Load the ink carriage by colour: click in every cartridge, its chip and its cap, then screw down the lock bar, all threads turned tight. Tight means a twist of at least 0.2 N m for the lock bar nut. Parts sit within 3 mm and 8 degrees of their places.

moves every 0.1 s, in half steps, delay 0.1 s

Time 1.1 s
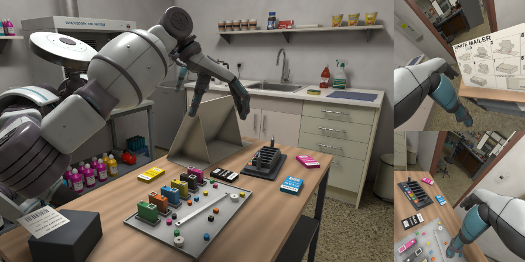C518 R515544434500600500600500491119t521486652i530630654m506630655e420550366 L494553585500600500400500509119t522514652i530370654m506370654e421555677

hold
R500496500 L500496500
R500486500e503494504 L500486500e509502495
R497474501e503486504 L498474499e513500491
R497464501e502474505 L498466499e513490491
R497458501e504468506 L497458501e514484489
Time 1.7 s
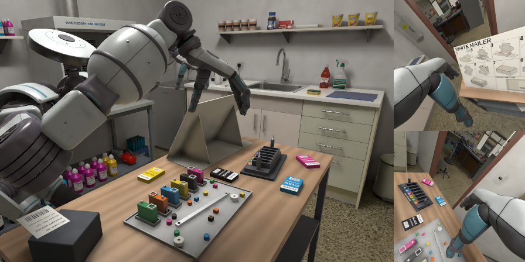C518 R515539434500600500600500491119t521486652i530630654m506630655e420547367 L494548585500600500400500509119t522514652i530370654m506370654e423554675

R500448500e505464509 L499450502501500498500e518480486
R500454500e502466505 L500456500e512478488
R500460500e498466504 L500460500e509474491
R500464500e496466503 L501462498e506474492
R500462500e496464503 L500462500e505472494
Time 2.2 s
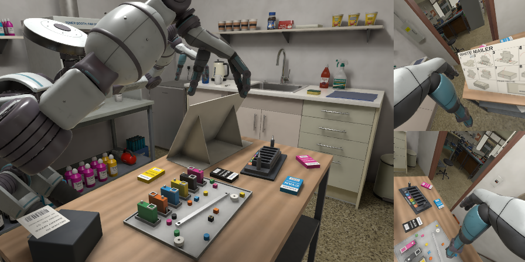C518 R515526434500600500600500491119t521486652i530630654m506630655e421537369 L494536585501600500400501509119t522514652i530370654m506370654e426548672

R500462500e496466503 L500462500e505472494
R500462500499500497500e496466503 L500462500e505472494
R500460500e496464503 L500460500e506470492
R500462500500500500500e498462504 L500462500e503470493
R500458500e498458504 L500460500e503468495
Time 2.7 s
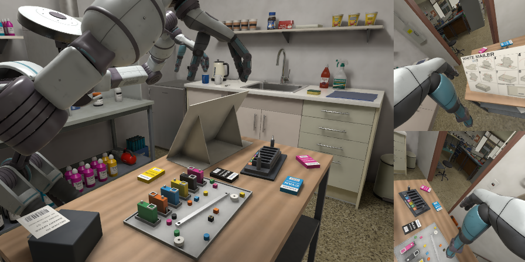C518 R515516434501600500600499491119t521486652i530630654m506630655e420527370 L494525585501600500400501509119t522514652i530370654m506370654e428540671

R500460500e496460503 L500460500e503468495
R500460500e496462503 L500460500e503468495
R500460500e496460503 L500460500e503468495
R500464500e496464503 L500464500e503472495
R500468500e495466502 L500466500e500474496
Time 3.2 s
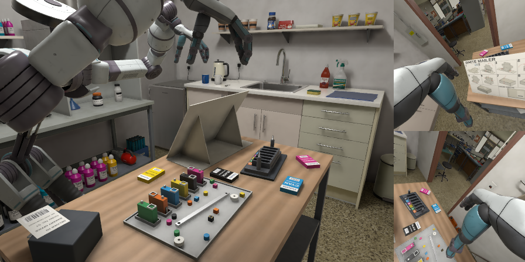C518 R515505434501600500600499492119t521486652i530630654m506630655e420516371 L494515586501600500400501509119t522514652i530370654m506370654e428531669

R501460498e495460502 L500460500e501468494
R501458498e494456504 L500458500e501466494
R500464500e494458504 L501464498e501470494
R502472501e492464503 L501472498e499474493
R502484501e489470499 L503482499e493480497
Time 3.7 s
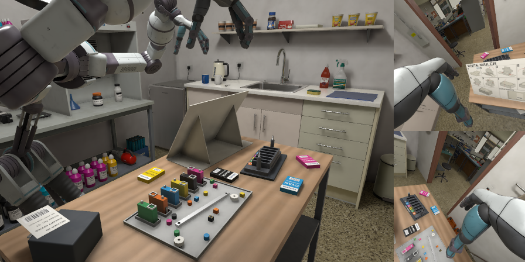C518 R515495434501600500600499491119t521486652i530630654m506630655e418505371 L494505585501600500400501509119t522514652i530370654m506370654e428523667

R503496499 L504494500499500502500e495492497
R503504499499500502500 L502502501e503504495
hold
hold
hold
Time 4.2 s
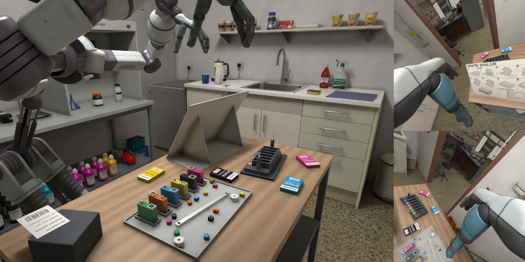C518 R516495434500600499600500491119t521486652i530630654m506630655e417503372 L495505585500600500400500509119t522514652i530370654m506370654e428523667

hold
L498498499 B502502500
B507507500
B515513500
B522519500
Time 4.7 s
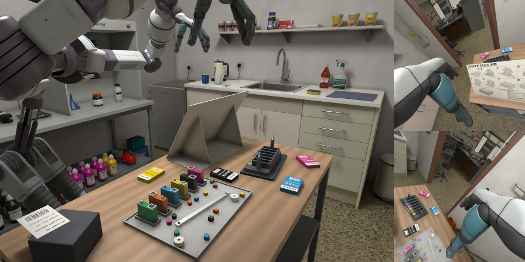C518 R517494435500600500600500491119t521486652i530630654m506630655e420503374 L496504587500600500400500509119t522514652i530370654m506370654e431523669

B528525500
B533530500
R503500504 B536533500
B538534500
B539534500
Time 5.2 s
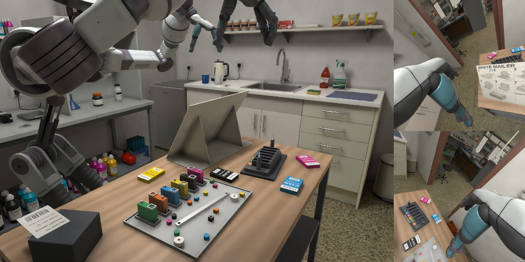C518 R538495451500600499600500492119t521486652i530630654m506630655e440503388 L517505602500600500400500509119t522514652i530370654m506370654e451523683

B538533499
B535531499
B531528500
B526524500
B520519500
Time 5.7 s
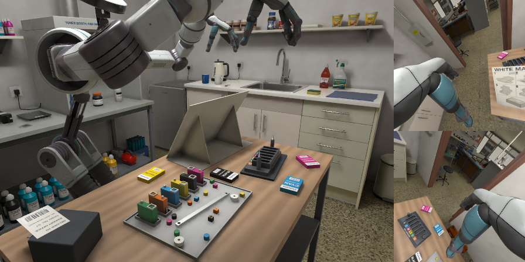C518 R558495465500600499600500491119t521486652i530630654m506630655e459503402 L537505617500600500400500509119t522514652i530370654m506370654e470523697

B513512500
B506505500
hold
hold
hold
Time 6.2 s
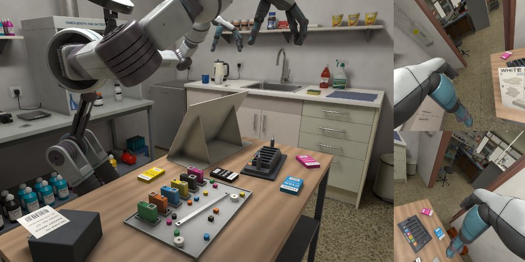C518 R561495467500600499600500491119t521486652i530630654m506630655e463503405 L540504619500600500400500509119t522514652i530370654m506370654e474523700

hold
hold
hold
hold
hold
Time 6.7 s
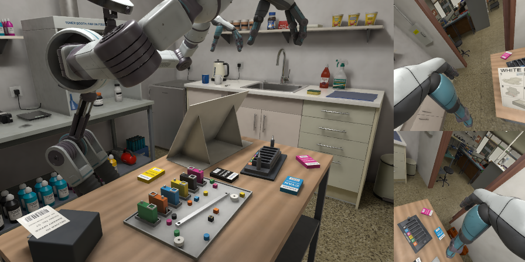C518 R561495468500600499600500491119t521486652i530630654m506630655e463503405 L540505619500600500400500509119t522514652i530370654m506370654e474523700

hold
hold
Ri499500500m500495500
Ri496500500m500471496
Ri494500499m501438475
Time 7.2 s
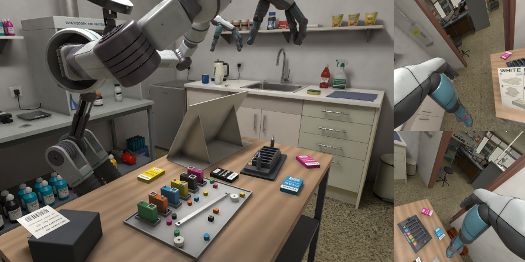C518 R561495468500600499600500491118t521486652i529629654m506621654e463503405 L540505619500600500400500509119t522514652i530370654m506370654e474523700

Ri493500499m502437452
Rm502459448
Rm502484467
Rm501495488
Rm501497493
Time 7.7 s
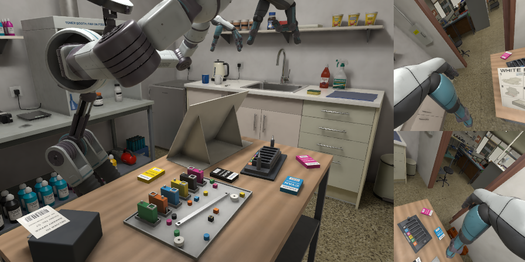C518 R561495467500600499600500491086t521486652i522630653m508555598e463503405 L540504619500600500400500509119t522514652i530370654m506370654e474523700

Rm500499495
hold
hold
hold
R500502504502498501500
R500506509504496502500
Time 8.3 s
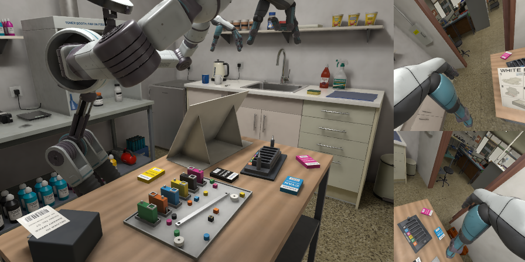C518 R561495468500600500600500492085t521486652i522630653m508554593e463503405 L540504619500600500400500509119t522514652i530370654m506370654e474523700

R501510512504494502500
R503512517505492503500e498498499
R502516523508490502500e494500495
R500518527512488503500e494504495
R499524530513488504500e495510496
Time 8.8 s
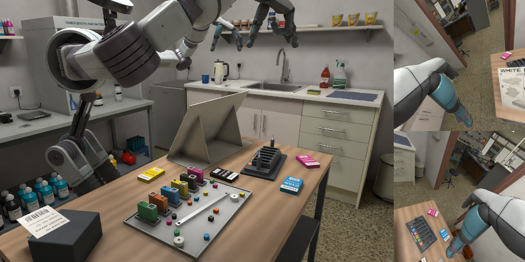C518 R561499473497600506600503500085t521486652i522630653m508554593e463504405 L540505619500600500400500509119t522514652i530370654m506370654e474523700

R499518535516486503500e494506495
R497526539517484506500e494506495
R497524543520484505500e494508495
R495522547524484505500e494508495
R494524550526482506500e494510495
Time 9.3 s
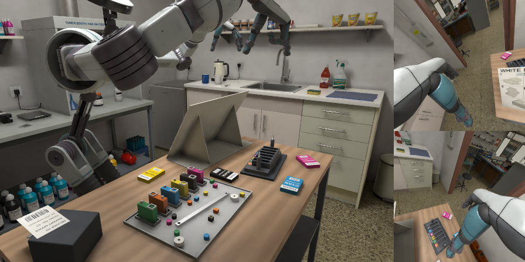C518 R560505485490597521599506515085t521486652i522630653m508554593e461506404 L540504619500600500400500509119t522514652i530370654m506370654e474523700

R493520552530482508500e494510495
R492516554532484507500e494510495
R492516554534486508500e492512494
R492510554539488507500e492510494
R493506552540490508500e492512494
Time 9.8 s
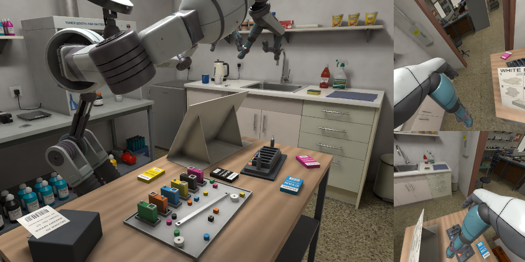C518 R557509501479586546595506532085t521486652i522630653m508554593e460508403 L540504619500600500400500509119t522514652i530370654m506370654e474523700

R494502548544492510500e492514494
R499494544547496509500e490512493
R504492538548500510500e490514493
R510488529549504513500e490516493
R516482521549508513500e490514493
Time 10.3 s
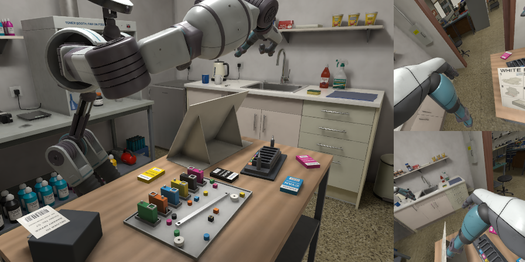C518 R557506513471558576593500536085t521486652i522629653m508554593e458511401 L540504619500600500400500509119t522514652i530370654m506370654e474523700

R523476513551512514500e488512492
R527466504552516516500e486510491
R531458495551520518500e486508491
R533450487552524521500e485506490
R533446483553524523500e485502490
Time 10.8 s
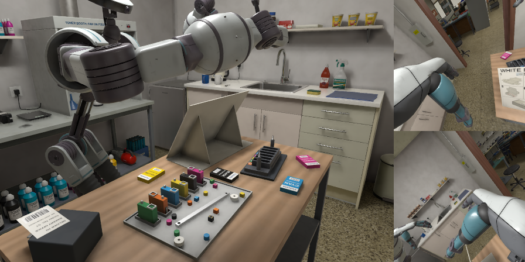C518 R565494515478513597598502521085t521486652i522629653m508554593e454513399 L540504619500600500400500509119t522514652i530370654m506370654e474523700

R532448480552524530500e486498491
R530456479552524536500e486498491
R528460483553522541500e488498492
R526468484554518544500e490496493
R527484482550518548500
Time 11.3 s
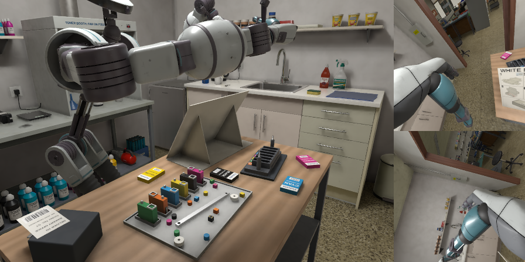C518 R574480510502463593595529509085t521486652i522629653m508554593e451512397 L540505619500600500400500509119t522514652i530370654m506370654e474523700

R529500481548518552500
R527514480547518554500
R526534479544516557500
R522546482541516558500e491488496
R517562484538518560500e493494497
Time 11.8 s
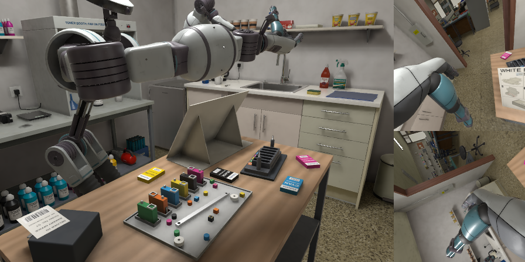C518 R583484503542440568571568516085t521486652i522629653m508554593e449510396 L540504619500600500400500509119t522514652i530370654m506370654e474523700

R510578485534518563500e493494497
R505594480531518564500e493494497
R501604470526522566500e491488496
R498624454520526569500e489488495
R490630442517530570500e487488494
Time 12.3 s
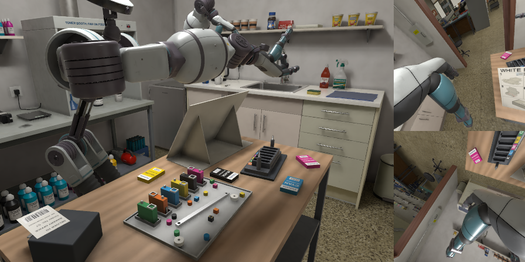C518 R586512494584464541525592529085t521486652i522629653m508554593e446510394 L540505619500600500400500509119t522514652i530370654m506370654e474523700

R478636436513532570500e487488494
R461640433510532571500e487490494
R444634436508530571500e487492494
R430622442506528570500e489492495
R419612452505524569500e491494496
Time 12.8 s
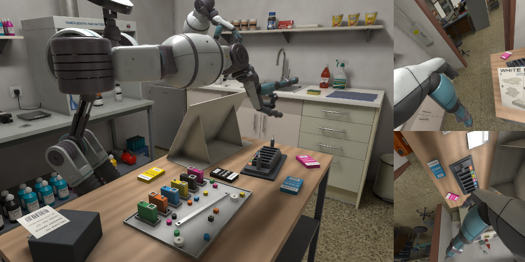C518 R574551476597522513474589538085t521486652i522629653m508554593e442508392 L540505619500600500400500509119t522514652i530370654m506370654e474523700

R409598458504522566500e491496496
R402582464503520563500e491494496
R398570471504518562500e491496496
R400554476504514557500e496492500
R400544481503512555500e493494497
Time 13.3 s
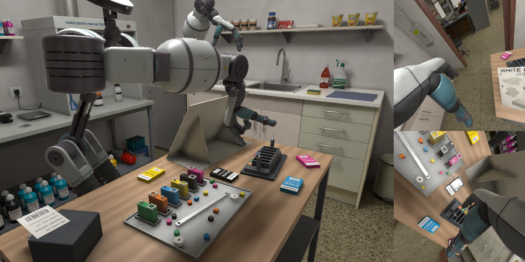C518 R546575466570571500438561549085t521486652i522629653m508554593e438507390 L540504619500600500400500509119t522514652i530370654m506370654e474523700

R403532484502510552500e496496498
R407524486503508550500e495500497
R417508489502508546500e496492500
R420510490502506543500e498498499
R430502493502504537500e498498499
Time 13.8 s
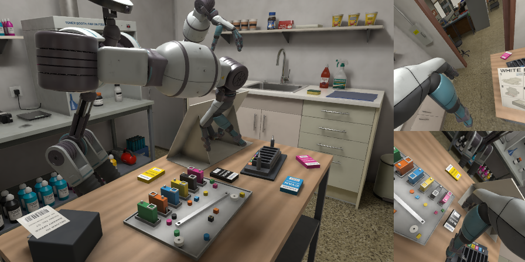C518 R520581463534594498422529555085t521486652i522629653m508554593e435506389 L540504619500600500400500509119t522514652i530370654m506370654e474522700

R439500493501502534500e500500500
R450488494501500529500
R453492495501500525500
R461494494501502521500
R469492496500502518500
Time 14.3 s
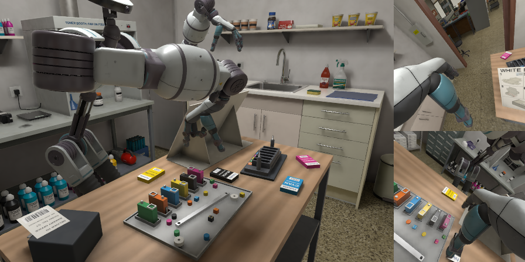C518 R504580461509600499418508556085t521486652i522629653m508554593e434506389 L540504619500600500400500509119t522514652i530370654m506370654e474523700

R477494498501500516500e504492502
R483496498501500512500e504492502
R492496498
R496500498501500503500
R498498499
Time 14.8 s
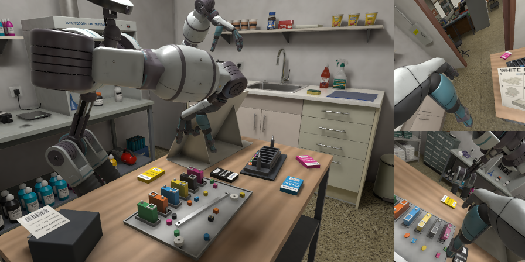C518 R499578461500600500418500557085t521486652i522629653m508554593e434505389 L540504619500600500400500509119t522514652i530370654m506370654e474523700

hold
hold
hold
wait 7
R501514498t500502501i500490502
R501530498t500506501i500487502
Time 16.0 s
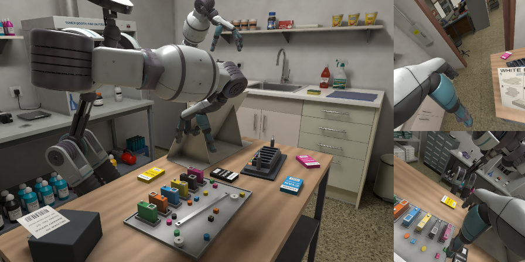C518 R499580461500600500417500556084t521486652i522627653m508554593e434506389 L540504619500600500400500509119t522514652i530370654m506370654e474523700

R501546498t500509501i500485501
R503554499498498499500t500511501i500488500
R501556498t500511501i500489500
R501550498i500495500e511510505
R500538500t500504498i500496500
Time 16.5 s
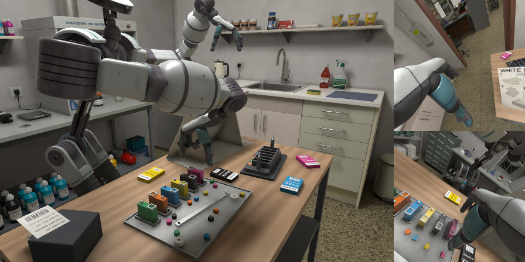C518 R499593460500600500417500556059t522501654i522607654m508554593e436510390 L540504619500600500400500509119t522514652i530370654m506370654e474523700

R500526500t500506499
R498516499t500509499
R500504500t500509500i500490500m500500498
Rt500501500i499500500m500500499
Rt500502500i500501500m500500501
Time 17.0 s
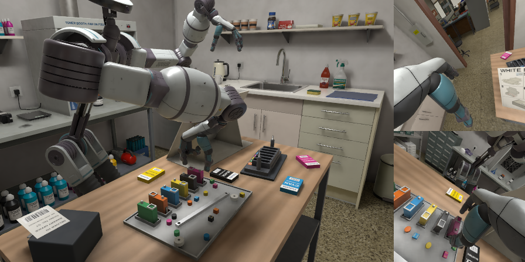C518 R499597460500600500417500556046t522511653i522600654m508554592e437511390 L540504619500600500400500509119t522514652i530370654m506370654e474522700

R500500500t499500500i500505500m500500501
hold
hold
R499506506500502500500
R497512510501502498500t501500500
R498520508
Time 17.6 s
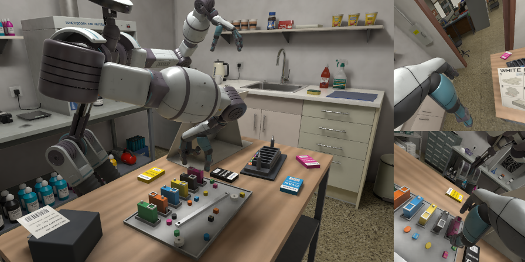C518 R499598461500600500417500556048t521511653i521605654m508554593e437511390 L540504619500600500400500509119t522514652i530370654m506370654e474522700

R499526502
R500526500
R500520500
R500514500
R500510500
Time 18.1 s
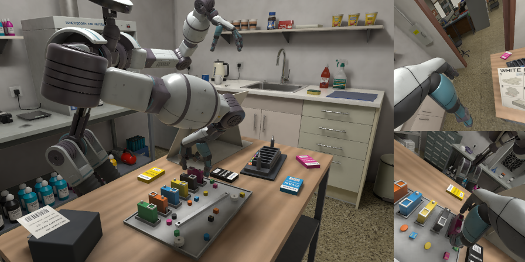C518 R499604462501600500417501557048t522511653i521605654m508554593e438514390 L540504619500600500400500509119t522514652i530370654m506370654e474522700

hold
hold
hold
Rt500504500i500496500
R498498499t500506500i500494500
hold
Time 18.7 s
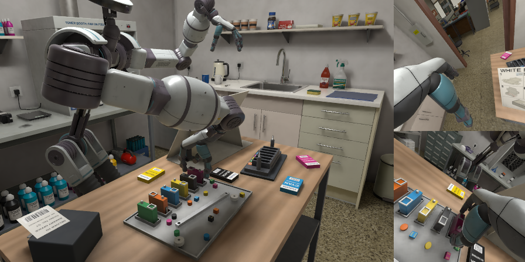C518 R499605462501600500417501557044t522514653i522602654m508554593e438514390 L540504619500600500400500509119t522514652i530370654m506370654e474522700

Rt500505500i500495500
Rt500504500i500495500
Rt500504500i500495500
Rt499504500i500495500
Rt500499500i500499500
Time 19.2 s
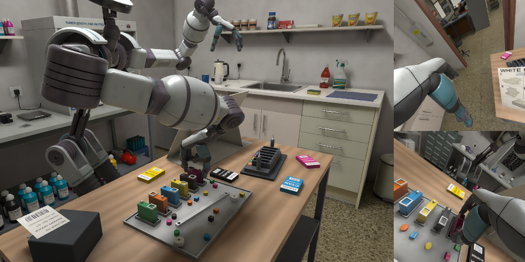C518 R499604462501600500418501557035t522519653i522595655m508554593e438514390 L540504619500600500400500509119t522514652i530370654m506370654e474522700

Rt500510499i501490499m500500498
Rt502521497i503479497m500499496
Rt502531494i504471493
Rm500500496
Rt502532493i504469493m500500496
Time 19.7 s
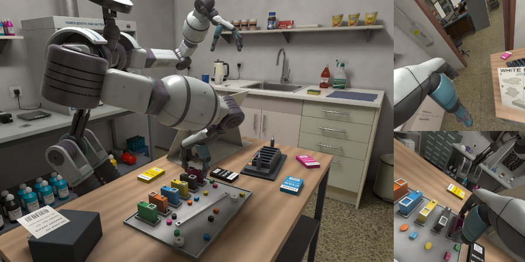C518 R499604462501600500418501557032t521521653i522593654m508554589e438514390 L540504619500600500400500509119t522514652i530370654m506370654e474522700

Rt503532493m500500496
Rm500500496
Ri505470492m500500496
hold
Rm500500496
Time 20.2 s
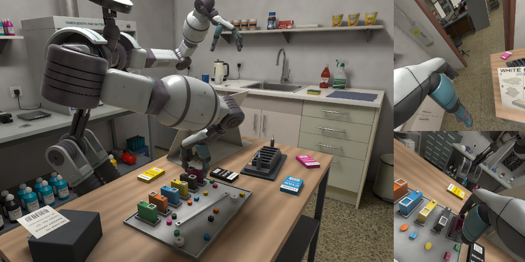C518 R499604462501600500418501557032t521521653i522593655m508554582e438514390 L540504619500600500400500509119t522514652i530370654m506370654e474522700

hold
R500488500
R502468501m500502499e498486499
R511450505e505478503
R523442513e518478509
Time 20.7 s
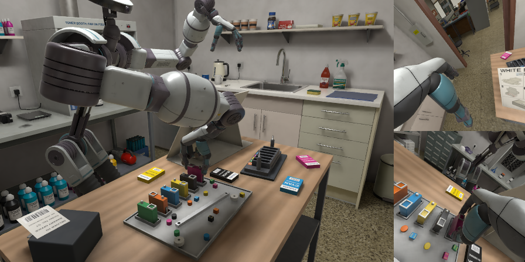C518 R500598462501600500418501557033t521521653i522592655m508555579e438511390 L540504619500600500400500509119t522514652i530370654m506370654e474522700

R542444524500498500500e537480516
R563450535e559482529
R579458543499498502500e578482542
R590462548500496500500e585482550
R587478551e587492555
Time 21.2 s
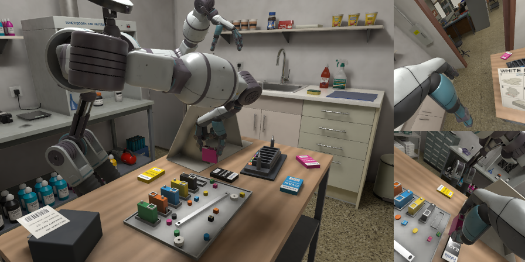C518 R517585471501600500416500555033t521521653i522592655m508556579e454506399 L540504619500600500400500509119t522514652i530370654m506370654e474523700

R590482552500498500500e583496558
R593484551499496497500e582492564
R593492551e583496571
R595492552501496498500e581496577
R593500551
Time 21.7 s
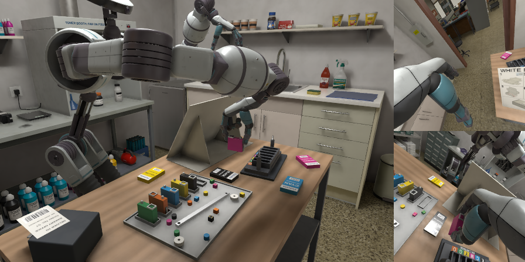C518 R542582486500600500415500552033t521521653i522592655m508556579e477505417 L540504619500600500400500509119t522514652i530370654m506370654e474523700

R591504550498498499500
R592508549498496499500t504532492m500500499e568514588
R587514546499496497500e565508591
R578518542
R563522535499498497500
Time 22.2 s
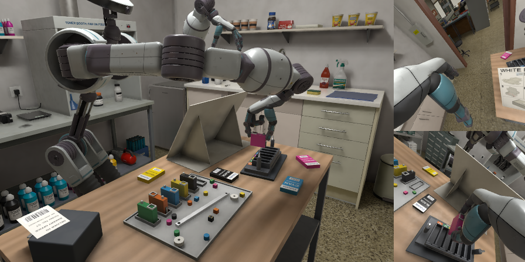C518 R566584499500600500413499550032t523521653i522593655m508556578e495509441 L540504619500600500400500509119t522514652i530370654m506370654e474523700

R546530524
R529532514
R513528504
R503520499
hold
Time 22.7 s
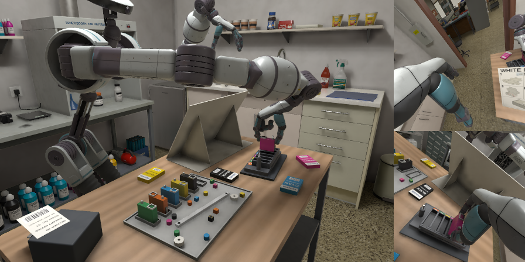C518 R573591503500600500413500549032t523521653i522593655m508556578e500515451 L540504619500600500400500509119t522514652i530370654m506370654e474523700

R500502500
hold
hold
hold
hold
R498502499498500499500
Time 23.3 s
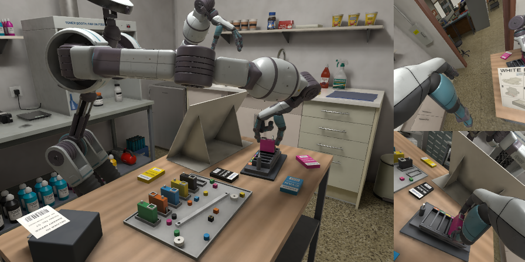C518 R573591503500600500413500549032t523521653i522593655m508556578e500515451 L540504619500600500400500509119t522514652i530370654m506370654e474523700

R497506501
R499514502
R499522502e502506505
R500530500e502508505
R500532500
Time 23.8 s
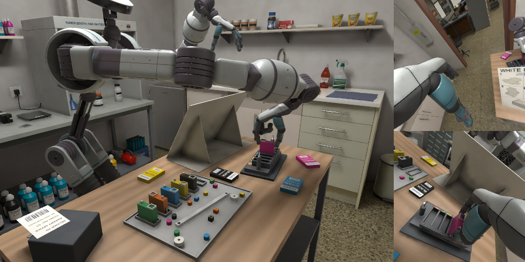C518 R572595503501600499413501549032t523521653i522593655m508556578e500516451 L540504619500600500400500509119t522514652i530370654m506370654e474523700

R500538500
R500538500
R499542497t501531493
R501538498
R501538498
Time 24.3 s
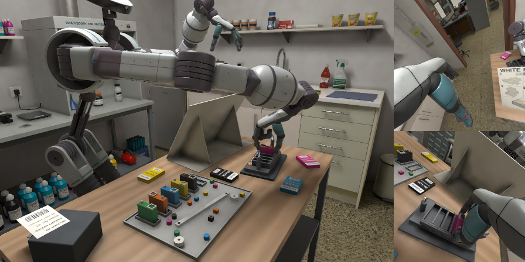C518 R572600503501600500413502549033t522521653i522592654m508556578e500519452 L539504619500600500400500509119t522514652i530370654m506370654e474523700

R501536498
R501524498
R501510498e500498500
R501506498e500494500
R501502498
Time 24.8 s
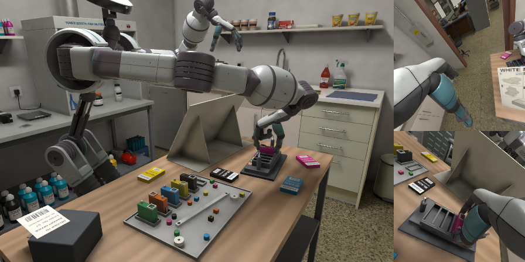C518 R573600503501600499413501549033t522520653i522592654m508556578e500518452 L540505619500600500400500509119t522514652i530370654m506370654e474523700

hold
R501502498
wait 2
Rt501516498i502485498
Rt500499500i500499500
Ri500501500
R501502498
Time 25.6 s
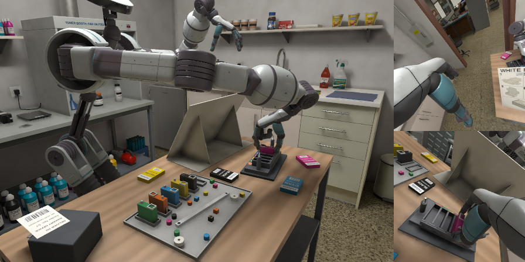C518 R572600503501600499413501549035t522519653i522593654m508556578e500518452 L540504619500600500400500509119t522514652i530370654m506370654e474523700

Rt500499500
Ri501500500
Rt500495500i500504500m500500501
Rt500493500i500509500m500499506
Rt499493500i499511500m500500507
Ri499507500m500500507
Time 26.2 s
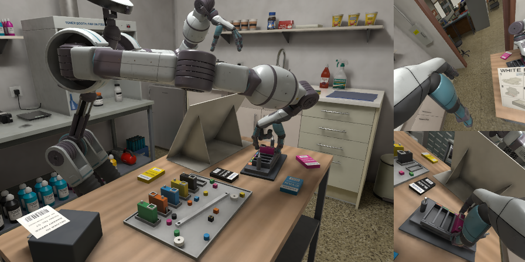C518 R573600503501600499413501549046t522512653i522603654m508555583e500518452 L540504619500600500400500509119t522514652i530370654m506370654e474523700

Rm500500507
Rm500499506
Rm500499506
hold
R500498500
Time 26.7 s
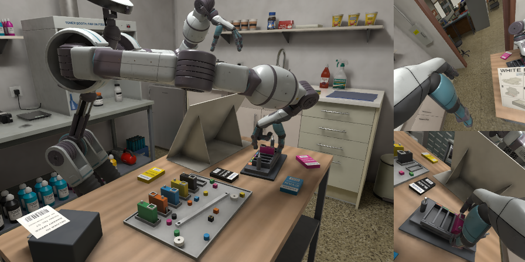C518 R573600503501600499413501549049t521510653i521606654m508554592e500518452 L540504619500600500400500509119t522514652i530370654m506370654e474523700

hold
hold
hold
R498488499
R498466499
R487452489
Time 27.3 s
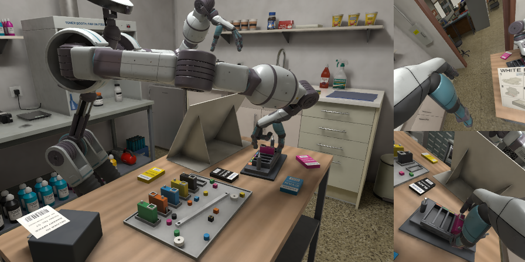C518 R572598503501600499413501549049t521510653i521606654m508554593e500516451 L540504619500600500400500509119t522514652i530370654m506370654e474523700

R466454473e474466448
R446464452e458470422
R432470438502502501500e446472410
R423480430e437478405
R420484426e430482406
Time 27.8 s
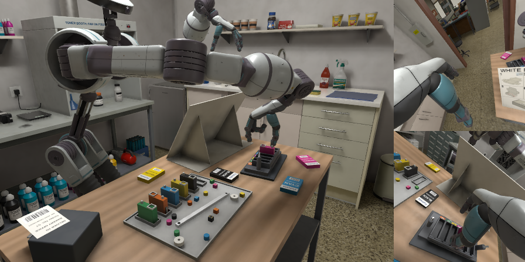C518 R560587492502600499413502550049t521510653i521606654m508554593e488508430 L540504619500600500400500509119t522514652i530370654m506370654e474523700

R416492426501502503500e424492408
R416490426e420492413
R417494424499502502500e418492421
R415496423e417494427
R415498423501502503500e415494432
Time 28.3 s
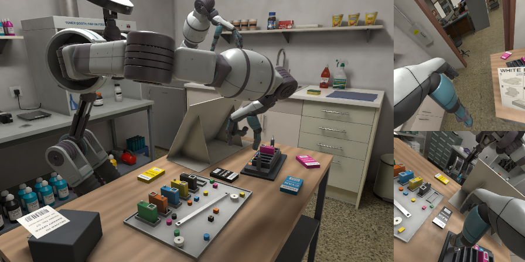C518 R538584472502600499414502551049t521510653i521606654m508554593e466506408 L540504619500600500400500509119t522514652i530370654m506370654e474523700

R414502425
R416502426501502503500
R415506423
R417504424499502502500e404504450
R416504426e402500455
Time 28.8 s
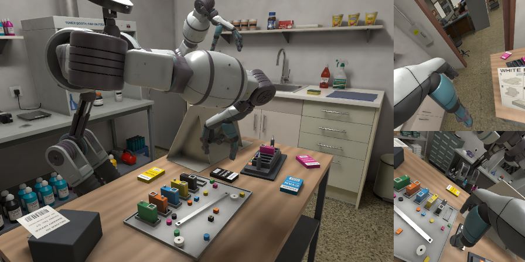C518 R515585451502600500415502552049t521510653i521606654m508554593e441507392 L540504619500600500400500509119t522514652i530370654m506370654e474523700

R416506426499502502500
R417506427
R416512426501502503500
R418512425
R418514425499502502500
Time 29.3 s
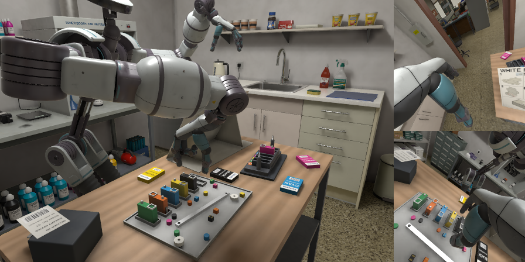C518 R492587431502600500416501554049t521510653i521606654m508554593e413511383 L540504619500600500400500509119t522514652i530370654m506370654e474523700

R419516428
R422518431499502502500
R427520438
R440522449
R456524459
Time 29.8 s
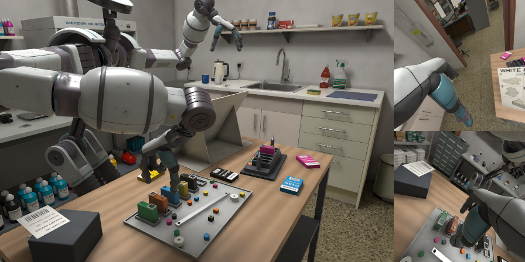C518 R472592413501600500417501555049t521510653i521606654m508554593e390514381 L540504619500600500400500509119t522514652i530370654m506370654e474523700

R471526473
R485524486
R495518496
R500510500
R500504500500502500500
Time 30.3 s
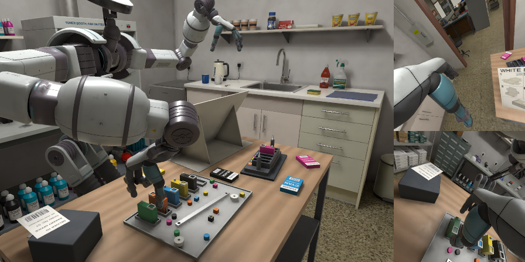C518 R466597408501600500417501555049t521510653i521606654m508554593e386515381 L540504619500600500400500509119t522514652i530370654m506370654e474523700

hold
hold
hold
hold
R501504503498500499500
R500510504
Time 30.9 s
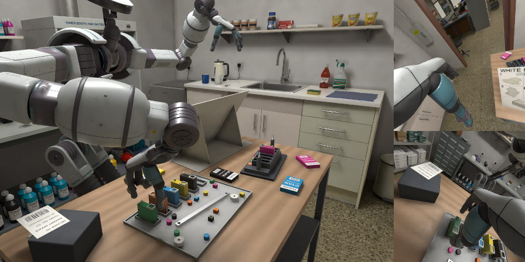C518 R466598408501600500417501556049t521510653i521606654m508554593e386515381 L540504619500600500400500509119t522514652i530370654m506370654e474523700

R498518504
R499524502
R500524500
R501518498
R500512500
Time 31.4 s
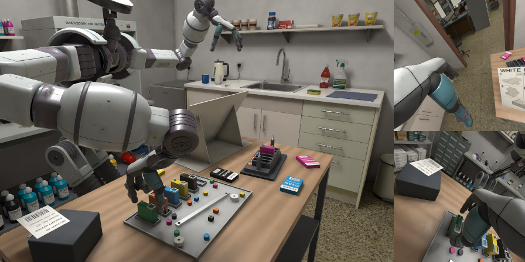C518 R466603408501600499417501556049t521510653i521606654m508554593e387515381 L540504619500600500400500509119t522514652i530370654m506370654e474523700

R500508500
hold
hold
hold
Rt500505500i500496500
Rt500507500i500494500
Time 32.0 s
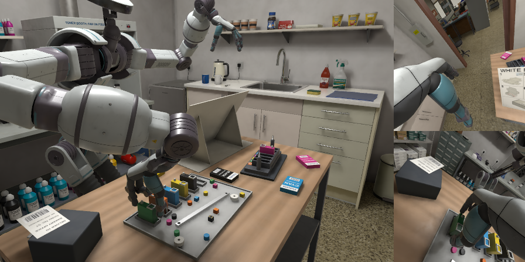C518 R466604408501600499417502556048t521511653i521605654m508554593e387515381 L540504619500600500400500509119t522514652i530370654m506370654e474523700

hold
Rt500505500i500495500
Rt500504500i500495500
Rt500504500i500495500
Rt500504500i500495500
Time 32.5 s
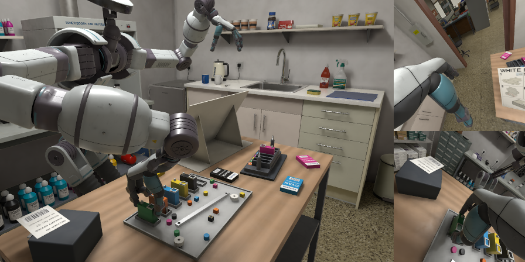C518 R466604408501600499417502556036t521519653i521597654m508554593e387515381 L540504619500600500400500509119t522514652i530370654m506370654e474523700

Rt500504500i500500501
Ri501495500m500500499
Rt501515498i502483497m500500497
Rt502526495i504472494m500499496
Rt503530494i504471493m500500496
Rt503532493i504470493m500500496
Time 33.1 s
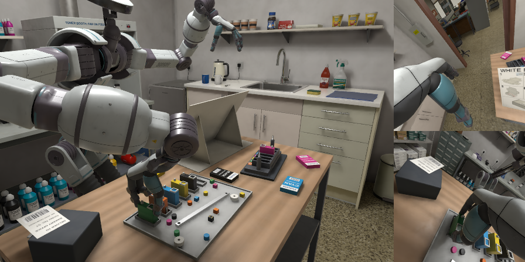C518 R466604408501600499417502556032t521521653i522593654m508554590e387515381 L540504619500600500400500509119t522514652i530370654m506370654e474523700

Rm500500496
Rm500500496
Rm500500496
hold
R500488500m500500496
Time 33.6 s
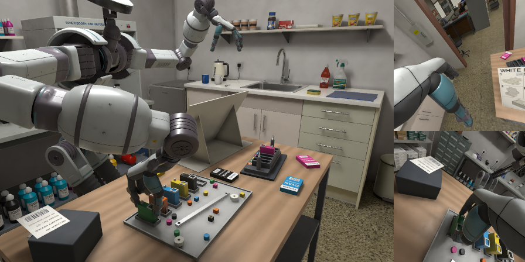C518 R466604408501600499417502556031t521522653i521594654m509554583e387515381 L540504619500600500400500509119t522514652i530370654m506370654e474523700

R500468500
R505448504500504500500
R512438512500512500500m500501498
R527434522500522500500
R543438532500534500500
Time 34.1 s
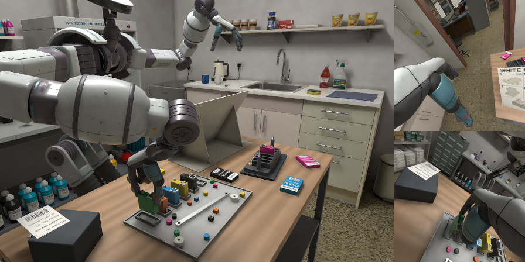C518 R468593410502600499421502561032t521522653i521594654m509555579e386514381 L540504619500600500400500509119t522514652i530370654m506370654e474523700

R553446541502544501500
R560454546502552501500
R564462551503556499500
R565468554501556498500
R565474554501558498500
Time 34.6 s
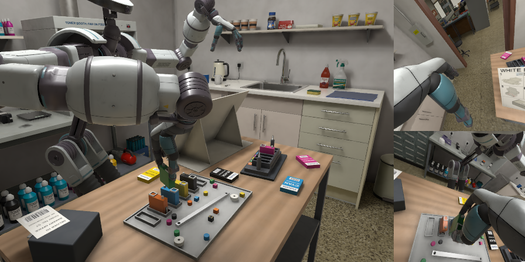C518 R483580422501600499455501589032t521522653i521594654m509555579e392513381 L540504619500600500400500509119t522514652i530370654m506370654e474523700

R565480554502558496500
R565484554504558497500
R567486554504558497500e513490500 Le499500502
R568490553502558496500
R574488558502564496500
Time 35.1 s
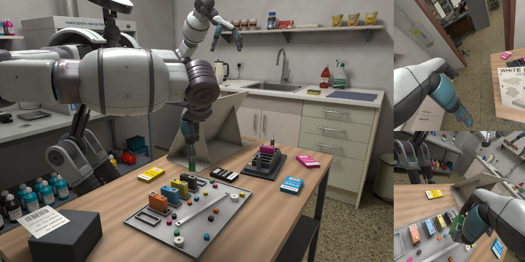C518 R500575436500600499504501600032t521522653i521594654m509555579e397511381 L540504619500600500400500509119t522514652i530370654m506370654e474523700

R570492558502562496500
R567496554502560496500
R567498554500558496500
R567500554500558496500e539484503
R567502554500558496500
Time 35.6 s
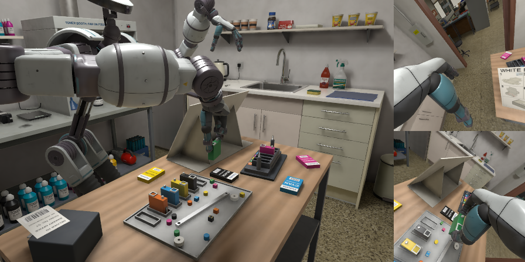C518 R519573451500600499558501582032t521522653i521594654m509555579e406509382 L540504619500600500400500509119t522514652i530370654m506370654e474523700

R566500552500558496500
R565504554502556496500
R563506553502556496500
R564510551499556497500
R567510554497556496500
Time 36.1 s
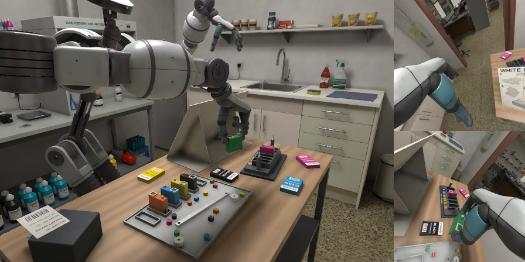C518 R536573465500600500591500541032t521522653i521594654m509555579e424504385 L540504619500600500400500509119t522514652i530370654m506370654e474523700

R569512555497558496500e603482536
R569516555499558497500e609484546
R567520554499558497500e612490554
R567522554497558496500e617494565
R562530552497554496500e613504570
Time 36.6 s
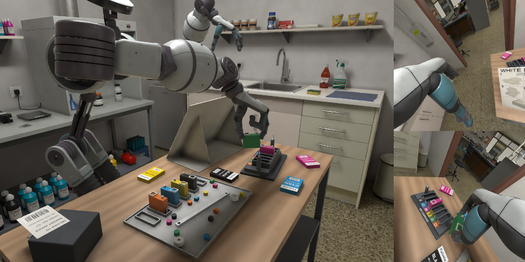C518 R554577479500600501599500489032t521522653i521594654m509555579e453501399 L540504619500600500400500509119t522514652i530370654m506370654e474523700

R557532547497548496500e601508571
R546538538498540499500e584512565
R534540527498530499500
R519540516498518499500
R510530507498508499500
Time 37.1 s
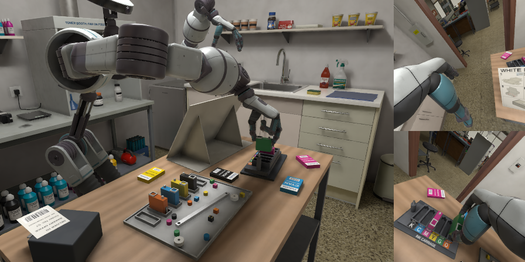C518 R566587490500600500588500453032t521522653i521594654m509555579e472505413 L540505619500600500400500509119t522514652i530370654m506370654e474523700

R504520502
R500512500
R500504500
hold
hold
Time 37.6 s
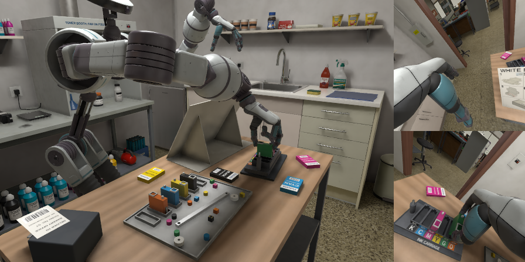C518 R567591490501600500587499452032t521522653i521594654m509555579e474507414 L540504619500600500400500509119t522514652i530370654m506370654e474523700

hold
R496502503
R495506506502500501500
R496516505
R497524501
R500532500e505510504
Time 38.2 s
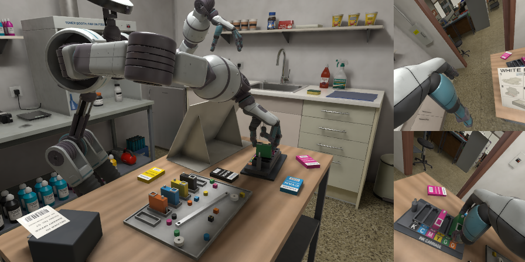C518 R566593491500600500587500452032t521522653i521594654m509555579e474508414 L540504619500600500400500509119t522514652i530370654m506370654e474523700

R501532498e505510504
R501536498e505514504
R499548497e506522505
R501542498
R500548496
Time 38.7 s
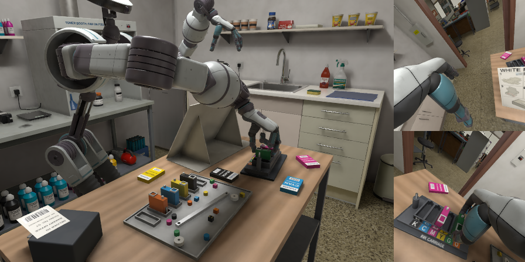C518 R566598491501600500587499451032t521522653i522593654m509555579e475511415 L539504619500600500400500509119t522514652i530370654m506370654e474523700

R501540498
R499534497
R499522497
R501510498
R500504500
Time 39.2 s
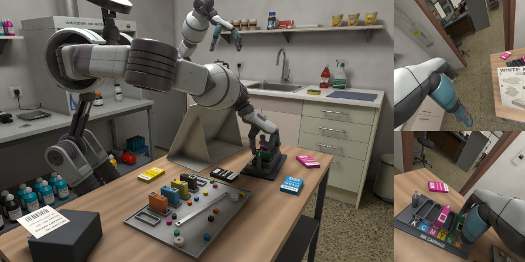C518 R566600491501600501587499451032t521522653i521594654m509555579e475511415 L540504619500600500400500509119t522514652i530370654m506370654e474523700

R500500500
hold
hold
hold
hold
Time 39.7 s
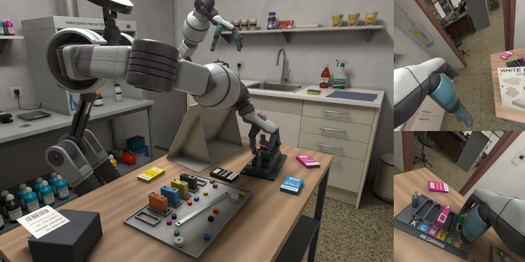C518 R566600491500600500587500452032t521522653i521594654m509555579e475511415 L540504619500600500400500509119t522514652i530370654m506370654e474523700

Rt502523496i503477496m500501500
R500500500t501508499i501492499m500501500
Rt500499500i500501500m500499500
Rm500499500
hold
Rt500499500i500501500
Rt500497500i500502500
Rt500493500i500507500m500500504
Rt500491500i500510500m500500507
Rt501493500i500507500m500499510
Rm500499509
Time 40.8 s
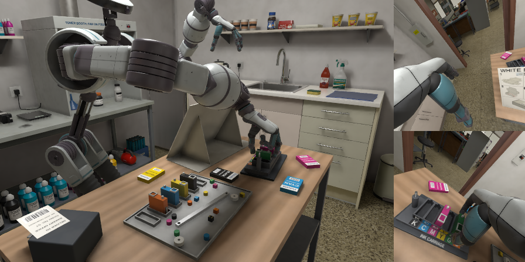C518 R566600491500600500588500452046t521512653i521604654m509555584e475511415 L540504619500600500400500509119t522514652i530370654m506370654e474523700

Rm500500506
Rm500501504
hold
R500500500t500501500
R500498500
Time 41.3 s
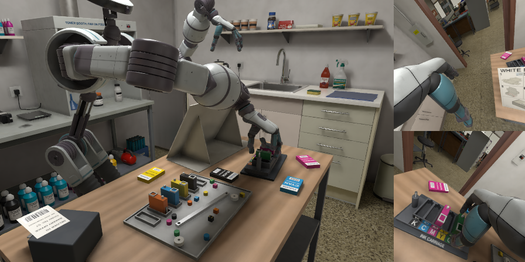C518 R566600491500600500588500452049t522510653i521605654m509555593e475511415 L540504619500600500400500509119t522514652i530370654m506370654e474523700

hold
hold
R498496499
R498476499e495482496
R495456496500494500500e487472489
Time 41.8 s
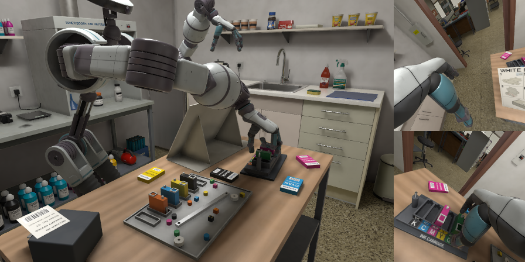C518 R566597491500600501588500452049t521511653i521605654m509555593e474510414 L540504619500600500400500509119t522514652i530370654m506370654e474523700

R480452486500480500500e463472467
R462460473500466500500e436480445
R447472459500454500500e413488432
R439476451502444501500e394488425
R434484448502440501500
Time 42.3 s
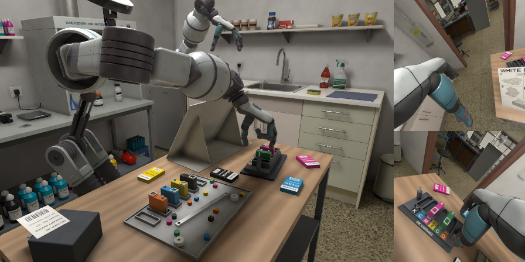C518 R554587481500600500599500489049t522511653i521605654m509555593e456504400 L540504619500600500400500509119t522514652i530370654m506370654e474523700

R433486450502438501500
R433490450502438501500
R435496451502438501500e398500458
R438496453502442501500e413492469
R441498456501446503500e420498473
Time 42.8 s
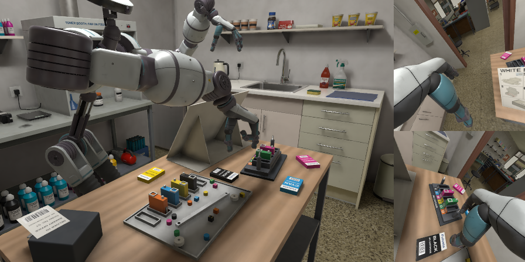C518 R538584470501600500592499539049t521511653i521605654m509555593e428504387 L540504619500600500400500509119t522514652i530370654m506370654e474523700

R441502456501446503500e432512480
R443500457501446503500e439516484
R444500455502446501500
R440504454502444501500
R438500453501440503500
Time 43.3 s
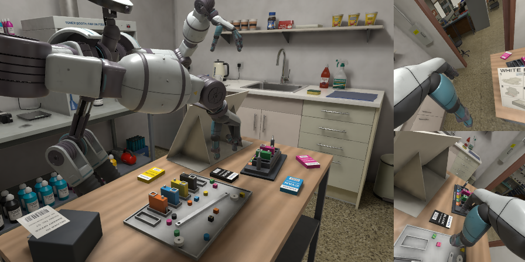C518 R523584458502600500562499578049t522511653i521605654m509555593e411508382 L540504619500600500400500509119t522514652i530370654m506370654e474523700

R435504451501438503500
R433506450501436503500
R432506447499436502500
R432506447498436504500
R431508449498436504500
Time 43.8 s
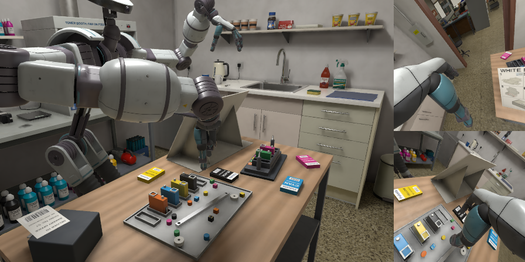C518 R505586444503600500509500600049t522511653i521605654m509555593e402511381 L540504619500600500400500509119t522514652i530370654m506370654e474522700

R433510450498436504500
R434512448498436504500
R432514447498436504500
R432516447498438504500
R435516451498438504500
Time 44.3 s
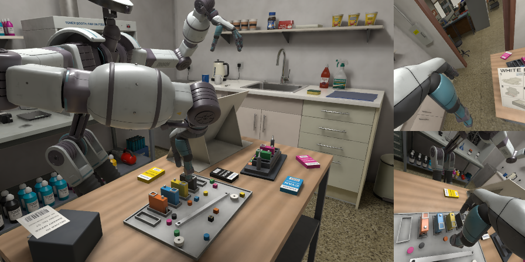C518 R487589430503600501452501588049t522511653i521605654m509555593e398513381 L540504619500600500400500509119t522514652i530370654m506370654e474522700

R438520453496442503500
R445522458496448503500
R455524465496458503500
R466524475496466503500
R478524485498480504500
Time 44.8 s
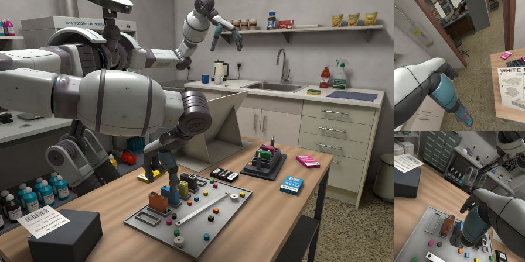C518 R474595420503600500419502559049t522511653i521605654m509555593e394514381 L540504619500600500400500509119t522514652i530370654m506370654e474522700

R492522494499492502500
R497516496
hold
hold
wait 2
R499506502499498502500
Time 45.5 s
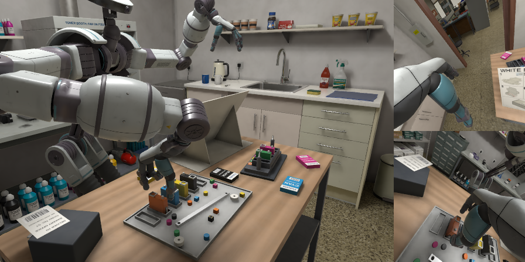C518 R472598419502600500417501556049t522511653i521605654m509555593e394514381 L540504619500600500400500509119t522514652i530370654m506370654e474522700

R499512502499496502500
R500520500499498502500
R500524500
R498522499
R498518499
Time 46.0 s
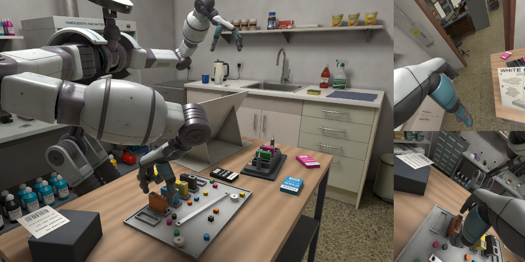C518 R472602419500600500417501555049t522511653i521605654m509555593e396515381 L540504619500600500400500509119t522514652i530370654m506370654e474522700

R500512500
R500508500
hold
hold
hold
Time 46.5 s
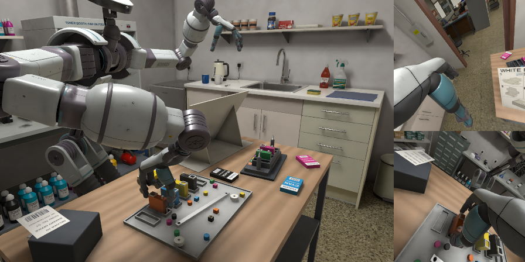C518 R472605419501600500417501555049t522511653i521605654m509555593e396515381 L540504619500600500400500509119t522514652i530370654m506370654e474522700

Rt500504500i500496500
Rt500506500i500495500
Ri500495500
Rt500505500i500495500
Rt500504500i500495500
Rt500504500i500495500
Rt500504500i500495500
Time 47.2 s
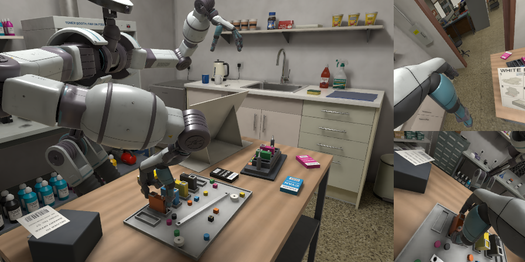C518 R472605419501600500417501555037t522519653i521597654m509555593e396515381 L540504619500600500400500509119t522514652i530370654m506370654e474522700

Ri501495500
Rt500504500i501495500
Rt501516498i502484498m500500497
Rt502528494i503474494m500499496
Rt503530493i504471493
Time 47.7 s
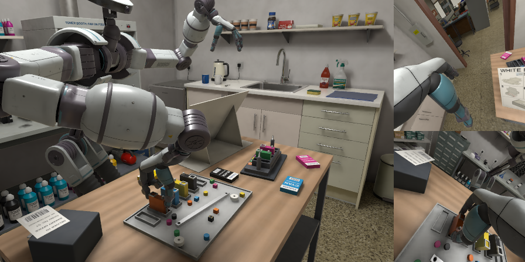C518 R472605419501600500417501555033t521521653i522594655m509555591e396515381 L540504619500600500400500509119t522514652i530370654m506370654e474522700

Rt503532493i505469493m500500496
Rm500500496
Ri504469492m500500496
Rm500500496
hold
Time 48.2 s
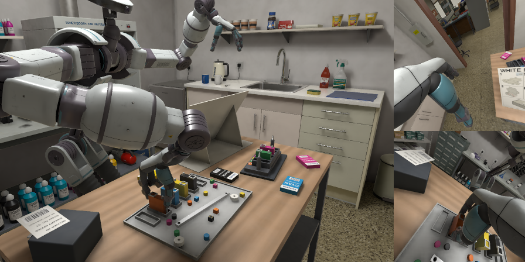C518 R472605419501600500417501555032t522521653i521593655m509554584e396515381 L540504619500600500400500509119t522514652i530370654m506370654e474522700

R502488501m500500496
R501466503
R506446505m500501497
R516436512
R533434525
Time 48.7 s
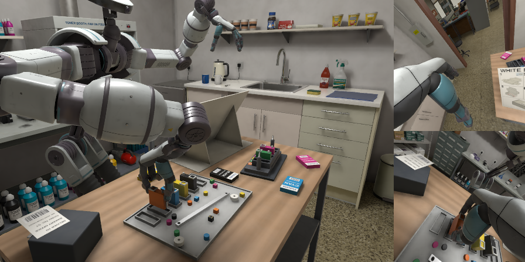C518 R473596420501600500417501555032t522521653i521593655m509555580e396514381 L540504619500600500400500509119t522514652i530370654m506370654e474522700

R552436536500498500500
R567440545
R577446553500498500500e588478511
R581454559e594476516
R584458560500498500500
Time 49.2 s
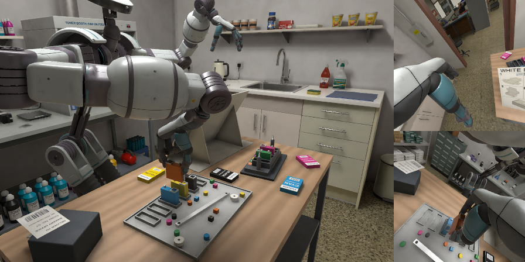C518 R489580432501600499416501554032t522521653i521593655m509555580e415510383 L540505619500600500400500509119t522514652i530370654m506370654e474523700

R583466562
R586474561500498500500
R588478562
R588482562501498498500e595484541
R588486562501498498500e593482547
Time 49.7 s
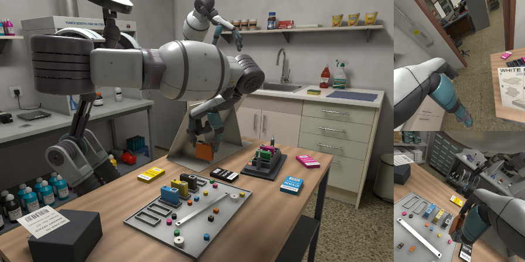C518 R512572448500600499415500553032t522521653i522593655m509555580e442506392 L540504619500600500400500509119t522514652i530370654m506370654e474522700

R588490562501498498500e593488551
R587498564501498498500e591496555
R588504562e590498561
R590504563499496497500
R588512562
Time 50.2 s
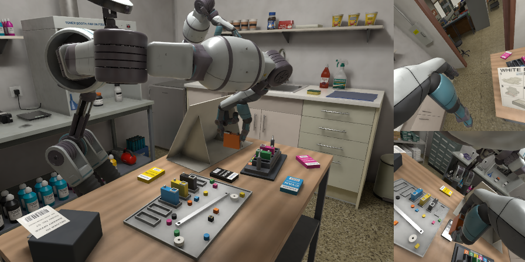C518 R536570466500600500414500551032t522521653i522593655m509555580e467504408 L540504619500600500400500509119t522514652i530370654m506370654e474522700

R584526560
R583534558499498497500e574516573
R573546551e565516571
R560556542e554524564
R542556529e537526547
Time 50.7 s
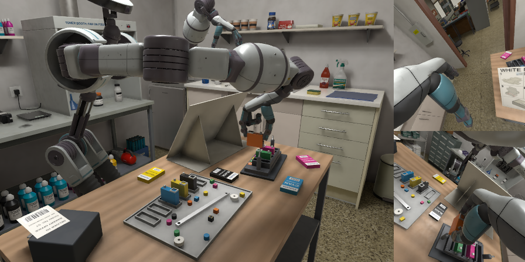C518 R558579481500600500413500549032t522521653i522593655m509555580e486510428 L540505619500600500400500509119t522514652i530370654m506370654e474522700

R522560515501498498500e522530528
R509548504
R504532500
R501520498
hold
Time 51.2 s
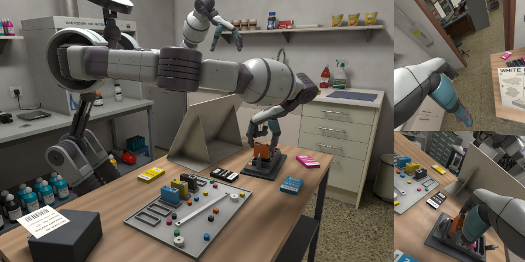C518 R563591485500600500412500548032t522521653i522593655m509555580e490516433 L540504619500600500400500509119t522514652i530370654m506370654e474523700

R498504499
R500500500
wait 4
R500500500
hold
hold
R500504496
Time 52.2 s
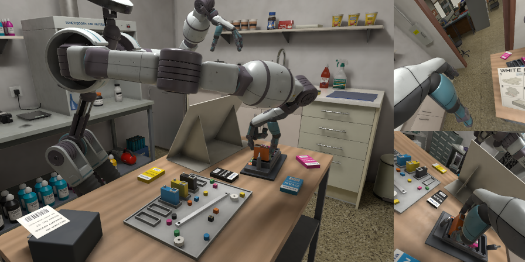C518 R563592485501600500412501548032t522521653i522593655m509555580e490516433 L540504619500600500400500509119t522514652i530370654m506370654e474523700

R499506493
R500510496500502500500
R501514498
R500522500
R500528500
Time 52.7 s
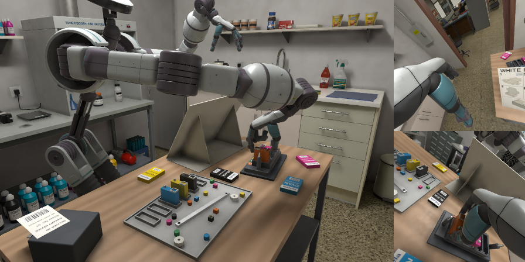C518 R563596484501600500413501549032t522522653i521593655m509555580e489518433 L540504619500600500400500509119t522514652i530370654m506370654e474523700

R500536500e502510505
R500544500
R501540498
R501538498
R499538497
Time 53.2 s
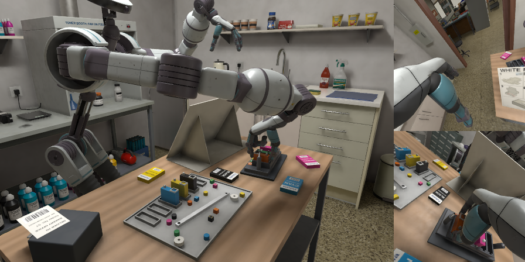C518 R563600484502600500413501549032t522521653i522593654m509555580e490520434 L539504619500600500400500509119t522514652i530370654m506370654e474522700

R501534498
R502522496
R502510496
R501504498
R501500498
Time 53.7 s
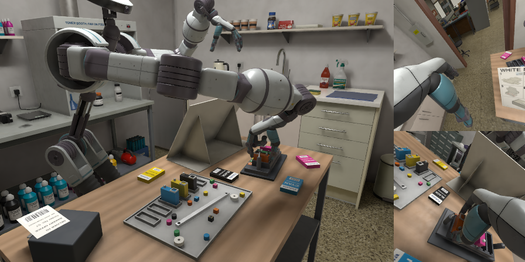C518 R563600484501600500413501549032t522521653i522593654m509555580e490520433 L540505619500600500400500509119t522514652i530370654m506370654e474523700

hold
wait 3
Rt501524495i503477495m500501499
Rt500508499i501492499m500500499
R501500498t500499500i500501500m500499500
Rm500499501
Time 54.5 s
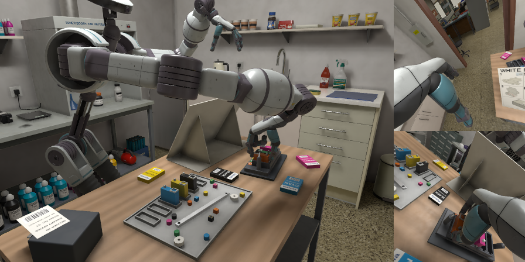C518 R563600484501600500413501549034t521520653i521595654m509555579e490520433 L540504619500600500400500509119t522514652i530370654m506370654e474522700

Rt500499500
Rt500499500i500499500
Rt500497500i500502500
Rt500493500i500506500m500500504
Rt500491500i500511500m500500507
Rt500494500i500508500m500499509
Ri500504500m500500507
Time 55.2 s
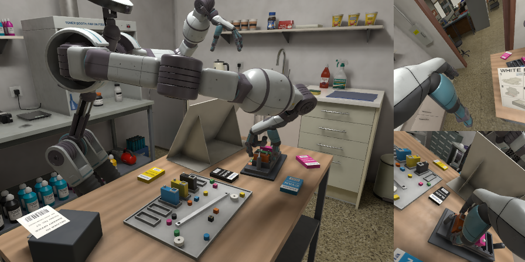C518 R563600484501600500413501549047t521512653i521604654m509555585e490520433 L540504619500600500400500509119t522514652i530370654m506370654e474523700

Rm500500506
hold
hold
Rm500500501
R500498500
hold
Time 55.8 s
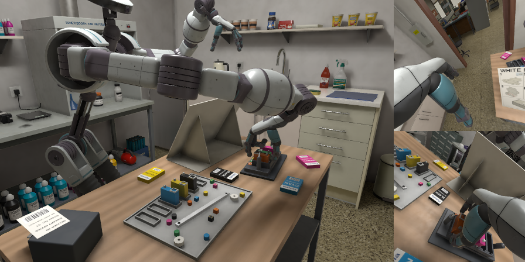C518 R563600484501600500413501549049t521511653i521606654m509554592e490520433 L540504619500600500400500509119t522514652i530370654m506370654e474523700

hold
R498496499
R498478499e499482497
R493458497e493472488
R476452486e481472471
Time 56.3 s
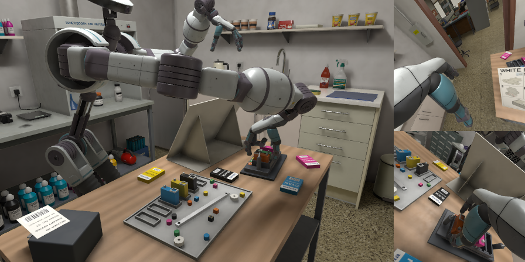C518 R563596484501600500413501549049t521511653i521606654m509554593e489516432 L540504619500600500400500509119t522514652i530370654m506370654e474522700

R455460474499502502500e463478451
R436464463500504500500e446478432
R421474453500504500500e432484421
R412480447502506501500e424486419
R410484448e417490423
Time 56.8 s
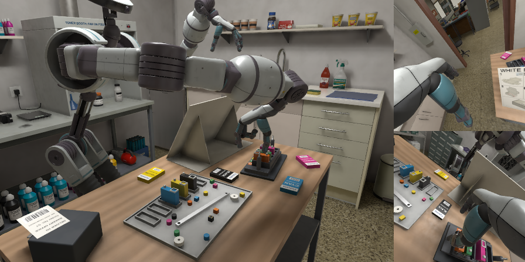C518 R547586475502600499414502551049t521511653i521606654m509554593e473511414 L540505619500600500400500509119t522514652i530370654m506370654e474523700

R405492448501504503500e415494428
R406494446501506503500e412496433
R406498446501506503500e410498439
R406502446501506503500e404502441
R404508445e403506447
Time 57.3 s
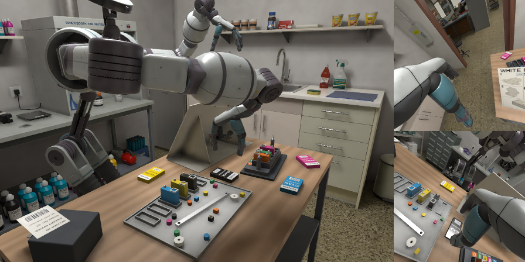C518 R522584460502600499417502555049t521511653i521606654m509554593e449510396 L540504619500600500400500509119t522514652i530370654m506370654e474522700

R407510444501504503500e401508452
R411508446500506500500e400504459
R410520448e402510464
R418524454501504503500e412510471
R431528460501504503500
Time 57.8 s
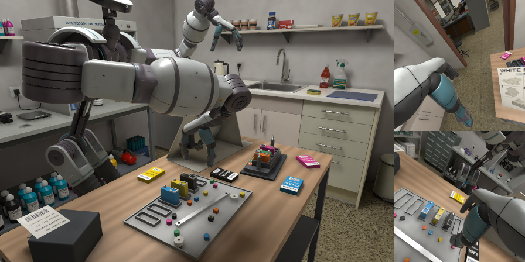C518 R497588446502600500419502559049t521511653i521606654m509554593e422512385 L540504619500600500400500509119t522514652i530370654m506370654e474522701

R450534469
R467532480500502500500
R482532491
R493524497
R499514497
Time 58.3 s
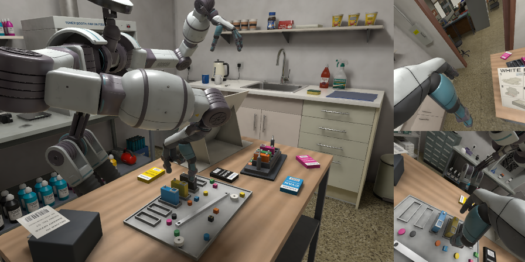C518 R487596440502600500420501561049t521511653i521606654m509554593e413514383 L540504619500600500400500509119t522514652i530370654m506370654e474523700

hold
R502500501
hold
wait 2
R499506502
R498512504
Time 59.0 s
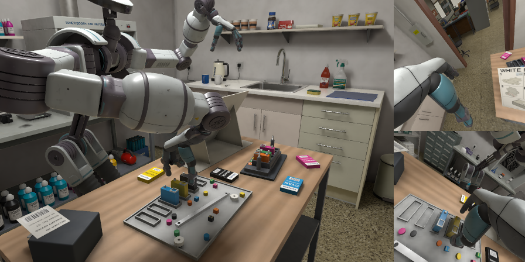C518 R487598440501600500420501561049t521511653i521606654m509554593e414515383 L540504619500600500400500509119t522514652i530370654m506370654e474523700

R499520502
R500524500
R498522499
R500518500
R500514500
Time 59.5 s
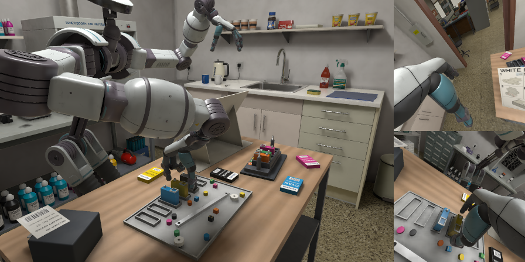C518 R487603440501600500420501561049t521511653i521606654m509554593e415516383 L540504619500600500400500509119t522514652i530370654m506370654e474523700

R500508500
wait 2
Rt500502500i500498500
R500502500t500506500i500494500
R499502502
Rt500505500i500495500
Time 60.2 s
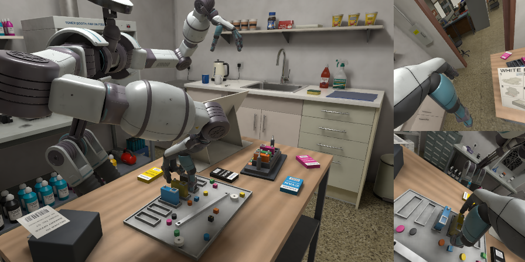C518 R487605440501600500420501561044t521514653i521602654m509554593e415516383 L540504619500600500400500509119t522514652i530370654m506370654e474523700

Rt500504500i500495500
Rt500504500i500495500
Rt500504500i500495500
Rt500504500i500495500
Rt501500500i500499500
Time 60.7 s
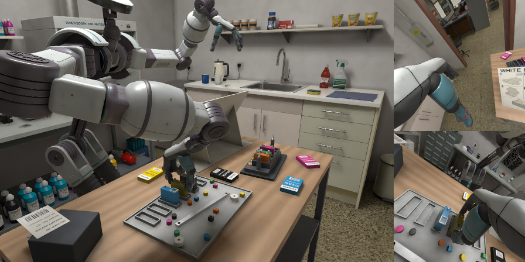C518 R487605440501600500420501561035t521519653i521595655m509554593e415516383 L540504619500600500400500509119t522514652i530370654m506370654e474523700

Rt501511499i501489499m500500498
Rt502522496i503478496m500499496
Rt502531493i504470493
Rm500500496
Rt502531493i505469492m500500496
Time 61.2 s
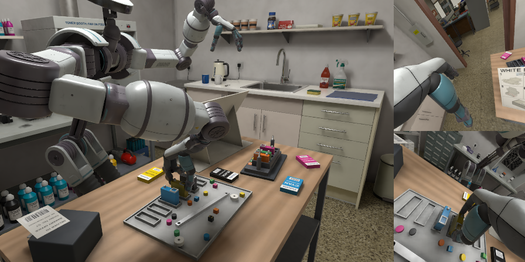C518 R487605440501600500420501561031t522522653i521594654m509554588e415516383 L540504619500600500400500509119t522514652i530370654m506370654e474523700

Rm500500496
Rm500500496
Rm500500496
hold
Rm500500497
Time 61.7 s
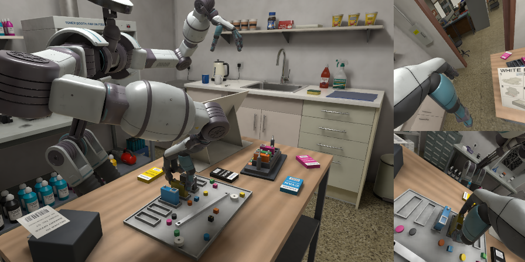C518 R487605440501600500420501561031t521522653i522593654m509554582e415516383 L540504619500600500400500509119t522514652i530370654m506370654e474523700

R500496500
R500478500m500501498
R502456501500502500500e492486498
R510442507500510500500e494482499
R520436514499520502500m500501499e498484499
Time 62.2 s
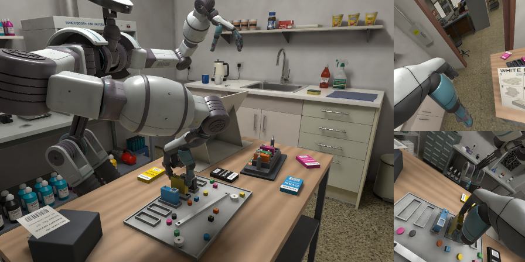C518 R488596441502600500422501563032t521522653i522593654m509555580e414514383 L540504619500600500400500509119t522514652i530370654m506370654e474522700

R532440522499534502500e504486500
R545442531502546501500e506488501
R554446535503554499500
R558454537501558498500
R557464538501560498500
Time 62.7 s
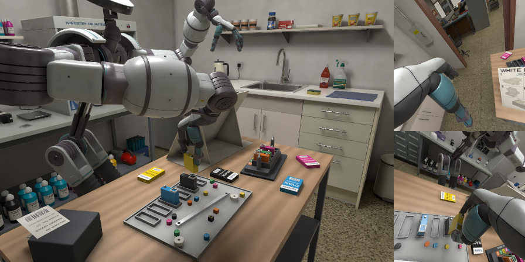C518 R499582449500600499455501590032t521522653i522593654m509556579e415511383 L540504619500600500400500509119t522514652i530370654m506370654e474523700

R557468538501560498500
R559472539503562499500
R561476540503562499500
R561480540501562498500e505490503
R561482540500562496500e504486502
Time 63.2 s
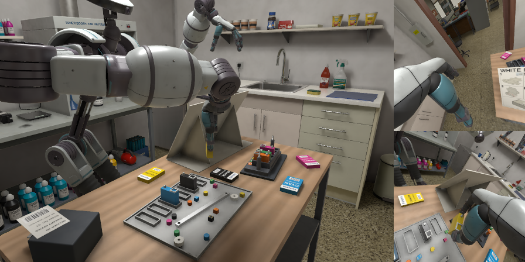C518 R515574460499600499511501599032t521522653i522593654m509556579e417509384 L540505619500600500400500509119t522514652i530370654m506370654e474522700

R558484541500562496500e510488503 Le500500500
R556492540501562498500e516494503
R561490540502562496500e522490506
R562490541500564496500e531480510
R558496541499562497500
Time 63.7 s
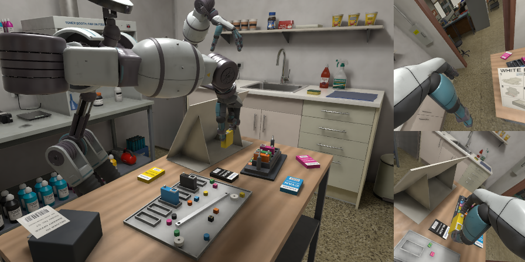C518 R531571470499600499564501577032t521522653i522593654m509556579e424505385 L540504619500600500400500509119t522514652i530370654m506370654e474522700

R559496539500560496500
R559500539500560496500
R559500539499560497500
R559506539499560497500e577482535
R560510542499562497500
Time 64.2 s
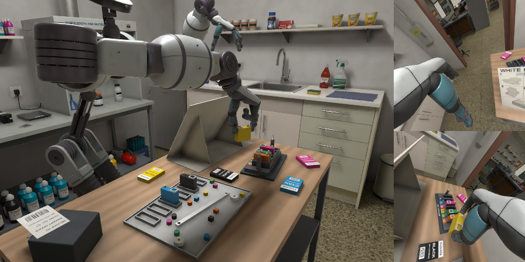C518 R546571481498600501595501531032t521522653i522593654m509556579e440501392 L540504619500600500400500509119t522514652i530370654m506370654e474522700

R560514542497562496500
R562516541497562496500
R561526540499562497500e599500566
R556534540498560499500e599502572
R550546535496552498500e590510572
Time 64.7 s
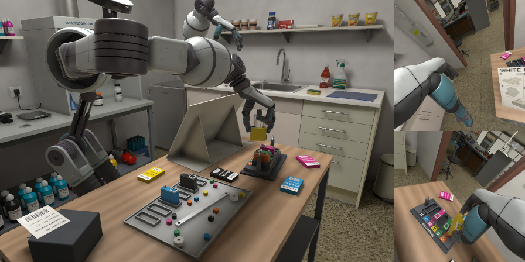C518 R562576492499600502597502475032t521522653i522593654m509556579e465500407 L540504619500600500400500509119t522514652i530370654m506370654e474522700

R543556530496544498500t503531493
R530556521496530498500
R514556511498518499500
R505544503
R500530500
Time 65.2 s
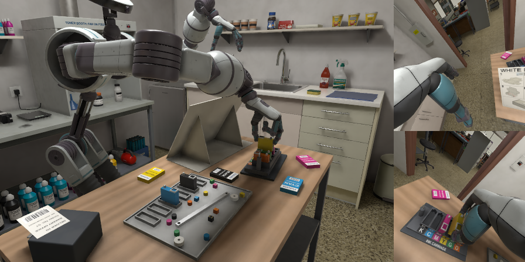C518 R569590497499600501588501452032t521522653i522593654m509556579e478507418 L540505619500600500400500509119t522514652i530370654m506370654e474522700

R500516500
Re505496504
R500502500
hold
hold
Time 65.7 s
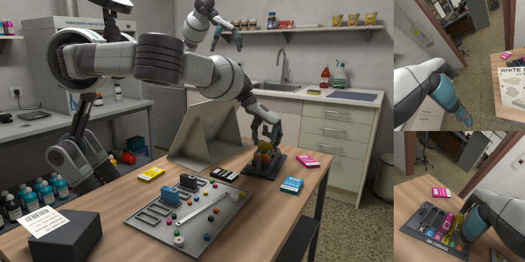C518 R569592497500600500588500452032t521522653i522593654m509556579e478507419 L540504619500600500400500509119t522514652i530370654m506370654e474523700

hold
hold
hold
R502504501500502500500
R502506501
R500510500
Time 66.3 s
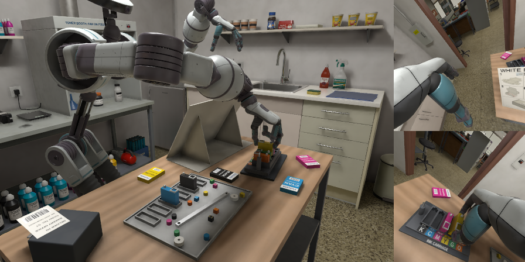C518 R569593497500600501587501451032t521522653i522593654m509556579e478508419 L540504619500600500400500509119t522514652i530370654m506370654e474523700

R500514500
R500524500
R500530500
R500536500
R500542500
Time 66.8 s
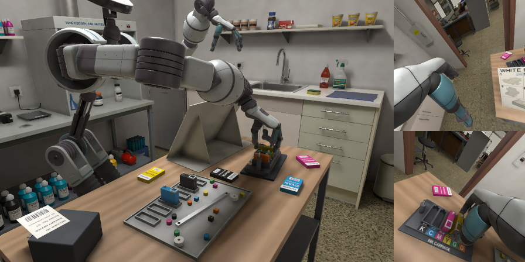C518 R569598496500600501587500451032t521522653i522593654m509556579e479511419 L540504619500600500400500509119t522514652i530370654m506370654e474523700

R499542497e505514507
R499540497
R498538499
R498536499
R501524498
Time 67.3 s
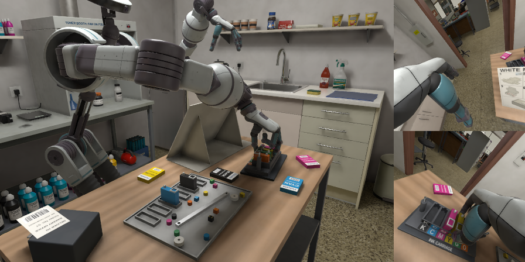C518 R569600497501600501587500451032t521522653i522593654m509556579e479512420 L539504619500600500400500509119t522514652i530370654m506370654e474522700

R499510497
R498504499
R500502500
R500500500
hold
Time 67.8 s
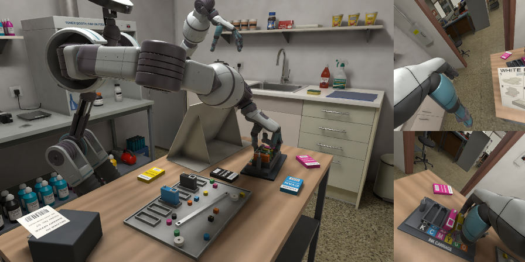C518 R569600496500600501587501451032t521521653i522593654m509556579e479512419 L540504619500600500400500509119t522514652i530370654m506370654e474522700

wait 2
Rt501516498i502484498
Rt500501500i500499500
Rt500499500i500501500
hold
Rt500499500i500500499
Ri500501500
Rt500495500i500504500m500500501
Rt500491500i500509501m500499506
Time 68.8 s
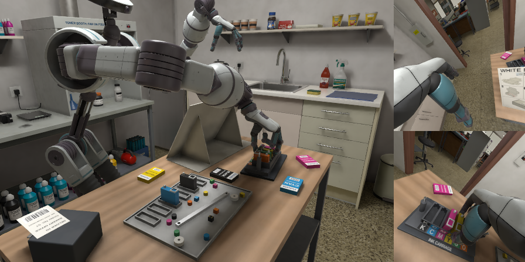C518 R569600496500600501587501451038t521518653i522597654m509556579e479512420 L540504619500600500400500509119t522514652i530370654m506370654e474522700

Ri500509500m500500507
Ri500506500m500500507
Rt501499500m500500507
Rm500499506
Rm500499505
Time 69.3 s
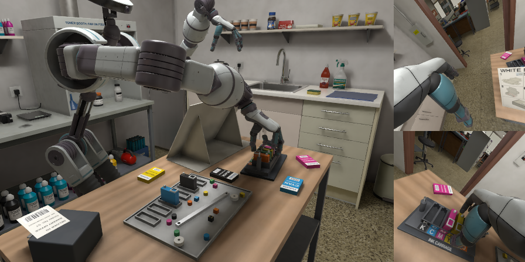C518 R569600496500600501587501451049t522510653i522605654m509554590e479512420 L540504619500600500400500509119t522514652i530370654m506370654e474522700

Rm500500503
R500498500
hold
hold
hold
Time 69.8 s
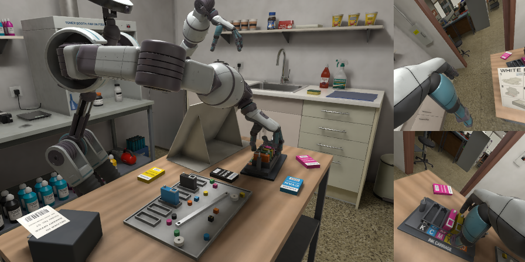C518 R569599496500600501587501451049t522511653i522605654m509554593e479512419 L540504619500600500400500509119t522514652i530370654m506370654e474522700

R498488499
R496466498500498500500e493478492
R488454492500488500500e479470479
R472460480500472500500e455476456
R457472466500458500500e431484436
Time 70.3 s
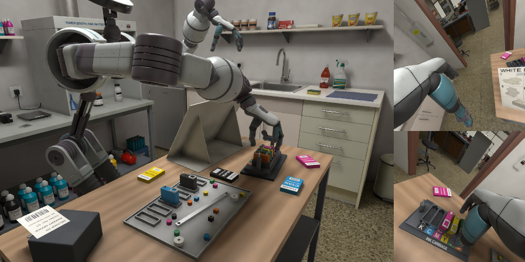C518 R566592495500600500592500460049t522511653i522605654m509554593e474507414 L540504619500600500400500509119t522514652i530370654m506370654e474522700

R446478456500448500500e412488424
R438482453502442501500e400492423
R437484452502438501500e392496426
R436490454502436501500e393496435
R436494454502436501500e394496443
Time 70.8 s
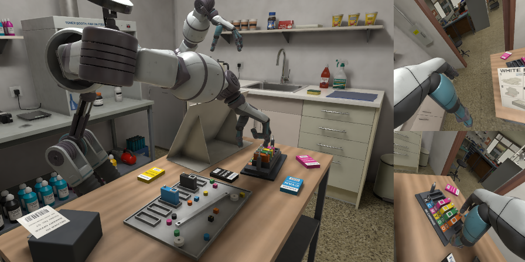C518 R551587482500600499599500513049t522511653i522605654m509554593e448505396 L540504619500600500400500509119t522514652i530370654m506370654e474523700

R438496453502438501500e406490455
R442496454503442504500e421490466
R445498458503446504500e431498473
R448496460502448501500
R446502461502448501500
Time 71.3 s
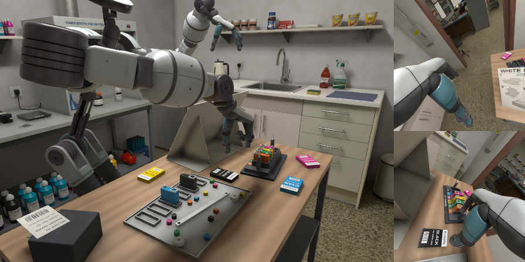C518 R535586471501600499579500561049t522511653i522605654m509554593e427504387 L540504619500600500400500509119t522514652i530370654m506370654e474522701

R445500458501444503500e448530484
R442502454501442503500e451536486 Le503502499
R438504453501440503500
R435504451501438503500
R437498452501436503500
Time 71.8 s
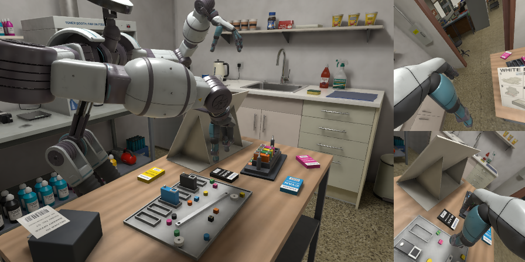C518 R519586459502600500536500593049t522511653i522605654m509554593e414511383 L540504619500600500400500509119t522514652i530370654m506370654e474523700

R435504451500436504500
R437506452498436504500
R437508452499436502500
R437508452498436504500
R435510451498436504500e500494500
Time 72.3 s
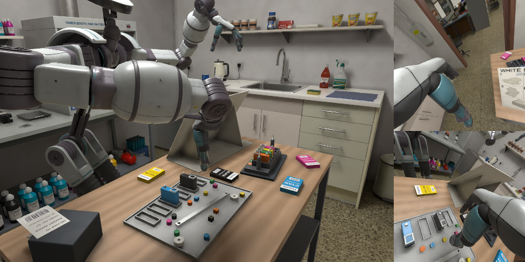C518 R502587446502600500478500598049t522511653i522605654m509554593e409513382 L540504619500600500400500509119t522514652i530370654m506370654e474523700

R435512451498436504500
R437514452498436504500
R440516454498440504500
R447518459498446504500
R455520465496454503500
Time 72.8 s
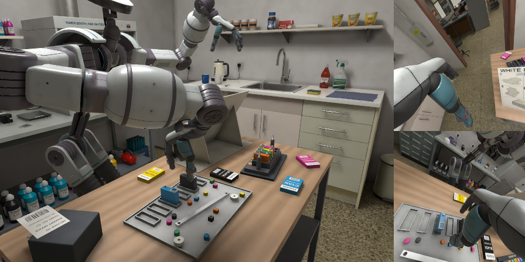C518 R486591434502600501430501571049t522511653i522605654m509554593e406513381 L540504619500600500400500509119t522514652i530370654m506370654e474523700

R463524471496464503500
R476524482498476504500
R487524489499488502500
R497518496
R498510499497498501500
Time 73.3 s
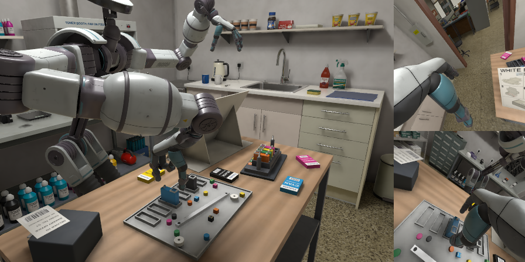C518 R480597429501600500417501556049t522511653i522605654m509554593e405514381 L540504619500600500400500509119t522514652i530370654m506370654e474523700

R500502500
R500500500500500500500
hold
hold
R500506500
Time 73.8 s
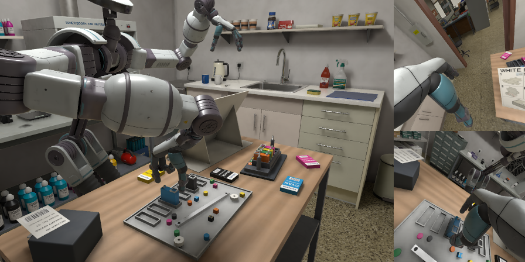C518 R480598429501600500417501556049t522511653i522605654m509554593e405514381 L540504619500600500400500509119t522514652i530370654m506370654e474523700

R499512502
R499518502
R500524500
R498524499
R500518500
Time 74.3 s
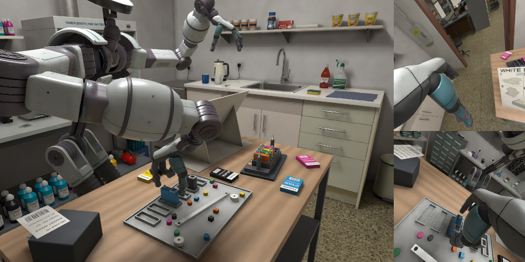C518 R480603429501600500417501556049t522511653i522605654m509554593e406515382 L540504619500600500400500509119t522514652i530370654m506370654e474523700

R500512500
R500508500
R500504500
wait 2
Rt500504500i500496500
Rt500506500i500494500
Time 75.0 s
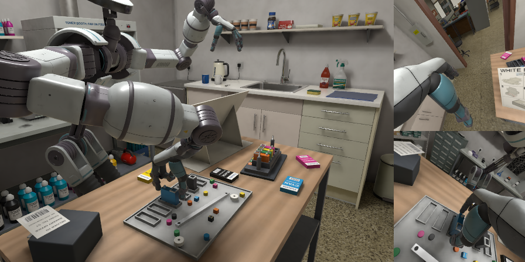C518 R480604429501600500417501556048t522511653i522605654m509554593e407515382 L540504619500600500400500509119t522514652i530370654m506370654e474523700

hold
Rt499505500i499495500
Rt499504500i499495500
Rt500504500i500495500
Rt500504500i500495500
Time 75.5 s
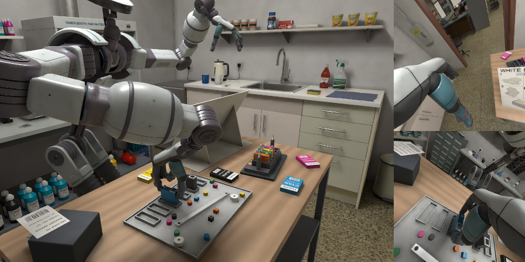C518 R480604429501600500417501556035t521519653i521596655m509554593e406515382 L540504619500600500400500509119t522514652i530370654m506370654e474523700

Rt500504500i500495500
Ri501495500
Rt501516498i502484498m500500497
Rt503527494i504474494m500499496
Rt503530493i504471493
Rt503532493i505469492m500500496
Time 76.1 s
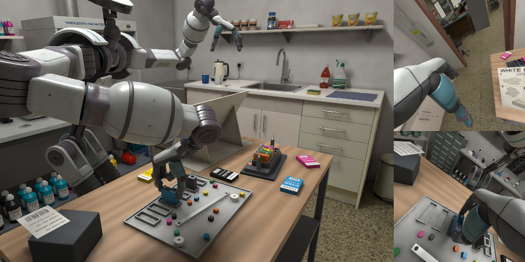C518 R480604429501600500417501556032t521521653i522593655m509554590e406515382 L540504619500600500400500509119t522514652i530370654m506370654e474523700

Rm500500496
Rm500500496
Rm500500496
hold
R500488500m500500496
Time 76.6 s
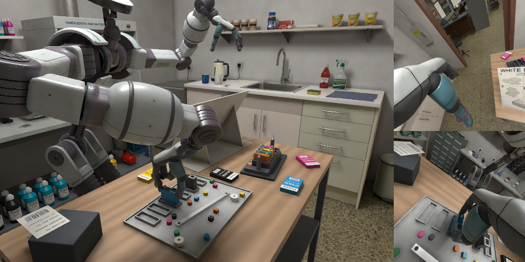C518 R480604429501600500417501556032t521521653i523593655m509554584e406515382 L540504619500600500400500509119t522514652i530370654m506370654e474523700

R501468503
R507452508500508500500m500501497
R521444517500520500500e498486499
R535444528500532500500e506486501
R548448539502542501500t503532493m500501499e513490502
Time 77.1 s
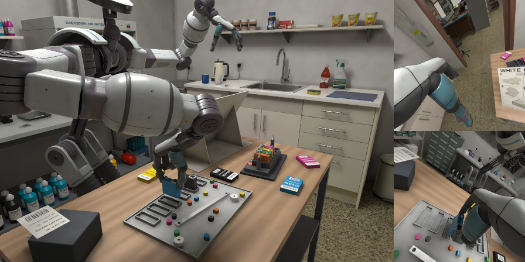C518 R483594432501600500423501564032t521521653i523593655m509555580e406513382 L540504619500600500400500509119t522514652i530370654m506370654e474522700

R554454544502548501500e517490502
R559456548502554501500e519488502
R562460550501556498500
R564462551501558498500
R564468551503558499500
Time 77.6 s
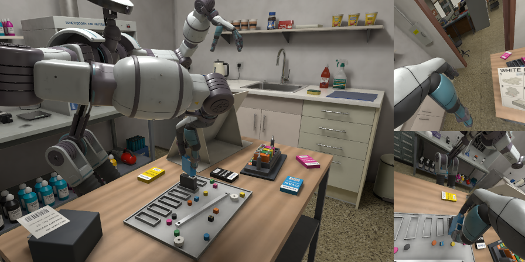C518 R498582444500600499461501592033t521521653i523593655m509556579e411510382 L540504619500600500400500509119t522514652i530370654m506370654e474523700

R563472553503558499500
R563474553501558498500
R563476553502560496500
R564478551502560496500e518486504
R564478551502558496500 Le497498501
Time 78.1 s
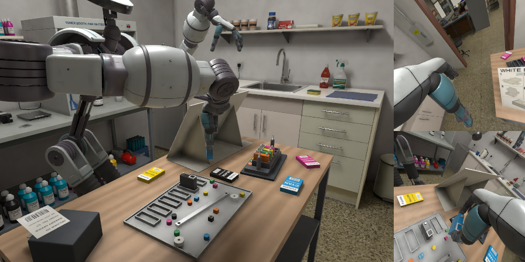C518 R515574459499600500515500599033t521521653i523593655m509556579e417508383 L540504619500600500400500509119t522514652i530370654m506370654e474523700

R565480554499558497500e528486507
R567482554499560497500t504532493e533488509 Le497496501
R565492554501560498500e540488513
R567480554501560494500e547474518
R563494553500558496500e555476520 Le500504500
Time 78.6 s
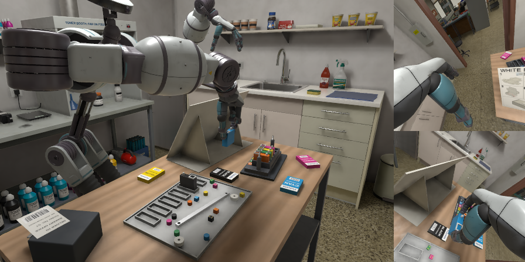C518 R533569473499600500564501577032t522522653i523593655m509556579e428502387 L540504619500600500400500509119t522514652i530370654m506370654e473521701

R563496553499558497500e562476523
R563496553499558497500e573478533
R568494553499558497500e577476537
R566500552499560497500e589476550
R565508554499560497500
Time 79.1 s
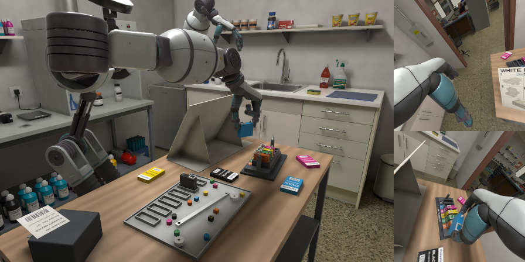C518 R550568487498600501594501533032t522522653i523593655m509556579e448496397 L540504619500600500400500509119t522514652i530370654m506370654e474522700

R566510556497560496500
R565518554497558496500
R565526554496558498500e602498583
R562536550496556498500e599498590
R556548545496550498500e587510586
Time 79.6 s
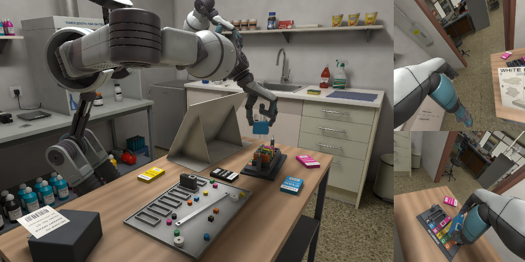C518 R567573501499600501598502479032t522522653i523593655m509556579e475495417 L540505619500600500400500509119t522514652i530370654m506370654e474523700

R546556538497542496500e572524577
R530566525498530499500e554534559
R518562513498516499500e535532539
R509550504498508499500
R502534501
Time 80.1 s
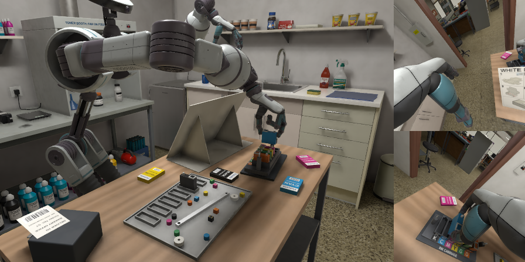C518 R576588509499600501588501452032t522522653i523593655m509556579e487503430 L540505619500600500400500509119t522514652i530370654m506370654e474523700

R499520502
R499510502
R500504500
hold
hold
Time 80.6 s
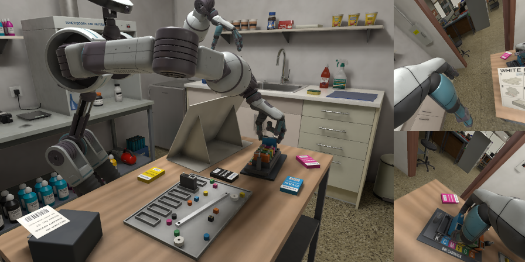C518 R576592509499600500587501451032t522522653i523593655m509556579e488504430 L540504619500600500400500509119t522514652i530370654m506370654e474523700

hold
R499502502
R499506502
R499512502
R500518500
R500524500
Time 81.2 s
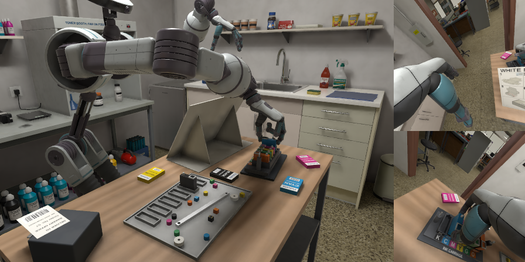C518 R576594509499600500587501451032t522522653i523593655m509556579e488506431 L540504619500600500400500509119t522514652i530370654m506370654e474523700

R500530500e502512501
R498536499e503514504
R498542499e503518504
R499542497t502532493e503520504
R501546498502500501500e505522504
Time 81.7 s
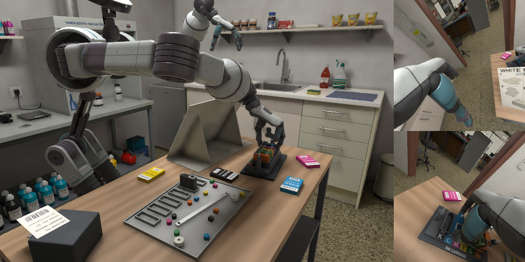C518 R576600509500600500587500451032t522522653i522593654m509556579e489509432 L539504619500600500400500509119t522514652i530370654m506370654e474522700

R500538500
R499536497
R499524497
R501510498
R500504500
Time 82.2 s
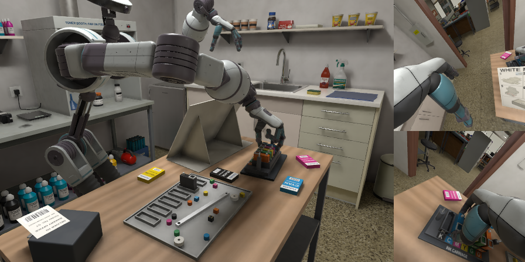C518 R576600509500600501587501451032t522522653i522593654m509556579e488509431 L540505619500600500400500509119t522514652i530370654m506370654e474523700

R500502500
R500500500
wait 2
R500502500t501524495i502476495
Rt501508499i501492499
R500500500t500499500i501500500
Ri501501500
hold
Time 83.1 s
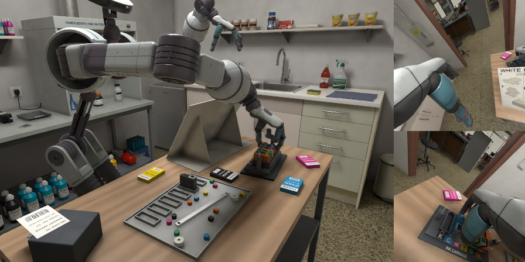C518 R576599509500600501587501451036t522519653i523596654m509556579e488508431 L540504619500600500400500509119t522514652i530370654m506370654e474523700

Rt500499500i500501500
Rt500498500i500502500
Rt500493500i500507500m500499504
Rt500491500i499510500m500500507
Rt500493500i499507500m500500507
Rt500497500m500500507
Rm500499506
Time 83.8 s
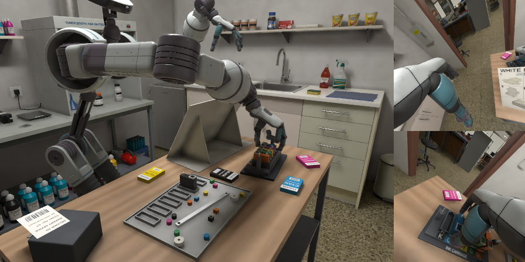C518 R576600509500600501587501451049t522510653i522605655m509555587e488508431 L540504619500600500400500509119t522514652i530370654m506370654e474523700

Rm500499506
hold
hold
R500500500
R500498500
hold
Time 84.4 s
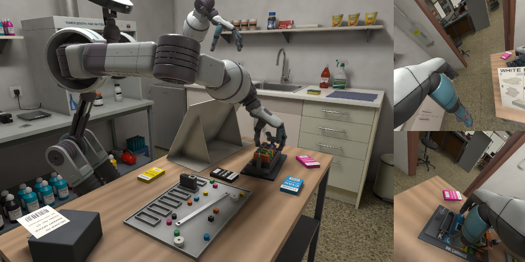C518 R576599509500600501587501451049t522510653i522605655m509554593e488508431 L540504619500600500400500509119t522514652i530370654m506370654e474523700

R500496500
R498478499500498500500
R493460497500494500500e490472489
R482456487500480500500
R467466477500466500500
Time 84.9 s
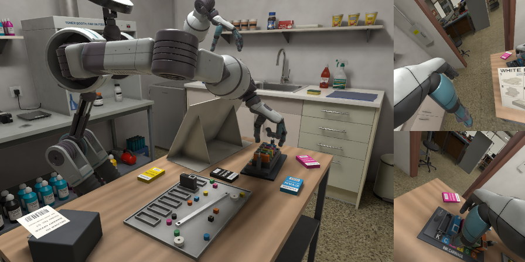C518 R574593508500600501591500458049t522510653i522605655m509554593e485504427 L540504619500600500400500509119t522514652i530370654m506370654e474522700

R455474465500454500500
R447480459500444500500e422486418
R443486457502440501500e415488419
R440490458502438501500e410492424
R440492458502436501500e409492430
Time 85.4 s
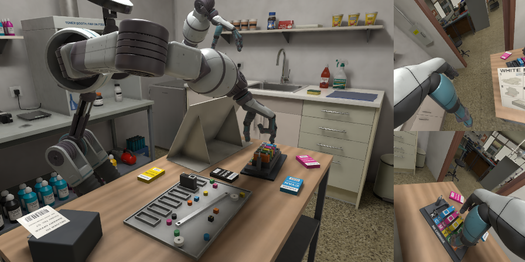C518 R561587498501600500600500507049t522510653i522605655m509554593e465501407 L540504619500600500400500509119t522514652i530370654m506370654e474523700

R440494458502436501500e412492438
R442498459502440501500e425494453
R446496461501444503500e437480465
R449498462501446503500e445484471
R452500466502448501500e450506474
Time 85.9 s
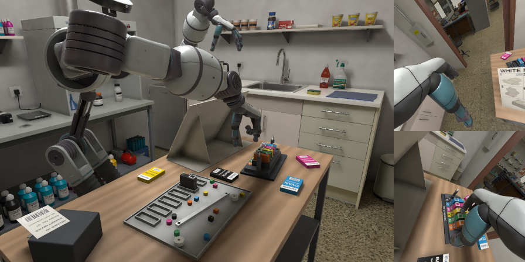C518 R545586487501600500582499558049t522510653i522605655m509554593e446497395 L540504619500600500400500509119t522514652i530370654m506370654e474522700

R452502466502448501500e448536470
R451500463501446503500e449554471
R448504461501444503500
R444504460501442503500
R444502460501438503500
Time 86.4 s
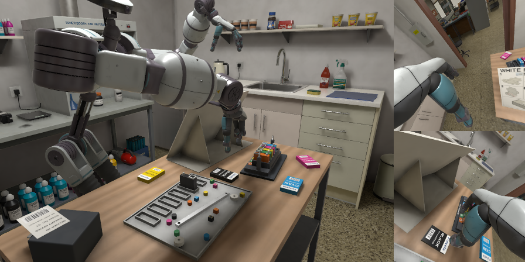C518 R532586477502600500543499590049t522510653i522605655m509554593e433507388 L540504619500600500400500509119t522514652i530370654m506370654e474523700

R440504458501436503500
R440506458500436504500e488510497
R441508456498436504500e495506497
R440508458499436502500e496502498
R439514457498436504500e498506499
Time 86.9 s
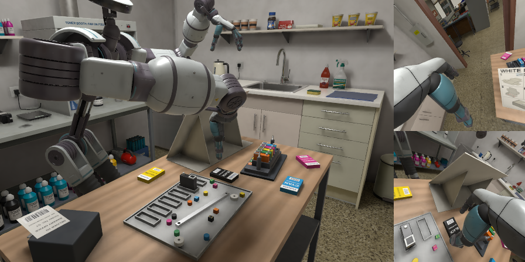C518 R516588466502600501486500599049t522510653i522605655m509554593e428511386 L540505619499600500400500509119t522514652i530370654m506370654e474523700

R443504457499436502500
R440514458498436504500
R440516458496438503500
R448516461496442503500e502500501
R452520466498448504500e502500501
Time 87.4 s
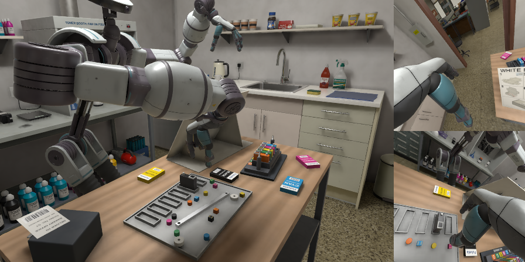C518 R500591454502600501431501572049t522510653i522605655m509554593e426512386 L540504619500600500400500509119t522514652i530370654m506370654e474522700

R460522472498458504500e502504501
R468526478496468503500e502504501
R482524487496480503500
R491522496499490502500
R496516498
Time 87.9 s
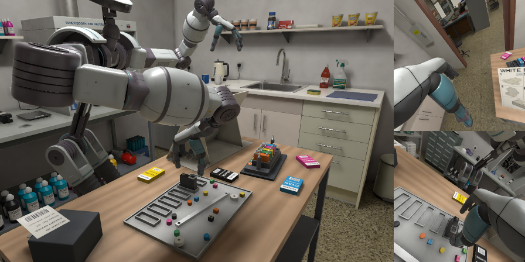C518 R494597450501600501417501556049t522510653i522605655m509554593e426512386 L540504619500600500400500509119t522514652i530370654m506370654e473522701

R500508500
R500502500
hold
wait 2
R499506502497500501500
R497512501
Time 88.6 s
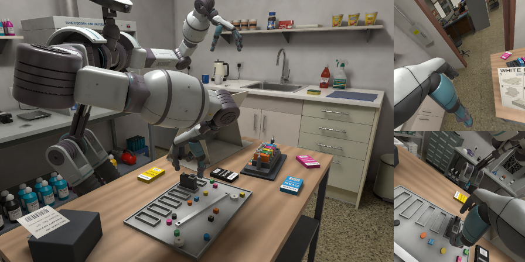C518 R494598450501600500417501556049t522510653i522605655m509554593e426513386 L540504619500600500400500509119t522514652i530370654m506370654e474522701

R497518501
R498522499
R500522500
R500520500
R500514500
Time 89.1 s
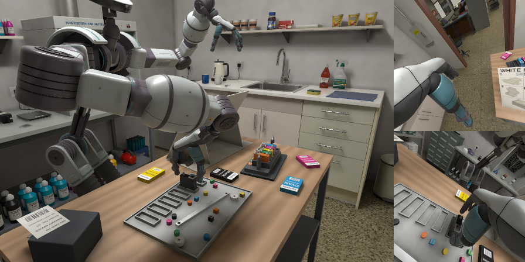C518 R493603450501600500417501556049t522510653i522605655m509554593e427515386 L540504619500600500400500509119t522514652i530370654m506370654e473522701

R500508500
hold
hold
hold
Rt500504500i500496500
Rt500505500i500495500
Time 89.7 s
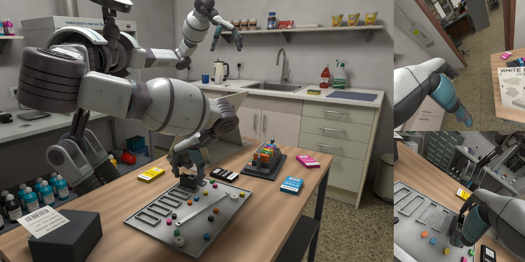C518 R493605450501600500417501556048t522511653i522604655m509554593e427515387 L540504619500600500400500509119t522514652i530370654m506370654e473522701

Ri500495500
Rt500504500i500495500
Rt500504500i500495500
Rt500504500i500495500
Rt500504500i500495500
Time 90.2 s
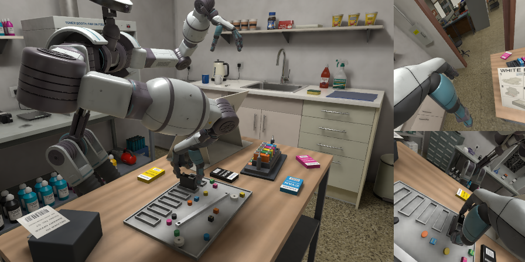C518 R493605450501600500417501556037t522518653i522596655m509554593e427515387 L540504619500600500400500509119t522514652i530370654m506370654e473522701

Rt499504500i500495500
Rt499500500i500499500
Rt500511499i501489499m500500498
Rt502523496i503478496m500499496
Rt503531494i504471493
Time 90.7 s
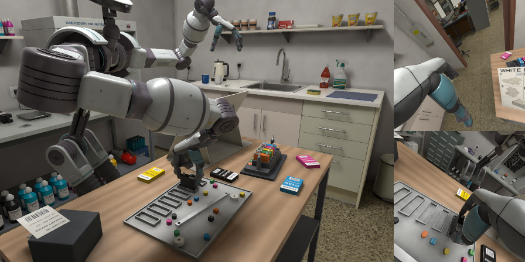C518 R493605450501600500417501556033t521520653i522593655m509554591e427515387 L540504619500600500400500509119t522514652i530370654m506370654e473522701

Rm500500496
Rt503532493i505469492m500500496
Rm500500496
Rm500500496
hold
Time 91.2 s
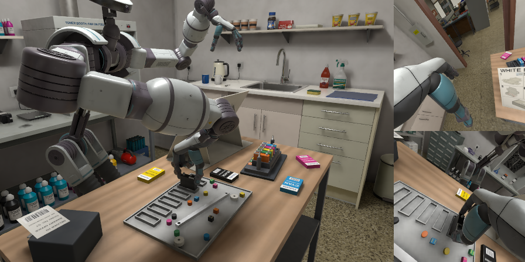C518 R493605450501600500417501556032t521521653i522593655m509554585e427515387 L540504619500600500400500509119t522514652i530370654m506370654e473522701

R500488500m500500496
R502468501
R508450506500508500500m500501497e493484497
R519444516500520500500e498482499
R533446525500534500500e504486502
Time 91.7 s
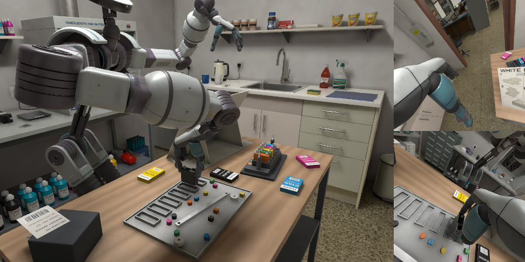C518 R495595452501600499421501562032t521521653i522593655m509555580e426512386 L540505619500600500400500509119t522514652i530370654m506370654e474522700

R546450533502546501500m500501498e506488501
R552458539502554501500e508488502
R558462541500558500500
R563460544501560498500
R558472546503560499500
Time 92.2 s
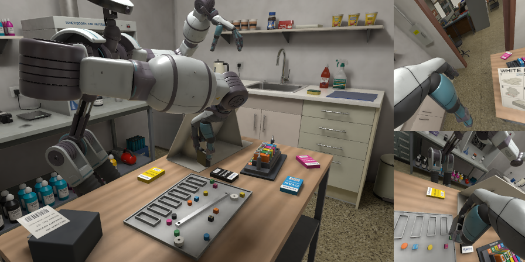C518 R509584462500600499460501592033t521521653i522593655m509556578e429509387 L540504619500600500400500509119t522514652i530370654m506370654e474523700

R558474546503562499500e505490503
R561476545501562498500e505486503
R562478546501562498500e509488504
R561482545502562496500t504532493e509488504
R561484545502562496500e514482507
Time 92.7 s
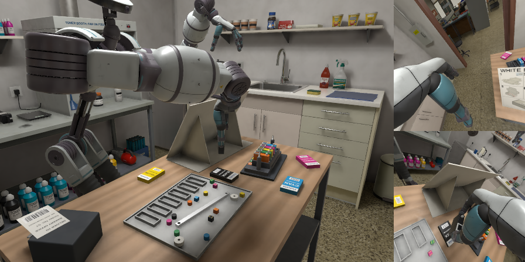C518 R525577474499600500516501599033t521521653i522593655m509556578e432506388 L540504619500600500400500509119t522514652i530370654m506370654e474522700

R561486545501562498500
R560486546501562498500
R560488546500560496500
R559490544500560496500e539466521
R557492543499558497500
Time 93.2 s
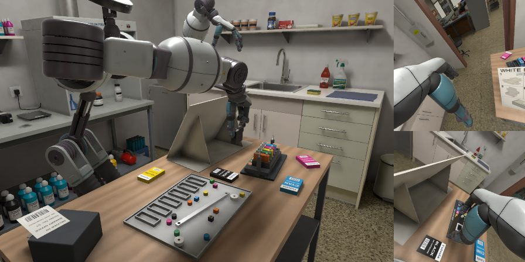C518 R541573486499600501567501574033t522521653i522593655m509556578e441499393 L540504619500600500400500509119t522514652i530370654m506370654e474523700

R557494543499558497500
R559496544499558497500e558498532
R559500544499558497500
R561504545499560497500
R562506546497562496500
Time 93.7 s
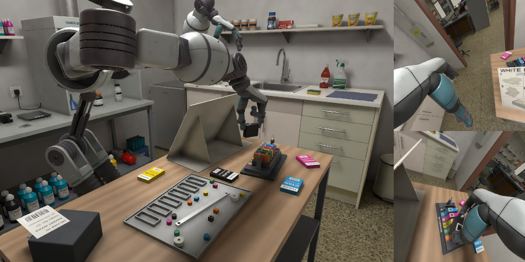C518 R557572498498600502596501529033t522521653i522593655m509556578e458496403 L540504619500600500400500509119t522514652i530370654m506370654e474522700

R562512547496564498500
R562514547496562498500e591498579
R562522546497560496500e589496587
R559532544497558496500
R550544539496552498500
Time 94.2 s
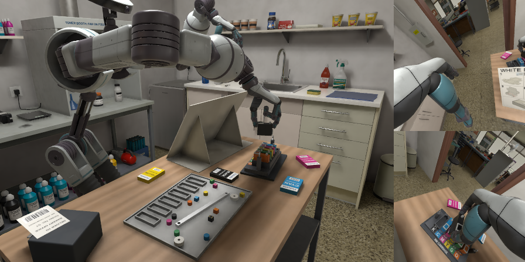C518 R573577510499600502596501473033t522521653i522593655m509556578e481496424 L540504619500600500400500509119t522514652i530370654m506370654e474522700

R540554532498542499500
R526556519498528499500e544526557
R514550509498516499500
R505536503
R502526501
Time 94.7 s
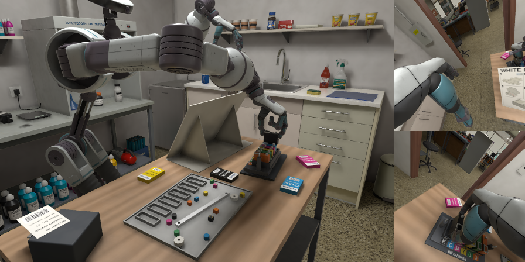C518 R580590515499600501587501451033t522521653i522593655m509556578e491503436 L540504619500600500400500509119t522514652i530370654m506370654e474523700

hold
R499506502
hold
hold
hold
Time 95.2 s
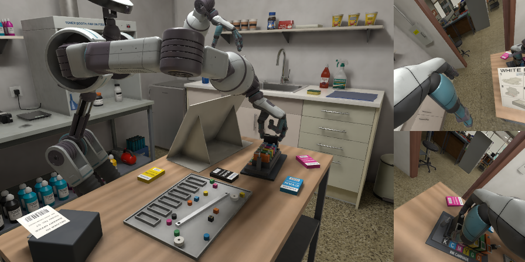C518 R580592515499600501588501452033t522521653i522593655m509556578e492505436 L540504619500600500400500509119t522514652i530370654m506370654e474523700

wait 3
R501504498
R501508498
R500512500
R500514500
R500522500
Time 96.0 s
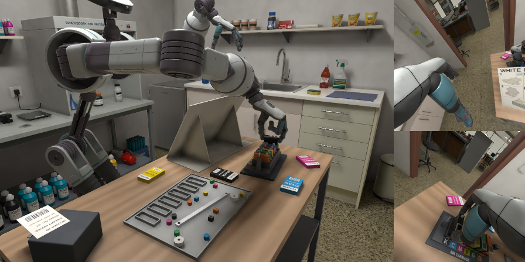C518 R580594515499600501588501452033t522521653i522593655m509556578e492506436 L540504619500600500400500509119t522514652i530370654m506370654e474523700

R498530499e503512504
R500536500e503514504
R501542498e505518507
R499542497
R501538498t501532493
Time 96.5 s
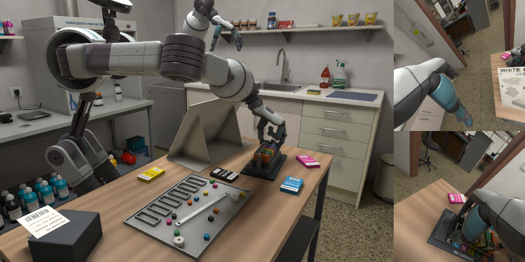C518 R580600515500600501588500452033t522521653i522592654m509556578e492509437 L539504619500600500400500509119t522514652i530370654m506370654e474523700

R501538498
R499536497
R499522497
R501510498
R501504498
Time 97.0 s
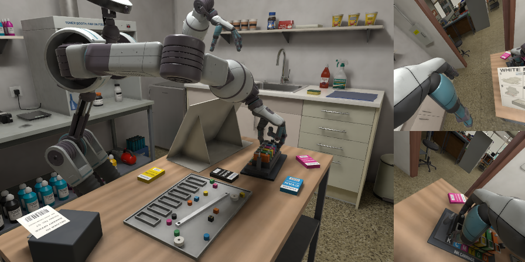C518 R580600515500600501587501451033t522521653i522592654m509556578e492509437 L540505619500600500400500509119t522514652i530370654m506370654e474523700

R499500497
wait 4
Rt501524495i503477495
R500500500t500508499i501492499
Rt500499500i500501500
hold
hold
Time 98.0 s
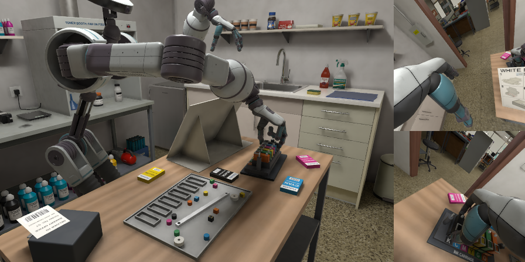C518 R580600515499600501588501452037t522518653i522595655m509556578e492509437 L540504619500600500400500509119t522514652i530370654m506370654e474523700

Rt500499500i500501500
Rt500498500i500502500
Rt500494500i500507500m500499504
Rt499492500i499510500m500499507
Rt499495500i499507500m500501509
Rm500500508
Rm500500507
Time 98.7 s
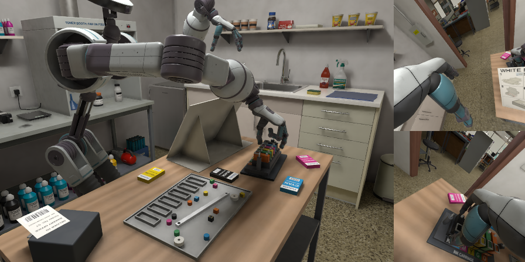C518 R580600515499600501588501452048t521511653i521604655m509555587e492509437 L540504619500600500400500509119t522514652i530370654m506370654e474523700

Rm500499505
hold
R500500500
Rm500500501
R500498500
hold
R500498500
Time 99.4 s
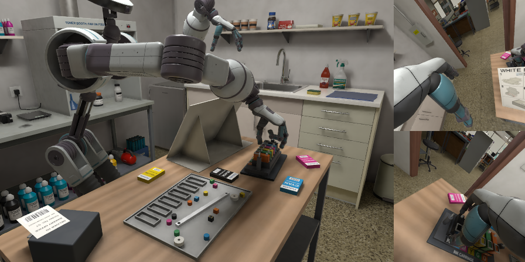C518 R580599515500600501588501452048t521511653i521604655m509554593e492509437 L540504619500600500400500509119t522514652i530370654m506370654e474523700

R500492500
R500484500e498482499
R500472500
R500462500
R500462500
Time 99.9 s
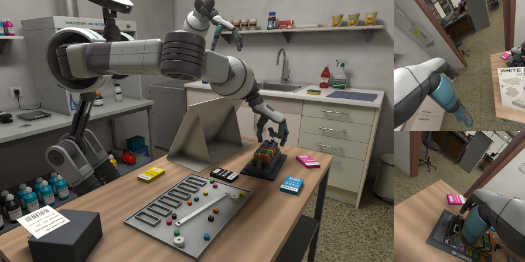C518 R580595515500600501588501452048t521511653i521604655m509554593e492505436 L540504619500600500400500509119t522514652i530370654m506370654e474523700

R500468500
R500482500
hold
hold
hold
Rt500498500i500504500
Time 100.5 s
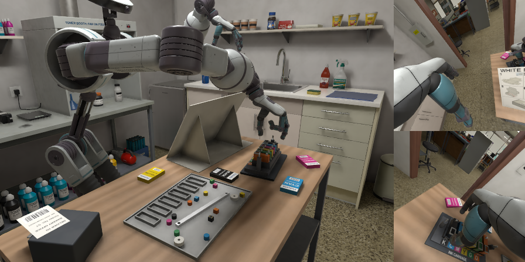C518 R580589515499600501588501452048t521511653i521604655m509554593e491503436 L540504619500600500400500509119t522514652i530370654m506370654e474523700

Rt500490501i500512501
Rt500481500i500518500
Rt500479498i500520498
Rt501485497i501513497
hold
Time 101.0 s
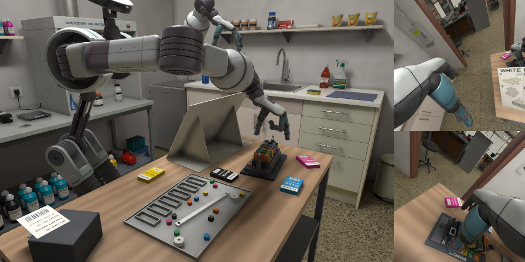C518 R580589515499600501588501452081t521489652i521628653m509554593e491503436 L540504619500600500400500509119t522514652i530370654m506370654e474523700

Rt500497499
Ri500504499
hold
hold
R494486490500492500500t500508502i500498501
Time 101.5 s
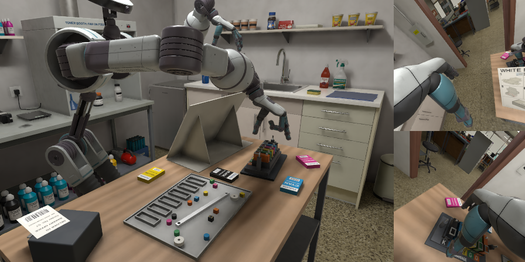C518 R580589515499600501588501452084t521486651i522628653m509554593e491503436 L540504619500600500400500509119t522514652i530370654m506370654e474523700

R485474480500484500500t500512502i500493501
R477470465500474500500t500514501i500490501e458478444
R469480454502464501500t500512500i500490500e446484432
R463484442502456501500t500511500i500490500e429490417
R457490433502450501500t500511500i500490500e416496411
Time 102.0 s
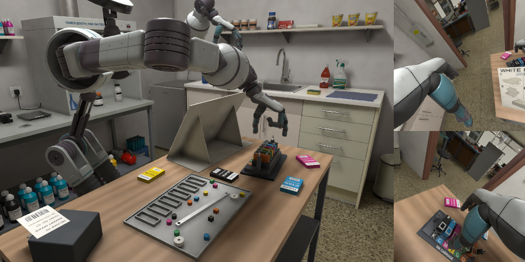C518 R573583505499600500597501477060t522504653i522614655m509554593e479499421 L540504619500600500400500509119t522514652i530370654m506370654e474523700

R455490427500444500500t500510497i499490500e405498408
R451494426502442501500t501511490i500489494e403502416
R451494426502442501500t502511483i501489488e403502425
R453496426502442501500t502509483i503490483e409500436
R456502430502446501500t501507489i502492486
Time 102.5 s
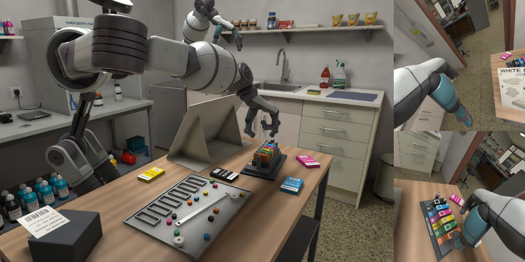C518 R561581486500600499595500530032t524522638i523595643m509554593e454499400 L540504619500600500400500509119t522514652i530370654m506370654e474523700

R461500434502448501500t500507496i502491493
R461502437502450501500t500509499i501491498
R461502437502452501500t500509500i501490500
R460504436501450503500t500506500i501494500e449540473
R458506431501446503500t500502500i500495500
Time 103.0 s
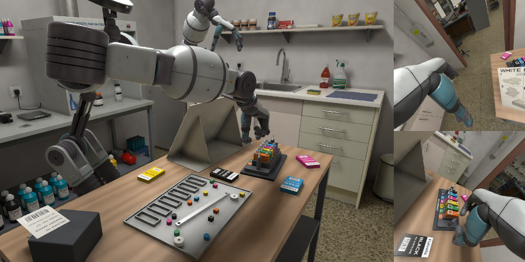C518 R550581469501600500572499570014t524534634i526582636m509554593e437505390 L540504619500600500400500509119t522514652i530370654m506370654e474523700

R453508426501442503500t500499500i500498500
R451506426501442503500t500500499
R451510426501442503500t500503500
R453512426501440503500t500500499i500498499
R453514426501440503500t501504498i501494497m500500498e498506499
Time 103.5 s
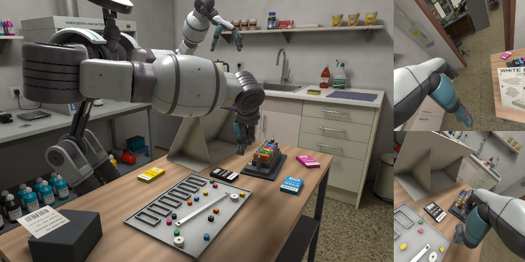C518 R537583449502600500526499597011t524535633i526580636m509554593e429512387 L540504619500600500400500509119t522514652i530370654m506370654e474523700

R453516426498442504500t500501500i500500499m499500500
R453514426498442504500t500501500i500499500m499500500
R453518426498442504500t500500501i499503501m500500501
R452522428498442504500
R452526428498442504500e507502503
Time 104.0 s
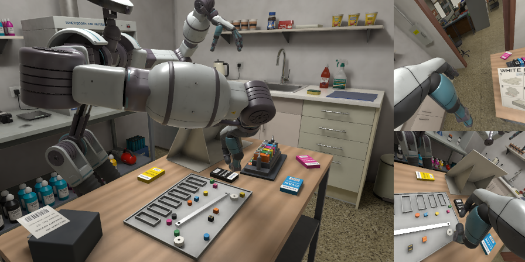C518 R525588429502600501473500596009t524537633i526579635m508554593e428514387 L540504619500600500400500509119t522514652i530370654m506370654e474523700

R454530429496442503500e507500503
R456536430496444503500e512504503
R456548434498446504500e505510503
R465554443498454504500e507512503
R474558457496466503500e509512504
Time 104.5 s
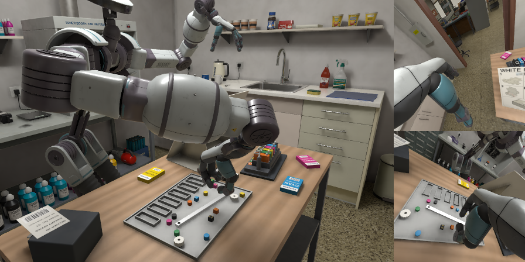C518 R514599411502600501431500572009t524537633i526579635m509554593e429516387 L540504619500600500400500509119t522514652i530370654m506370654e474522700

R484560477496482503500e509514504
R493554492497492501500
R499540497
R501524498
R500512500
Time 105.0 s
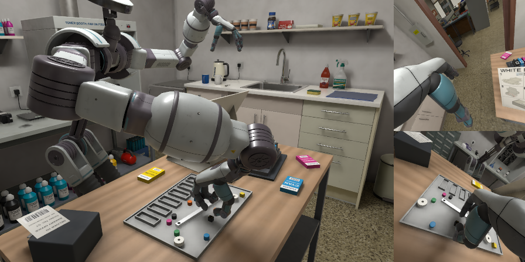C518 R512611408501600500424501566009t524537633i526579635m509554593e431519388 L540504619500600500400500509119t522514652i530370654m506370654e474523700

hold
hold
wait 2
R501508503
R500512504
R498514504
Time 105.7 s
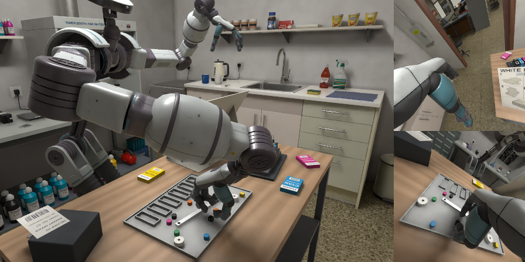C518 R512613409501600500424501565009t524537633i526579635m509554593e432520388 L540504619500600500400500509119t522514652i530370654m506370654e474523700

R499512502
R500508500
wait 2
R500500500
Rt500502500i500499500
Rt500506500i501496500
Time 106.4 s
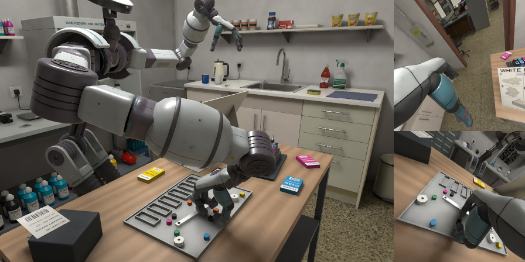C518 R512615409501600500424501566009t524537633i526579635m509554593e432521388 L540504619500600500400500509119t522514652i530370654m506370654e474523700

Rt500505500
Ri500496500
Rt500502500i500496500
Rt500502500i500496500
Rt500503500i501496500
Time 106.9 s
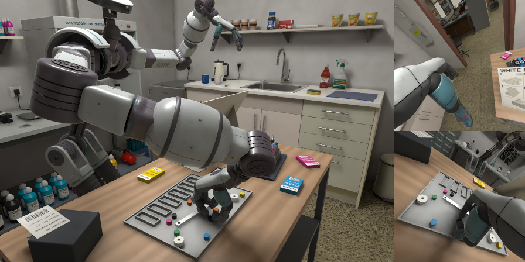C518 R512615409501600500424501566000t524543633i527573635m509554593e432521388 L540504619500600500400500509119t522514652i530370654m506370654e474523700

Rt500503500i501496500
Rt500500499i500499499
R500500500t500503498i500497498m500500498
Rt501506497i501495497m500499496
hold
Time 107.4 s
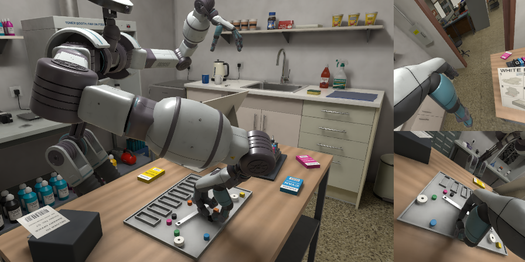C518 R512615409501600500424501566000t524543633i527572635m509554591e432521388 L540504619500600500400500509119t522514652i530370654m506370654e474523700

Rt501507497i501493497m500500496
Rt501507497m500500496
Rm500500496
Rm500500496
hold
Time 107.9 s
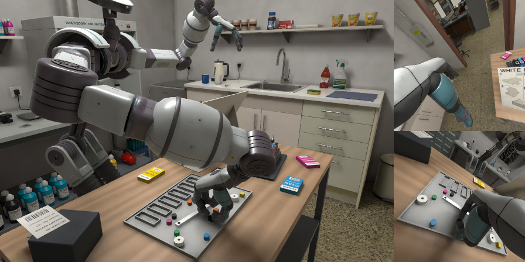C518 R512615409501600500424501566000t524543634i527572635m509554585e432521388 L540504619500600500400500509119t522514652i530370654m506370654e474523700

Rm500500496
hold
R500496500t501508496m500500497
R503478504m500501498
R506460510
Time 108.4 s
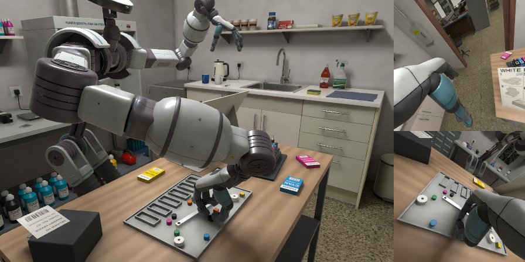C518 R512613409501600500424501565000t524543634i527572635m509554580e432520388 L540504619500600500400500509119t522514652i530370654m506370654e474523700

R516448526500498500500e508480502
R524448543
R537450562499498502500
R546456575499498502500
R552462585500496500500e557488525
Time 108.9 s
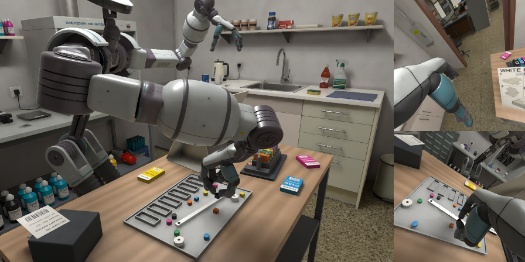C518 R519599422501600499423501564000t524543634i527572635m509555579e438516390 L540504619500600500400500509119t522514652i530370654m506370654e474523700

R552468590e559488529
R556470591502496501500e566492534
R555476593e569496537
R557480594500496500500e569496542
R557482594e569496546
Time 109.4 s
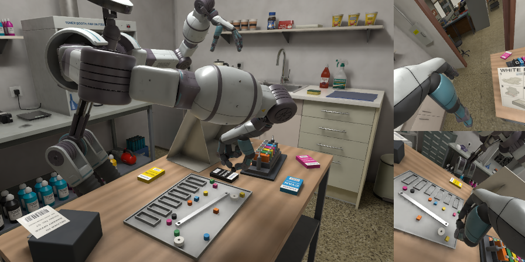C518 R534592447500600499421501561000t524543634i527572635m509555579e456514400 L540504619500600500400500509119t522514652i530370654m506370654e474523700

R557484594501496498500e569498551
R555488593e570500554
R556490596501496498500e570500558
R556492596e568500562
R559492595500496500500e568500571
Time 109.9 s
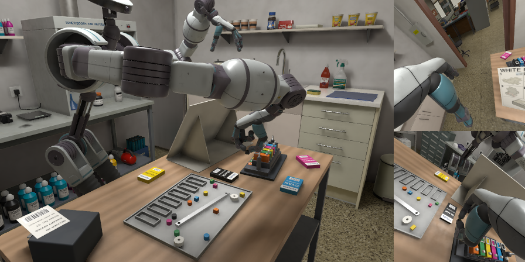C518 R549588473501600499419501559000t524543634i527572635m509555579e475514416 L540504619500600500400500509119t522514652i530370654m506370654e474523700

R557496594500496500500e566504574
R556498596e563504577
R554500595501498498500e561506580
R556500596501496498500e558506588
R555508593501496498500e555510593
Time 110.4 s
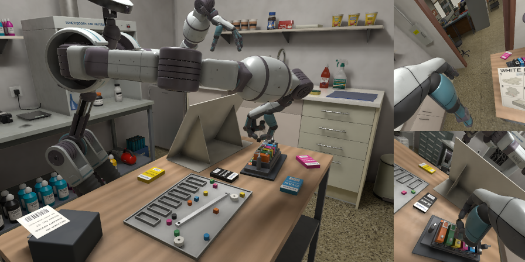C518 R564588499500600500417500556000t524543634i527572635m509555579e493515438 L540504619500600500400500509119t522514652i530370654m506370654e474522700

R551512587501496498500e550512590
R546514575e542512584
R536522559499498497500
R527522542499498497500
R512526521
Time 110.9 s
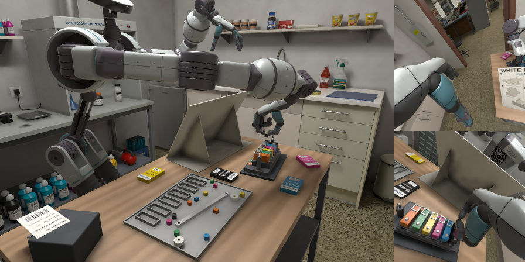C518 R575592518500600500416500554000t524543634i527572635m509555579e503519460 L540504619500600500400500509119t522514652i530370654m506370654e474523700

R505522507
R502514501
hold
hold
hold
R500502500
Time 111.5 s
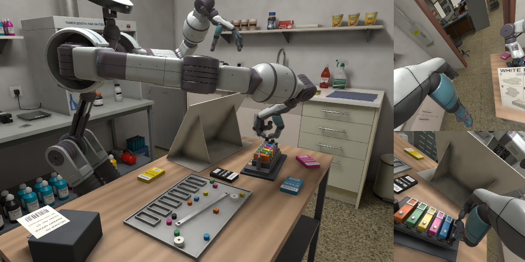C518 R576595519501600500416501554000t524543634i527572635m509555579e504521461 L540504619500600500400500509119t522514652i530370654m506370654e474523700

hold
hold
hold
R498500499
hold
R499502497
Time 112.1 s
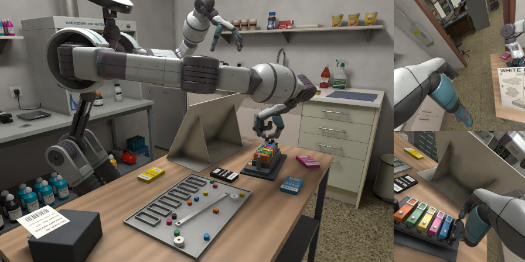C518 R576596518501600500416501554000t524543634i527572635m509555579e503522461 L540504619500600500400500509119t522514652i530370654m506370654e474523700

R498506499
R500508500
R500508500
hold
R500504500
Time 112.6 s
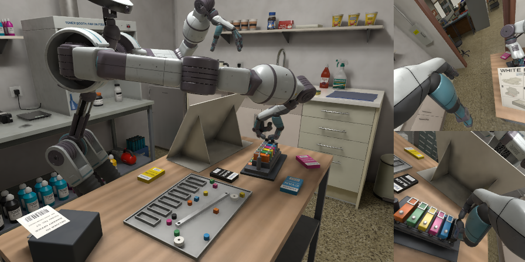C518 R576597518501600500416501554000t524543633i527572635m509555579e503522461 L540504619500600500400500509119t522514652i530370654m506370654e474523700

hold
hold
Rt501504499i501497499
Rt500500501i500499500
Rt500499500i500501500
hold
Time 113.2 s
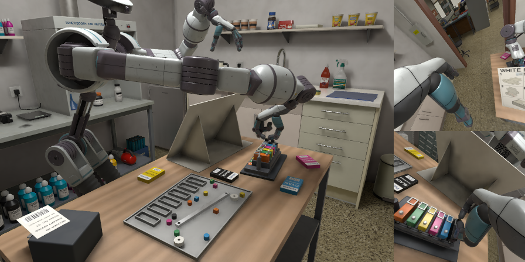C518 R576597518501600500416501554000t524543634i527572636m509555579e503522461 L540504619500600500400500509119t522514652i530370654m506370654e474523700

Rt500498500i500502500
Rt500498500i500502500
R500498500t500495500i499506500m500500501
Ri499506500m500499506
Rm500500507
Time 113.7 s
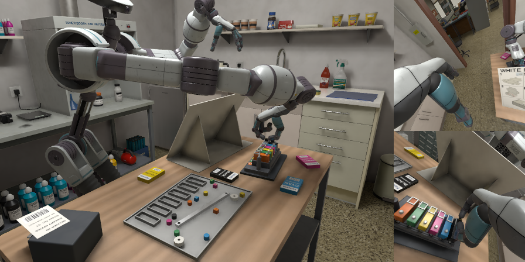C518 R576597518501600500416501554006t524539633i526576635m509555580e503522461 L540504619500600500400500509119t522514652i530370654m506370654e474523700

Rm500500508
Rm500500507
Rm500500506
hold
hold
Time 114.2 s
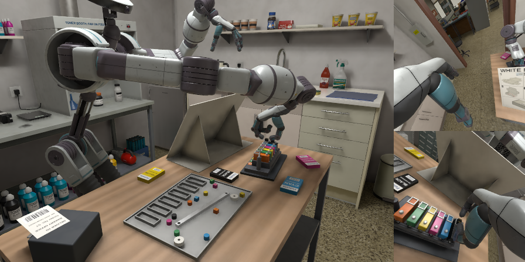C518 R576597518501600500416501554010t524537633i526580636m509554592e503522461 L540504619500600500400500509119t522514652i530370654m506370654e474523700

Rm500500501
R500498500
R497488496
R491470491500504500500e493478477
R480464477500512500500e482474449
R464468458502522501500e467478417
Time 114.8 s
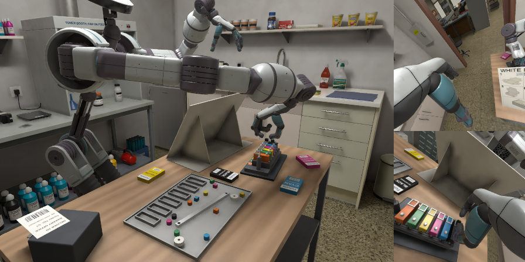C518 R575593517501600499417501556010t524537633i526580636m509554593e502519455 L540504619500600500400500509119t522514652i530370654m506370654e474522700

R449480440502530501500e446486387
R440486427502536501500e433488377
R432492421502540501500e418492372
R430492420502542501500e409492376
R426498418502544501500e400496381
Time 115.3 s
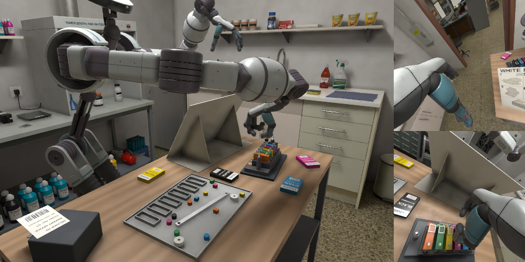C518 R560588500501600499438501579010t524537633i526580636m509554593e483515424 L540504619500600500400500509119t522514652i530370654m506370654e474523700

R427502416502544501500e395496392
R427504416502544501500e388496400
R427506416502544501500e382498408
R426512418502542501500e380502418
R431508418502542501500e377498428
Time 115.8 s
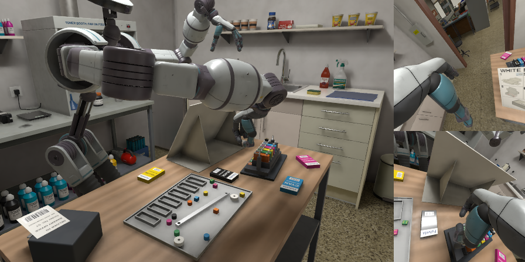C518 R540589477501600499475501597010t524537633i526580636m509554593e452514398 L540505619500600500400500509119t522514652i530370654m506370654e474523700

R428512419502542501500e375500438
R428518419502542501500e373502446
R430518420502542501500e373502455
R430524420500542500500e372508463
R432524421500542500500e376502471
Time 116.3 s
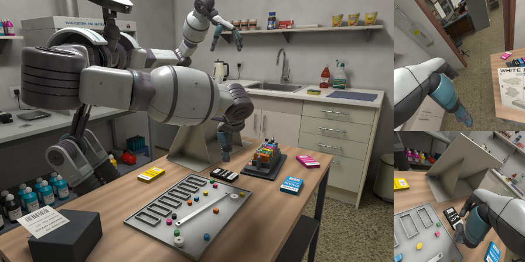C518 R521593455501600500514500599010t524537633i526580636m509554593e418515384 L540505619500600500400500509119t522514652i530370654m506370654e474523700

R431532422500540500500
R437536428500538500500
R443542435500534500500
R454546449500526500500
R468546465500518500500
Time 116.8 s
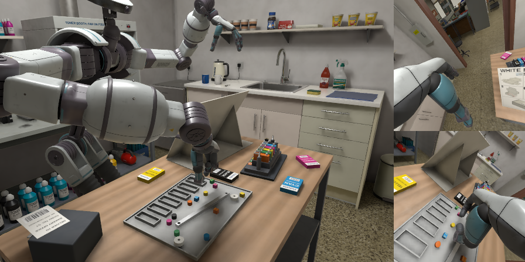C518 R505603436501600500548500588010t524537633i526580636m509554593e391515381 L540504619500600500400500509119t522514652i530370654m506370654e474523700

R483540481500510500500
R494532490
R499522497
hold
R500504500
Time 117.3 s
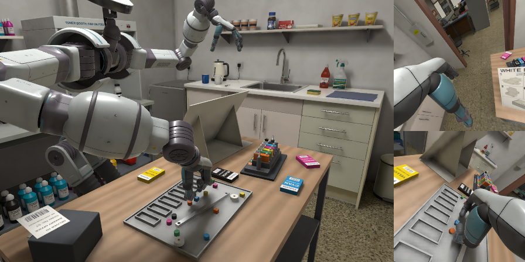C518 R501612432501600500553500585010t524537633i526580636m509554593e389516381 L540504619500600500400500509119t522514652i530370654m506370654e474523700

hold
R500500500500502500500
hold
hold
R502504501
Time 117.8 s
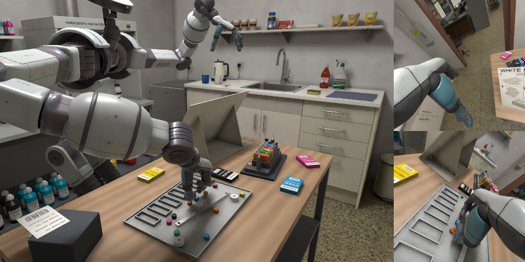C518 R501612432501600500554500584010t524537633i526580636m509554593e389516381 L540504619500600500400500509119t522514652i530370654m506370654e474523700

R504510502500502500500
R502512501
R500510500
R500506500
hold
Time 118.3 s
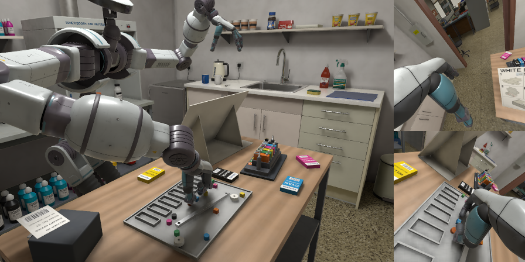C518 R502614432501600500555500584010t524537633i526580636m509554593e390516381 L540504619500600500400500509119t522514652i530370654m506370654e474523700

hold
Rt500502500i500498500
R499500502t501505500i501495500
Ri501495500
Ri500495500
Rt500502500i501495500
Rt500502500i501495500
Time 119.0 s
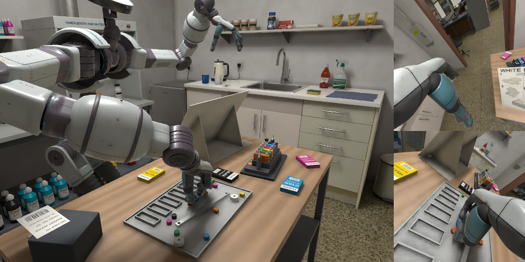C518 R502614433501600500555500584002t525541634i527574636m509554593e390516381 L540504619500600500400500509119t522514652i530370654m506370654e474523700

Rt500503500i501495500
Rt499500500i500498500
Rt500502498i500498498m500500499
Rt501505497i501495497m500500496
Rt501507496i501494496
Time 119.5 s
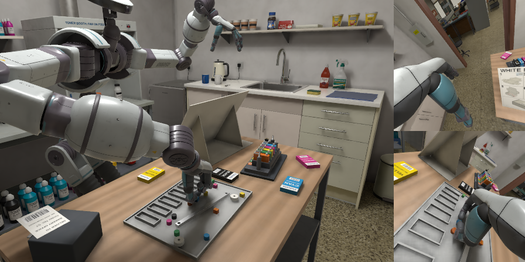C518 R502614433501600500555500584000t524542634i527570636m509554592e390516381 L540504619500600500400500509119t522514652i530370654m506370654e474523700

Rm500500496
Rt501508497i501493497m500500496
Rm500500496
Rm500500496
hold
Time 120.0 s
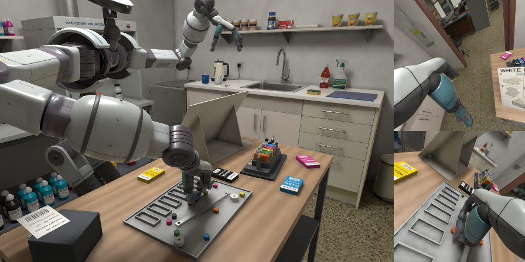C518 R502614433501600500555500584000t524542634i527570636m509554585e390516381 L540504619500600500400500509119t522514652i530370654m506370654e474523700

Rm500500496
R500496500
R501478503t501508496m500500496
R505458507500496500500
R517448519500488500500m500501498
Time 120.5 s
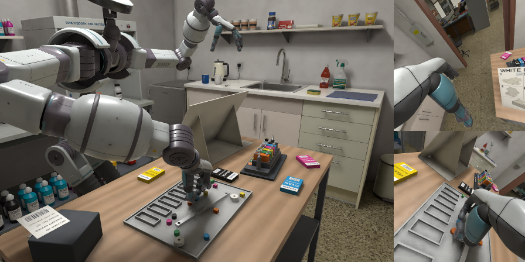C518 R502611433501600500554500584000t524542634i527570636m509555580e389516381 L540504619500600500400500509119t522514652i530370654m506370654e474523700

R531446533500482500500
R544450548499474502500
R555452560499466502500e589494505
R563458568502460501500e606494511
R567464572502458501500e616494518
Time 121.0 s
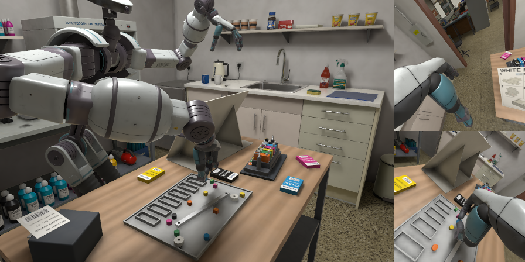C518 R512597445501600500533500594000t524542634i527571636m509555579e408515382 L540504619500600500400500509119t522514652i530370654m506370654e474522700

R566472574499458502500e623494526
R568474575500458500500e628492535
R567478577500458500500
R569482578500458500500
R570486576500456500500
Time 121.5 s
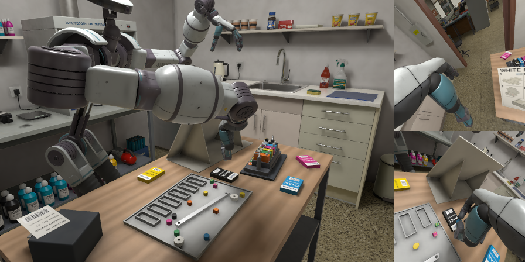C518 R530590465500600500494500600000t524542634i527571636m509555579e441514392 L540504619500600500400500509119t522514652i530370654m506370654e474523700

R570488576500456500500e619498566
R569490578498456499500e618496577
R569492578498456499500e613498583
R569496578498458499500e609502592
R567502577497458501500e604506601
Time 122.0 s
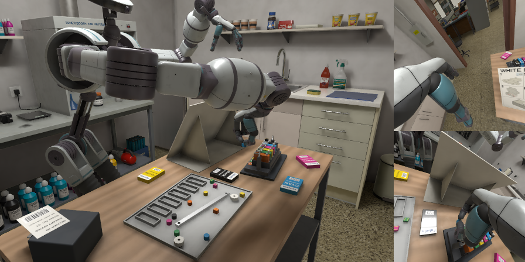C518 R549587486500600501454499589000t524542634i527571636m509555579e473514413 L540505619500600500400500509119t522514652i530370654m506370654e474523700

R569498578498456499500e598504609
R566508576498458499500e593508616
R562510570498462499500e580508614
R555514560498466499500e564510606
R542522547498472499500e550514590
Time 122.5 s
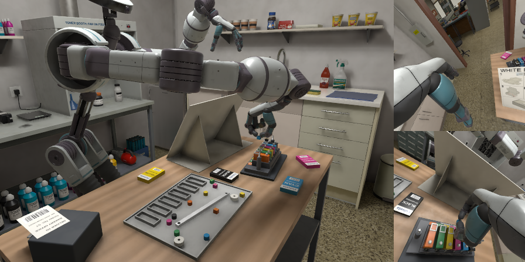C518 R566589506500600501424499565000t524542634i527571636m509555579e496517443 L540504619500600500400500509119t522514652i530370654m506370654e474522700

R531526533499480497500e534514567
R516526517499488497500
R507522503
R501514498
hold
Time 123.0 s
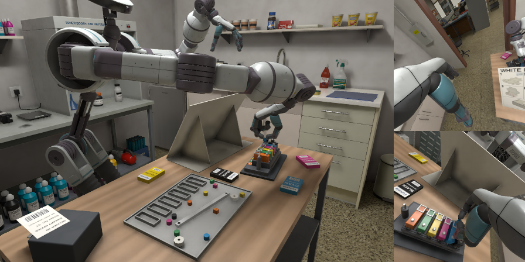C518 R572595512500600500416500554000t524542634i527571636m509555579e501520453 L540504619500600500400500509119t522514652i530370654m506370654e474523700

R500502500
hold
hold
hold
hold
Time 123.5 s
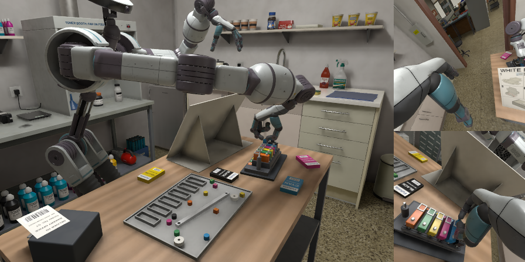C518 R572595512501600500416500554000t524542634i527571636m509555579e500520453 L540504619500600500400500509119t522514652i530370654m506370654e474523700

R501500498
R501502498
R501506498
R500508500
R500508500
R500506500
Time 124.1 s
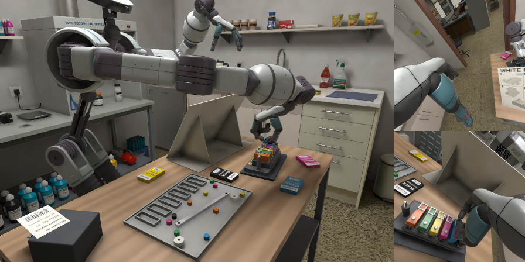C518 R572596512500600500416500554000t524542634i527571636m509555579e500521453 L540504619500600500400500509119t522514652i530370654m506370654e474523700

hold
hold
Rt501504498i501496498
Rt500500501i500499500
Rt500499500i500501500
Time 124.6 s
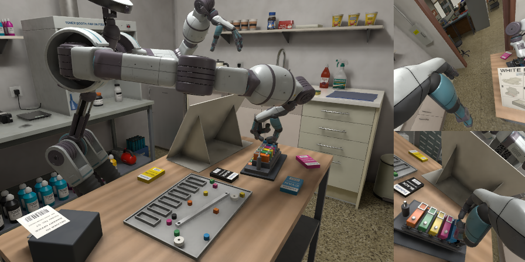C518 R572596512501600500416500554000t524542634i528571636m509555579e500521453 L540504619500600500400500509119t522514652i530370654m506370654e474523700

hold
Rt500498500i500502500
Rt500498500i500502500
Rt500495500i499505500m500500501
Rt500495500i499507500m500499506
Rt500497499i499506499m500500507
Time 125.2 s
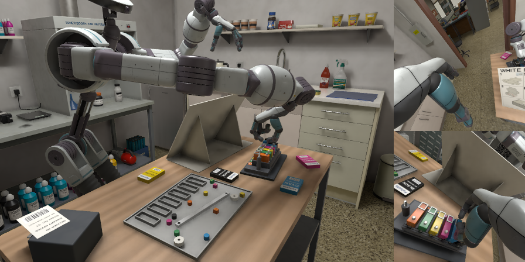C518 R572597512501600500416500554006t524538634i527575636m509555579e500521453 L540504619500600500400500509119t522514652i530370654m506370654e474523700

Rm500500507
Rt500501500m500500507
Rm500500506
Rm500500505
Rm500500503
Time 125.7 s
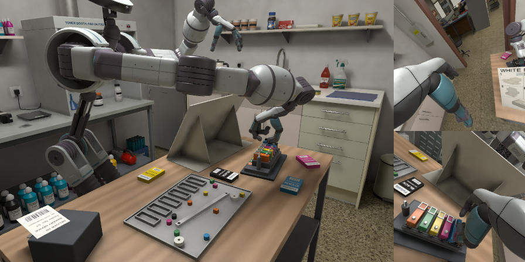C518 R572597512501600500416500554009t524537633i526579635m509555591e500521453 L540504619500600500400500509119t522514652i530370654m506370654e474523700

R500498500
hold
R499488497
R495472493500502500500
R484462483e487474467
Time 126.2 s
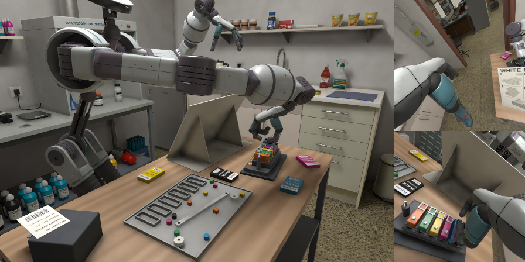C518 R572595512501600500416500554009t524537633i526579635m509555593e500520452 L540504619500600500400500509119t522514652i530370654m506370654e474523700

R469466467500502500500e475474446
R455476451500502500500e465480430
R442486436500504500500e452488415
R436490429502504501500e443490411
R431498427501506503500e440494413
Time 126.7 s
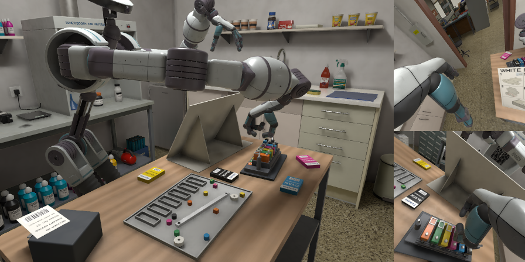C518 R561588500502600499418502557009t524537633i526579635m509555593e489515432 L540504619500600500400500509119t522514652i530370654m506370654e474523700

R429502426501506503500e434496415
R428508423e429500417
R428512423502504501500e428502423
R430516424501504503500e428504432
R432518425499504502500e427504436
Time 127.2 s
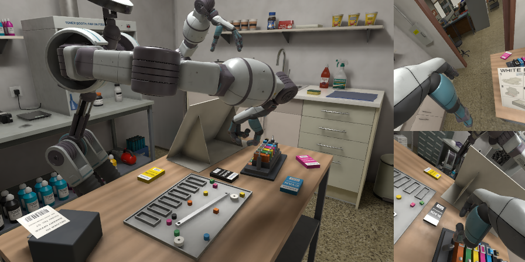C518 R542590479502600500420501560009t524537633i526579635m509555593e470514411 L540504619500600500400500509119t522514652i530370654m506370654e474522700

R431526427499504502500e425506439
R432532429501506503500e428510447
R437534432e430508455
R443544439499504502500e440512462
R451550450e451518472
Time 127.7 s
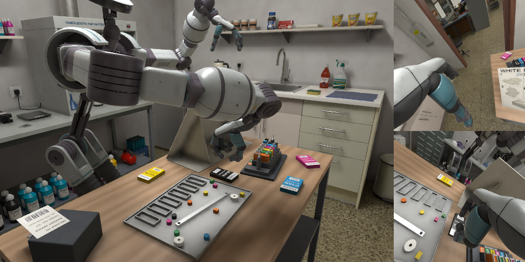C518 R524598460501600500423501563009t524537633i526579635m509555593e451516397 L540504619500600500400500509119t522514652i530370654m506370654e474523700

R466550464500502500500e465516481
R481544475
R486544487
R497526496
R500516500
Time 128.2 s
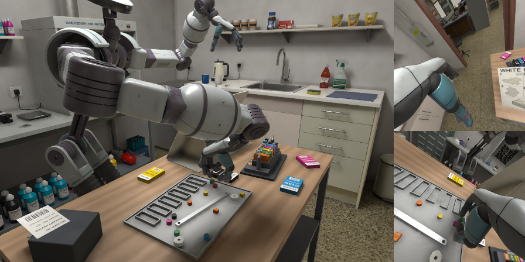C518 R517610453501600500424501564009t524537633i526579635m509555593e446521394 L540504619500600500400500509119t522514652i530370654m506370654e474523700

R500510500
hold
hold
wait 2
R500504504
R499510506
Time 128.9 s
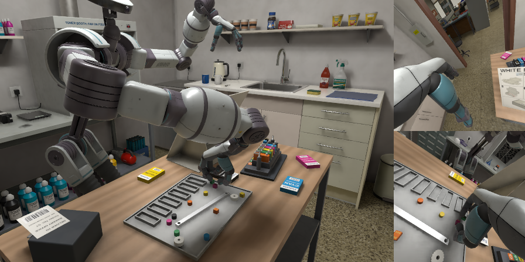C518 R517612453501600500424501564009t524537633i526579635m509555593e446521394 L540504619500600500400500509119t522514652i530370654m506370654e474523700

R498514504
R500512500
R500506500
R500502500
hold
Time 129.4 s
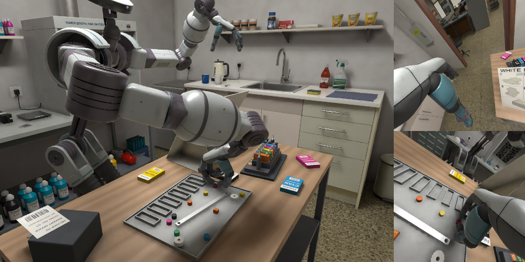C518 R517614453501600500424501564009t524537633i526579635m509555593e446522395 L540504619500600500400500509119t522514652i530370654m506370654e474523700

hold
Rt500503500i500497500
Rt500504500i500495500
Rt500504500
Rt500503500i500495500
Rt500503500i500495500
Ri500495500
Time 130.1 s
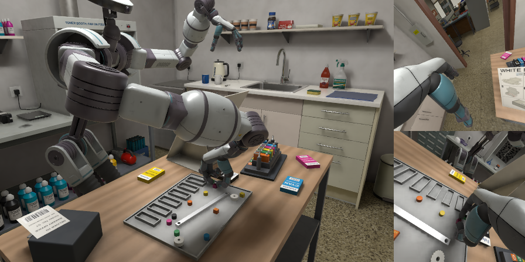C518 R517614453501600500424501564002t524542633i527574635m509555593e446522395 L540504619500600500400500509119t522514652i530370654m506370654e474523700

Rt500503500i500495500
Rt500500499i500499499
Rt501503498i501497498m500500498
Rt501506496i501495496m500499496
Ri501494497
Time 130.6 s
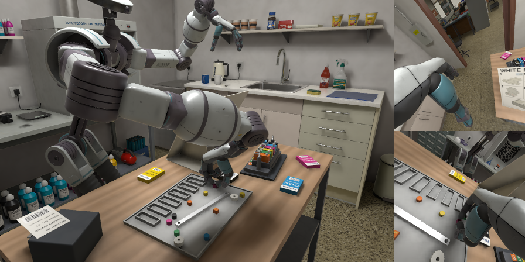C518 R517614453501600500424501564000t524542633i527571635m509555592e446522395 L540504619500600500400500509119t522514652i530370654m506370654e474523700

Rt501508497i501493497m500500496
Rm500500496
Rm500500496
Rm500500496
R502490501
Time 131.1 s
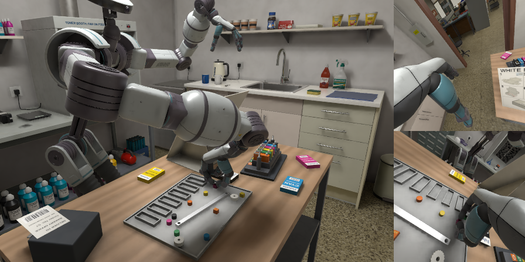C518 R517614453501600500424501564000t524542634i527571636m509554585e446522395 L540504619500600500400500509119t522514652i530370654m506370654e474523700

R503468504m500500496e501484498
R511450510e506478501
R521440521m500500497e516480508
R535438534501498503500m500501498e533482518
R548442548501496503500e551482529
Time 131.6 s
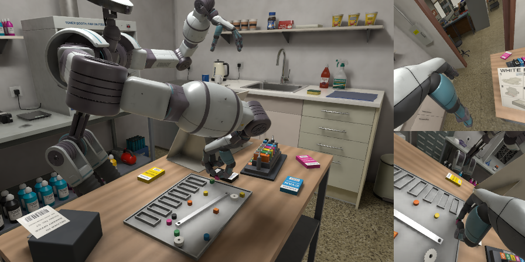C518 R520603457501600500423501564000t524542634i527571636m509554580e450517396 L540504619500600500400500509119t522514652i530370654m506370654e474522700

R562450561500496500500e565486540
R571454570498496499500e572486548
R574462573500494500500e579488558
R574472573500494500500e582494566
R575476574500494500500e579494571
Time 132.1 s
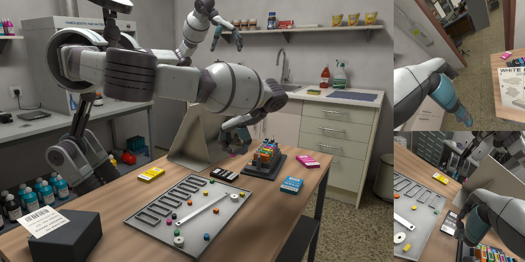C518 R537591474500600501420500561000t524542634i527571636m509555580e470514410 L540504619500600500400500509119t522514652i530370654m506370654e474522700

R575486576500494500500e575498574
R576490577499496497500e576502581
R576494577499496497500e570502585
R574500573499494497500e568504590
R565514567e559512586
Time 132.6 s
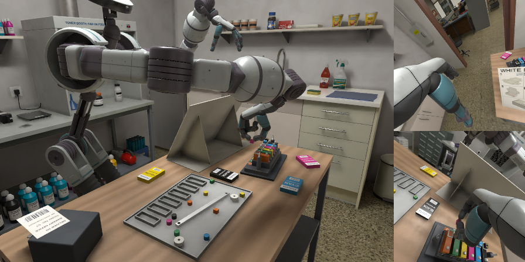C518 R558587495500600500418500557000t524542634i527571636m509555580e490515433 L540504619500600500400500509119t522514652i530370654m506370654e474522700

R554520553501496498500e547514574
R540526537
R525530523499498497500
R511526510
R502520501
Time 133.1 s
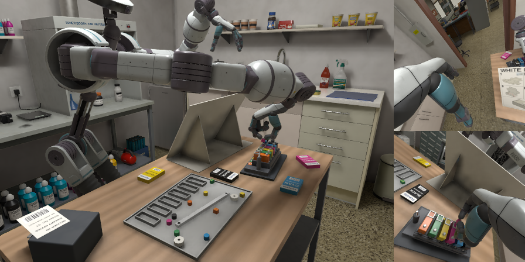C518 R569593506500600500416500554000t524542634i527571636m509555580e498519447 L540504619500600500400500509119t522514652i530370654m506370654e474523700

hold
R500502500
hold
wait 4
R498502499
hold
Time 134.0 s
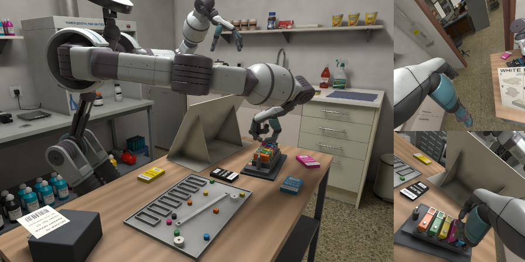C518 R569595506501600500416501554000t524542634i527571636m509555580e498520447 L540504619500600500400500509119t522514652i530370654m506370654e474523700

R498504499
R500506500
R500508500
R500508500
hold
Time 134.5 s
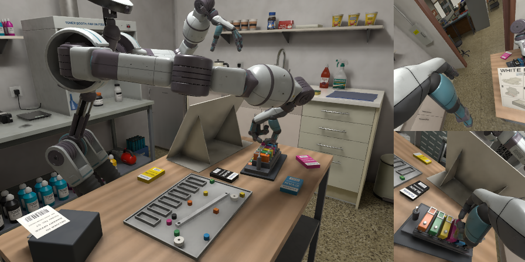C518 R569596506501600500416501554000t524543634i527571636m509555580e498521447 L540504619500600500400500509119t522514652i530370654m506370654e474523700

hold
Rt501504498i501496498
Rt501500500i500499500
Rt500499500i500501500
hold
Rt500498500i500502500
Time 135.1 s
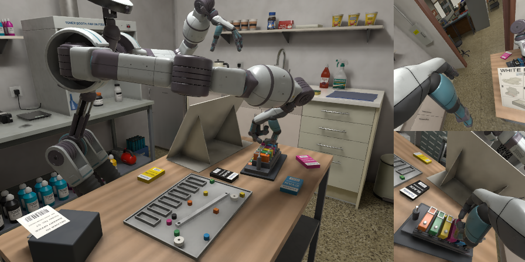C518 R569597506501600500416501554001t524542634i527571636m509555580e498521447 L540504619500600500400500509119t522514652i530370654m506370654e474523700

R500500500t500498500i500502500
Rt500495500i499506500m500500501
Rt500495500i499507500m500499506
Rt500497500m500500507
Rm500500508
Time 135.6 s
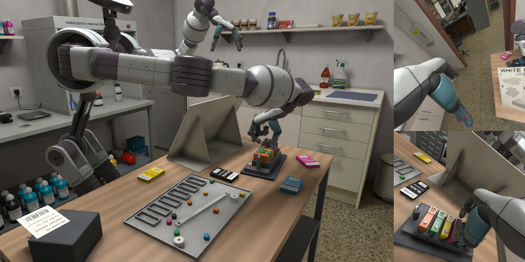C518 R569597506501600500416501554009t524537634i526578636m509554583e498521447 L540504619500600500400500509119t522514652i530370654m506370654e474523700

Rm500500507
Ri500500499m500500506
hold
hold
R500498500
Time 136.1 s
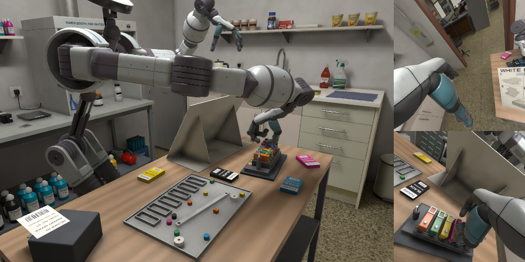C518 R569597506501600500416501554010t524537634i526580635m509555592e498521447 L540504619500600500400500509119t522514652i530370654m506370654e474523700

hold
R499488497
R495470491
R489460477500504500500e487474472
R479466456500506500500e476474453
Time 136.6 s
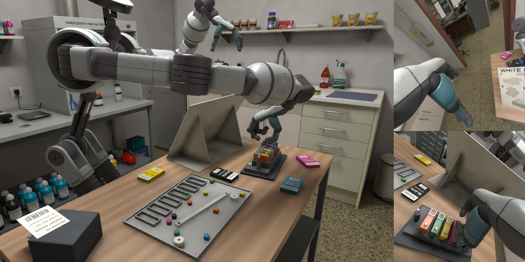C518 R568592504501600500417501555010t524537634i526580635m509555592e496518444 L540504619500600500400500509119t522514652i530370654m506370654e474523700

R469476434500508500500e464482436
R462486417502510501500e451490423
R460492408502512501500e443494419
R456502403501512503500e442500423
R456508403501512503500e439500428
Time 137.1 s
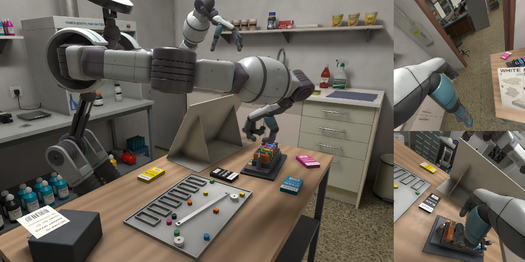C518 R558588482501600500422501563010t524537634i526580635m509555592e483515424 L540504619500600500400500509119t522514652i530370654m506370654e474523700

R456510403500512500500e437500432
R456516403500512500500e437504437
R455526405499510502500e440508445
R458532407499510502500e444510451
R461534410500510500500e444510455
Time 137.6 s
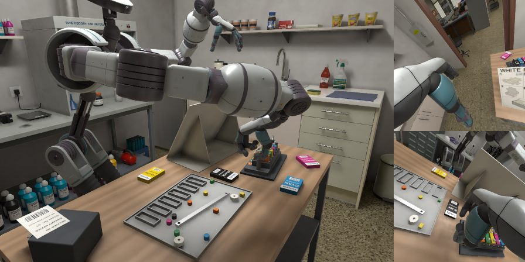C518 R546593456501600500429501571010t524537634i526580635m509555592e466516407 L540504619500600500400500509119t522514652i530370654m506370654e474523700

R462546417499510502500e448516464
R469550432500508500500e459516474
R476554448499506502500e477518484
R484550468499504502500e488518492
R492542485
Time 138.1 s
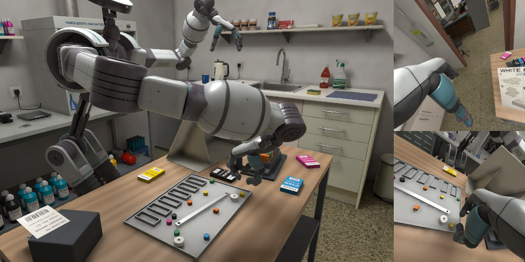C518 R539607439500600500434500575010t524537634i526580635m509555592e457521401 L540505619500600500400500509119t522514652i530370654m506370654e474523700

R499528493
R499520497
R500510500
hold
hold
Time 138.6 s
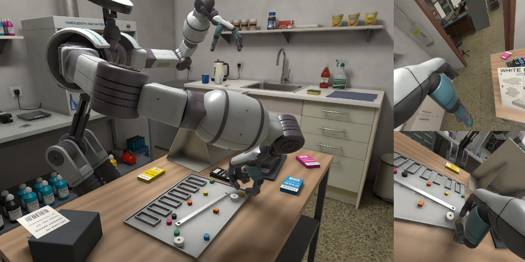C518 R539612438500600500434500575010t524537634i526580635m509555592e457523401 L540504619500600500400500509119t522514652i530370654m506370654e474523700

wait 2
R498506504501500498500
R499512506501498498500
R500514504
R501512503
R500510500
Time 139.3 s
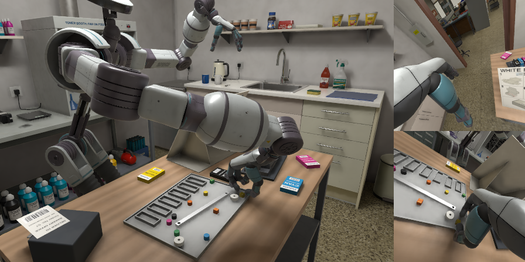C518 R538614439501600500434500575010t524537634i526580635m509555592e457524401 L540504619500600500400500509119t522514652i530370654m506370654e474523700

hold
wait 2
Rt500503499i500497500
R498498499t500505499i500495500
Rt500505500
Ri500495500
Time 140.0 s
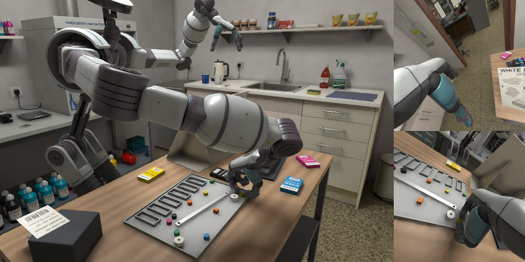C518 R538614439501600500434500575005t524540633i526576635m509555592e457524401 L540504619500600500400500509119t522514652i530370654m506370654e474523700

Rt500502500i500495500
Rt500502500
Rt500503500i500495500
Rt500499500i500499500
Rt501502498i501498498m500500499
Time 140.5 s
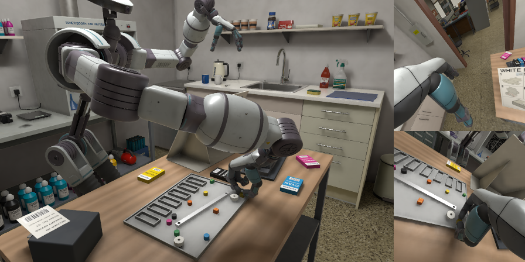C518 R538614439501600500434500575000t524542634i527571636m509555592e457524401 L540504619500600500400500509119t522514652i530370654m506370654e474523700

Rt501505497i501495497m500499496
Rt501507497i501494497
Rm500500496
Rt501508497i501493497m500500496
Rm500500496
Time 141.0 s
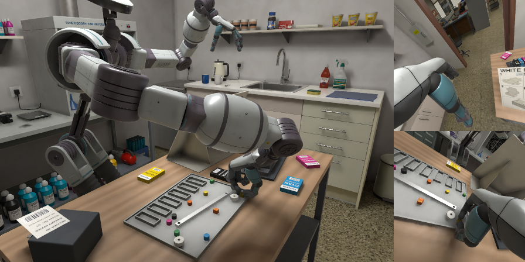C518 R538614439501600500434500575000t524542633i527571635m509554588e457524401 L540504619500600500400500509119t522514652i530370654m506370654e474523700

Rm500500496
hold
Rm500500496
hold
Rm500500497
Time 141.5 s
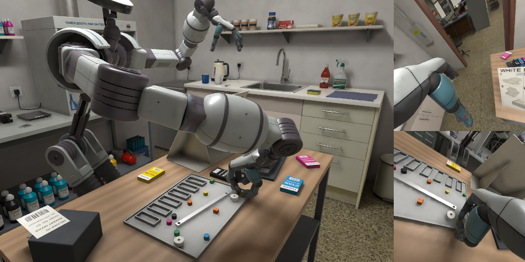C518 R538614439501600500434500575000t524542634i527571636m509554582e457524401 L540504619500600500400500509119t522514652i530370654m506370654e474523700

R501490503m500501498
R501470503
R505452509500498500500e501476498
R508444520e504472502
R518440537500496500500e515476510
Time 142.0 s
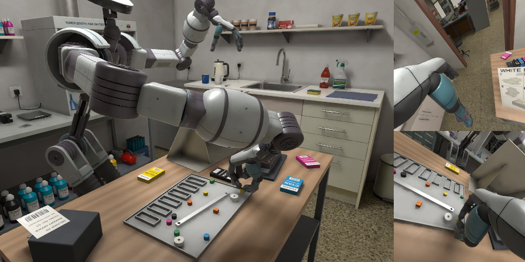C518 R539607440501600500433500574000t524542634i527571636m509555579e457520401 L540504619500600500400500509119t522514652i530370654m506370654e474523700

R526440552500492500500e529478518
R531446568500490500500e544482528
R537452580500490500500e551484538
R541460586500490500500e556486545
R542466587500488500500e562488552
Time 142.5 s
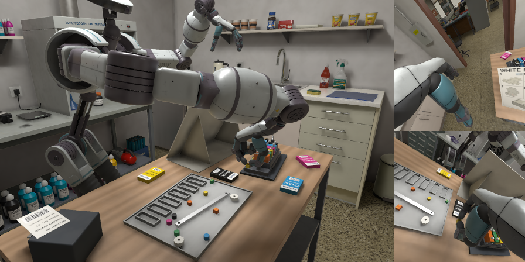C518 R547592457501600500428501569000t524542634i527571636m509555579e468515409 L540504619500600500400500509119t522514652i530370654m506370654e474522700

R542478589499488502500e562496556
R544478592500488500500e561494563
R543490591500488500500e561498567
R543496591500488500500e559500571
R539506585500488500500e557508572
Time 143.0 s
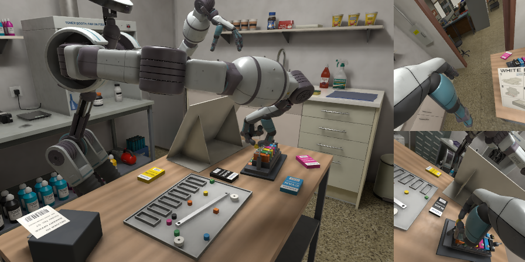C518 R558587482501600500420500560000t524542634i527571636m509555579e485514427 L540504619500600500400500509119t522514652i530370654m506370654e474523700

R536508577501490498500e547508565
R529518560501492498500e536510555
R519528543
R512526526501498498500
R504526511500498500500
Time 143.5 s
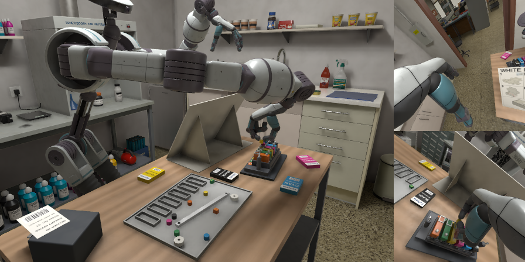C518 R566592499500600500416500554000t524542634i527571636m509555579e494518440 L540504619500600500400500509119t522514652i530370654m506370654e474522700

R500518500
R501508498
R500502500
hold
hold
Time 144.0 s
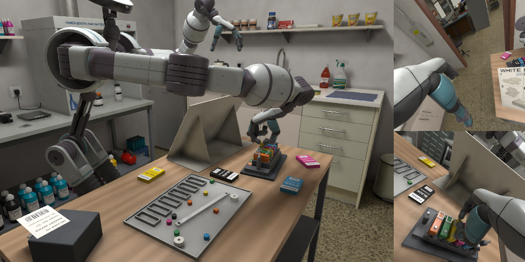C518 R566595500500600500416500554000t524542634i527571636m509555579e494519441 L540504619500600500400500509119t522514652i530370654m506370654e474523700

hold
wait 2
R500500500498500499500
R500502500
R500504500
R500508500
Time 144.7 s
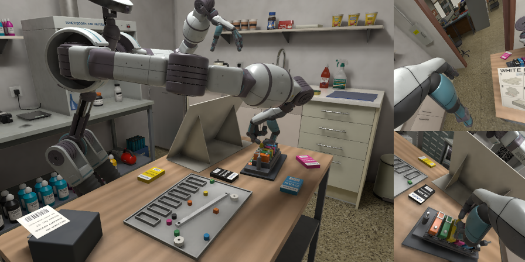C518 R566595499501600500416501554000t524542634i527571636m509555579e494519441 L540504619500600500400500509119t522514652i530370654m506370654e474523700

R500508500
R500508500
hold
hold
hold
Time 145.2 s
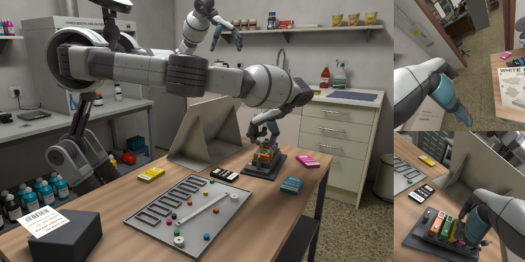C518 R566596500501600500416501554000t524542633i527571636m509555579e494520441 L540504619500600500400500509119t522514652i530370654m506370654e474523700

Rt501505498i501494497m500501499
Rt500502499i500498499m500500499
R500504500t500499500i500501500m500499500
Rm500499501
Rt500498500i500501500
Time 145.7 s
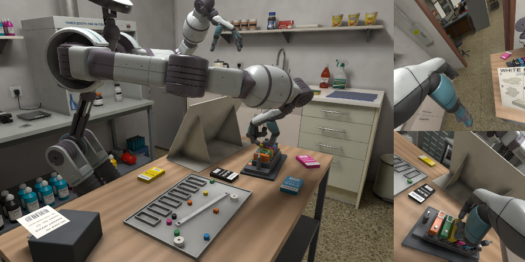C518 R566597500501600500416501554001t524542633i527572636m509555579e494520441 L540504619500600500400500509119t522514652i530370654m506370654e474523700

Rt500498500i500502500
Rt500496500i499505500m500500503
Rt500495500i499507499m500500507
Rt500497500m500500507
Rm500500508
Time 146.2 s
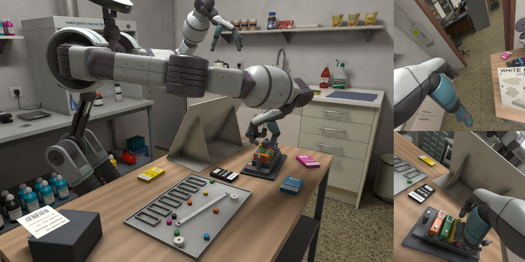C518 R566597500501600500416501554009t524537633i526579635m509555586e494520441 L540504619500600500400500509119t522514652i530370654m506370654e474522700

Rm500500507
hold
hold
R500498500
R498494499
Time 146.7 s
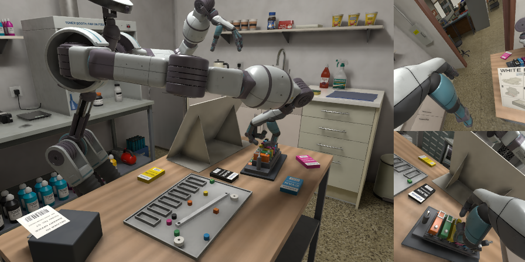C518 R566596500501600500416501554010t524537633i526580635m509554592e494520441 L540504619500600500400500509119t522514652i530370654m506370654e474523700

R495478496501504498500
R489464490501512498500e485476471
R476462482500526500500e468474447
R463472471500538500500e450484425
R450484461502550501500e427492403
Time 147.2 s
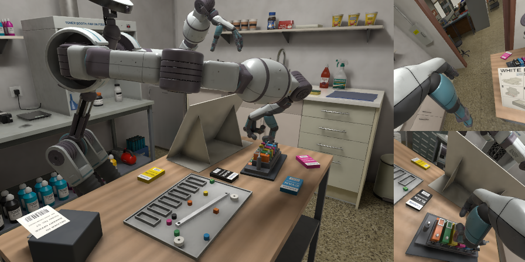C518 R561589496501600499426502568010t524537633i526580635m509554592e488516430 L540505619500600500400500509119t522514652i530370654m506370654e474523700

R445488453503558499500e413492396
R439496451503564499500e400494394
R437500452504566500500e393494400
R435508451504566502500e389498409
R438508453502566501500e384498418
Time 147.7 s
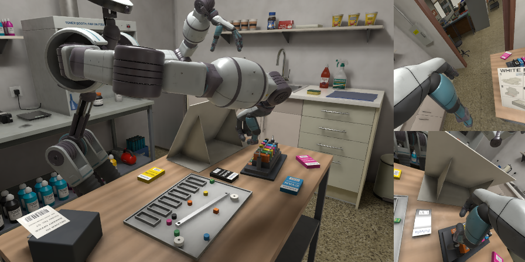C518 R545588483501600499475501597010t524537633i526580635m509554592e461513404 L540504619500600500400500509119t522514652i530370654m506370654e474523700

R438512453503566499500e379498424
R437518452503564499500e376498431
R438520450503564499500e377500443
R439524451503564499500e379500453
R438532453503564499500e385502462
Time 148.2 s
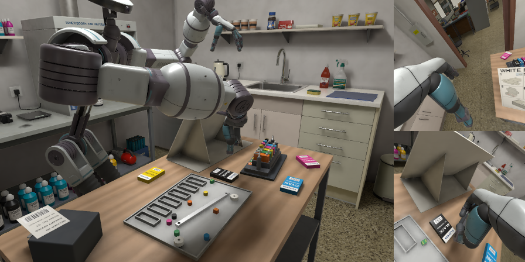C518 R529592470501600499535500594010t524537633i526580635m509554592e429512387 L540504619500600500400500509119t522514652i530370654m506370654e474522700

R439542455502562501500e393504469
R448544460500556500500
R454550467500548500500
R467550475501534498500
R478552485500520500500
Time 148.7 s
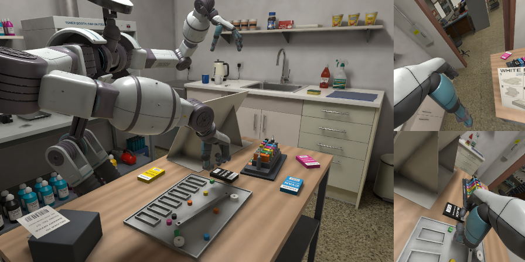C518 R516605461501600500574499567010t524537633i526580635m509554592e408515382 L540504619500600500400500509119t522514652i530370654m506370654e474523700

R491540491500510500500
R498528499
R500516500
hold
hold
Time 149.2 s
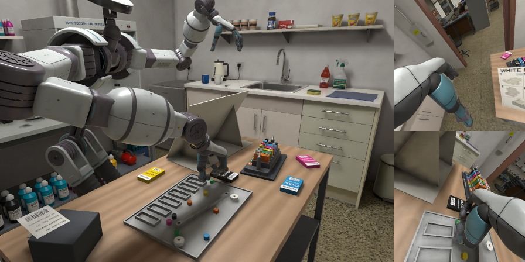C518 R515612460501600501577499564010t524537633i526580635m509554592e407516382 L540504619500600500400500509119t522514652i530370654m506370654e474523700

hold
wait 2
R502506501
R504510502499502502500
R502512501
R502510501
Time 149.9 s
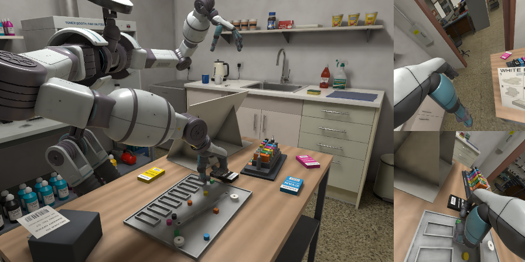C518 R515613460500600500578500563010t524537633i526580635m509554592e409517382 L540504619500600500400500509119t522514652i530370654m506370654e474523700

R500506500
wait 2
R500500500
Rt500502500i500499500
Rt501505500i501495500
hold
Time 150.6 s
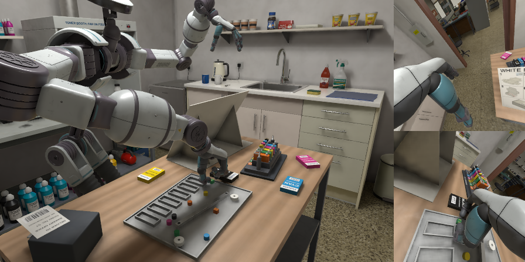C518 R515614460500600500578500563008t524538633i526579635m509554592e409517382 L540504619500600500400500509119t522514652i530370654m506370654e474523700

Ri500495500
Rt500502500i500495500
Rt500502500
Rt500503500i501495500
Rt500499500i500499500
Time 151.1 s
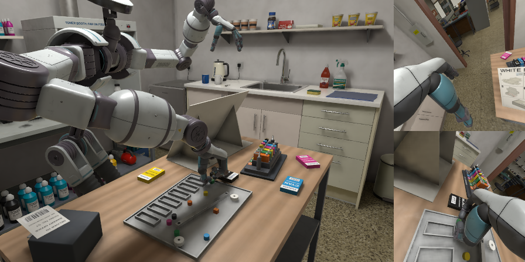C518 R515614460500600500578500563000t524542633i527572635m509554592e409517382 L540504619500600500400500509119t522514652i530370654m506370654e474523700

R498500499t500501499i500498499
Rt501504497i501496497m500500496
Rt501507497i501494497
Rm500500496
Rt501508497i501493497m500500496
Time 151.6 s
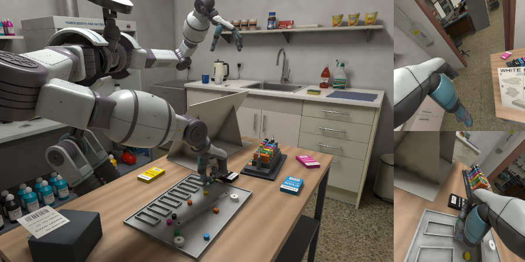C518 R515614460500600500578500563000t524542633i527571635m509555589e409517382 L540504619500600500400500509119t522514652i530370654m506370654e474523700

Rm500500496
Rm500500496
Rm500500496
hold
R500496500m500500496
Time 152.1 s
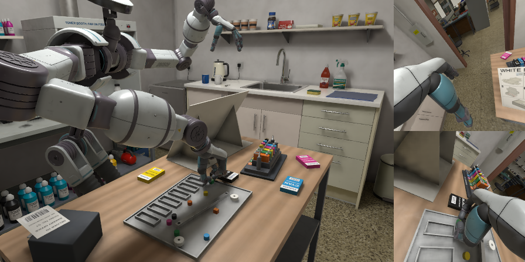C518 R515614460500600500578500563000t524542633i527571636m509555583e409517382 L540504619500600500400500509119t522514652i530370654m506370654e474523700

R502480501
R505460504500502500500
R514446509500510500500m500501498
R522442515500518500500
R536440526500528500500e529486505
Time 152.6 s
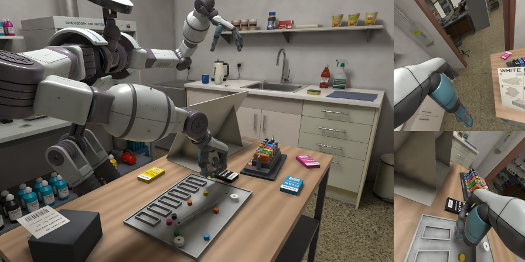C518 R517605461500600500581500559000t524542633i527571636m509555579e408515382 L540504619500600500400500509119t522514652i530370654m506370654e474523700

R551440533500536500500e546480506
R561448540500544500500
R566458543498548499500
R569464546498552499500
R570472549498554499500
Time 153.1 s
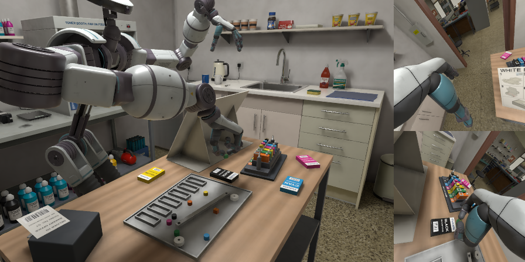C518 R531591471499600500597501525001t524542633i527571636m509556578e427511386 L540504619500600500400500509119t522514652i530370654m506370654e474523700

R571480550499554497500
R572486548499554497500
R570494547498554499500e615496560
R568502548497552501500e616496569
R563508544498548499500e604502570
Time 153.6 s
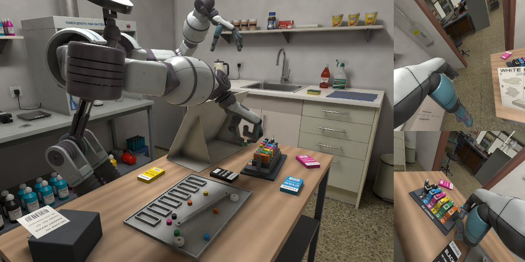C518 R550587483500600501597501475001t524542633i527571636m509556578e457511400 L540504619500600500400500509119t522514652i530370654m506370654e474522700

R554518539498542499500
R542526529498532499500
R528530520498522499500
R514530509
R504524502500504500500
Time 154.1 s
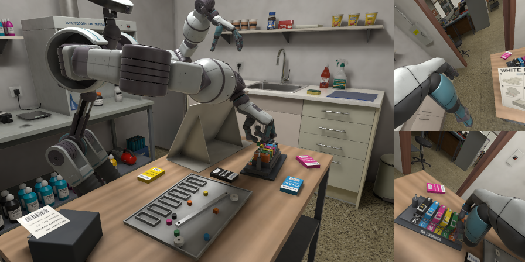C518 R562592492500600501585500447001t524542633i527571636m509556578e472515413 L540505619500600500400500509119t522514652i530370654m506370654e474523700

R498514499
R500506500
hold
hold
hold
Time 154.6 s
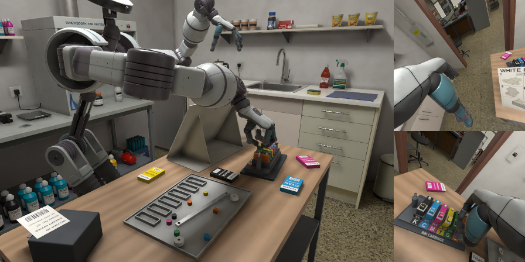C518 R562595492500600501584501446001t524542633i527571636m509556578e473516413 L540504619500600500400500509119t522514652i530370654m506370654e474523700

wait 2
R498502499
R500504500499498502500
R500506500
R500506500
R500508500
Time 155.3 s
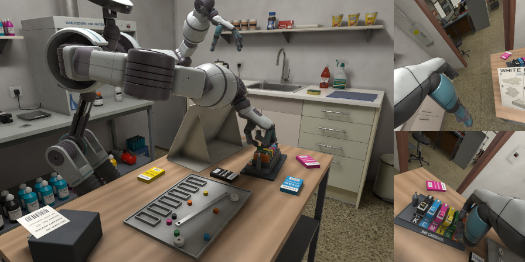C518 R562596492499600500585501447001t524542633i527571636m509556578e473516413 L540504619500600500400500509119t522514652i530370654m506370654e474523700

R500508500
hold
hold
hold
Rt501504498i501496498
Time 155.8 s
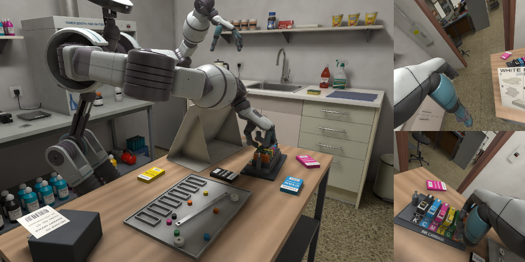C518 R562597492499600500585501447001t524542633i527571636m509556578e473517413 L540504619500600500400500509119t522514652i530370654m506370654e474523700

Rt501500500i500499500
Rt500499500i500501500
Rt500499500
R499500502t500498500i500502500
Rt500498500i500502500e502492501
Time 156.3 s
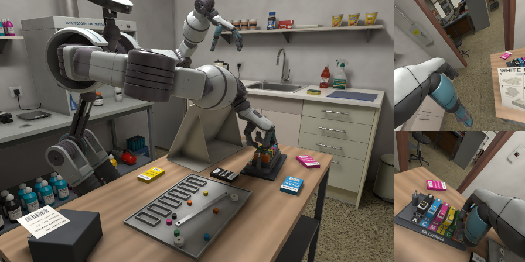C518 R562597492499600500585501447002t524541633i527572636m509556578e473517413 L540504619500600500400500509119t522514652i530370654m506370654e474523700

Rt500495500i499505500m500500501
Ri499507500m500499506
Rt500498500m500498509
Ri500503500m500498509
Rm499500508
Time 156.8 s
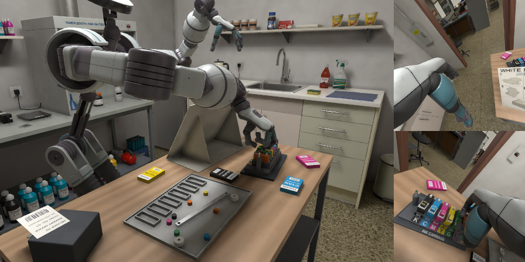C518 R562597492499600500585501447009t524537633i526579636m509554585e473516413 L540504619500600500400500509119t522514652i530370654m506370654e474523700

hold
R500498500m500501504
hold
R497488496
R494470490
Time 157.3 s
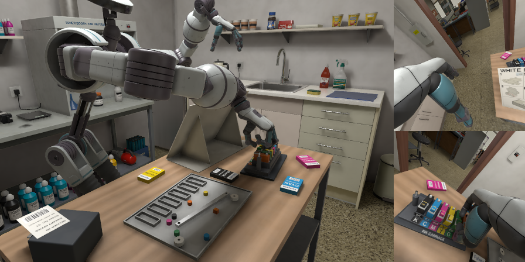C518 R562596492499600500585501447009t524537633i526579636m509554593e473515413 L540504619500600500400500509119t522514652i530370654m506370654e474523700

R485462475501502498500
R472468456500504500500
R460478436500504500500e446484456
R451484423500504500500e429486446
R444492413500504500500e417494442
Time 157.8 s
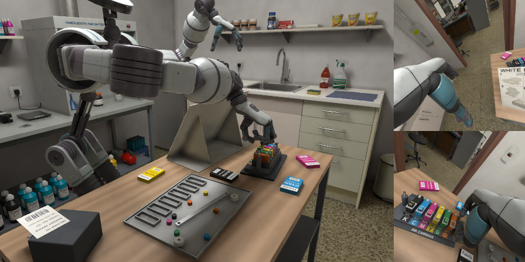C518 R555588481500600500584500445009t524537633i526579636m509554593e460512403 L540504619500600500400500509119t522514652i530370654m506370654e474523700

R441500410500504500500e410500443
R442504408500506500500e407504449
R442506408500506500500e402500451
R440510407499506502500
R440516409
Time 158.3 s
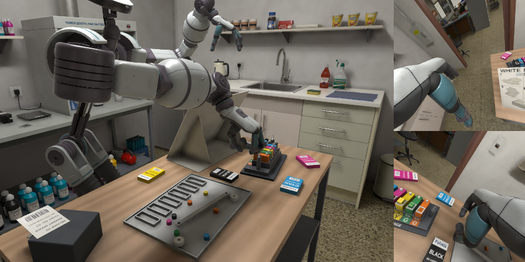C518 R539589456501600500581500441009t524537633i526579636m509554593e434512389 L540504619500600500400500509119t522514652i530370654m506370654e474523700

R444518409500504500500
R442524408500506500500
R443530411500506500500
R446534414500506500500
R449542422
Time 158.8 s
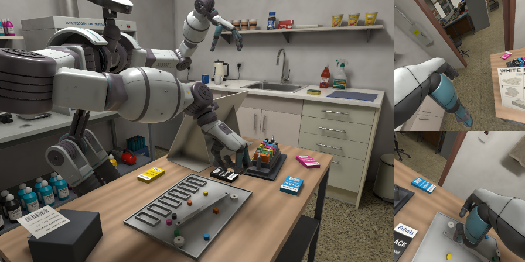C518 R524595431501600500578500438009t524537633i526579636m509554593e407515382 L540504619500600500400500509119t522514652i530370654m506370654e474523700

R456548430498504499500
R466550446
R479548465
R489542481
R495532493
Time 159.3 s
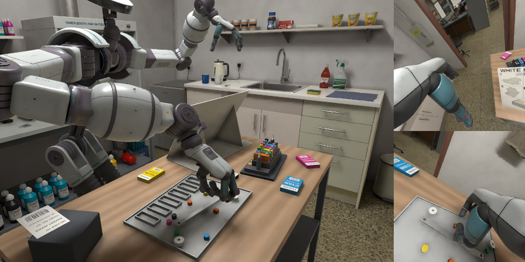C518 R515608417501600500577499436009t524537633i526579636m509554593e396517381 L540504619500600500400500509119t522514652i530370654m506370654e474523700

R498520499500502500500
R500510500
hold
hold
hold
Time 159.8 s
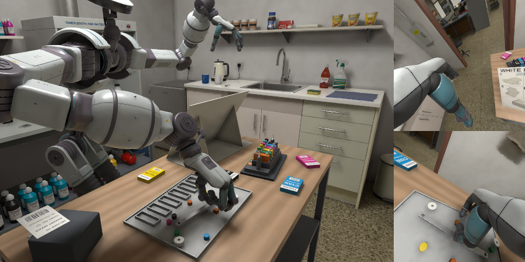C518 R514612416501600500576499435009t524537633i526579636m509554593e397517381 L540504619500600500400500509119t522514652i530370654m506370654e474523700

hold
R503506499501498503500
R503512499501496503500
R501514498
R500512500500498500500
Re504496500
hold
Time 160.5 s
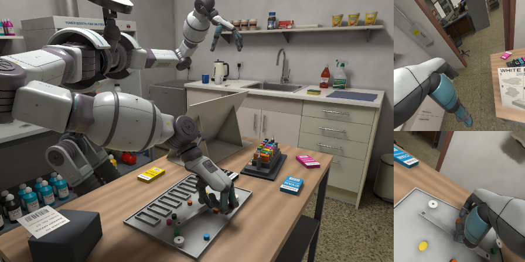C518 R515615416500600500578501437009t524537633i526579636m509554593e398517381 L540504619500600500400500509119t522514652i530370654m506370654e474523700

hold
hold
R500502500t500501500i500498500
R499504497t500505500i500495500
Ri500495500
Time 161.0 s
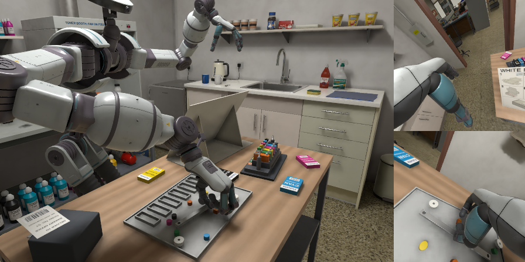C518 R515615416500600500578500437007t524539633i526578636m509554593e398517381 L540504619500600500400500509119t522514652i530370654m506370654e474523700

Ri501495500
Rt500502500i501494500
Rt500502500i501495500
Rt500503500i501494500
Rt500500499i500498498
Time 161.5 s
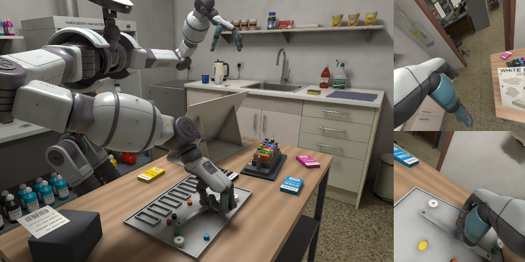C518 R515615416500600500578500437000t524542634i527571637m509554593e398517381 L540504619500600500400500509119t522514652i530370654m506370654e474523700

R499498502t500502498i500497497m500500497
R501480503m500499496
R504460506t501505498i501495498
R511446519t501506498m500500496
R518444531500498500500t501507498m500500496
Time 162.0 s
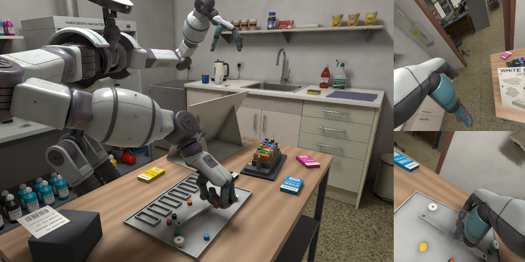C518 R515608418500600500578500437000t524542633i527570635m509554588e397516381 L540504619500600500400500509119t522514652i530370654m506370654e474523700

R533442547i501494497m500500496
R541446562500498500500t501507497i501493497m500500496e556490505
R549452574500496500500e575486510
R552460581499496502500t501508496m500500496
R555468584499496502500
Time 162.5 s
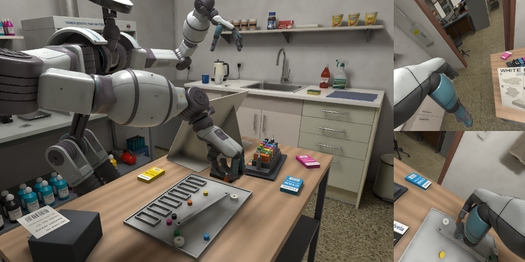C518 R526594435500600500579500439000t524542634i527570636m509554583e413514383 L540505619500600500400500509119t522514652i530370654m506370654e474523700

R556472587500496500500
R556478587500496500500i502492496m500501498e599490530
R555482589500496500500e599488534
R557486589500496500500e595490537
R557492589500496500500e596494544
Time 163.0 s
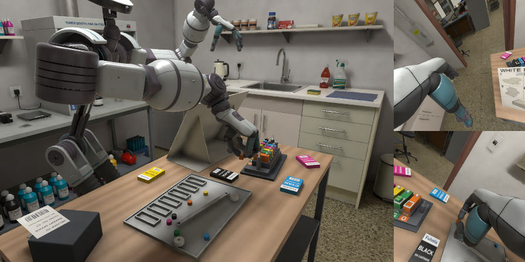C518 R541588458500600500581500442000t524542634i528570636m509555579e440512391 L540504619500600500400500509119t522514652i530370654m506370654e474523700

R558496588500496500500e591496546
R555500584501496498500e587500551
R549508579501496498500e575504547
R542516569500496500500e565508545
R535520552e551510538
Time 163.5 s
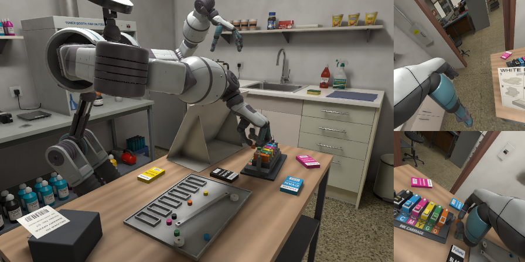C518 R555589480499600500584501445000t524542634i528570636m509555579e462512404 L540504619500600500400500509119t522514652i530370654m506370654e474523700

R522528537500498500500e535512528
R511528519
R505522504
R500514500
hold
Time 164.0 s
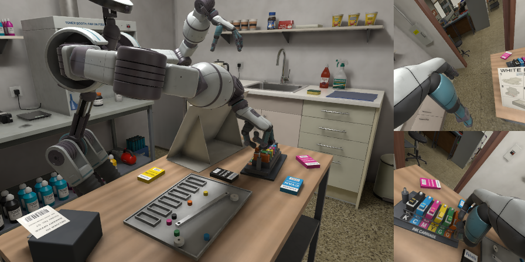C518 R558595485499600500584501446000t524542634i528570636m509555579e468515409 L540504619500600500400500509119t522514652i530370654m506370654e474522700

hold
hold
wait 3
R501502498501500498500
R501504498503500499500
R501506498
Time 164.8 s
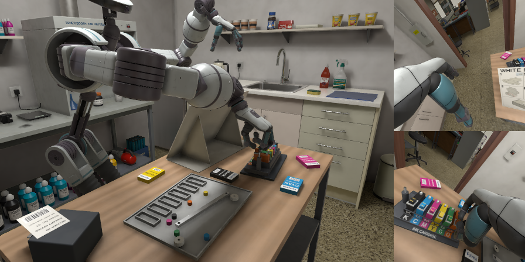C518 R559596485500600501584500446000t524542634i528570636m509555579e467515408 L540504619500600500400500509119t522514652i530370654m506370654e474522700

R500506500
R500506500
R500506500
hold
hold
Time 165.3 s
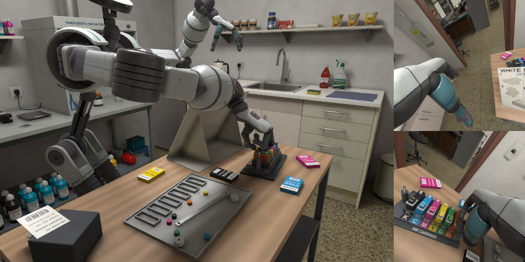C518 R559597485500600502584501446000t524542634i528570636m509555579e467516408 L540504619500600500400500509119t522514652i530370654m506370654e474522700

hold
Rt501506497i500495497m500501499
Rt500502499i500498499m500501500
Rt500499500i500501500m500499500
Rm500499501
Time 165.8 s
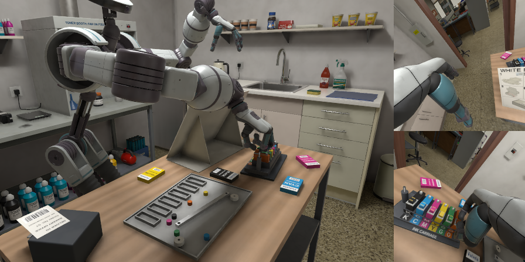C518 R559597485500600502584501446001t524542633i528571636m509556579e467516408 L540504619500600500400500509119t522514652i530370654m506370654e474523700

Rt500499500i500501500
Rt500498500i500502500
Rt500496500i500504500
Rt500493500i499508500m500500504
Rt500496500m500500507
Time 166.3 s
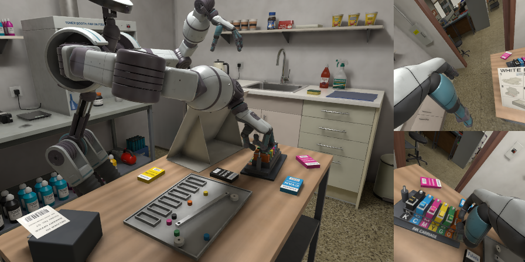C518 R559597485500600501584501446007t524538633i528575636m509555580e467516408 L540504619500600500400500509119t522514652i530370654m506370654e474522700

Rt500499500m500499509
Ri499501499m500500507
Rt500501500m500500506
hold
R500498500
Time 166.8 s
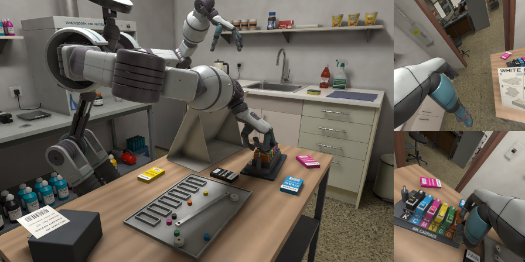C518 R559597485500600501584501446010t524537633i526579635m509554592e467516408 L540504619500600500400500509119t522514652i530370654m506370654e474522700

R498494499m500500501
R496480494500498500500
R492466485500496500500
R481464466500490500500e458480467
R471474446500484500500e438480454
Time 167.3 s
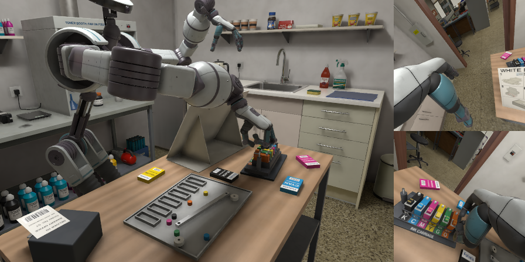C518 R557591482500600501586501449010t524537633i526579635m509554592e462513405 L540505619500600500400500509119t522514652i530370654m506370654e474523700

R461484428500478500500e416488444
R456486417500476500500e397492437
R452494410500474500500e385498438
R451496408502472501500e380500445
R449500407502472501500e379502453
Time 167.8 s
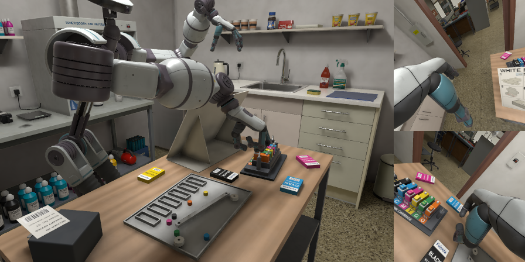C518 R545588460500600500595500470010t524537633i526579635m509554592e435511389 L540504619500600500400500509119t522514652i530370654m506370654e474523700

R449504407500472500500e378502459
R449504407501472498500
R449510407502472501500
R450512405502472501500
R452512406500472500500
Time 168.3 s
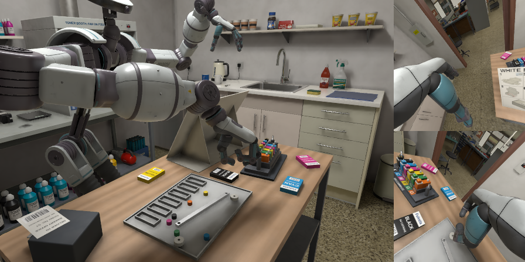C518 R531590434500600501600500497010t524537633i526579635m509554592e404513381 L540504619500600500400500509119t522514652i530370654m506370654e474523700

R451516408500472500500
R450518410500472500500
R451522408500474500500
R451526408499474502500
R451532412499472502500
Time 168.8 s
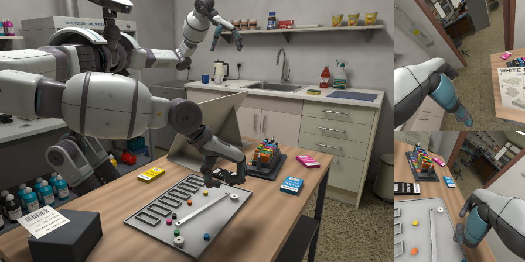C518 R518595409500600500598499522010t524537633i526579635m509554592e384514381 L540504619500600500400500509119t522514652i530370654m506370654e474523700

R456536417500474500500
R460542425500478500500
R467544440500480500500
R476546457499486502500
R486544473499492502500
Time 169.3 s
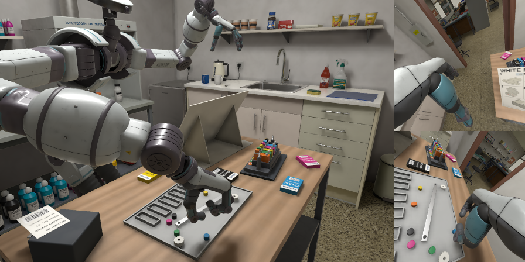C518 R509606391501600500592499540010t524537633i526579635m509554592e379515381 L540504619500600500400500509119t522514652i530370654m506370654e474523700

R494534488
R497526496500498500500
R500514500
hold
R500500500
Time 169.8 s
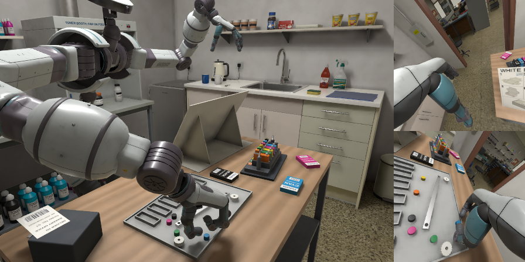C518 R508612390501600500591499542010t524537633i526579635m509554592e381515381 L540504619500600500400500509119t522514652i530370654m506370654e474523700

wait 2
R503506499
R503510499
R503512499
R501512498
R500508500
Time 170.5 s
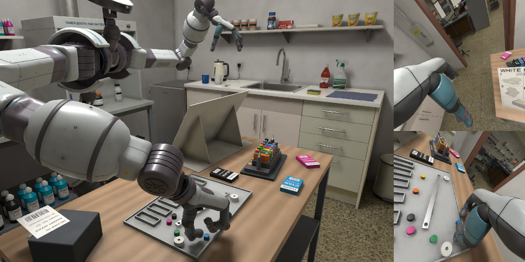C518 R508614389501600500591499542010t524537633i526579635m509554592e382515381 L540504619500600500400500509119t522514652i530370654m506370654e474523700

hold
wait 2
Rt500503500i500497500
Rt500505500i500495500
hold
Rt500503500i500495500
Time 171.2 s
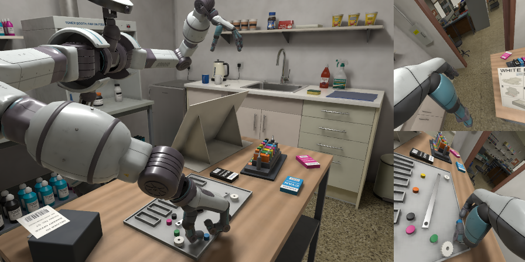C518 R508615389501600500591499542005t524540633i526576635m509554592e382515381 L540504619500600500400500509119t522514652i530370654m506370654e474523700

Rt500503500i500495500
hold
Rt500503500i500495500
Rt500500499i500499499
Rt501502498i501497498m500500498
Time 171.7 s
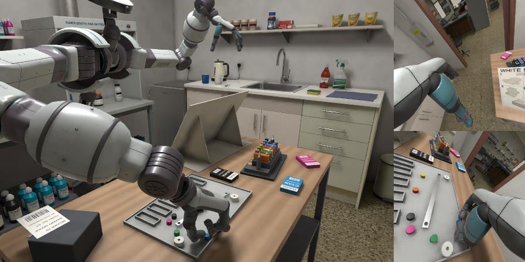C518 R508615389501600500591499542000t524542634i527571636m509554592e382515381 L540504619500600500400500509119t522514652i530370654m506370654e474523700

Rt501503498m500499496
Rt501504498i501496498
Ri500496499m500500496
Rm500500496
Rm500500496
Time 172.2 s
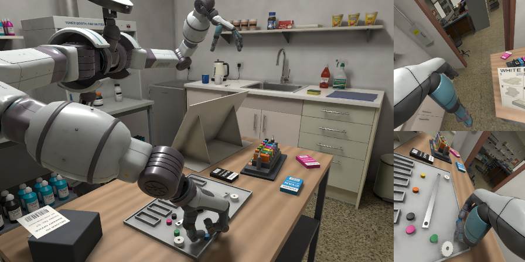C518 R508615389501600500591499542000t524542633i527571636m509554588e382515381 L540504619500600500400500509119t522514652i530370654m506370654e474523700

Rm500500496
R501490503
R502470505m500501497
R510452516
R520448532
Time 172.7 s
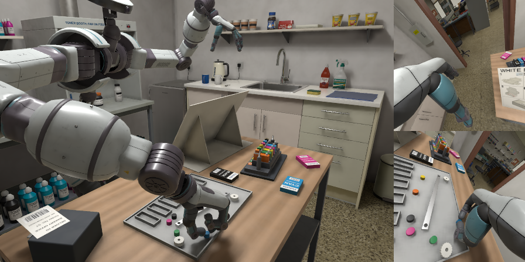C518 R509611390501600500591499542000t524542633i527571636m509554582e381515381 L540504619500600500400500509119t522514652i530370654m506370654e474523700

R531450551499498502500
R543452567
R551456578
R555462584500498500500
R555468589
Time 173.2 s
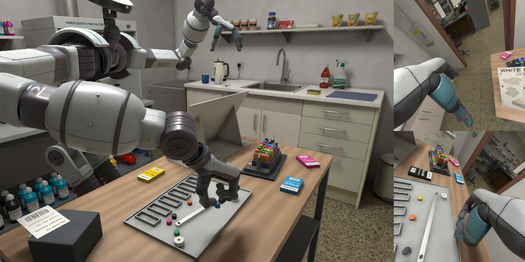C518 R519598407500600500590500543000t524542633i527571636m509555581e389515381 L540504619500600500400500509119t522514652i530370654m506370654e474523700

R559472590503498499500
R559478590503498499500
R558480592500498500500e579494507
R558482592
R559482590500498500500
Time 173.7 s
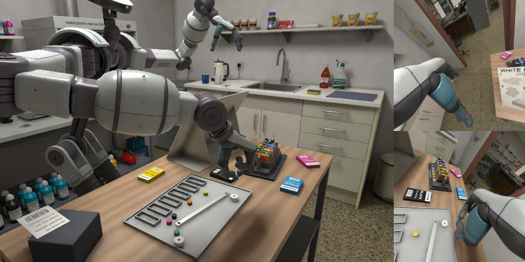C518 R534591431499600500590500544000t524542633i527571636m509555581e409514382 L540504619500600500400500509119t522514652i530370654m506370654e474523700

R555488593500496500500
R558488592e583496520
R560490593e588494525
R560492593501498498500e588494529
R558494592e588496534
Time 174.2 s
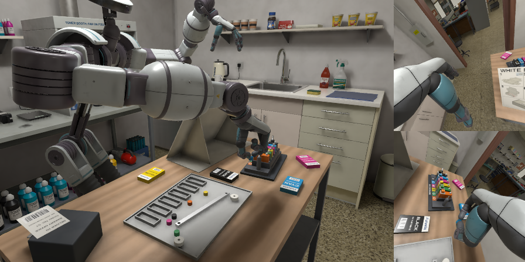C518 R550588457499600500589501546000t524542633i527571636m509555581e432513388 L540505619500600500400500509119t522514652i530370654m506370654e474523700

R560492593501498498500e586496537
R557498594500498500500e588500542
R558498592500498500500e585500545
R558502592t500504499i501496497m500501499e586500552
R558506592499498497500e582502555
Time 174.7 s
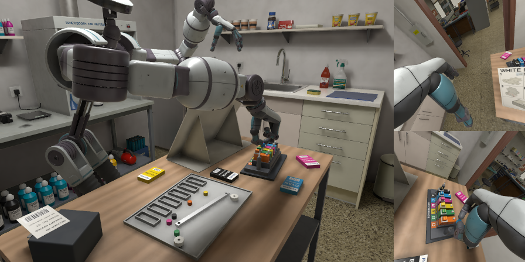C518 R566587482499600501588501548000t524542633i527571636m509555581e457513400 L540504619500600500400500509119t522514652i530370654m506370654e474523700

R556506587499498497500e577504557
R549512579501498498500e569508555
R541516566501498498500
R531522551
R520524532
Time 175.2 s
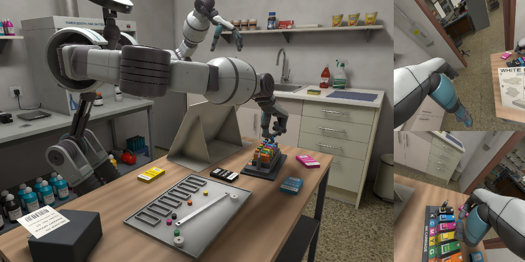C518 R579590503499600500587501549001t524542634i527570635m509556581e474515414 L540504619500600500400500509119t522514652i530370654m506370654e474523700

R508522515
R501518503
R500510500
hold
hold
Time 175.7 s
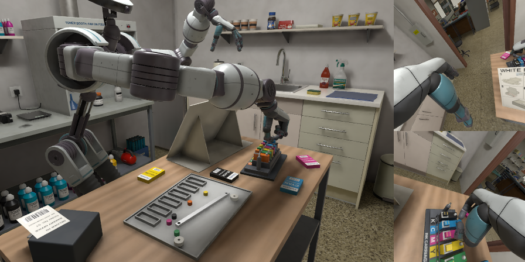C518 R581594506499600500587500549001t524542634i527570635m509556581e475517416 L540504619500600500400500509119t522514652i530370654m506370654e474523700

hold
hold
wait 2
R501502498
R503504499
R503504499
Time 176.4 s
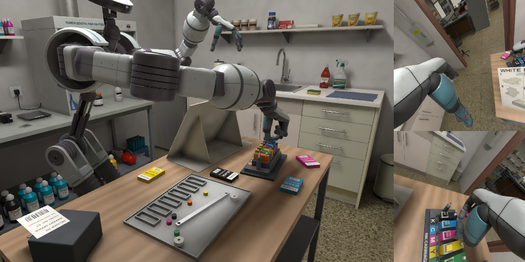C518 R581595506499600500587500549001t524542634i527570635m509556581e475517416 L540504619500600500400500509119t522514652i530370654m506370654e474523700

R500504500
R500504500
R500504500
R500504500
hold
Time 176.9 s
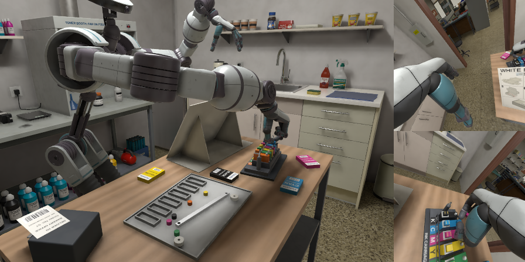C518 R581596506500600501587500549001t524542634i527570635m509556581e476518416 L540504619500600500400500509119t522514652i530370654m506370654e474523700

hold
Rt500503498i500498499
Rt500501500i500499500
Rt500499500i500501500
hold
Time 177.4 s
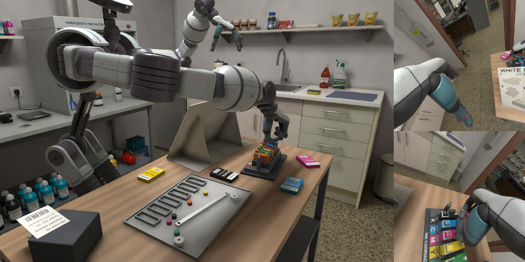C518 R581596506499600500587500549001t524541634i527570635m509556581e476518416 L540504619500600500400500509119t522514652i530370654m506370654e474523700

Rt500498500
Rt500498500i500503500m500500501
Rt500496500i499505500
Rt500496499i499507500m500499505
Rt500498499m500500507
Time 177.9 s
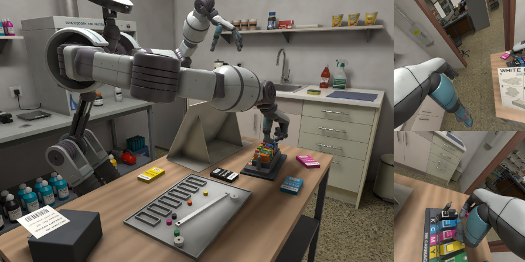C518 R581596506500600500587500549008t524538634i526576635m509555582e476518416 L540504619500600500400500509119t522514652i530370654m506370654e474523700

Rm500500507
Rm500500507
hold
R500498500
Rm500500501
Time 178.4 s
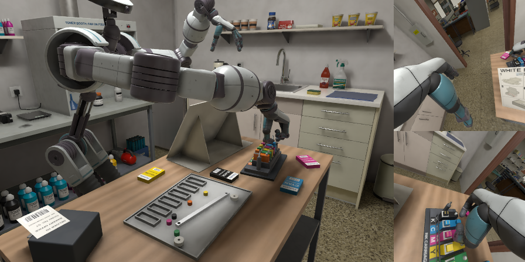C518 R581596506500600500587500549009t524537633i526579635m509555592e476518416 L540504619500600500400500509119t522514652i530370654m506370654e474523700

R500496500
R494482495500498500500
R486466487500494500500e485478484
R472466471500490500500
R455476456500486500500
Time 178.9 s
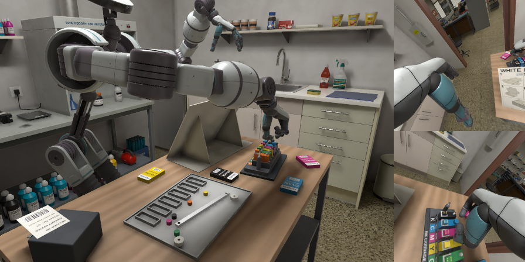C518 R578590503500600500585500553009t524537633i526579635m509555592e472515413 L540505619500600500400500509119t522514652i530370654m506370654e474523700

R440484440502480501500
R431488431502476501500m500500501
R426492427501474503500e419498441
R423496425499474502500e420498448
R423498425499474502500e417504451
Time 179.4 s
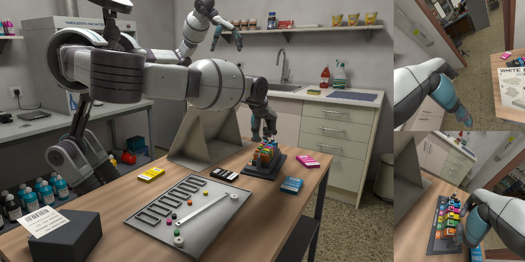C518 R560587485501600500572499570009t524537633i526579635m509555593e452515398 L540504619500600500400500509119t522514652i530370654m506370654e474523700

R424502423501474503500e417506456
R422506422501474503500e419508461
R424504423501474503500e417508465
R422506422501472503500e422504469
R422508422501472503500
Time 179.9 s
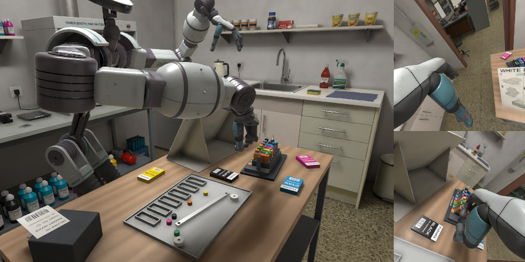C518 R539588464501600500553499585009t524537633i526579635m509555593e430516387 L540504619500600500400500509119t522514652i530370654m506370654e474523700

R423512425501474503500
R425508424499474502500
R422514422499474502500
R421516424499474502500
R423518425501474503500
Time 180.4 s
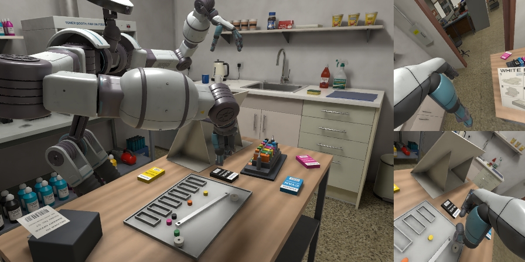C518 R519591444502600500531499595009t524537633i526579635m509555593e409517382 L540504619500600500400500509119t522514652i530370654m506370654e474523700

R425520424501474503500
R425524424498474504500
R425526424498474504500
R425530426499474502500
R427536430499476502500
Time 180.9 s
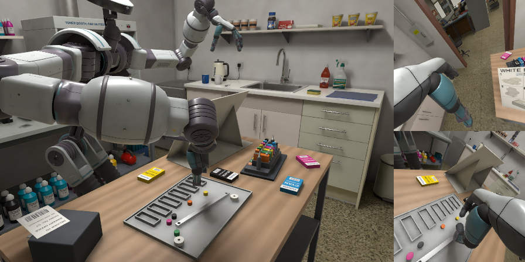C518 R497598422502600501505499600009t524537633i526579635m509555593e393516381 L540504619500600500400500509119t522514652i530370654m506370654e474523700

R435540437499478502500
R446544445499482502500
R462546459498486504500
R475544474499490502500
R487536489
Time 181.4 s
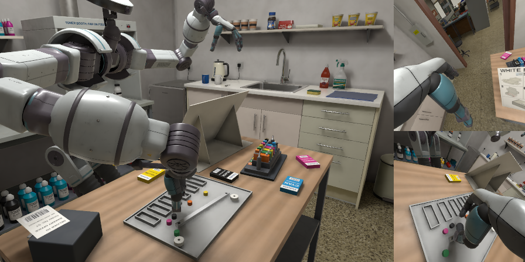C518 R486608411501600501492499600009t524537633i526579635m509555593e388516381 L540504619500600500400500509119t522514652i530370654m506370654e474523700

R495526496
R498514499
hold
hold
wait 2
R501506503499500502500
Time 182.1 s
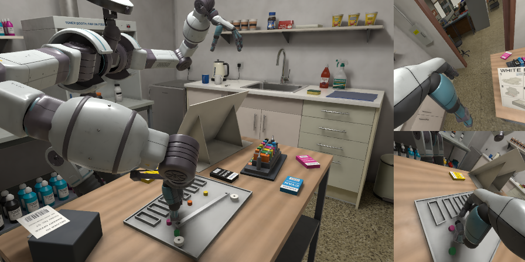C518 R485612411501600501492500600009t524537633i526579635m509555593e388516381 L540504619500600500400500509119t522514652i530370654m506370654e474523700

R503512504
R501514503
R500512500
hold
R500502500
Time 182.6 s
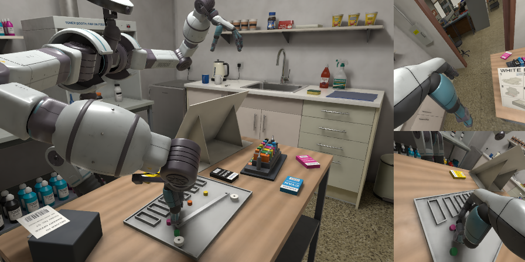C518 R485615411500600500492500600009t524537633i526579635m509555593e390517381 L540504619500600500400500509119t522514652i530370654m506370654e475523700

hold
hold
Ri500500501
Rt500503501i500497501
R497502501t500505500i500496500
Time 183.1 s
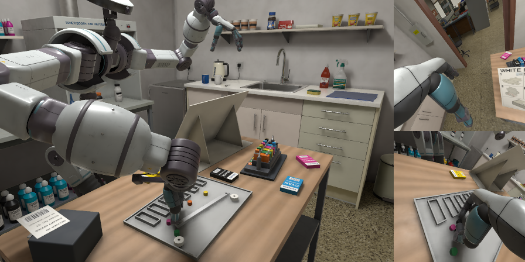C518 R485615411500600500492500600008t524538633i526578636m509555593e390517381 L540504619500600500400500509119t522514652i530370654m506370654e474523700

Ri500495500
Ri501495500
Rt501502500i501495500
Ri501495500
Rt500503500i500498500
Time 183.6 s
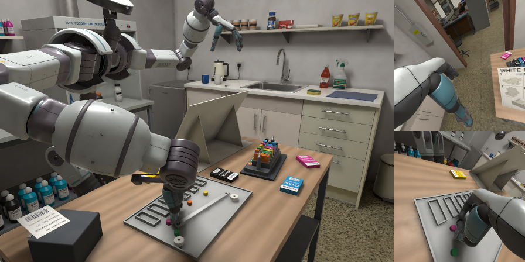C518 R485615411500600500492500600000t524542633i527572636m509555593e390517381 L540504619500600500400500509119t522514652i530370654m506370654e474523700

Rt500500499i500498499m500500499
Rt500502498i500497497m500499496
hold
Rt501504499i501496499m500500496
Rm500500496
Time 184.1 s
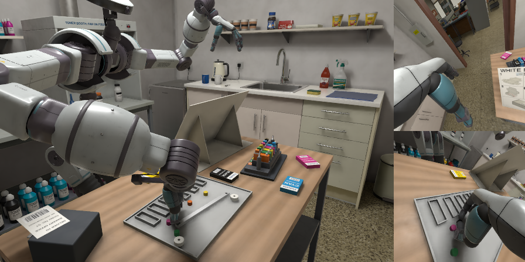C518 R485615411500600500492500600001t524541633i527571635m509554589e390517381 L540504619500600500400500509119t522514652i530370654m506370654e474523700

Rm500500496
Rm500500496
hold
Ri500496498m500500496
hold
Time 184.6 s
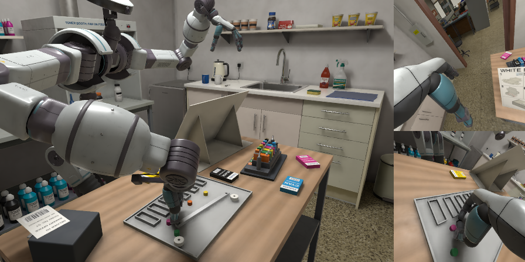C518 R485615411500600500492500600000t524542633i527571636m509554583e390517381 L540504619500600500400500509119t522514652i530370654m506370654e474523700

R502488501
R506468505
R516452517500498500500t500505498m500501499
R528448529
R545450546500496500500e536498499
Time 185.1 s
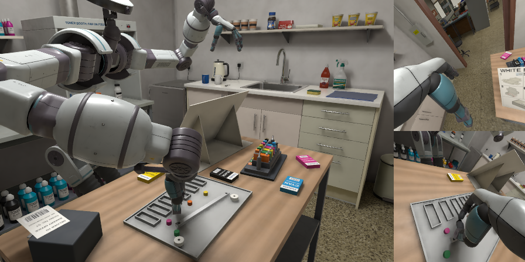C518 R488606415500600500491500600001t524542634i527571636m509555581e390516381 L540504619500600500400500509119t522514652i530370654m506370654e475523700

R560454560500496500500e553498501
R571458570500494500500e573500504
R573466575499494502500
R575468578500494500500
R577474579
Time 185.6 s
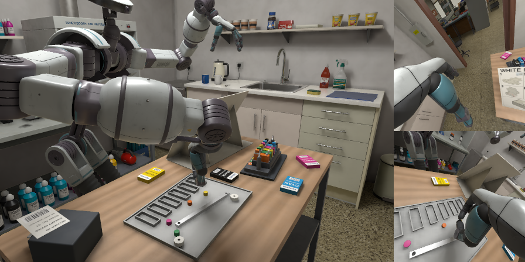C518 R506595433500600499486500599001t524542634i527571636m509555581e409517382 L540504619500600500400500509119t522514652i530370654m506370654e474523700

R578478578501494498500
R577480579501494498500e597500524
R579482580501494498500
R579484580500494500500
R579486580500494500500
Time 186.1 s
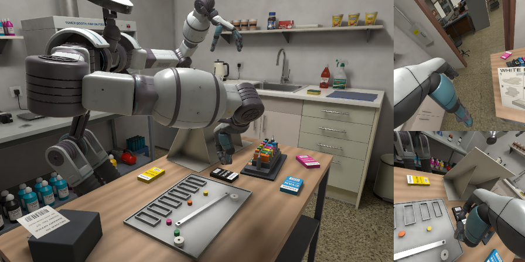C518 R528590455500600500481500598001t524542634i527571636m509555581e435518389 L540504619500600500400500509119t522514652i530370654m506370654e474523700

R577490579501494498500
R577492579501494498500e592500549
R579492580501494498500e591496555
R578492582501494498500e589500560
R578496582e587504564
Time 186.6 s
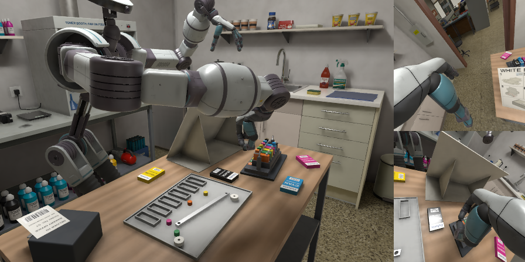C518 R549587477499600500475499597001t524542634i527571636m509555581e461519404 L540504619500600500400500509119t522514652i530370654m506370654e474522700

R579498580499496497500e586504570
R579500580499494497500e583506576
R579500580499494497500e581504581
R575508578498494499500e577508588
R575508576499494497500e570508589
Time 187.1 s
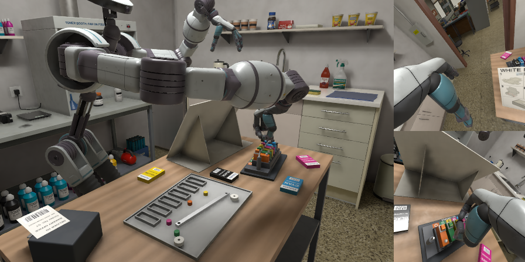C518 R570588499499600500470500595001t524542634i527571636m509555581e484521426 L540505619500600500400500509119t522514652i530370654m506370654e474523700

R568510571501494498500e561508589
R556518558
R547520545499498497500
R529528527499498497500
R512526512
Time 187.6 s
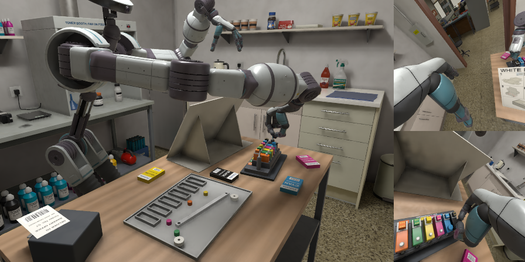C518 R584592514500600500466500594001t524542634i527571636m509555581e497524446 L540505619500600500400500509119t522514652i530370654m506370654e474523700

R502520501
hold
R501502498
hold
hold
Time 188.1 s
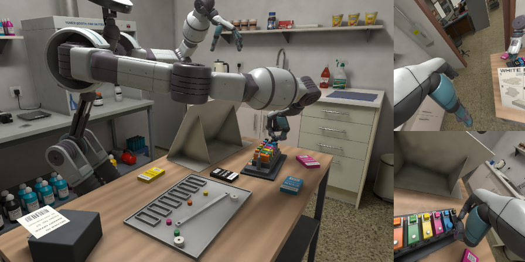C518 R585595514500600500467500594001t524542634i527571636m509555581e497526447 L540504619500600500400500509119t522514652i530370654m506370654e474523700

hold
hold
hold
R498502499
hold
R500504500
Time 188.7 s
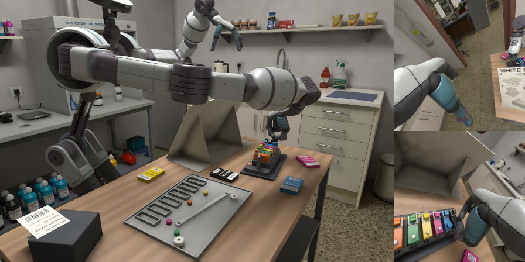C518 R584595514500600500467500594001t524542634i527571636m509555581e497526446 L540504619500600500400500509119t522514652i530370654m506370654e474523700

R500504500
R500504500
R500504500
R500504500
R500504500
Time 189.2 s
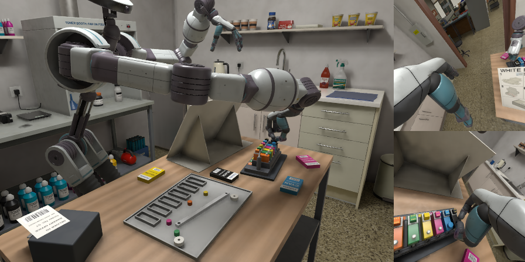C518 R584596514500600500467500594000t524542634i527571636m509555581e497526446 L540504619500600500400500509119t522514652i530370654m506370654e474523700

hold
hold
hold
Rt500502499i500498499
Rt501500500i500499500
Rt500499500i500501500
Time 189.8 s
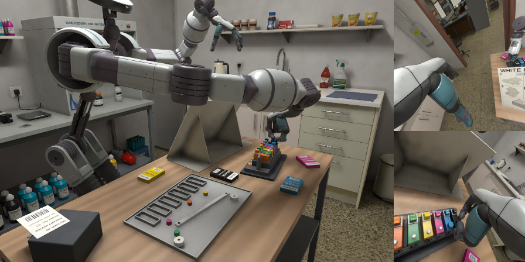C518 R584596514500600500467500594000t524542634i527571636m509555581e497527447 L540504619500600500400500509119t522514652i530370654m506370654e474523700

hold
Rt500498500i500502500
Rt500496500i499506500m500499505
Rt500494500i499508500m500500507
Rt500496500i499506499m500500508
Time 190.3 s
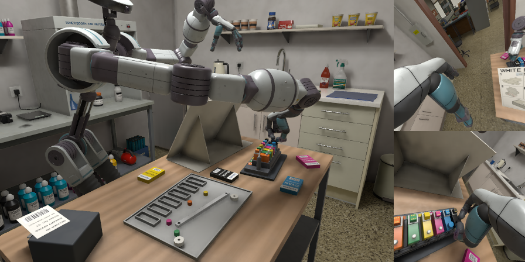C518 R584596514500600500467500594005t524539634i527575636m509554583e497527446 L540504619500600500400500509119t522514652i530370654m506370654e474523700

Rt500499500m499500507
Rm499500505
R500498500
Rm500500502
hold
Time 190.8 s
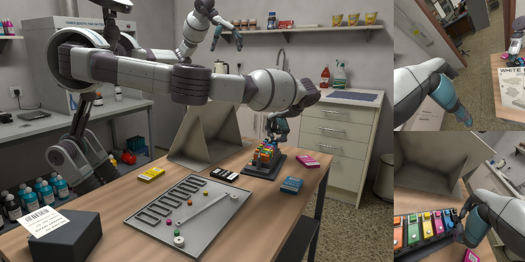C518 R584596514500600500467500594009t524537634i526579635m508554592e497526446 L540504619500600500400500509119t522514652i530370654m506370654e474523700

hold
R497490496
R492472489e495478482
R480464477500502500500
R464470460500504500500
R446480445500506500500
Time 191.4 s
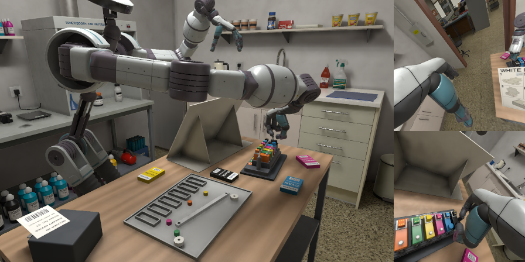C518 R581591510501600500467500595009t524537634i526579635m508554593e493522438 L540505619500600500400500509119t522514652i530370654m506370654e474523700

R437484432500508500500e439486411
R430490424502508501500e432486410
R427492421502510501500e427490412
R425496422501510503500e421496415
R425496422501508503500e418496421
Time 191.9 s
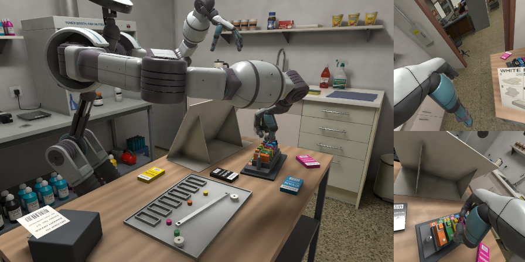C518 R563588491501600500475501597009t524537634i526579635m508554593e473519414 L540504619500600500400500509119t522514652i530370654m506370654e474523700

R425500420501508503500e415496428
R425502420501510503500e412496433
R427502421500510500500e410496437
R425508420500508500500e410498443
R425506420501508503500e409498450
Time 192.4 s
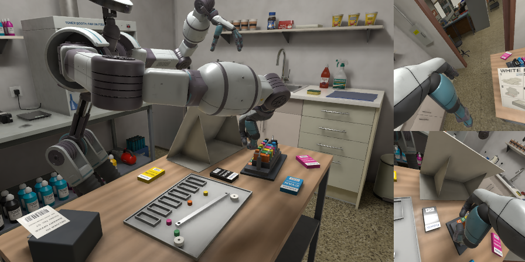C518 R543588470501600500484501599009t524537634i526579635m508554593e449519396 L540505619500600500400500509119t522514652i530370654m506370654e474523700

R427504421501508503500e404496454
R425512422501508503500e405500459
R427510421500510500500e405494463
R427512421499510502500
R425512422499508502500
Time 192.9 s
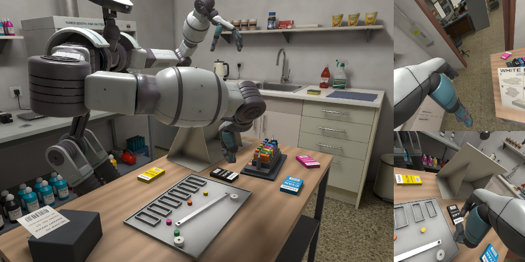C518 R523590448501600500492500600009t524537634i526579635m508554593e423517385 L540505619500600500400500509119t522514652i530370654m506370654e474523700

R425514422499508502500
R427516421500510500500
R426520422502508501500
R426522422501508503500
R428526423499508502500
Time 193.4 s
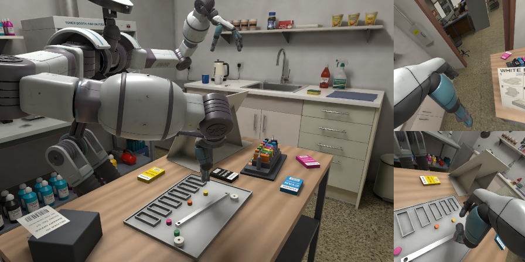C518 R503595427501600501500499600009t524537634i526579635m508554593e398516381 L540504619500600500400500509119t522514652i530370654m506370654e474523700

R432530425499508502500
R435534431500508500500
R443538439500508500500
R453542451499506502500
R467542467499504502500
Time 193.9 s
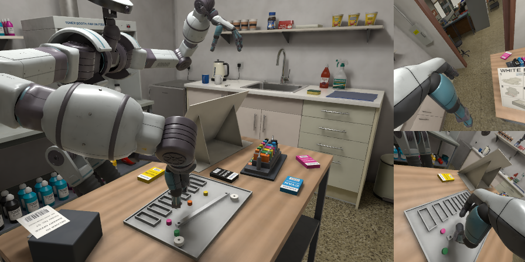C518 R486604408501600501508499600009t524537634i526579635m508554593e382514381 L540504619500600500400500509119t522514652i530370654m506370654e474523700

R481538480
R494530490
R499520497
R500510500
hold
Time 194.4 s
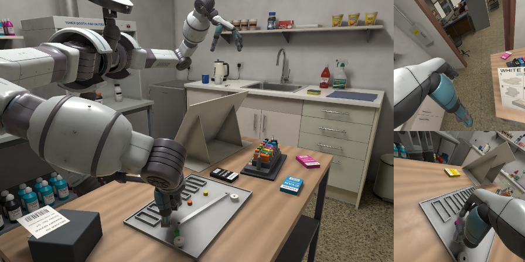C518 R482612404500600500509500600009t524537634i526579635m508554593e382514381 L540504619500600500400500509119t522514652i530370654m506370654e474523700

hold
hold
hold
R500506504
R501510507500502500500
R500512504
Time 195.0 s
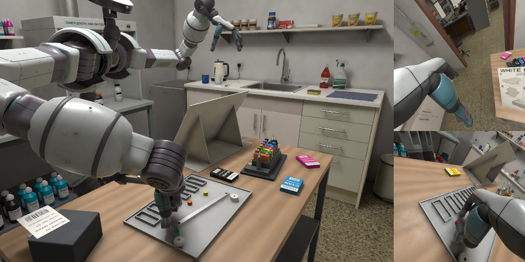C518 R483613405500600500510500600009t524537634i526579635m508554593e383514381 L540504619500600500400500509119t522514652i530370654m506370654e474523700

R499512502
hold
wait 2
Rt500503500i500497500
R498502499t500505500i500495500
hold
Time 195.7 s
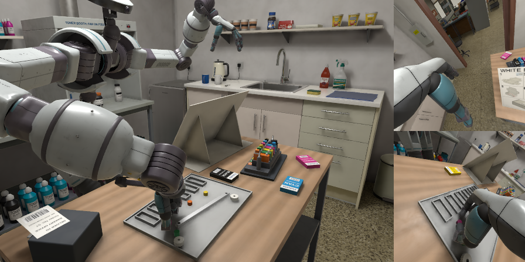C518 R482615405500600500510500600007t524538633i526578635m508554593e383515381 L540504619500600500400500509119t522514652i530370654m506370654e474523700

Rt500503500i501495500
Rt500503500i501495500
Ri501495500
Rt500503500i500495500
Rt500500499i500499499
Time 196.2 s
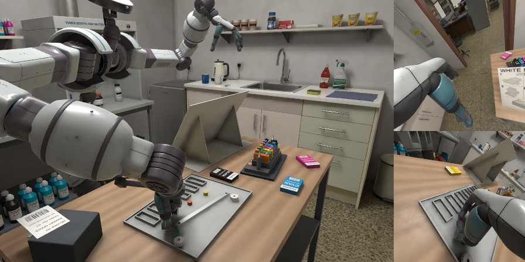C518 R482615405500600500510500600000t524543634i527571636m508554593e383514381 L540504619500600500400500509119t522514652i530370654m506370654e474523700

Rt501503498i501497498m500500497
Rt501503497i501497497m500499496
Rt501505498i501496498
Rm500500496
Rm500500496
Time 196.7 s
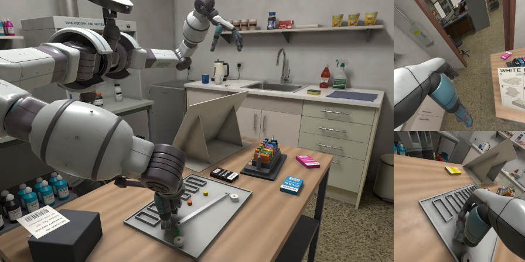C518 R482615405500600500510500600000t524542633i528571636m508553589e383515381 L540504619500600500400500509119t522514652i530370654m506370654e474523700

Rt500504498m500500496
Rm500500496
hold
Rm500501497
R502488501
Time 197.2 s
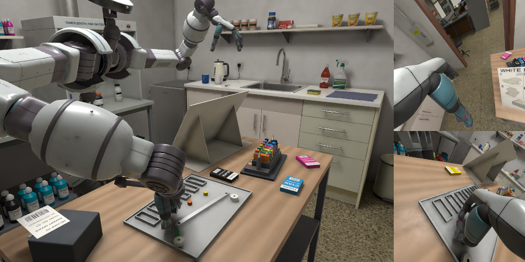C518 R482615405500600500510500600000t524542634i528571636m508554583e383515381 L540504619500600500400500509119t522514652i530370654m506370654e474523700

R505468504
R514454513
R527448526
R543450540500498500500
R556452554
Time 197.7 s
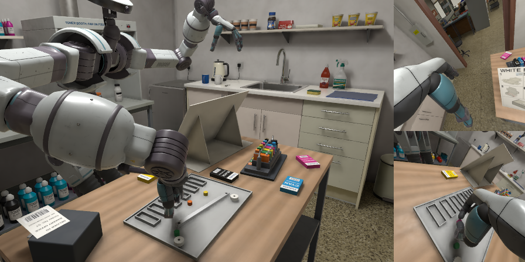C518 R486605409500600500510500600000t524542634i528571636m508555582e384514381 L540504619500600500400500509119t522514652i530370654m506370654e474523700

R566458565500498500500
R571464570500498500500
R574468573500498500500e575502501
R575472576e581500506
R583472582501498498500
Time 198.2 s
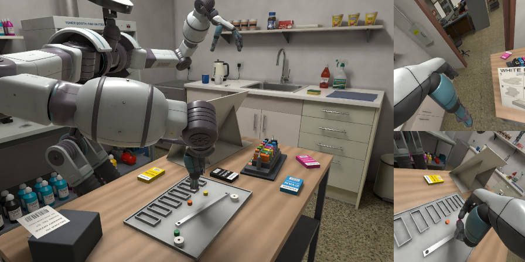C518 R503595426500600500508500600000t524542634i528571636m508555582e401516381 L540505619500600500400500509119t522514652i530370654m506370654e474523700

R581478581
R575484574500498500500
R577484575
R576486577501498498500e586504524
R576488577501498498500e586500528
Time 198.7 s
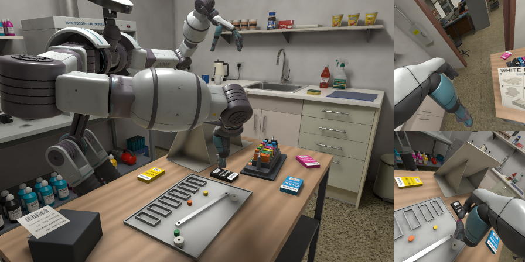C518 R525589448499600500506500600000t524542634i528571636m508555582e426518386 L540504619500600500400500509119t522514652i530370654m506370654e474523700

R576490577e593498533
R576492577499498497500
R576494577499496497500
R577492575
R575500574500498500500e586502552
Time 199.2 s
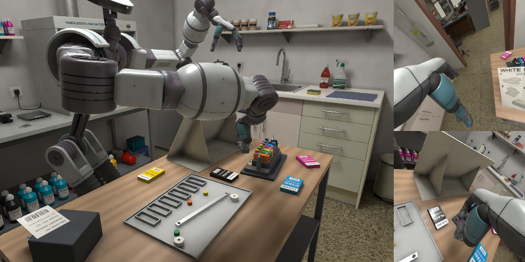C518 R546587469500600500503500600000t524542634i528571636m508555582e451519397 L540504619500600500400500509119t522514652i530370654m506370654e474523700

R576500577e586500557
R578500578501498498500e581502561
R575508576e578508564
R573508570499498497500e573506564
R564514564e565510563
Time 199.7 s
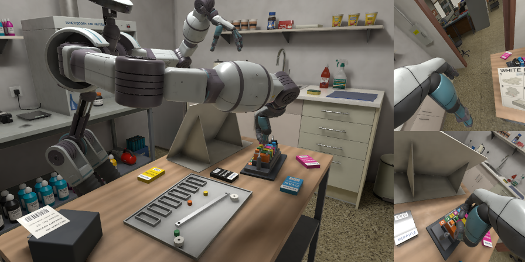C518 R566587489499600500502500600000t524542634i528571636m508555582e474519414 L540504619500600500400500509119t522514652i530370654m506370654e474523700

R554516553e555512557
R542518542e538510545
R525526526501498498500e526514530
R512526512
R504518502
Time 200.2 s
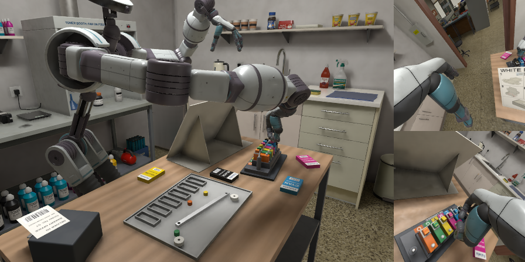C518 R578593501500600500500500600000t524542634i528571636m508555582e483523425 L540505619500600500400500509119t522514652i530370654m506370654e474523700

R500508500
hold
hold
hold
hold
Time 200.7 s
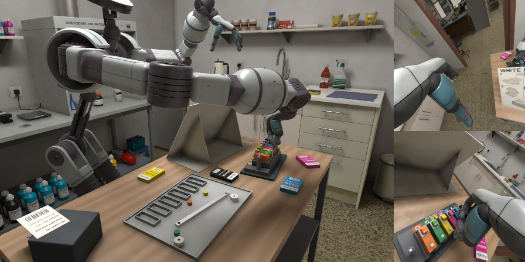C518 R578594501500600500500500600000t524542634i528571636m508555582e483524425 L540504619500600500400500509119t522514652i530370654m506370654e474523700

hold
hold
R499504497
R499506497
R501506498
R502504501
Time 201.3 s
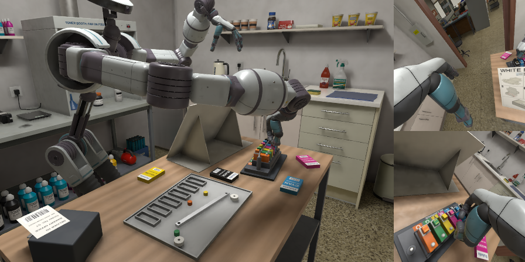C518 R578595501500600500500500600000t524542634i528571636m508555582e483524425 L540504619500600500400500509119t522514652i530370654m506370654e474523700

R500504500
R500504500
hold
R501504498
hold
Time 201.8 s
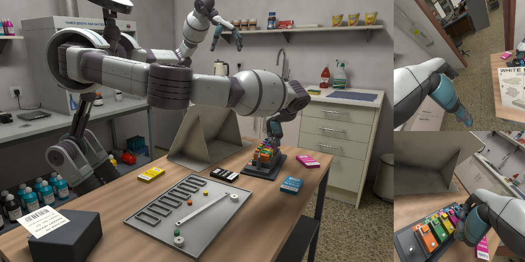C518 R578596501500600500500500600000t524542633i528571636m508555582e483525425 L540504619500600500400500509119t522514652i530370654m506370654e474523700

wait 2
Rt500503499
Rt500501500i500499500
R500498500t500499500i500501500
hold
Rt500498500i500501500
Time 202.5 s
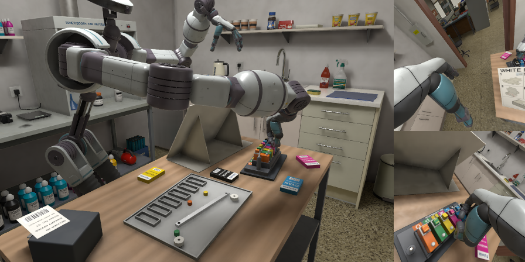C518 R578596501500600500500500600000t524542633i528572636m508555582e483525425 L540504619500600500400500509119t522514652i530370654m506370654e474523700

Rt500496500i499505500m500500504
Rt500494500i499507500m500500507
Rt500496500m500500508
Rm500500507
hold
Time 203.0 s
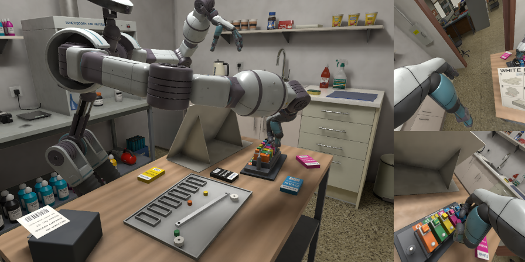C518 R578596501500600500500500600009t524537633i527579636m508554589e483525425 L540504619500600500400500509119t522514652i530370654m506370654e474523700

hold
Rt500501500m500500501
Rm500500501
R500498500
R498494499
R494478495
R486464487
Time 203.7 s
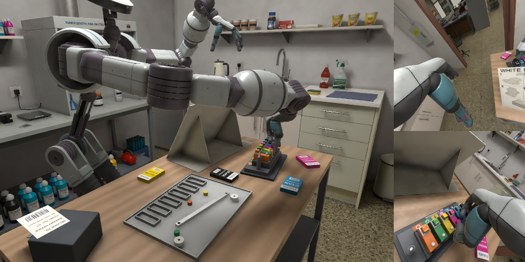C518 R578595501500600500500500600009t524538633i527579636m508554593e483524424 L540504619500600500400500509119t522514652i530370654m506370654e474523700

R468464474e471476464
R450474456e455478450
R433482441e438484435
R423488434
R415500428
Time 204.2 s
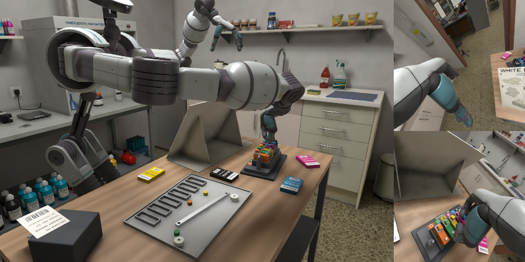C518 R566588490501600500500500600009t524538633i527579636m508554593e469519410 L540505619500600500400500509119t522514652i530370654m506370654e474523700

R415500428
R415506428e411494440
R415508428e413490445
R416512426
R413522427
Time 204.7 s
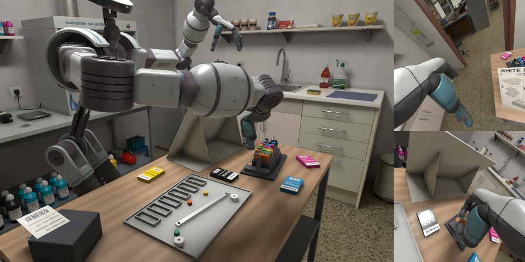C518 R543589470501600500500500600009t524538633i527579636m508554593e445518394 L540504619500600500400500509119t522514652i530370654m506370654e474523700

R417520429
R417526429
R418534430
R423538434e418496476
R432546443e431496482
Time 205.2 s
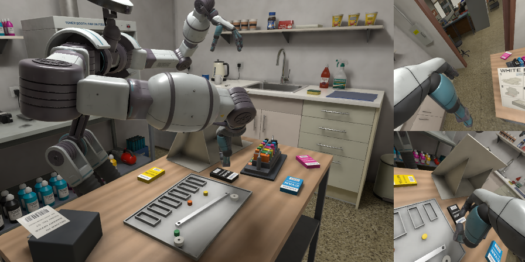C518 R520596451501600500500500600009t524538633i527579636m508554593e420519384 L540504619500600500400500509119t522514652i530370654m506370654e474523700

R444550451e448498488
R459554465e468504493
R477548478e479510497
R487540489e496510500
R495528496500502500500
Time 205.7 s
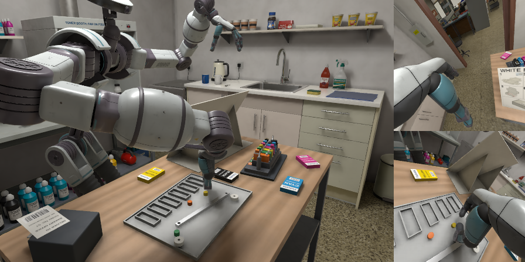C518 R509609441501600500500500600009t524538633i527579636m508554593e411520383 L540504619500600500400500509119t522514652i530370654m506370654e474523700

R500514500
R500506500
hold
hold
hold
R503504504
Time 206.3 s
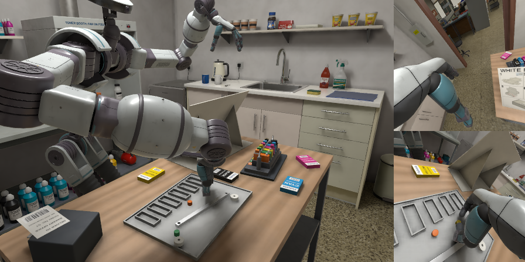C518 R508612441501600500501500600009t524538633i527579636m508554593e412521383 L540504619500600500400500509119t522514652i530370654m506370654e474523700

R504510506499498502500
R502514505
R502514501
hold
hold
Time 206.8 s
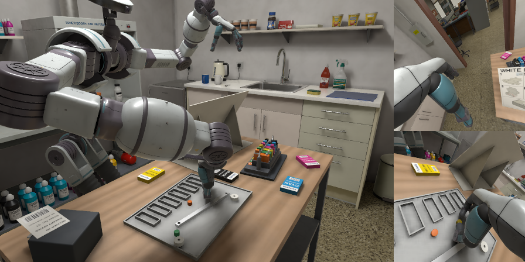C518 R509615442500600500500500600009t524538633i527579636m508554593e414522383 L540504619500600500400500509119t522514652i530370654m506370654e474523700

hold
R497500501t500503500i500496500
Rt500504500i500494500
Rt500504500
Rt500503500i501494500
Rt500503500i501494500
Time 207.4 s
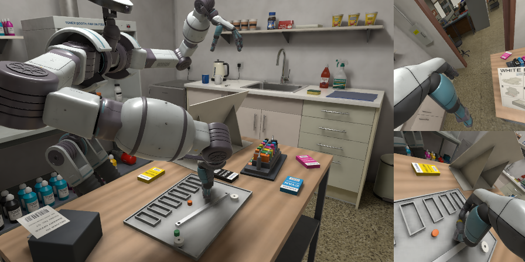C518 R509615442500600500500500600002t524541634i527574636m508554593e413522383 L540504619500600500400500509119t522514652i530370654m506370654e474523700

Rt500503500i501494500
Rt500500499i500499499
Rt500502498i500497497m500500498
R501498498t501503497m500499496
R502480501t501505498i501496498
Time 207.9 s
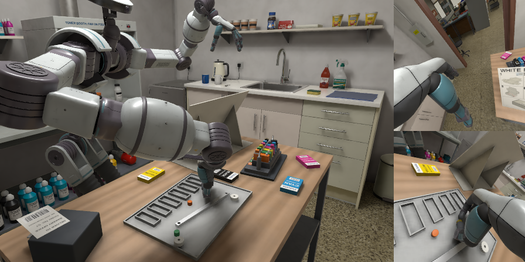C518 R509615442500600500500500600001t524541634i527571636m508554592e413522383 L540504619500600500400500509119t522514652i530370654m506370654e474523700

R506458505m500500496
R517444515m500500496
R528442525t500504498m500500496
R546444538m500500496e539492507
R562444547e560490513
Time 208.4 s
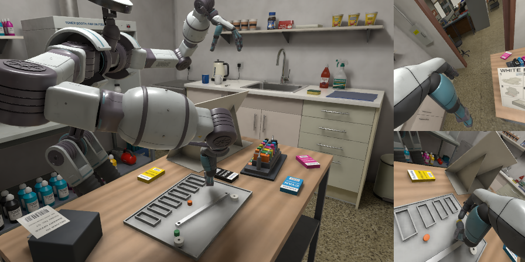C518 R515601447500600500500500600000t524542633i527571636m508554585e417520384 L540504619500600500400500509119t522514652i530370654m506370654e474523700

R573450555m500501497e571494519
R577458561e577498524
R580466565e584496529
R582472566e586498534
R584476565e586498539
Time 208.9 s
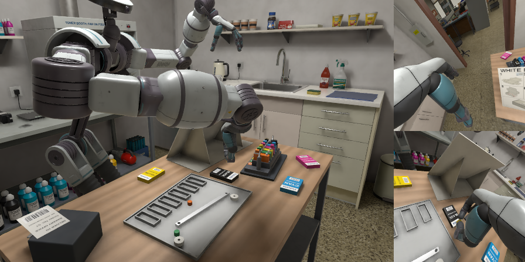C518 R533591461500600500500500600001t524542633i527571636m508555582e439519391 L540505619500600500400500509119t522514652i530370654m506370654e474523700

R584482565e586496543
R583488567e584498547
R583490567e583500553
R583496567e581502559
R582500566e577504561
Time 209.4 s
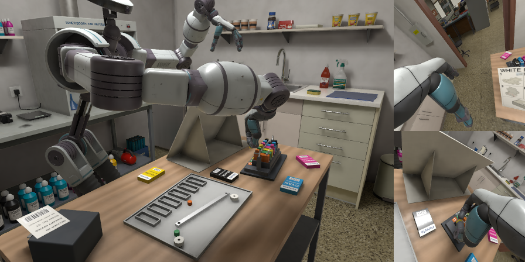C518 R556586479499600500500500600001t524542633i527571636m508555582e463518405 L540504619500600500400500509119t522514652i530370654m506370654e474522700

R573510562499502497500e570508558
R565514554e559510553
R552520540e545512546
R536526526e532514535
R518526513
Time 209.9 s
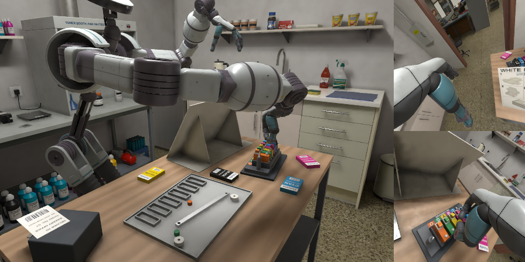C518 R573590494499600500501500600001t524542633i527571636m508555582e479521420 L540504619500600500400500509119t522514652i530370654m506370654e474522700

R505526504501500498500
R501514498
R501506498
hold
hold
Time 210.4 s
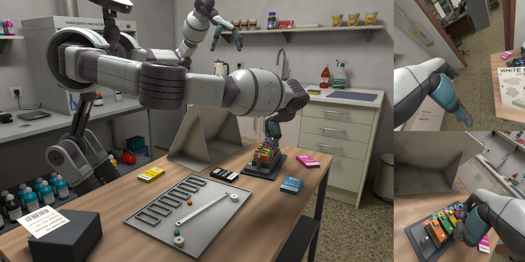C518 R575594495500600500501500600001t524542633i527571636m508555582e479523420 L540504619500600500400500509119t522514652i530370654m506370654e474523700

hold
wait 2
R498502499
R497504501
R499506502
R500506500
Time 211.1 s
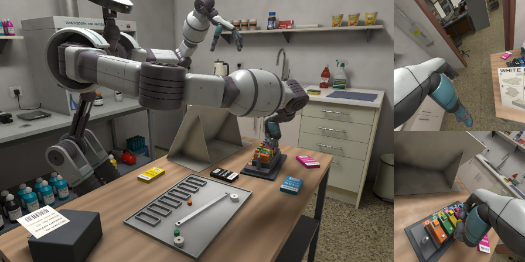C518 R574595495500600500501500600001t524542633i527571636m508555582e479524420 L540504619500600500400500509119t522514652i530370654m506370654e474523700

R500504500
R500504500
hold
R500504500
hold
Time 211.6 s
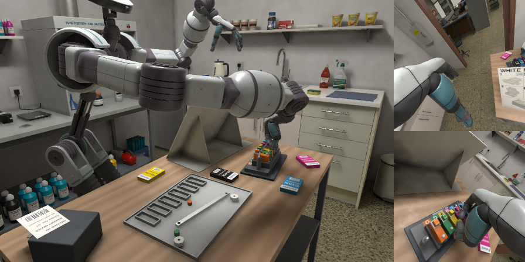C518 R575596495500600500501500600001t524542633i527571636m508555582e479524420 L540504619500600500400500509119t522514652i530370654m506370654e474523700

hold
hold
Rt500503499m500500499
Rt500501500i500499500
Rt500499500i500501500m500500501
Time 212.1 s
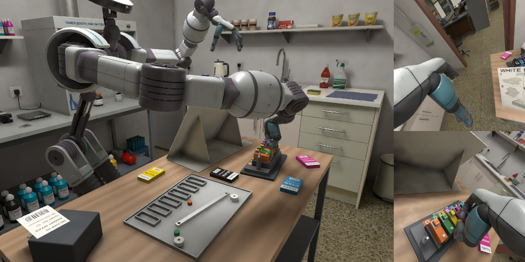C518 R575596495500600500501500600001t524542633i527571636m509555581e479524420 L540504619500600500400500509119t522514652i530370654m506370654e474523700

Rm500500501
Rt500498500i500502500
R500498500t500496500i499505500m500500504
Rt500494500i499508500m500500507
Rt500496500m500500507
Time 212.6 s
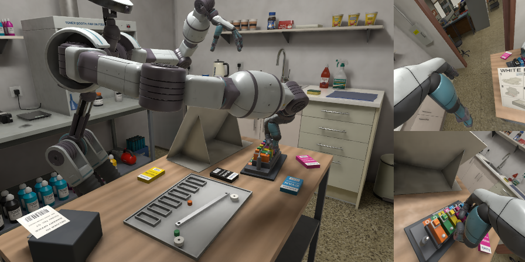C518 R575596495500600500501500600007t524538633i527576636m508555586e479524420 L540504619500600500400500509119t522514652i530370654m506370654e474523700

Rt500499500i499503499m500500506
Rt500501500m500500504
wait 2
Rm500500501
hold
R498496499
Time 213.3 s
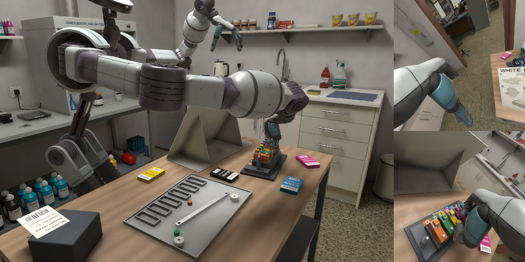C518 R575596495500600500501500600009t524537633i526579635m509554593e479524420 L540504619500600500400500509119t522514652i530370654m506370654e474523700

R494480495
R489466486500502500500
R475466468500504500500e472476466
R460476454500506500500e455478451
R446484436500510500500e437486441
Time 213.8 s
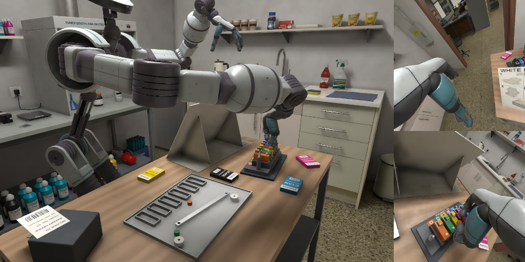C518 R569589489501600500504500600009t524537633i526579635m509554593e473520413 L540505619500600500400500509119t522514652i530370654m506370654e474523700

R440486427502512501500e425488435
R434490421502512501500
R430498420501510503500
R433496419499512502500
R430502420499512502500e409492450
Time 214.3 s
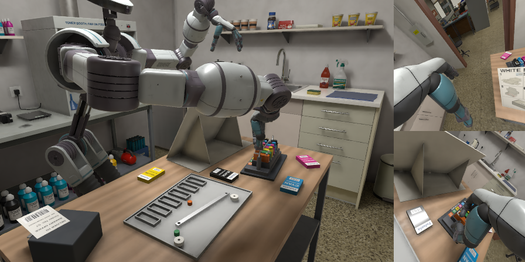C518 R550587466500600500516500599009t524537633i526579635m509554593e450518396 L540504619500600500400500509119t522514652i530370654m506370654e474523700

R430502420500512500500e409490454
R433502419502512501500e411492459
R430508420501512503500e411498464
R432506421500512500500e406496468
R433508419500512500500
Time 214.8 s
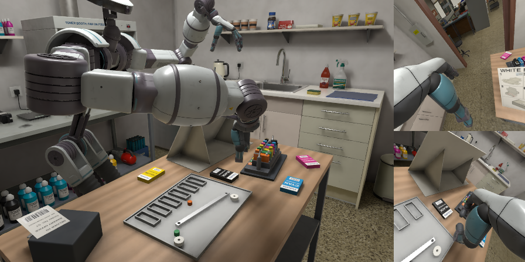C518 R533588446501600500526500597009t524537633i526579635m509554593e424517385 L540505619500600500400500509119t522514652i530370654m506370654e474523700

R431510418500512500500
R430516420501512503500
R432514421501510503500
R434516421499510502500
R432520421500512500500
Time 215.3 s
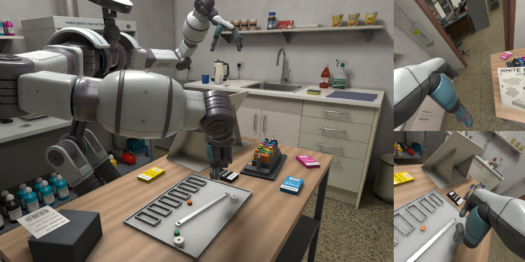C518 R514592424500600500536500593009t524537633i526579635m509554593e400516381 L540504619500600500400500509119t522514652i530370654m506370654e474523700

R432522421500512500500
R432524421499512502500
R435530422499512502500
R438534426500510500500
R444538436500510500500
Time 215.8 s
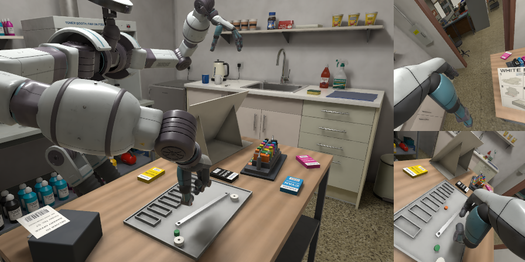C518 R497599403501600500546499589009t524537633i526579635m509554593e381513381 L540504619500600500400500509119t522514652i530370654m506370654e474523700

R453542446499508502500e465502503 Le499500502
R465544461499506502500
R479542474
R490534489
R498524495
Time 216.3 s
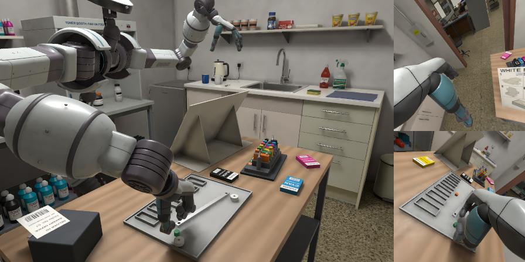C518 R489611393500600500550499586009t524537633i526579635m509554593e376513381 L540504619500600500400500509119t522514652i530370654m506370654e474523700

R500514500
hold
hold
R500500500
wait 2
R504506502
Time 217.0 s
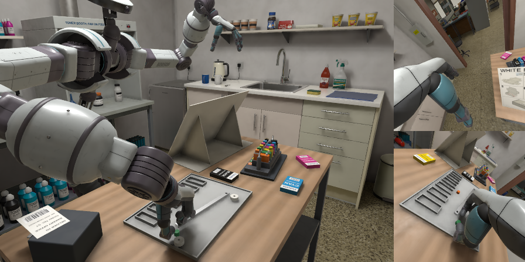C518 R488612393500600500550500586009t524537633i526579635m509554593e377514381 L540504619500600500400500509119t522514652i530370654m506370654e474523700

R505510504500502500500
R503514504
R500512500
hold
R500502500
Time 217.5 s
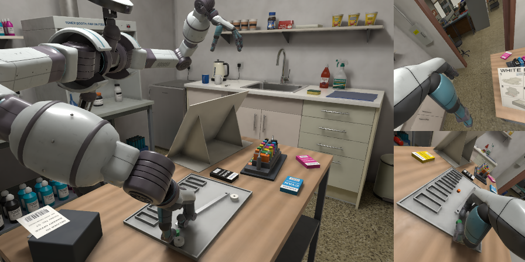C518 R489615394500600500551500586009t524537633i526579635m509554593e378514381 L540504619500600500400500509119t522514652i530370654m506370654e474523700

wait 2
R497500501t500502500i500499500
Rt500505500i500495500
hold
R500498500i500495500
Rt500503500i500495500
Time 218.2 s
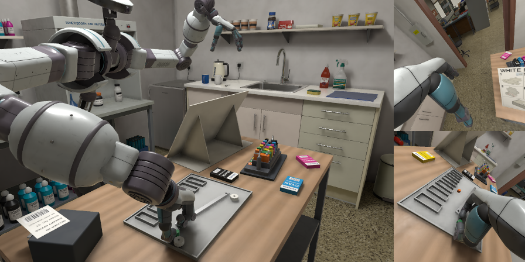C518 R489615394500600500551500586003t524541633i527575635m509554593e378514381 L540504619500600500400500509119t522514652i530370654m506370654e474523700

Ri500495500
Rt500503500i500495500
Rt500500499i500499499
R500498500t501502498i501497498m500500498
R503482504t501503498m500499496
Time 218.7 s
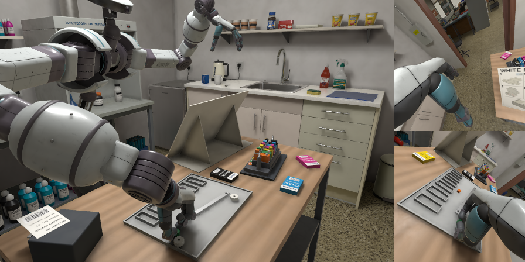C518 R489615394500600500551500586000t524542634i527571636m509554593e378514381 L540504619500600500400500509119t522514652i530370654m506370654e474523700

R507460508500498500500t501504498i501496498
R519448520500496500500m500500496
R532446535500494500500m500500496
R546448553500492500500m500500496
R558452564500490500500m500500496
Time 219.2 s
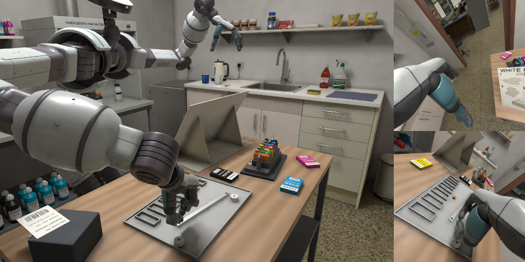C518 R494603400500600500548500588000t524542633i527571635m509554586e380513381 L540504619500600500400500509119t522514652i530370654m506370654e474522700

R566460574500488500500
R569466578500488500500m500501497
R570470580500488500500
R570472580500486500500
R572478581500486500500e588502507
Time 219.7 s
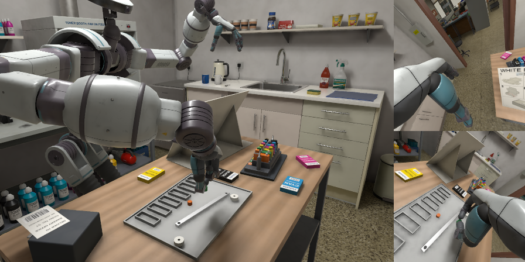C518 R511593420500600500538500593001t524542633i527571635m509555582e399516381 L540504619500600500400500509119t522514652i530370654m506370654e474522700

R572480581501488498500e592498511
R572482581501488498500
R571488583500488500500
R574488582500486500500
R574490582501486498500
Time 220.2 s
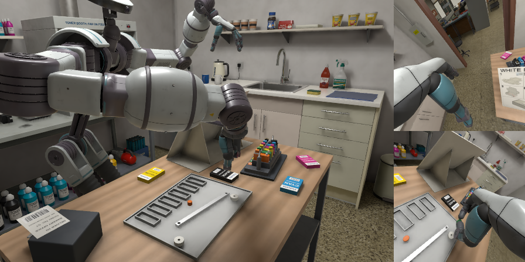C518 R531588442500600500526500597001t524542633i527571635m509555582e425517386 L540504619500600500400500509119t522514652i530370654m506370654e474522700

R571492583501488498500e594500534
R571494583500488500500e596498540
R573494584500486500500e600502546
R571502583500486500500e596506550
R574502582499488497500e591506555
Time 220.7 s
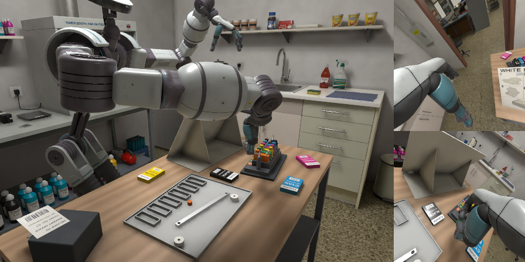C518 R550587465499600500513500599001t524542633i527571635m509555582e451518397 L540505619500600500400500509119t522514652i530370654m506370654e474523700

R570504580499488497500e589506560
R564512575500488500500e581510561
R557514565501490498500e572512557
R546522553501492498500e554514548
R535522539499494497500
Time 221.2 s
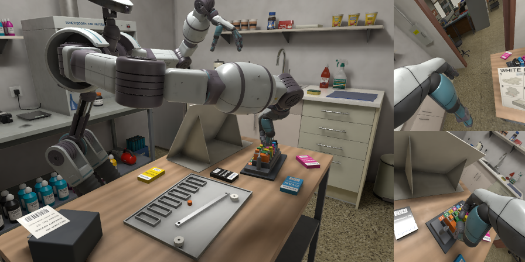C518 R568589485500600500503500600001t524542633i527571635m509555582e472521413 L540505619500600500400500509119t522514652i530370654m506370654e474523700

R519520520
R504524506
R501514498
hold
R500500500
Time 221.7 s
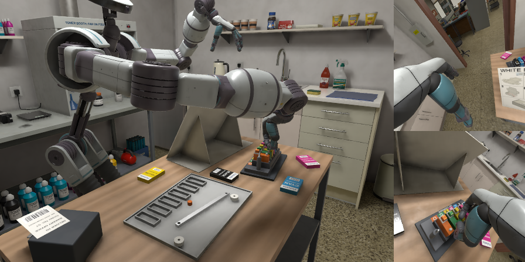C518 R571594489500600500501500600001t524542633i527571635m509555582e475523416 L540504619500600500400500509119t522514652i530370654m506370654e474522700

hold
hold
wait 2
R500502500
R500504500501500503500
R500506500
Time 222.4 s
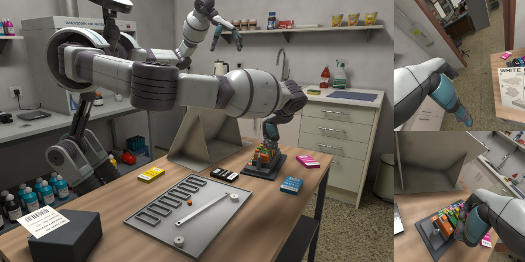C518 R571594489501600500501500600001t524542633i527571635m509555582e475523416 L540504619500600500400500509119t522514652i530370654m506370654e474522700

hold
R500504500
R500504500
R500504500
hold
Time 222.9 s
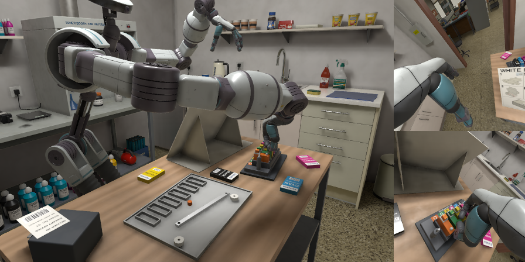C518 R571596489500600500501500600001t524542633i527571635m509555582e475524416 L540504619500600500400500509119t522514652i530370654m506370654e474522700

R500502500
hold
hold
hold
Rt500502499i500498499
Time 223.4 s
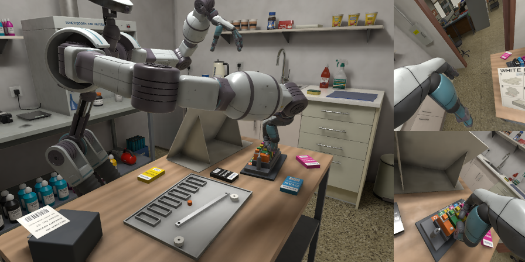C518 R571596489500600500501500600001t524542633i527571635m509555582e475524416 L540504619500600500400500509119t522514652i530370654m506370654e474522700

Rt500499500i500499500
Ri500501500
Rt500499500
Rt500498500i500503500m500500501
Rt500496500i499506500m500499505
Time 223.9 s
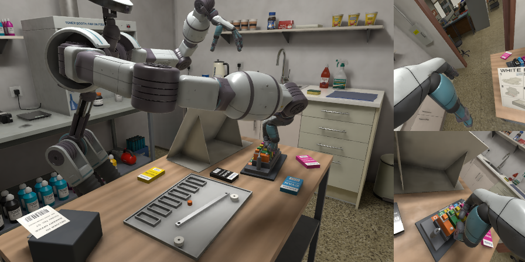C518 R571596489500600500501500600002t524541633i527572635m509555582e475524416 L540504619500600500400500509119t522514652i530370654m506370654e474522700

Rt500495500i499507500m500500507
Rt500498500m500500507
Rt500499500m500500506
Rm500500504
R500498500
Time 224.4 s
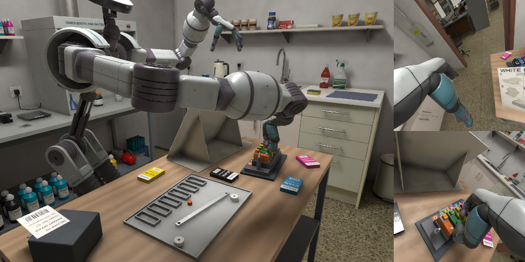C518 R571596489500600500501500600009t524537633i526579635m509554591e475524416 L540504619500600500400500509119t522514652i530370654m506370654e474522700

Rm500500501
Rm500500501
hold
R496488498
R492470494500502500500
R479462483500510500500
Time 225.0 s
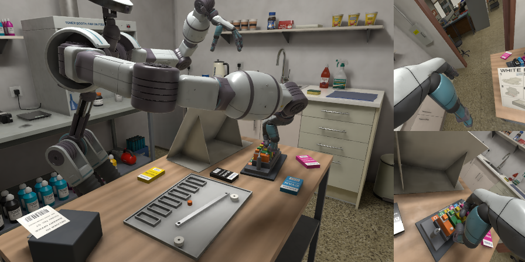C518 R571594488500600500501500600009t524537633i526579635m509554593e474523415 L540505619500600500400500509119t522514652i530370654m506370654e474522700

R460468468500518500500e448474451
R443478453500524500500e427476436
R430484442501528498500e409480427
R422492436502532501500e395486427
R418496434502534501500e388488433
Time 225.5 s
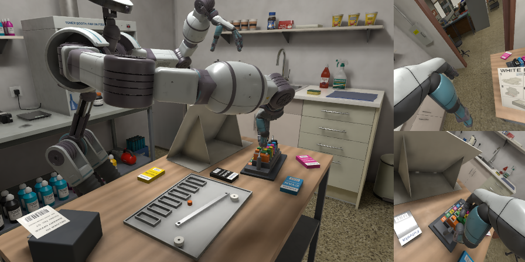C518 R557587477500600500521500598009t524537633i526579635m509554593e453517398 L540505619500600500400500509119t522514652i530370654m506370654e474523700

R418500434500536500500e385488438
R416506435500536500500e382492445
R418508434502534501500e380496454
R421506433502534501500e379494462
R417518433499534502500e380500469
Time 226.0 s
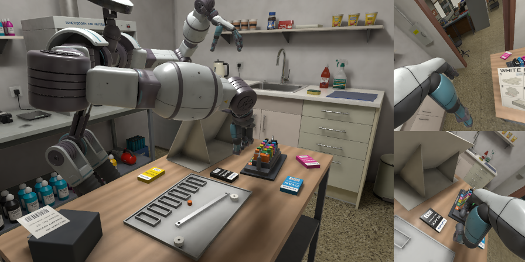C518 R535588459500600500552500585009t524537633i526579635m509554593e421515385 L540504619500600500400500509119t522514652i530370654m506370654e474522700

R418516434500536500500e382496477
R418522434500534500500
R420524435500534500500
R419530437499534502500
R423536439499532502500
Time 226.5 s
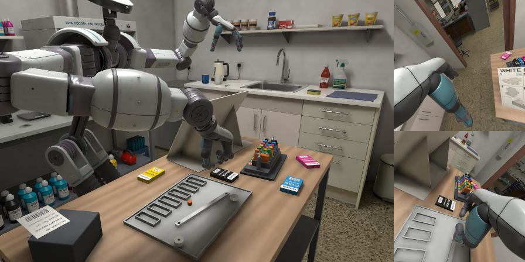C518 R513594441501600500577499564009t524537633i526579635m509554593e389514381 L540504619500600500400500509119t522514652i530370654m506370654e474522700

R429542444500530500500
R439546451500526500500
R454550462500520500500
R469550476499512502500
R485542486499506502500
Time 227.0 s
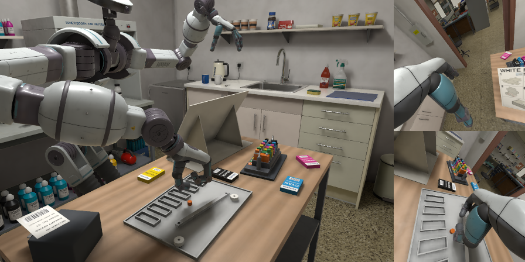C518 R497606428500600501590499543009t524537633i526579635m509554593e372513382 L540504619500600500400500509119t522514652i530370654m506370654e474522700

R495532493
R498520499
R499510502
hold
hold
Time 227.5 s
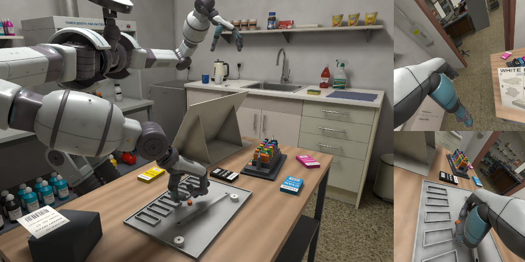C518 R496612427500600500591500542009t524537633i526579635m509554593e373514382 L540504619500600500400500509119t522514652i530370654m506370654e474522700

hold
hold
R502504501499502497500
R504510502
R504512502
R502512501
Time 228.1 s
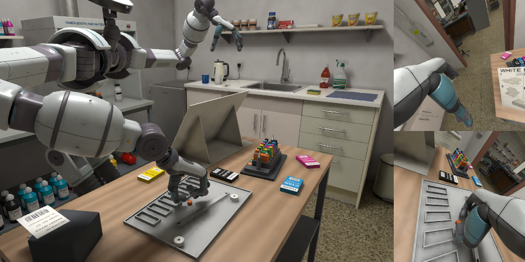C518 R496613427501600500591499541009t524537633i526579635m509554593e374514382 L540504619500600500400500509119t522514652i530370654m506370654e474522700

hold
hold
hold
R498500499t500503500i500496500
Rt500505500i500495500
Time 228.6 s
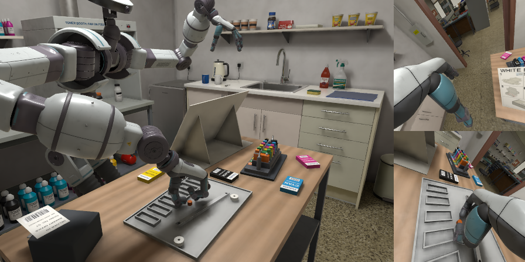C518 R496615427501600500591499541009t524537633i526579635m509554593e374514382 L540504619500600500400500509119t522514652i530370654m506370654e474522700

hold
Rt500503500i501495500
Rt500502500i501495500
Rt500503500i501495500
Rt500503500i501495500
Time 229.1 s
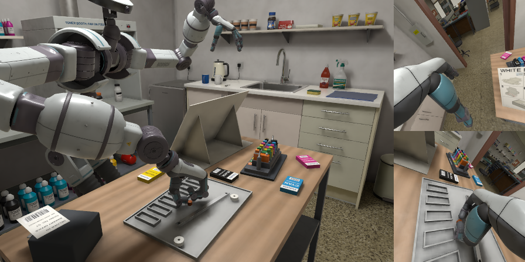C518 R496615427501600500591499541000t524542634i527571636m509554593e374514382 L540504619500600500400500509119t522514652i530370654m506370654e474522700

Rt500500499i500498499
R500498500t500503498i500497498m500500496
R502480501i500497497
R506458505t501505498i501496498m500500496
R520444514500502500500m500500496
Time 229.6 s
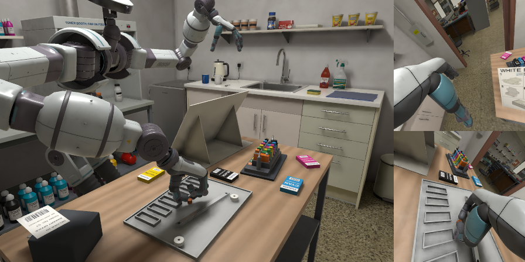C518 R497610428501600500591499541000t524542634i527571635m509554589e373513382 L540504619500600500400500509119t522514652i530370654m506370654e474522700

R534440525500506500500m500500496
R554440539500508500500t500505498m500500496
R567446550500508500500m500500496
R579454558500510500500
R584460560500512500500m500501497
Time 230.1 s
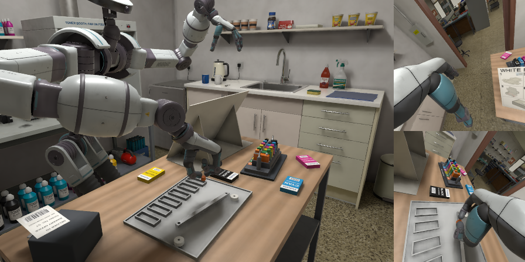C518 R511595439501600500594499535000t524542634i528571636m509554583e386514381 L540504619500600500400500509119t522514652i530370654m506370654e474522700

R587466564500512500500e608500501
R586472566500512500500
R590474568498512499500
R588484567500512500500
R590486568501512498500
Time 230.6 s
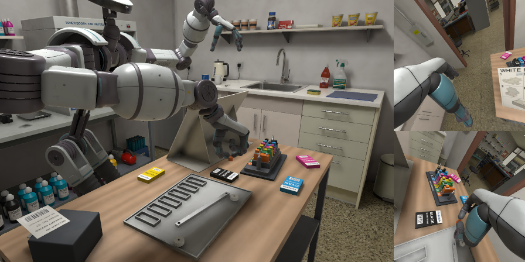C518 R534588457499600500597500524001t524542634i528571636m509555581e416514383 L540504619500600500400500509119t522514652i530370654m506370654e474522700

R590490566499512497500
R589496565498512499500e612500539
R586502566500512500500e606498542
R581508561501512498500e595502543
R571514554499510497500
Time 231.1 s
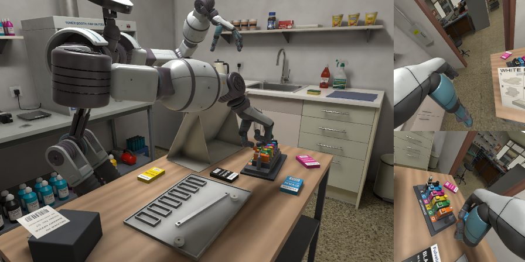C518 R558587474499600501599501513001t524542634i528571636m509555581e446515394 L540504619500600500400500509119t522514652i530370654m506370654e474522700

R556522540498508499500
R539526530
R522528515499502497500
R506526505
R501514498
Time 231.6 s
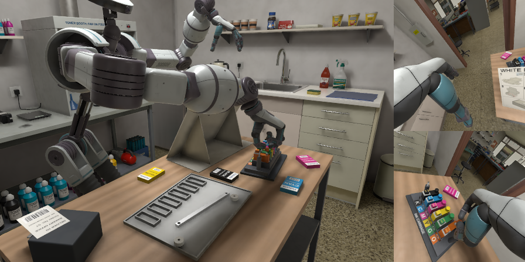C518 R567594481500600500600500509001t524542634i528571636m509555581e457518401 L540504619500600500400500509119t522514652i530370654m506370654e474523700

R498506499
hold
hold
hold
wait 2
R501502498502500501500
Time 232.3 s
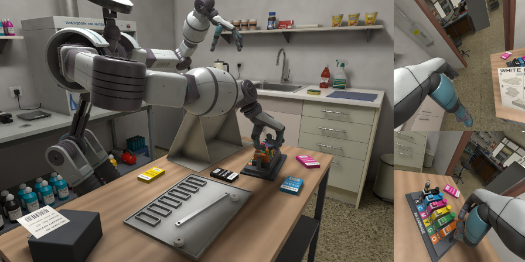C518 R567594481500600500600500509001t524542634i528571636m509555581e457519401 L540504619500600500400500509119t522514652i530370654m506370654e474523700

R502504501
R502504501
R500504500
R500504500
R500504500
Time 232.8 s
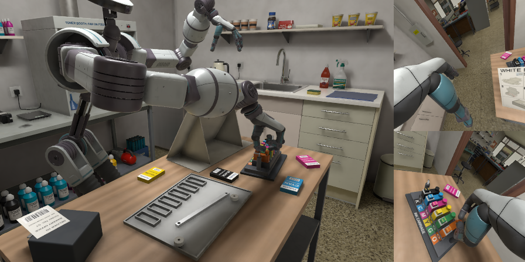C518 R568596481500600501600500509001t524542634i528571636m509555581e457519401 L540504619500600500400500509119t522514652i530370654m506370654e474523700

R500504500
hold
hold
R500500500
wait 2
Rt500502499i500498499
Rt500501500i500499500
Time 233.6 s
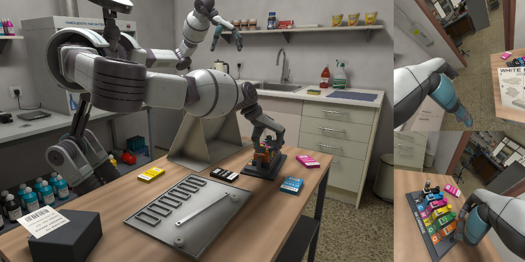C518 R568596481500600501600500509001t524542634i528571636m509555581e457520401 L540504619500600500400500509119t522514652i530370654m506370654e474523700

Rt500499500i500501500
hold
Rt500498500i500502500
Rt500496500i499506500m500499504
Rt500494500i499508500m500500507
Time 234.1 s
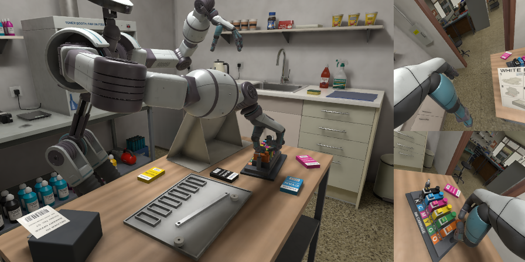C518 R568596481500600501600500509003t524541634i527572636m509555581e457520401 L540504619500600500400500509119t522514652i530370654m506370654e474523700

Rt500497499i499506499m500499509
Rm500500507
Rm500500505
R500498500
hold
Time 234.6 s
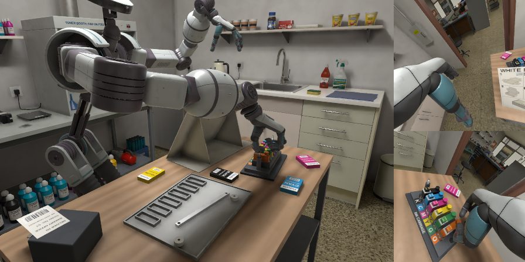C518 R568596481500600501600500509009t524537633i526579635m509554592e457520401 L540504619500600500400500509119t522514652i530370654m506370654e474523700

hold
hold
R500494500
R500488500
R500478500
R500470500e500484500
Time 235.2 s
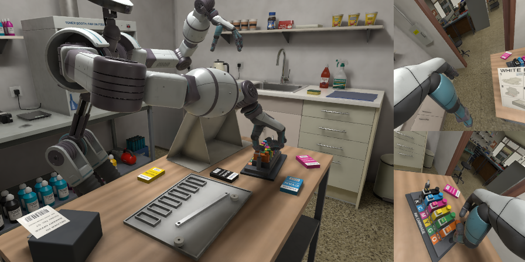C518 R568594481500600501600500509010t524537633i526579635m509555593e457519401 L540504619500600500400500509119t522514652i530370654m506370654e474523700

R500470500e502480501
R500478500
R500488500
hold
hold
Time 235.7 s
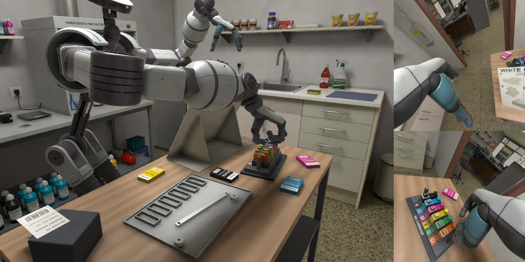C518 R568588481500600501600500509010t524537633i526579635m509555593e456516400 L540504619500600500400500509119t522514652i530370654m506370654e474522700

hold
Rt505502502i499504503m500500502
Rt531517503i498524510m499499519
Rt553538494i500557509m497536555
Rt554558477i504583487m497600553
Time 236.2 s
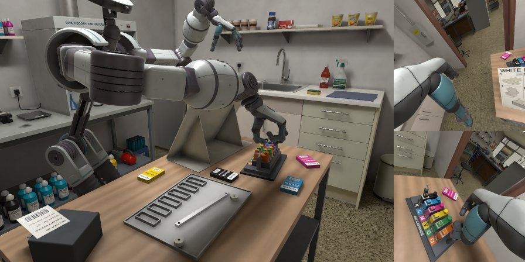C518 R568588481500600501600500509009t554551637i524605646m507556617e457516400 L540504619500600500400500509119t522514652i530370654m506370654e474522700

Rt529566462i509569477m499625516
Rt496559461i511540476m501595483
Ri509513489
Rt486515490i503499502m500509493
Rt495493506i494472523m499475515
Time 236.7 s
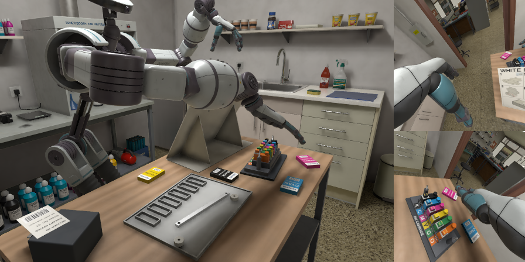C518 R568588481500600501600500509030t573628592i536673625m506682634e457516400 L540504619500600500400500509119t522514652i530370654m506370654e474522700

Rt495473515i489433536m499416519
Rt484456516i490401527m501381479
Rt468446505i497414509m503404446
Rt464452495i501448497m502455442
Rt476470493i501483496
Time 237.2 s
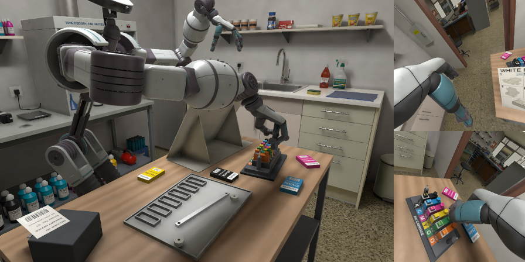C518 R568588481500600501600500509000t545570606i526563655m508556602e457516400 L540504619500600500400500509119t522514652i530370654m506370654e474522700

Rt486485496i500497498m501498492
Ri499506501m500500498
R495494502501498498500t488490495i498508501
R486484502505492494500t493496497i499503500
R478482505508488488500t497498498i499501500
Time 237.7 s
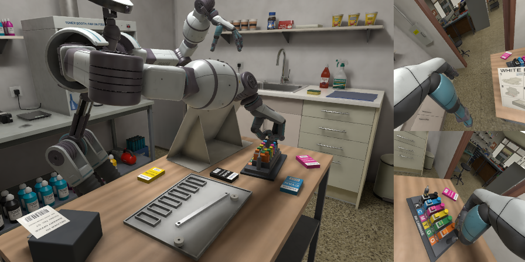C518 R567587482502600502599498511000t532555602i526558651m508554593e454516399 L540505619500600500400500509119t522514652i530370654m506370654e474522700

R473490505509486486500i499503501
R471498506511482486500i500499501
R471504506511482486500t500500499i499501501
R473510505511484486500t500501499i500498501
R478518505512486488500i500497500
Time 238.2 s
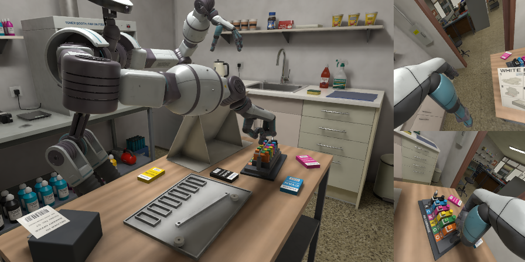C518 R559586484514598512595483525000t530554601i526561653m508554593e442519393 L540504619500600500400500509119t522514652i530370654m506370654e474522700

R483520503508490493500
R490520502504494497500i500499500
R497514501503498499500i500501500
R500510500
hold
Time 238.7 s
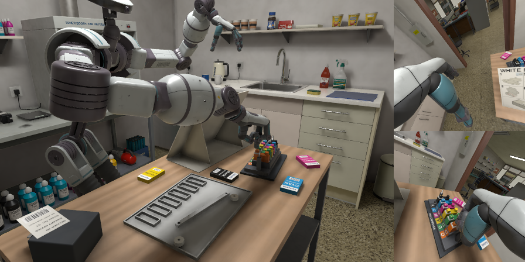C518 R557590484517597517593479529000t530554600i526560654m508554593e439521391 L540504619500600500400500509119t522514652i530370654m506370654e474522700

Ri500501500
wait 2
R500506500
R499514502501498498500
R499530502
R500542500e505508503
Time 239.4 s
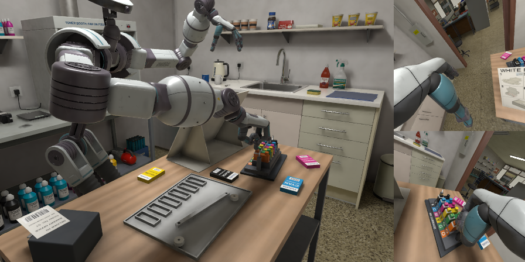C518 R557592484518597518593477530000t530554600i526559653m508554593e439522391 L540504619500600500400500509119t522514652i530370654m506370654e474522700

R498546499e507508503
Ri500501500e505510503
R502524501499500506500
R502504501
R502492501
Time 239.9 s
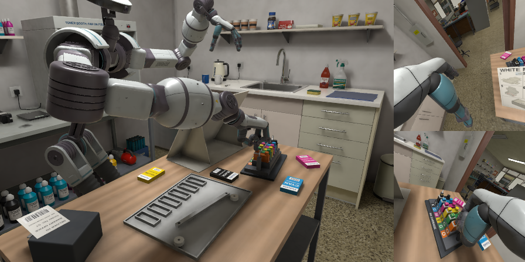C518 R557592484518597519593477529000t530554600i526560653m508554593e439522391 L540505619500600500400500509119t522514652i530370654m506370654e474523700

R502484505
R509482518i499503501
R515490529i499502501
R515500529i500501500
R513508519i500499500
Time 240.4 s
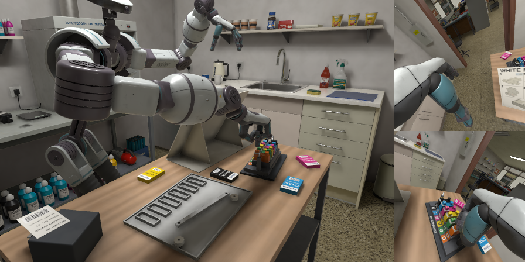C518 R559589489517597518593478530000t530555600i526561654m508554593e443521393 L540504619500600500400500509119t522514652i530370654m506370654e474522700

R507512508i500499500
R502516501i500499500
R498530499
R497544501
R497548501
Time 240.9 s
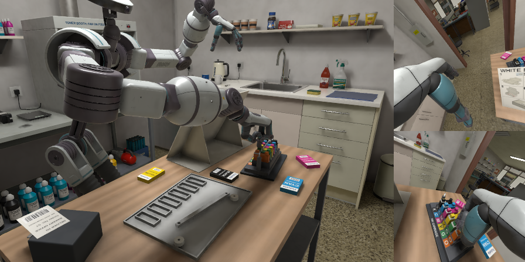C518 R561592490518597519593477529000t530555600i526561654m508554593e445524394 L540504619500600500400500509119t522514652i530370654m506370654e474522700

R498544499i500498499
R500526500i501496499e505498503
R499506502e504486500
R499494502i501496499
R500486504i501495498
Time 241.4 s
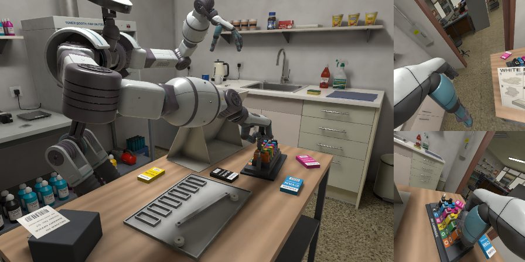C518 R561592490518597518593477529000t530555600i526561654m508554593e445522394 L540505619500600500400500509119t522514652i530370654m506370654e474523700

R507484519
R514490531i500499500
R517500530t500501500i499501501
R515508520
R506512510
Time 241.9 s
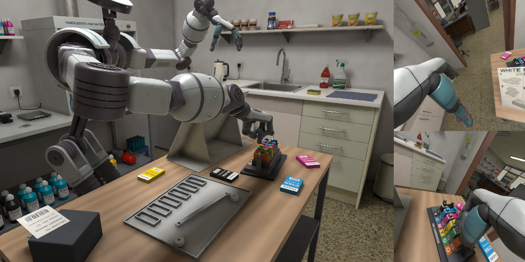C518 R563589496517597518593478530000t530554600i526559653m508554593e450523397 L540504619500600500400500509119t522514652i530370654m506370654e474522700

R500516500i500499500
R498530499i500500501
R498544499i500502501
R499546497i500501500
hold
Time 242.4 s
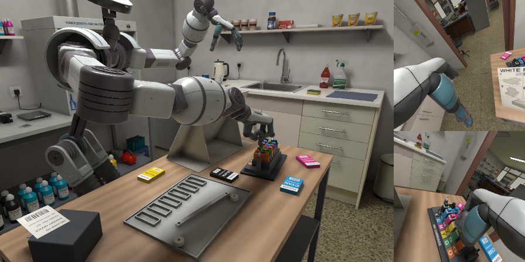C518 R564592497519596519593476530000t530554600i526559654m508554593e450525397 L539504619500600500400500509119t522514652i530370654m506370654e474522700

R503526499e505498503
R501506498i500498500
R502494501i500499500
R503486504i500498500
R507482517i500501500
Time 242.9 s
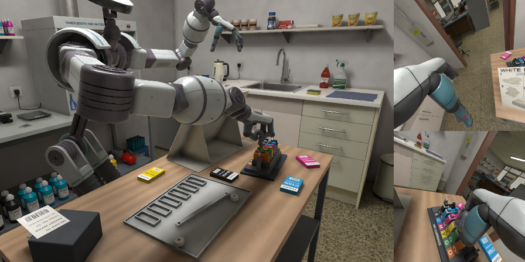C518 R564591497517597518593478529000t530555600i526560654m508554593e451523397 L541505619500600500400500509119t522514652i530370654m506370654e474523700

R515490529i500501500
R517502530i500501501
R515508520i500498500
R506512510i500499500
R501516503
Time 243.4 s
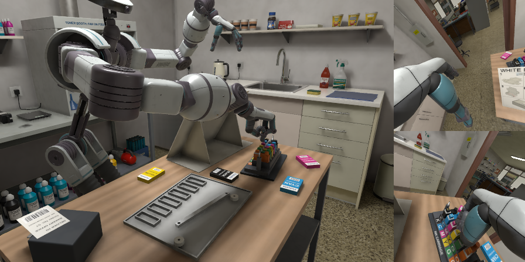C518 R567590503517597518593478530000t530555600i526560654m508554593e456524401 L540504619500600500400500509119t522514652i530370654m506370654e474522700

R498530499e503510504
R498544499e503516504
R498548499
hold
R501526498
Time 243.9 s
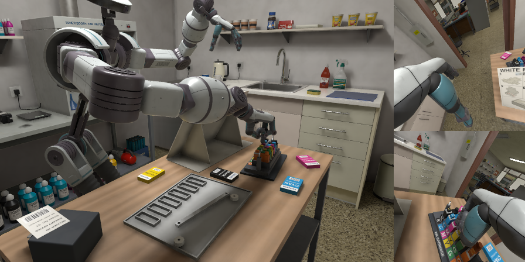C518 R567592503519596519592476529000t530555600i526561654m508554593e456526401 L539504619500600500400500509119t522514652i530370654m506370654e474522700

R501506498i500498499
R503494499
R503484504
R507482517
R513490528i500501500e525492517
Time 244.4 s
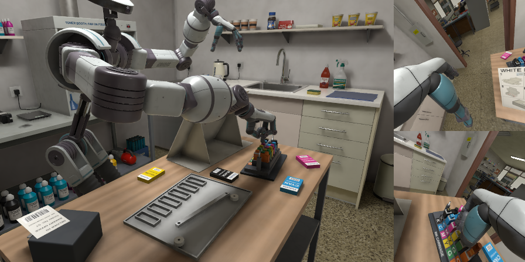C518 R568590504517597518593478529000t530554600i526559653m508554593e457524402 L541504619500600500400500509119t522514652i530370654m506370654e474523700

R515502529
R514508522
R506514510
R501516503
R498530499
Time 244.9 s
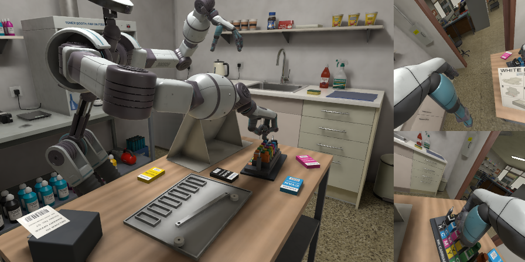C518 R571591509517597518593478530000t530554600i526559653m508554593e462525405 L540504619500600500400500509119t522514652i530370654m506370654e474522700

R498542499i500501501
R498546499i499502501
Ri500501500
R501526498i500499500
R501506498i500498499e505490503
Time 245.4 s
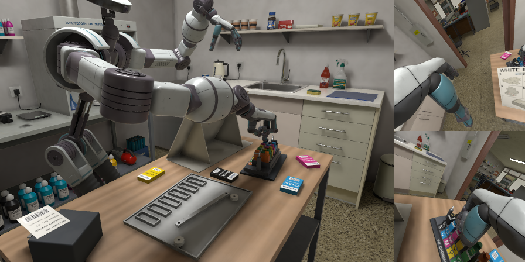C518 R570592509519596519592476529000t530555600i526562654m508554593e461527405 L539504619500600500400500509119t522514652i530370654m506370654e474523700

R502494501e505484503
R502486501e505486503
R499486502i500498500
Ri500498500
Ri500499500
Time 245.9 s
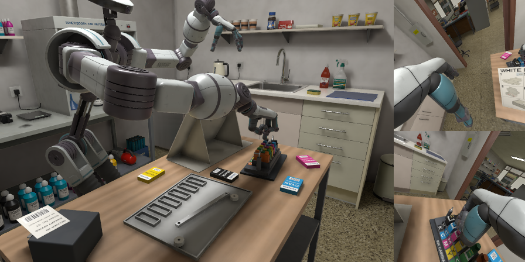C518 R571590509517597518593478529000t530555600i526559653m508554593e462524405 L540504619500600500400500509119t522514652i530370654m506370654e474523700

Ri500501500
hold
R500500500
R503498508i500501500
R511498523
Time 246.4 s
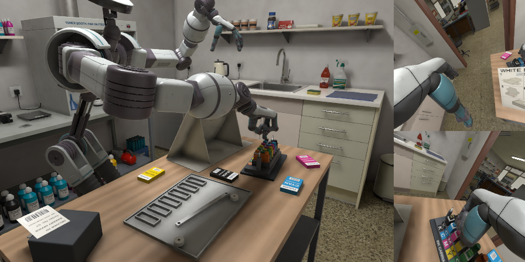C518 R571589509517597518593478530000t530554600i526559653m508554593e462524405 L540504619500600500400500509119t522514652i530370654m506370654e474522700

R517502530
R516506526
R510510516
R502512505
R498522499
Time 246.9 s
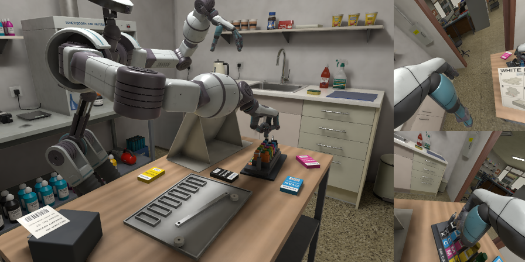C518 R574591515517597518593478530000t530554600i526560654m508554593e467526409 L540504619500600500400500509119t522514652i530370654m506370654e474522700

R498538499e504516506
R498546499e502516505
R498546499i499500500
R500534500
R500514500i500499500
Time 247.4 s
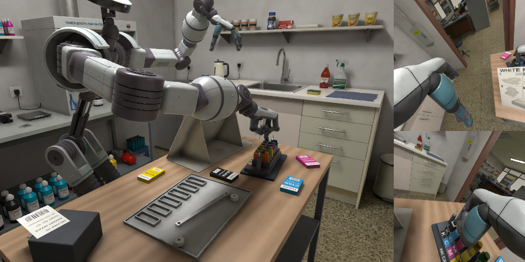C518 R574592515519596519592476529000t530554600i526561654m508554593e466527409 L539504619500600500400500509119t522514652i530370654m506370654e474522701

R503498499i500499500
R503488499
R512484493i500499500
R530486483
R539498479e514486509
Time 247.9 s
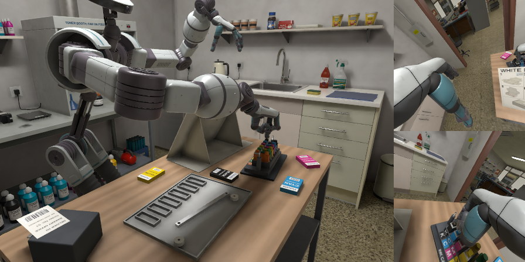C518 R576590514517597518593478530000t530555600i526560654m508554593e467525409 L540504619500600500400500509119t522514652i530370654m506370654e474522700

R533506483
R521512488
R510512494
R501522498
R497538501
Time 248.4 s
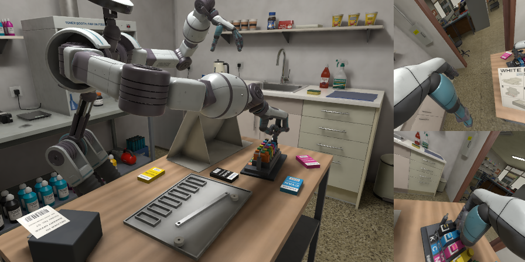C518 R582592511517597518593478530000t530555600i526560654m508554593e469525411 L540504619500600500400500509119t522514652i530370654m506370654e474523700

R497548501
R498550499
R500536500
R500516500e504492502
R500500500
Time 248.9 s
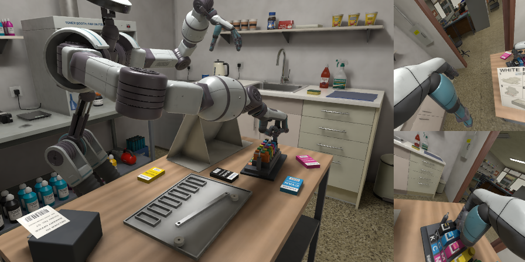C518 R582592511519596519593476529000t530555600i526561654m508554593e469526410 L539504619500600500400500509119t522514652i530370654m506370654e474523700

R500490500
R494484490i500498499
R485484475i500499500
R482496469
R485504475
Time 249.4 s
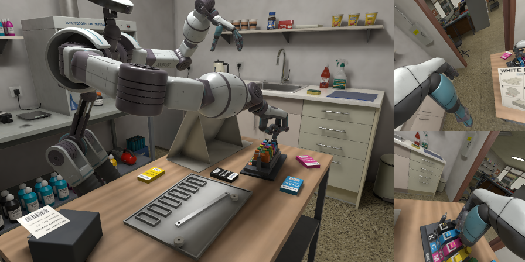C518 R580589507517597518593478530000t530555600i526559653m508554593e466524408 L540504619500600500400500509119t522514652i530370654m506370654e474522700

R493510483
R498514495
R499526502
R499540502
R498546499e505518507
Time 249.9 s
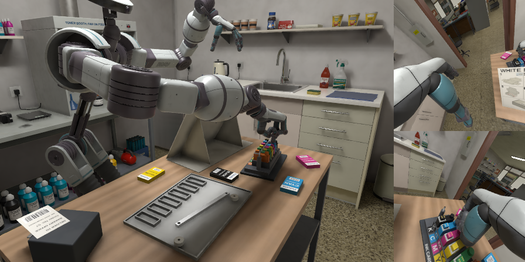C518 R579592505518597518593477529000t530555600i526559653m508554593e464525406 L540504619500600500400500509119t522514652i530370654m506370654e474522700

R498548499e505512504
R500536500i500501500
R500514500
R502500501i500499500
R500490500i500502501
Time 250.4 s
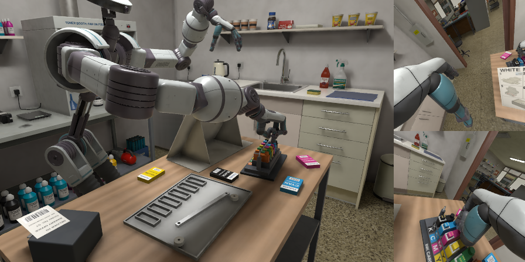C518 R579592505518597519593477529000t530555600i526561654m508554593e464525406 L540505619500600500400500509119t522514652i530370654m506370654e474523700

R494484490i500502501
R485484475i500499500
R482494469
R486504473
R494512486
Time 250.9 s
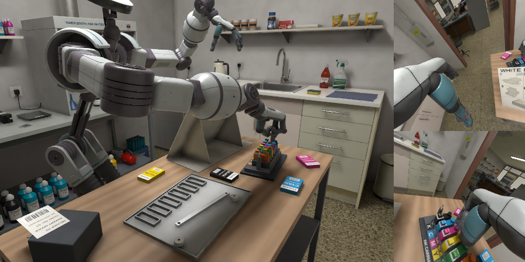C518 R576589500517597518593478530000t530555600i526561654m508554593e459523403 L540504619500600500400500509119t522514652i530370654m506370654e474523700

R498516495i500499500
R500524500e503504504
R500538500e505510504
R498546499
R498546499
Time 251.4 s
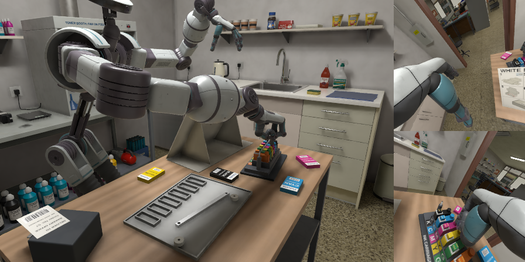C518 R576592499519596519593476529000t530554600i526560654m508554593e459524403 L540504619500600500400500509119t522514652i530370654m506370654e474522700

R500534500
R502514501
R503498499
R501488498i500498499
R498484499
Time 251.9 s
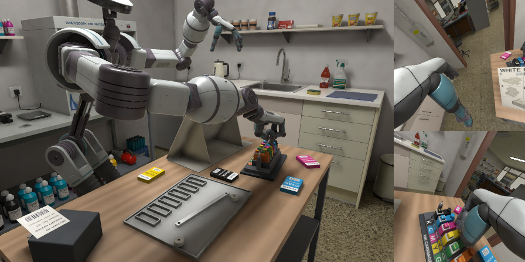C518 R576592498517597518593478529000t530554600i526560654m508554593e459524402 L541505619500600500400500509119t522514652i530370654m506370654e474523700

R497486501
Ri500501500
hold
hold
hold
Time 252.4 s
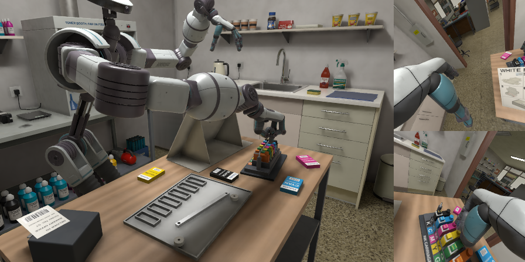C518 R575590498517597518593478530000t530554600i526559653m508554593e459523402 L540504619500600500400500509119t522514652i530370654m506370654e474523700

R490500484
R482498469
R482502469e477490484
R488506479
R496510489
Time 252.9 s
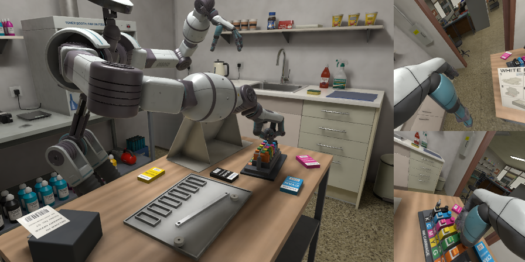C518 R572590493517597518593478530000t530554600i526559653m508554593e454521399 L540504619500600500400500509119t522514652i530370654m506370654e474522700

R500520496
R502532501
R500542500
R498546499
R500542500i499503501
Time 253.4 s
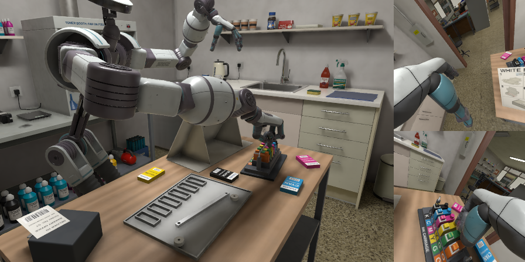C518 R572592492519596519593476529000t530553600i526559653m508554593e453524399 L539504619500600500400500509119t522514652i530370654m506370654e474522700

R502524501i499503501
R501502498
R503492499i500501500
R500484496e499480497
R490482484e488482492
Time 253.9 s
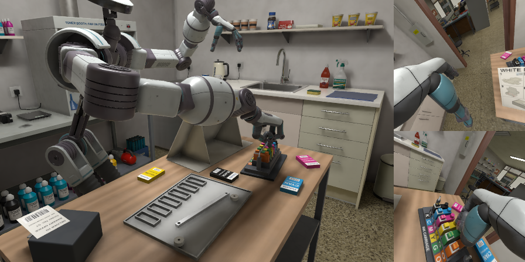C518 R572592492517597518593478530000t530554600i526560654m508554593e453522399 L541505619500600500400500509119t522514652i530370654m506370654e474523700

R481488471e473486483
R483502472e476496486
R490510480
R495512491
R498518499
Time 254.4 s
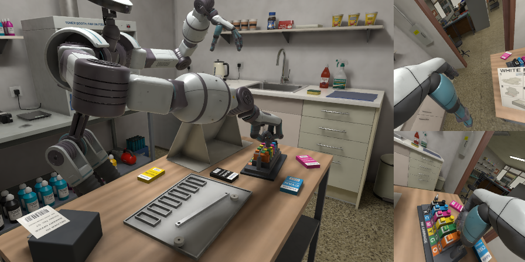C518 R569590486517597518593478529000t530554600i526560654m508554593e448521396 L540504619500600500400500509119t522514652i530370654m506370654e474522700

R500530500
R500542500
R498546499
R500542500i500501501
R502524501
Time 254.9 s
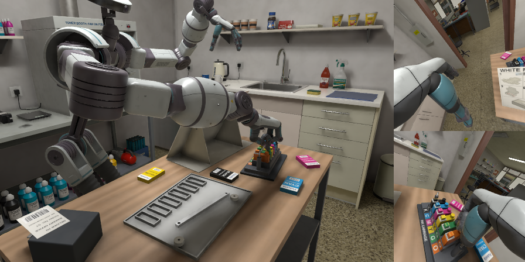C518 R569592486519596519592476529000t530554600i526560653m508554593e448523396 L539504619500600500400500509119t522514652i530370654m506370654e474522700

R500504500i500502501
R500494500i500499500
R499486497e501484498
R490482484
R481488471
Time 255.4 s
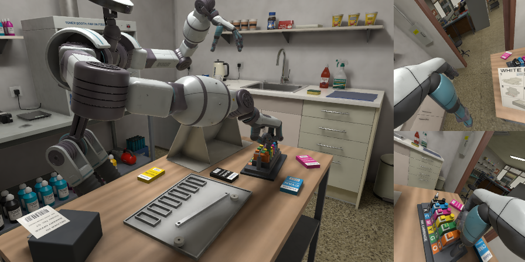C518 R569590486517597518593478530000t530555600i526560654m508554593e447520395 L541505619500600500400500509119t522514652i530370654m506370654e474523700

R483500470
R491508478
R496514489
R499518497
R499532502
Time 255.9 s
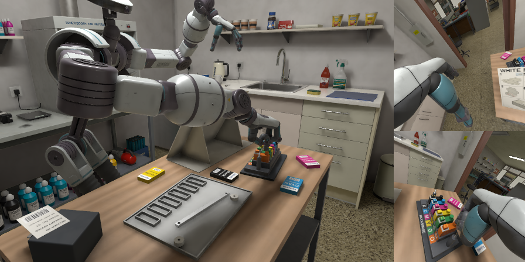C518 R565591480517597518593478529000t530555600i526560654m508554593e443520393 L540504619500600500400500509119t522514652i530370654m506370654e474523700

R500542500
R498546499
R498544499
R500524500e505498503
R502504501e505490503
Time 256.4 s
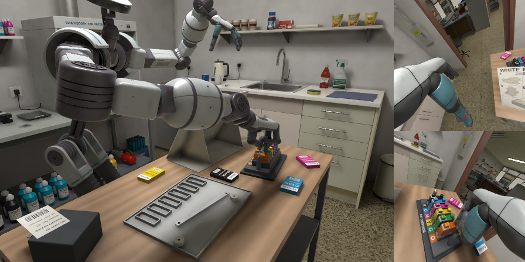C518 R565592480519596519592476529000t530554600i526561654m508554593e442521393 L539504619500600500400500509119t522514652i530370654m506370654e474523700

R502488501e505488503
R500476500i500499500e499484497
R498468499
R497474501
R499486502
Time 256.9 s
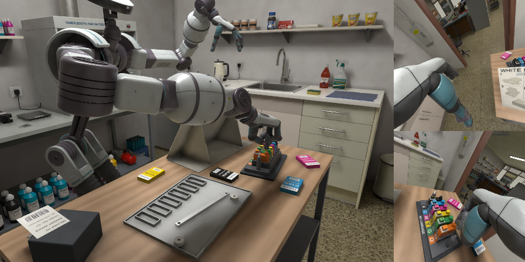C518 R565587480517597518593478529000t530555600i526560654m508554593e442518392 L540504619500600500400500509119t522514652i530370654m506370654e474523700

R502498501
hold
hold
hold
hold
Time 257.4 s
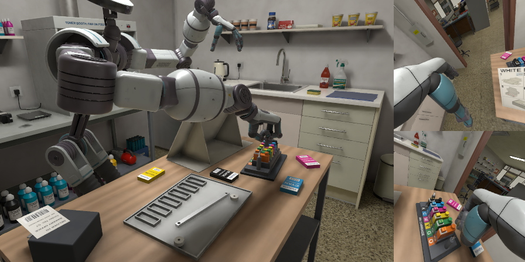C518 R566586480517597518593478530000t530555600i526560654m508554593e442518392 L540504619500600500400500509119t522514652i530370654m506370654e474523700

Rt500500502i500503501
Rt499498520i498520504
Rt496478546i496545505
Rt492444550i496558500
Rt494439532i498550495
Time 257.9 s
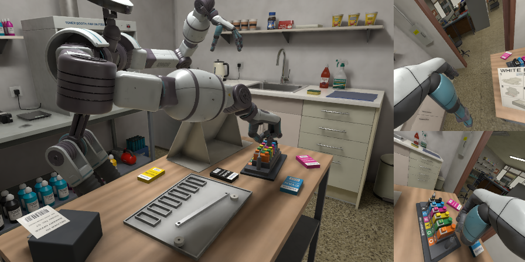C518 R566586480517597518593478530006t527546633i523590659m508554593e442518392 L540504619500600500400500509119t522514652i530370654m506370654e474523700

Rt496453508
Rt499478497
hold
hold
R495488496499502502500t500506501i500497501
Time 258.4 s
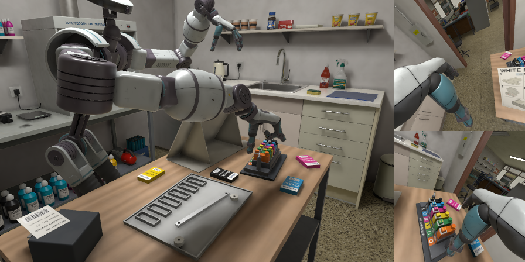C518 R565586480517597518593478530084t522487652i522629653m508554593e442518392 L540504619500600500400500509119t522514652i530370654m506370654e474523700

R489476490499506502500t500510501i500493502
R482472482499510502500t500512501i500490502
R475478474497512501500t499511500i499489501
R468482469496516503500t499511500i499490500
R462488464498518504500t500511500i500490500
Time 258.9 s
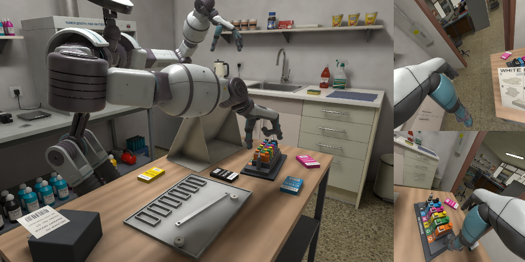C518 R561581476517597515595480522063t522502653i521617655m508554593e436516389 L540504619500600500400500509119t522514652i530370654m506370654e474523700

R456492459497522505500t500510498i500490499
R451492454496524505500t501510492i500490497
R450494452496526505500t502511485i501490491
R449498449497526507500t502510482i502491486e451490486
R447502448497526507500i503491484
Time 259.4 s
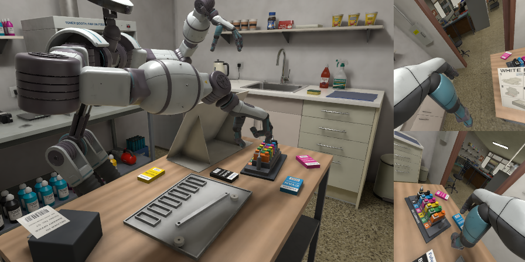C518 R548579463516598509599484501036t523520643i522599649m508554593e422515385 L540504619500600500400500509119t522514652i530370654m506370654e474523700

R447504448497526507500t501506494i503492489
R446510450497526507500t500508498i502491495
R448508451497528507500t500510500i501490499
R449512449497528507500i500495500
R449514449498526508500i500495500
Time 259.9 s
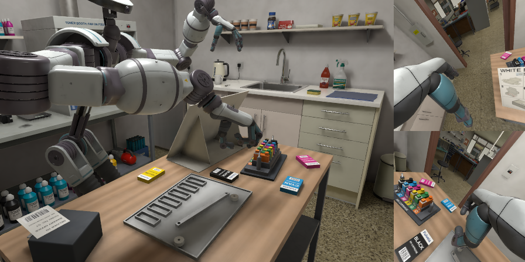C518 R534580449512599504597489476017t524532634i525584635m508554593e409515382 L540504619500600500400500509119t522514652i530370654m506370654e474522700

R448518451498526508500t500499500i500497500
R450520452498526508500t500499500
R451524450499526506500t500501500i500498500
R453526451499524506500t500500499
R452532452499524506500t501502499i501496499m501500498
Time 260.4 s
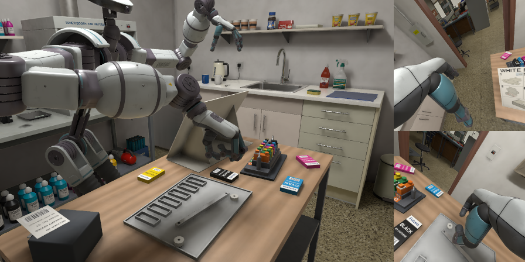C518 R520586435506600501589495454013t524534634i526581636m508554593e397515381 L540504619500600500400500509119t522514652i530370654m506370654e474523700

R454536453499524506500t500502500i500499500m501500500
R458544458499522506500t500502499i500498499
R463550462499520506500t500502500i500502500
R472554471500516504500t500501500
R479554479500512504500
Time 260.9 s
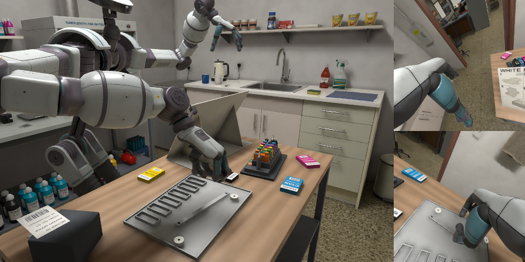C518 R509597424501600501577499437010t524536633i526579635m509554592e390516381 L540504619500600500400500509119t522514652i530370654m506370654e474523700

R486552487
R494546495500502500500
R498538499
R500530500
R500522500
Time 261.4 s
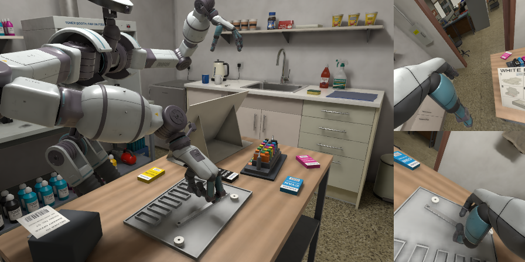C518 R506610421500600501575501434011t524536633i526580635m509554592e392517381 L540504619500600500400500509119t522514652i530370654m506370654e474522700

R500516500
R500510500
hold
hold
hold
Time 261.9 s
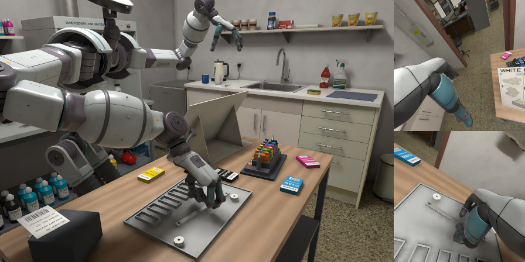C518 R506613421500600501575500434011t524536633i526580635m509554592e393518381 L540504619500600500400500509119t522514652i530370654m506370654e474522700

hold
R501504498
R500510496
R500516496
R501518498
R502514501
R500510500
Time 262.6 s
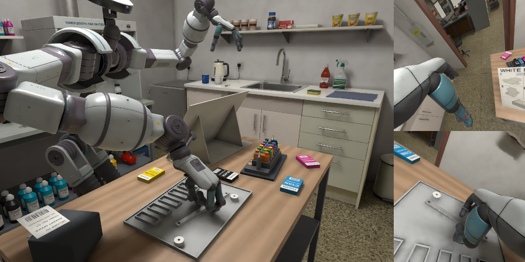C518 R506616421500600501575501434011t524536633i526580635m509554592e394519381 L540504619500600500400500509119t522514652i530370654m506370654e474522700

hold
R500502500
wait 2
Rt500503500i500497500
Rt500504500i500495500
Rt500504500
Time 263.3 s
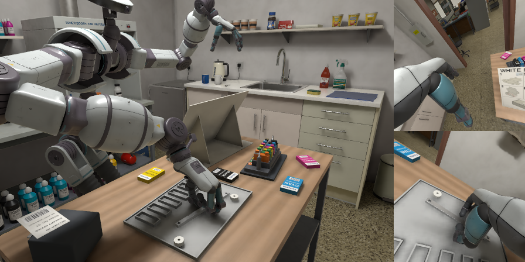C518 R506617421500600501575500434009t524538633i526579635m509554592e394519381 L540504619500600500400500509119t522514652i530370654m506370654e474522700

Rt500503500i501495500
Rt500502500i501495500
Rt500502500
Rt500503500i500495500
Rt500500499i500499499
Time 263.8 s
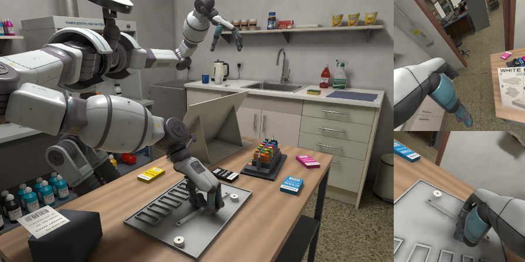C518 R506617421500600501575500434001t524541633i527572635m509554592e394519381 L540504619500600500400500509119t522514652i530370654m506370654e474522700

Rt500503498i500497498m500500498
Rt501506496i501494496m500499496
Rt501507497
Rt501508497i501493497m500500496
Rm500500496
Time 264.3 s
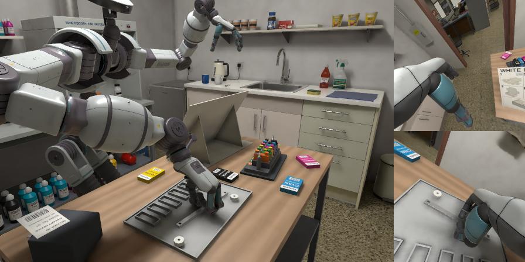C518 R506617421500600501575500434000t524542632i527571634m509554589e394519381 L540504619500600500400500509119t522514652i530370654m506370654e474522700

Rm500500496
Ri501492497m500500496
R501488503m500500496
R503468504
R510448511m500500497
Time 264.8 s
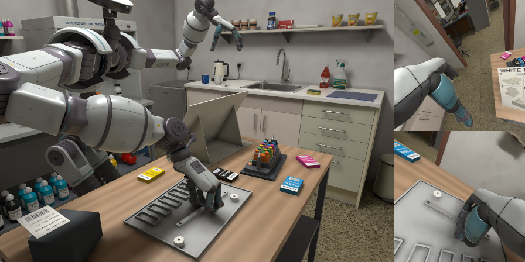C518 R507615421500600501575501434000t524542633i527571635m509554582e393518381 L540504619500600500400500509119t522514652i530370654m506370654e474522700

R520438523499498502500
R532436540499496502500m500501498e536490499
R546438556500494500500e556494505
R563434572500492500500e581494508
R568444579500492500500m500501499
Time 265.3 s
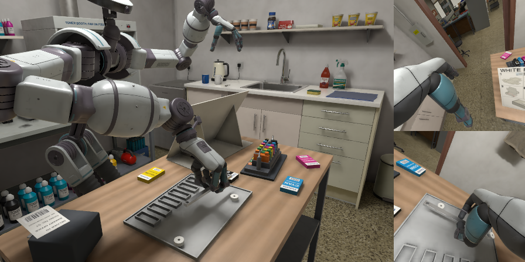C518 R515599431501600501577500436000t524542633i527570635m509555580e404516381 L540504619500600500400500509119t522514652i530370654m506370654e474522700

R567462581499492502500
R571464583500492500500
R571468583500492500500e606498529
R571474583500490500500e602492532
R570478585500490500500e602494538
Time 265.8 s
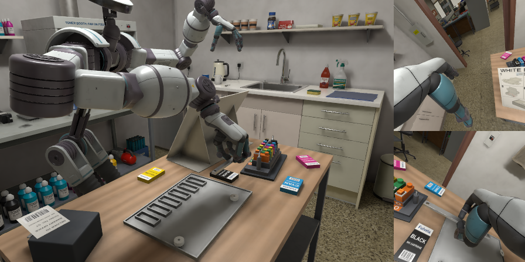C518 R533589453499600500581501442000t524542633i527570635m509556579e432516388 L540504619500600500400500509119t522514652i530370654m506370654e474522700

R572484586501492498500e599498543
R572486586501492498500e598500549
R572490586500490500500e595500552
R572494586500490500500e592500558
R572496586501492498500
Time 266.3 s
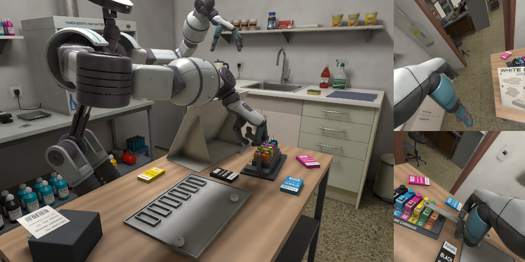C518 R552585476499600500586501449000t524542633i527570635m509556579e458516402 L540505619500600500400500509119t522514652i530370654m506370654e474523700

R567502581501492498500
R562510574501492498500
R552516563501494498500e557506552
R539522548501494498500
R526524530
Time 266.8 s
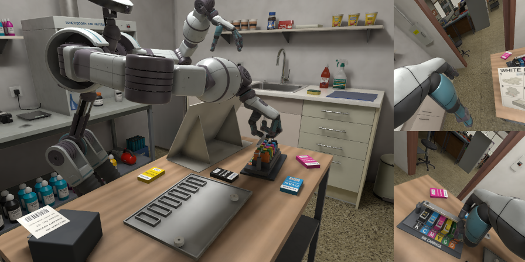C518 R569587496499600501589501455000t524542633i527570635m509556579e476518416 L540505619500600500400500509119t522514652i530370654m506370654e474522700

R510526511
R502518501
R499510497
hold
hold
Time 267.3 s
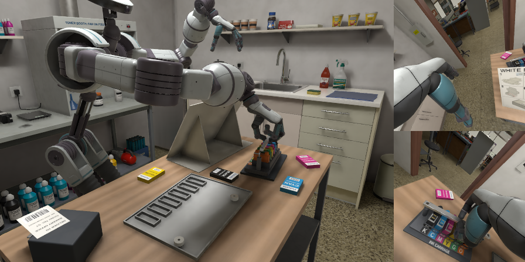C518 R571592499499600501590501456000t524542633i527570635m509556579e477521418 L540504619500600500400500509119t522514652i530370654m506370654e474523700

hold
hold
hold
R500500500500502500500
R500500500500504500500
R499500502500506500500
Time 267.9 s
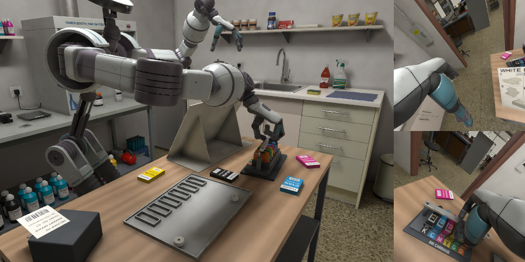C518 R571592499499600501589501455000t524542633i527570635m509556579e477521418 L540504619500600500400500509119t522514652i530370654m506370654e474523700

R497500501500508500500
R497502501500508500500
R500504500
R500506500499502502500
R500506500
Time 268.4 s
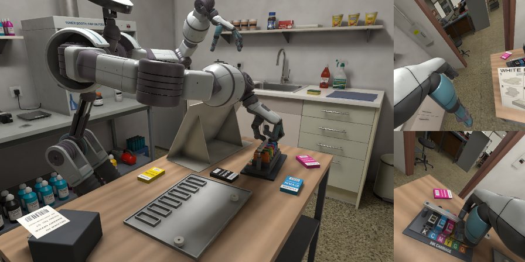C518 R571593499499600501587501451000t524542633i527570635m509556579e478521419 L540504619500600500400500509119t522514652i530370654m506370654e474523700

R499508502
R500508500
R500510500
R500512500
R500514500
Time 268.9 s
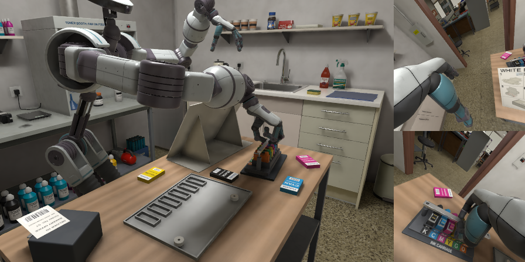C518 R571595499499600501587501450000t524542633i527570635m509556579e478523420 L540504619500600500400500509119t522514652i530370654m506370654e474523700

R500512500e500500500
Re502496501
hold
Rt502507497i502492495
hold
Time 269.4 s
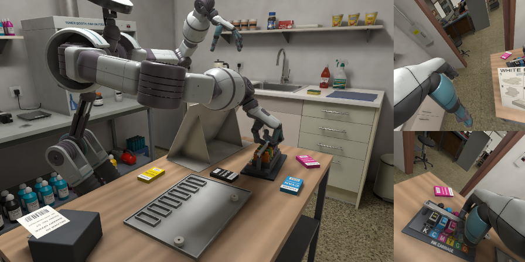C518 R571597499499600501587501450000t524542633i527570635m509556579e479523420 L540504619500600500400500509119t522514652i530370654m506370654e474523700

hold
Rt500504499i500496498
Rt499500500i499500500
Rt500499500i500501500
Ri500501500
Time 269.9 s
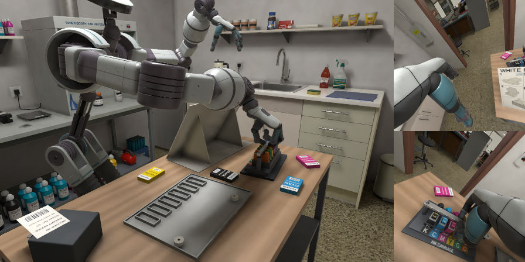C518 R571597499499600501587501450001t524542633i527571635m509556579e479523420 L540504619500600500400500509119t522514652i530370654m506370654e474523700

Rt500499500i500502500
Rt500498500
Rt500495500i499507500m500500501
Ri499509500m500499506
Rt500498500i498509500m500498509
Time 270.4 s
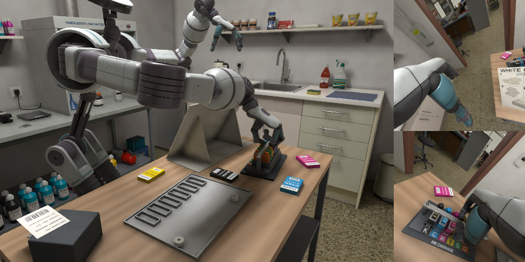C518 R571597499499600501587501450008t524538633i527577635m509555580e479523420 L540504619500600500400500509119t522514652i530370654m506370654e474523700

Rm500498509
Ri500500501m499500507
R500498500i500498500m499501505
Ri500497500
Rm500500502
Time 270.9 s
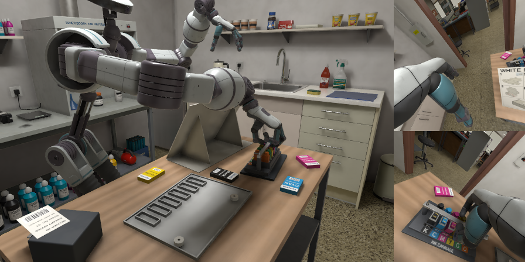C518 R571597499499600501587501450009t524537633i526580635m508554592e479523420 L540504619500600500400500509119t522514652i530370654m506370654e474523700

R500496500i500499500
R500488500
R500476500
R500466500
R500460500
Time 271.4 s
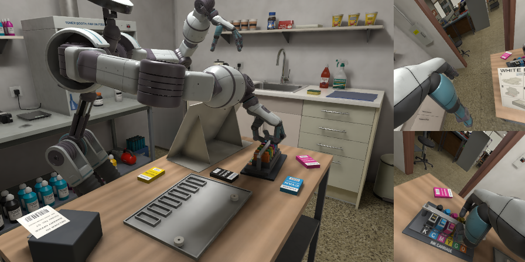C518 R571592499499600501587501450008t524538633i526579635m508554593e478521419 L540504619500600500400500509119t522514652i530370654m506370654e474523700

R500462500e499478497
R500474500
hold
hold
hold
hold
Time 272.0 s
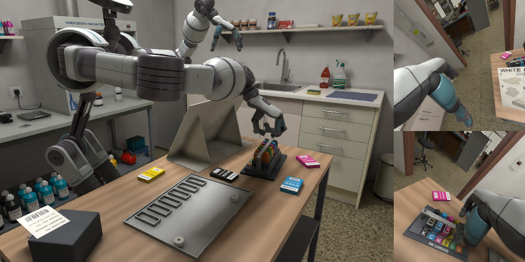C518 R571587499499600501587502450008t524538633i526579635m508554593e478518419 L540504619500600500400500509119t522514652i530370654m506370654e474523700

Rt500499501i500501502m500500501
Rt501492509i498512512m499501511
Rt500476519i501529519m498518542
Rt501462519i505543515m499545557
Rt499462510i505536505m499572546
Rt498472501i507517500m502553521
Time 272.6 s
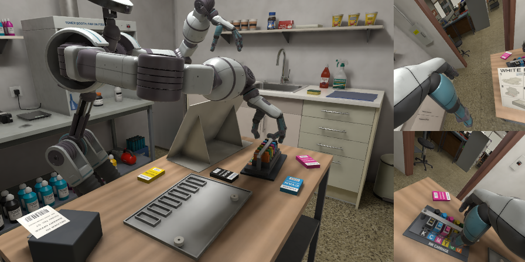C518 R571587499499600501587501450087t525501654i529622655m507595651e478518419 L540504619500600500400500509119t522514652i530370654m506370654e474523700

Rt497486498i505507499m502531503
Rt498493498m502513499
hold
hold
hold
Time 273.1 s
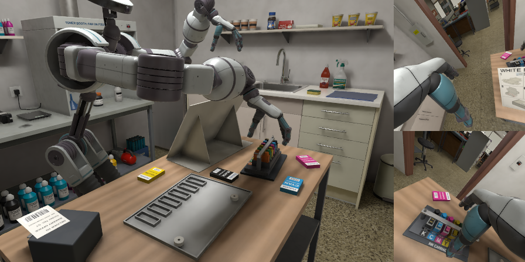C518 R571587499499600501587501450119t522486652i534630654m509630654e478518419 L540504619500600500400500509119t522514652i530370654m506370654e474523700

R492486489500494500500t500508502i500498501m500496501
R484472479501484498500t500512502i500494501m500492501
R473470463501474498500t500514501i500491500m500489500
R464480450500466500500t499512500i500491500m500489500
R457484437500456500500t499510500i500494499m500489500e411486426
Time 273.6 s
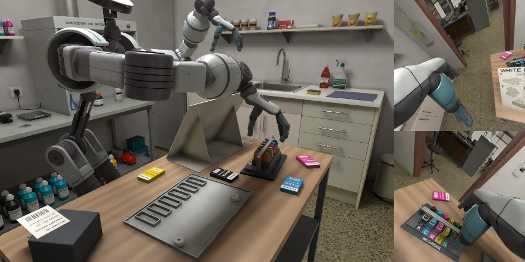C518 R566581492500600500594500467097t522501653i534619655m509619654e468516409 L540504619500600500400500509119t522514652i530370654m506370654e474523700

R450488429502450501500t499510500i500494499m500489500e397484424
R446490423502446501500t500511500i500492500m500489500e385490425
R445492420502444501500t500511500i500490500m500489500e384494433
R445494420502444501500t500510500i500490500m500489500e387498444
R444496422504444502500t500509500i500490500m500489500e392496452
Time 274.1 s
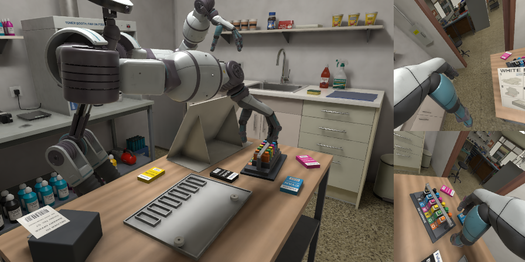C518 R552579472500600499599500516067t521517653i534606655m509602655e439513391 L540504619500600500400500509119t522514652i530370654m506370654e474523700

R446498423504444502500t500508500i500490500m500489500
R447502421502446501500t500508500i500489500m500489500
R448500424502446501500t500508500i500489500m500489500
R448502424502446501500t500509500i500489500m500495500
R446504423501444503500t500503500i500494500m500495500
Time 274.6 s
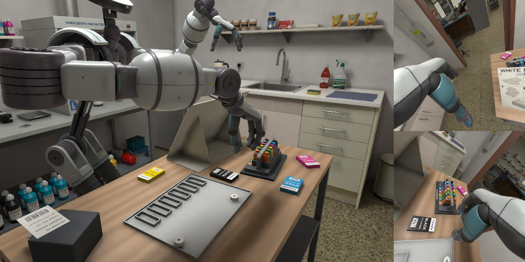C518 R536579449501600499575499566036t521530653i534588655m509586655e417514383 L540504619500600500400500509119t522514652i530370654m506370654e474523700

R447504421501444503500t500503500i500494500
R445506420501444503500t500501499i500498499m500497499
R445508420501444503500t501500500i500498500m500499500
R444508422501442503500t500501500i500498500
R445510420501442503500t501506499i500496499m500497499e498496499
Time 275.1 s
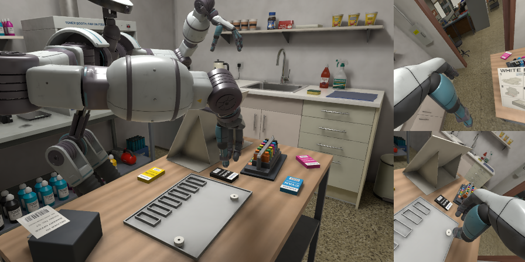C518 R523580430502600500536499593032t521531653i534584655m509583655e407515382 L540504619500600500400500509119t522514652i530370654m506370654e474523700

R445512420500444504500t500501500i500499500m500501500
R446512423498444504500m500501500
R446516423498444504500t499498501
R446518423498442504500
R446522423498442504500
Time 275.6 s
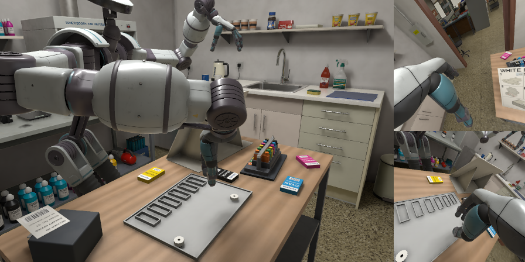C518 R508584409502600500485500599030t521532654i534583655m509583654e406515382 L540504619500600500400500509119t522514652i530370654m506370654e474523700

R446524423498444504500
R446530423498446504500
R447536426498446504500
R454544434498452504500
R462554444496460503500e511502501
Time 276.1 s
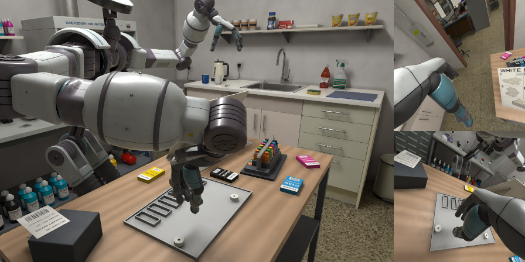C518 R494593389502600501440500580030t521532654i534583655m509583654e406517382 L540504619500600500400500509119t522514652i530370654m506370654e474523700

R475558464496472503500
R488556483497486501500
R495546496
R499532497
R498518499
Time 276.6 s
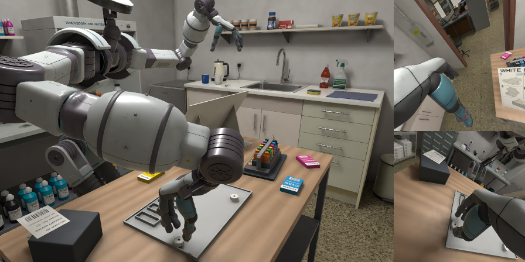C518 R491605384501600500430501571030t521532654i534583655m509583654e409518382 L540504619500600500400500509119t522514652i530370654m506370654e474523700

hold
R500502500
hold
hold
R499504502
R498510504500498500500
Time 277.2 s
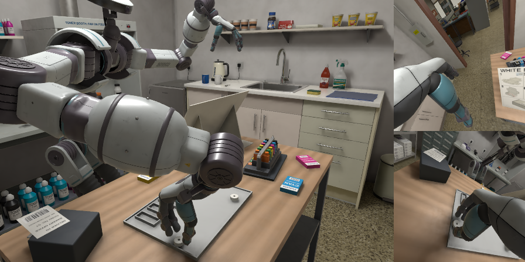C518 R491607384501600500430501571030t521532654i534583655m509583654e409519382 L540504619500600500400500509119t522514652i530370654m506370654e474523700

R499516502
R500520500
R500518500
R500512500
hold
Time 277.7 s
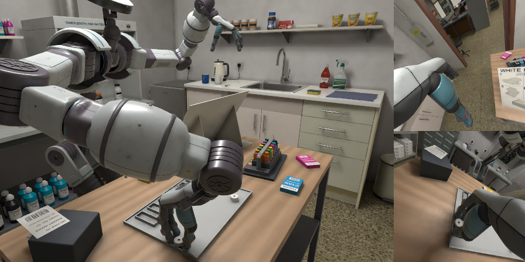C518 R491611384501600500429501571030t521532654i534583655m509583654e410520382 L540504619500600500400500509119t522514652i530370654m506370654e474523700

R500506500500500500500
hold
hold
R501494498i500501500
R501486498
R500480500
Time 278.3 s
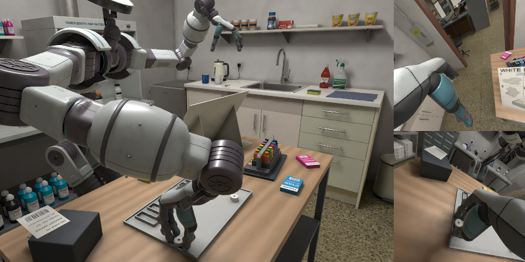C518 R491609384500600500429501571030t521532654i534583655m509583654e410520382 L540504619500600500400500509119t522514652i530370654m506370654e474523700

R499478502
R500484500
R503492499
hold
R500500500
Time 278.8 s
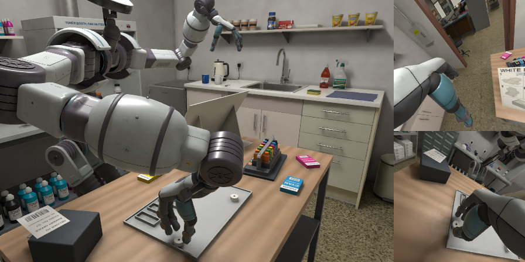C518 R491606384501600500429501571030t521532654i534583654m509583654e409519382 L540504619500600500400500509119t522514652i530370654m506370654e474523700

hold
hold
hold
R502496501500502500500t500499499i500501500m500502500
R502492501
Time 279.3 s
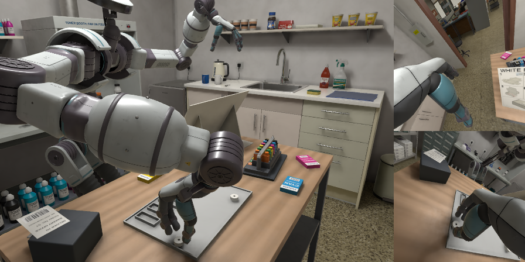C518 R491606385501600500430501571031t521532654i534583655m509584654e409519382 L540504619500600500400500509119t522514652i530370654m506370654e474523700

R503496499500502500500t500499500i500501500
R503502499500502500500
R502506501500502500500
R502508501
R500506500
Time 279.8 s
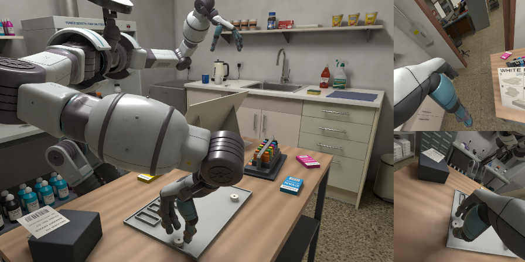C518 R491606384501600499431501572033t521531653i534584655m509585654e409519382 L540504619500600500400500509119t522514652i530370654m506370654e474523700

R500504500
hold
hold
hold
R498504504
R497510505
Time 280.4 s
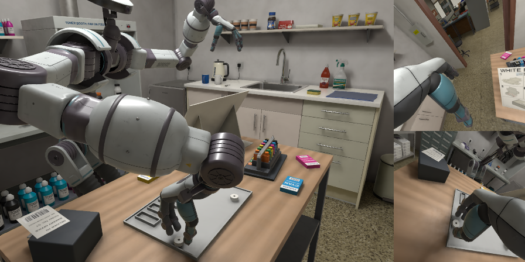C518 R491607385501600499431501572033t521531653i534584655m509585654e409519382 L540504619500600500400500509119t522514652i530370654m506370654e474523700

R498518504
R500520500
R500516500
R500512500
R500506500498500499500
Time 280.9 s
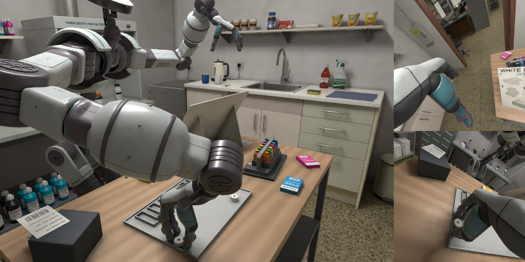C518 R491611385501600500431501572033t521531653i534584655m509585654e410520382 L540504619500600500400500509119t522514652i530370654m506370654e474523700

hold
hold
Rt500505500i500497500m500497500
Rt500506500i500495500m500495500
Rt500506500
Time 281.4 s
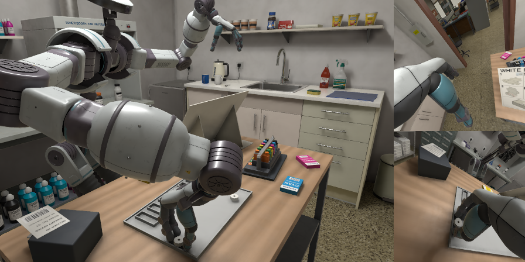C518 R491611385501600499431502572027t521535654i534582655m509583654e410520382 L540504619500600500400500509119t522514652i530370654m506370654e474523700

Rt500505500i500495500m500495500
Rt500505500i500495500m500495500
Rt500505500i500495500m500495500
Rt500500499i500501500m500495500
Rm500495500
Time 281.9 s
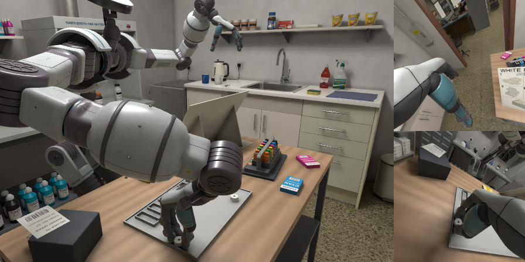C518 R491611385501600499431502572017t521539654i534578655m509576655e410520382 L540504619500600500400500509119t522514652i530370654m506370654e474523700

Rt501504499i500497499m500500499
Rt501509499i499494499m500499499
Rt501511498
Rt501510498i499494499m500497499
Rt501510497m500496498
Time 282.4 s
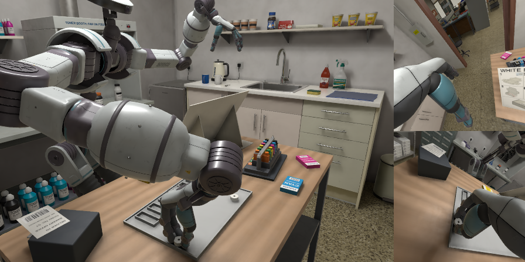C518 R491611385501600499431502572016t521540653i534578655m509575654e410520382 L540504619500600500400500509119t522514652i530370654m506370654e474523700

R500500500
Ri499494498
hold
hold
R503478504
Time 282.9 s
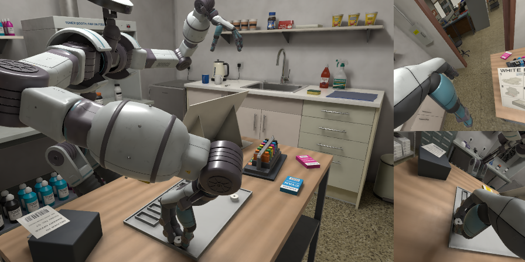C518 R491611385501600499431502572015t520540653i534577655m509575654e410520382 L540504619500600500400500509119t522514652i530370654m506370654e474523700

R507456508500498500500
R515442520500494500500e504484500
R526440534500488500500e519484502
R541440553500482500500
R552448567502478501500
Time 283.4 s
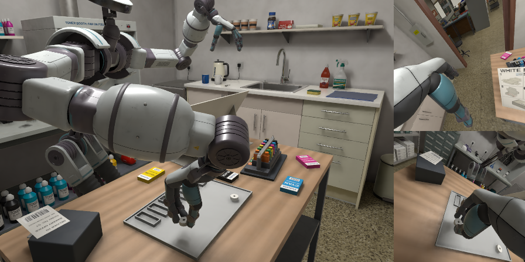C518 R496597393502600499425502566015t520540653i534577655m509575654e412517383 L540504619500600500400500509119t522514652i530370654m506370654e474522700

R560452578502474501500t502511497i499493498
R563458581499472502500t502512497m500496499
R565466587499472502500i498492498e580492523
R567470588500472500500
R567474588500472500500
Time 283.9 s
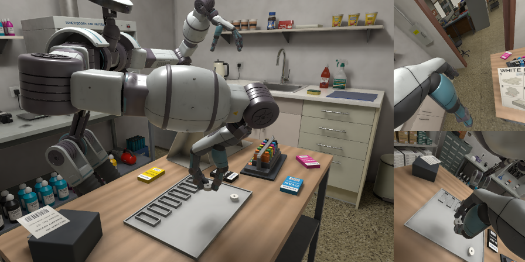C518 R513586415501600499411502545015t520541653i534577655m509575654e432516388 L540504619500600500400500509119t522514652i530370654m506370654e474522700

R565478587502472501500
R566482589502470501500e587490542
R568486590500470500500e590472548
R568486590500470500500e591460555
R566488589500470500500e590456561
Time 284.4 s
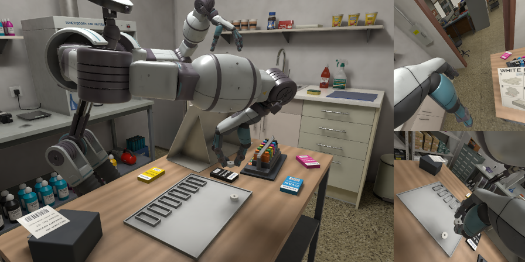C518 R531581439500600500402501519015t520541653i534577655m509575654e457512400 L540505619500600500400500509119t522514652i530370654m506370654e474522700

R568490590501472498500e590454568
R566496589501472498500e585468572
R567498588500470500500t503512497m499495498e581484577
R567502588500470500500e579478585
R560512582498472499500e569480582
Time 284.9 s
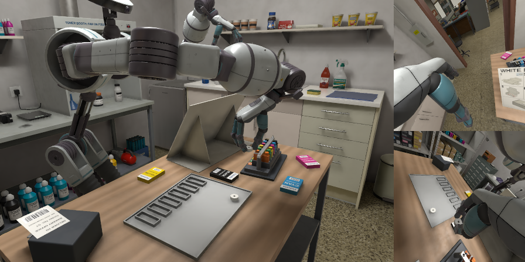C518 R549581463500600500400500491015t521541653i534577655m508574654e480504421 L540505619500600500400500509119t522514652i530370654m506370654e474523700

R556508573499476497500e559488575
R543520558501482498500e547502563
R531524542501486498500e532512544
R516524521e517514524
R505524507500496500500t501510497m500497498
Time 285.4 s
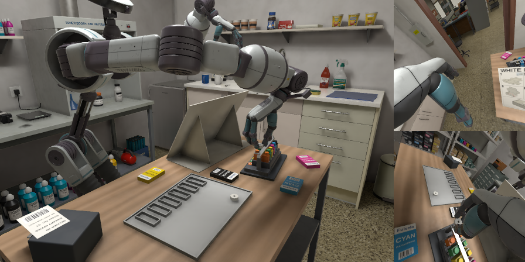C518 R559586477500600500403500475015t521541653i534577655m508574654e491504436 L540505619500600500400500509119t522514652i530370654m506370654e474523700

R502514501t501509498i499493498m500498499
hold
hold
hold
hold
hold
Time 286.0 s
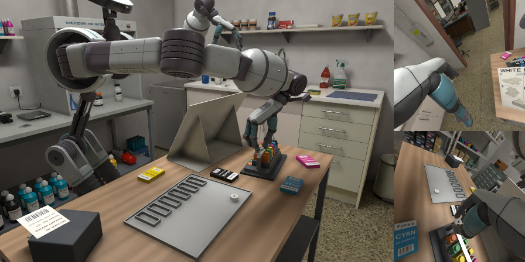C518 R559587477501600500403501475015t521540653i534577655m508575654e492505437 L540504619500600500400500509119t522514652i530370654m506370654e474522700

R500502500
hold
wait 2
R499502497499500497500
R499506497
R498508499
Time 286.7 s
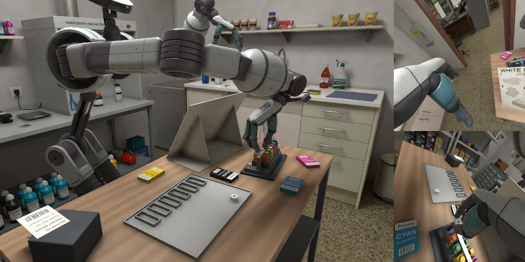C518 R559588477502600500403502475015t521540653i534577655m508575654e491505436 L540504619500600500400500509119t522514652i530370654m506370654e474522700

R498510499
R500514500
R500516500
R500510500
R501506498
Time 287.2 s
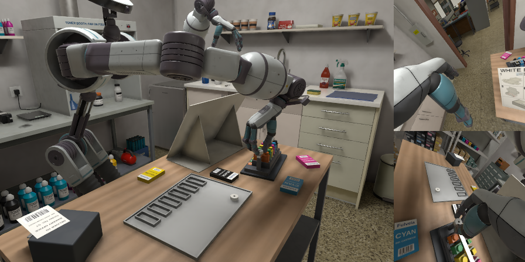C518 R559591477502600500403502475015t520540653i534576655m508574654e492507436 L540504619500600500400500509119t522514652i530370654m506370654e474522700

Rt502511497i499493498
Rt502512497i499492498m500497499
R501506498500502500500t502514496i499491497m500496498
R500506496500516500500i498491497m500495498
R501506494501532498500t502515496e495506491
R501504494503552499500
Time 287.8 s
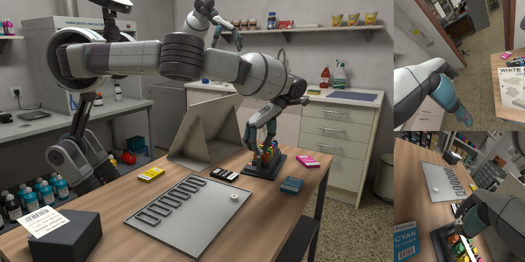C518 R559591477502600500401502486014t519541653i534575654m508574654e491508435 L540504619500600500400500509119t522514652i530370654m506370654e474522700

R500504496503572499500e485512475
R500506496503590499500
R500506496503602499500e459516442
R500506496504608500500
R500506496504608500500t505514496e434504424
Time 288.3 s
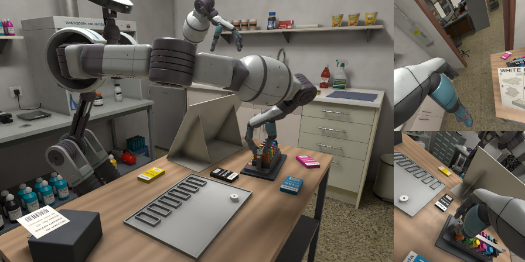C518 R559591477502600499423502563014t519541653i534575654m508574654e483511424 L540505619500600500400500509119t522514652i530370654m506370654e474523700

R500506496503608499500
R499506497503608499500e416498417
R497506496505608498500e410492419
R497506496505606498500
R498506499504592497500e424476446
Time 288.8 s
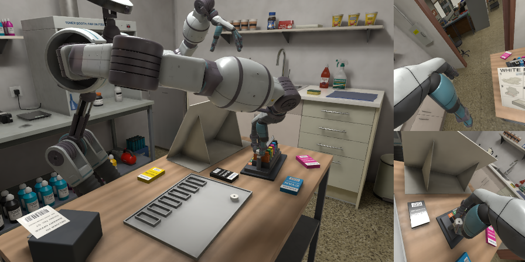C518 R559591476501600499510501599014t520541653i534576654m508574654e462508404 L540504619500600500400500509119t522514652i530370654m506370654e474523700

R498506499504580497500
R500506500504572497500e455462474
R500506500504560497500
R500506500501550498500e486450498
R500506500501544498500
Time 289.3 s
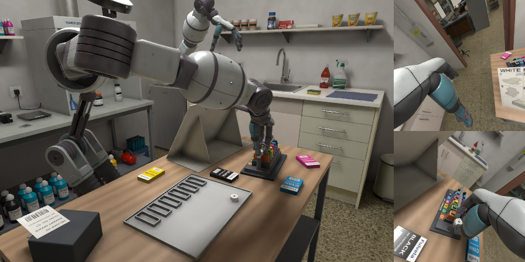C518 R559591476501600500566499575014t520541653i534576654m508574654e453497399 L540504619500600500400500509119t522514652i530370654m506370654e474522700

R502506501501544498500
R500506500500544500500e499468506
R500506500500544500500e496494498
R502506501501546498500e492524489 Le504504497
R502506501501546498500e489544486
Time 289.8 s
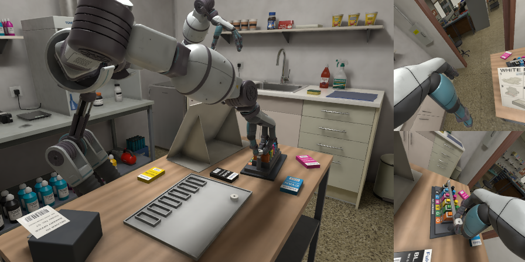C518 R558591476501600500590499543014t520540653i534575654m508574654e451493399 L540505619500600500400500509119t522514652i530370654m506370654e474523700

R502506501501546498500e493548488
R503506499500552500500t505515496m500496499e503548495
R503506499500564500500
R502504501501574498500
R504504502499584497500e554506535
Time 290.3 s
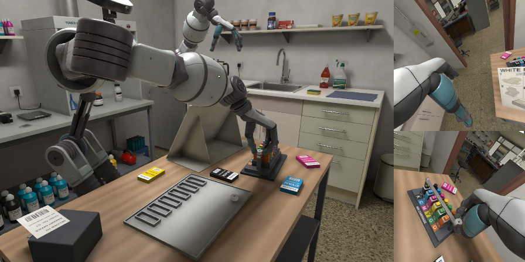C518 R558591477501600501600499491014t520540653i534575654m508574654e453503399 L540504619500600500400500509119t522514652i530370654m506370654e474523700

R504504500500596500500
R504504500500604500500e585502563
R506504501498608499500
R506504501497608501500e589510578
R504504500499608502500
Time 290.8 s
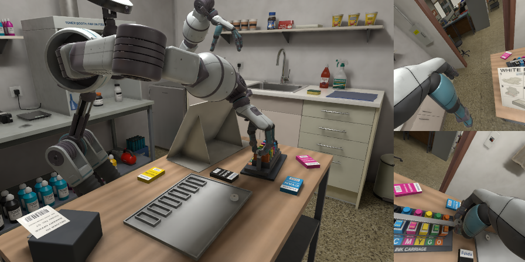C518 R558591477502600502551500414014t520540653i534575654m508574654e473504414 L540504619500600500400500509119t522514652i530370654m506370654e474523700

R504504500499608502500e573522575
R504504500499608502500e567498577
R504504500499598502500e557464574
R505502498497580501500e546456566
R505502498498560504500e528466547
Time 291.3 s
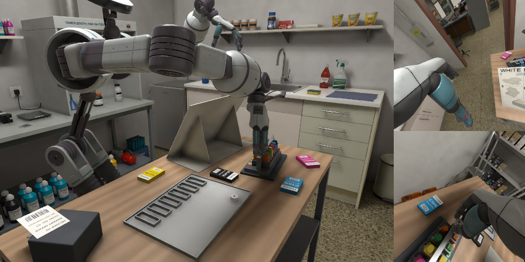C518 R559591477503600501464501407014t520540653i534575654m508574654e488501431 L540504619500600500400500509119t522514652i530370654m506370654e474523700

R504504500500542504500e522476537
R503504499501524503500
R503502499501510503500e506490512
hold
R503504499
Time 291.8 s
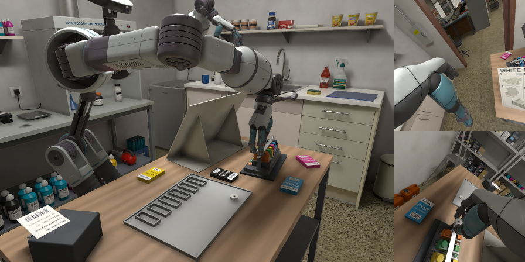C518 R559591477500600501445501416014t520541653i534576655m508574654e491497436 L540504619500600500400500509119t522514652i530370654m506370654e474523700

Rt505514496
R503502499500498500500t502507499i499496499m500498499
R503502499500494500500t500499500i499500500m500501500
R503500499500484500500i500501500
R503498499501472498500m500501500
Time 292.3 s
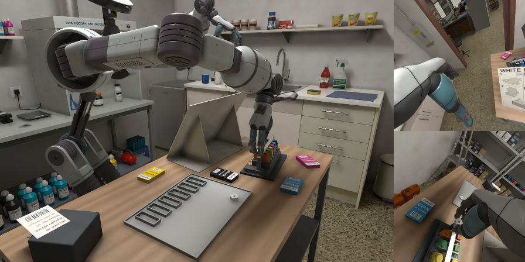C518 R559591477500600501450500413017t520539653i533577655m508575654e490496436 L540504619500600500400500509119t522514652i530370654m506370654e474523700

R501498498501454498500t500499500i500501500m500501500
R501498498500434500500i500501500m500502500e477474474
R501498498500416500500t500495500i500505500m500506500
R500500500501402498500t501494500m501506500e455468450
R498500499501394498500i500503500m501505500
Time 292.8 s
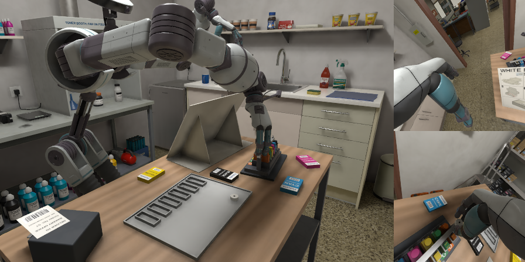C518 R559591477500600501514501401026t520535654i534581655m508581654e483490428 L540504619500600500400500509119t522514652i530370654m506370654e474523700

R496500500501392498500t501499500m501501500
R496500498501392498500e415516408
R498500499503392499500
R499500497504396497500e413516423
R497504496504398497500
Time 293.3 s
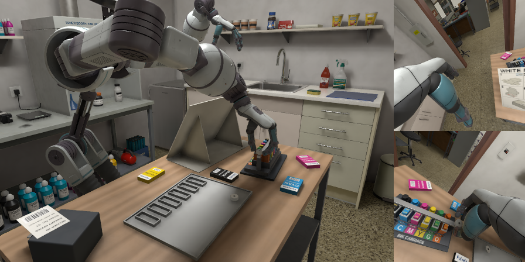C518 R559591477499600499591500458028t521533653i534582655m509582654e464491408 L540504619500600500400500509119t522514652i530370654m506370654e474523700

R499500497504408497500e431504449
R501496498503424499500
R501500498504436500500
R501502498504440500500e484486492
R502500496502446501500
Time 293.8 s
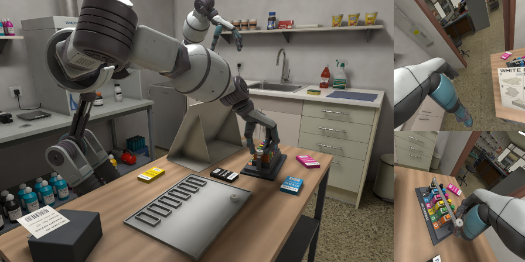C518 R558591477500600500596500529028t521533653i534582655m509582654e453490400 L540504619500600500400500509119t522514652i530370654m506370654e474523700

R503498499502454501500
R500504500504456502500e495526491
R503500499502456501500e490554484 Le505506498
R502500496502456501500e489568481
R502496496502452501500e494576486
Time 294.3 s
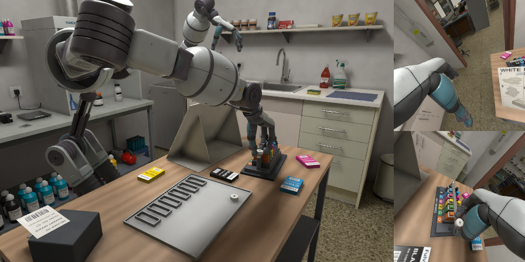C518 R559591477500600500575500566028t521533653i534582655m509582654e452497398 L540504619500600500400500509119t522514652i530370654m506370654e474523700

R499502497502446501500e504582495
R500502500502442501500e513572504
R502498501501438498500
R500504500500426500500
R504498500500418500500e561526540
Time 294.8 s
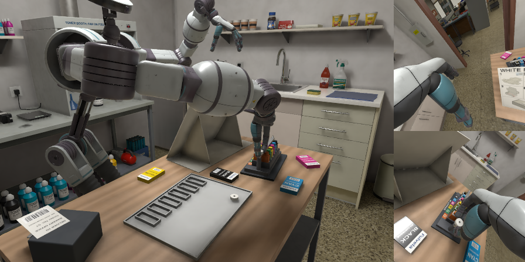C518 R559591476501600501528499596028t521533653i534582655m509582654e456514400 L540504619500600500400500509119t522514652i530370654m506370654e474523700

R504500502499408502500
R502500501497398501500e588514571
R504498502497392501500
R504500502496392503500e591498588
R501504503496392503500e585484587
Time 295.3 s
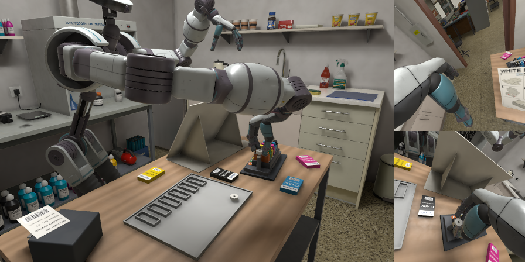C518 R559591477501600502439499579028t521533653i534582655m509582654e477518418 L540505619500600500400500509119t522514652i530370654m506370654e474523700

R504498502496390500500e570476580
R502494501494390499500
R502498501493392501500e547478565
R502498501493404501500
R502496501496420500500e519468529
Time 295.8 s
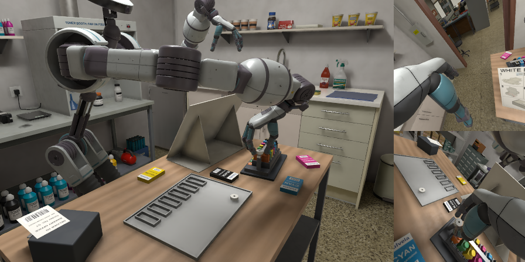C518 R559591477500600503400500494028t521533653i534582655m509582654e490513434 L540504619500600500400500509119t522514652i530370654m506370654e474523700

R501500498495440497500e513458519
R502498496495460497500
R499498497496478498500e502478505
hold
hold
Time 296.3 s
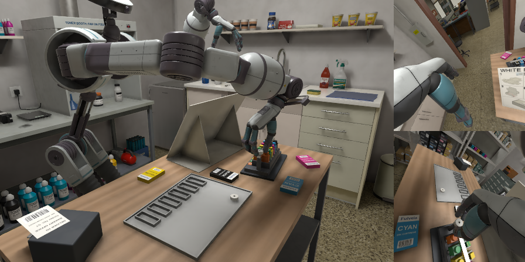C518 R559591477501600501408501461028t521533653i534582655m509582654e492506436 L540504619500600500400500509119t522514652i530370654m506370654e474523700

hold
R502502501498502499500t501502500i500499500m500499500
R500502500500506500500t501506500i500495500m500496500
R500500500500510500500i500494500m500495500
R501500498500516500500t500506500i500494500m500495500
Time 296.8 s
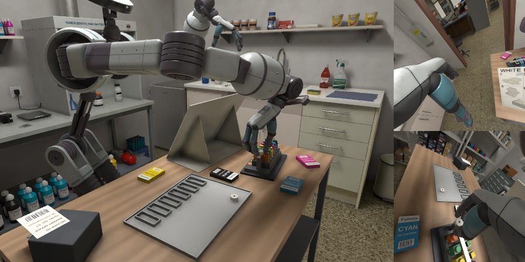C518 R559591477501600500406501465020t522538654i534578655m509579655e492507436 L540504619500600500400500509119t522514652i530370654m506370654e474523700

R501500498501532498500t500505500i500494500m500495500
R501500498501548498500t500503499i500498499m500499499
R501500498502566501500t501508497i499496498m499496498e488514483
R499502497502582501500t502513496i498494498m499494497
R499500497503594499500t503514496i498493498e472510457
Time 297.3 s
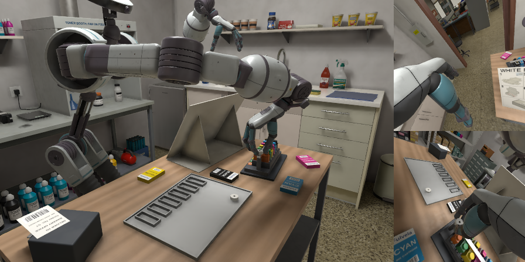C518 R559591477501600499401502515016t521540653i534576655m509577654e489511432 L540504619500600500400500509119t522514652i530370654m506370654e474523700

R498500499503602499500m500493498
R498500499503606499500e445512429
R498500499504606497500t502513496e432504421
R499500497504606497500
R499500497505606498500e415494419
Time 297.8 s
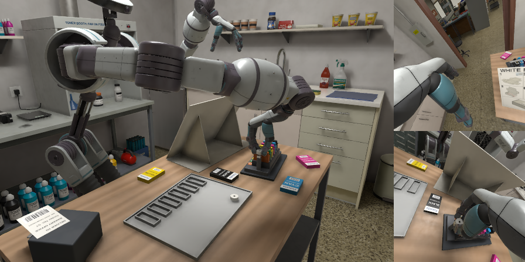C518 R559591476501600498456502590015t522541653i534576655m509576655e474512415 L540504619500600500400500509119t522514652i530370654m506370654e474523700

R498502499505606498500
R500502500504604497500e415480432
R500500500504592497500
R500500500502578496500e444462464
R500502500502570496500
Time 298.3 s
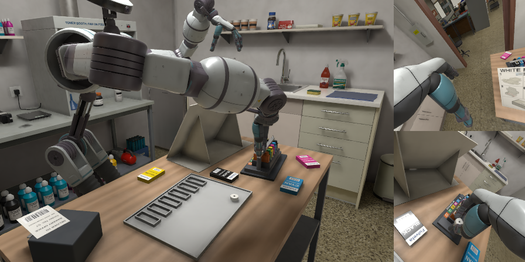C518 R559591476500600499542501591015t522540653i534576655m509576654e456505400 L540504619500600500400500509119t522514652i530370654m506370654e474523700

R500502500502560496500
R502500501502550496500e483458494
R502500501501546498500
R502500501500546500500e495468502
R502502501500546500500e491494496
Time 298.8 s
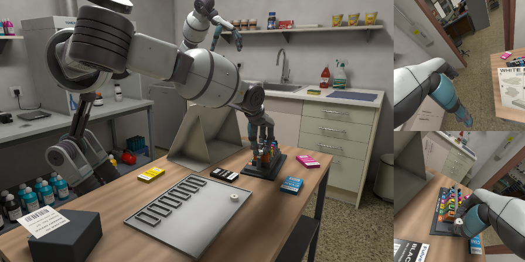C518 R559591476501600500580499560015t522540653i534576655m509575654e451495399 L540504619500600500400500509119t522514652i530370654m506370654e474523700

R500502500501548498500e487522489
R500502500501550498500t500514496i499493498m500496498e488540488
R503500499500550500500e494550490
R503500499500556500500e502560496
R503500499498570499500e513560504
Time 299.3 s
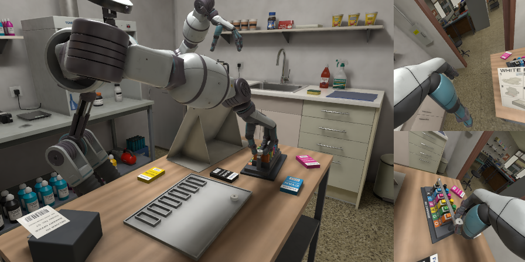C518 R558591477501600501598499518015t522540653i534575655m509576654e449505396 L540504619500600500400500509119t522514652i530370654m506370654e474523700

R503500499498582499500
R503500499501594498500
R504500500501602498500e577506553
R504500500498606499500
R503500499497606501500e591498573
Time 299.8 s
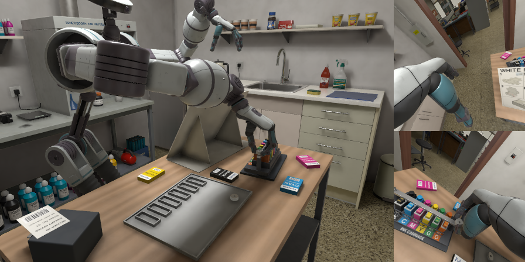C518 R559591477502600502577499436015t521539653i534574655m509576654e464512406 L540504619500600500400500509119t522514652i530370654m506370654e474523700

R503500499498606504500e589498578
R503498499498606504500
R503500499498606504500e574498578
R503500499498604504500e568454579
R502498501498592504500e557434574
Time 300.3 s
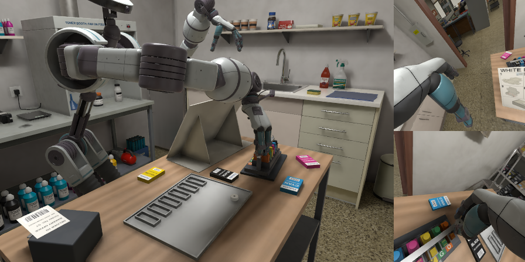C518 R559591477503600501490501401015t520539653i534574654m509576654e483509425 L540504619500600500400500509119t522514652i530370654m506370654e474523700

R501498498498578504500e543438563
R501498498500556504500e528452547
R502500501502538505500e517466533
R500500500503520504500t504514496m499494498
hold
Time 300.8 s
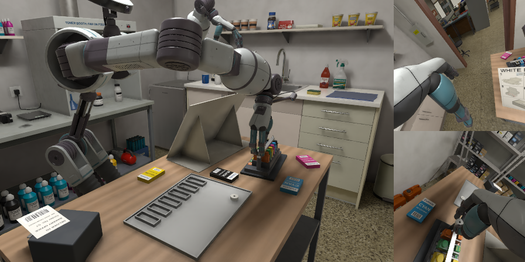C518 R559592477501600500446501416015t520540653i534574655m509576654e490499435 L540505619500600500400500509119t522514652i530370654m506370654e474523700

R500500500
hold
Rt503512497i499495498m500495498
R500500500500498500500t501505499i499498499m500498499
R500498500500494500500t499500500i500499500m500501500e499488502
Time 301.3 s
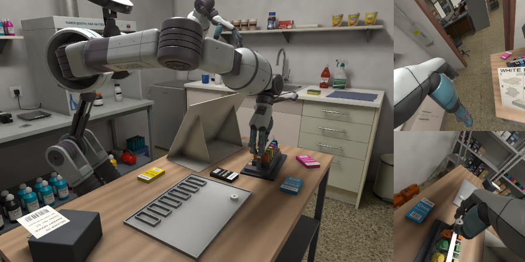C518 R559592477500600501446501416015t521540653i534575654m508576654e490499435 L540504619500600500400500509119t522514652i530370654m506370654e474523700

R500496500500482500500t500499500i500501500
R500494500500470500500t500499500m500501500
R499496502500450500500i500501500m500501500
R500498500500430500500t500498500i500502500m500502500e474474470
R500500500501412498500t500495500i500506500m500505500
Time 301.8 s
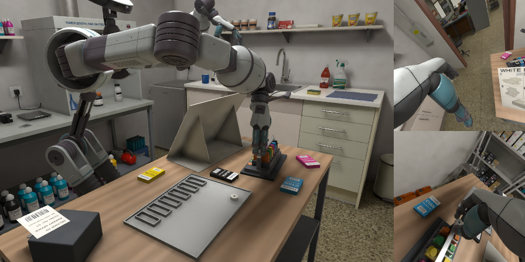C518 R559591477500600501481501402020t521538653i534577655m508579655e487494432 L540504619500600500400500509119t522514652i530370654m506370654e474523700

R498500499501400498500t500495500m501505500e453470446
R496500500501394498500t500497500m501503500
R496500498501392498500i500501500m501500500e429482426
R498500499501392498500m500499500e423486425
R498500499503392499500
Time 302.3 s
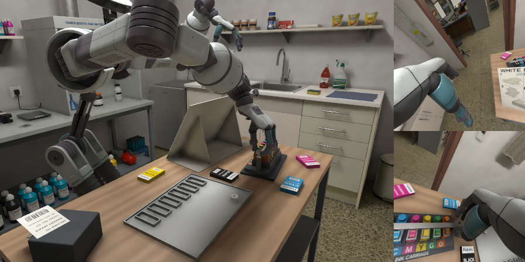C518 R559591477500600500571500430029t521533653i534582655m509583655e472488415 L540504619500600500400500509119t522514652i530370654m506370654e474523700

R498500499503396499500e416504426
R497502496503400499500
R501500498504412497500e440502454
R502500496504428500500
R501498498504438500500e478472494 Le499498502
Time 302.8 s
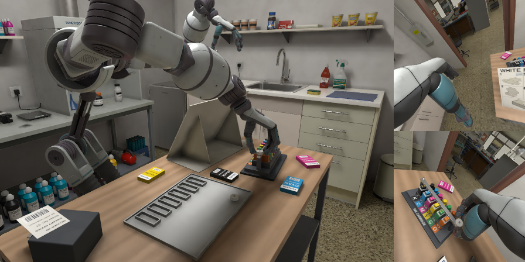C518 R559590477500600499600500508029t521533653i534582655m509582655e455488403 L540504619500600500400500509119t522514652i530370654m506370654e474523700

R498504499504442500500
R503500499503450499500e498468508
R504498497502458501500
R503498499502460501500e500516496
R501500498502460501500e489556477
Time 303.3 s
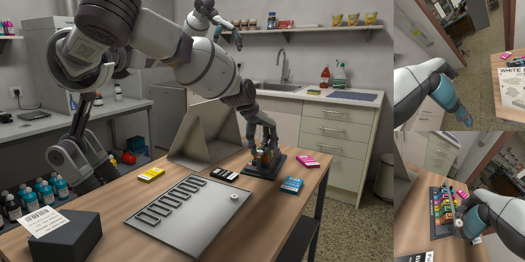C518 R559590477500600500586500551029t521533653i534582655m509582655e455483403 L540504619500600500400500509119t522514652i530370654m506370654e474523700

R500502496502460501500e486576473 Le500498500
R502502496500456500500e489582477
R499504497500448500500
R501498498502444501500
R500500500502442501500
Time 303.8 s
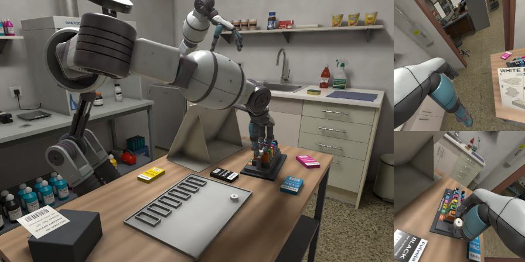C518 R559591476500600500555500583028t521533653i534582655m509582655e453502399 L540504619500600500400500509119t522514652i530370654m506370654e474522700

R502500501500432500500
R502502501500420500500e552534534
R502502501500410500500
R504502502499402502500e581518563
R504502502497394501500
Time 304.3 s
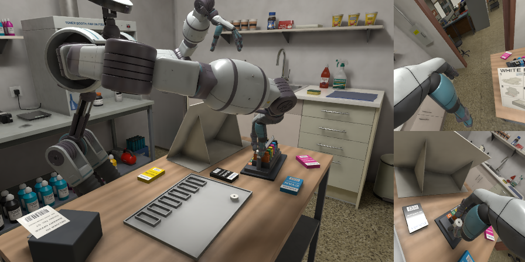C518 R559591476501600502483498598028t521533653i534582655m509582655e467512408 L540504619500600500400500509119t522514652i530370654m506370654e474522700

R504500502497392501500e590504585
R502500501495392502500
R502498501496390500500e577482588
R501500503496390500500e567474583
R504496502494392499500
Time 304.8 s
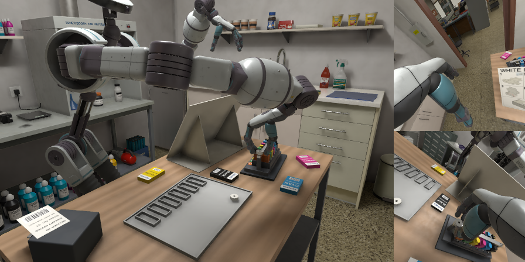C518 R559591477501600504407500537028t521533653i534582655m509582655e487510429 L540504619500600500400500509119t522514652i530370654m506370654e474522700

R502498501494398499500e537478553
R501500498494412499500
R501498498494432499500
R502500496495454497500
R502500496495472497500e504484506
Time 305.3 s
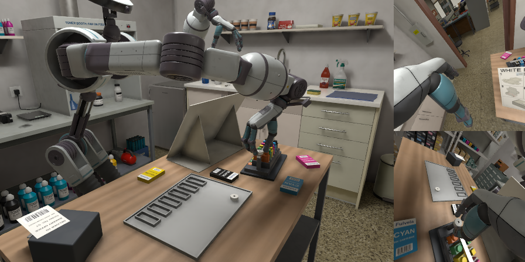C518 R559591477500600502406501467028t521533653i534582655m509582655e492507436 L540504619500600500400500509119t522514652i530370654m506370654e474522700

R501500498495486497500
hold
hold
hold
R500502500500502500500t501503500i500497500m500497500
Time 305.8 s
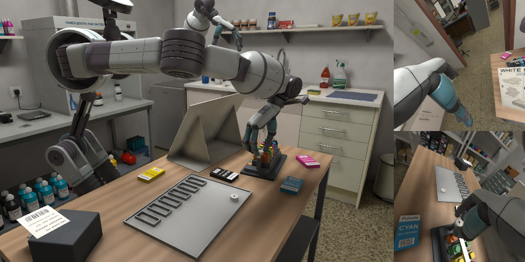C518 R559591477502600500408501461028t521533653i534582655m509582655e492505437 L540504619500600500400500509119t522514652i530370654m506370654e474523700

R500502500500506500500t501505500i500495500m500495500
R500502500500510500500t500505500i500495500m500495500
R501500498500516500500t500505500i500495500m500495500
R501500498500532500500t500504500i500495500m500500499
R501500498503548499500t500499500i500495500m500500499e495508491
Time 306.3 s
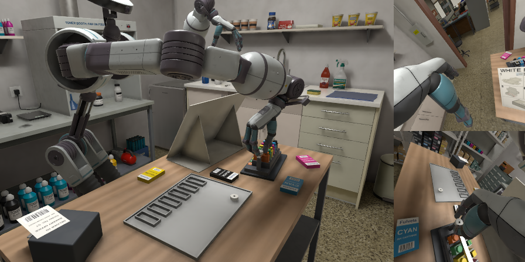C518 R559591477501600500403501475018t521539653i534576655m509578655e492507436 L540504619500600500400500509119t522514652i530370654m506370654e474523700

R501502498503566499500t501502499i499499499m500497499
R499500497503582499500t501508498i499497499m500494499
R498502499503594499500t501512497i498495498m500492498e471520455
R500502500503602499500t501512497i499494498e460506445
R500502500503604499500t501513496m499493497
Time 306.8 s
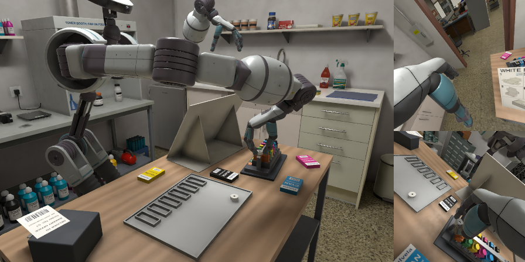C518 R559591476502600499414502551015t521540653i534575655m509577655e485510427 L540504619500600500400500509119t522514652i530370654m506370654e474522700

R500502500504604500500t501513496i499493498e433506423
R499502497505606498500
R500502500504606497500e416494417
R500502500504604497500e414482425
R500502500504602497500
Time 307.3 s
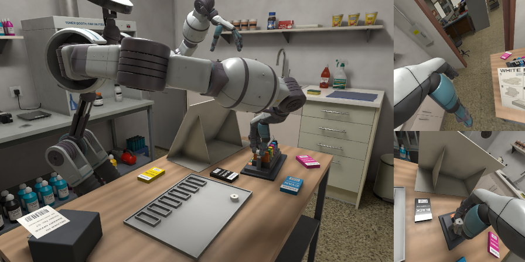C518 R559591476500600499494501600014t522540653i534574655m508576654e466509407 L540504619500600500400500509119t522514652i530370654m506370654e474523700

R500500500504590497500e430470451
R500502500502578496500
R502502501502570496500
R502502501502560496500e471458486
R503502499501548498500t499513496i498494498m500494498
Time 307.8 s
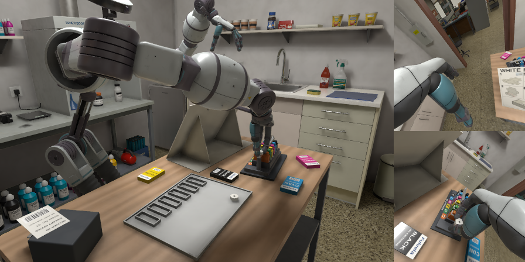C518 R558591476501600500562499579014t522540653i534574655m508576654e453499399 L540504619500600500400500509119t522514652i530370654m506370654e474523700

R503502499501544498500e496446505
R503502499501544498500e497454505
R503502499498544499500e497480501
R503502499498544499500e492510494 Le496498503
R503502499500546500500e490534489
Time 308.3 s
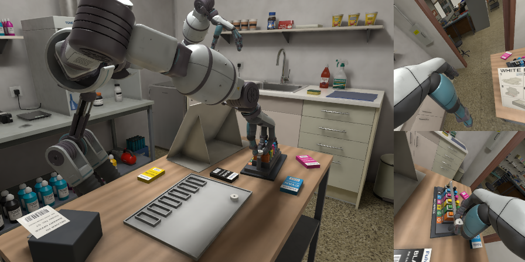C518 R558591477501600500588499548015t521540653i534574654m509576654e451492399 L540504619500600500400500509119t522514652i530370654m506370654e474522700

R504502497500548500500e491546487
R504502497500548500500e493552488
R503502499499560497500e503562495
R504500497498576499500
R504500497500588500500
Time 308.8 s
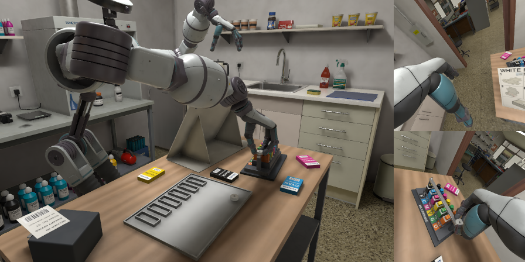C518 R558591477501600501600499496015t521540653i534574654m509575654e452505398 L540504619500600500400500509119t522514652i530370654m506370654e474522700

R503500499500598500500
R503500499498604499500t498513496i499495498e580508556
R504500497497606501500
R503500499497608501500e590498576
R501500498499608502500e584496578
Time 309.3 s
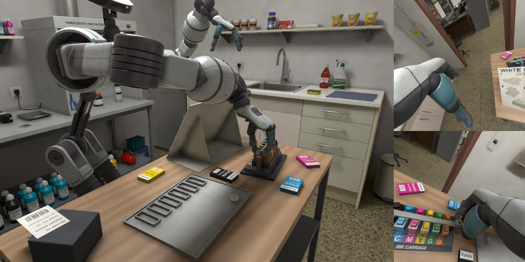C518 R559591477503600502555500416015t519539653i534573654m509575654e471508412 L540504619500600500400500509119t522514652i530370654m506370654e474522700

R501498498498606504500t501515496
R500500500498606504500e569494578
R500500500498600504500e560450578
R500498500498584504500e549434573
R500498500500566504500e534454554
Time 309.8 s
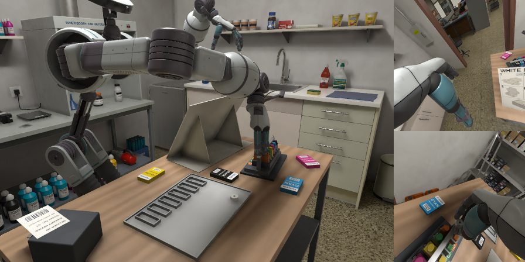C518 R559591477503600500467501406015t519539653i534573654m509576654e487501431 L540504619500600500400500509119t522514652i530370654m506370654e474522700

R500500500502546505500e524476538
R499502502502528505500e515486525
hold
R499500502501504503500
hold
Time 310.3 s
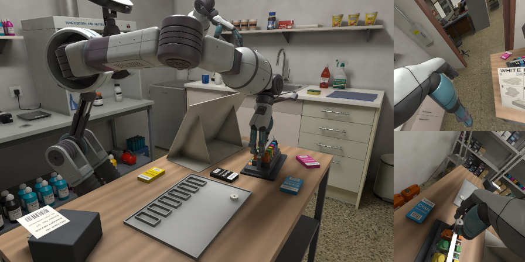C518 R559591477500600501446501416015t519540653i534574654m509576654e491498436 L540504619500600500400500509119t522514652i530370654m506370654e474522700

R497502501500500500500
Rt502513497m500492497
hold
R499500502500498500500t501508498i499497499m500495498
R499500502500496500500t500501500i500499500m500499500
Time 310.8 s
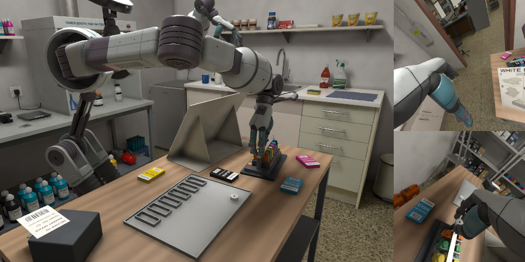C518 R559591477501600500446501416015t520540653i534574654m509576654e491498436 L540504619500600500400500509119t522514652i530370654m506370654e474522700

R499498502500488500500t499500500i500501500m500501500
R500496500500476500500t499499500
R500494500500460500500i500501500m500501500
R498496499500440500500t499499500m500501500e480474477
R498498499500422500500t500496500i500504500m500504500
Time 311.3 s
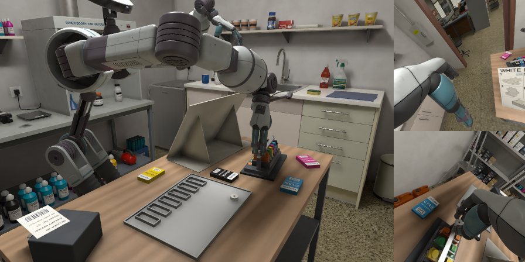C518 R559591477500600501474501403019t520538653i534576654m509579655e488495433 L540504619500600500400500509119t522514652i530370654m506370654e474522700

R500498500501406498500t500496499m500504499e460470454
R498500499501396498500
R498500499501392498500t501499500i500502500m500501500e435476431
R496500498501392498500e424502419
R496500498503392499500i500502500
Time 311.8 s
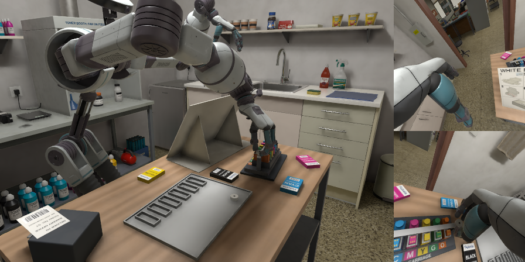C518 R559590477500600500564500423027t520534653i534581654m509582654e474489417 L540504619500600500400500509119t522514652i530370654m506370654e474522700

R497502496503394499500
R500500496503398499500t501500500
R499502497503404499500e429508446
R501500498504418497500
R501498498505432498500
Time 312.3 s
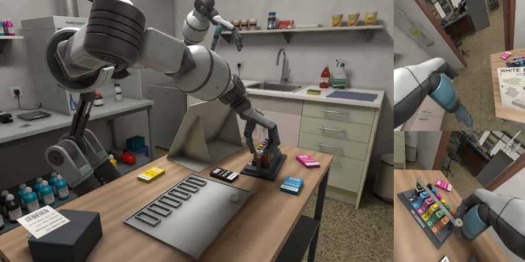C518 R559591477500600499600500503027t521535653i534582654m509582655e455492401 L540504619500600500400500509119t522514652i530370654m506370654e474522701

R499502497504440502500e481488489
R502500496502446501500
R504500497503452499500
R504502497504456500500
R504500497502456501500e494538488 Le499500502
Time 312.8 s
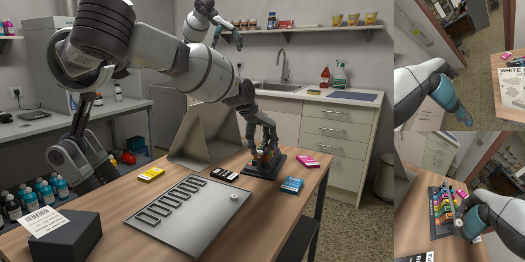C518 R559591477501600500586500550027t521534653i534582654m509582655e452490400 L540504619500600500400500509119t522514652i530370654m506370654e474522701

R501500498502456501500e491566482
R499502497502452501500e495574487
R501500498502448501500e503578495
R502496501502444501500i500499500e510574503 Le497496501
R496508500501440503500
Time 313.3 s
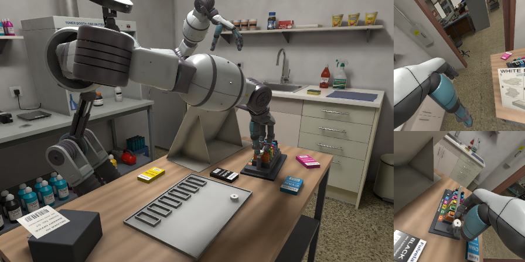C518 R559590477501600500555499584027t521534653i534582654m509582655e452509398 L540504619500600500400500509119t522514652i530370654m506370654e473522701

R501504498500430500500
R504498500500420500500
R502504501499410502500e572522553
R504502502499400502500
R504500502497394501500e592506577
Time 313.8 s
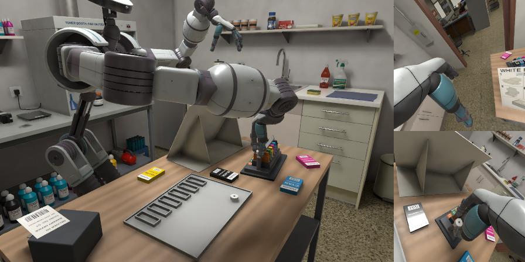C518 R559590476501600502480499598027t521535653i534582654m509582655e467518408 L540504619500600500400500509119t522514652i530370654m506370654e474522700

R501502503497392501500
R504498502496392503500e585484590
R504498502495392502500e577474588
R504496502494390499500
R499502502493390501500e550482566
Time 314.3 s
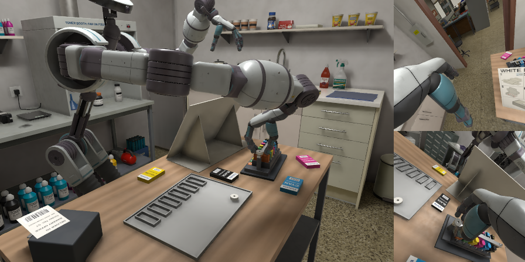C518 R559591477501600503407500536027t521535653i534582654m509582655e486516428 L540505619500600500400500509119t522514652i530370654m506370654e474522700

R502498501496400500500
R502498501496416500500e522472533
R499502497494434499500e516460523
R502498496493454497500e508456515
R500500496495474497500
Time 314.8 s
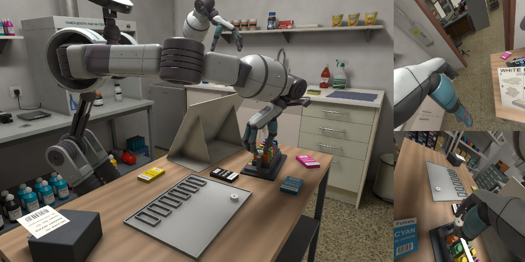C518 R559591477501600501406501466027t521535653i534582654m509582655e492508436 L540504619500600500400500509119t522514652i530370654m506370654e474522700

R501500498496488498500
hold
hold
R500500500
R500500500500502500500t500502500i500497500m500497500
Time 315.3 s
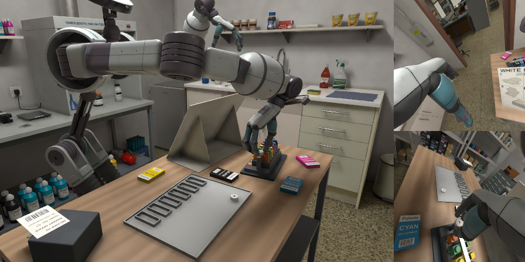C518 R559591477501600500408501461027t521535653i534582654m509582655e492507436 L540504619500600500400500509119t522514652i530370654m506370654e474522700

R500502500500504500500t500504500i500495500m500495500
R500502500500506500500m500495500
R500502500500512500500t500503500i500495500m500495500
R500500500500522500500t500503500i500495500m500499500
R500500500500538500500t500500501i500495500e495508493
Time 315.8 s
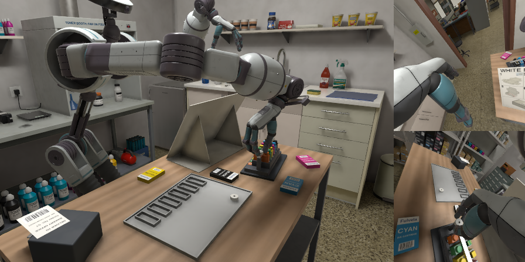C518 R559591477501600500404501471018t521538653i534576655m509577655e492508436 L540504619500600500400500509119t522514652i530370654m506370654e474522701

R501502498503556499500t500501500i499499500m500498499
R501502498503572499500t501507498i499497499m500495498e486514478
R499502497503586499500t502511497i498496498m500493498
R500500500503598499500t502511497i499495498e464514450
R501502498503604499500t502512497i499494498m500493498
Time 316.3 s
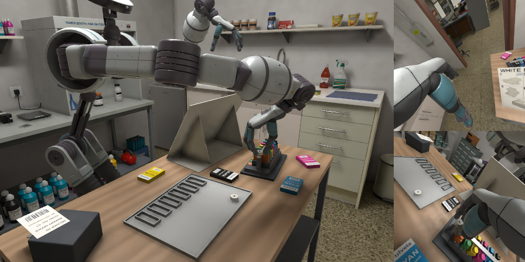C518 R559591477502600499408502540016t522539653i534575655m509576655e486512428 L540504619500600500400500509119t522514652i530370654m506370654e474523700

R501502498503604499500t501512496m500493497e441506429
R499500497504606500500
R499502497505606498500e419494419
R499502497504606497500
R498500499502606496500e411482426
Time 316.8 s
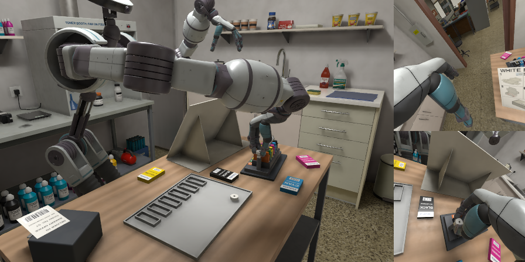C518 R559591476500600499482501598015t522540652i535575655m509576654e468511409 L540504619500600500400500509119t522514652i530370654m506370654e474522701

R500502500504600497500
R500500500504586495500e436474454
R500500500502574496500
R500502500502564496500e463458480
R501500498502556496500
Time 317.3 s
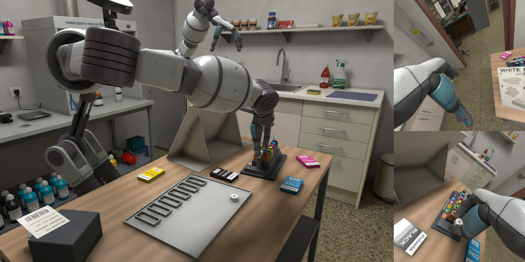C518 R559591476501600500556500583015t522540652i534574655m509575654e453503399 L540504619500600500400500509119t522514652i530370654m506370654e474523700

R501500498501548498500
R501502498500546500500
R502502501500546500500e492476498
R502500501501546498500e488506492
R501500498501548498500t499512497i498494498m499495498e489530490
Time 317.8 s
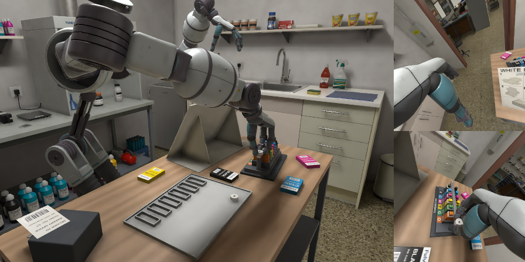C518 R558591477501600500586499551015t522539652i534574654m509575654e450497398 L540505619500600500400500509119t522514652i530370654m506370654e474523700

R501500498500550500500e492544489 Le501502498
R503500499498552499500e495550491
R503502499498562499500e505562498
R504500497501576498500
R504500497501588498500
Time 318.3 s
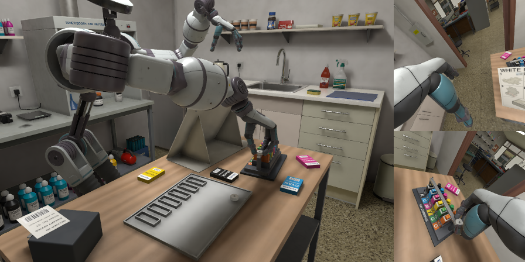C518 R559591477501600501600499498015t522539653i534574654m508575654e451509397 L540504619500600500400500509119t522514652i530370654m506370654e474523700

R503500499498596499500
R503500499498602499500e581510557
R503500499500606500500
R503500499499606502500e589498574
R501498498498606504500e588498580
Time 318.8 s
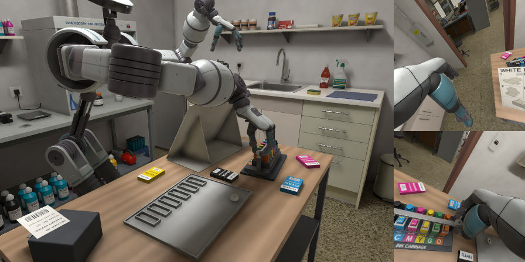C518 R559591477502600502557501418015t521539653i534574654m508575654e470513410 L540504619500600500400500509119t522514652i530370654m506370654e474523700

R501498498496606503500e580498578
R502500501498606504500e573468579
R500498500498600504500e568436584
R500498500498586504500e553428574
R500498500501568503500e537442558
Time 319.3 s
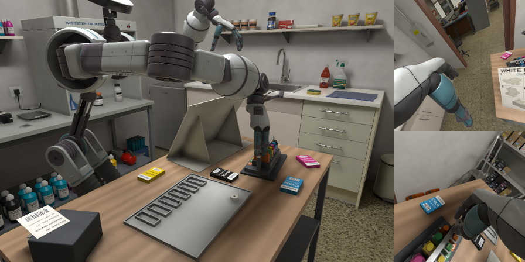C518 R559592477502600500469501405015t520539653i534573654m508575654e487503430 L540504619500600500400500509119t522514652i530370654m506370654e474523700

R500498500501548503500e525464541
R500500500500530504500
R499502502500514504500i499496499m500496499
Rt502511497
R499500502t502512496i499495498m500495498
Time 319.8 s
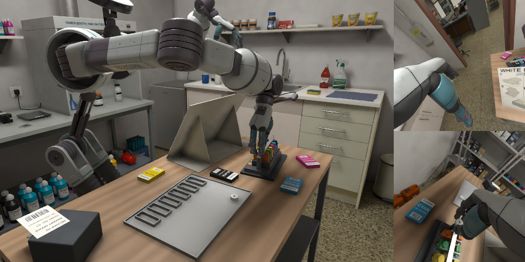C518 R559592477500600500446500416015t520540653i534574655m508576655e491500436 L540504619500600500400500509119t522514652i530370654m506370654e474523700

hold
Rt501508498i499496499m500496499
R500498500500496500500t500502500i500499500m500499500
R500498500501488498500t499499500i500500501m500501500
R500496500501478498500i500501500e493484492
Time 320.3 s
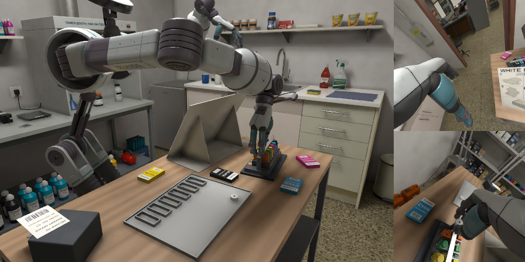C518 R559592477500600500449500414017t521539653i534576655m508577655e490499435 L540504619500600500400500509119t522514652i530370654m506370654e474523700

R500494500500464500500t499499500m500501500
R500494500500442500500t500499500i500501499m500501500
R500498500500422500500t500496500i500504500m500504500e472474466
R500498500501406498500t500496500m500505500e458464453
R498500499501398498500
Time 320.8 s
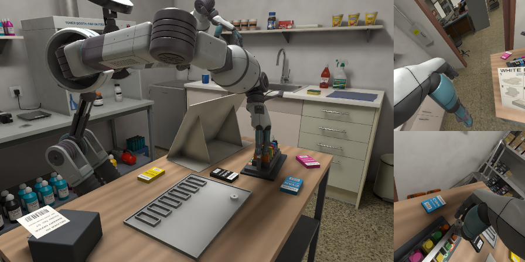C518 R559591477500600500507500400024t520535653i534579655m508581655e484492428 L540504619500600500400500509119t522514652i530370654m506370654e474523700

R496500498500394500500i500503500e437480432
R496500498501392498500e425486424
R498500499503394499500t501500501m501499500e414516412
R496502498503398499500
R500500496503402499500
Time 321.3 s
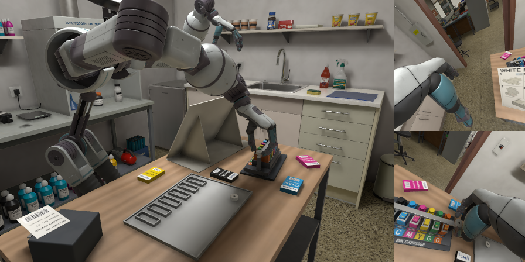C518 R559591477499600499587500451028t521534653i534582655m509582655e465492409 L540504619500600500400500509119t522514652i530370654m506370654e474523700

R501500498504406497500e429510446
R501500498505418498500
R499500497504430500500
R501500498504438500500e476488486
R502500496503442499500
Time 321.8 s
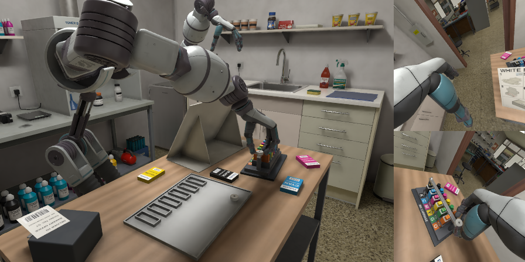C518 R558591477500600500597500522027t521534654i534582655m509582655e453492400 L540504619500600500400500509119t522514652i530370654m506370654e474523700

R504500497502448501500
R504500497502454501500
R503500499502456501500e494534490
R501500498502456501500e492560485
R499502497502454501500e494574486
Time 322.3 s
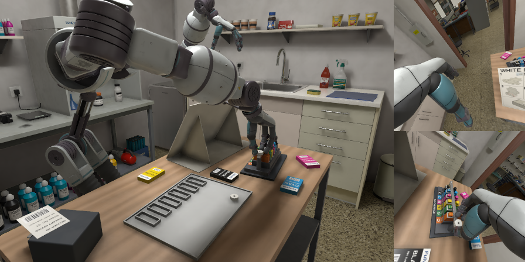C518 R559591477500600500578500563027t521534654i534582655m509582655e451497398 L540504619500600500400500509119t522514652i530370654m506370654e474523700

R502502496502448501500e500580491
R501504498502444501500e509580500
R503498499502442501500
R500498500500432500500
R499502502499420502500
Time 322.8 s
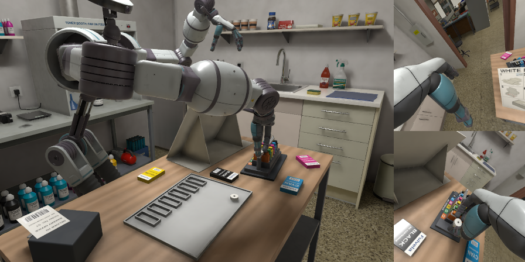C518 R559591476501600501535499594027t521534654i534582655m509582655e455514399 L540504619500600500400500509119t522514652i530370654m506370654e474523700

R502502501499412502500e570524549
R504502500499404502500
R504500502499396502500e590510576
R504500502497392501500
R503498504497390501500e586486588
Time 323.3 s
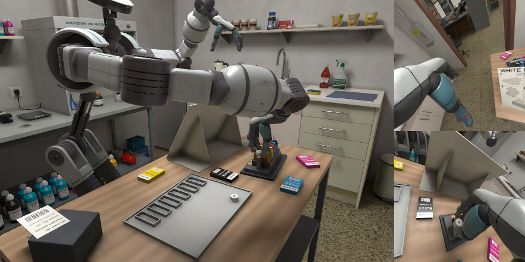C518 R559590476502600502447499585027t521534654i534582655m509582655e475519415 L540504619500600500400500509119t522514652i530370654m506370654e474523700

R501502503495390502500e578478586
R504496502494392499500
R502498501494392499500e549480564
R500500500495396502500
R502496501495412502500e526468539
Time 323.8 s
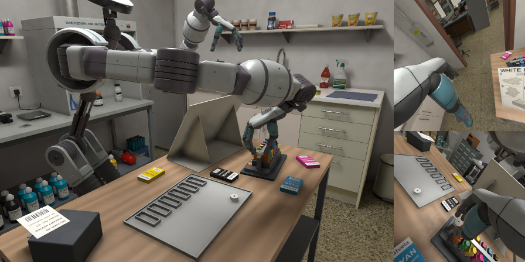C518 R559591477501600503400501501027t521534654i534582655m509582655e489515433 L540505619500600500400500509119t522514652i530370654m506370654e474523700

R502498501494430499500e517450528
R501498498493450497500
R499500497495470497500
R500502496498486499500
hold
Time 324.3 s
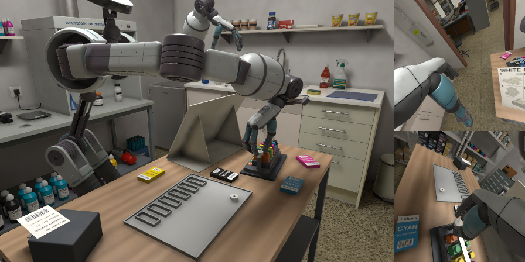C518 R559591477501600501408501461027t521534654i534582655m509582655e492508436 L540504619500600500400500509119t522514652i530370654m506370654e474523700

hold
hold
R499500502498502499500t500504500i500497500m500497500
R499502502498504499500t500506500i500494500m500494500
R500502500500510500500t500506500e498500499
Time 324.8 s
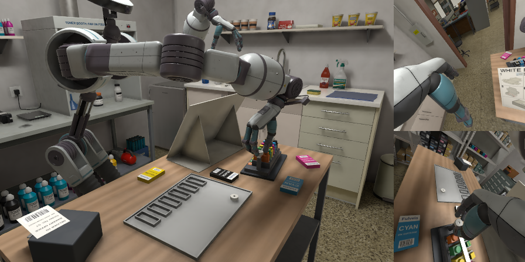C518 R559591477501600500407501462022t521537654i534580655m509579655e492508436 L540504619500600500400500509119t522514652i530370654m506370654e474523700

R501502498500518500500t500506500i500494500m500494500e498500499
R501500498501532498500t500501499i500494499m500499499
R501502498503548499500i500494500
R501502498502566501500t501506498i499498499m499495498e488516483
R501502498502580501500t502512498i498497499m499493498
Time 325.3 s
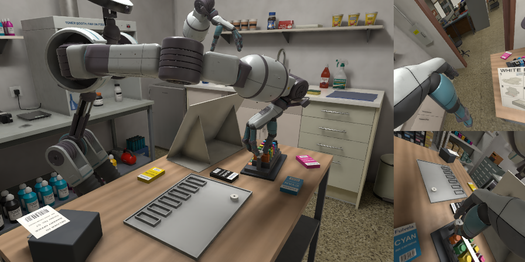C518 R559591477502600500400502498017t520538653i535574655m509577655e490510434 L540504619500600500400500509119t522514652i530370654m506370654e474523700

R501502498503592499500t503518496i498495498m499491497e473510460
R499502497503600499500i498493498
R498502499503604499500i499492497e446510432
R498502499503604499500m500491497
R498502499504604497500t501515495e425500420
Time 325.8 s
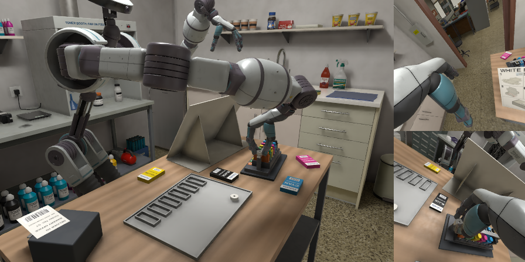C518 R559591476501600498438502578014t521541654i534575655m509576655e479513419 L540504619500600500400500509119t522514652i530370654m506370654e474523700

R498502499505604498500
R498502499505604498500e412486424
R500502500504602497500
R500502500504592497500
R500502500504582497500e441470461
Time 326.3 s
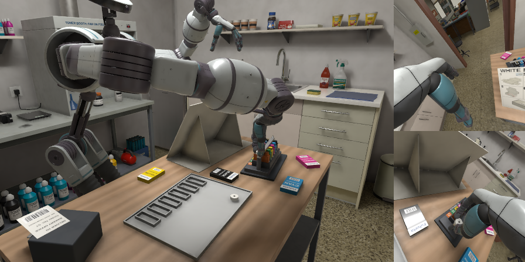C518 R559591476500600499526501597014t521541653i535575654m509576655e459509402 L540504619500600500400500509119t522514652i530370654m506370654e474523700

R500502500502572496500
R502502501502560496500
R502502501501552498500e480462490
R503502499501548498500
R503502499501546498500
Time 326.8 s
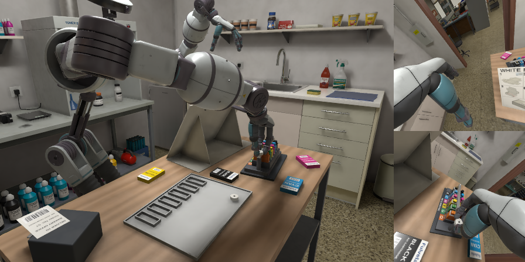C518 R558591476501600500573499568014t521540653i535574654m509575655e451499398 L540505619500600500400500509119t522514652i530370654m506370654e475524700

R503500499500546500500e494484499
R502502501500548500500e492516494
R503502499501550498500e488540488
R501502498499550497500
R501502498498554499500
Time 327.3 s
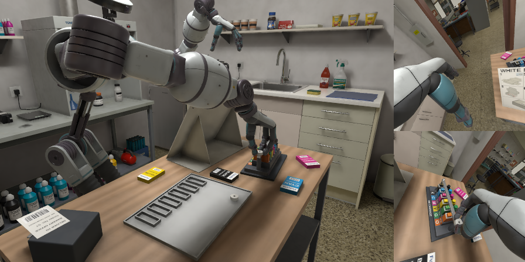C518 R558591477501600501595499530014t522541653i535574654m509575655e449502396 L540505619500600500400500509119t522514652i530370654m506370654e475524700

R504500500500564500500
R503500499500572500500t499516496m500493497
R503500499500584500500e548504530
R503500499500596500500
R503500499498604499500e581500559
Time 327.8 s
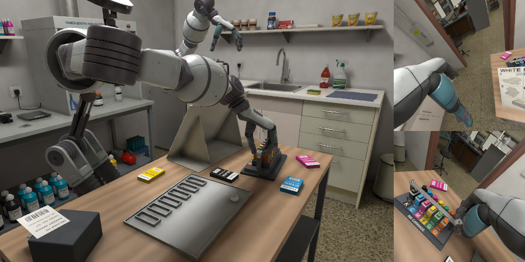C518 R559591477501600502592500460014t520539654i534574654m509575655e459505402 L540504619500600500400500509119t522514652i530370654m506370654e474523700

R503500499497604501500
R503500499497594501500e579504567
R501500498497578501500t504517496i498495499
R500500500498556504500
R500502500499538506500t507517495
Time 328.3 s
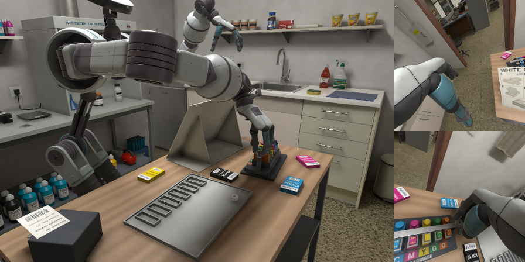C518 R559591477502600501538500407015t516539654i534573654m510577655e476507416 L540505619500600500400500509119t522514652i530370654m506370654e474523700

R497504501500522504500
hold
R498502499499502502500t509517496m499490496
hold
Rt508515496m499491496
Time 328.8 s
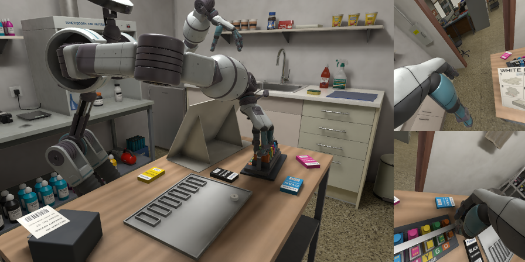C518 R559591477501600501529501404015t517540653i534573655m509577656e478508419 L540504619500600500400500509119t522514652i530370654m506370654e474523700

R496502498499498502500t503507498i499498499m500496498
R496500498499494502500t499500500i500501500m501500500
R496498498502486501500m500501500e489488490
R496494498502476501500t500499500i500501500m500501500
R496494498500456500500i500501500m500501500
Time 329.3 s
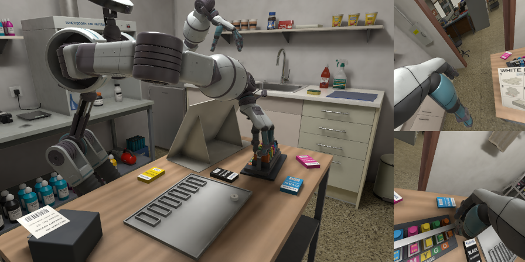C518 R559591477500600501538500408018t516538654i534575655m510578655e476506417 L540504619500600500400500509119t522514652i530370654m506370654e474523700

R496500498500438500500t500499499i500502500m500502500e455490456
R498500499502422501500t501495500i500506500m500505500
R498500499502410501500t503496500i499507500m499503500e426492438
R499500497503414499500t504498500i499504500m499502499
R498498499503428499500t504500500i500501500m500499499
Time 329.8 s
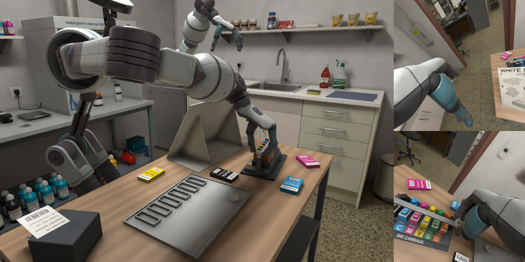C518 R559591477499600500589500454028t518534653i533582655m509582655e462504404 L540504619500600500400500509119t522514652i530370654m506370654e474523700

R496504500503452499500e458500471
R498510499503472499500
R500510500
hold
R502500501501500498500
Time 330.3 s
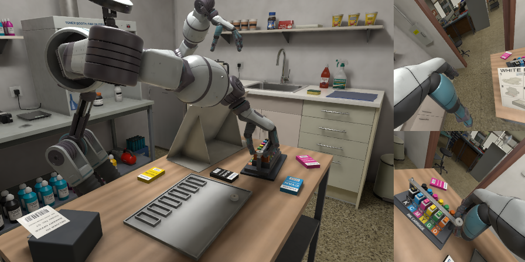C518 R558592477500600500597501477027t521534653i534581655m510581655e456505400 L540505619500600500400500509119t522514652i530370654m506370654e474523700

hold
hold
hold
R497500501t501501500i500499500m500499500
R496500503t501505500i500495500m500496500
R498500504500502500500i500494500m500495500
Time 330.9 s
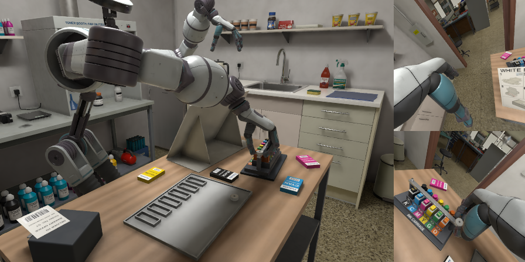C518 R558592477500600501597500477026t521535653i534581655m510581655e456505400 L540504619500600500400500509119t522514652i530370654m506370654e474523700

R499500502500506500500t500505500i500494500m500495500
R499500502500516500500t500504500i499499500m499500500
R499500502500532500500t500500499i499497499m499498499
R499500502499562502500t502514496i498491497m499492497e550498535
R500500500499590502500t504528489i498484494m499484493
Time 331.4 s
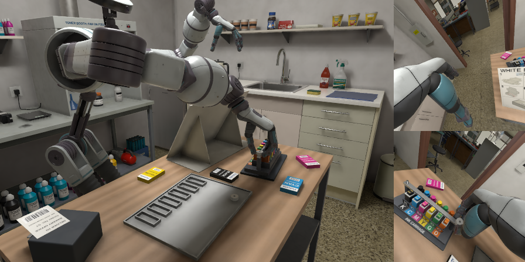C518 R558592477500600501591500459018t521539653i534577655m509579655e462505404 L540504619500600500400500509119t522514652i530370654m506370654e474523700

R500500500497602501500t504533487i497481493m499481492e584504569
R499500502497602501500t505535485i497481493m499480491
R498498499497586501500t508534486e564510562
R496498498498566504500i496485494m499480491
R495498497498546504500t513533486m498479490
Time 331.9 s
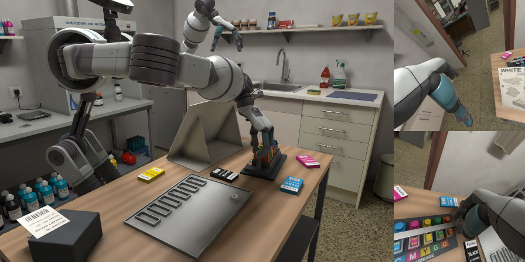C518 R559592478501600501530501405010t514543651i536571654m509578655e479508419 L541505619500600500400500509119t522514652i530370654m506370654e474523700

R494498499499532502500t514533485
R495500497499522502500
R496500498499514502500t515533486
hold
R495500496t516533486i495485494
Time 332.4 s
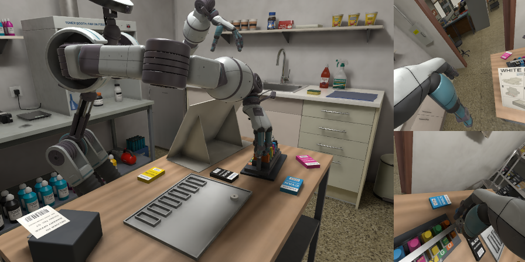C518 R559593478500600501508501400010t514544651i535571654m507577655e482510423 L540505619500600500400500509119t522514652i530370654m506370654e474523700

hold
hold
R495498496t509517495i497492497m501489496
R496498494t499500500i501500500m500499500
R496494494500498500500t500499500m500501500
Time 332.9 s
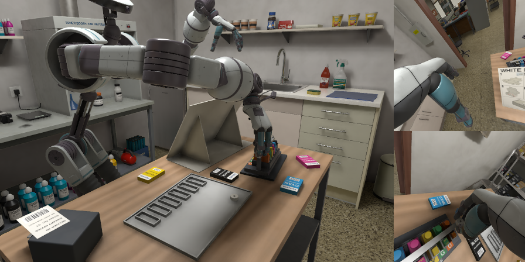C518 R559592478500600501508501400012t514542652i535571654m508577655e482510423 L541505619500600500400500509119t522514652i530370654m506370654e474523700

R496492494500494500500i500501500
R497490496502488501500t501501500i499501500m500502500e490486489
R499490497502478501500t501502499i499501499e485482484
R501492498500460500500t501498499i500505499m500505500e478484476
R498498499500444500500t504496500i499507500m501504500e465486463
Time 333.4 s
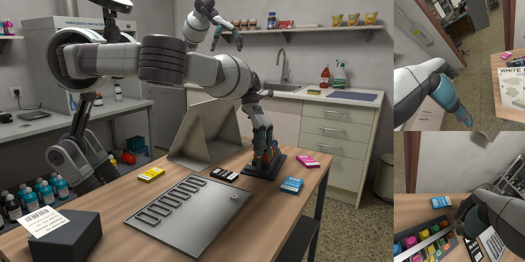C518 R559591477500600500525501403017t514539652i535574653m507580655e479507419 L540504619500600500400500509119t522514652i530370654m506370654e474523700

R498500499501426498500t507495501i499507501m501502500
R499500497503412499500m501499500e436486440
R497502496502406501500
R498498499503408499500m501499500e425494439
R500498500504422497500
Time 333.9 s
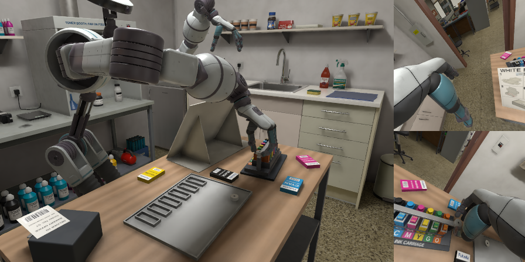C518 R559591477499600500585501447026t521535653i534581654m509581655e463505405 L540504619500600500400500509119t522514652i530370654m506370654e474523700

R500500500502438496500
R498506499501460498500t500500501
R498512499503478499500
Ri499500500
R500504500
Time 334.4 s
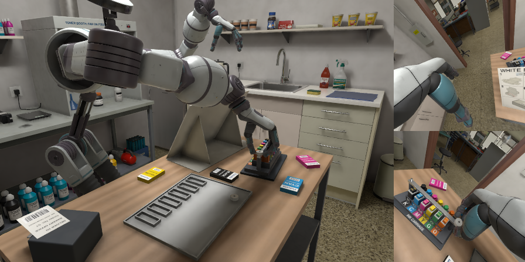C518 R558592477500600501597500477026t521534654i534581654m509581655e456506400 L540504619500600500400500509119t522514652i530370654m506370654e474523700

Re503492504
hold
hold
hold
Rt500503500m500498500
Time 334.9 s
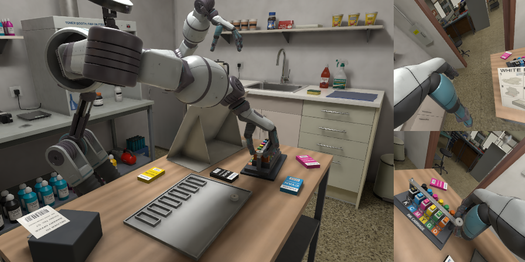C518 R558592477500600501597500477026t521534654i533581654m509581655e456505400 L540505619500600500400500509119t522514652i530370654m506370654e474523700

R500498500t500506500i500496501m500494500
Rt500506500
R497500501t500506500i500495500m500494500
Rt500500499i500493499m500499499
Rt501508498m500495498
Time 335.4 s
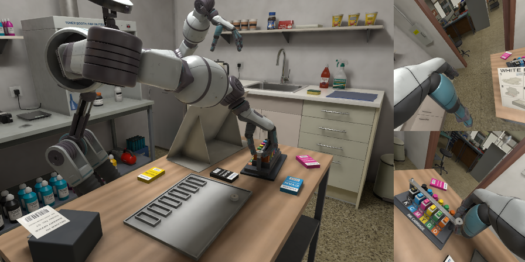C518 R558592477500600501597500477018t521538654i534577655m509577655e455505400 L540504619500600500400500509119t522514652i530370654m506370654e474523700

Rt502523492i498488496m499489495
R499500502t504536486i497482493m499483492
Rt505540483i497480492m498481491
hold
Rm499483492
hold
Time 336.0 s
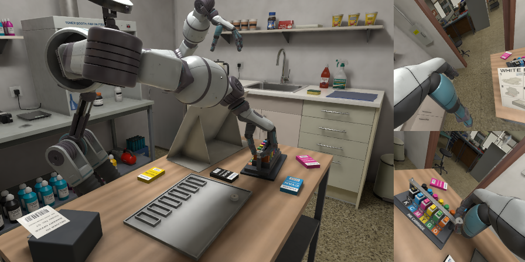C518 R558592477500600501597500477012t522542653i535576655m508572654e456505400 L540504619500600500400500509119t522514652i530370654m506370654e474523700

Ri495480492
R502498501500500500500
R501498503500504500500
R501498503500514500500
R501498503500522500500
R502498501498526499500
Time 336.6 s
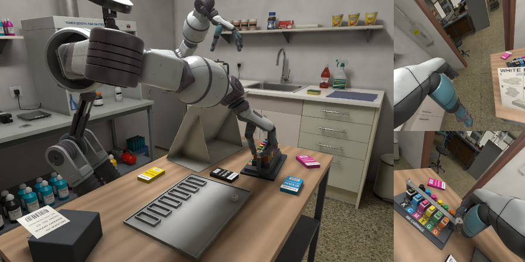C518 R558592477500600501595500468012t521542653i534576655m509573654e457506401 L540504619500600500400500509119t522514652i530370654m506370654e474523700

R502498501497528501500
R500498500499524502500
R500498500500518500500
R501498498500512500500
R501498498500508500500e508492506
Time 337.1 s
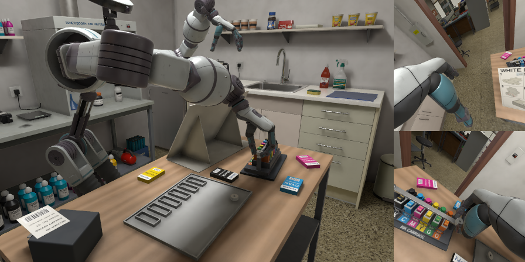C518 R558592477500600501587501451012t517542653i534574654m509575654e461507404 L540504619500600500400500509119t522514652i530370654m506370654e474523700

R501498498500508500500
R501498498500508500500
R499498497499508502500t511537483
R499498497499508502500
R499498497500508500500
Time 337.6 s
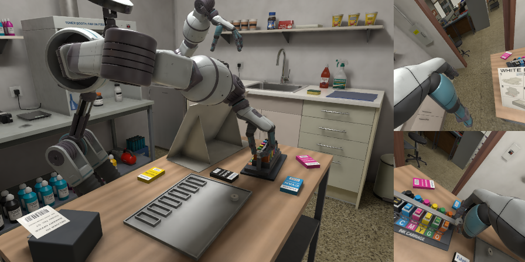C518 R558592477500600501584501446012t516542653i534574654m509575654e463506405 L540504619500600500400500509119t522514652i530370654m506370654e474523700

R499498497500508500500t513538483
R499498497500508500500
R499498497500508500500
R499498497500508500500
R499498497500508500500
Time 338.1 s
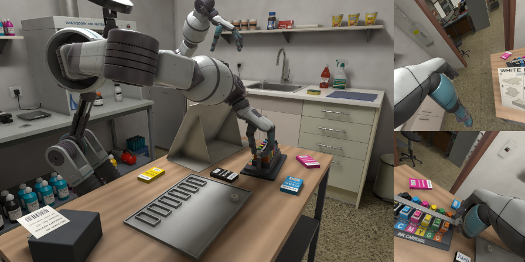C518 R558592477500600501581500441012t516542652i534574654m509575654e464506406 L540504619500600500400500509119t522514652i530370654m506370654e474523700

R499498497500510500500t515538483m499481491
R499498497499510502500
hold
hold
R499498497500506500500t517538483m497480491
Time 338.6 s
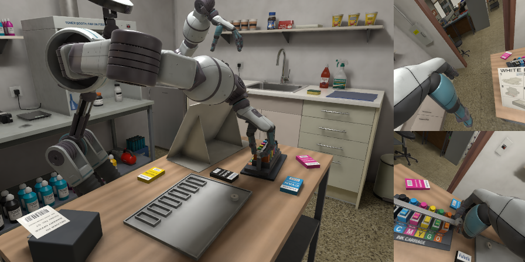C518 R558593477500600501578501438012t516542652i534574654m510576654e466506407 L540504619500600500400500509119t522514652i530370654m506370654e474523700

R499498497500508500500
R499498497500508500500
R499500497500510500500
R499498497500510500500t518538483i496481492m500481491
R499498497500510500500
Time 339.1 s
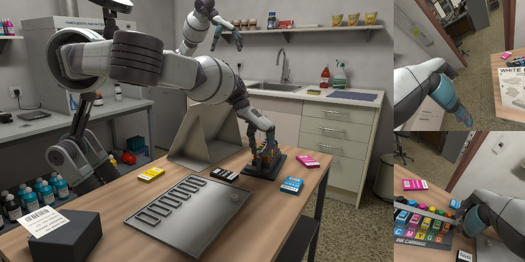C518 R558593477500600501575500433011t516542652i535574654m508575654e467507408 L540504619500600500400500509119t522514652i530370654m506370654e474523700

R499498497500510500500
R499498497499510502500
R499498497499508502500
R499498497500508500500t518539482i495480492
R499498497500510500500
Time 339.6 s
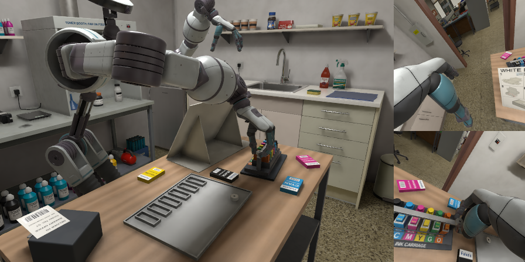C518 R558593477500600501571500429011t517542653i535573654m509575654e468507409 L540505619500600500400500509119t522514652i530370654m506370654e474523700

R499498497500510500500e509494509
R501500498500510500500t519539482
R501500498500510500500
hold
hold
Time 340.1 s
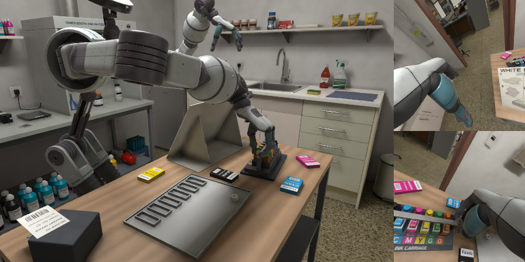C518 R558593477500600501566500425011t518542653i536573654m509575654e469506410 L540504619500600500400500509119t522514652i530370654m506370654e474523700

R499498497t516530488i495485494m499485493
R499496497t506511497i498495498m500495498
R499494497t500499500i500501500m499500500
R499490497m500501500
R498484499i500501500
R498478499t501501500m500501500
R500478500t501499499i500502499m500503499
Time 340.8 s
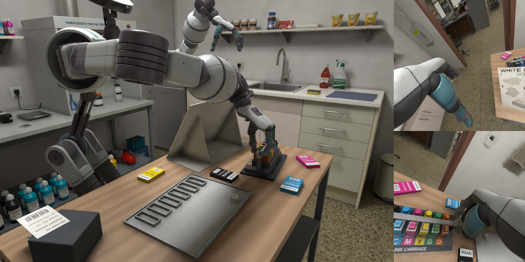C518 R558590477500600501566500425016t517539653i536576655m509577655e469505410 L540504619500600500400500509119t522514652i530370654m506370654e474523700

R499482502t501495500i499504500m500504500
R499490502t502496500m500503500
R500496500t503498501i498503501m500501501
hold
hold
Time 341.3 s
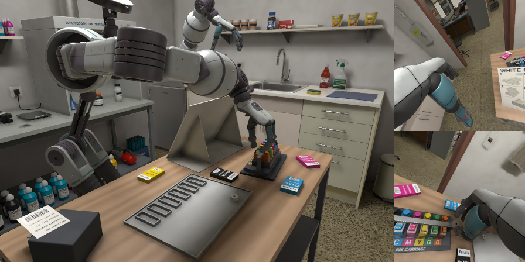C518 R558587477500600501566500424023t520536653i534580655m509580655e469505410 L540504619500600500400500509119t522514652i530370654m506370654e474523700

R496482494500494500500t501499500i499501500m500501500
R491466487500486500500t501496500i500503500m500503500e471480477
R482466473500474500500e447480459
R473476463502462501500e428490447
R469486449502450501500e406502437
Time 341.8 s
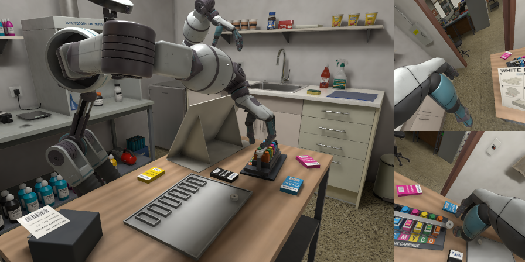C518 R555581472500600500578500438030t521533653i534583655m509583655e459501402 L540504619500600500400500509119t522514652i530370654m506370654e474523700

R463494442500444500500e392506435
R461502439501440498500e380512436
R459506438503436499500e378518444
R457514437502436501500e385522453
R461516437503438499500e392520461
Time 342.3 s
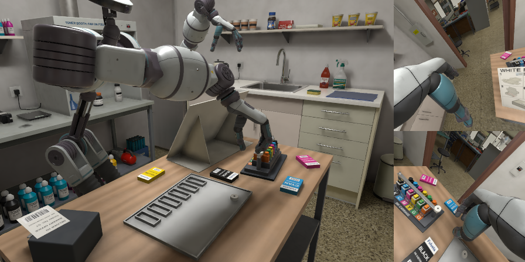C518 R544581456500600499599500489030t521532653i534583655m509583655e429505387 L540504619500600500400500509119t522514652i530370654m506370654e474523700

R462524440503440499500e409520472 Le503500499
R465528443502444501500
R468528447503446499500
R466542450502450501500
R472544453502454501500
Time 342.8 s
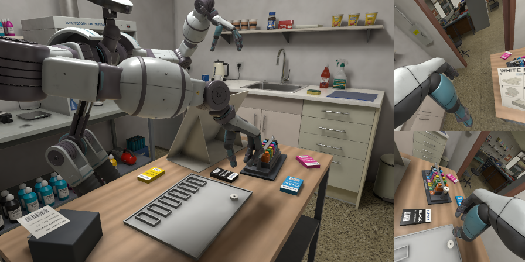C518 R535589441501600500592499540030t521532653i534583655m509583655e410510382 L540504619500600500400500509119t522514652i530370654m506370654e474523700

R474556457502458501500
R480562464502464501500
R485560475500476500500
R493548488500486500500
R495536496e514498502
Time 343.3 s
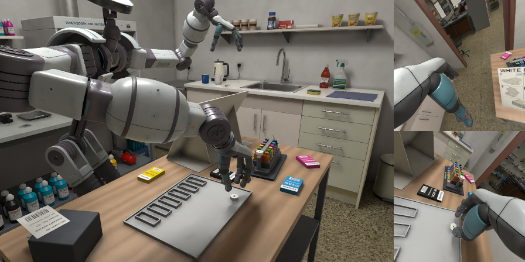C518 R530604433501600501577499564030t521532653i534583655m509583655e409513382 L540504619500600500400500509119t522514652i530370654m506370654e474523700

R498522499e508498502
R500510500e506498501
R500506500e500502500
hold
hold
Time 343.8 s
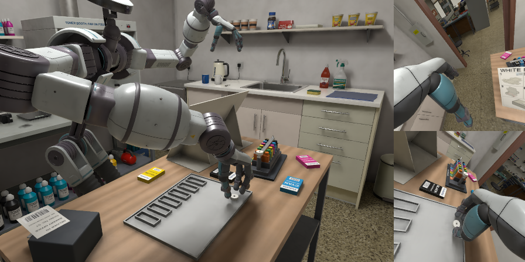C518 R530607433501600501577499564030t521532653i534583655m509583655e410513382 L540504619500600500400500509119t522514652i530370654m506370654e474522700

hold
hold
R501504503
R501510503499500502500
R500518500
R500520500
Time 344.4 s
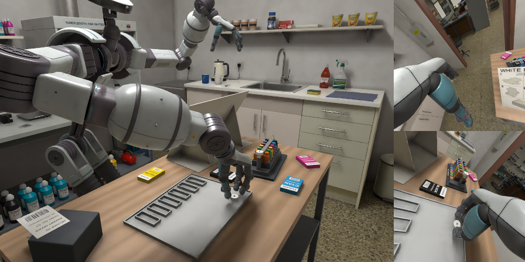C518 R530608434500600500577500564030t521532653i534583655m509583655e412514382 L540504619500600500400500509119t522514652i530370654m506370654e474523700

R500518500
R500510500
R500506500
R500502500
hold
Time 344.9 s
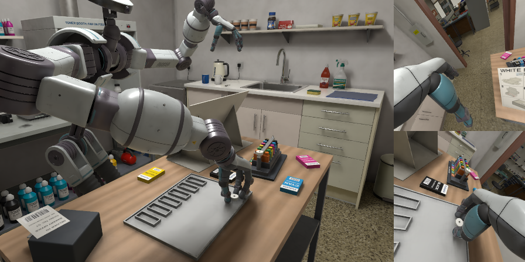C518 R530611433500600500577500564030t521532653i534583655m509583655e412514383 L540504619500600500400500509119t522514652i530370654m506370654e474523700

Ri499501500
Rt500503500i499497500m500498500
Rt500506500i500494500m500494500
hold
Rt500505500i500493500m500494500
R498504499t500505500i500493500m500494500
Rt500500499i500493499m500499499
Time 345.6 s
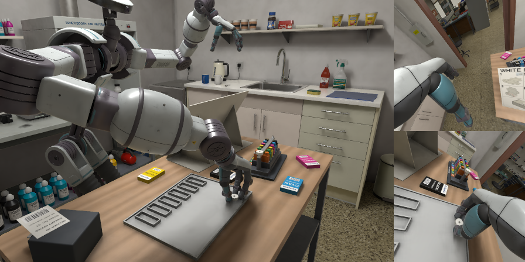C518 R531611434500600501577500564019t522537654i534577656m509576655e412514383 L540504619500600500400500509119t522514652i530370654m506370654e474523700

Rt500503499i499496499m500498499
Rt500509498i499496498m500497498
Rt501514497i499495498m500494498
R501500498t501514497i499494498
R502482501500498500500t501514496i499493498m499494498
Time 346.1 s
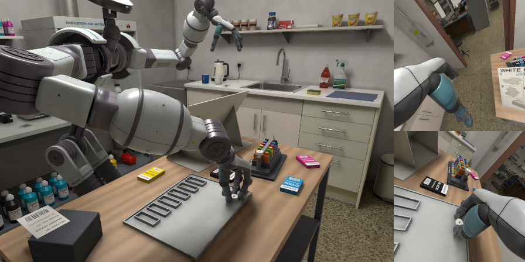C518 R530611433500600500577500564016t522539653i534575655m509576655e412514383 L540504619500600500400500509119t522514652i530370654m506370654e474523700

R505458507500496500500
R512442521500488500500
R523438535500478500500e531482506
R533440551500468500500t500511497m500493497e552480512
R543444567500460500500e575482519
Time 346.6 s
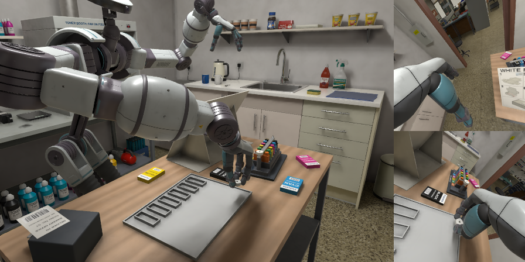C518 R535597441500600500566499575014t522540653i534574655m508576655e417511384 L540504619500600500400500509119t522514652i530370654m506370654e474522700

R548454576500454500500
R549462579499450502500
R553462583500448500500
R550470584500448500500e612494549
R550476584500448500500e610490557
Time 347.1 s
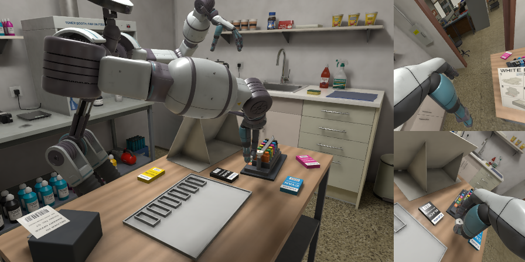C518 R548587462500600500525500597014t522540653i534574655m508576655e444509393 L540504619500600500400500509119t522514652i530370654m506370654e474523700

R552476585500448500500e611496565
R553482588500448500500e611500573
R551490587499448502500e608508581
R554484586500448500500e607500591
R551490587499448502500e604502603
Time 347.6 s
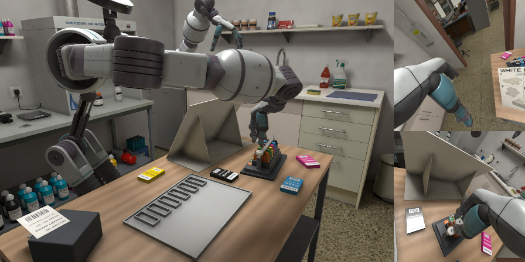C518 R562582486500600501475499597014t522540653i534574655m508576655e473509414 L540504619500600500400500509119t522514652i530370654m506370654e474523700

R551492587498448499500e600504610
R551496587498446499500e595508621
R550502586498448499500e590512627
R552500585498448499500e580508638
R547512578496452498500e571514638
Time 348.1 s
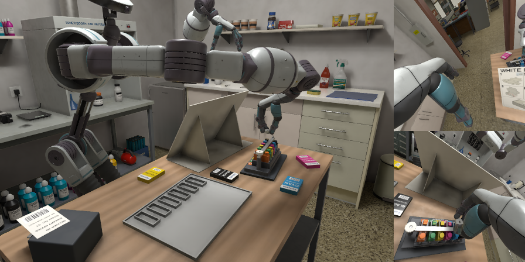C518 R575581509500600501432499573014t522540653i534574655m508576655e498511447 L540505619500600500400500509119t522514652i530370654m506370654e474522700

R544514570496458498500e557514636
R534520554496466498500e542516616
R525522541498474499500e526514593
R513528519498486499500
R506522505
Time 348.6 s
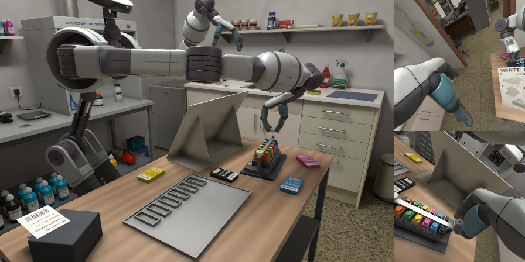C518 R583586523500600501414499551014t522540653i534574655m508576655e508516474 L540505619500600500400500509119t522514652i530370654m506370654e474523700

R504514497
R501506498498500499500
hold
hold
hold
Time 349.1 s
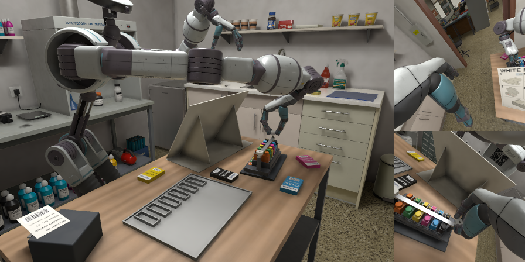C518 R584588523500600500414500551014t522540653i534574655m508576655e508517475 L540504619500600500400500509119t522514652i530370654m506370654e474523700

hold
hold
hold
R500502500
hold
hold
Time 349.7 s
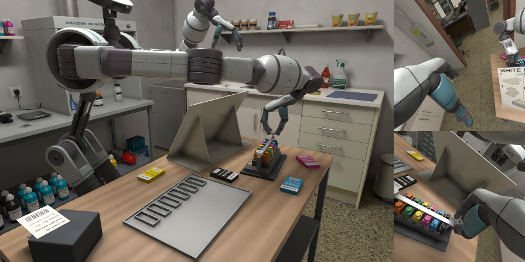C518 R584588523500600500414501551015t522540653i534574655m508576655e508517475 L540504619500600500400500509119t522514652i530370654m506370654e474523700

Rt499511497i498493498
hold
hold
R501500498
R502500496501500498500
R502504496
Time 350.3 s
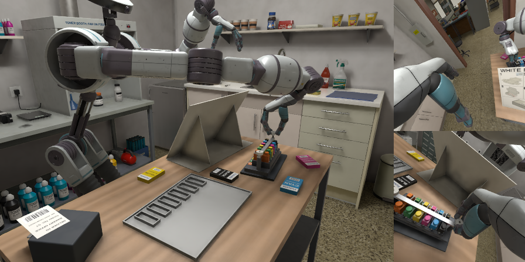C518 R584588522501600500414501551015t522540653i534574655m508576655e508517475 L540504619500600500400500509119t522514652i530370654m506370654e474523700

R501506498
R500512500
R500516500
R500516500
hold
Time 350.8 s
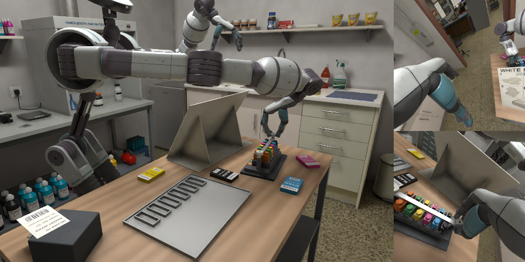C518 R584591522501600500414501551015t522540653i534574655m508575654e508518475 L540504619500600500400500509119t522514652i530370654m506370654e474523700

hold
R502502501500514500500t499512497
R500502500500532500500t499513496i498492497m501493497
R500504500502556501500t499514496e481496429
R500504500503574499500
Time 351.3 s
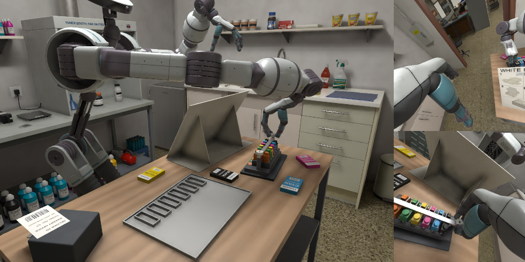C518 R584591522501600500428501569015t521539653i534574655m509575654e506518467 L540504619500600500400500509119t522514652i530370654m506370654e474523700

R501504498501592498500e456488379
R501504498503604499500
R501504498504604497500e444472382
R501504498504598497500
R501504498505588498500e455452427
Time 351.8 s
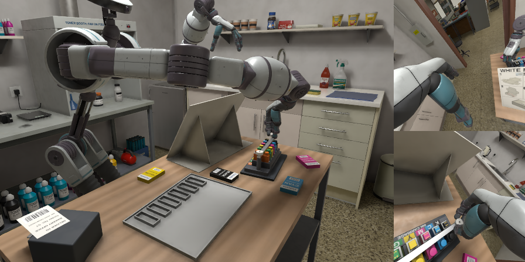C518 R583591522500600498508502600015t521539653i534574654m509576654e493511438 L540504619500600500400500509119t522514652i530370654m506370654e474523700

R503502499505576498500
R503502499504568497500e478426476
R503502499501560498500
R503502499501548498500
R503502499501538498500
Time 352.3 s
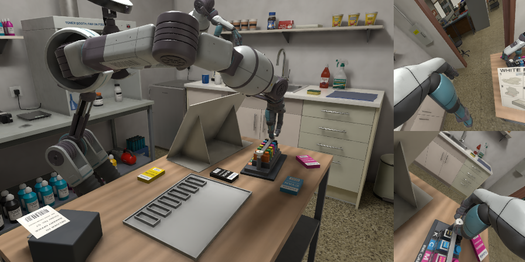C518 R583591522500600500563500578015t521539653i534574654m510575654e488492434 L540504619500600500400500509119t522514652i530370654m506370654e474523700

R503502499501534498500e506420538
R503502499500532500500
R504502502498532499500
R504500500498534499500e512402590
R503500499498532499500t501515496i499494498e507428572
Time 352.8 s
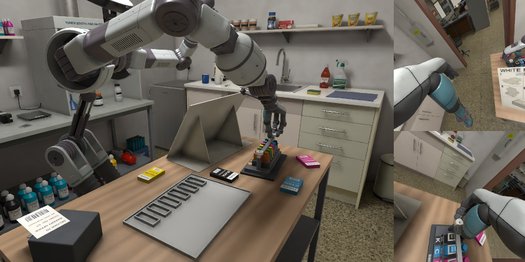C518 R583591523501600501584499555015t521539653i534573654m510575654e490470449 L540504619500600500400500509119t522514652i530370654m506370654e474523700

R503500499498528499500e503468535
R503502499500528500500
R503502499500528500500e500514487
R503500499498528499500e499530471
R503500499499528497500e500540467
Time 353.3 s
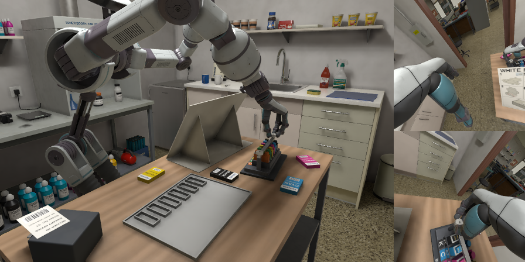C518 R583591523500600500595500531015t521539653i534573654m510575654e490469450 L540504619500600500400500509119t522514652i530370654m506370654e474523700

R503500499501530498500
R503500499500538500500
R503500499500560500500
R502500501500584500500e526506548
R504500502498598499500
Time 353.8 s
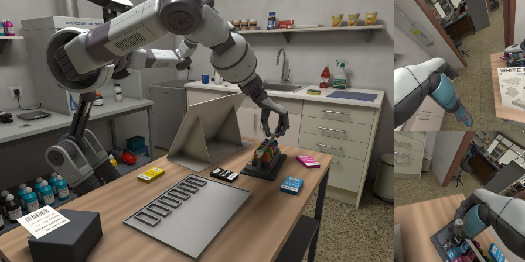C518 R583591523500600502599500483015t521539653i534573654m510575654e493474452 L540504619500600500400500509119t522514652i530370654m506370654e474523700

R504500502498606499500e541510591
R504500502498608499500e543540576
R502500501497608501500e542580556
R503500499499610502500e540598550
R503500499499610502500t502516496e535590561
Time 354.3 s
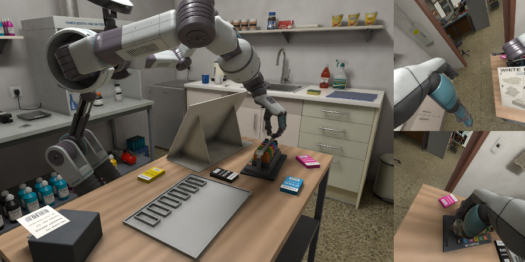C518 R584591523502600502539501408015t520538653i534573654m510575654e503488468 L540504619500600500400500509119t522514652i530370654m506370654e474523700

R500500500499608502500
R500500500499606502500e526554579
R500500500498594504500
R500500500501576503500t503516496m499493498e514536553
R500502500501554503500
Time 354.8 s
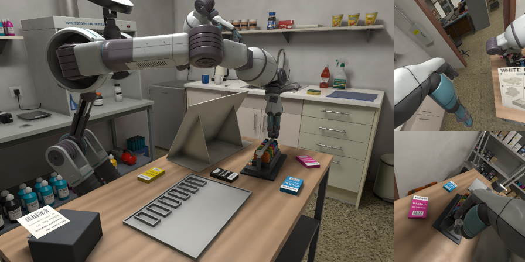C518 R584591523501600501452501412015t520539653i534573654m509576655e509503484 L540505619500600500400500509119t522514652i530370654m506370654e474523700

R500502500501536503500
R500502500501518503500
hold
hold
hold
R500502500500496500500t501509497i499497499m500496498
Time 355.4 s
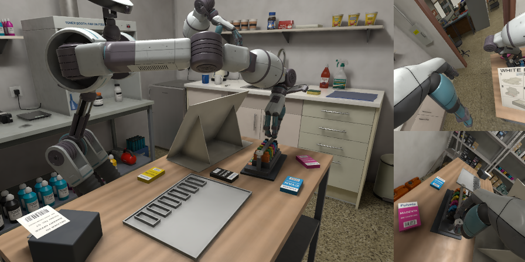C518 R584591523500600501439501421015t521539654i534574654m509575655e510506487 L540504619500600500400500509119t522514652i530370654m506370654e474523700

R500500500500492500500t500501500i500499500m500499500
R500498500500480500500t500499500i500501500m500501500
R500496500500466500500
R502496501500448500500t500499500i500501500m500502500e493464477
R502498501500428500500i500501500
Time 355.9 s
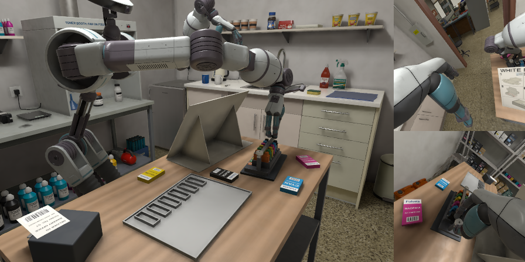C518 R584591523500600501455501411018t522538654i534575655m509577655e509501484 L540504619500600500400500509119t522514652i530370654m506370654e474523700

R500498500501410498500t500496500i500505500m500505500
R498500499501400498500t500496500i500506500m500505499
R498500499501396498500e474474407
R498500499502394501500m500501500
R499500497503394499500i499501500e463476402
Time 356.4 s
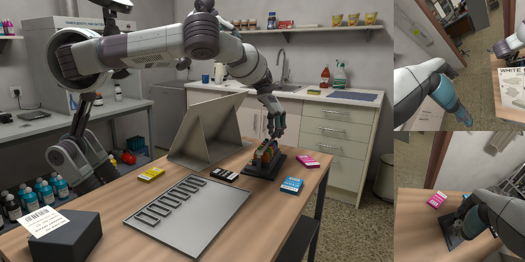C518 R584591523499600500541500409028t521534654i534581655m509583654e503493464 L540505619500600500400500509119t522514652i530370654m506370654e474523700

R499498497503394499500
R498500499503394499500e454488402
R499502497503396499500e453492409
R501500498504404500500
R501502498504414500500e465504439
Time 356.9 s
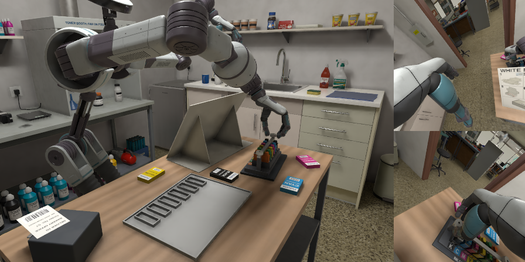C518 R583591523499600499599501484028t521534654i533582655m509582655e492489441 L540504619500600500400500509119t522514652i530370654m506370654e474523700

R504498497504426500500
R502498496504440500500
R501502498504450500500e487502481
R503500499504452500500
R504498497502454501500
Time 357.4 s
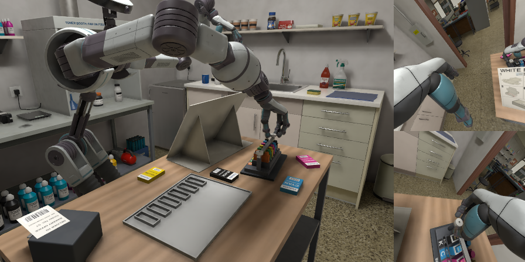C518 R583591523500600500590500544028t521533654i533582655m509582655e487489434 L540504619500600500400500509119t522514652i530370654m506370654e474522700

R504504497502454501500e494556475
R504500500502454501500e491588467
R502504496502454501500e493602472
R502500496502454501500e496600485
R499502497502448501500e501602498
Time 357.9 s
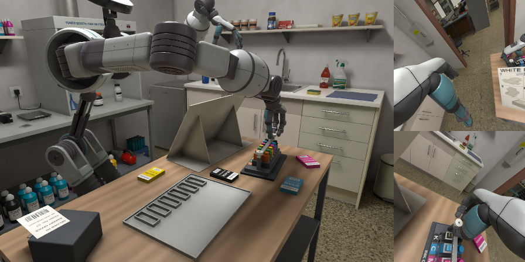C518 R584591522501600500563499578028t521533654i533582655m509582655e486509428 L540504619500600500400500509119t522514652i530370654m506370654e474523700

R500502500501438503500
R502502501499430502500
R504500502500422500500
R502502501500414500500
R502502501499408502500e554516599
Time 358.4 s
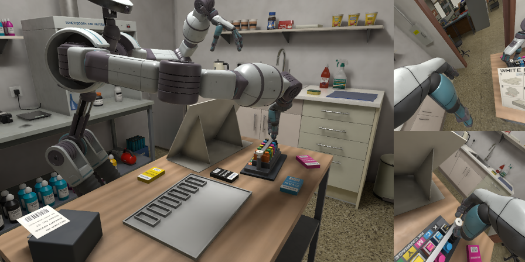C518 R584591522501600501505499600028t521533654i533582655m509582655e493526439 L540504619500600500400500509119t522514652i530370654m506370654e474523700

R501500503499400502500
R502500505497394501500e561490640
R502500505496394500500
R503496504496394500500
R501498503495392502500e533478644
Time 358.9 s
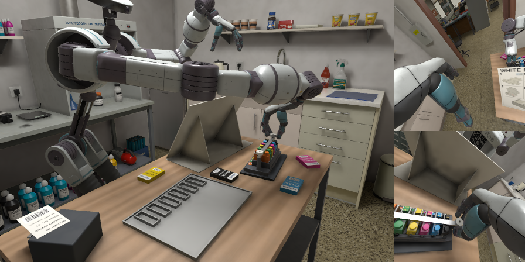C518 R584591522501600503422499562028t521533654i533582655m509582655e506526472 L540504619500600500400500509119t522514652i530370654m506370654e474523700

R501496503494398499500
R501494503494412499500e511466583
R500494500494432499500e506460552
R501498498493452497500
R501504498495470497500
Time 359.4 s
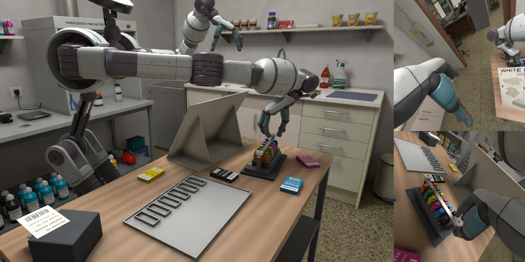C518 R584591523500600502401500488028t521533654i533582655m509582655e510518490 L540504619500600500400500509119t522514652i530370654m506370654e474523700

R501502498496486498500
hold
R500500500
hold
hold
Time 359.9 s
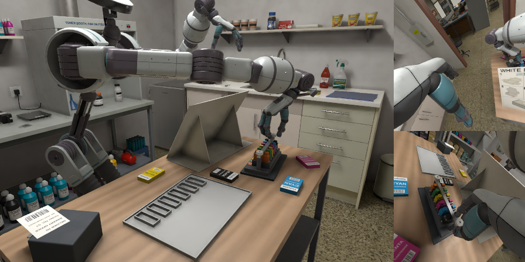C518 R584592522501600501402501478028t521533654i533582655m509582655e510518490 L540504619500600500400500509119t522514652i530370654m506370654e474523700

R500500500500502500500t500503500i500499500m500499500
R500500500500504500500t500506500i500496500m500495500
R501500498500510500500t500507500i500495500m500494500
R501500498500518500500t500506500i500495500m500494500
R500502500500534500500t500501499i500495500m500494499
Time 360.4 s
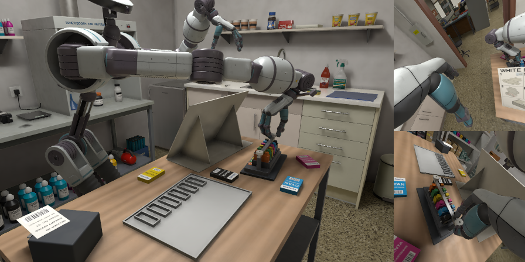C518 R584591522501600500401501484019t521538654i533578655m509578655e510519490 L540504619500600500400500509119t522514652i530370654m506370654e474523700

R500502500500550500500t501504499i500499500m500498499
R501502498501570498500t501509498i500498499m500497498e495506455
R502502496503586499500t502515496i499496498m500495497
R500502496503600499500t502517495i499493498m500493497e479506388
R499502497503608499500m500492497
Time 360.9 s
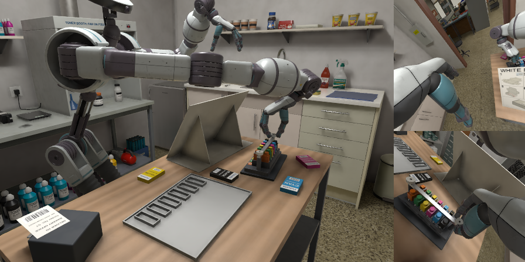C518 R584592522501600499410501543017t521540653i534577655m509577655e507521475 L540504619500600500400500509119t522514652i530370654m506370654e474523700

R497500496504612500500t502515496i499493498e453500349
R497502496505612498500m499492497
R498502499505606498500e441488365
R498502499505600498500
R498502499504590497500e449468409
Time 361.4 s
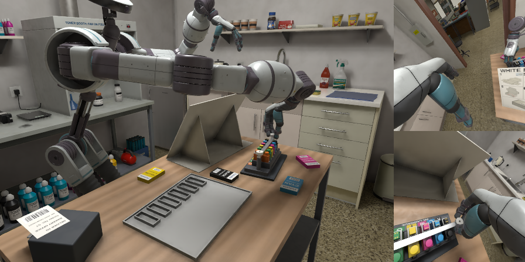C518 R584591522500600499489501599016t520540653i534577655m509577655e494518440 L540504619500600500400500509119t522514652i530370654m506370654e474523700

R500500500504576497500
R500502500504568497500e469448454
R500502500504564497500
R500502500502554496500
R501500503501546498500e495434502
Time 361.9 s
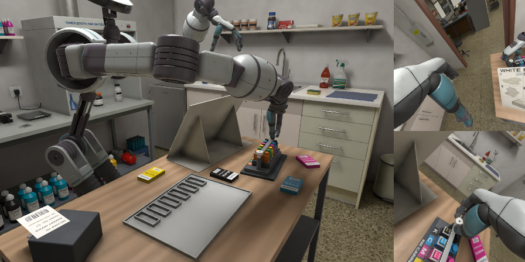C518 R583591522500600500553500585016t521540653i534577655m509577654e487504430 L540504619500600500400500509119t522514652i530370654m506370654e474523700

R503500504501542498500e503414521
R504500502501542498500
R502500501500542500500t504515496m500494498
R502500501500542500500e507442532
R502500501500542500500e502476514
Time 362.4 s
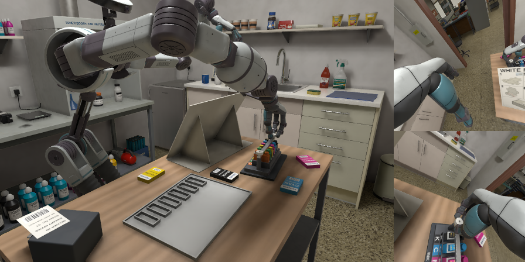C518 R583592522500600501582499557016t521540654i534576654m509576654e488484437 L540504619500600500400500509119t522514652i530370654m506370654e474523700

R502500501500542500500e500512496
R504500502499542497500e502536487
R504500502499542497500e503544488
R504500502498556499500
R504500502500576500500
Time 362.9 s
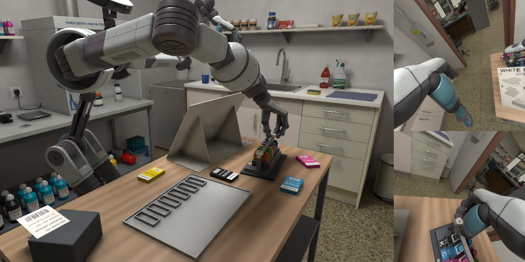C518 R583592522501600501598499521016t522540654i534577655m509576655e489490435 L540504619500600500400500509119t522514652i530370654m506370654e474523700

R504500502500588500500e532510549
R505498503498600499500e545504577
R505498503498608499500
R505498503497612501500e551516602
R506498501497614501500
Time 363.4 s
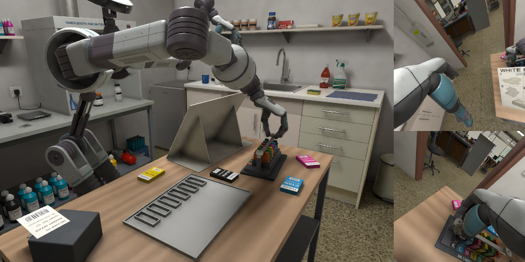C518 R583592523501600503578501438016t521539654i534576654m509576654e499494453 L540504619500600500400500509119t522514652i530370654m506370654e474523700

R506498501497614501500e543532605
R504498500496612503500
R504498500496612503500e530548594
R503500499498608504500
R501500498498592504500
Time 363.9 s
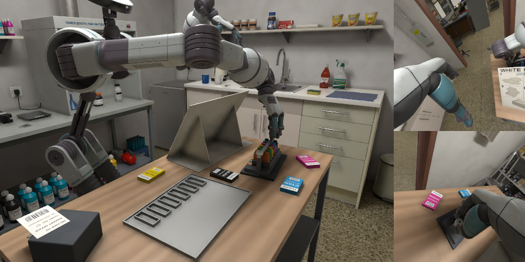C518 R584592523502600501486502401015t520540654i534574654m509577655e508505477 L540504619500600500400500509119t522514652i530370654m506370654e474523700

R501498498499572502500e511532552
R501500498500550504500e504508542
R501500498500532504500e505498536
R500498500501516503500
hold
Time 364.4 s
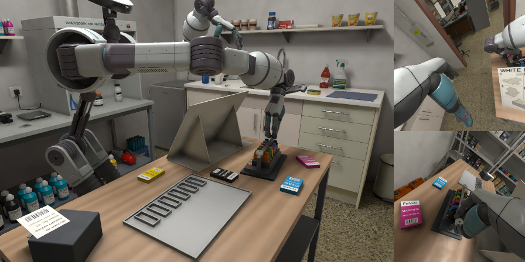C518 R584592523501600500439501421015t520540654i534575654m509577655e510509486 L540504619500600500400500509119t522514652i530370654m506370654e474523700

hold
hold
R500498500499496502500t503510497i499497499m500495498
R500496500499490502500t501502500i500499500m500499500
R500494500501480503500t500499500i500501500m500501500
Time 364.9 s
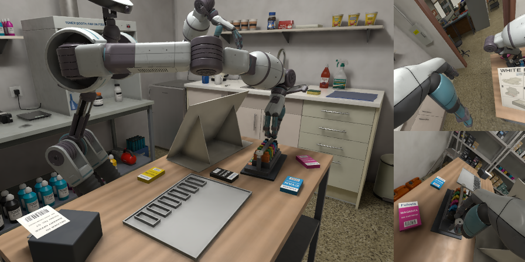C518 R584592523501600500440500420016t520540653i534575654m509578655e510508486 L540504619500600500400500509119t522514652i530370654m506370654e474523700

R501494498502468501500
R498494499502446501500t500499500i500501500e496464471
R497496501500426500500i500501500m500501500
R497498501500410500500t500497500i500504500m500504500
R496500498500400500500t500495499i500505500m500505499e477448427
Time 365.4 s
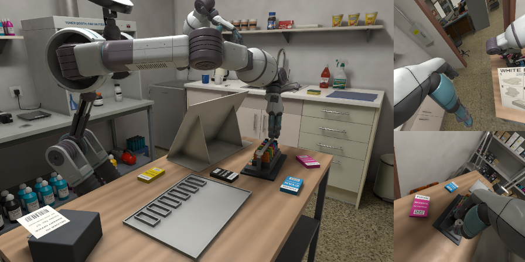C518 R584591523500600500483500401021t521537654i534577654m509580655e507500476 L540505619500600500400500509119t522514652i530370654m506370654e474523700

R496500498502394501500
R497498501502394501500t501498499m500500499e468460414
R498500499502394501500t501500500m500499500e462464408
R498500499503394499500
R496502498503394499500e453486400
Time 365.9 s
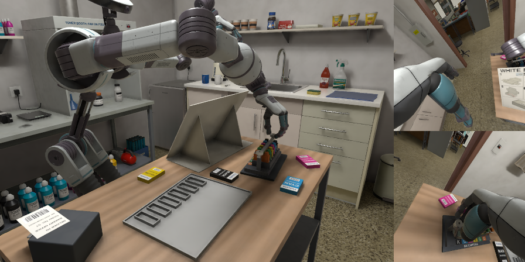C518 R584591523499600500573500431028t521533653i534582654m509583654e499489454 L540504619500600500400500509119t522514652i530370654m506370654e474523700

R499500497503394499500
R499500497503402499500e455498418
R499500497504412500500
R501498498504424500500e474494461
R503500499504440500500e485486481
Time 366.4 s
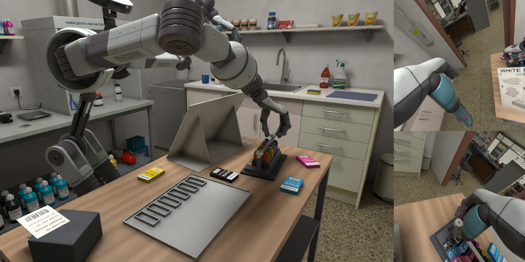C518 R583591522499600500599501515028t521533653i534582654m509582654e489488437 L540504619500600500400500509119t522514652i530370654m506370654e474523700

R503498499503452499500
R501502498502456501500
R504502497502456501500
R503500499502454501500e492562470
R501502498502454501500e490598460
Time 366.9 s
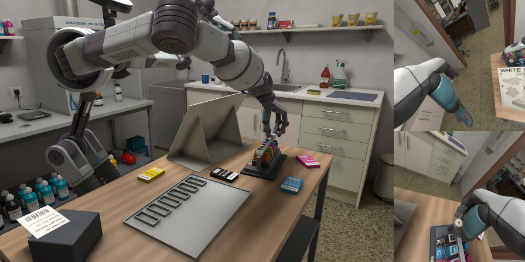C518 R583591522500600500582500557028t521533653i534582654m509582654e487492432 L540504619500600500400500509119t522514652i530370654m506370654e474522700

R502502496502454501500e491606467
R502502496502452501500e495602482
R501500498502448501500e498598495
R500502500502440501500
R500504500499432502500
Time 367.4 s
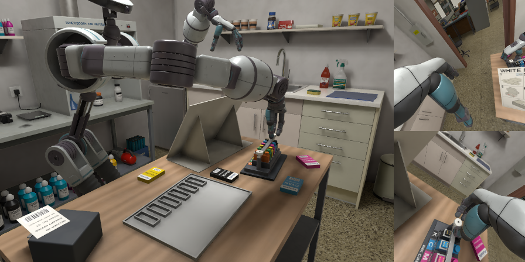C518 R584590522500600501548499588028t521534653i534582654m509582654e487518429 L540504619500600500400500509119t522514652i530370654m506370654e474523700

R502500501500424500500
R502502501500416500500
R502502501499408502500e553520597
R503500504497402501500
R502498505497396501500
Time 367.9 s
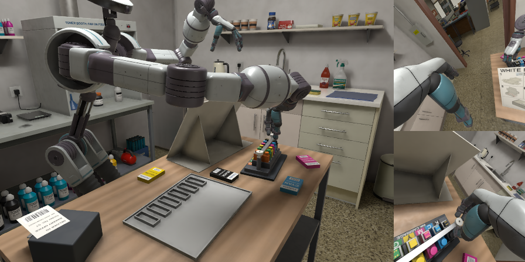C518 R584591522501600502473498596028t522534653i534582654m509582654e498526449 L540504619500600500400500509119t522514652i530370654m506370654e474522700

R500502504496392503500e558488652
R503498504496392500500
R503496504494394499500
R501494503494396499500e525476623
R499494502494410499500e517466588
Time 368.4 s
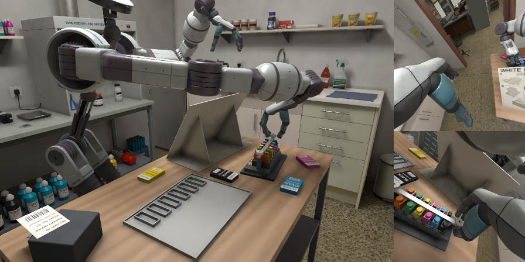C518 R584591523500600503405499531028t522534653i534582654m509582654e509524484 L540505619500600500400500509119t522514652i530370654m506370654e474523700

R500494500494428499500e509462555
R501498498495448497500
R501504498495466497500
R501504498496482498500
hold
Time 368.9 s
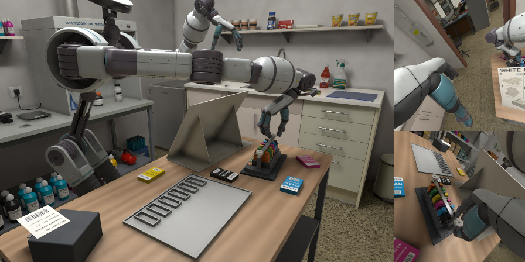C518 R584592523500600501402501479028t522534653i534582654m509582654e510518490 L540504619500600500400500509119t522514652i530370654m506370654e474523700

hold
hold
R500500500498502499500t500502500i500499500m500498500
R500502500498506499500t500505500i500496500m500495500
R500502500500512500500
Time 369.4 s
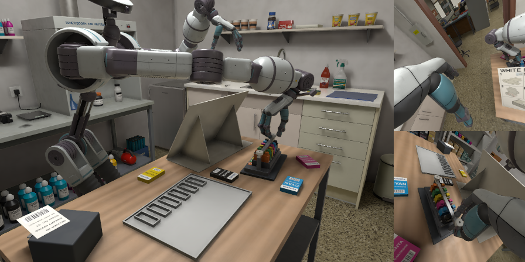C518 R584592522501600500402501480025t522535653i534580654m509580655e510518490 L540504619500600500400500509119t522514652i530370654m506370654e474523700

R500500500500518500500t500505500i500496500m500495500
R501500498500532500500t500504500i500496500m500499500e499502493
R501500498502550501500t500499500i500496500
R501500498503570499500i500495500
R499502497503588499500t500504499i499499500m500497499e488508419
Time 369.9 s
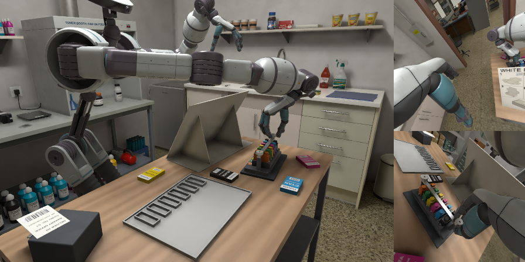C518 R584592522501600500402501518018t521538653i534575655m509578655e509520485 L540504619500600500400500509119t522514652i530370654m506370654e474523700

R499502497503600499500t501510498i499498499m500495499
R501502498503608499500t501515496i498496498m500493497e468504365
R501502498504612500500t501514496i499494498m500492497
R499500497504612500500e443496351
R500500500505606498500i499493498
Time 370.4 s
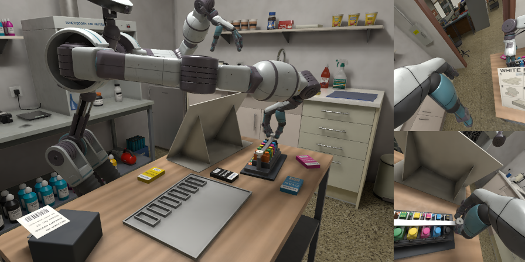C518 R584592522500600498461502592015t522541653i534576654m509577654e500520452 L540504619500600500400500509119t522514652i530370654m506370654e474523700

R500500500505600498500e438476384
R500500500504590497500
R500500500504576497500e457458433
R502500501504570497500
R503500499502564496500e478440472
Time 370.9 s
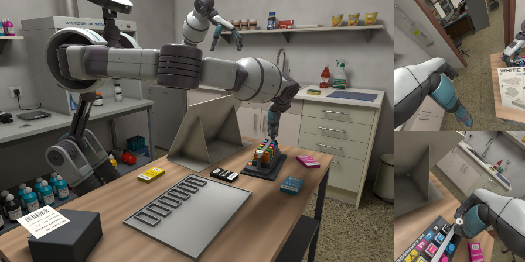C518 R583592522500600500539500592015t522540653i534575654m509576654e489510431 L540504619500600500400500509119t522514652i530370654m506370654e474523700

R503500499502552496500
R503500499501544498500e495434502
R504500500501542498500e502416519
R504500500501542498500
R503500499500542500500e506432529
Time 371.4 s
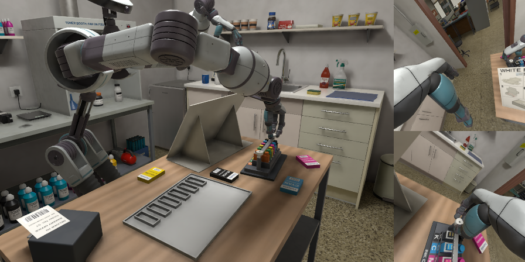C518 R583592522501600501574499567015t522540653i534574654m509576654e487491433 L540504619500600500400500509119t522514652i530370654m506370654e474523700

R503500499500542500500e502458519
R503500499498542499500e500490504
R503500499498544499500e501520494
R503500499498544499500e503538490
R503500499501546498500e502548487
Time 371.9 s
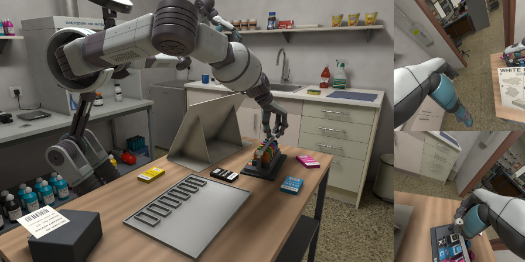C518 R583592523500600500594500533015t522540653i534574654m509576654e488491434 L540504619500600500400500509119t522514652i530370654m506370654e474523700

R503500499501564498500e510562498
R503500499500584500500
R504500500498600499500
R504498500498608499500e550510582
R504498500498612499500t500515496i499496499m499495498
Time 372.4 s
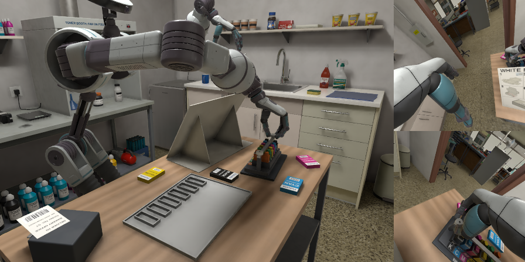C518 R583592523501600502590500456015t522539653i534574654m509575654e495501442 L540504619500600500400500509119t522514652i530370654m506370654e474523700

R503498499497612501500e551516602
R503498499499612502500e548506612
R503498499499612502500
R503498499496612503500e533532602
R501500498498612504500
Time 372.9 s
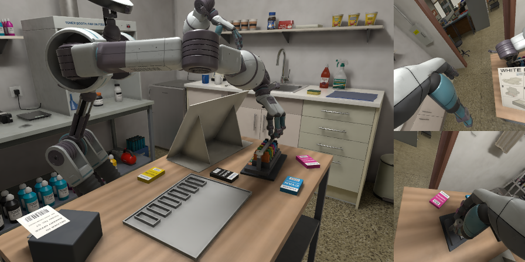C518 R584592523502600502508502400015t520539653i534573654m508575654e506507468 L540504619500600500400500509119t522514652i530370654m506370654e474523700

R501498498499600502500e521534581
R499500497499584502500e516506572
R498498499498562504500e511490561
R500498500500542504500e506496543
R500498500503524504500
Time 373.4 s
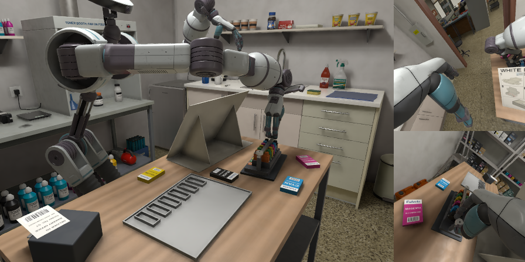C518 R584592523501600500442500419015t520540653i534574654m508576655e509510485 L540505619500600500400500509119t522514652i530370654m506370654e474523700

Rt502512497i499497499m500495498
R498498499500502500500t502510497i499498499m500496498
Rt502511497m500495498
Rt502512497i499497499
R500498500502498501500t501506499i500498500m500498499
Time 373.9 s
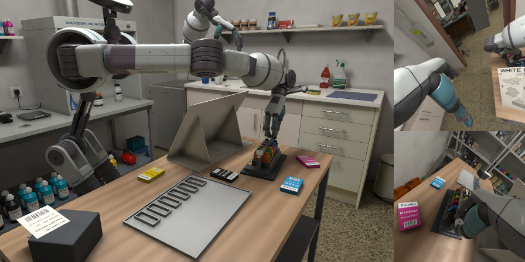C518 R584592523500600500438500421015t521540653i534575654m508576655e510511485 L540504619500600500400500509119t522514652i530370654m506370654e474523700

R500496500502494501500t499500500i500499500m500501500
R500494500500484500500t500499500i500501500
R500494500500472500500t500499500m500501500
R499494502500454500500t500499500i500501500m500501500e494470475
R500496500500436500500t500499500i500502500m500501500
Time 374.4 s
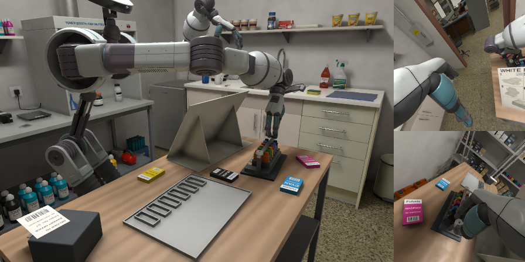C518 R584591523500600501457501410019t521538654i534576655m508578655e509507482 L540504619500600500400500509119t522514652i530370654m506370654e474523700

R498498499500418500500t500495500i500505500m500505500e488454447
R498502499502404501500t500496500i500505500m500505499
R498500499503396499500i500504500m501503500e477450423
R498498499501394498500
R498498499501394498500t501500500e464460409
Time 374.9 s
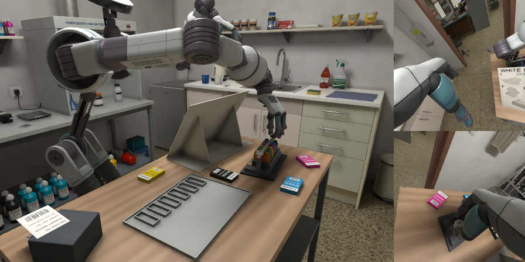C518 R584591523500600500543500410028t520534654i534581655m509583655e504495464 L540504619500600500400500509119t522514652i530370654m506370654e474523700

R498500499503394499500m500499500
R498500499504394500500e453480400
R497504496504394500500
R499500497503398499500e453498413
R501500498503406499500e460498432
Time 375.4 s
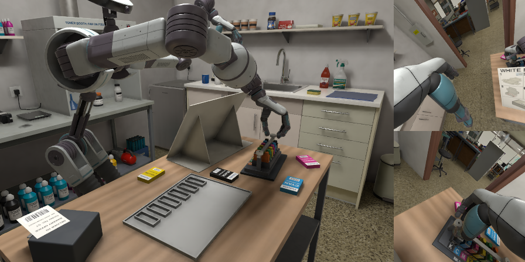C518 R583591522499600499599500485028t521534654i534582655m509582655e492491441 L540504619500600500400500509119t522514652i530370654m506370654e474523700

R501500498504416500500e470486457
R503500499504432500500
R503498499504446500500e488496483
R501502498504454502500
R504498497502456501500
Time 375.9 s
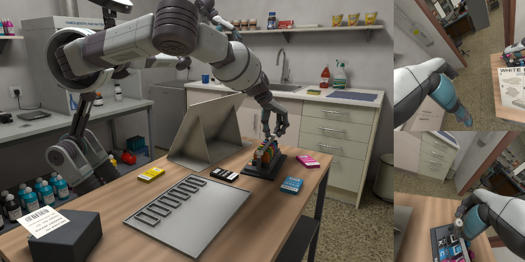C518 R583591522500600500587500549028t521534654i534582655m509582655e488489434 L540504619500600500400500509119t522514652i530370654m506370654e474523700

R503500499502456501500
R503502499502454501500e492576470
R501502498502452501500e491604467
R500504496502452501500e493606477
R503500499502450501500e500602496
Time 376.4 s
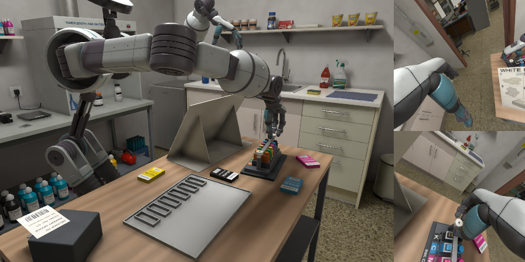C518 R583591522500600500562500579028t521534654i534582655m509582655e486508428 L540504619500600500400500509119t522514652i530370654m506370654e474523700

R501502498502442501500e507602512
R500502500502432501500
R500504500500424500500
R502500501500416500500
R504500502499410502500e554518595
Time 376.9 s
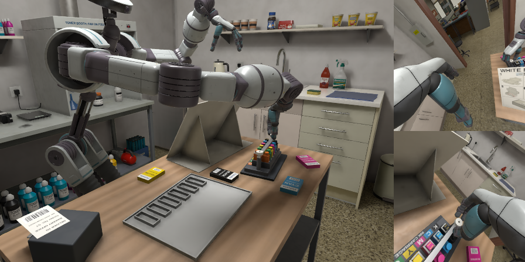C518 R584591522501600502501498600028t521534654i534582655m509582655e492527437 L540504619500600500400500509119t522514652i530370654m506370654e474523700

R503502504497402501500
R503500504497396501500e562492634
R501500503496394500500
R503496504496394500500
R501496503496392500500e539476650
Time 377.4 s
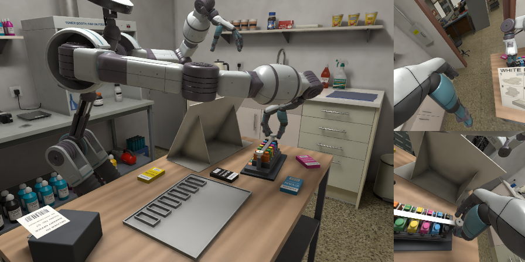C518 R584591522501600503419499559028t522534654i534582655m509582655e506527470 L540504619500600500400500509119t522514652i530370654m506370654e474523700

R501496503494394499500
R501492503494408499500e518464593
R499498502494426499500e512460559
R502498496493446497500
R502500496493464497500
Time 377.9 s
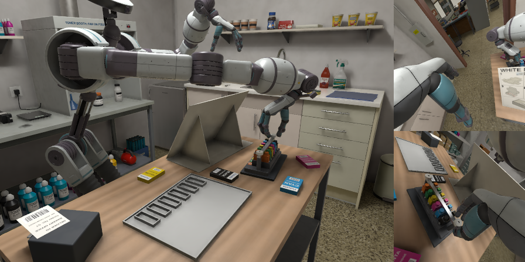C518 R584591523500600502401501486028t522534654i534582655m509582655e510518490 L540504619500600500400500509119t522514652i530370654m506370654e474522700

R500504500496482498500
hold
R501500498
hold
Rt500503500i500499500m500498500
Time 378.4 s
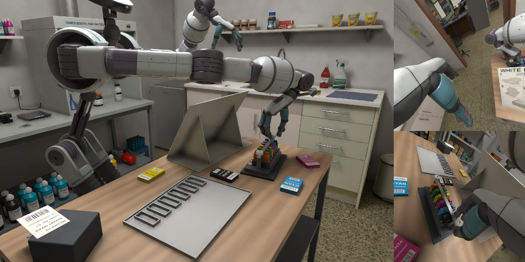C518 R584591522501600501402501478028t522534654i534582655m509582655e510518490 L540504619500600500400500509119t522514652i530370654m506370654e474523700

R500500500t500506500i500495500m500494500
R500502500500504500500t500506500
R500502500500510500500t500506500i500495500m500494500
R500502500500518500500t500501499i500495500m500499499
R500502500500532500500i500495500
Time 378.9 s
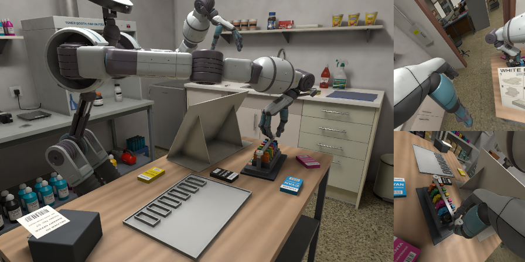C518 R584592522501600500401501486018t521539654i534576655m509577655e510519490 L540504619500600500400500509119t522514652i530370654m506370654e474523700

R500502500500548500500t500504499i499499500m500497499e499506484
R501502498500568500500t501511498i499498499m500494499
R501500498503586499500t502516496i499496498m499493498
R501502498503598499500t502517495i499493497m499492497e479506392
R500502496503606499500
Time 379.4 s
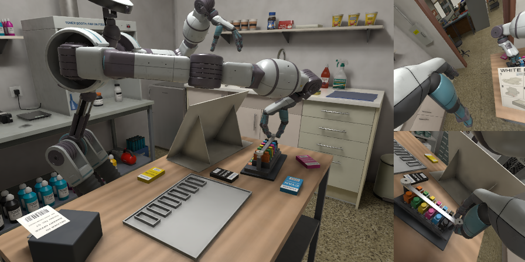C518 R584592522501600499414502551015t522541653i534575655m509576655e508521475 L540505619500600500400500509119t522514652i530370654m506370654e474523700

R499502497504612500500t501515496e456500352
R499502497505612498500t501514496
R499502497505606498500e438490361
R498502499505600498500
R500502500504590497500e449470409
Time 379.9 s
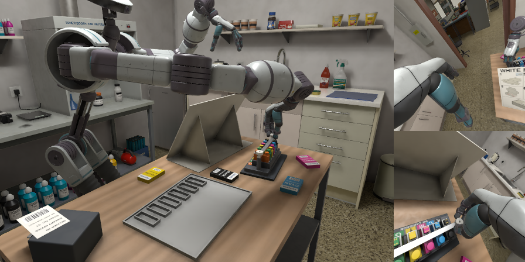C518 R584592522500600499496501600014t522541653i534575654m509576655e494518441 L540504619500600500400500509119t522514652i530370654m506370654e474523700

R500502500504578497500
R500502500504570497500e468450451
R502502501502564496500
R502502501502554496500
R502502501501546498500e494438499
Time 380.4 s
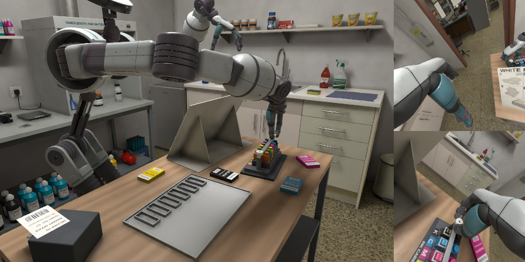C518 R583592522501600500556500583014t522541653i534575654m509575655e487504430 L540504619500600500400500509119t522514652i530370654m506370654e474523700

R502502501501542498500e501420516
R504500500501542498500e504410529
R503500499501542498500e506430529
R503500499500542500500e504460520
R503500499500544500500e504496506
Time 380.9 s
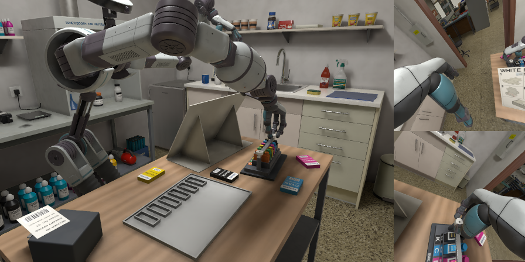C518 R583592522501600501583499555014t522540653i534575654m509575655e488487435 L540504619500600500400500509119t522514652i530370654m506370654e474523700

R503500499500544500500e501520494
R504500500501544498500e503538490
R504500500499546497500e504550491
R503500499498564499500e510564498
R504500500500586500500
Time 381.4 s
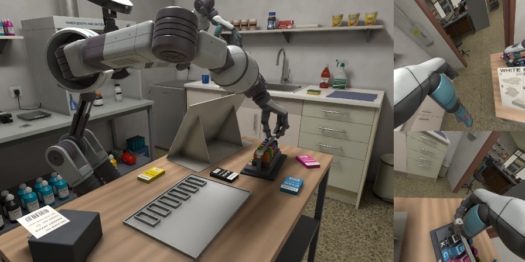C518 R583592523500600501599499512014t522540653i534575654m508575655e489497433 L540504619500600500400500509119t522514652i530370654m506370654e474522700

R504500500500600500500
R504500500498608499500e550510582
R504500500498612499500
R504498500497612501500e551516602
R503500499496612503500e548510612
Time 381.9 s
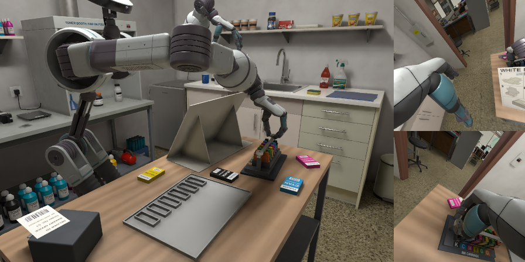C518 R583592523501600503557501418014t521539653i534574654m508575654e500503452 L540504619500600500400500509119t522514652i530370654m506370654e474523700

R503498499496614503500e542516611
R503498499497614501500
R503498499499612502500e528546593
R501498498498602504500e520536583
R501500498498584504500e515510574
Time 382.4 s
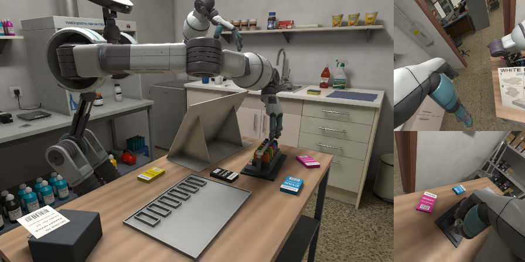C518 R584592523502600501470502405015t520539653i534573654m508575655e508511476 L540504619500600500400500509119t522514652i530370654m506370654e474523700

R500500500498562504500e509490560
R500498500500544504500
R500498500503526504500
R500498500501510503500
hold
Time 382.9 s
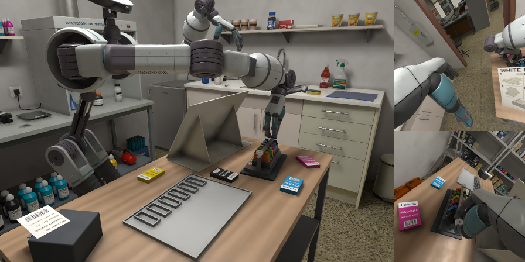C518 R584592523500600501438501421014t520540653i534574654m508576655e509512485 L540504619500600500400500509119t522514652i530370654m506370654e474523700

hold
hold
R500498500502496501500t501507498i499497499m500497499e500490500
R500496500502490501500t500499500i500499500m500500501
R500494500500480500500i500501500m500501500
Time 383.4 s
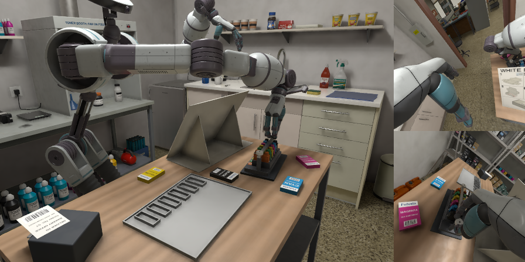C518 R584592523500600501441501419016t520539653i534575654m508576655e509510485 L540504619500600500400500509119t522514652i530370654m506370654e474523700

R500492500500468500500t500499500
R500494500500446500500i500501500m500501499
R500498500500428500500t500499500i500502500m500501499e489458455
R498500499501410498500t500495500i500505500m500505499
R498498499501400498500t500494499i500506500m500505499e478448425
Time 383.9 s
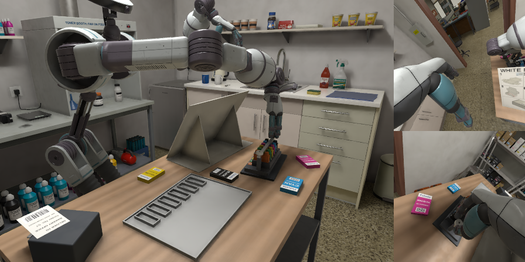C518 R584591523500600501493501400021t520536654i534577654m508579655e507502475 L540504619500600500400500509119t522514652i530370654m506370654e474523700

R498500499500396500500t501496500m501504500
R498498499502394501500t501499500m501501500e468458414
R498502499503394499500t501501500
R498500499503394499500i499500500m500499500e456476401
R498500499503394499500e453482404
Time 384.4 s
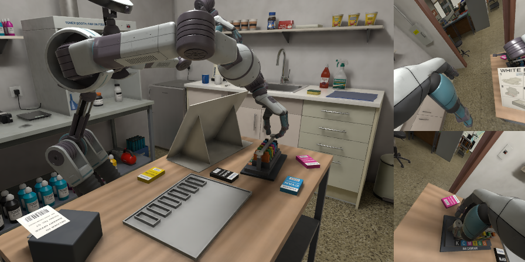C518 R584591523499600499579500439028t521533653i534582654m509583654e499492453 L540504619500600500400500509119t522514652i530370654m506370654e474523700

R499498497504394500500
R499500497504402500500e455500418
R499502497504408500500e462494440
R501500498504422500500e473486463
R504498497504440500500
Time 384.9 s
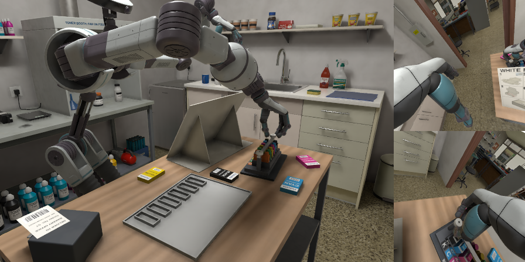C518 R583591522500600499597500523028t521534653i533582654m509582654e489489436 L540504619500600500400500509119t522514652i530370654m506370654e474523700

R503502499504450500500e491498487
R503500499504454500500
R504500497502454501500
R504502497502454501500e493564472
R503500499502454501500e491594467
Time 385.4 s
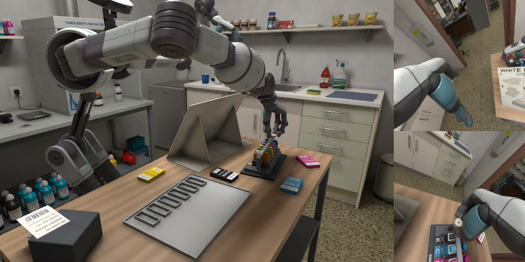C518 R583590523500600500577500563028t521534653i533582654m509582654e487494431 L540504619500600500400500509119t522514652i530370654m506370654e474523700

R501504498502454501500e494604475
R501502498502452501500e497602488
R501502498502446501500e502606501
R501500498502436501500
R500504500499428502500
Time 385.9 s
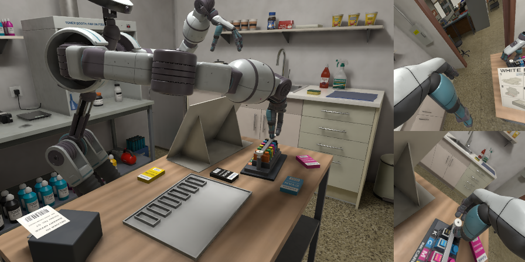C518 R583591522500600501538499593028t521534653i533582654m509582654e487520429 L540504619500600500400500509119t522514652i530370654m506370654e474523700

R504500502500420500500
R503502504500412500500
R501502503499406502500e556514605
R501500503497400501500
R503498504496394500500
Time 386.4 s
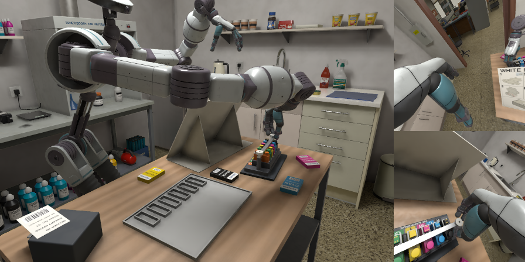C518 R584591522501600503457498590028t522534653i533582654m509582654e499528452 L540504619500600500400500509119t522514652i530370654m506370654e474523700

R503500504496392500500e556480651
R502496505496394500500
R501494503494394499500
R501496503494400499500e521472614
R501496503494416499500e515458580
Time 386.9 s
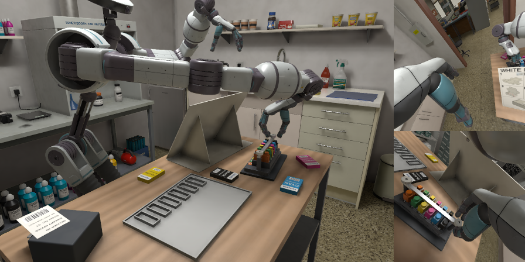C518 R584591523500600504401500515028t522534653i533582654m509582654e509523485 L540504619500600500400500509119t522514652i530370654m506370654e474523700

R502496501494436499500
R501500498495456497500e503476517
R501502498495474496500
R501500498496488498500
hold
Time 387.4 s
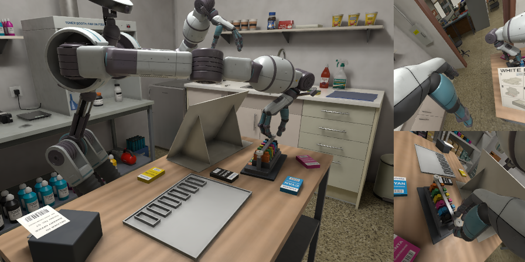C518 R584592522501600501402501478028t522534653i533582654m509582654e510518490 L540504619500600500400500509119t522514652i530370654m506370654e474523700

R502500501498500499500
hold
hold
R501500498500502500500t500502500i500499500m500497500
R501502498500506500500t500504500i500497500m500495500
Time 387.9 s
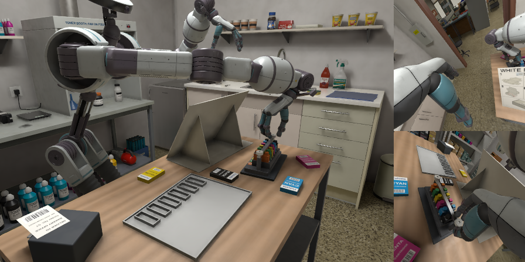C518 R584592522501600500402501478027t522534653i533582654m509582654e510518490 L540504619500600500400500509119t522514652i530370654m506370654e474523700

R500502500500510500500
R500502500500518500500t500504500i500497500m500495500
R500500500500534500500t500503500i500497500m500501500
R500500500500550500500t500503500i500497500
R499500497502570501500t500499500i500501500m500499499e494508453
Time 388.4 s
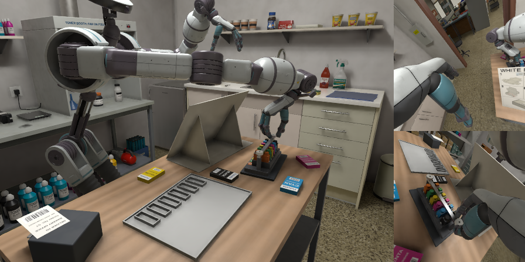C518 R584592523501600500400501504020t521538653i533578654m509579655e510520489 L540504619500600500400500509119t522514652i530370654m506370654e474523700

R500502496503586499500t501505499i500499500m500495499
R500502496503600499500t502510497i499497499m500493498e479506386
R500500496503608499500t501514496i499495498m499492497
R497500496504612500500i499495498e453500349
R497498496505612498500i499494498m499493497
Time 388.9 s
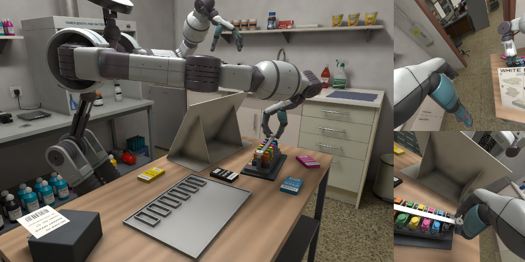C518 R584592522501600498443502582015t521541652i533577654m509576654e503521460 L540504619500600500400500509119t522514652i530370654m506370654e474523700

R499498497505606498500m500493498e437486363
R498498499505600498500
R498498499504590497500e447468408
R498498499504578497500
R500498500504570497500e469448454
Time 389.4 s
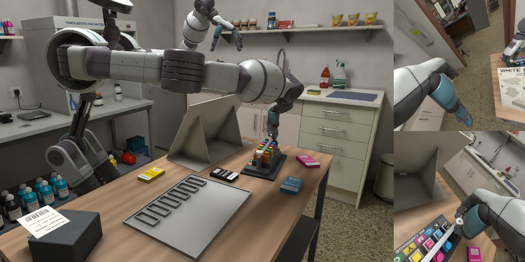C518 R584592522500600499527501596015t518541652i533577654m509576654e490514433 L540504619500600500400500509119t522514652i530370654m506370654e474523700

R500498500504562497500t506511498
R500498500502552496500e486434487
R498498504501546498500t510511497i499493498m500496498
R496498505501544498500t511511497i499491498m500497499e499416515
R496498505501542498500t513511498e506412529
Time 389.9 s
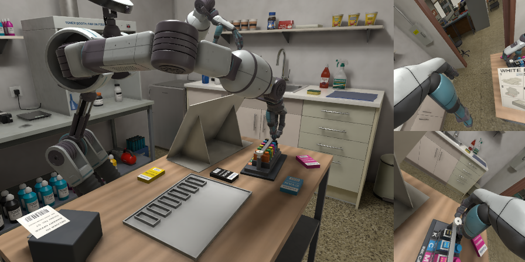C518 R584592521501600500569499573010t513544651i534577654m509570652e487496431 L540505619500600500400500509119t522514652i530370654m506370654e474523700

R496498505502542501500e506430529
R493498505502544501500t517510498i498491497m500499500e503462517
R495500506500544500500e502492505
R497500507500544500500e501522494
R498500508500544500500e501536489
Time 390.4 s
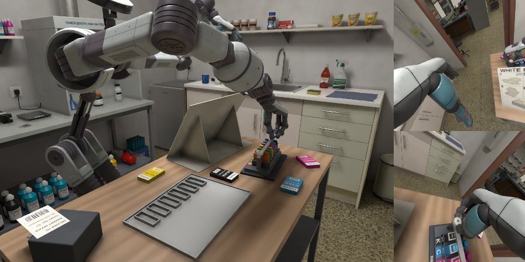C518 R584592521500600501592499540010t517543652i534578654m509569652e487489434 L540504618500600500400500509119t522514652i530370654m506370654e474523700

R497500510498548499500e504552491
R497500510498566499500e513564502
R499498511501586498500i498490497m500499499
R501498512499598497500
R503498512498606499500e553510588
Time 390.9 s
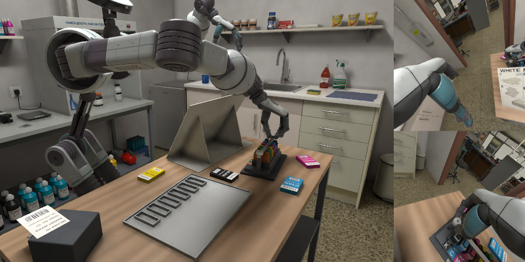C518 R583592521500600502596500474011t519541652i534577654m509568652e492501437 L540504618500600500400500509119t522514652i530370654m506370654e474523700

R506498512498612499500t504513496i499493498e555508602
R506498510497612501500e553516607
R507498508497612501500e549512615
R508498506497612501500e545522615
R509496504497612501500e537536607
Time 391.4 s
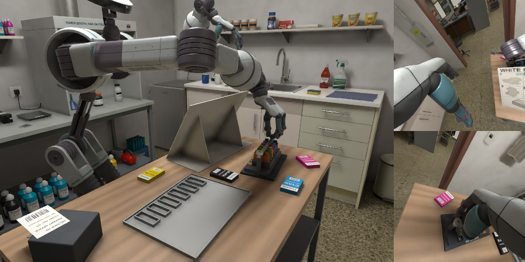C518 R583592522502600502526502404011t514541652i534576654m509569652e504505463 L540504619500600500400500509119t522514652i530370654m506370654e474523700

R509496504496612503500e527546597
R508498502496600503500e520534587
R506498501499582502500e515508571
R503496499499560502500e509490555
R503496499500540504500e505488545
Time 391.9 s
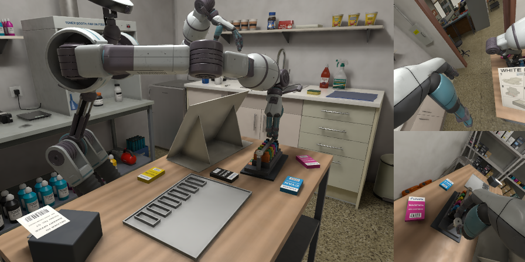C518 R584592523502600501447501415010t514542651i535576654m509571652e509511482 L540504619500600500400500509119t522514652i530370654m506370654e474523700

R500496500500522504500
R498496499501510503500
Rt510510498m500495498
hold
Ri498495499m500495499
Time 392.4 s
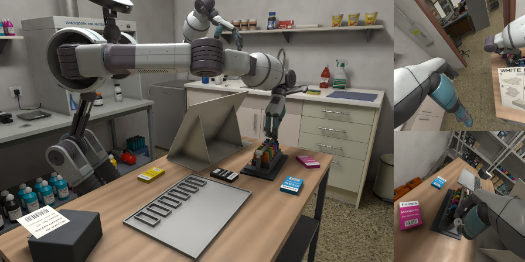C518 R584592523501600501439501421010t513543651i536575654m509571652e510510485 L540504619500600500400500509119t522514652i530370654m506370654e474523700

R497496501499500502500t504504499i498498499m500498499
R498494499499496502500t499500500i500501500m500501500
R499492497501486503500t500499500
R499490497502476501500i500501500m500501500e498476486
R498492499500458500500t501499500i500501500m500501500e494468475
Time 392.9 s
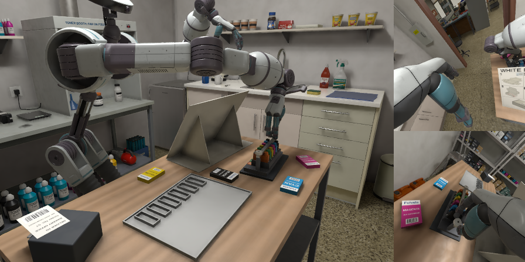C518 R584591522500600501448501414013t512541651i536577654m509573653e509507484 L540504619500600500400500509119t522514652i530370654m506370654e474523700

R498496499500438500500t500498500i500502500m500502500e491462463
R500500500500418500500t500496500i500503500m500504500
R500500500500406500500m500504500e482452436
R497500501501400498500t502498500m500504500
R498498499503398499500t505498501i499501500m500504501e471454417
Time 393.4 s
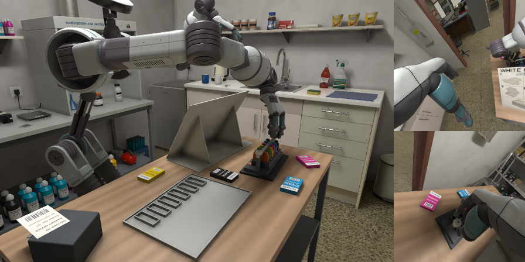C518 R584591522500600500522500402020t513538651i536580654m509577653e505496470 L540505619500600500400500509119t522514652i530370654m506370654e474523700

R498498499503398499500t506498501i498501500
R498500499503398499500t505498501m500502501e461468410
R498502499503398499500t504499501
R500500500503398499500m500501501e454490407
R499502497503400499500
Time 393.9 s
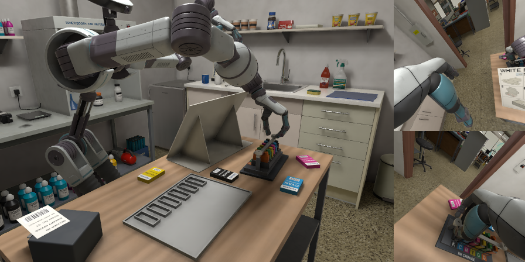C518 R584591522499600499592500462025t520535653i534581654m509580654e495489447 L540504619500600500400500509119t522514652i530370654m506370654e474523700

R499500497503404499500e457500424
R499502497504414500500
R503500499504428500500e476500462
R502502501504448500500
R498508504503470499500m501500500
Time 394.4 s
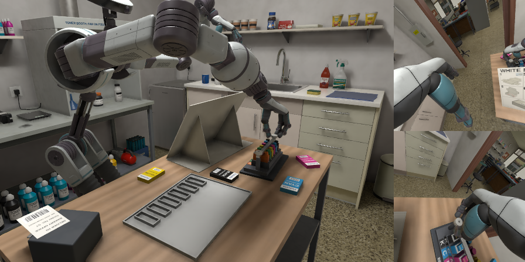C518 R583591522500600500594500533025t521535653i534581654m509581655e488489435 L540504619500600500400500509119t522514652i530370654m506370654e474523700

R497510501502488501500
R500504500502496501500
R500502500t500499500
Rm500499499
hold
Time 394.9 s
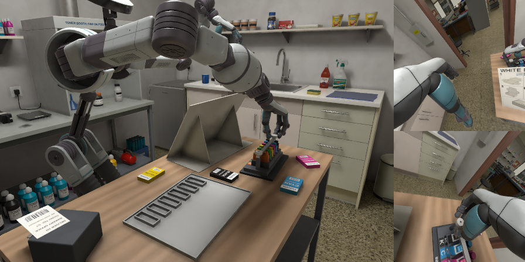C518 R583592522500600501592500539025t521536653i534581654m510582654e488490434 L540504619500600500400500509119t522514652i530370654m506370654e474523700

hold
R502500496t500502500i499498500m499500500
R503500495t500504500i499496500
R501500494500504500500
R501500498500508500500t500503500i500501500
R500500500500516500500t500503500
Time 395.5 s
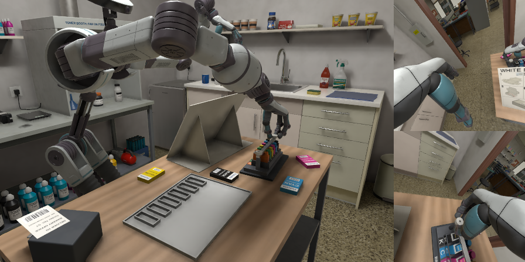C518 R584592522500600501593500536021t521540653i534579655m509582654e488490434 L540504619500600500400500509119t522514652i530370654m506370654e474523700

R500500500500528500500t500503500
R500500500499554502500t501504498i500496499m500498499e511522510
R499500502499580502500t502514495i499490497m500492497
R501500503498596499500t503525490i498485496m500487495
R502500501496600498500t504533486i497480494m499484494e544504574
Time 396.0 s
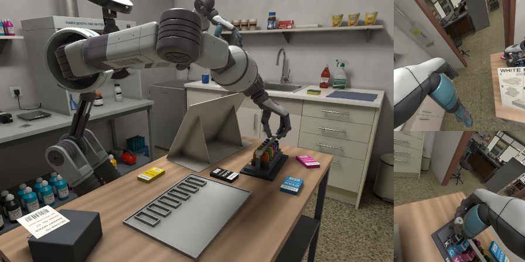C518 R583592522499600502598501480014t521544651i534578654m509578653e492495439 L540504619500600500400500509119t522514652i530370654m506370654e474523700

R502498501496586500500t505532486m499486494
R501498498496568500500
R500498496497548501500t507528489i496486495m500488496e523500549
R500498496497534501500t507524491i497488496m500490496
R500500496497522501500t508528489i496486495m500488495
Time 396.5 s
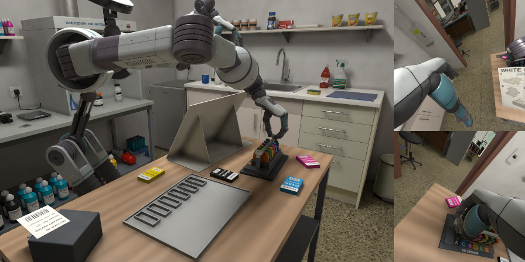C518 R584592523500600501571501430013t519544652i535576654m508577653e500496454 L540504619500600500400500509119t522514652i530370654m506370654e474523700

R502500496499514502500t508532486i496484494m499487494
R502500496t508534485i496483493m499486493
hold
R500500496t509533485
hold
Rt508529488i497486495m500488495
Rt503512496i499494498m500495498
R503498495t500499500i499500500m500499500
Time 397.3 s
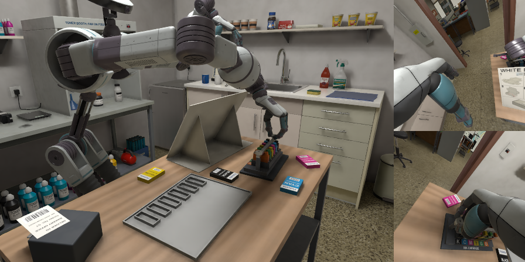C518 R584592523499600501567501425013t518544652i534576654m508577653e501497456 L540504619500600500400500509119t522514652i530370654m506370654e474523700

R503496495500498500500i500501500m500501500
R502492496500494500500
R502490496500488500500t500501500i500501500m500502500
R501490498500482500500t500500499i500502500m500503500
R501494498500466500500i500503500m500502500
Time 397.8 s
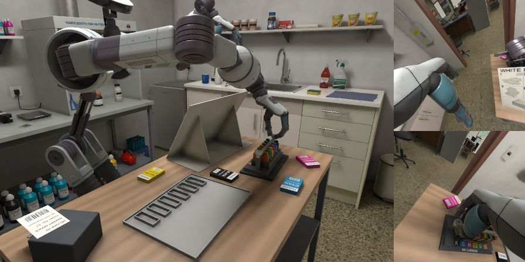C518 R584591522499600501572501431019t518539653i534578654m508579653e500496453 L540504619500600500400500509119t522514652i530370654m506370654e474523700

R500498500502450501500i500502500m500500499e479492456
R499500497502434501500i500500499m500498500
R499500497503420499500i500499500e462494431
R499502497503412499500
R498500499503412499500t500501500m500499500e464502441
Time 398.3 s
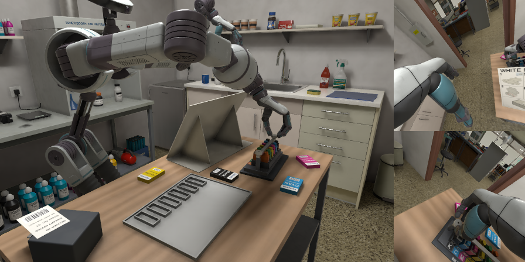C518 R584590522499600500599501486019t518539652i534579654m508579653e492494439 L540504619500600500400500509119t522514652i530370654m506370654e474523700

R498500499503424499500
R500500500503440499500
R500508500503458499500e487504481
R500512500503476499500
R501510498
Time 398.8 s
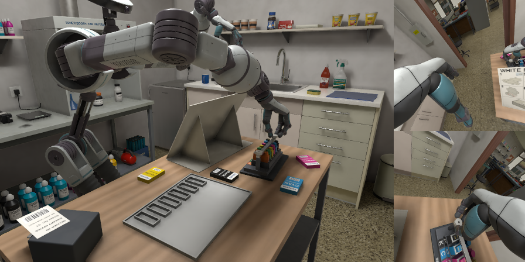C518 R584591522500600500594500533019t518539652i534579654m508578653e488495432 L540504619500600500400500509119t522514652i530370654m506370654e474523700

Rt500501500
hold
hold
R500500500500498500500
hold
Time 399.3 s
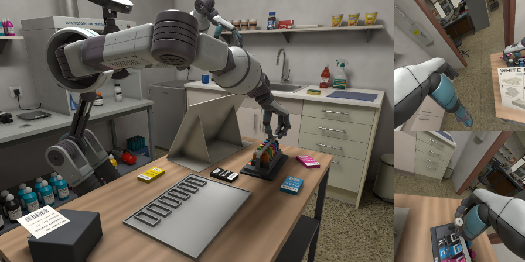C518 R584592521499600500594500534019t518539652i534579654m508578653e487495432 L540504619500600500400500509119t522514652i530370654m506370654e474523700

hold
R499500502t503498501i499500500m501502501
R497500501500502500500t503497501i499497500m501498501
R497500501500504500500m501501501
R497502501500506500500i500499501m500502501
R497502501500516500500t502513497i499495498m500495498
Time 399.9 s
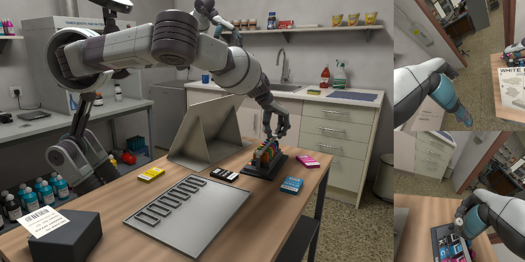C518 R584592522500600501594500533021t521537653i534578655m509579654e487495432 L540504619500600500400500509119t522514652i530370654m506370654e474523700

R499500502500530500500t503527491i498488496m499488495
R500500500500556500500t505536485i497483493m499482492e514528513
R500500500499580502500t504532486
R502498501497594501500t506532487i497483494m499483493
R503498499496598500500e544504574
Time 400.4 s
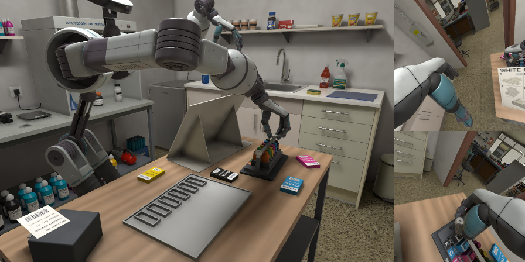C518 R584593522499600502599502485013t518544651i534576654m508578654e493501438 L540504619500600500400500509119t522514652i530370654m506370654e474523700

R501498498496586498500t509532486
R500498496497570501500t511532486m500482492e533502565
R498498495497550501500
R496498494497534501500
R496498494499524502500t515533486i497487495
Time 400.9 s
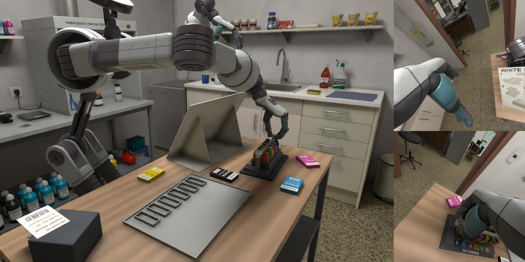C518 R584593523500600501571501429012t514544651i534573653m509578654e500502452 L541505619500600500400500509119t522514652i530370654m506370654e474523700

R496498494499516502500
hold
Rt516533486
R496498494
Rt517533486m498480491
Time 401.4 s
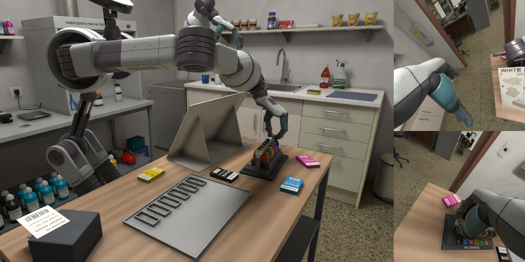C518 R584593523500600501564501424012t514544651i534573653m509579654e501503454 L541505619500600500400500509119t522514652i530370654m506370654e474523700

Rt515528489i497489496m498483493
R499498493t507512496i499495498m499493497
R500496491t499500500i500500499m501500500
R500494491t500499500i500501500m501501500
R501490494500498500500m501501500
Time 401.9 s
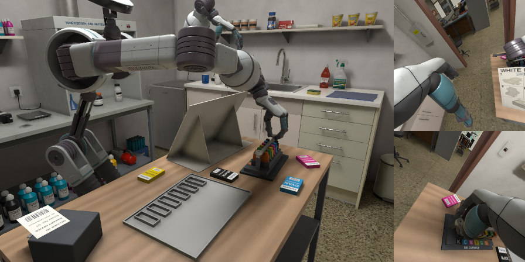C518 R585592523499600501564501423015t514541652i535574653m509579654e501503454 L540505619500600500400500509119t522514652i530370654m506370654e474523700

R499490497502490501500t500501499i499501500m500502500
R498490499502480501500t500501499i499502500m500503500
R500494500500464500500t500499499i500503500m500503500e485486471
R500500500500450500500i500503500m500501500
R498502499502432501500t502496501i500502500e469490441
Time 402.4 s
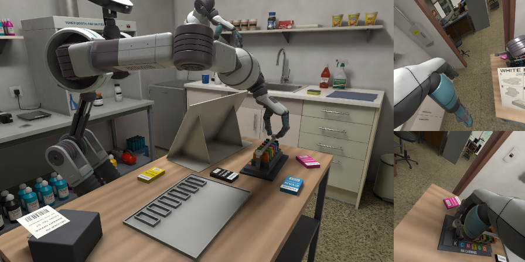C518 R585590522499600500578501438020t514539651i534578654m509582654e498500448 L540504619500600500400500509119t522514652i530370654m506370654e474523700

R499502497503418499500t505497502
R499498497503412499500t506497502i499501501e459500429
R499500497504410500500i499502501e460500436
R501500498504422500500
R501500498503438499500t501499500i500501500
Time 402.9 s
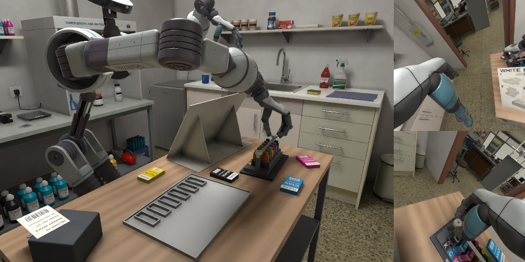C518 R584590521499600500600501508025t520535653i533580654m509582654e488499432 L540504619500600500400500509119t522514652i530370654m506370654e474523700

R498508499503458499500
R499514497503476499500t501500500e494504490
R498512499
R500504500
Rt500498501
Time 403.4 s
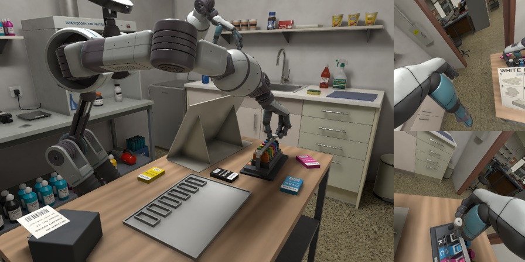C518 R584592521500600500594500534025t521536653i534581654m509582654e487500430 L540504619500600500400500509119t522514652i530370654m506370654e474523700

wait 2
Rt501497501
Rt501499500m500499500
R498502499t500503500i500496500m500496500
Rt500504500m500495500
Ri500495500m500495500
Rt500504500i500501500m500495500
Rt500503499i499498499m499498499
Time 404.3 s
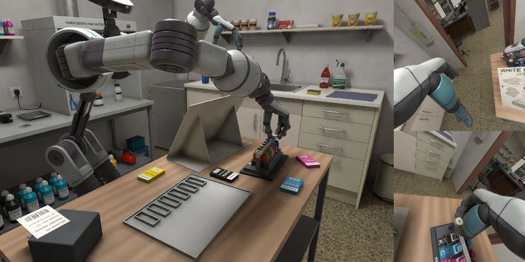C518 R584592521499600501594500534018t521540653i534579655m509576655e487500430 L540504619500600500400500509119t522514652i530370654m506370654e474523700

Rt502518494i498491497m499493496
Rt503527490i498485495m499488494
R500500500
Rt503528489i498485495m499488495
Rt503531487i497483494m499487494
Rt503535484i497482493m499485493
hold
R500498500t503534485
R500498500500502500500i497482494
R500498500500512500500
R500498500498522499500
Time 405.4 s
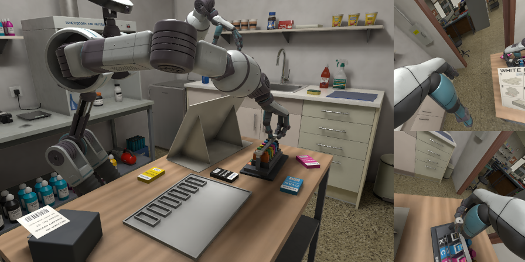C518 R584592521499600501595501532012t522543652i534577654m508575653e487501430 L540504619500600500400500509119t522514652i530370654m506370654e474523700

R502498501498528499500
R502498501500528500500t504530487i497484494m500487494
R501498498500524500500t506534485i496483494m499485493
R501498498498518499500
R501498498498512499500t508534485e506492510
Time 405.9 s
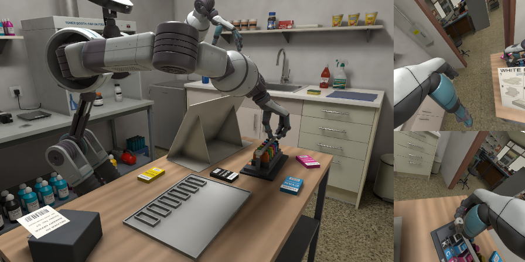C518 R584592522500600501599500510012t517543652i534576654m508576654e488502432 L540504619500600500400500509119t522514652i530370654m506370654e474523700

R502498496499510502500m500483492
R502498496499508502500
R502498496500508500500
R500498496500508500500t511534485
R500498496500508500500
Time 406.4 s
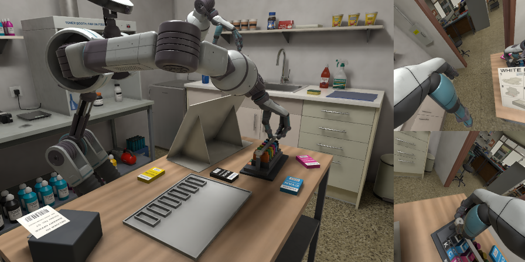C518 R584592522500600501600500503012t516543652i534575654m509576654e489501433 L540504619500600500400500509119t522514652i530370654m506370654e474523700

R502498496497508501500
R502498496497508501500t513534485
R500498496500508500500
R500498496500508500500
R500498496499510502500
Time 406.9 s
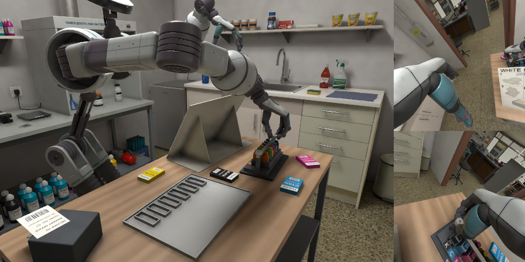C518 R584592522500600501600500497013t516543652i534575654m509577654e490501434 L540504619500600500400500509119t522514652i530370654m506370654e474523700

R500498496499510502500
R500498496500508500500t515534485i497483493
R500498496500508500500
R500498496499508502500
hold
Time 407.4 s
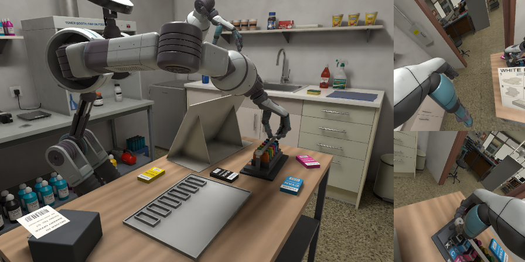C518 R584593522500600501600500492012t516543652i535575654m509577654e491501435 L540504619500600500400500509119t522514652i530370654m506370654e474523700

Rt517535485
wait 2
R500498496500504500500
R500498496500508500500t518535484i495483493m498481491
R500498496500510500500
R500498496499510502500
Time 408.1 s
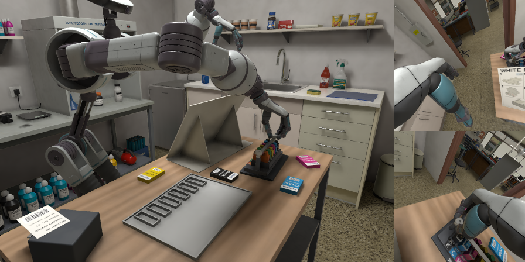C518 R584593522500600501599501489013t516543652i534575654m509577654e491502435 L540504619500600500400500509119t522514652i530370654m506370654e474523700

R500498496499510502500t519535484
R500498496500510500500e505494509
R498498495500510500500e505492509
R498498495500510500500t520536484
R500498496499510502500
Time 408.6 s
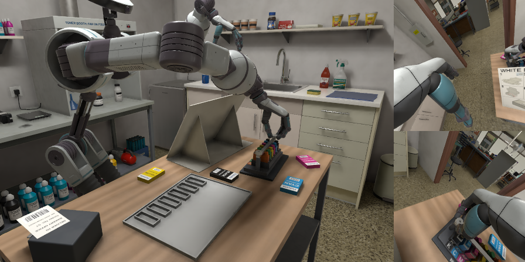C518 R584593522500600502598501483013t516543652i534576654m509577654e492501437 L540504619500600500400500509119t522514652i530370654m506370654e474523700

R500498496499510502500
R499498497500510500500
R500498504498508499500t516536483i497478492m500495498
R502498505497508501500
R502498505499508502500i496476491m500498500
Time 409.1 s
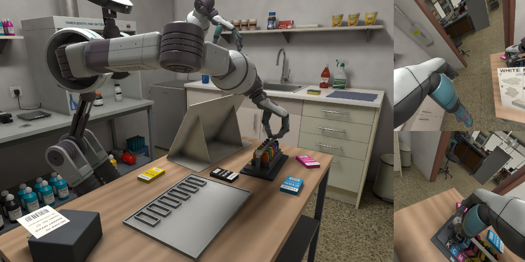C518 R583592521499600501597501475009t521543652i535579655m508566650e492501438 L540504618500600500400500509119t522514652i530370654m506370654e474523700

hold
hold
R504498506500504500500
R503498508500508500500
R503498508502508501500
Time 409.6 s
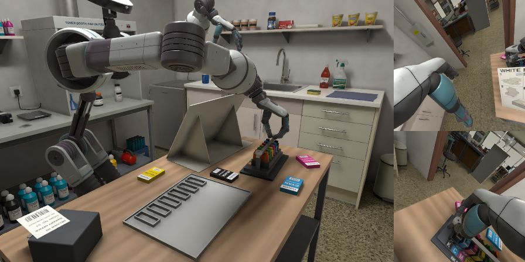C518 R583592521499600500596501472009t521543652i534579655m508567650e493501439 L540504619500600500400500509119t522514652i530370654m506370654e474523700

R503498508502508501500
R503498508500508500500
R503498508500508500500
R503498508500508500500
R504498506499510502500
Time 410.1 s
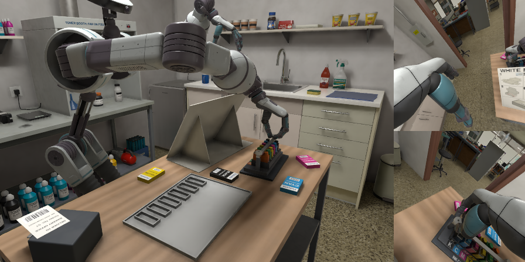C518 R583592521500600501594501466009t520544652i534579655m508568651e493501440 L540504619500600500400500509119t522514652i530370654m506370654e474523700

R504498506499510502500
R503498508502508501500
R504498506502508501500
R504498506500508500500t518535483i496475490m500497499
R504498506500508500500
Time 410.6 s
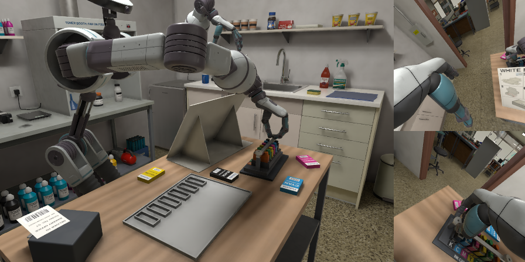C518 R583592521499600501592501461009t519544652i534578655m508568651e494502441 L540504619500600500400500509119t522514652i530370654m506370654e474523700

R504498506500508500500e506494512
Re506492512
R505498507
Rt519535483i494474489
hold
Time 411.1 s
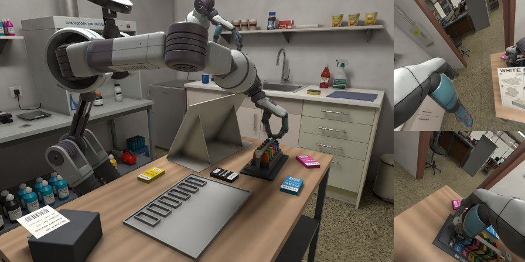C518 R583592521500600501591500458009t519544652i535578654m508569651e495501442 L540504619500600500400500509119t522514652i530370654m506370654e474523700

R505498507502504501500
R505498507502506501500
R505498509499508502500
R505498509499508502500
R505498507500508500500t521536482m500497499
R505498507500510500500
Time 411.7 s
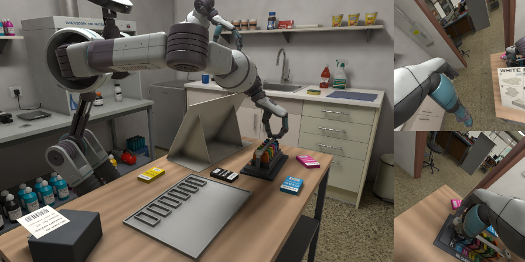C518 R583592521499600501589501454009t518544652i535578654m508569651e495501443 L540504619500600500400500509119t522514652i530370654m506370654e474523700

R505498507502510501500
R505498507502508501500
R505498507500508500500
R505498507500510500500
R505498507500510500500
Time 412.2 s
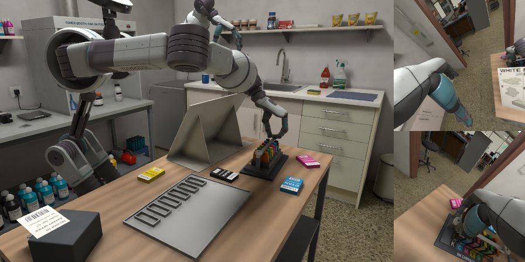C518 R583592521500600501586501449009t518544652i535578654m508569651e496502445 L540504619500600500400500509119t522514652i530370654m506370654e474523700

R505498507500510500500
R505498507502510501500
R505498507501510503500
R505498507499510502500
Rm500497500
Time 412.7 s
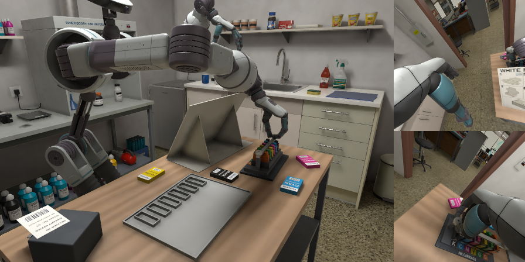C518 R583592521499600501582501443009t517544652i535578654m508570651e497502446 L540504619500600500400500509119t522514652i530370654m506370654e474523700

hold
hold
Rt513519494i497486496m500498500
R506496505t499500500i500499500m500500499
R506492505t500499500i500501500m500501500
R504490506
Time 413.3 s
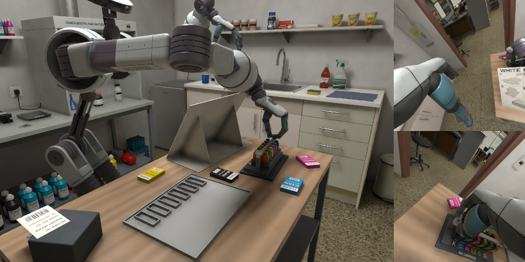C518 R584592521499600500581501442013t514541652i535578655m508570652e497502447 L540504619500600500400500509119t522514652i530370654m506370654e474523700

R502484505t503501500i500502500m500501500e499486502
R500480504t503501499i500502500m500501499e499484502
R500480504t502499499i500503500m500503499e499486502
R499482502i500501500
R500488500t502495501i499500500m501504502
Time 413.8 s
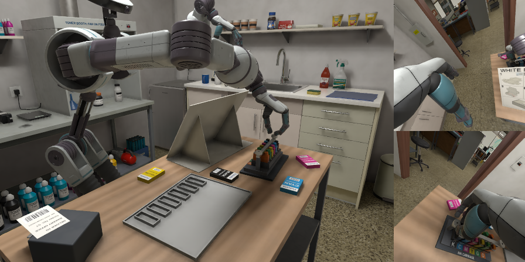C518 R584587522499600501581501441017t517540651i535581654m508574651e497499447 L540504619500600500400500509119t522514652i530370654m506370654e474523700

Rt503496501i499499500m501504502
Rt503497501i499498500m501504502
Rt502499501
R500496500t502497501i500502500m500505501
R500478500t501493501i500506500m500507501
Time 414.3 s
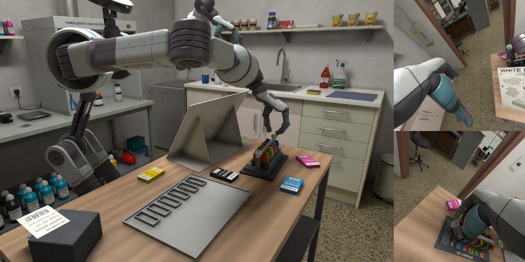C518 R584587522499600501581501441023t520536653i534580654m509580654e497499447 L540504619500600500400500509119t522514652i530370654m506370654e474523700

R500458500t501490500i500510500m500510500
R497444501t500489500i500511500m500511500e492468494
R493436501t500489500i500511500m500511500e490464493
R486424502t500491500i500509500m500509500e486458489
R476418504m500506500e484454488
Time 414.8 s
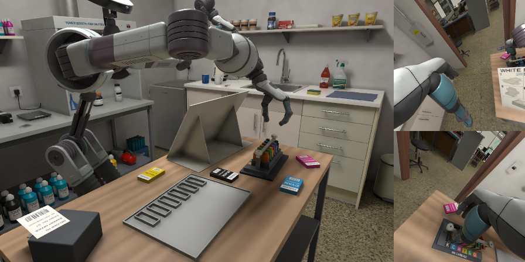C518 R582571522499600501581501441054t521521653i534595655m509595654e495490445 L540504619500600500400500509119t522514652i530370654m506370654e474523700

R466416506e481456484
R459418507e482458487
R459424507t500499500e482456487
R459440507e484464492
R466450506e486470493
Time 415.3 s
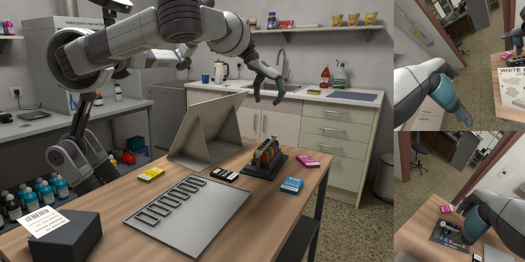C518 R572551524500600501581501441059t521518653i534598654m509598654e490479441 L540504619500600500400500509119t522514652i530370654m506370654e474523700

R471464506e489478495
R479476503
R488480503
R493496501
hold
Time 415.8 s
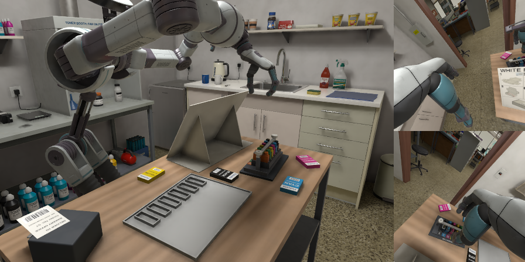C518 R567545525499600500581501441060t521518653i534598654m509598654e488476440 L540504619500600500400500509119t522514652i530370654m506370654e474523700

hold
hold
hold
hold
hold
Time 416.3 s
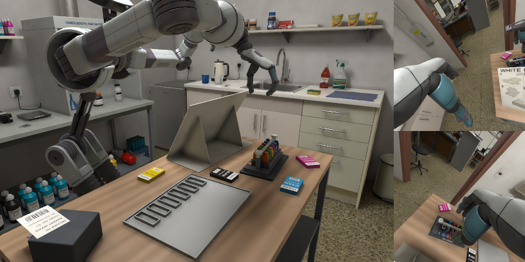C518 R567544525499600500581501441060t521518653i534598654m509598654e488476440 L540504619500600500400500509119t522514652i530370654m506370654e474523700

hold
hold
hold
hold
hold
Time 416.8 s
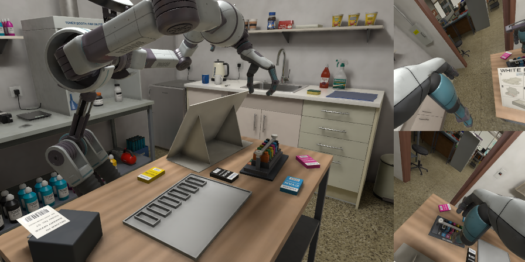C518 R567544525499600500581501441060t521518653i534598654m509598654e488476440 L540504619500600500400500509119t522514652i530370654m506370654e474523700

done
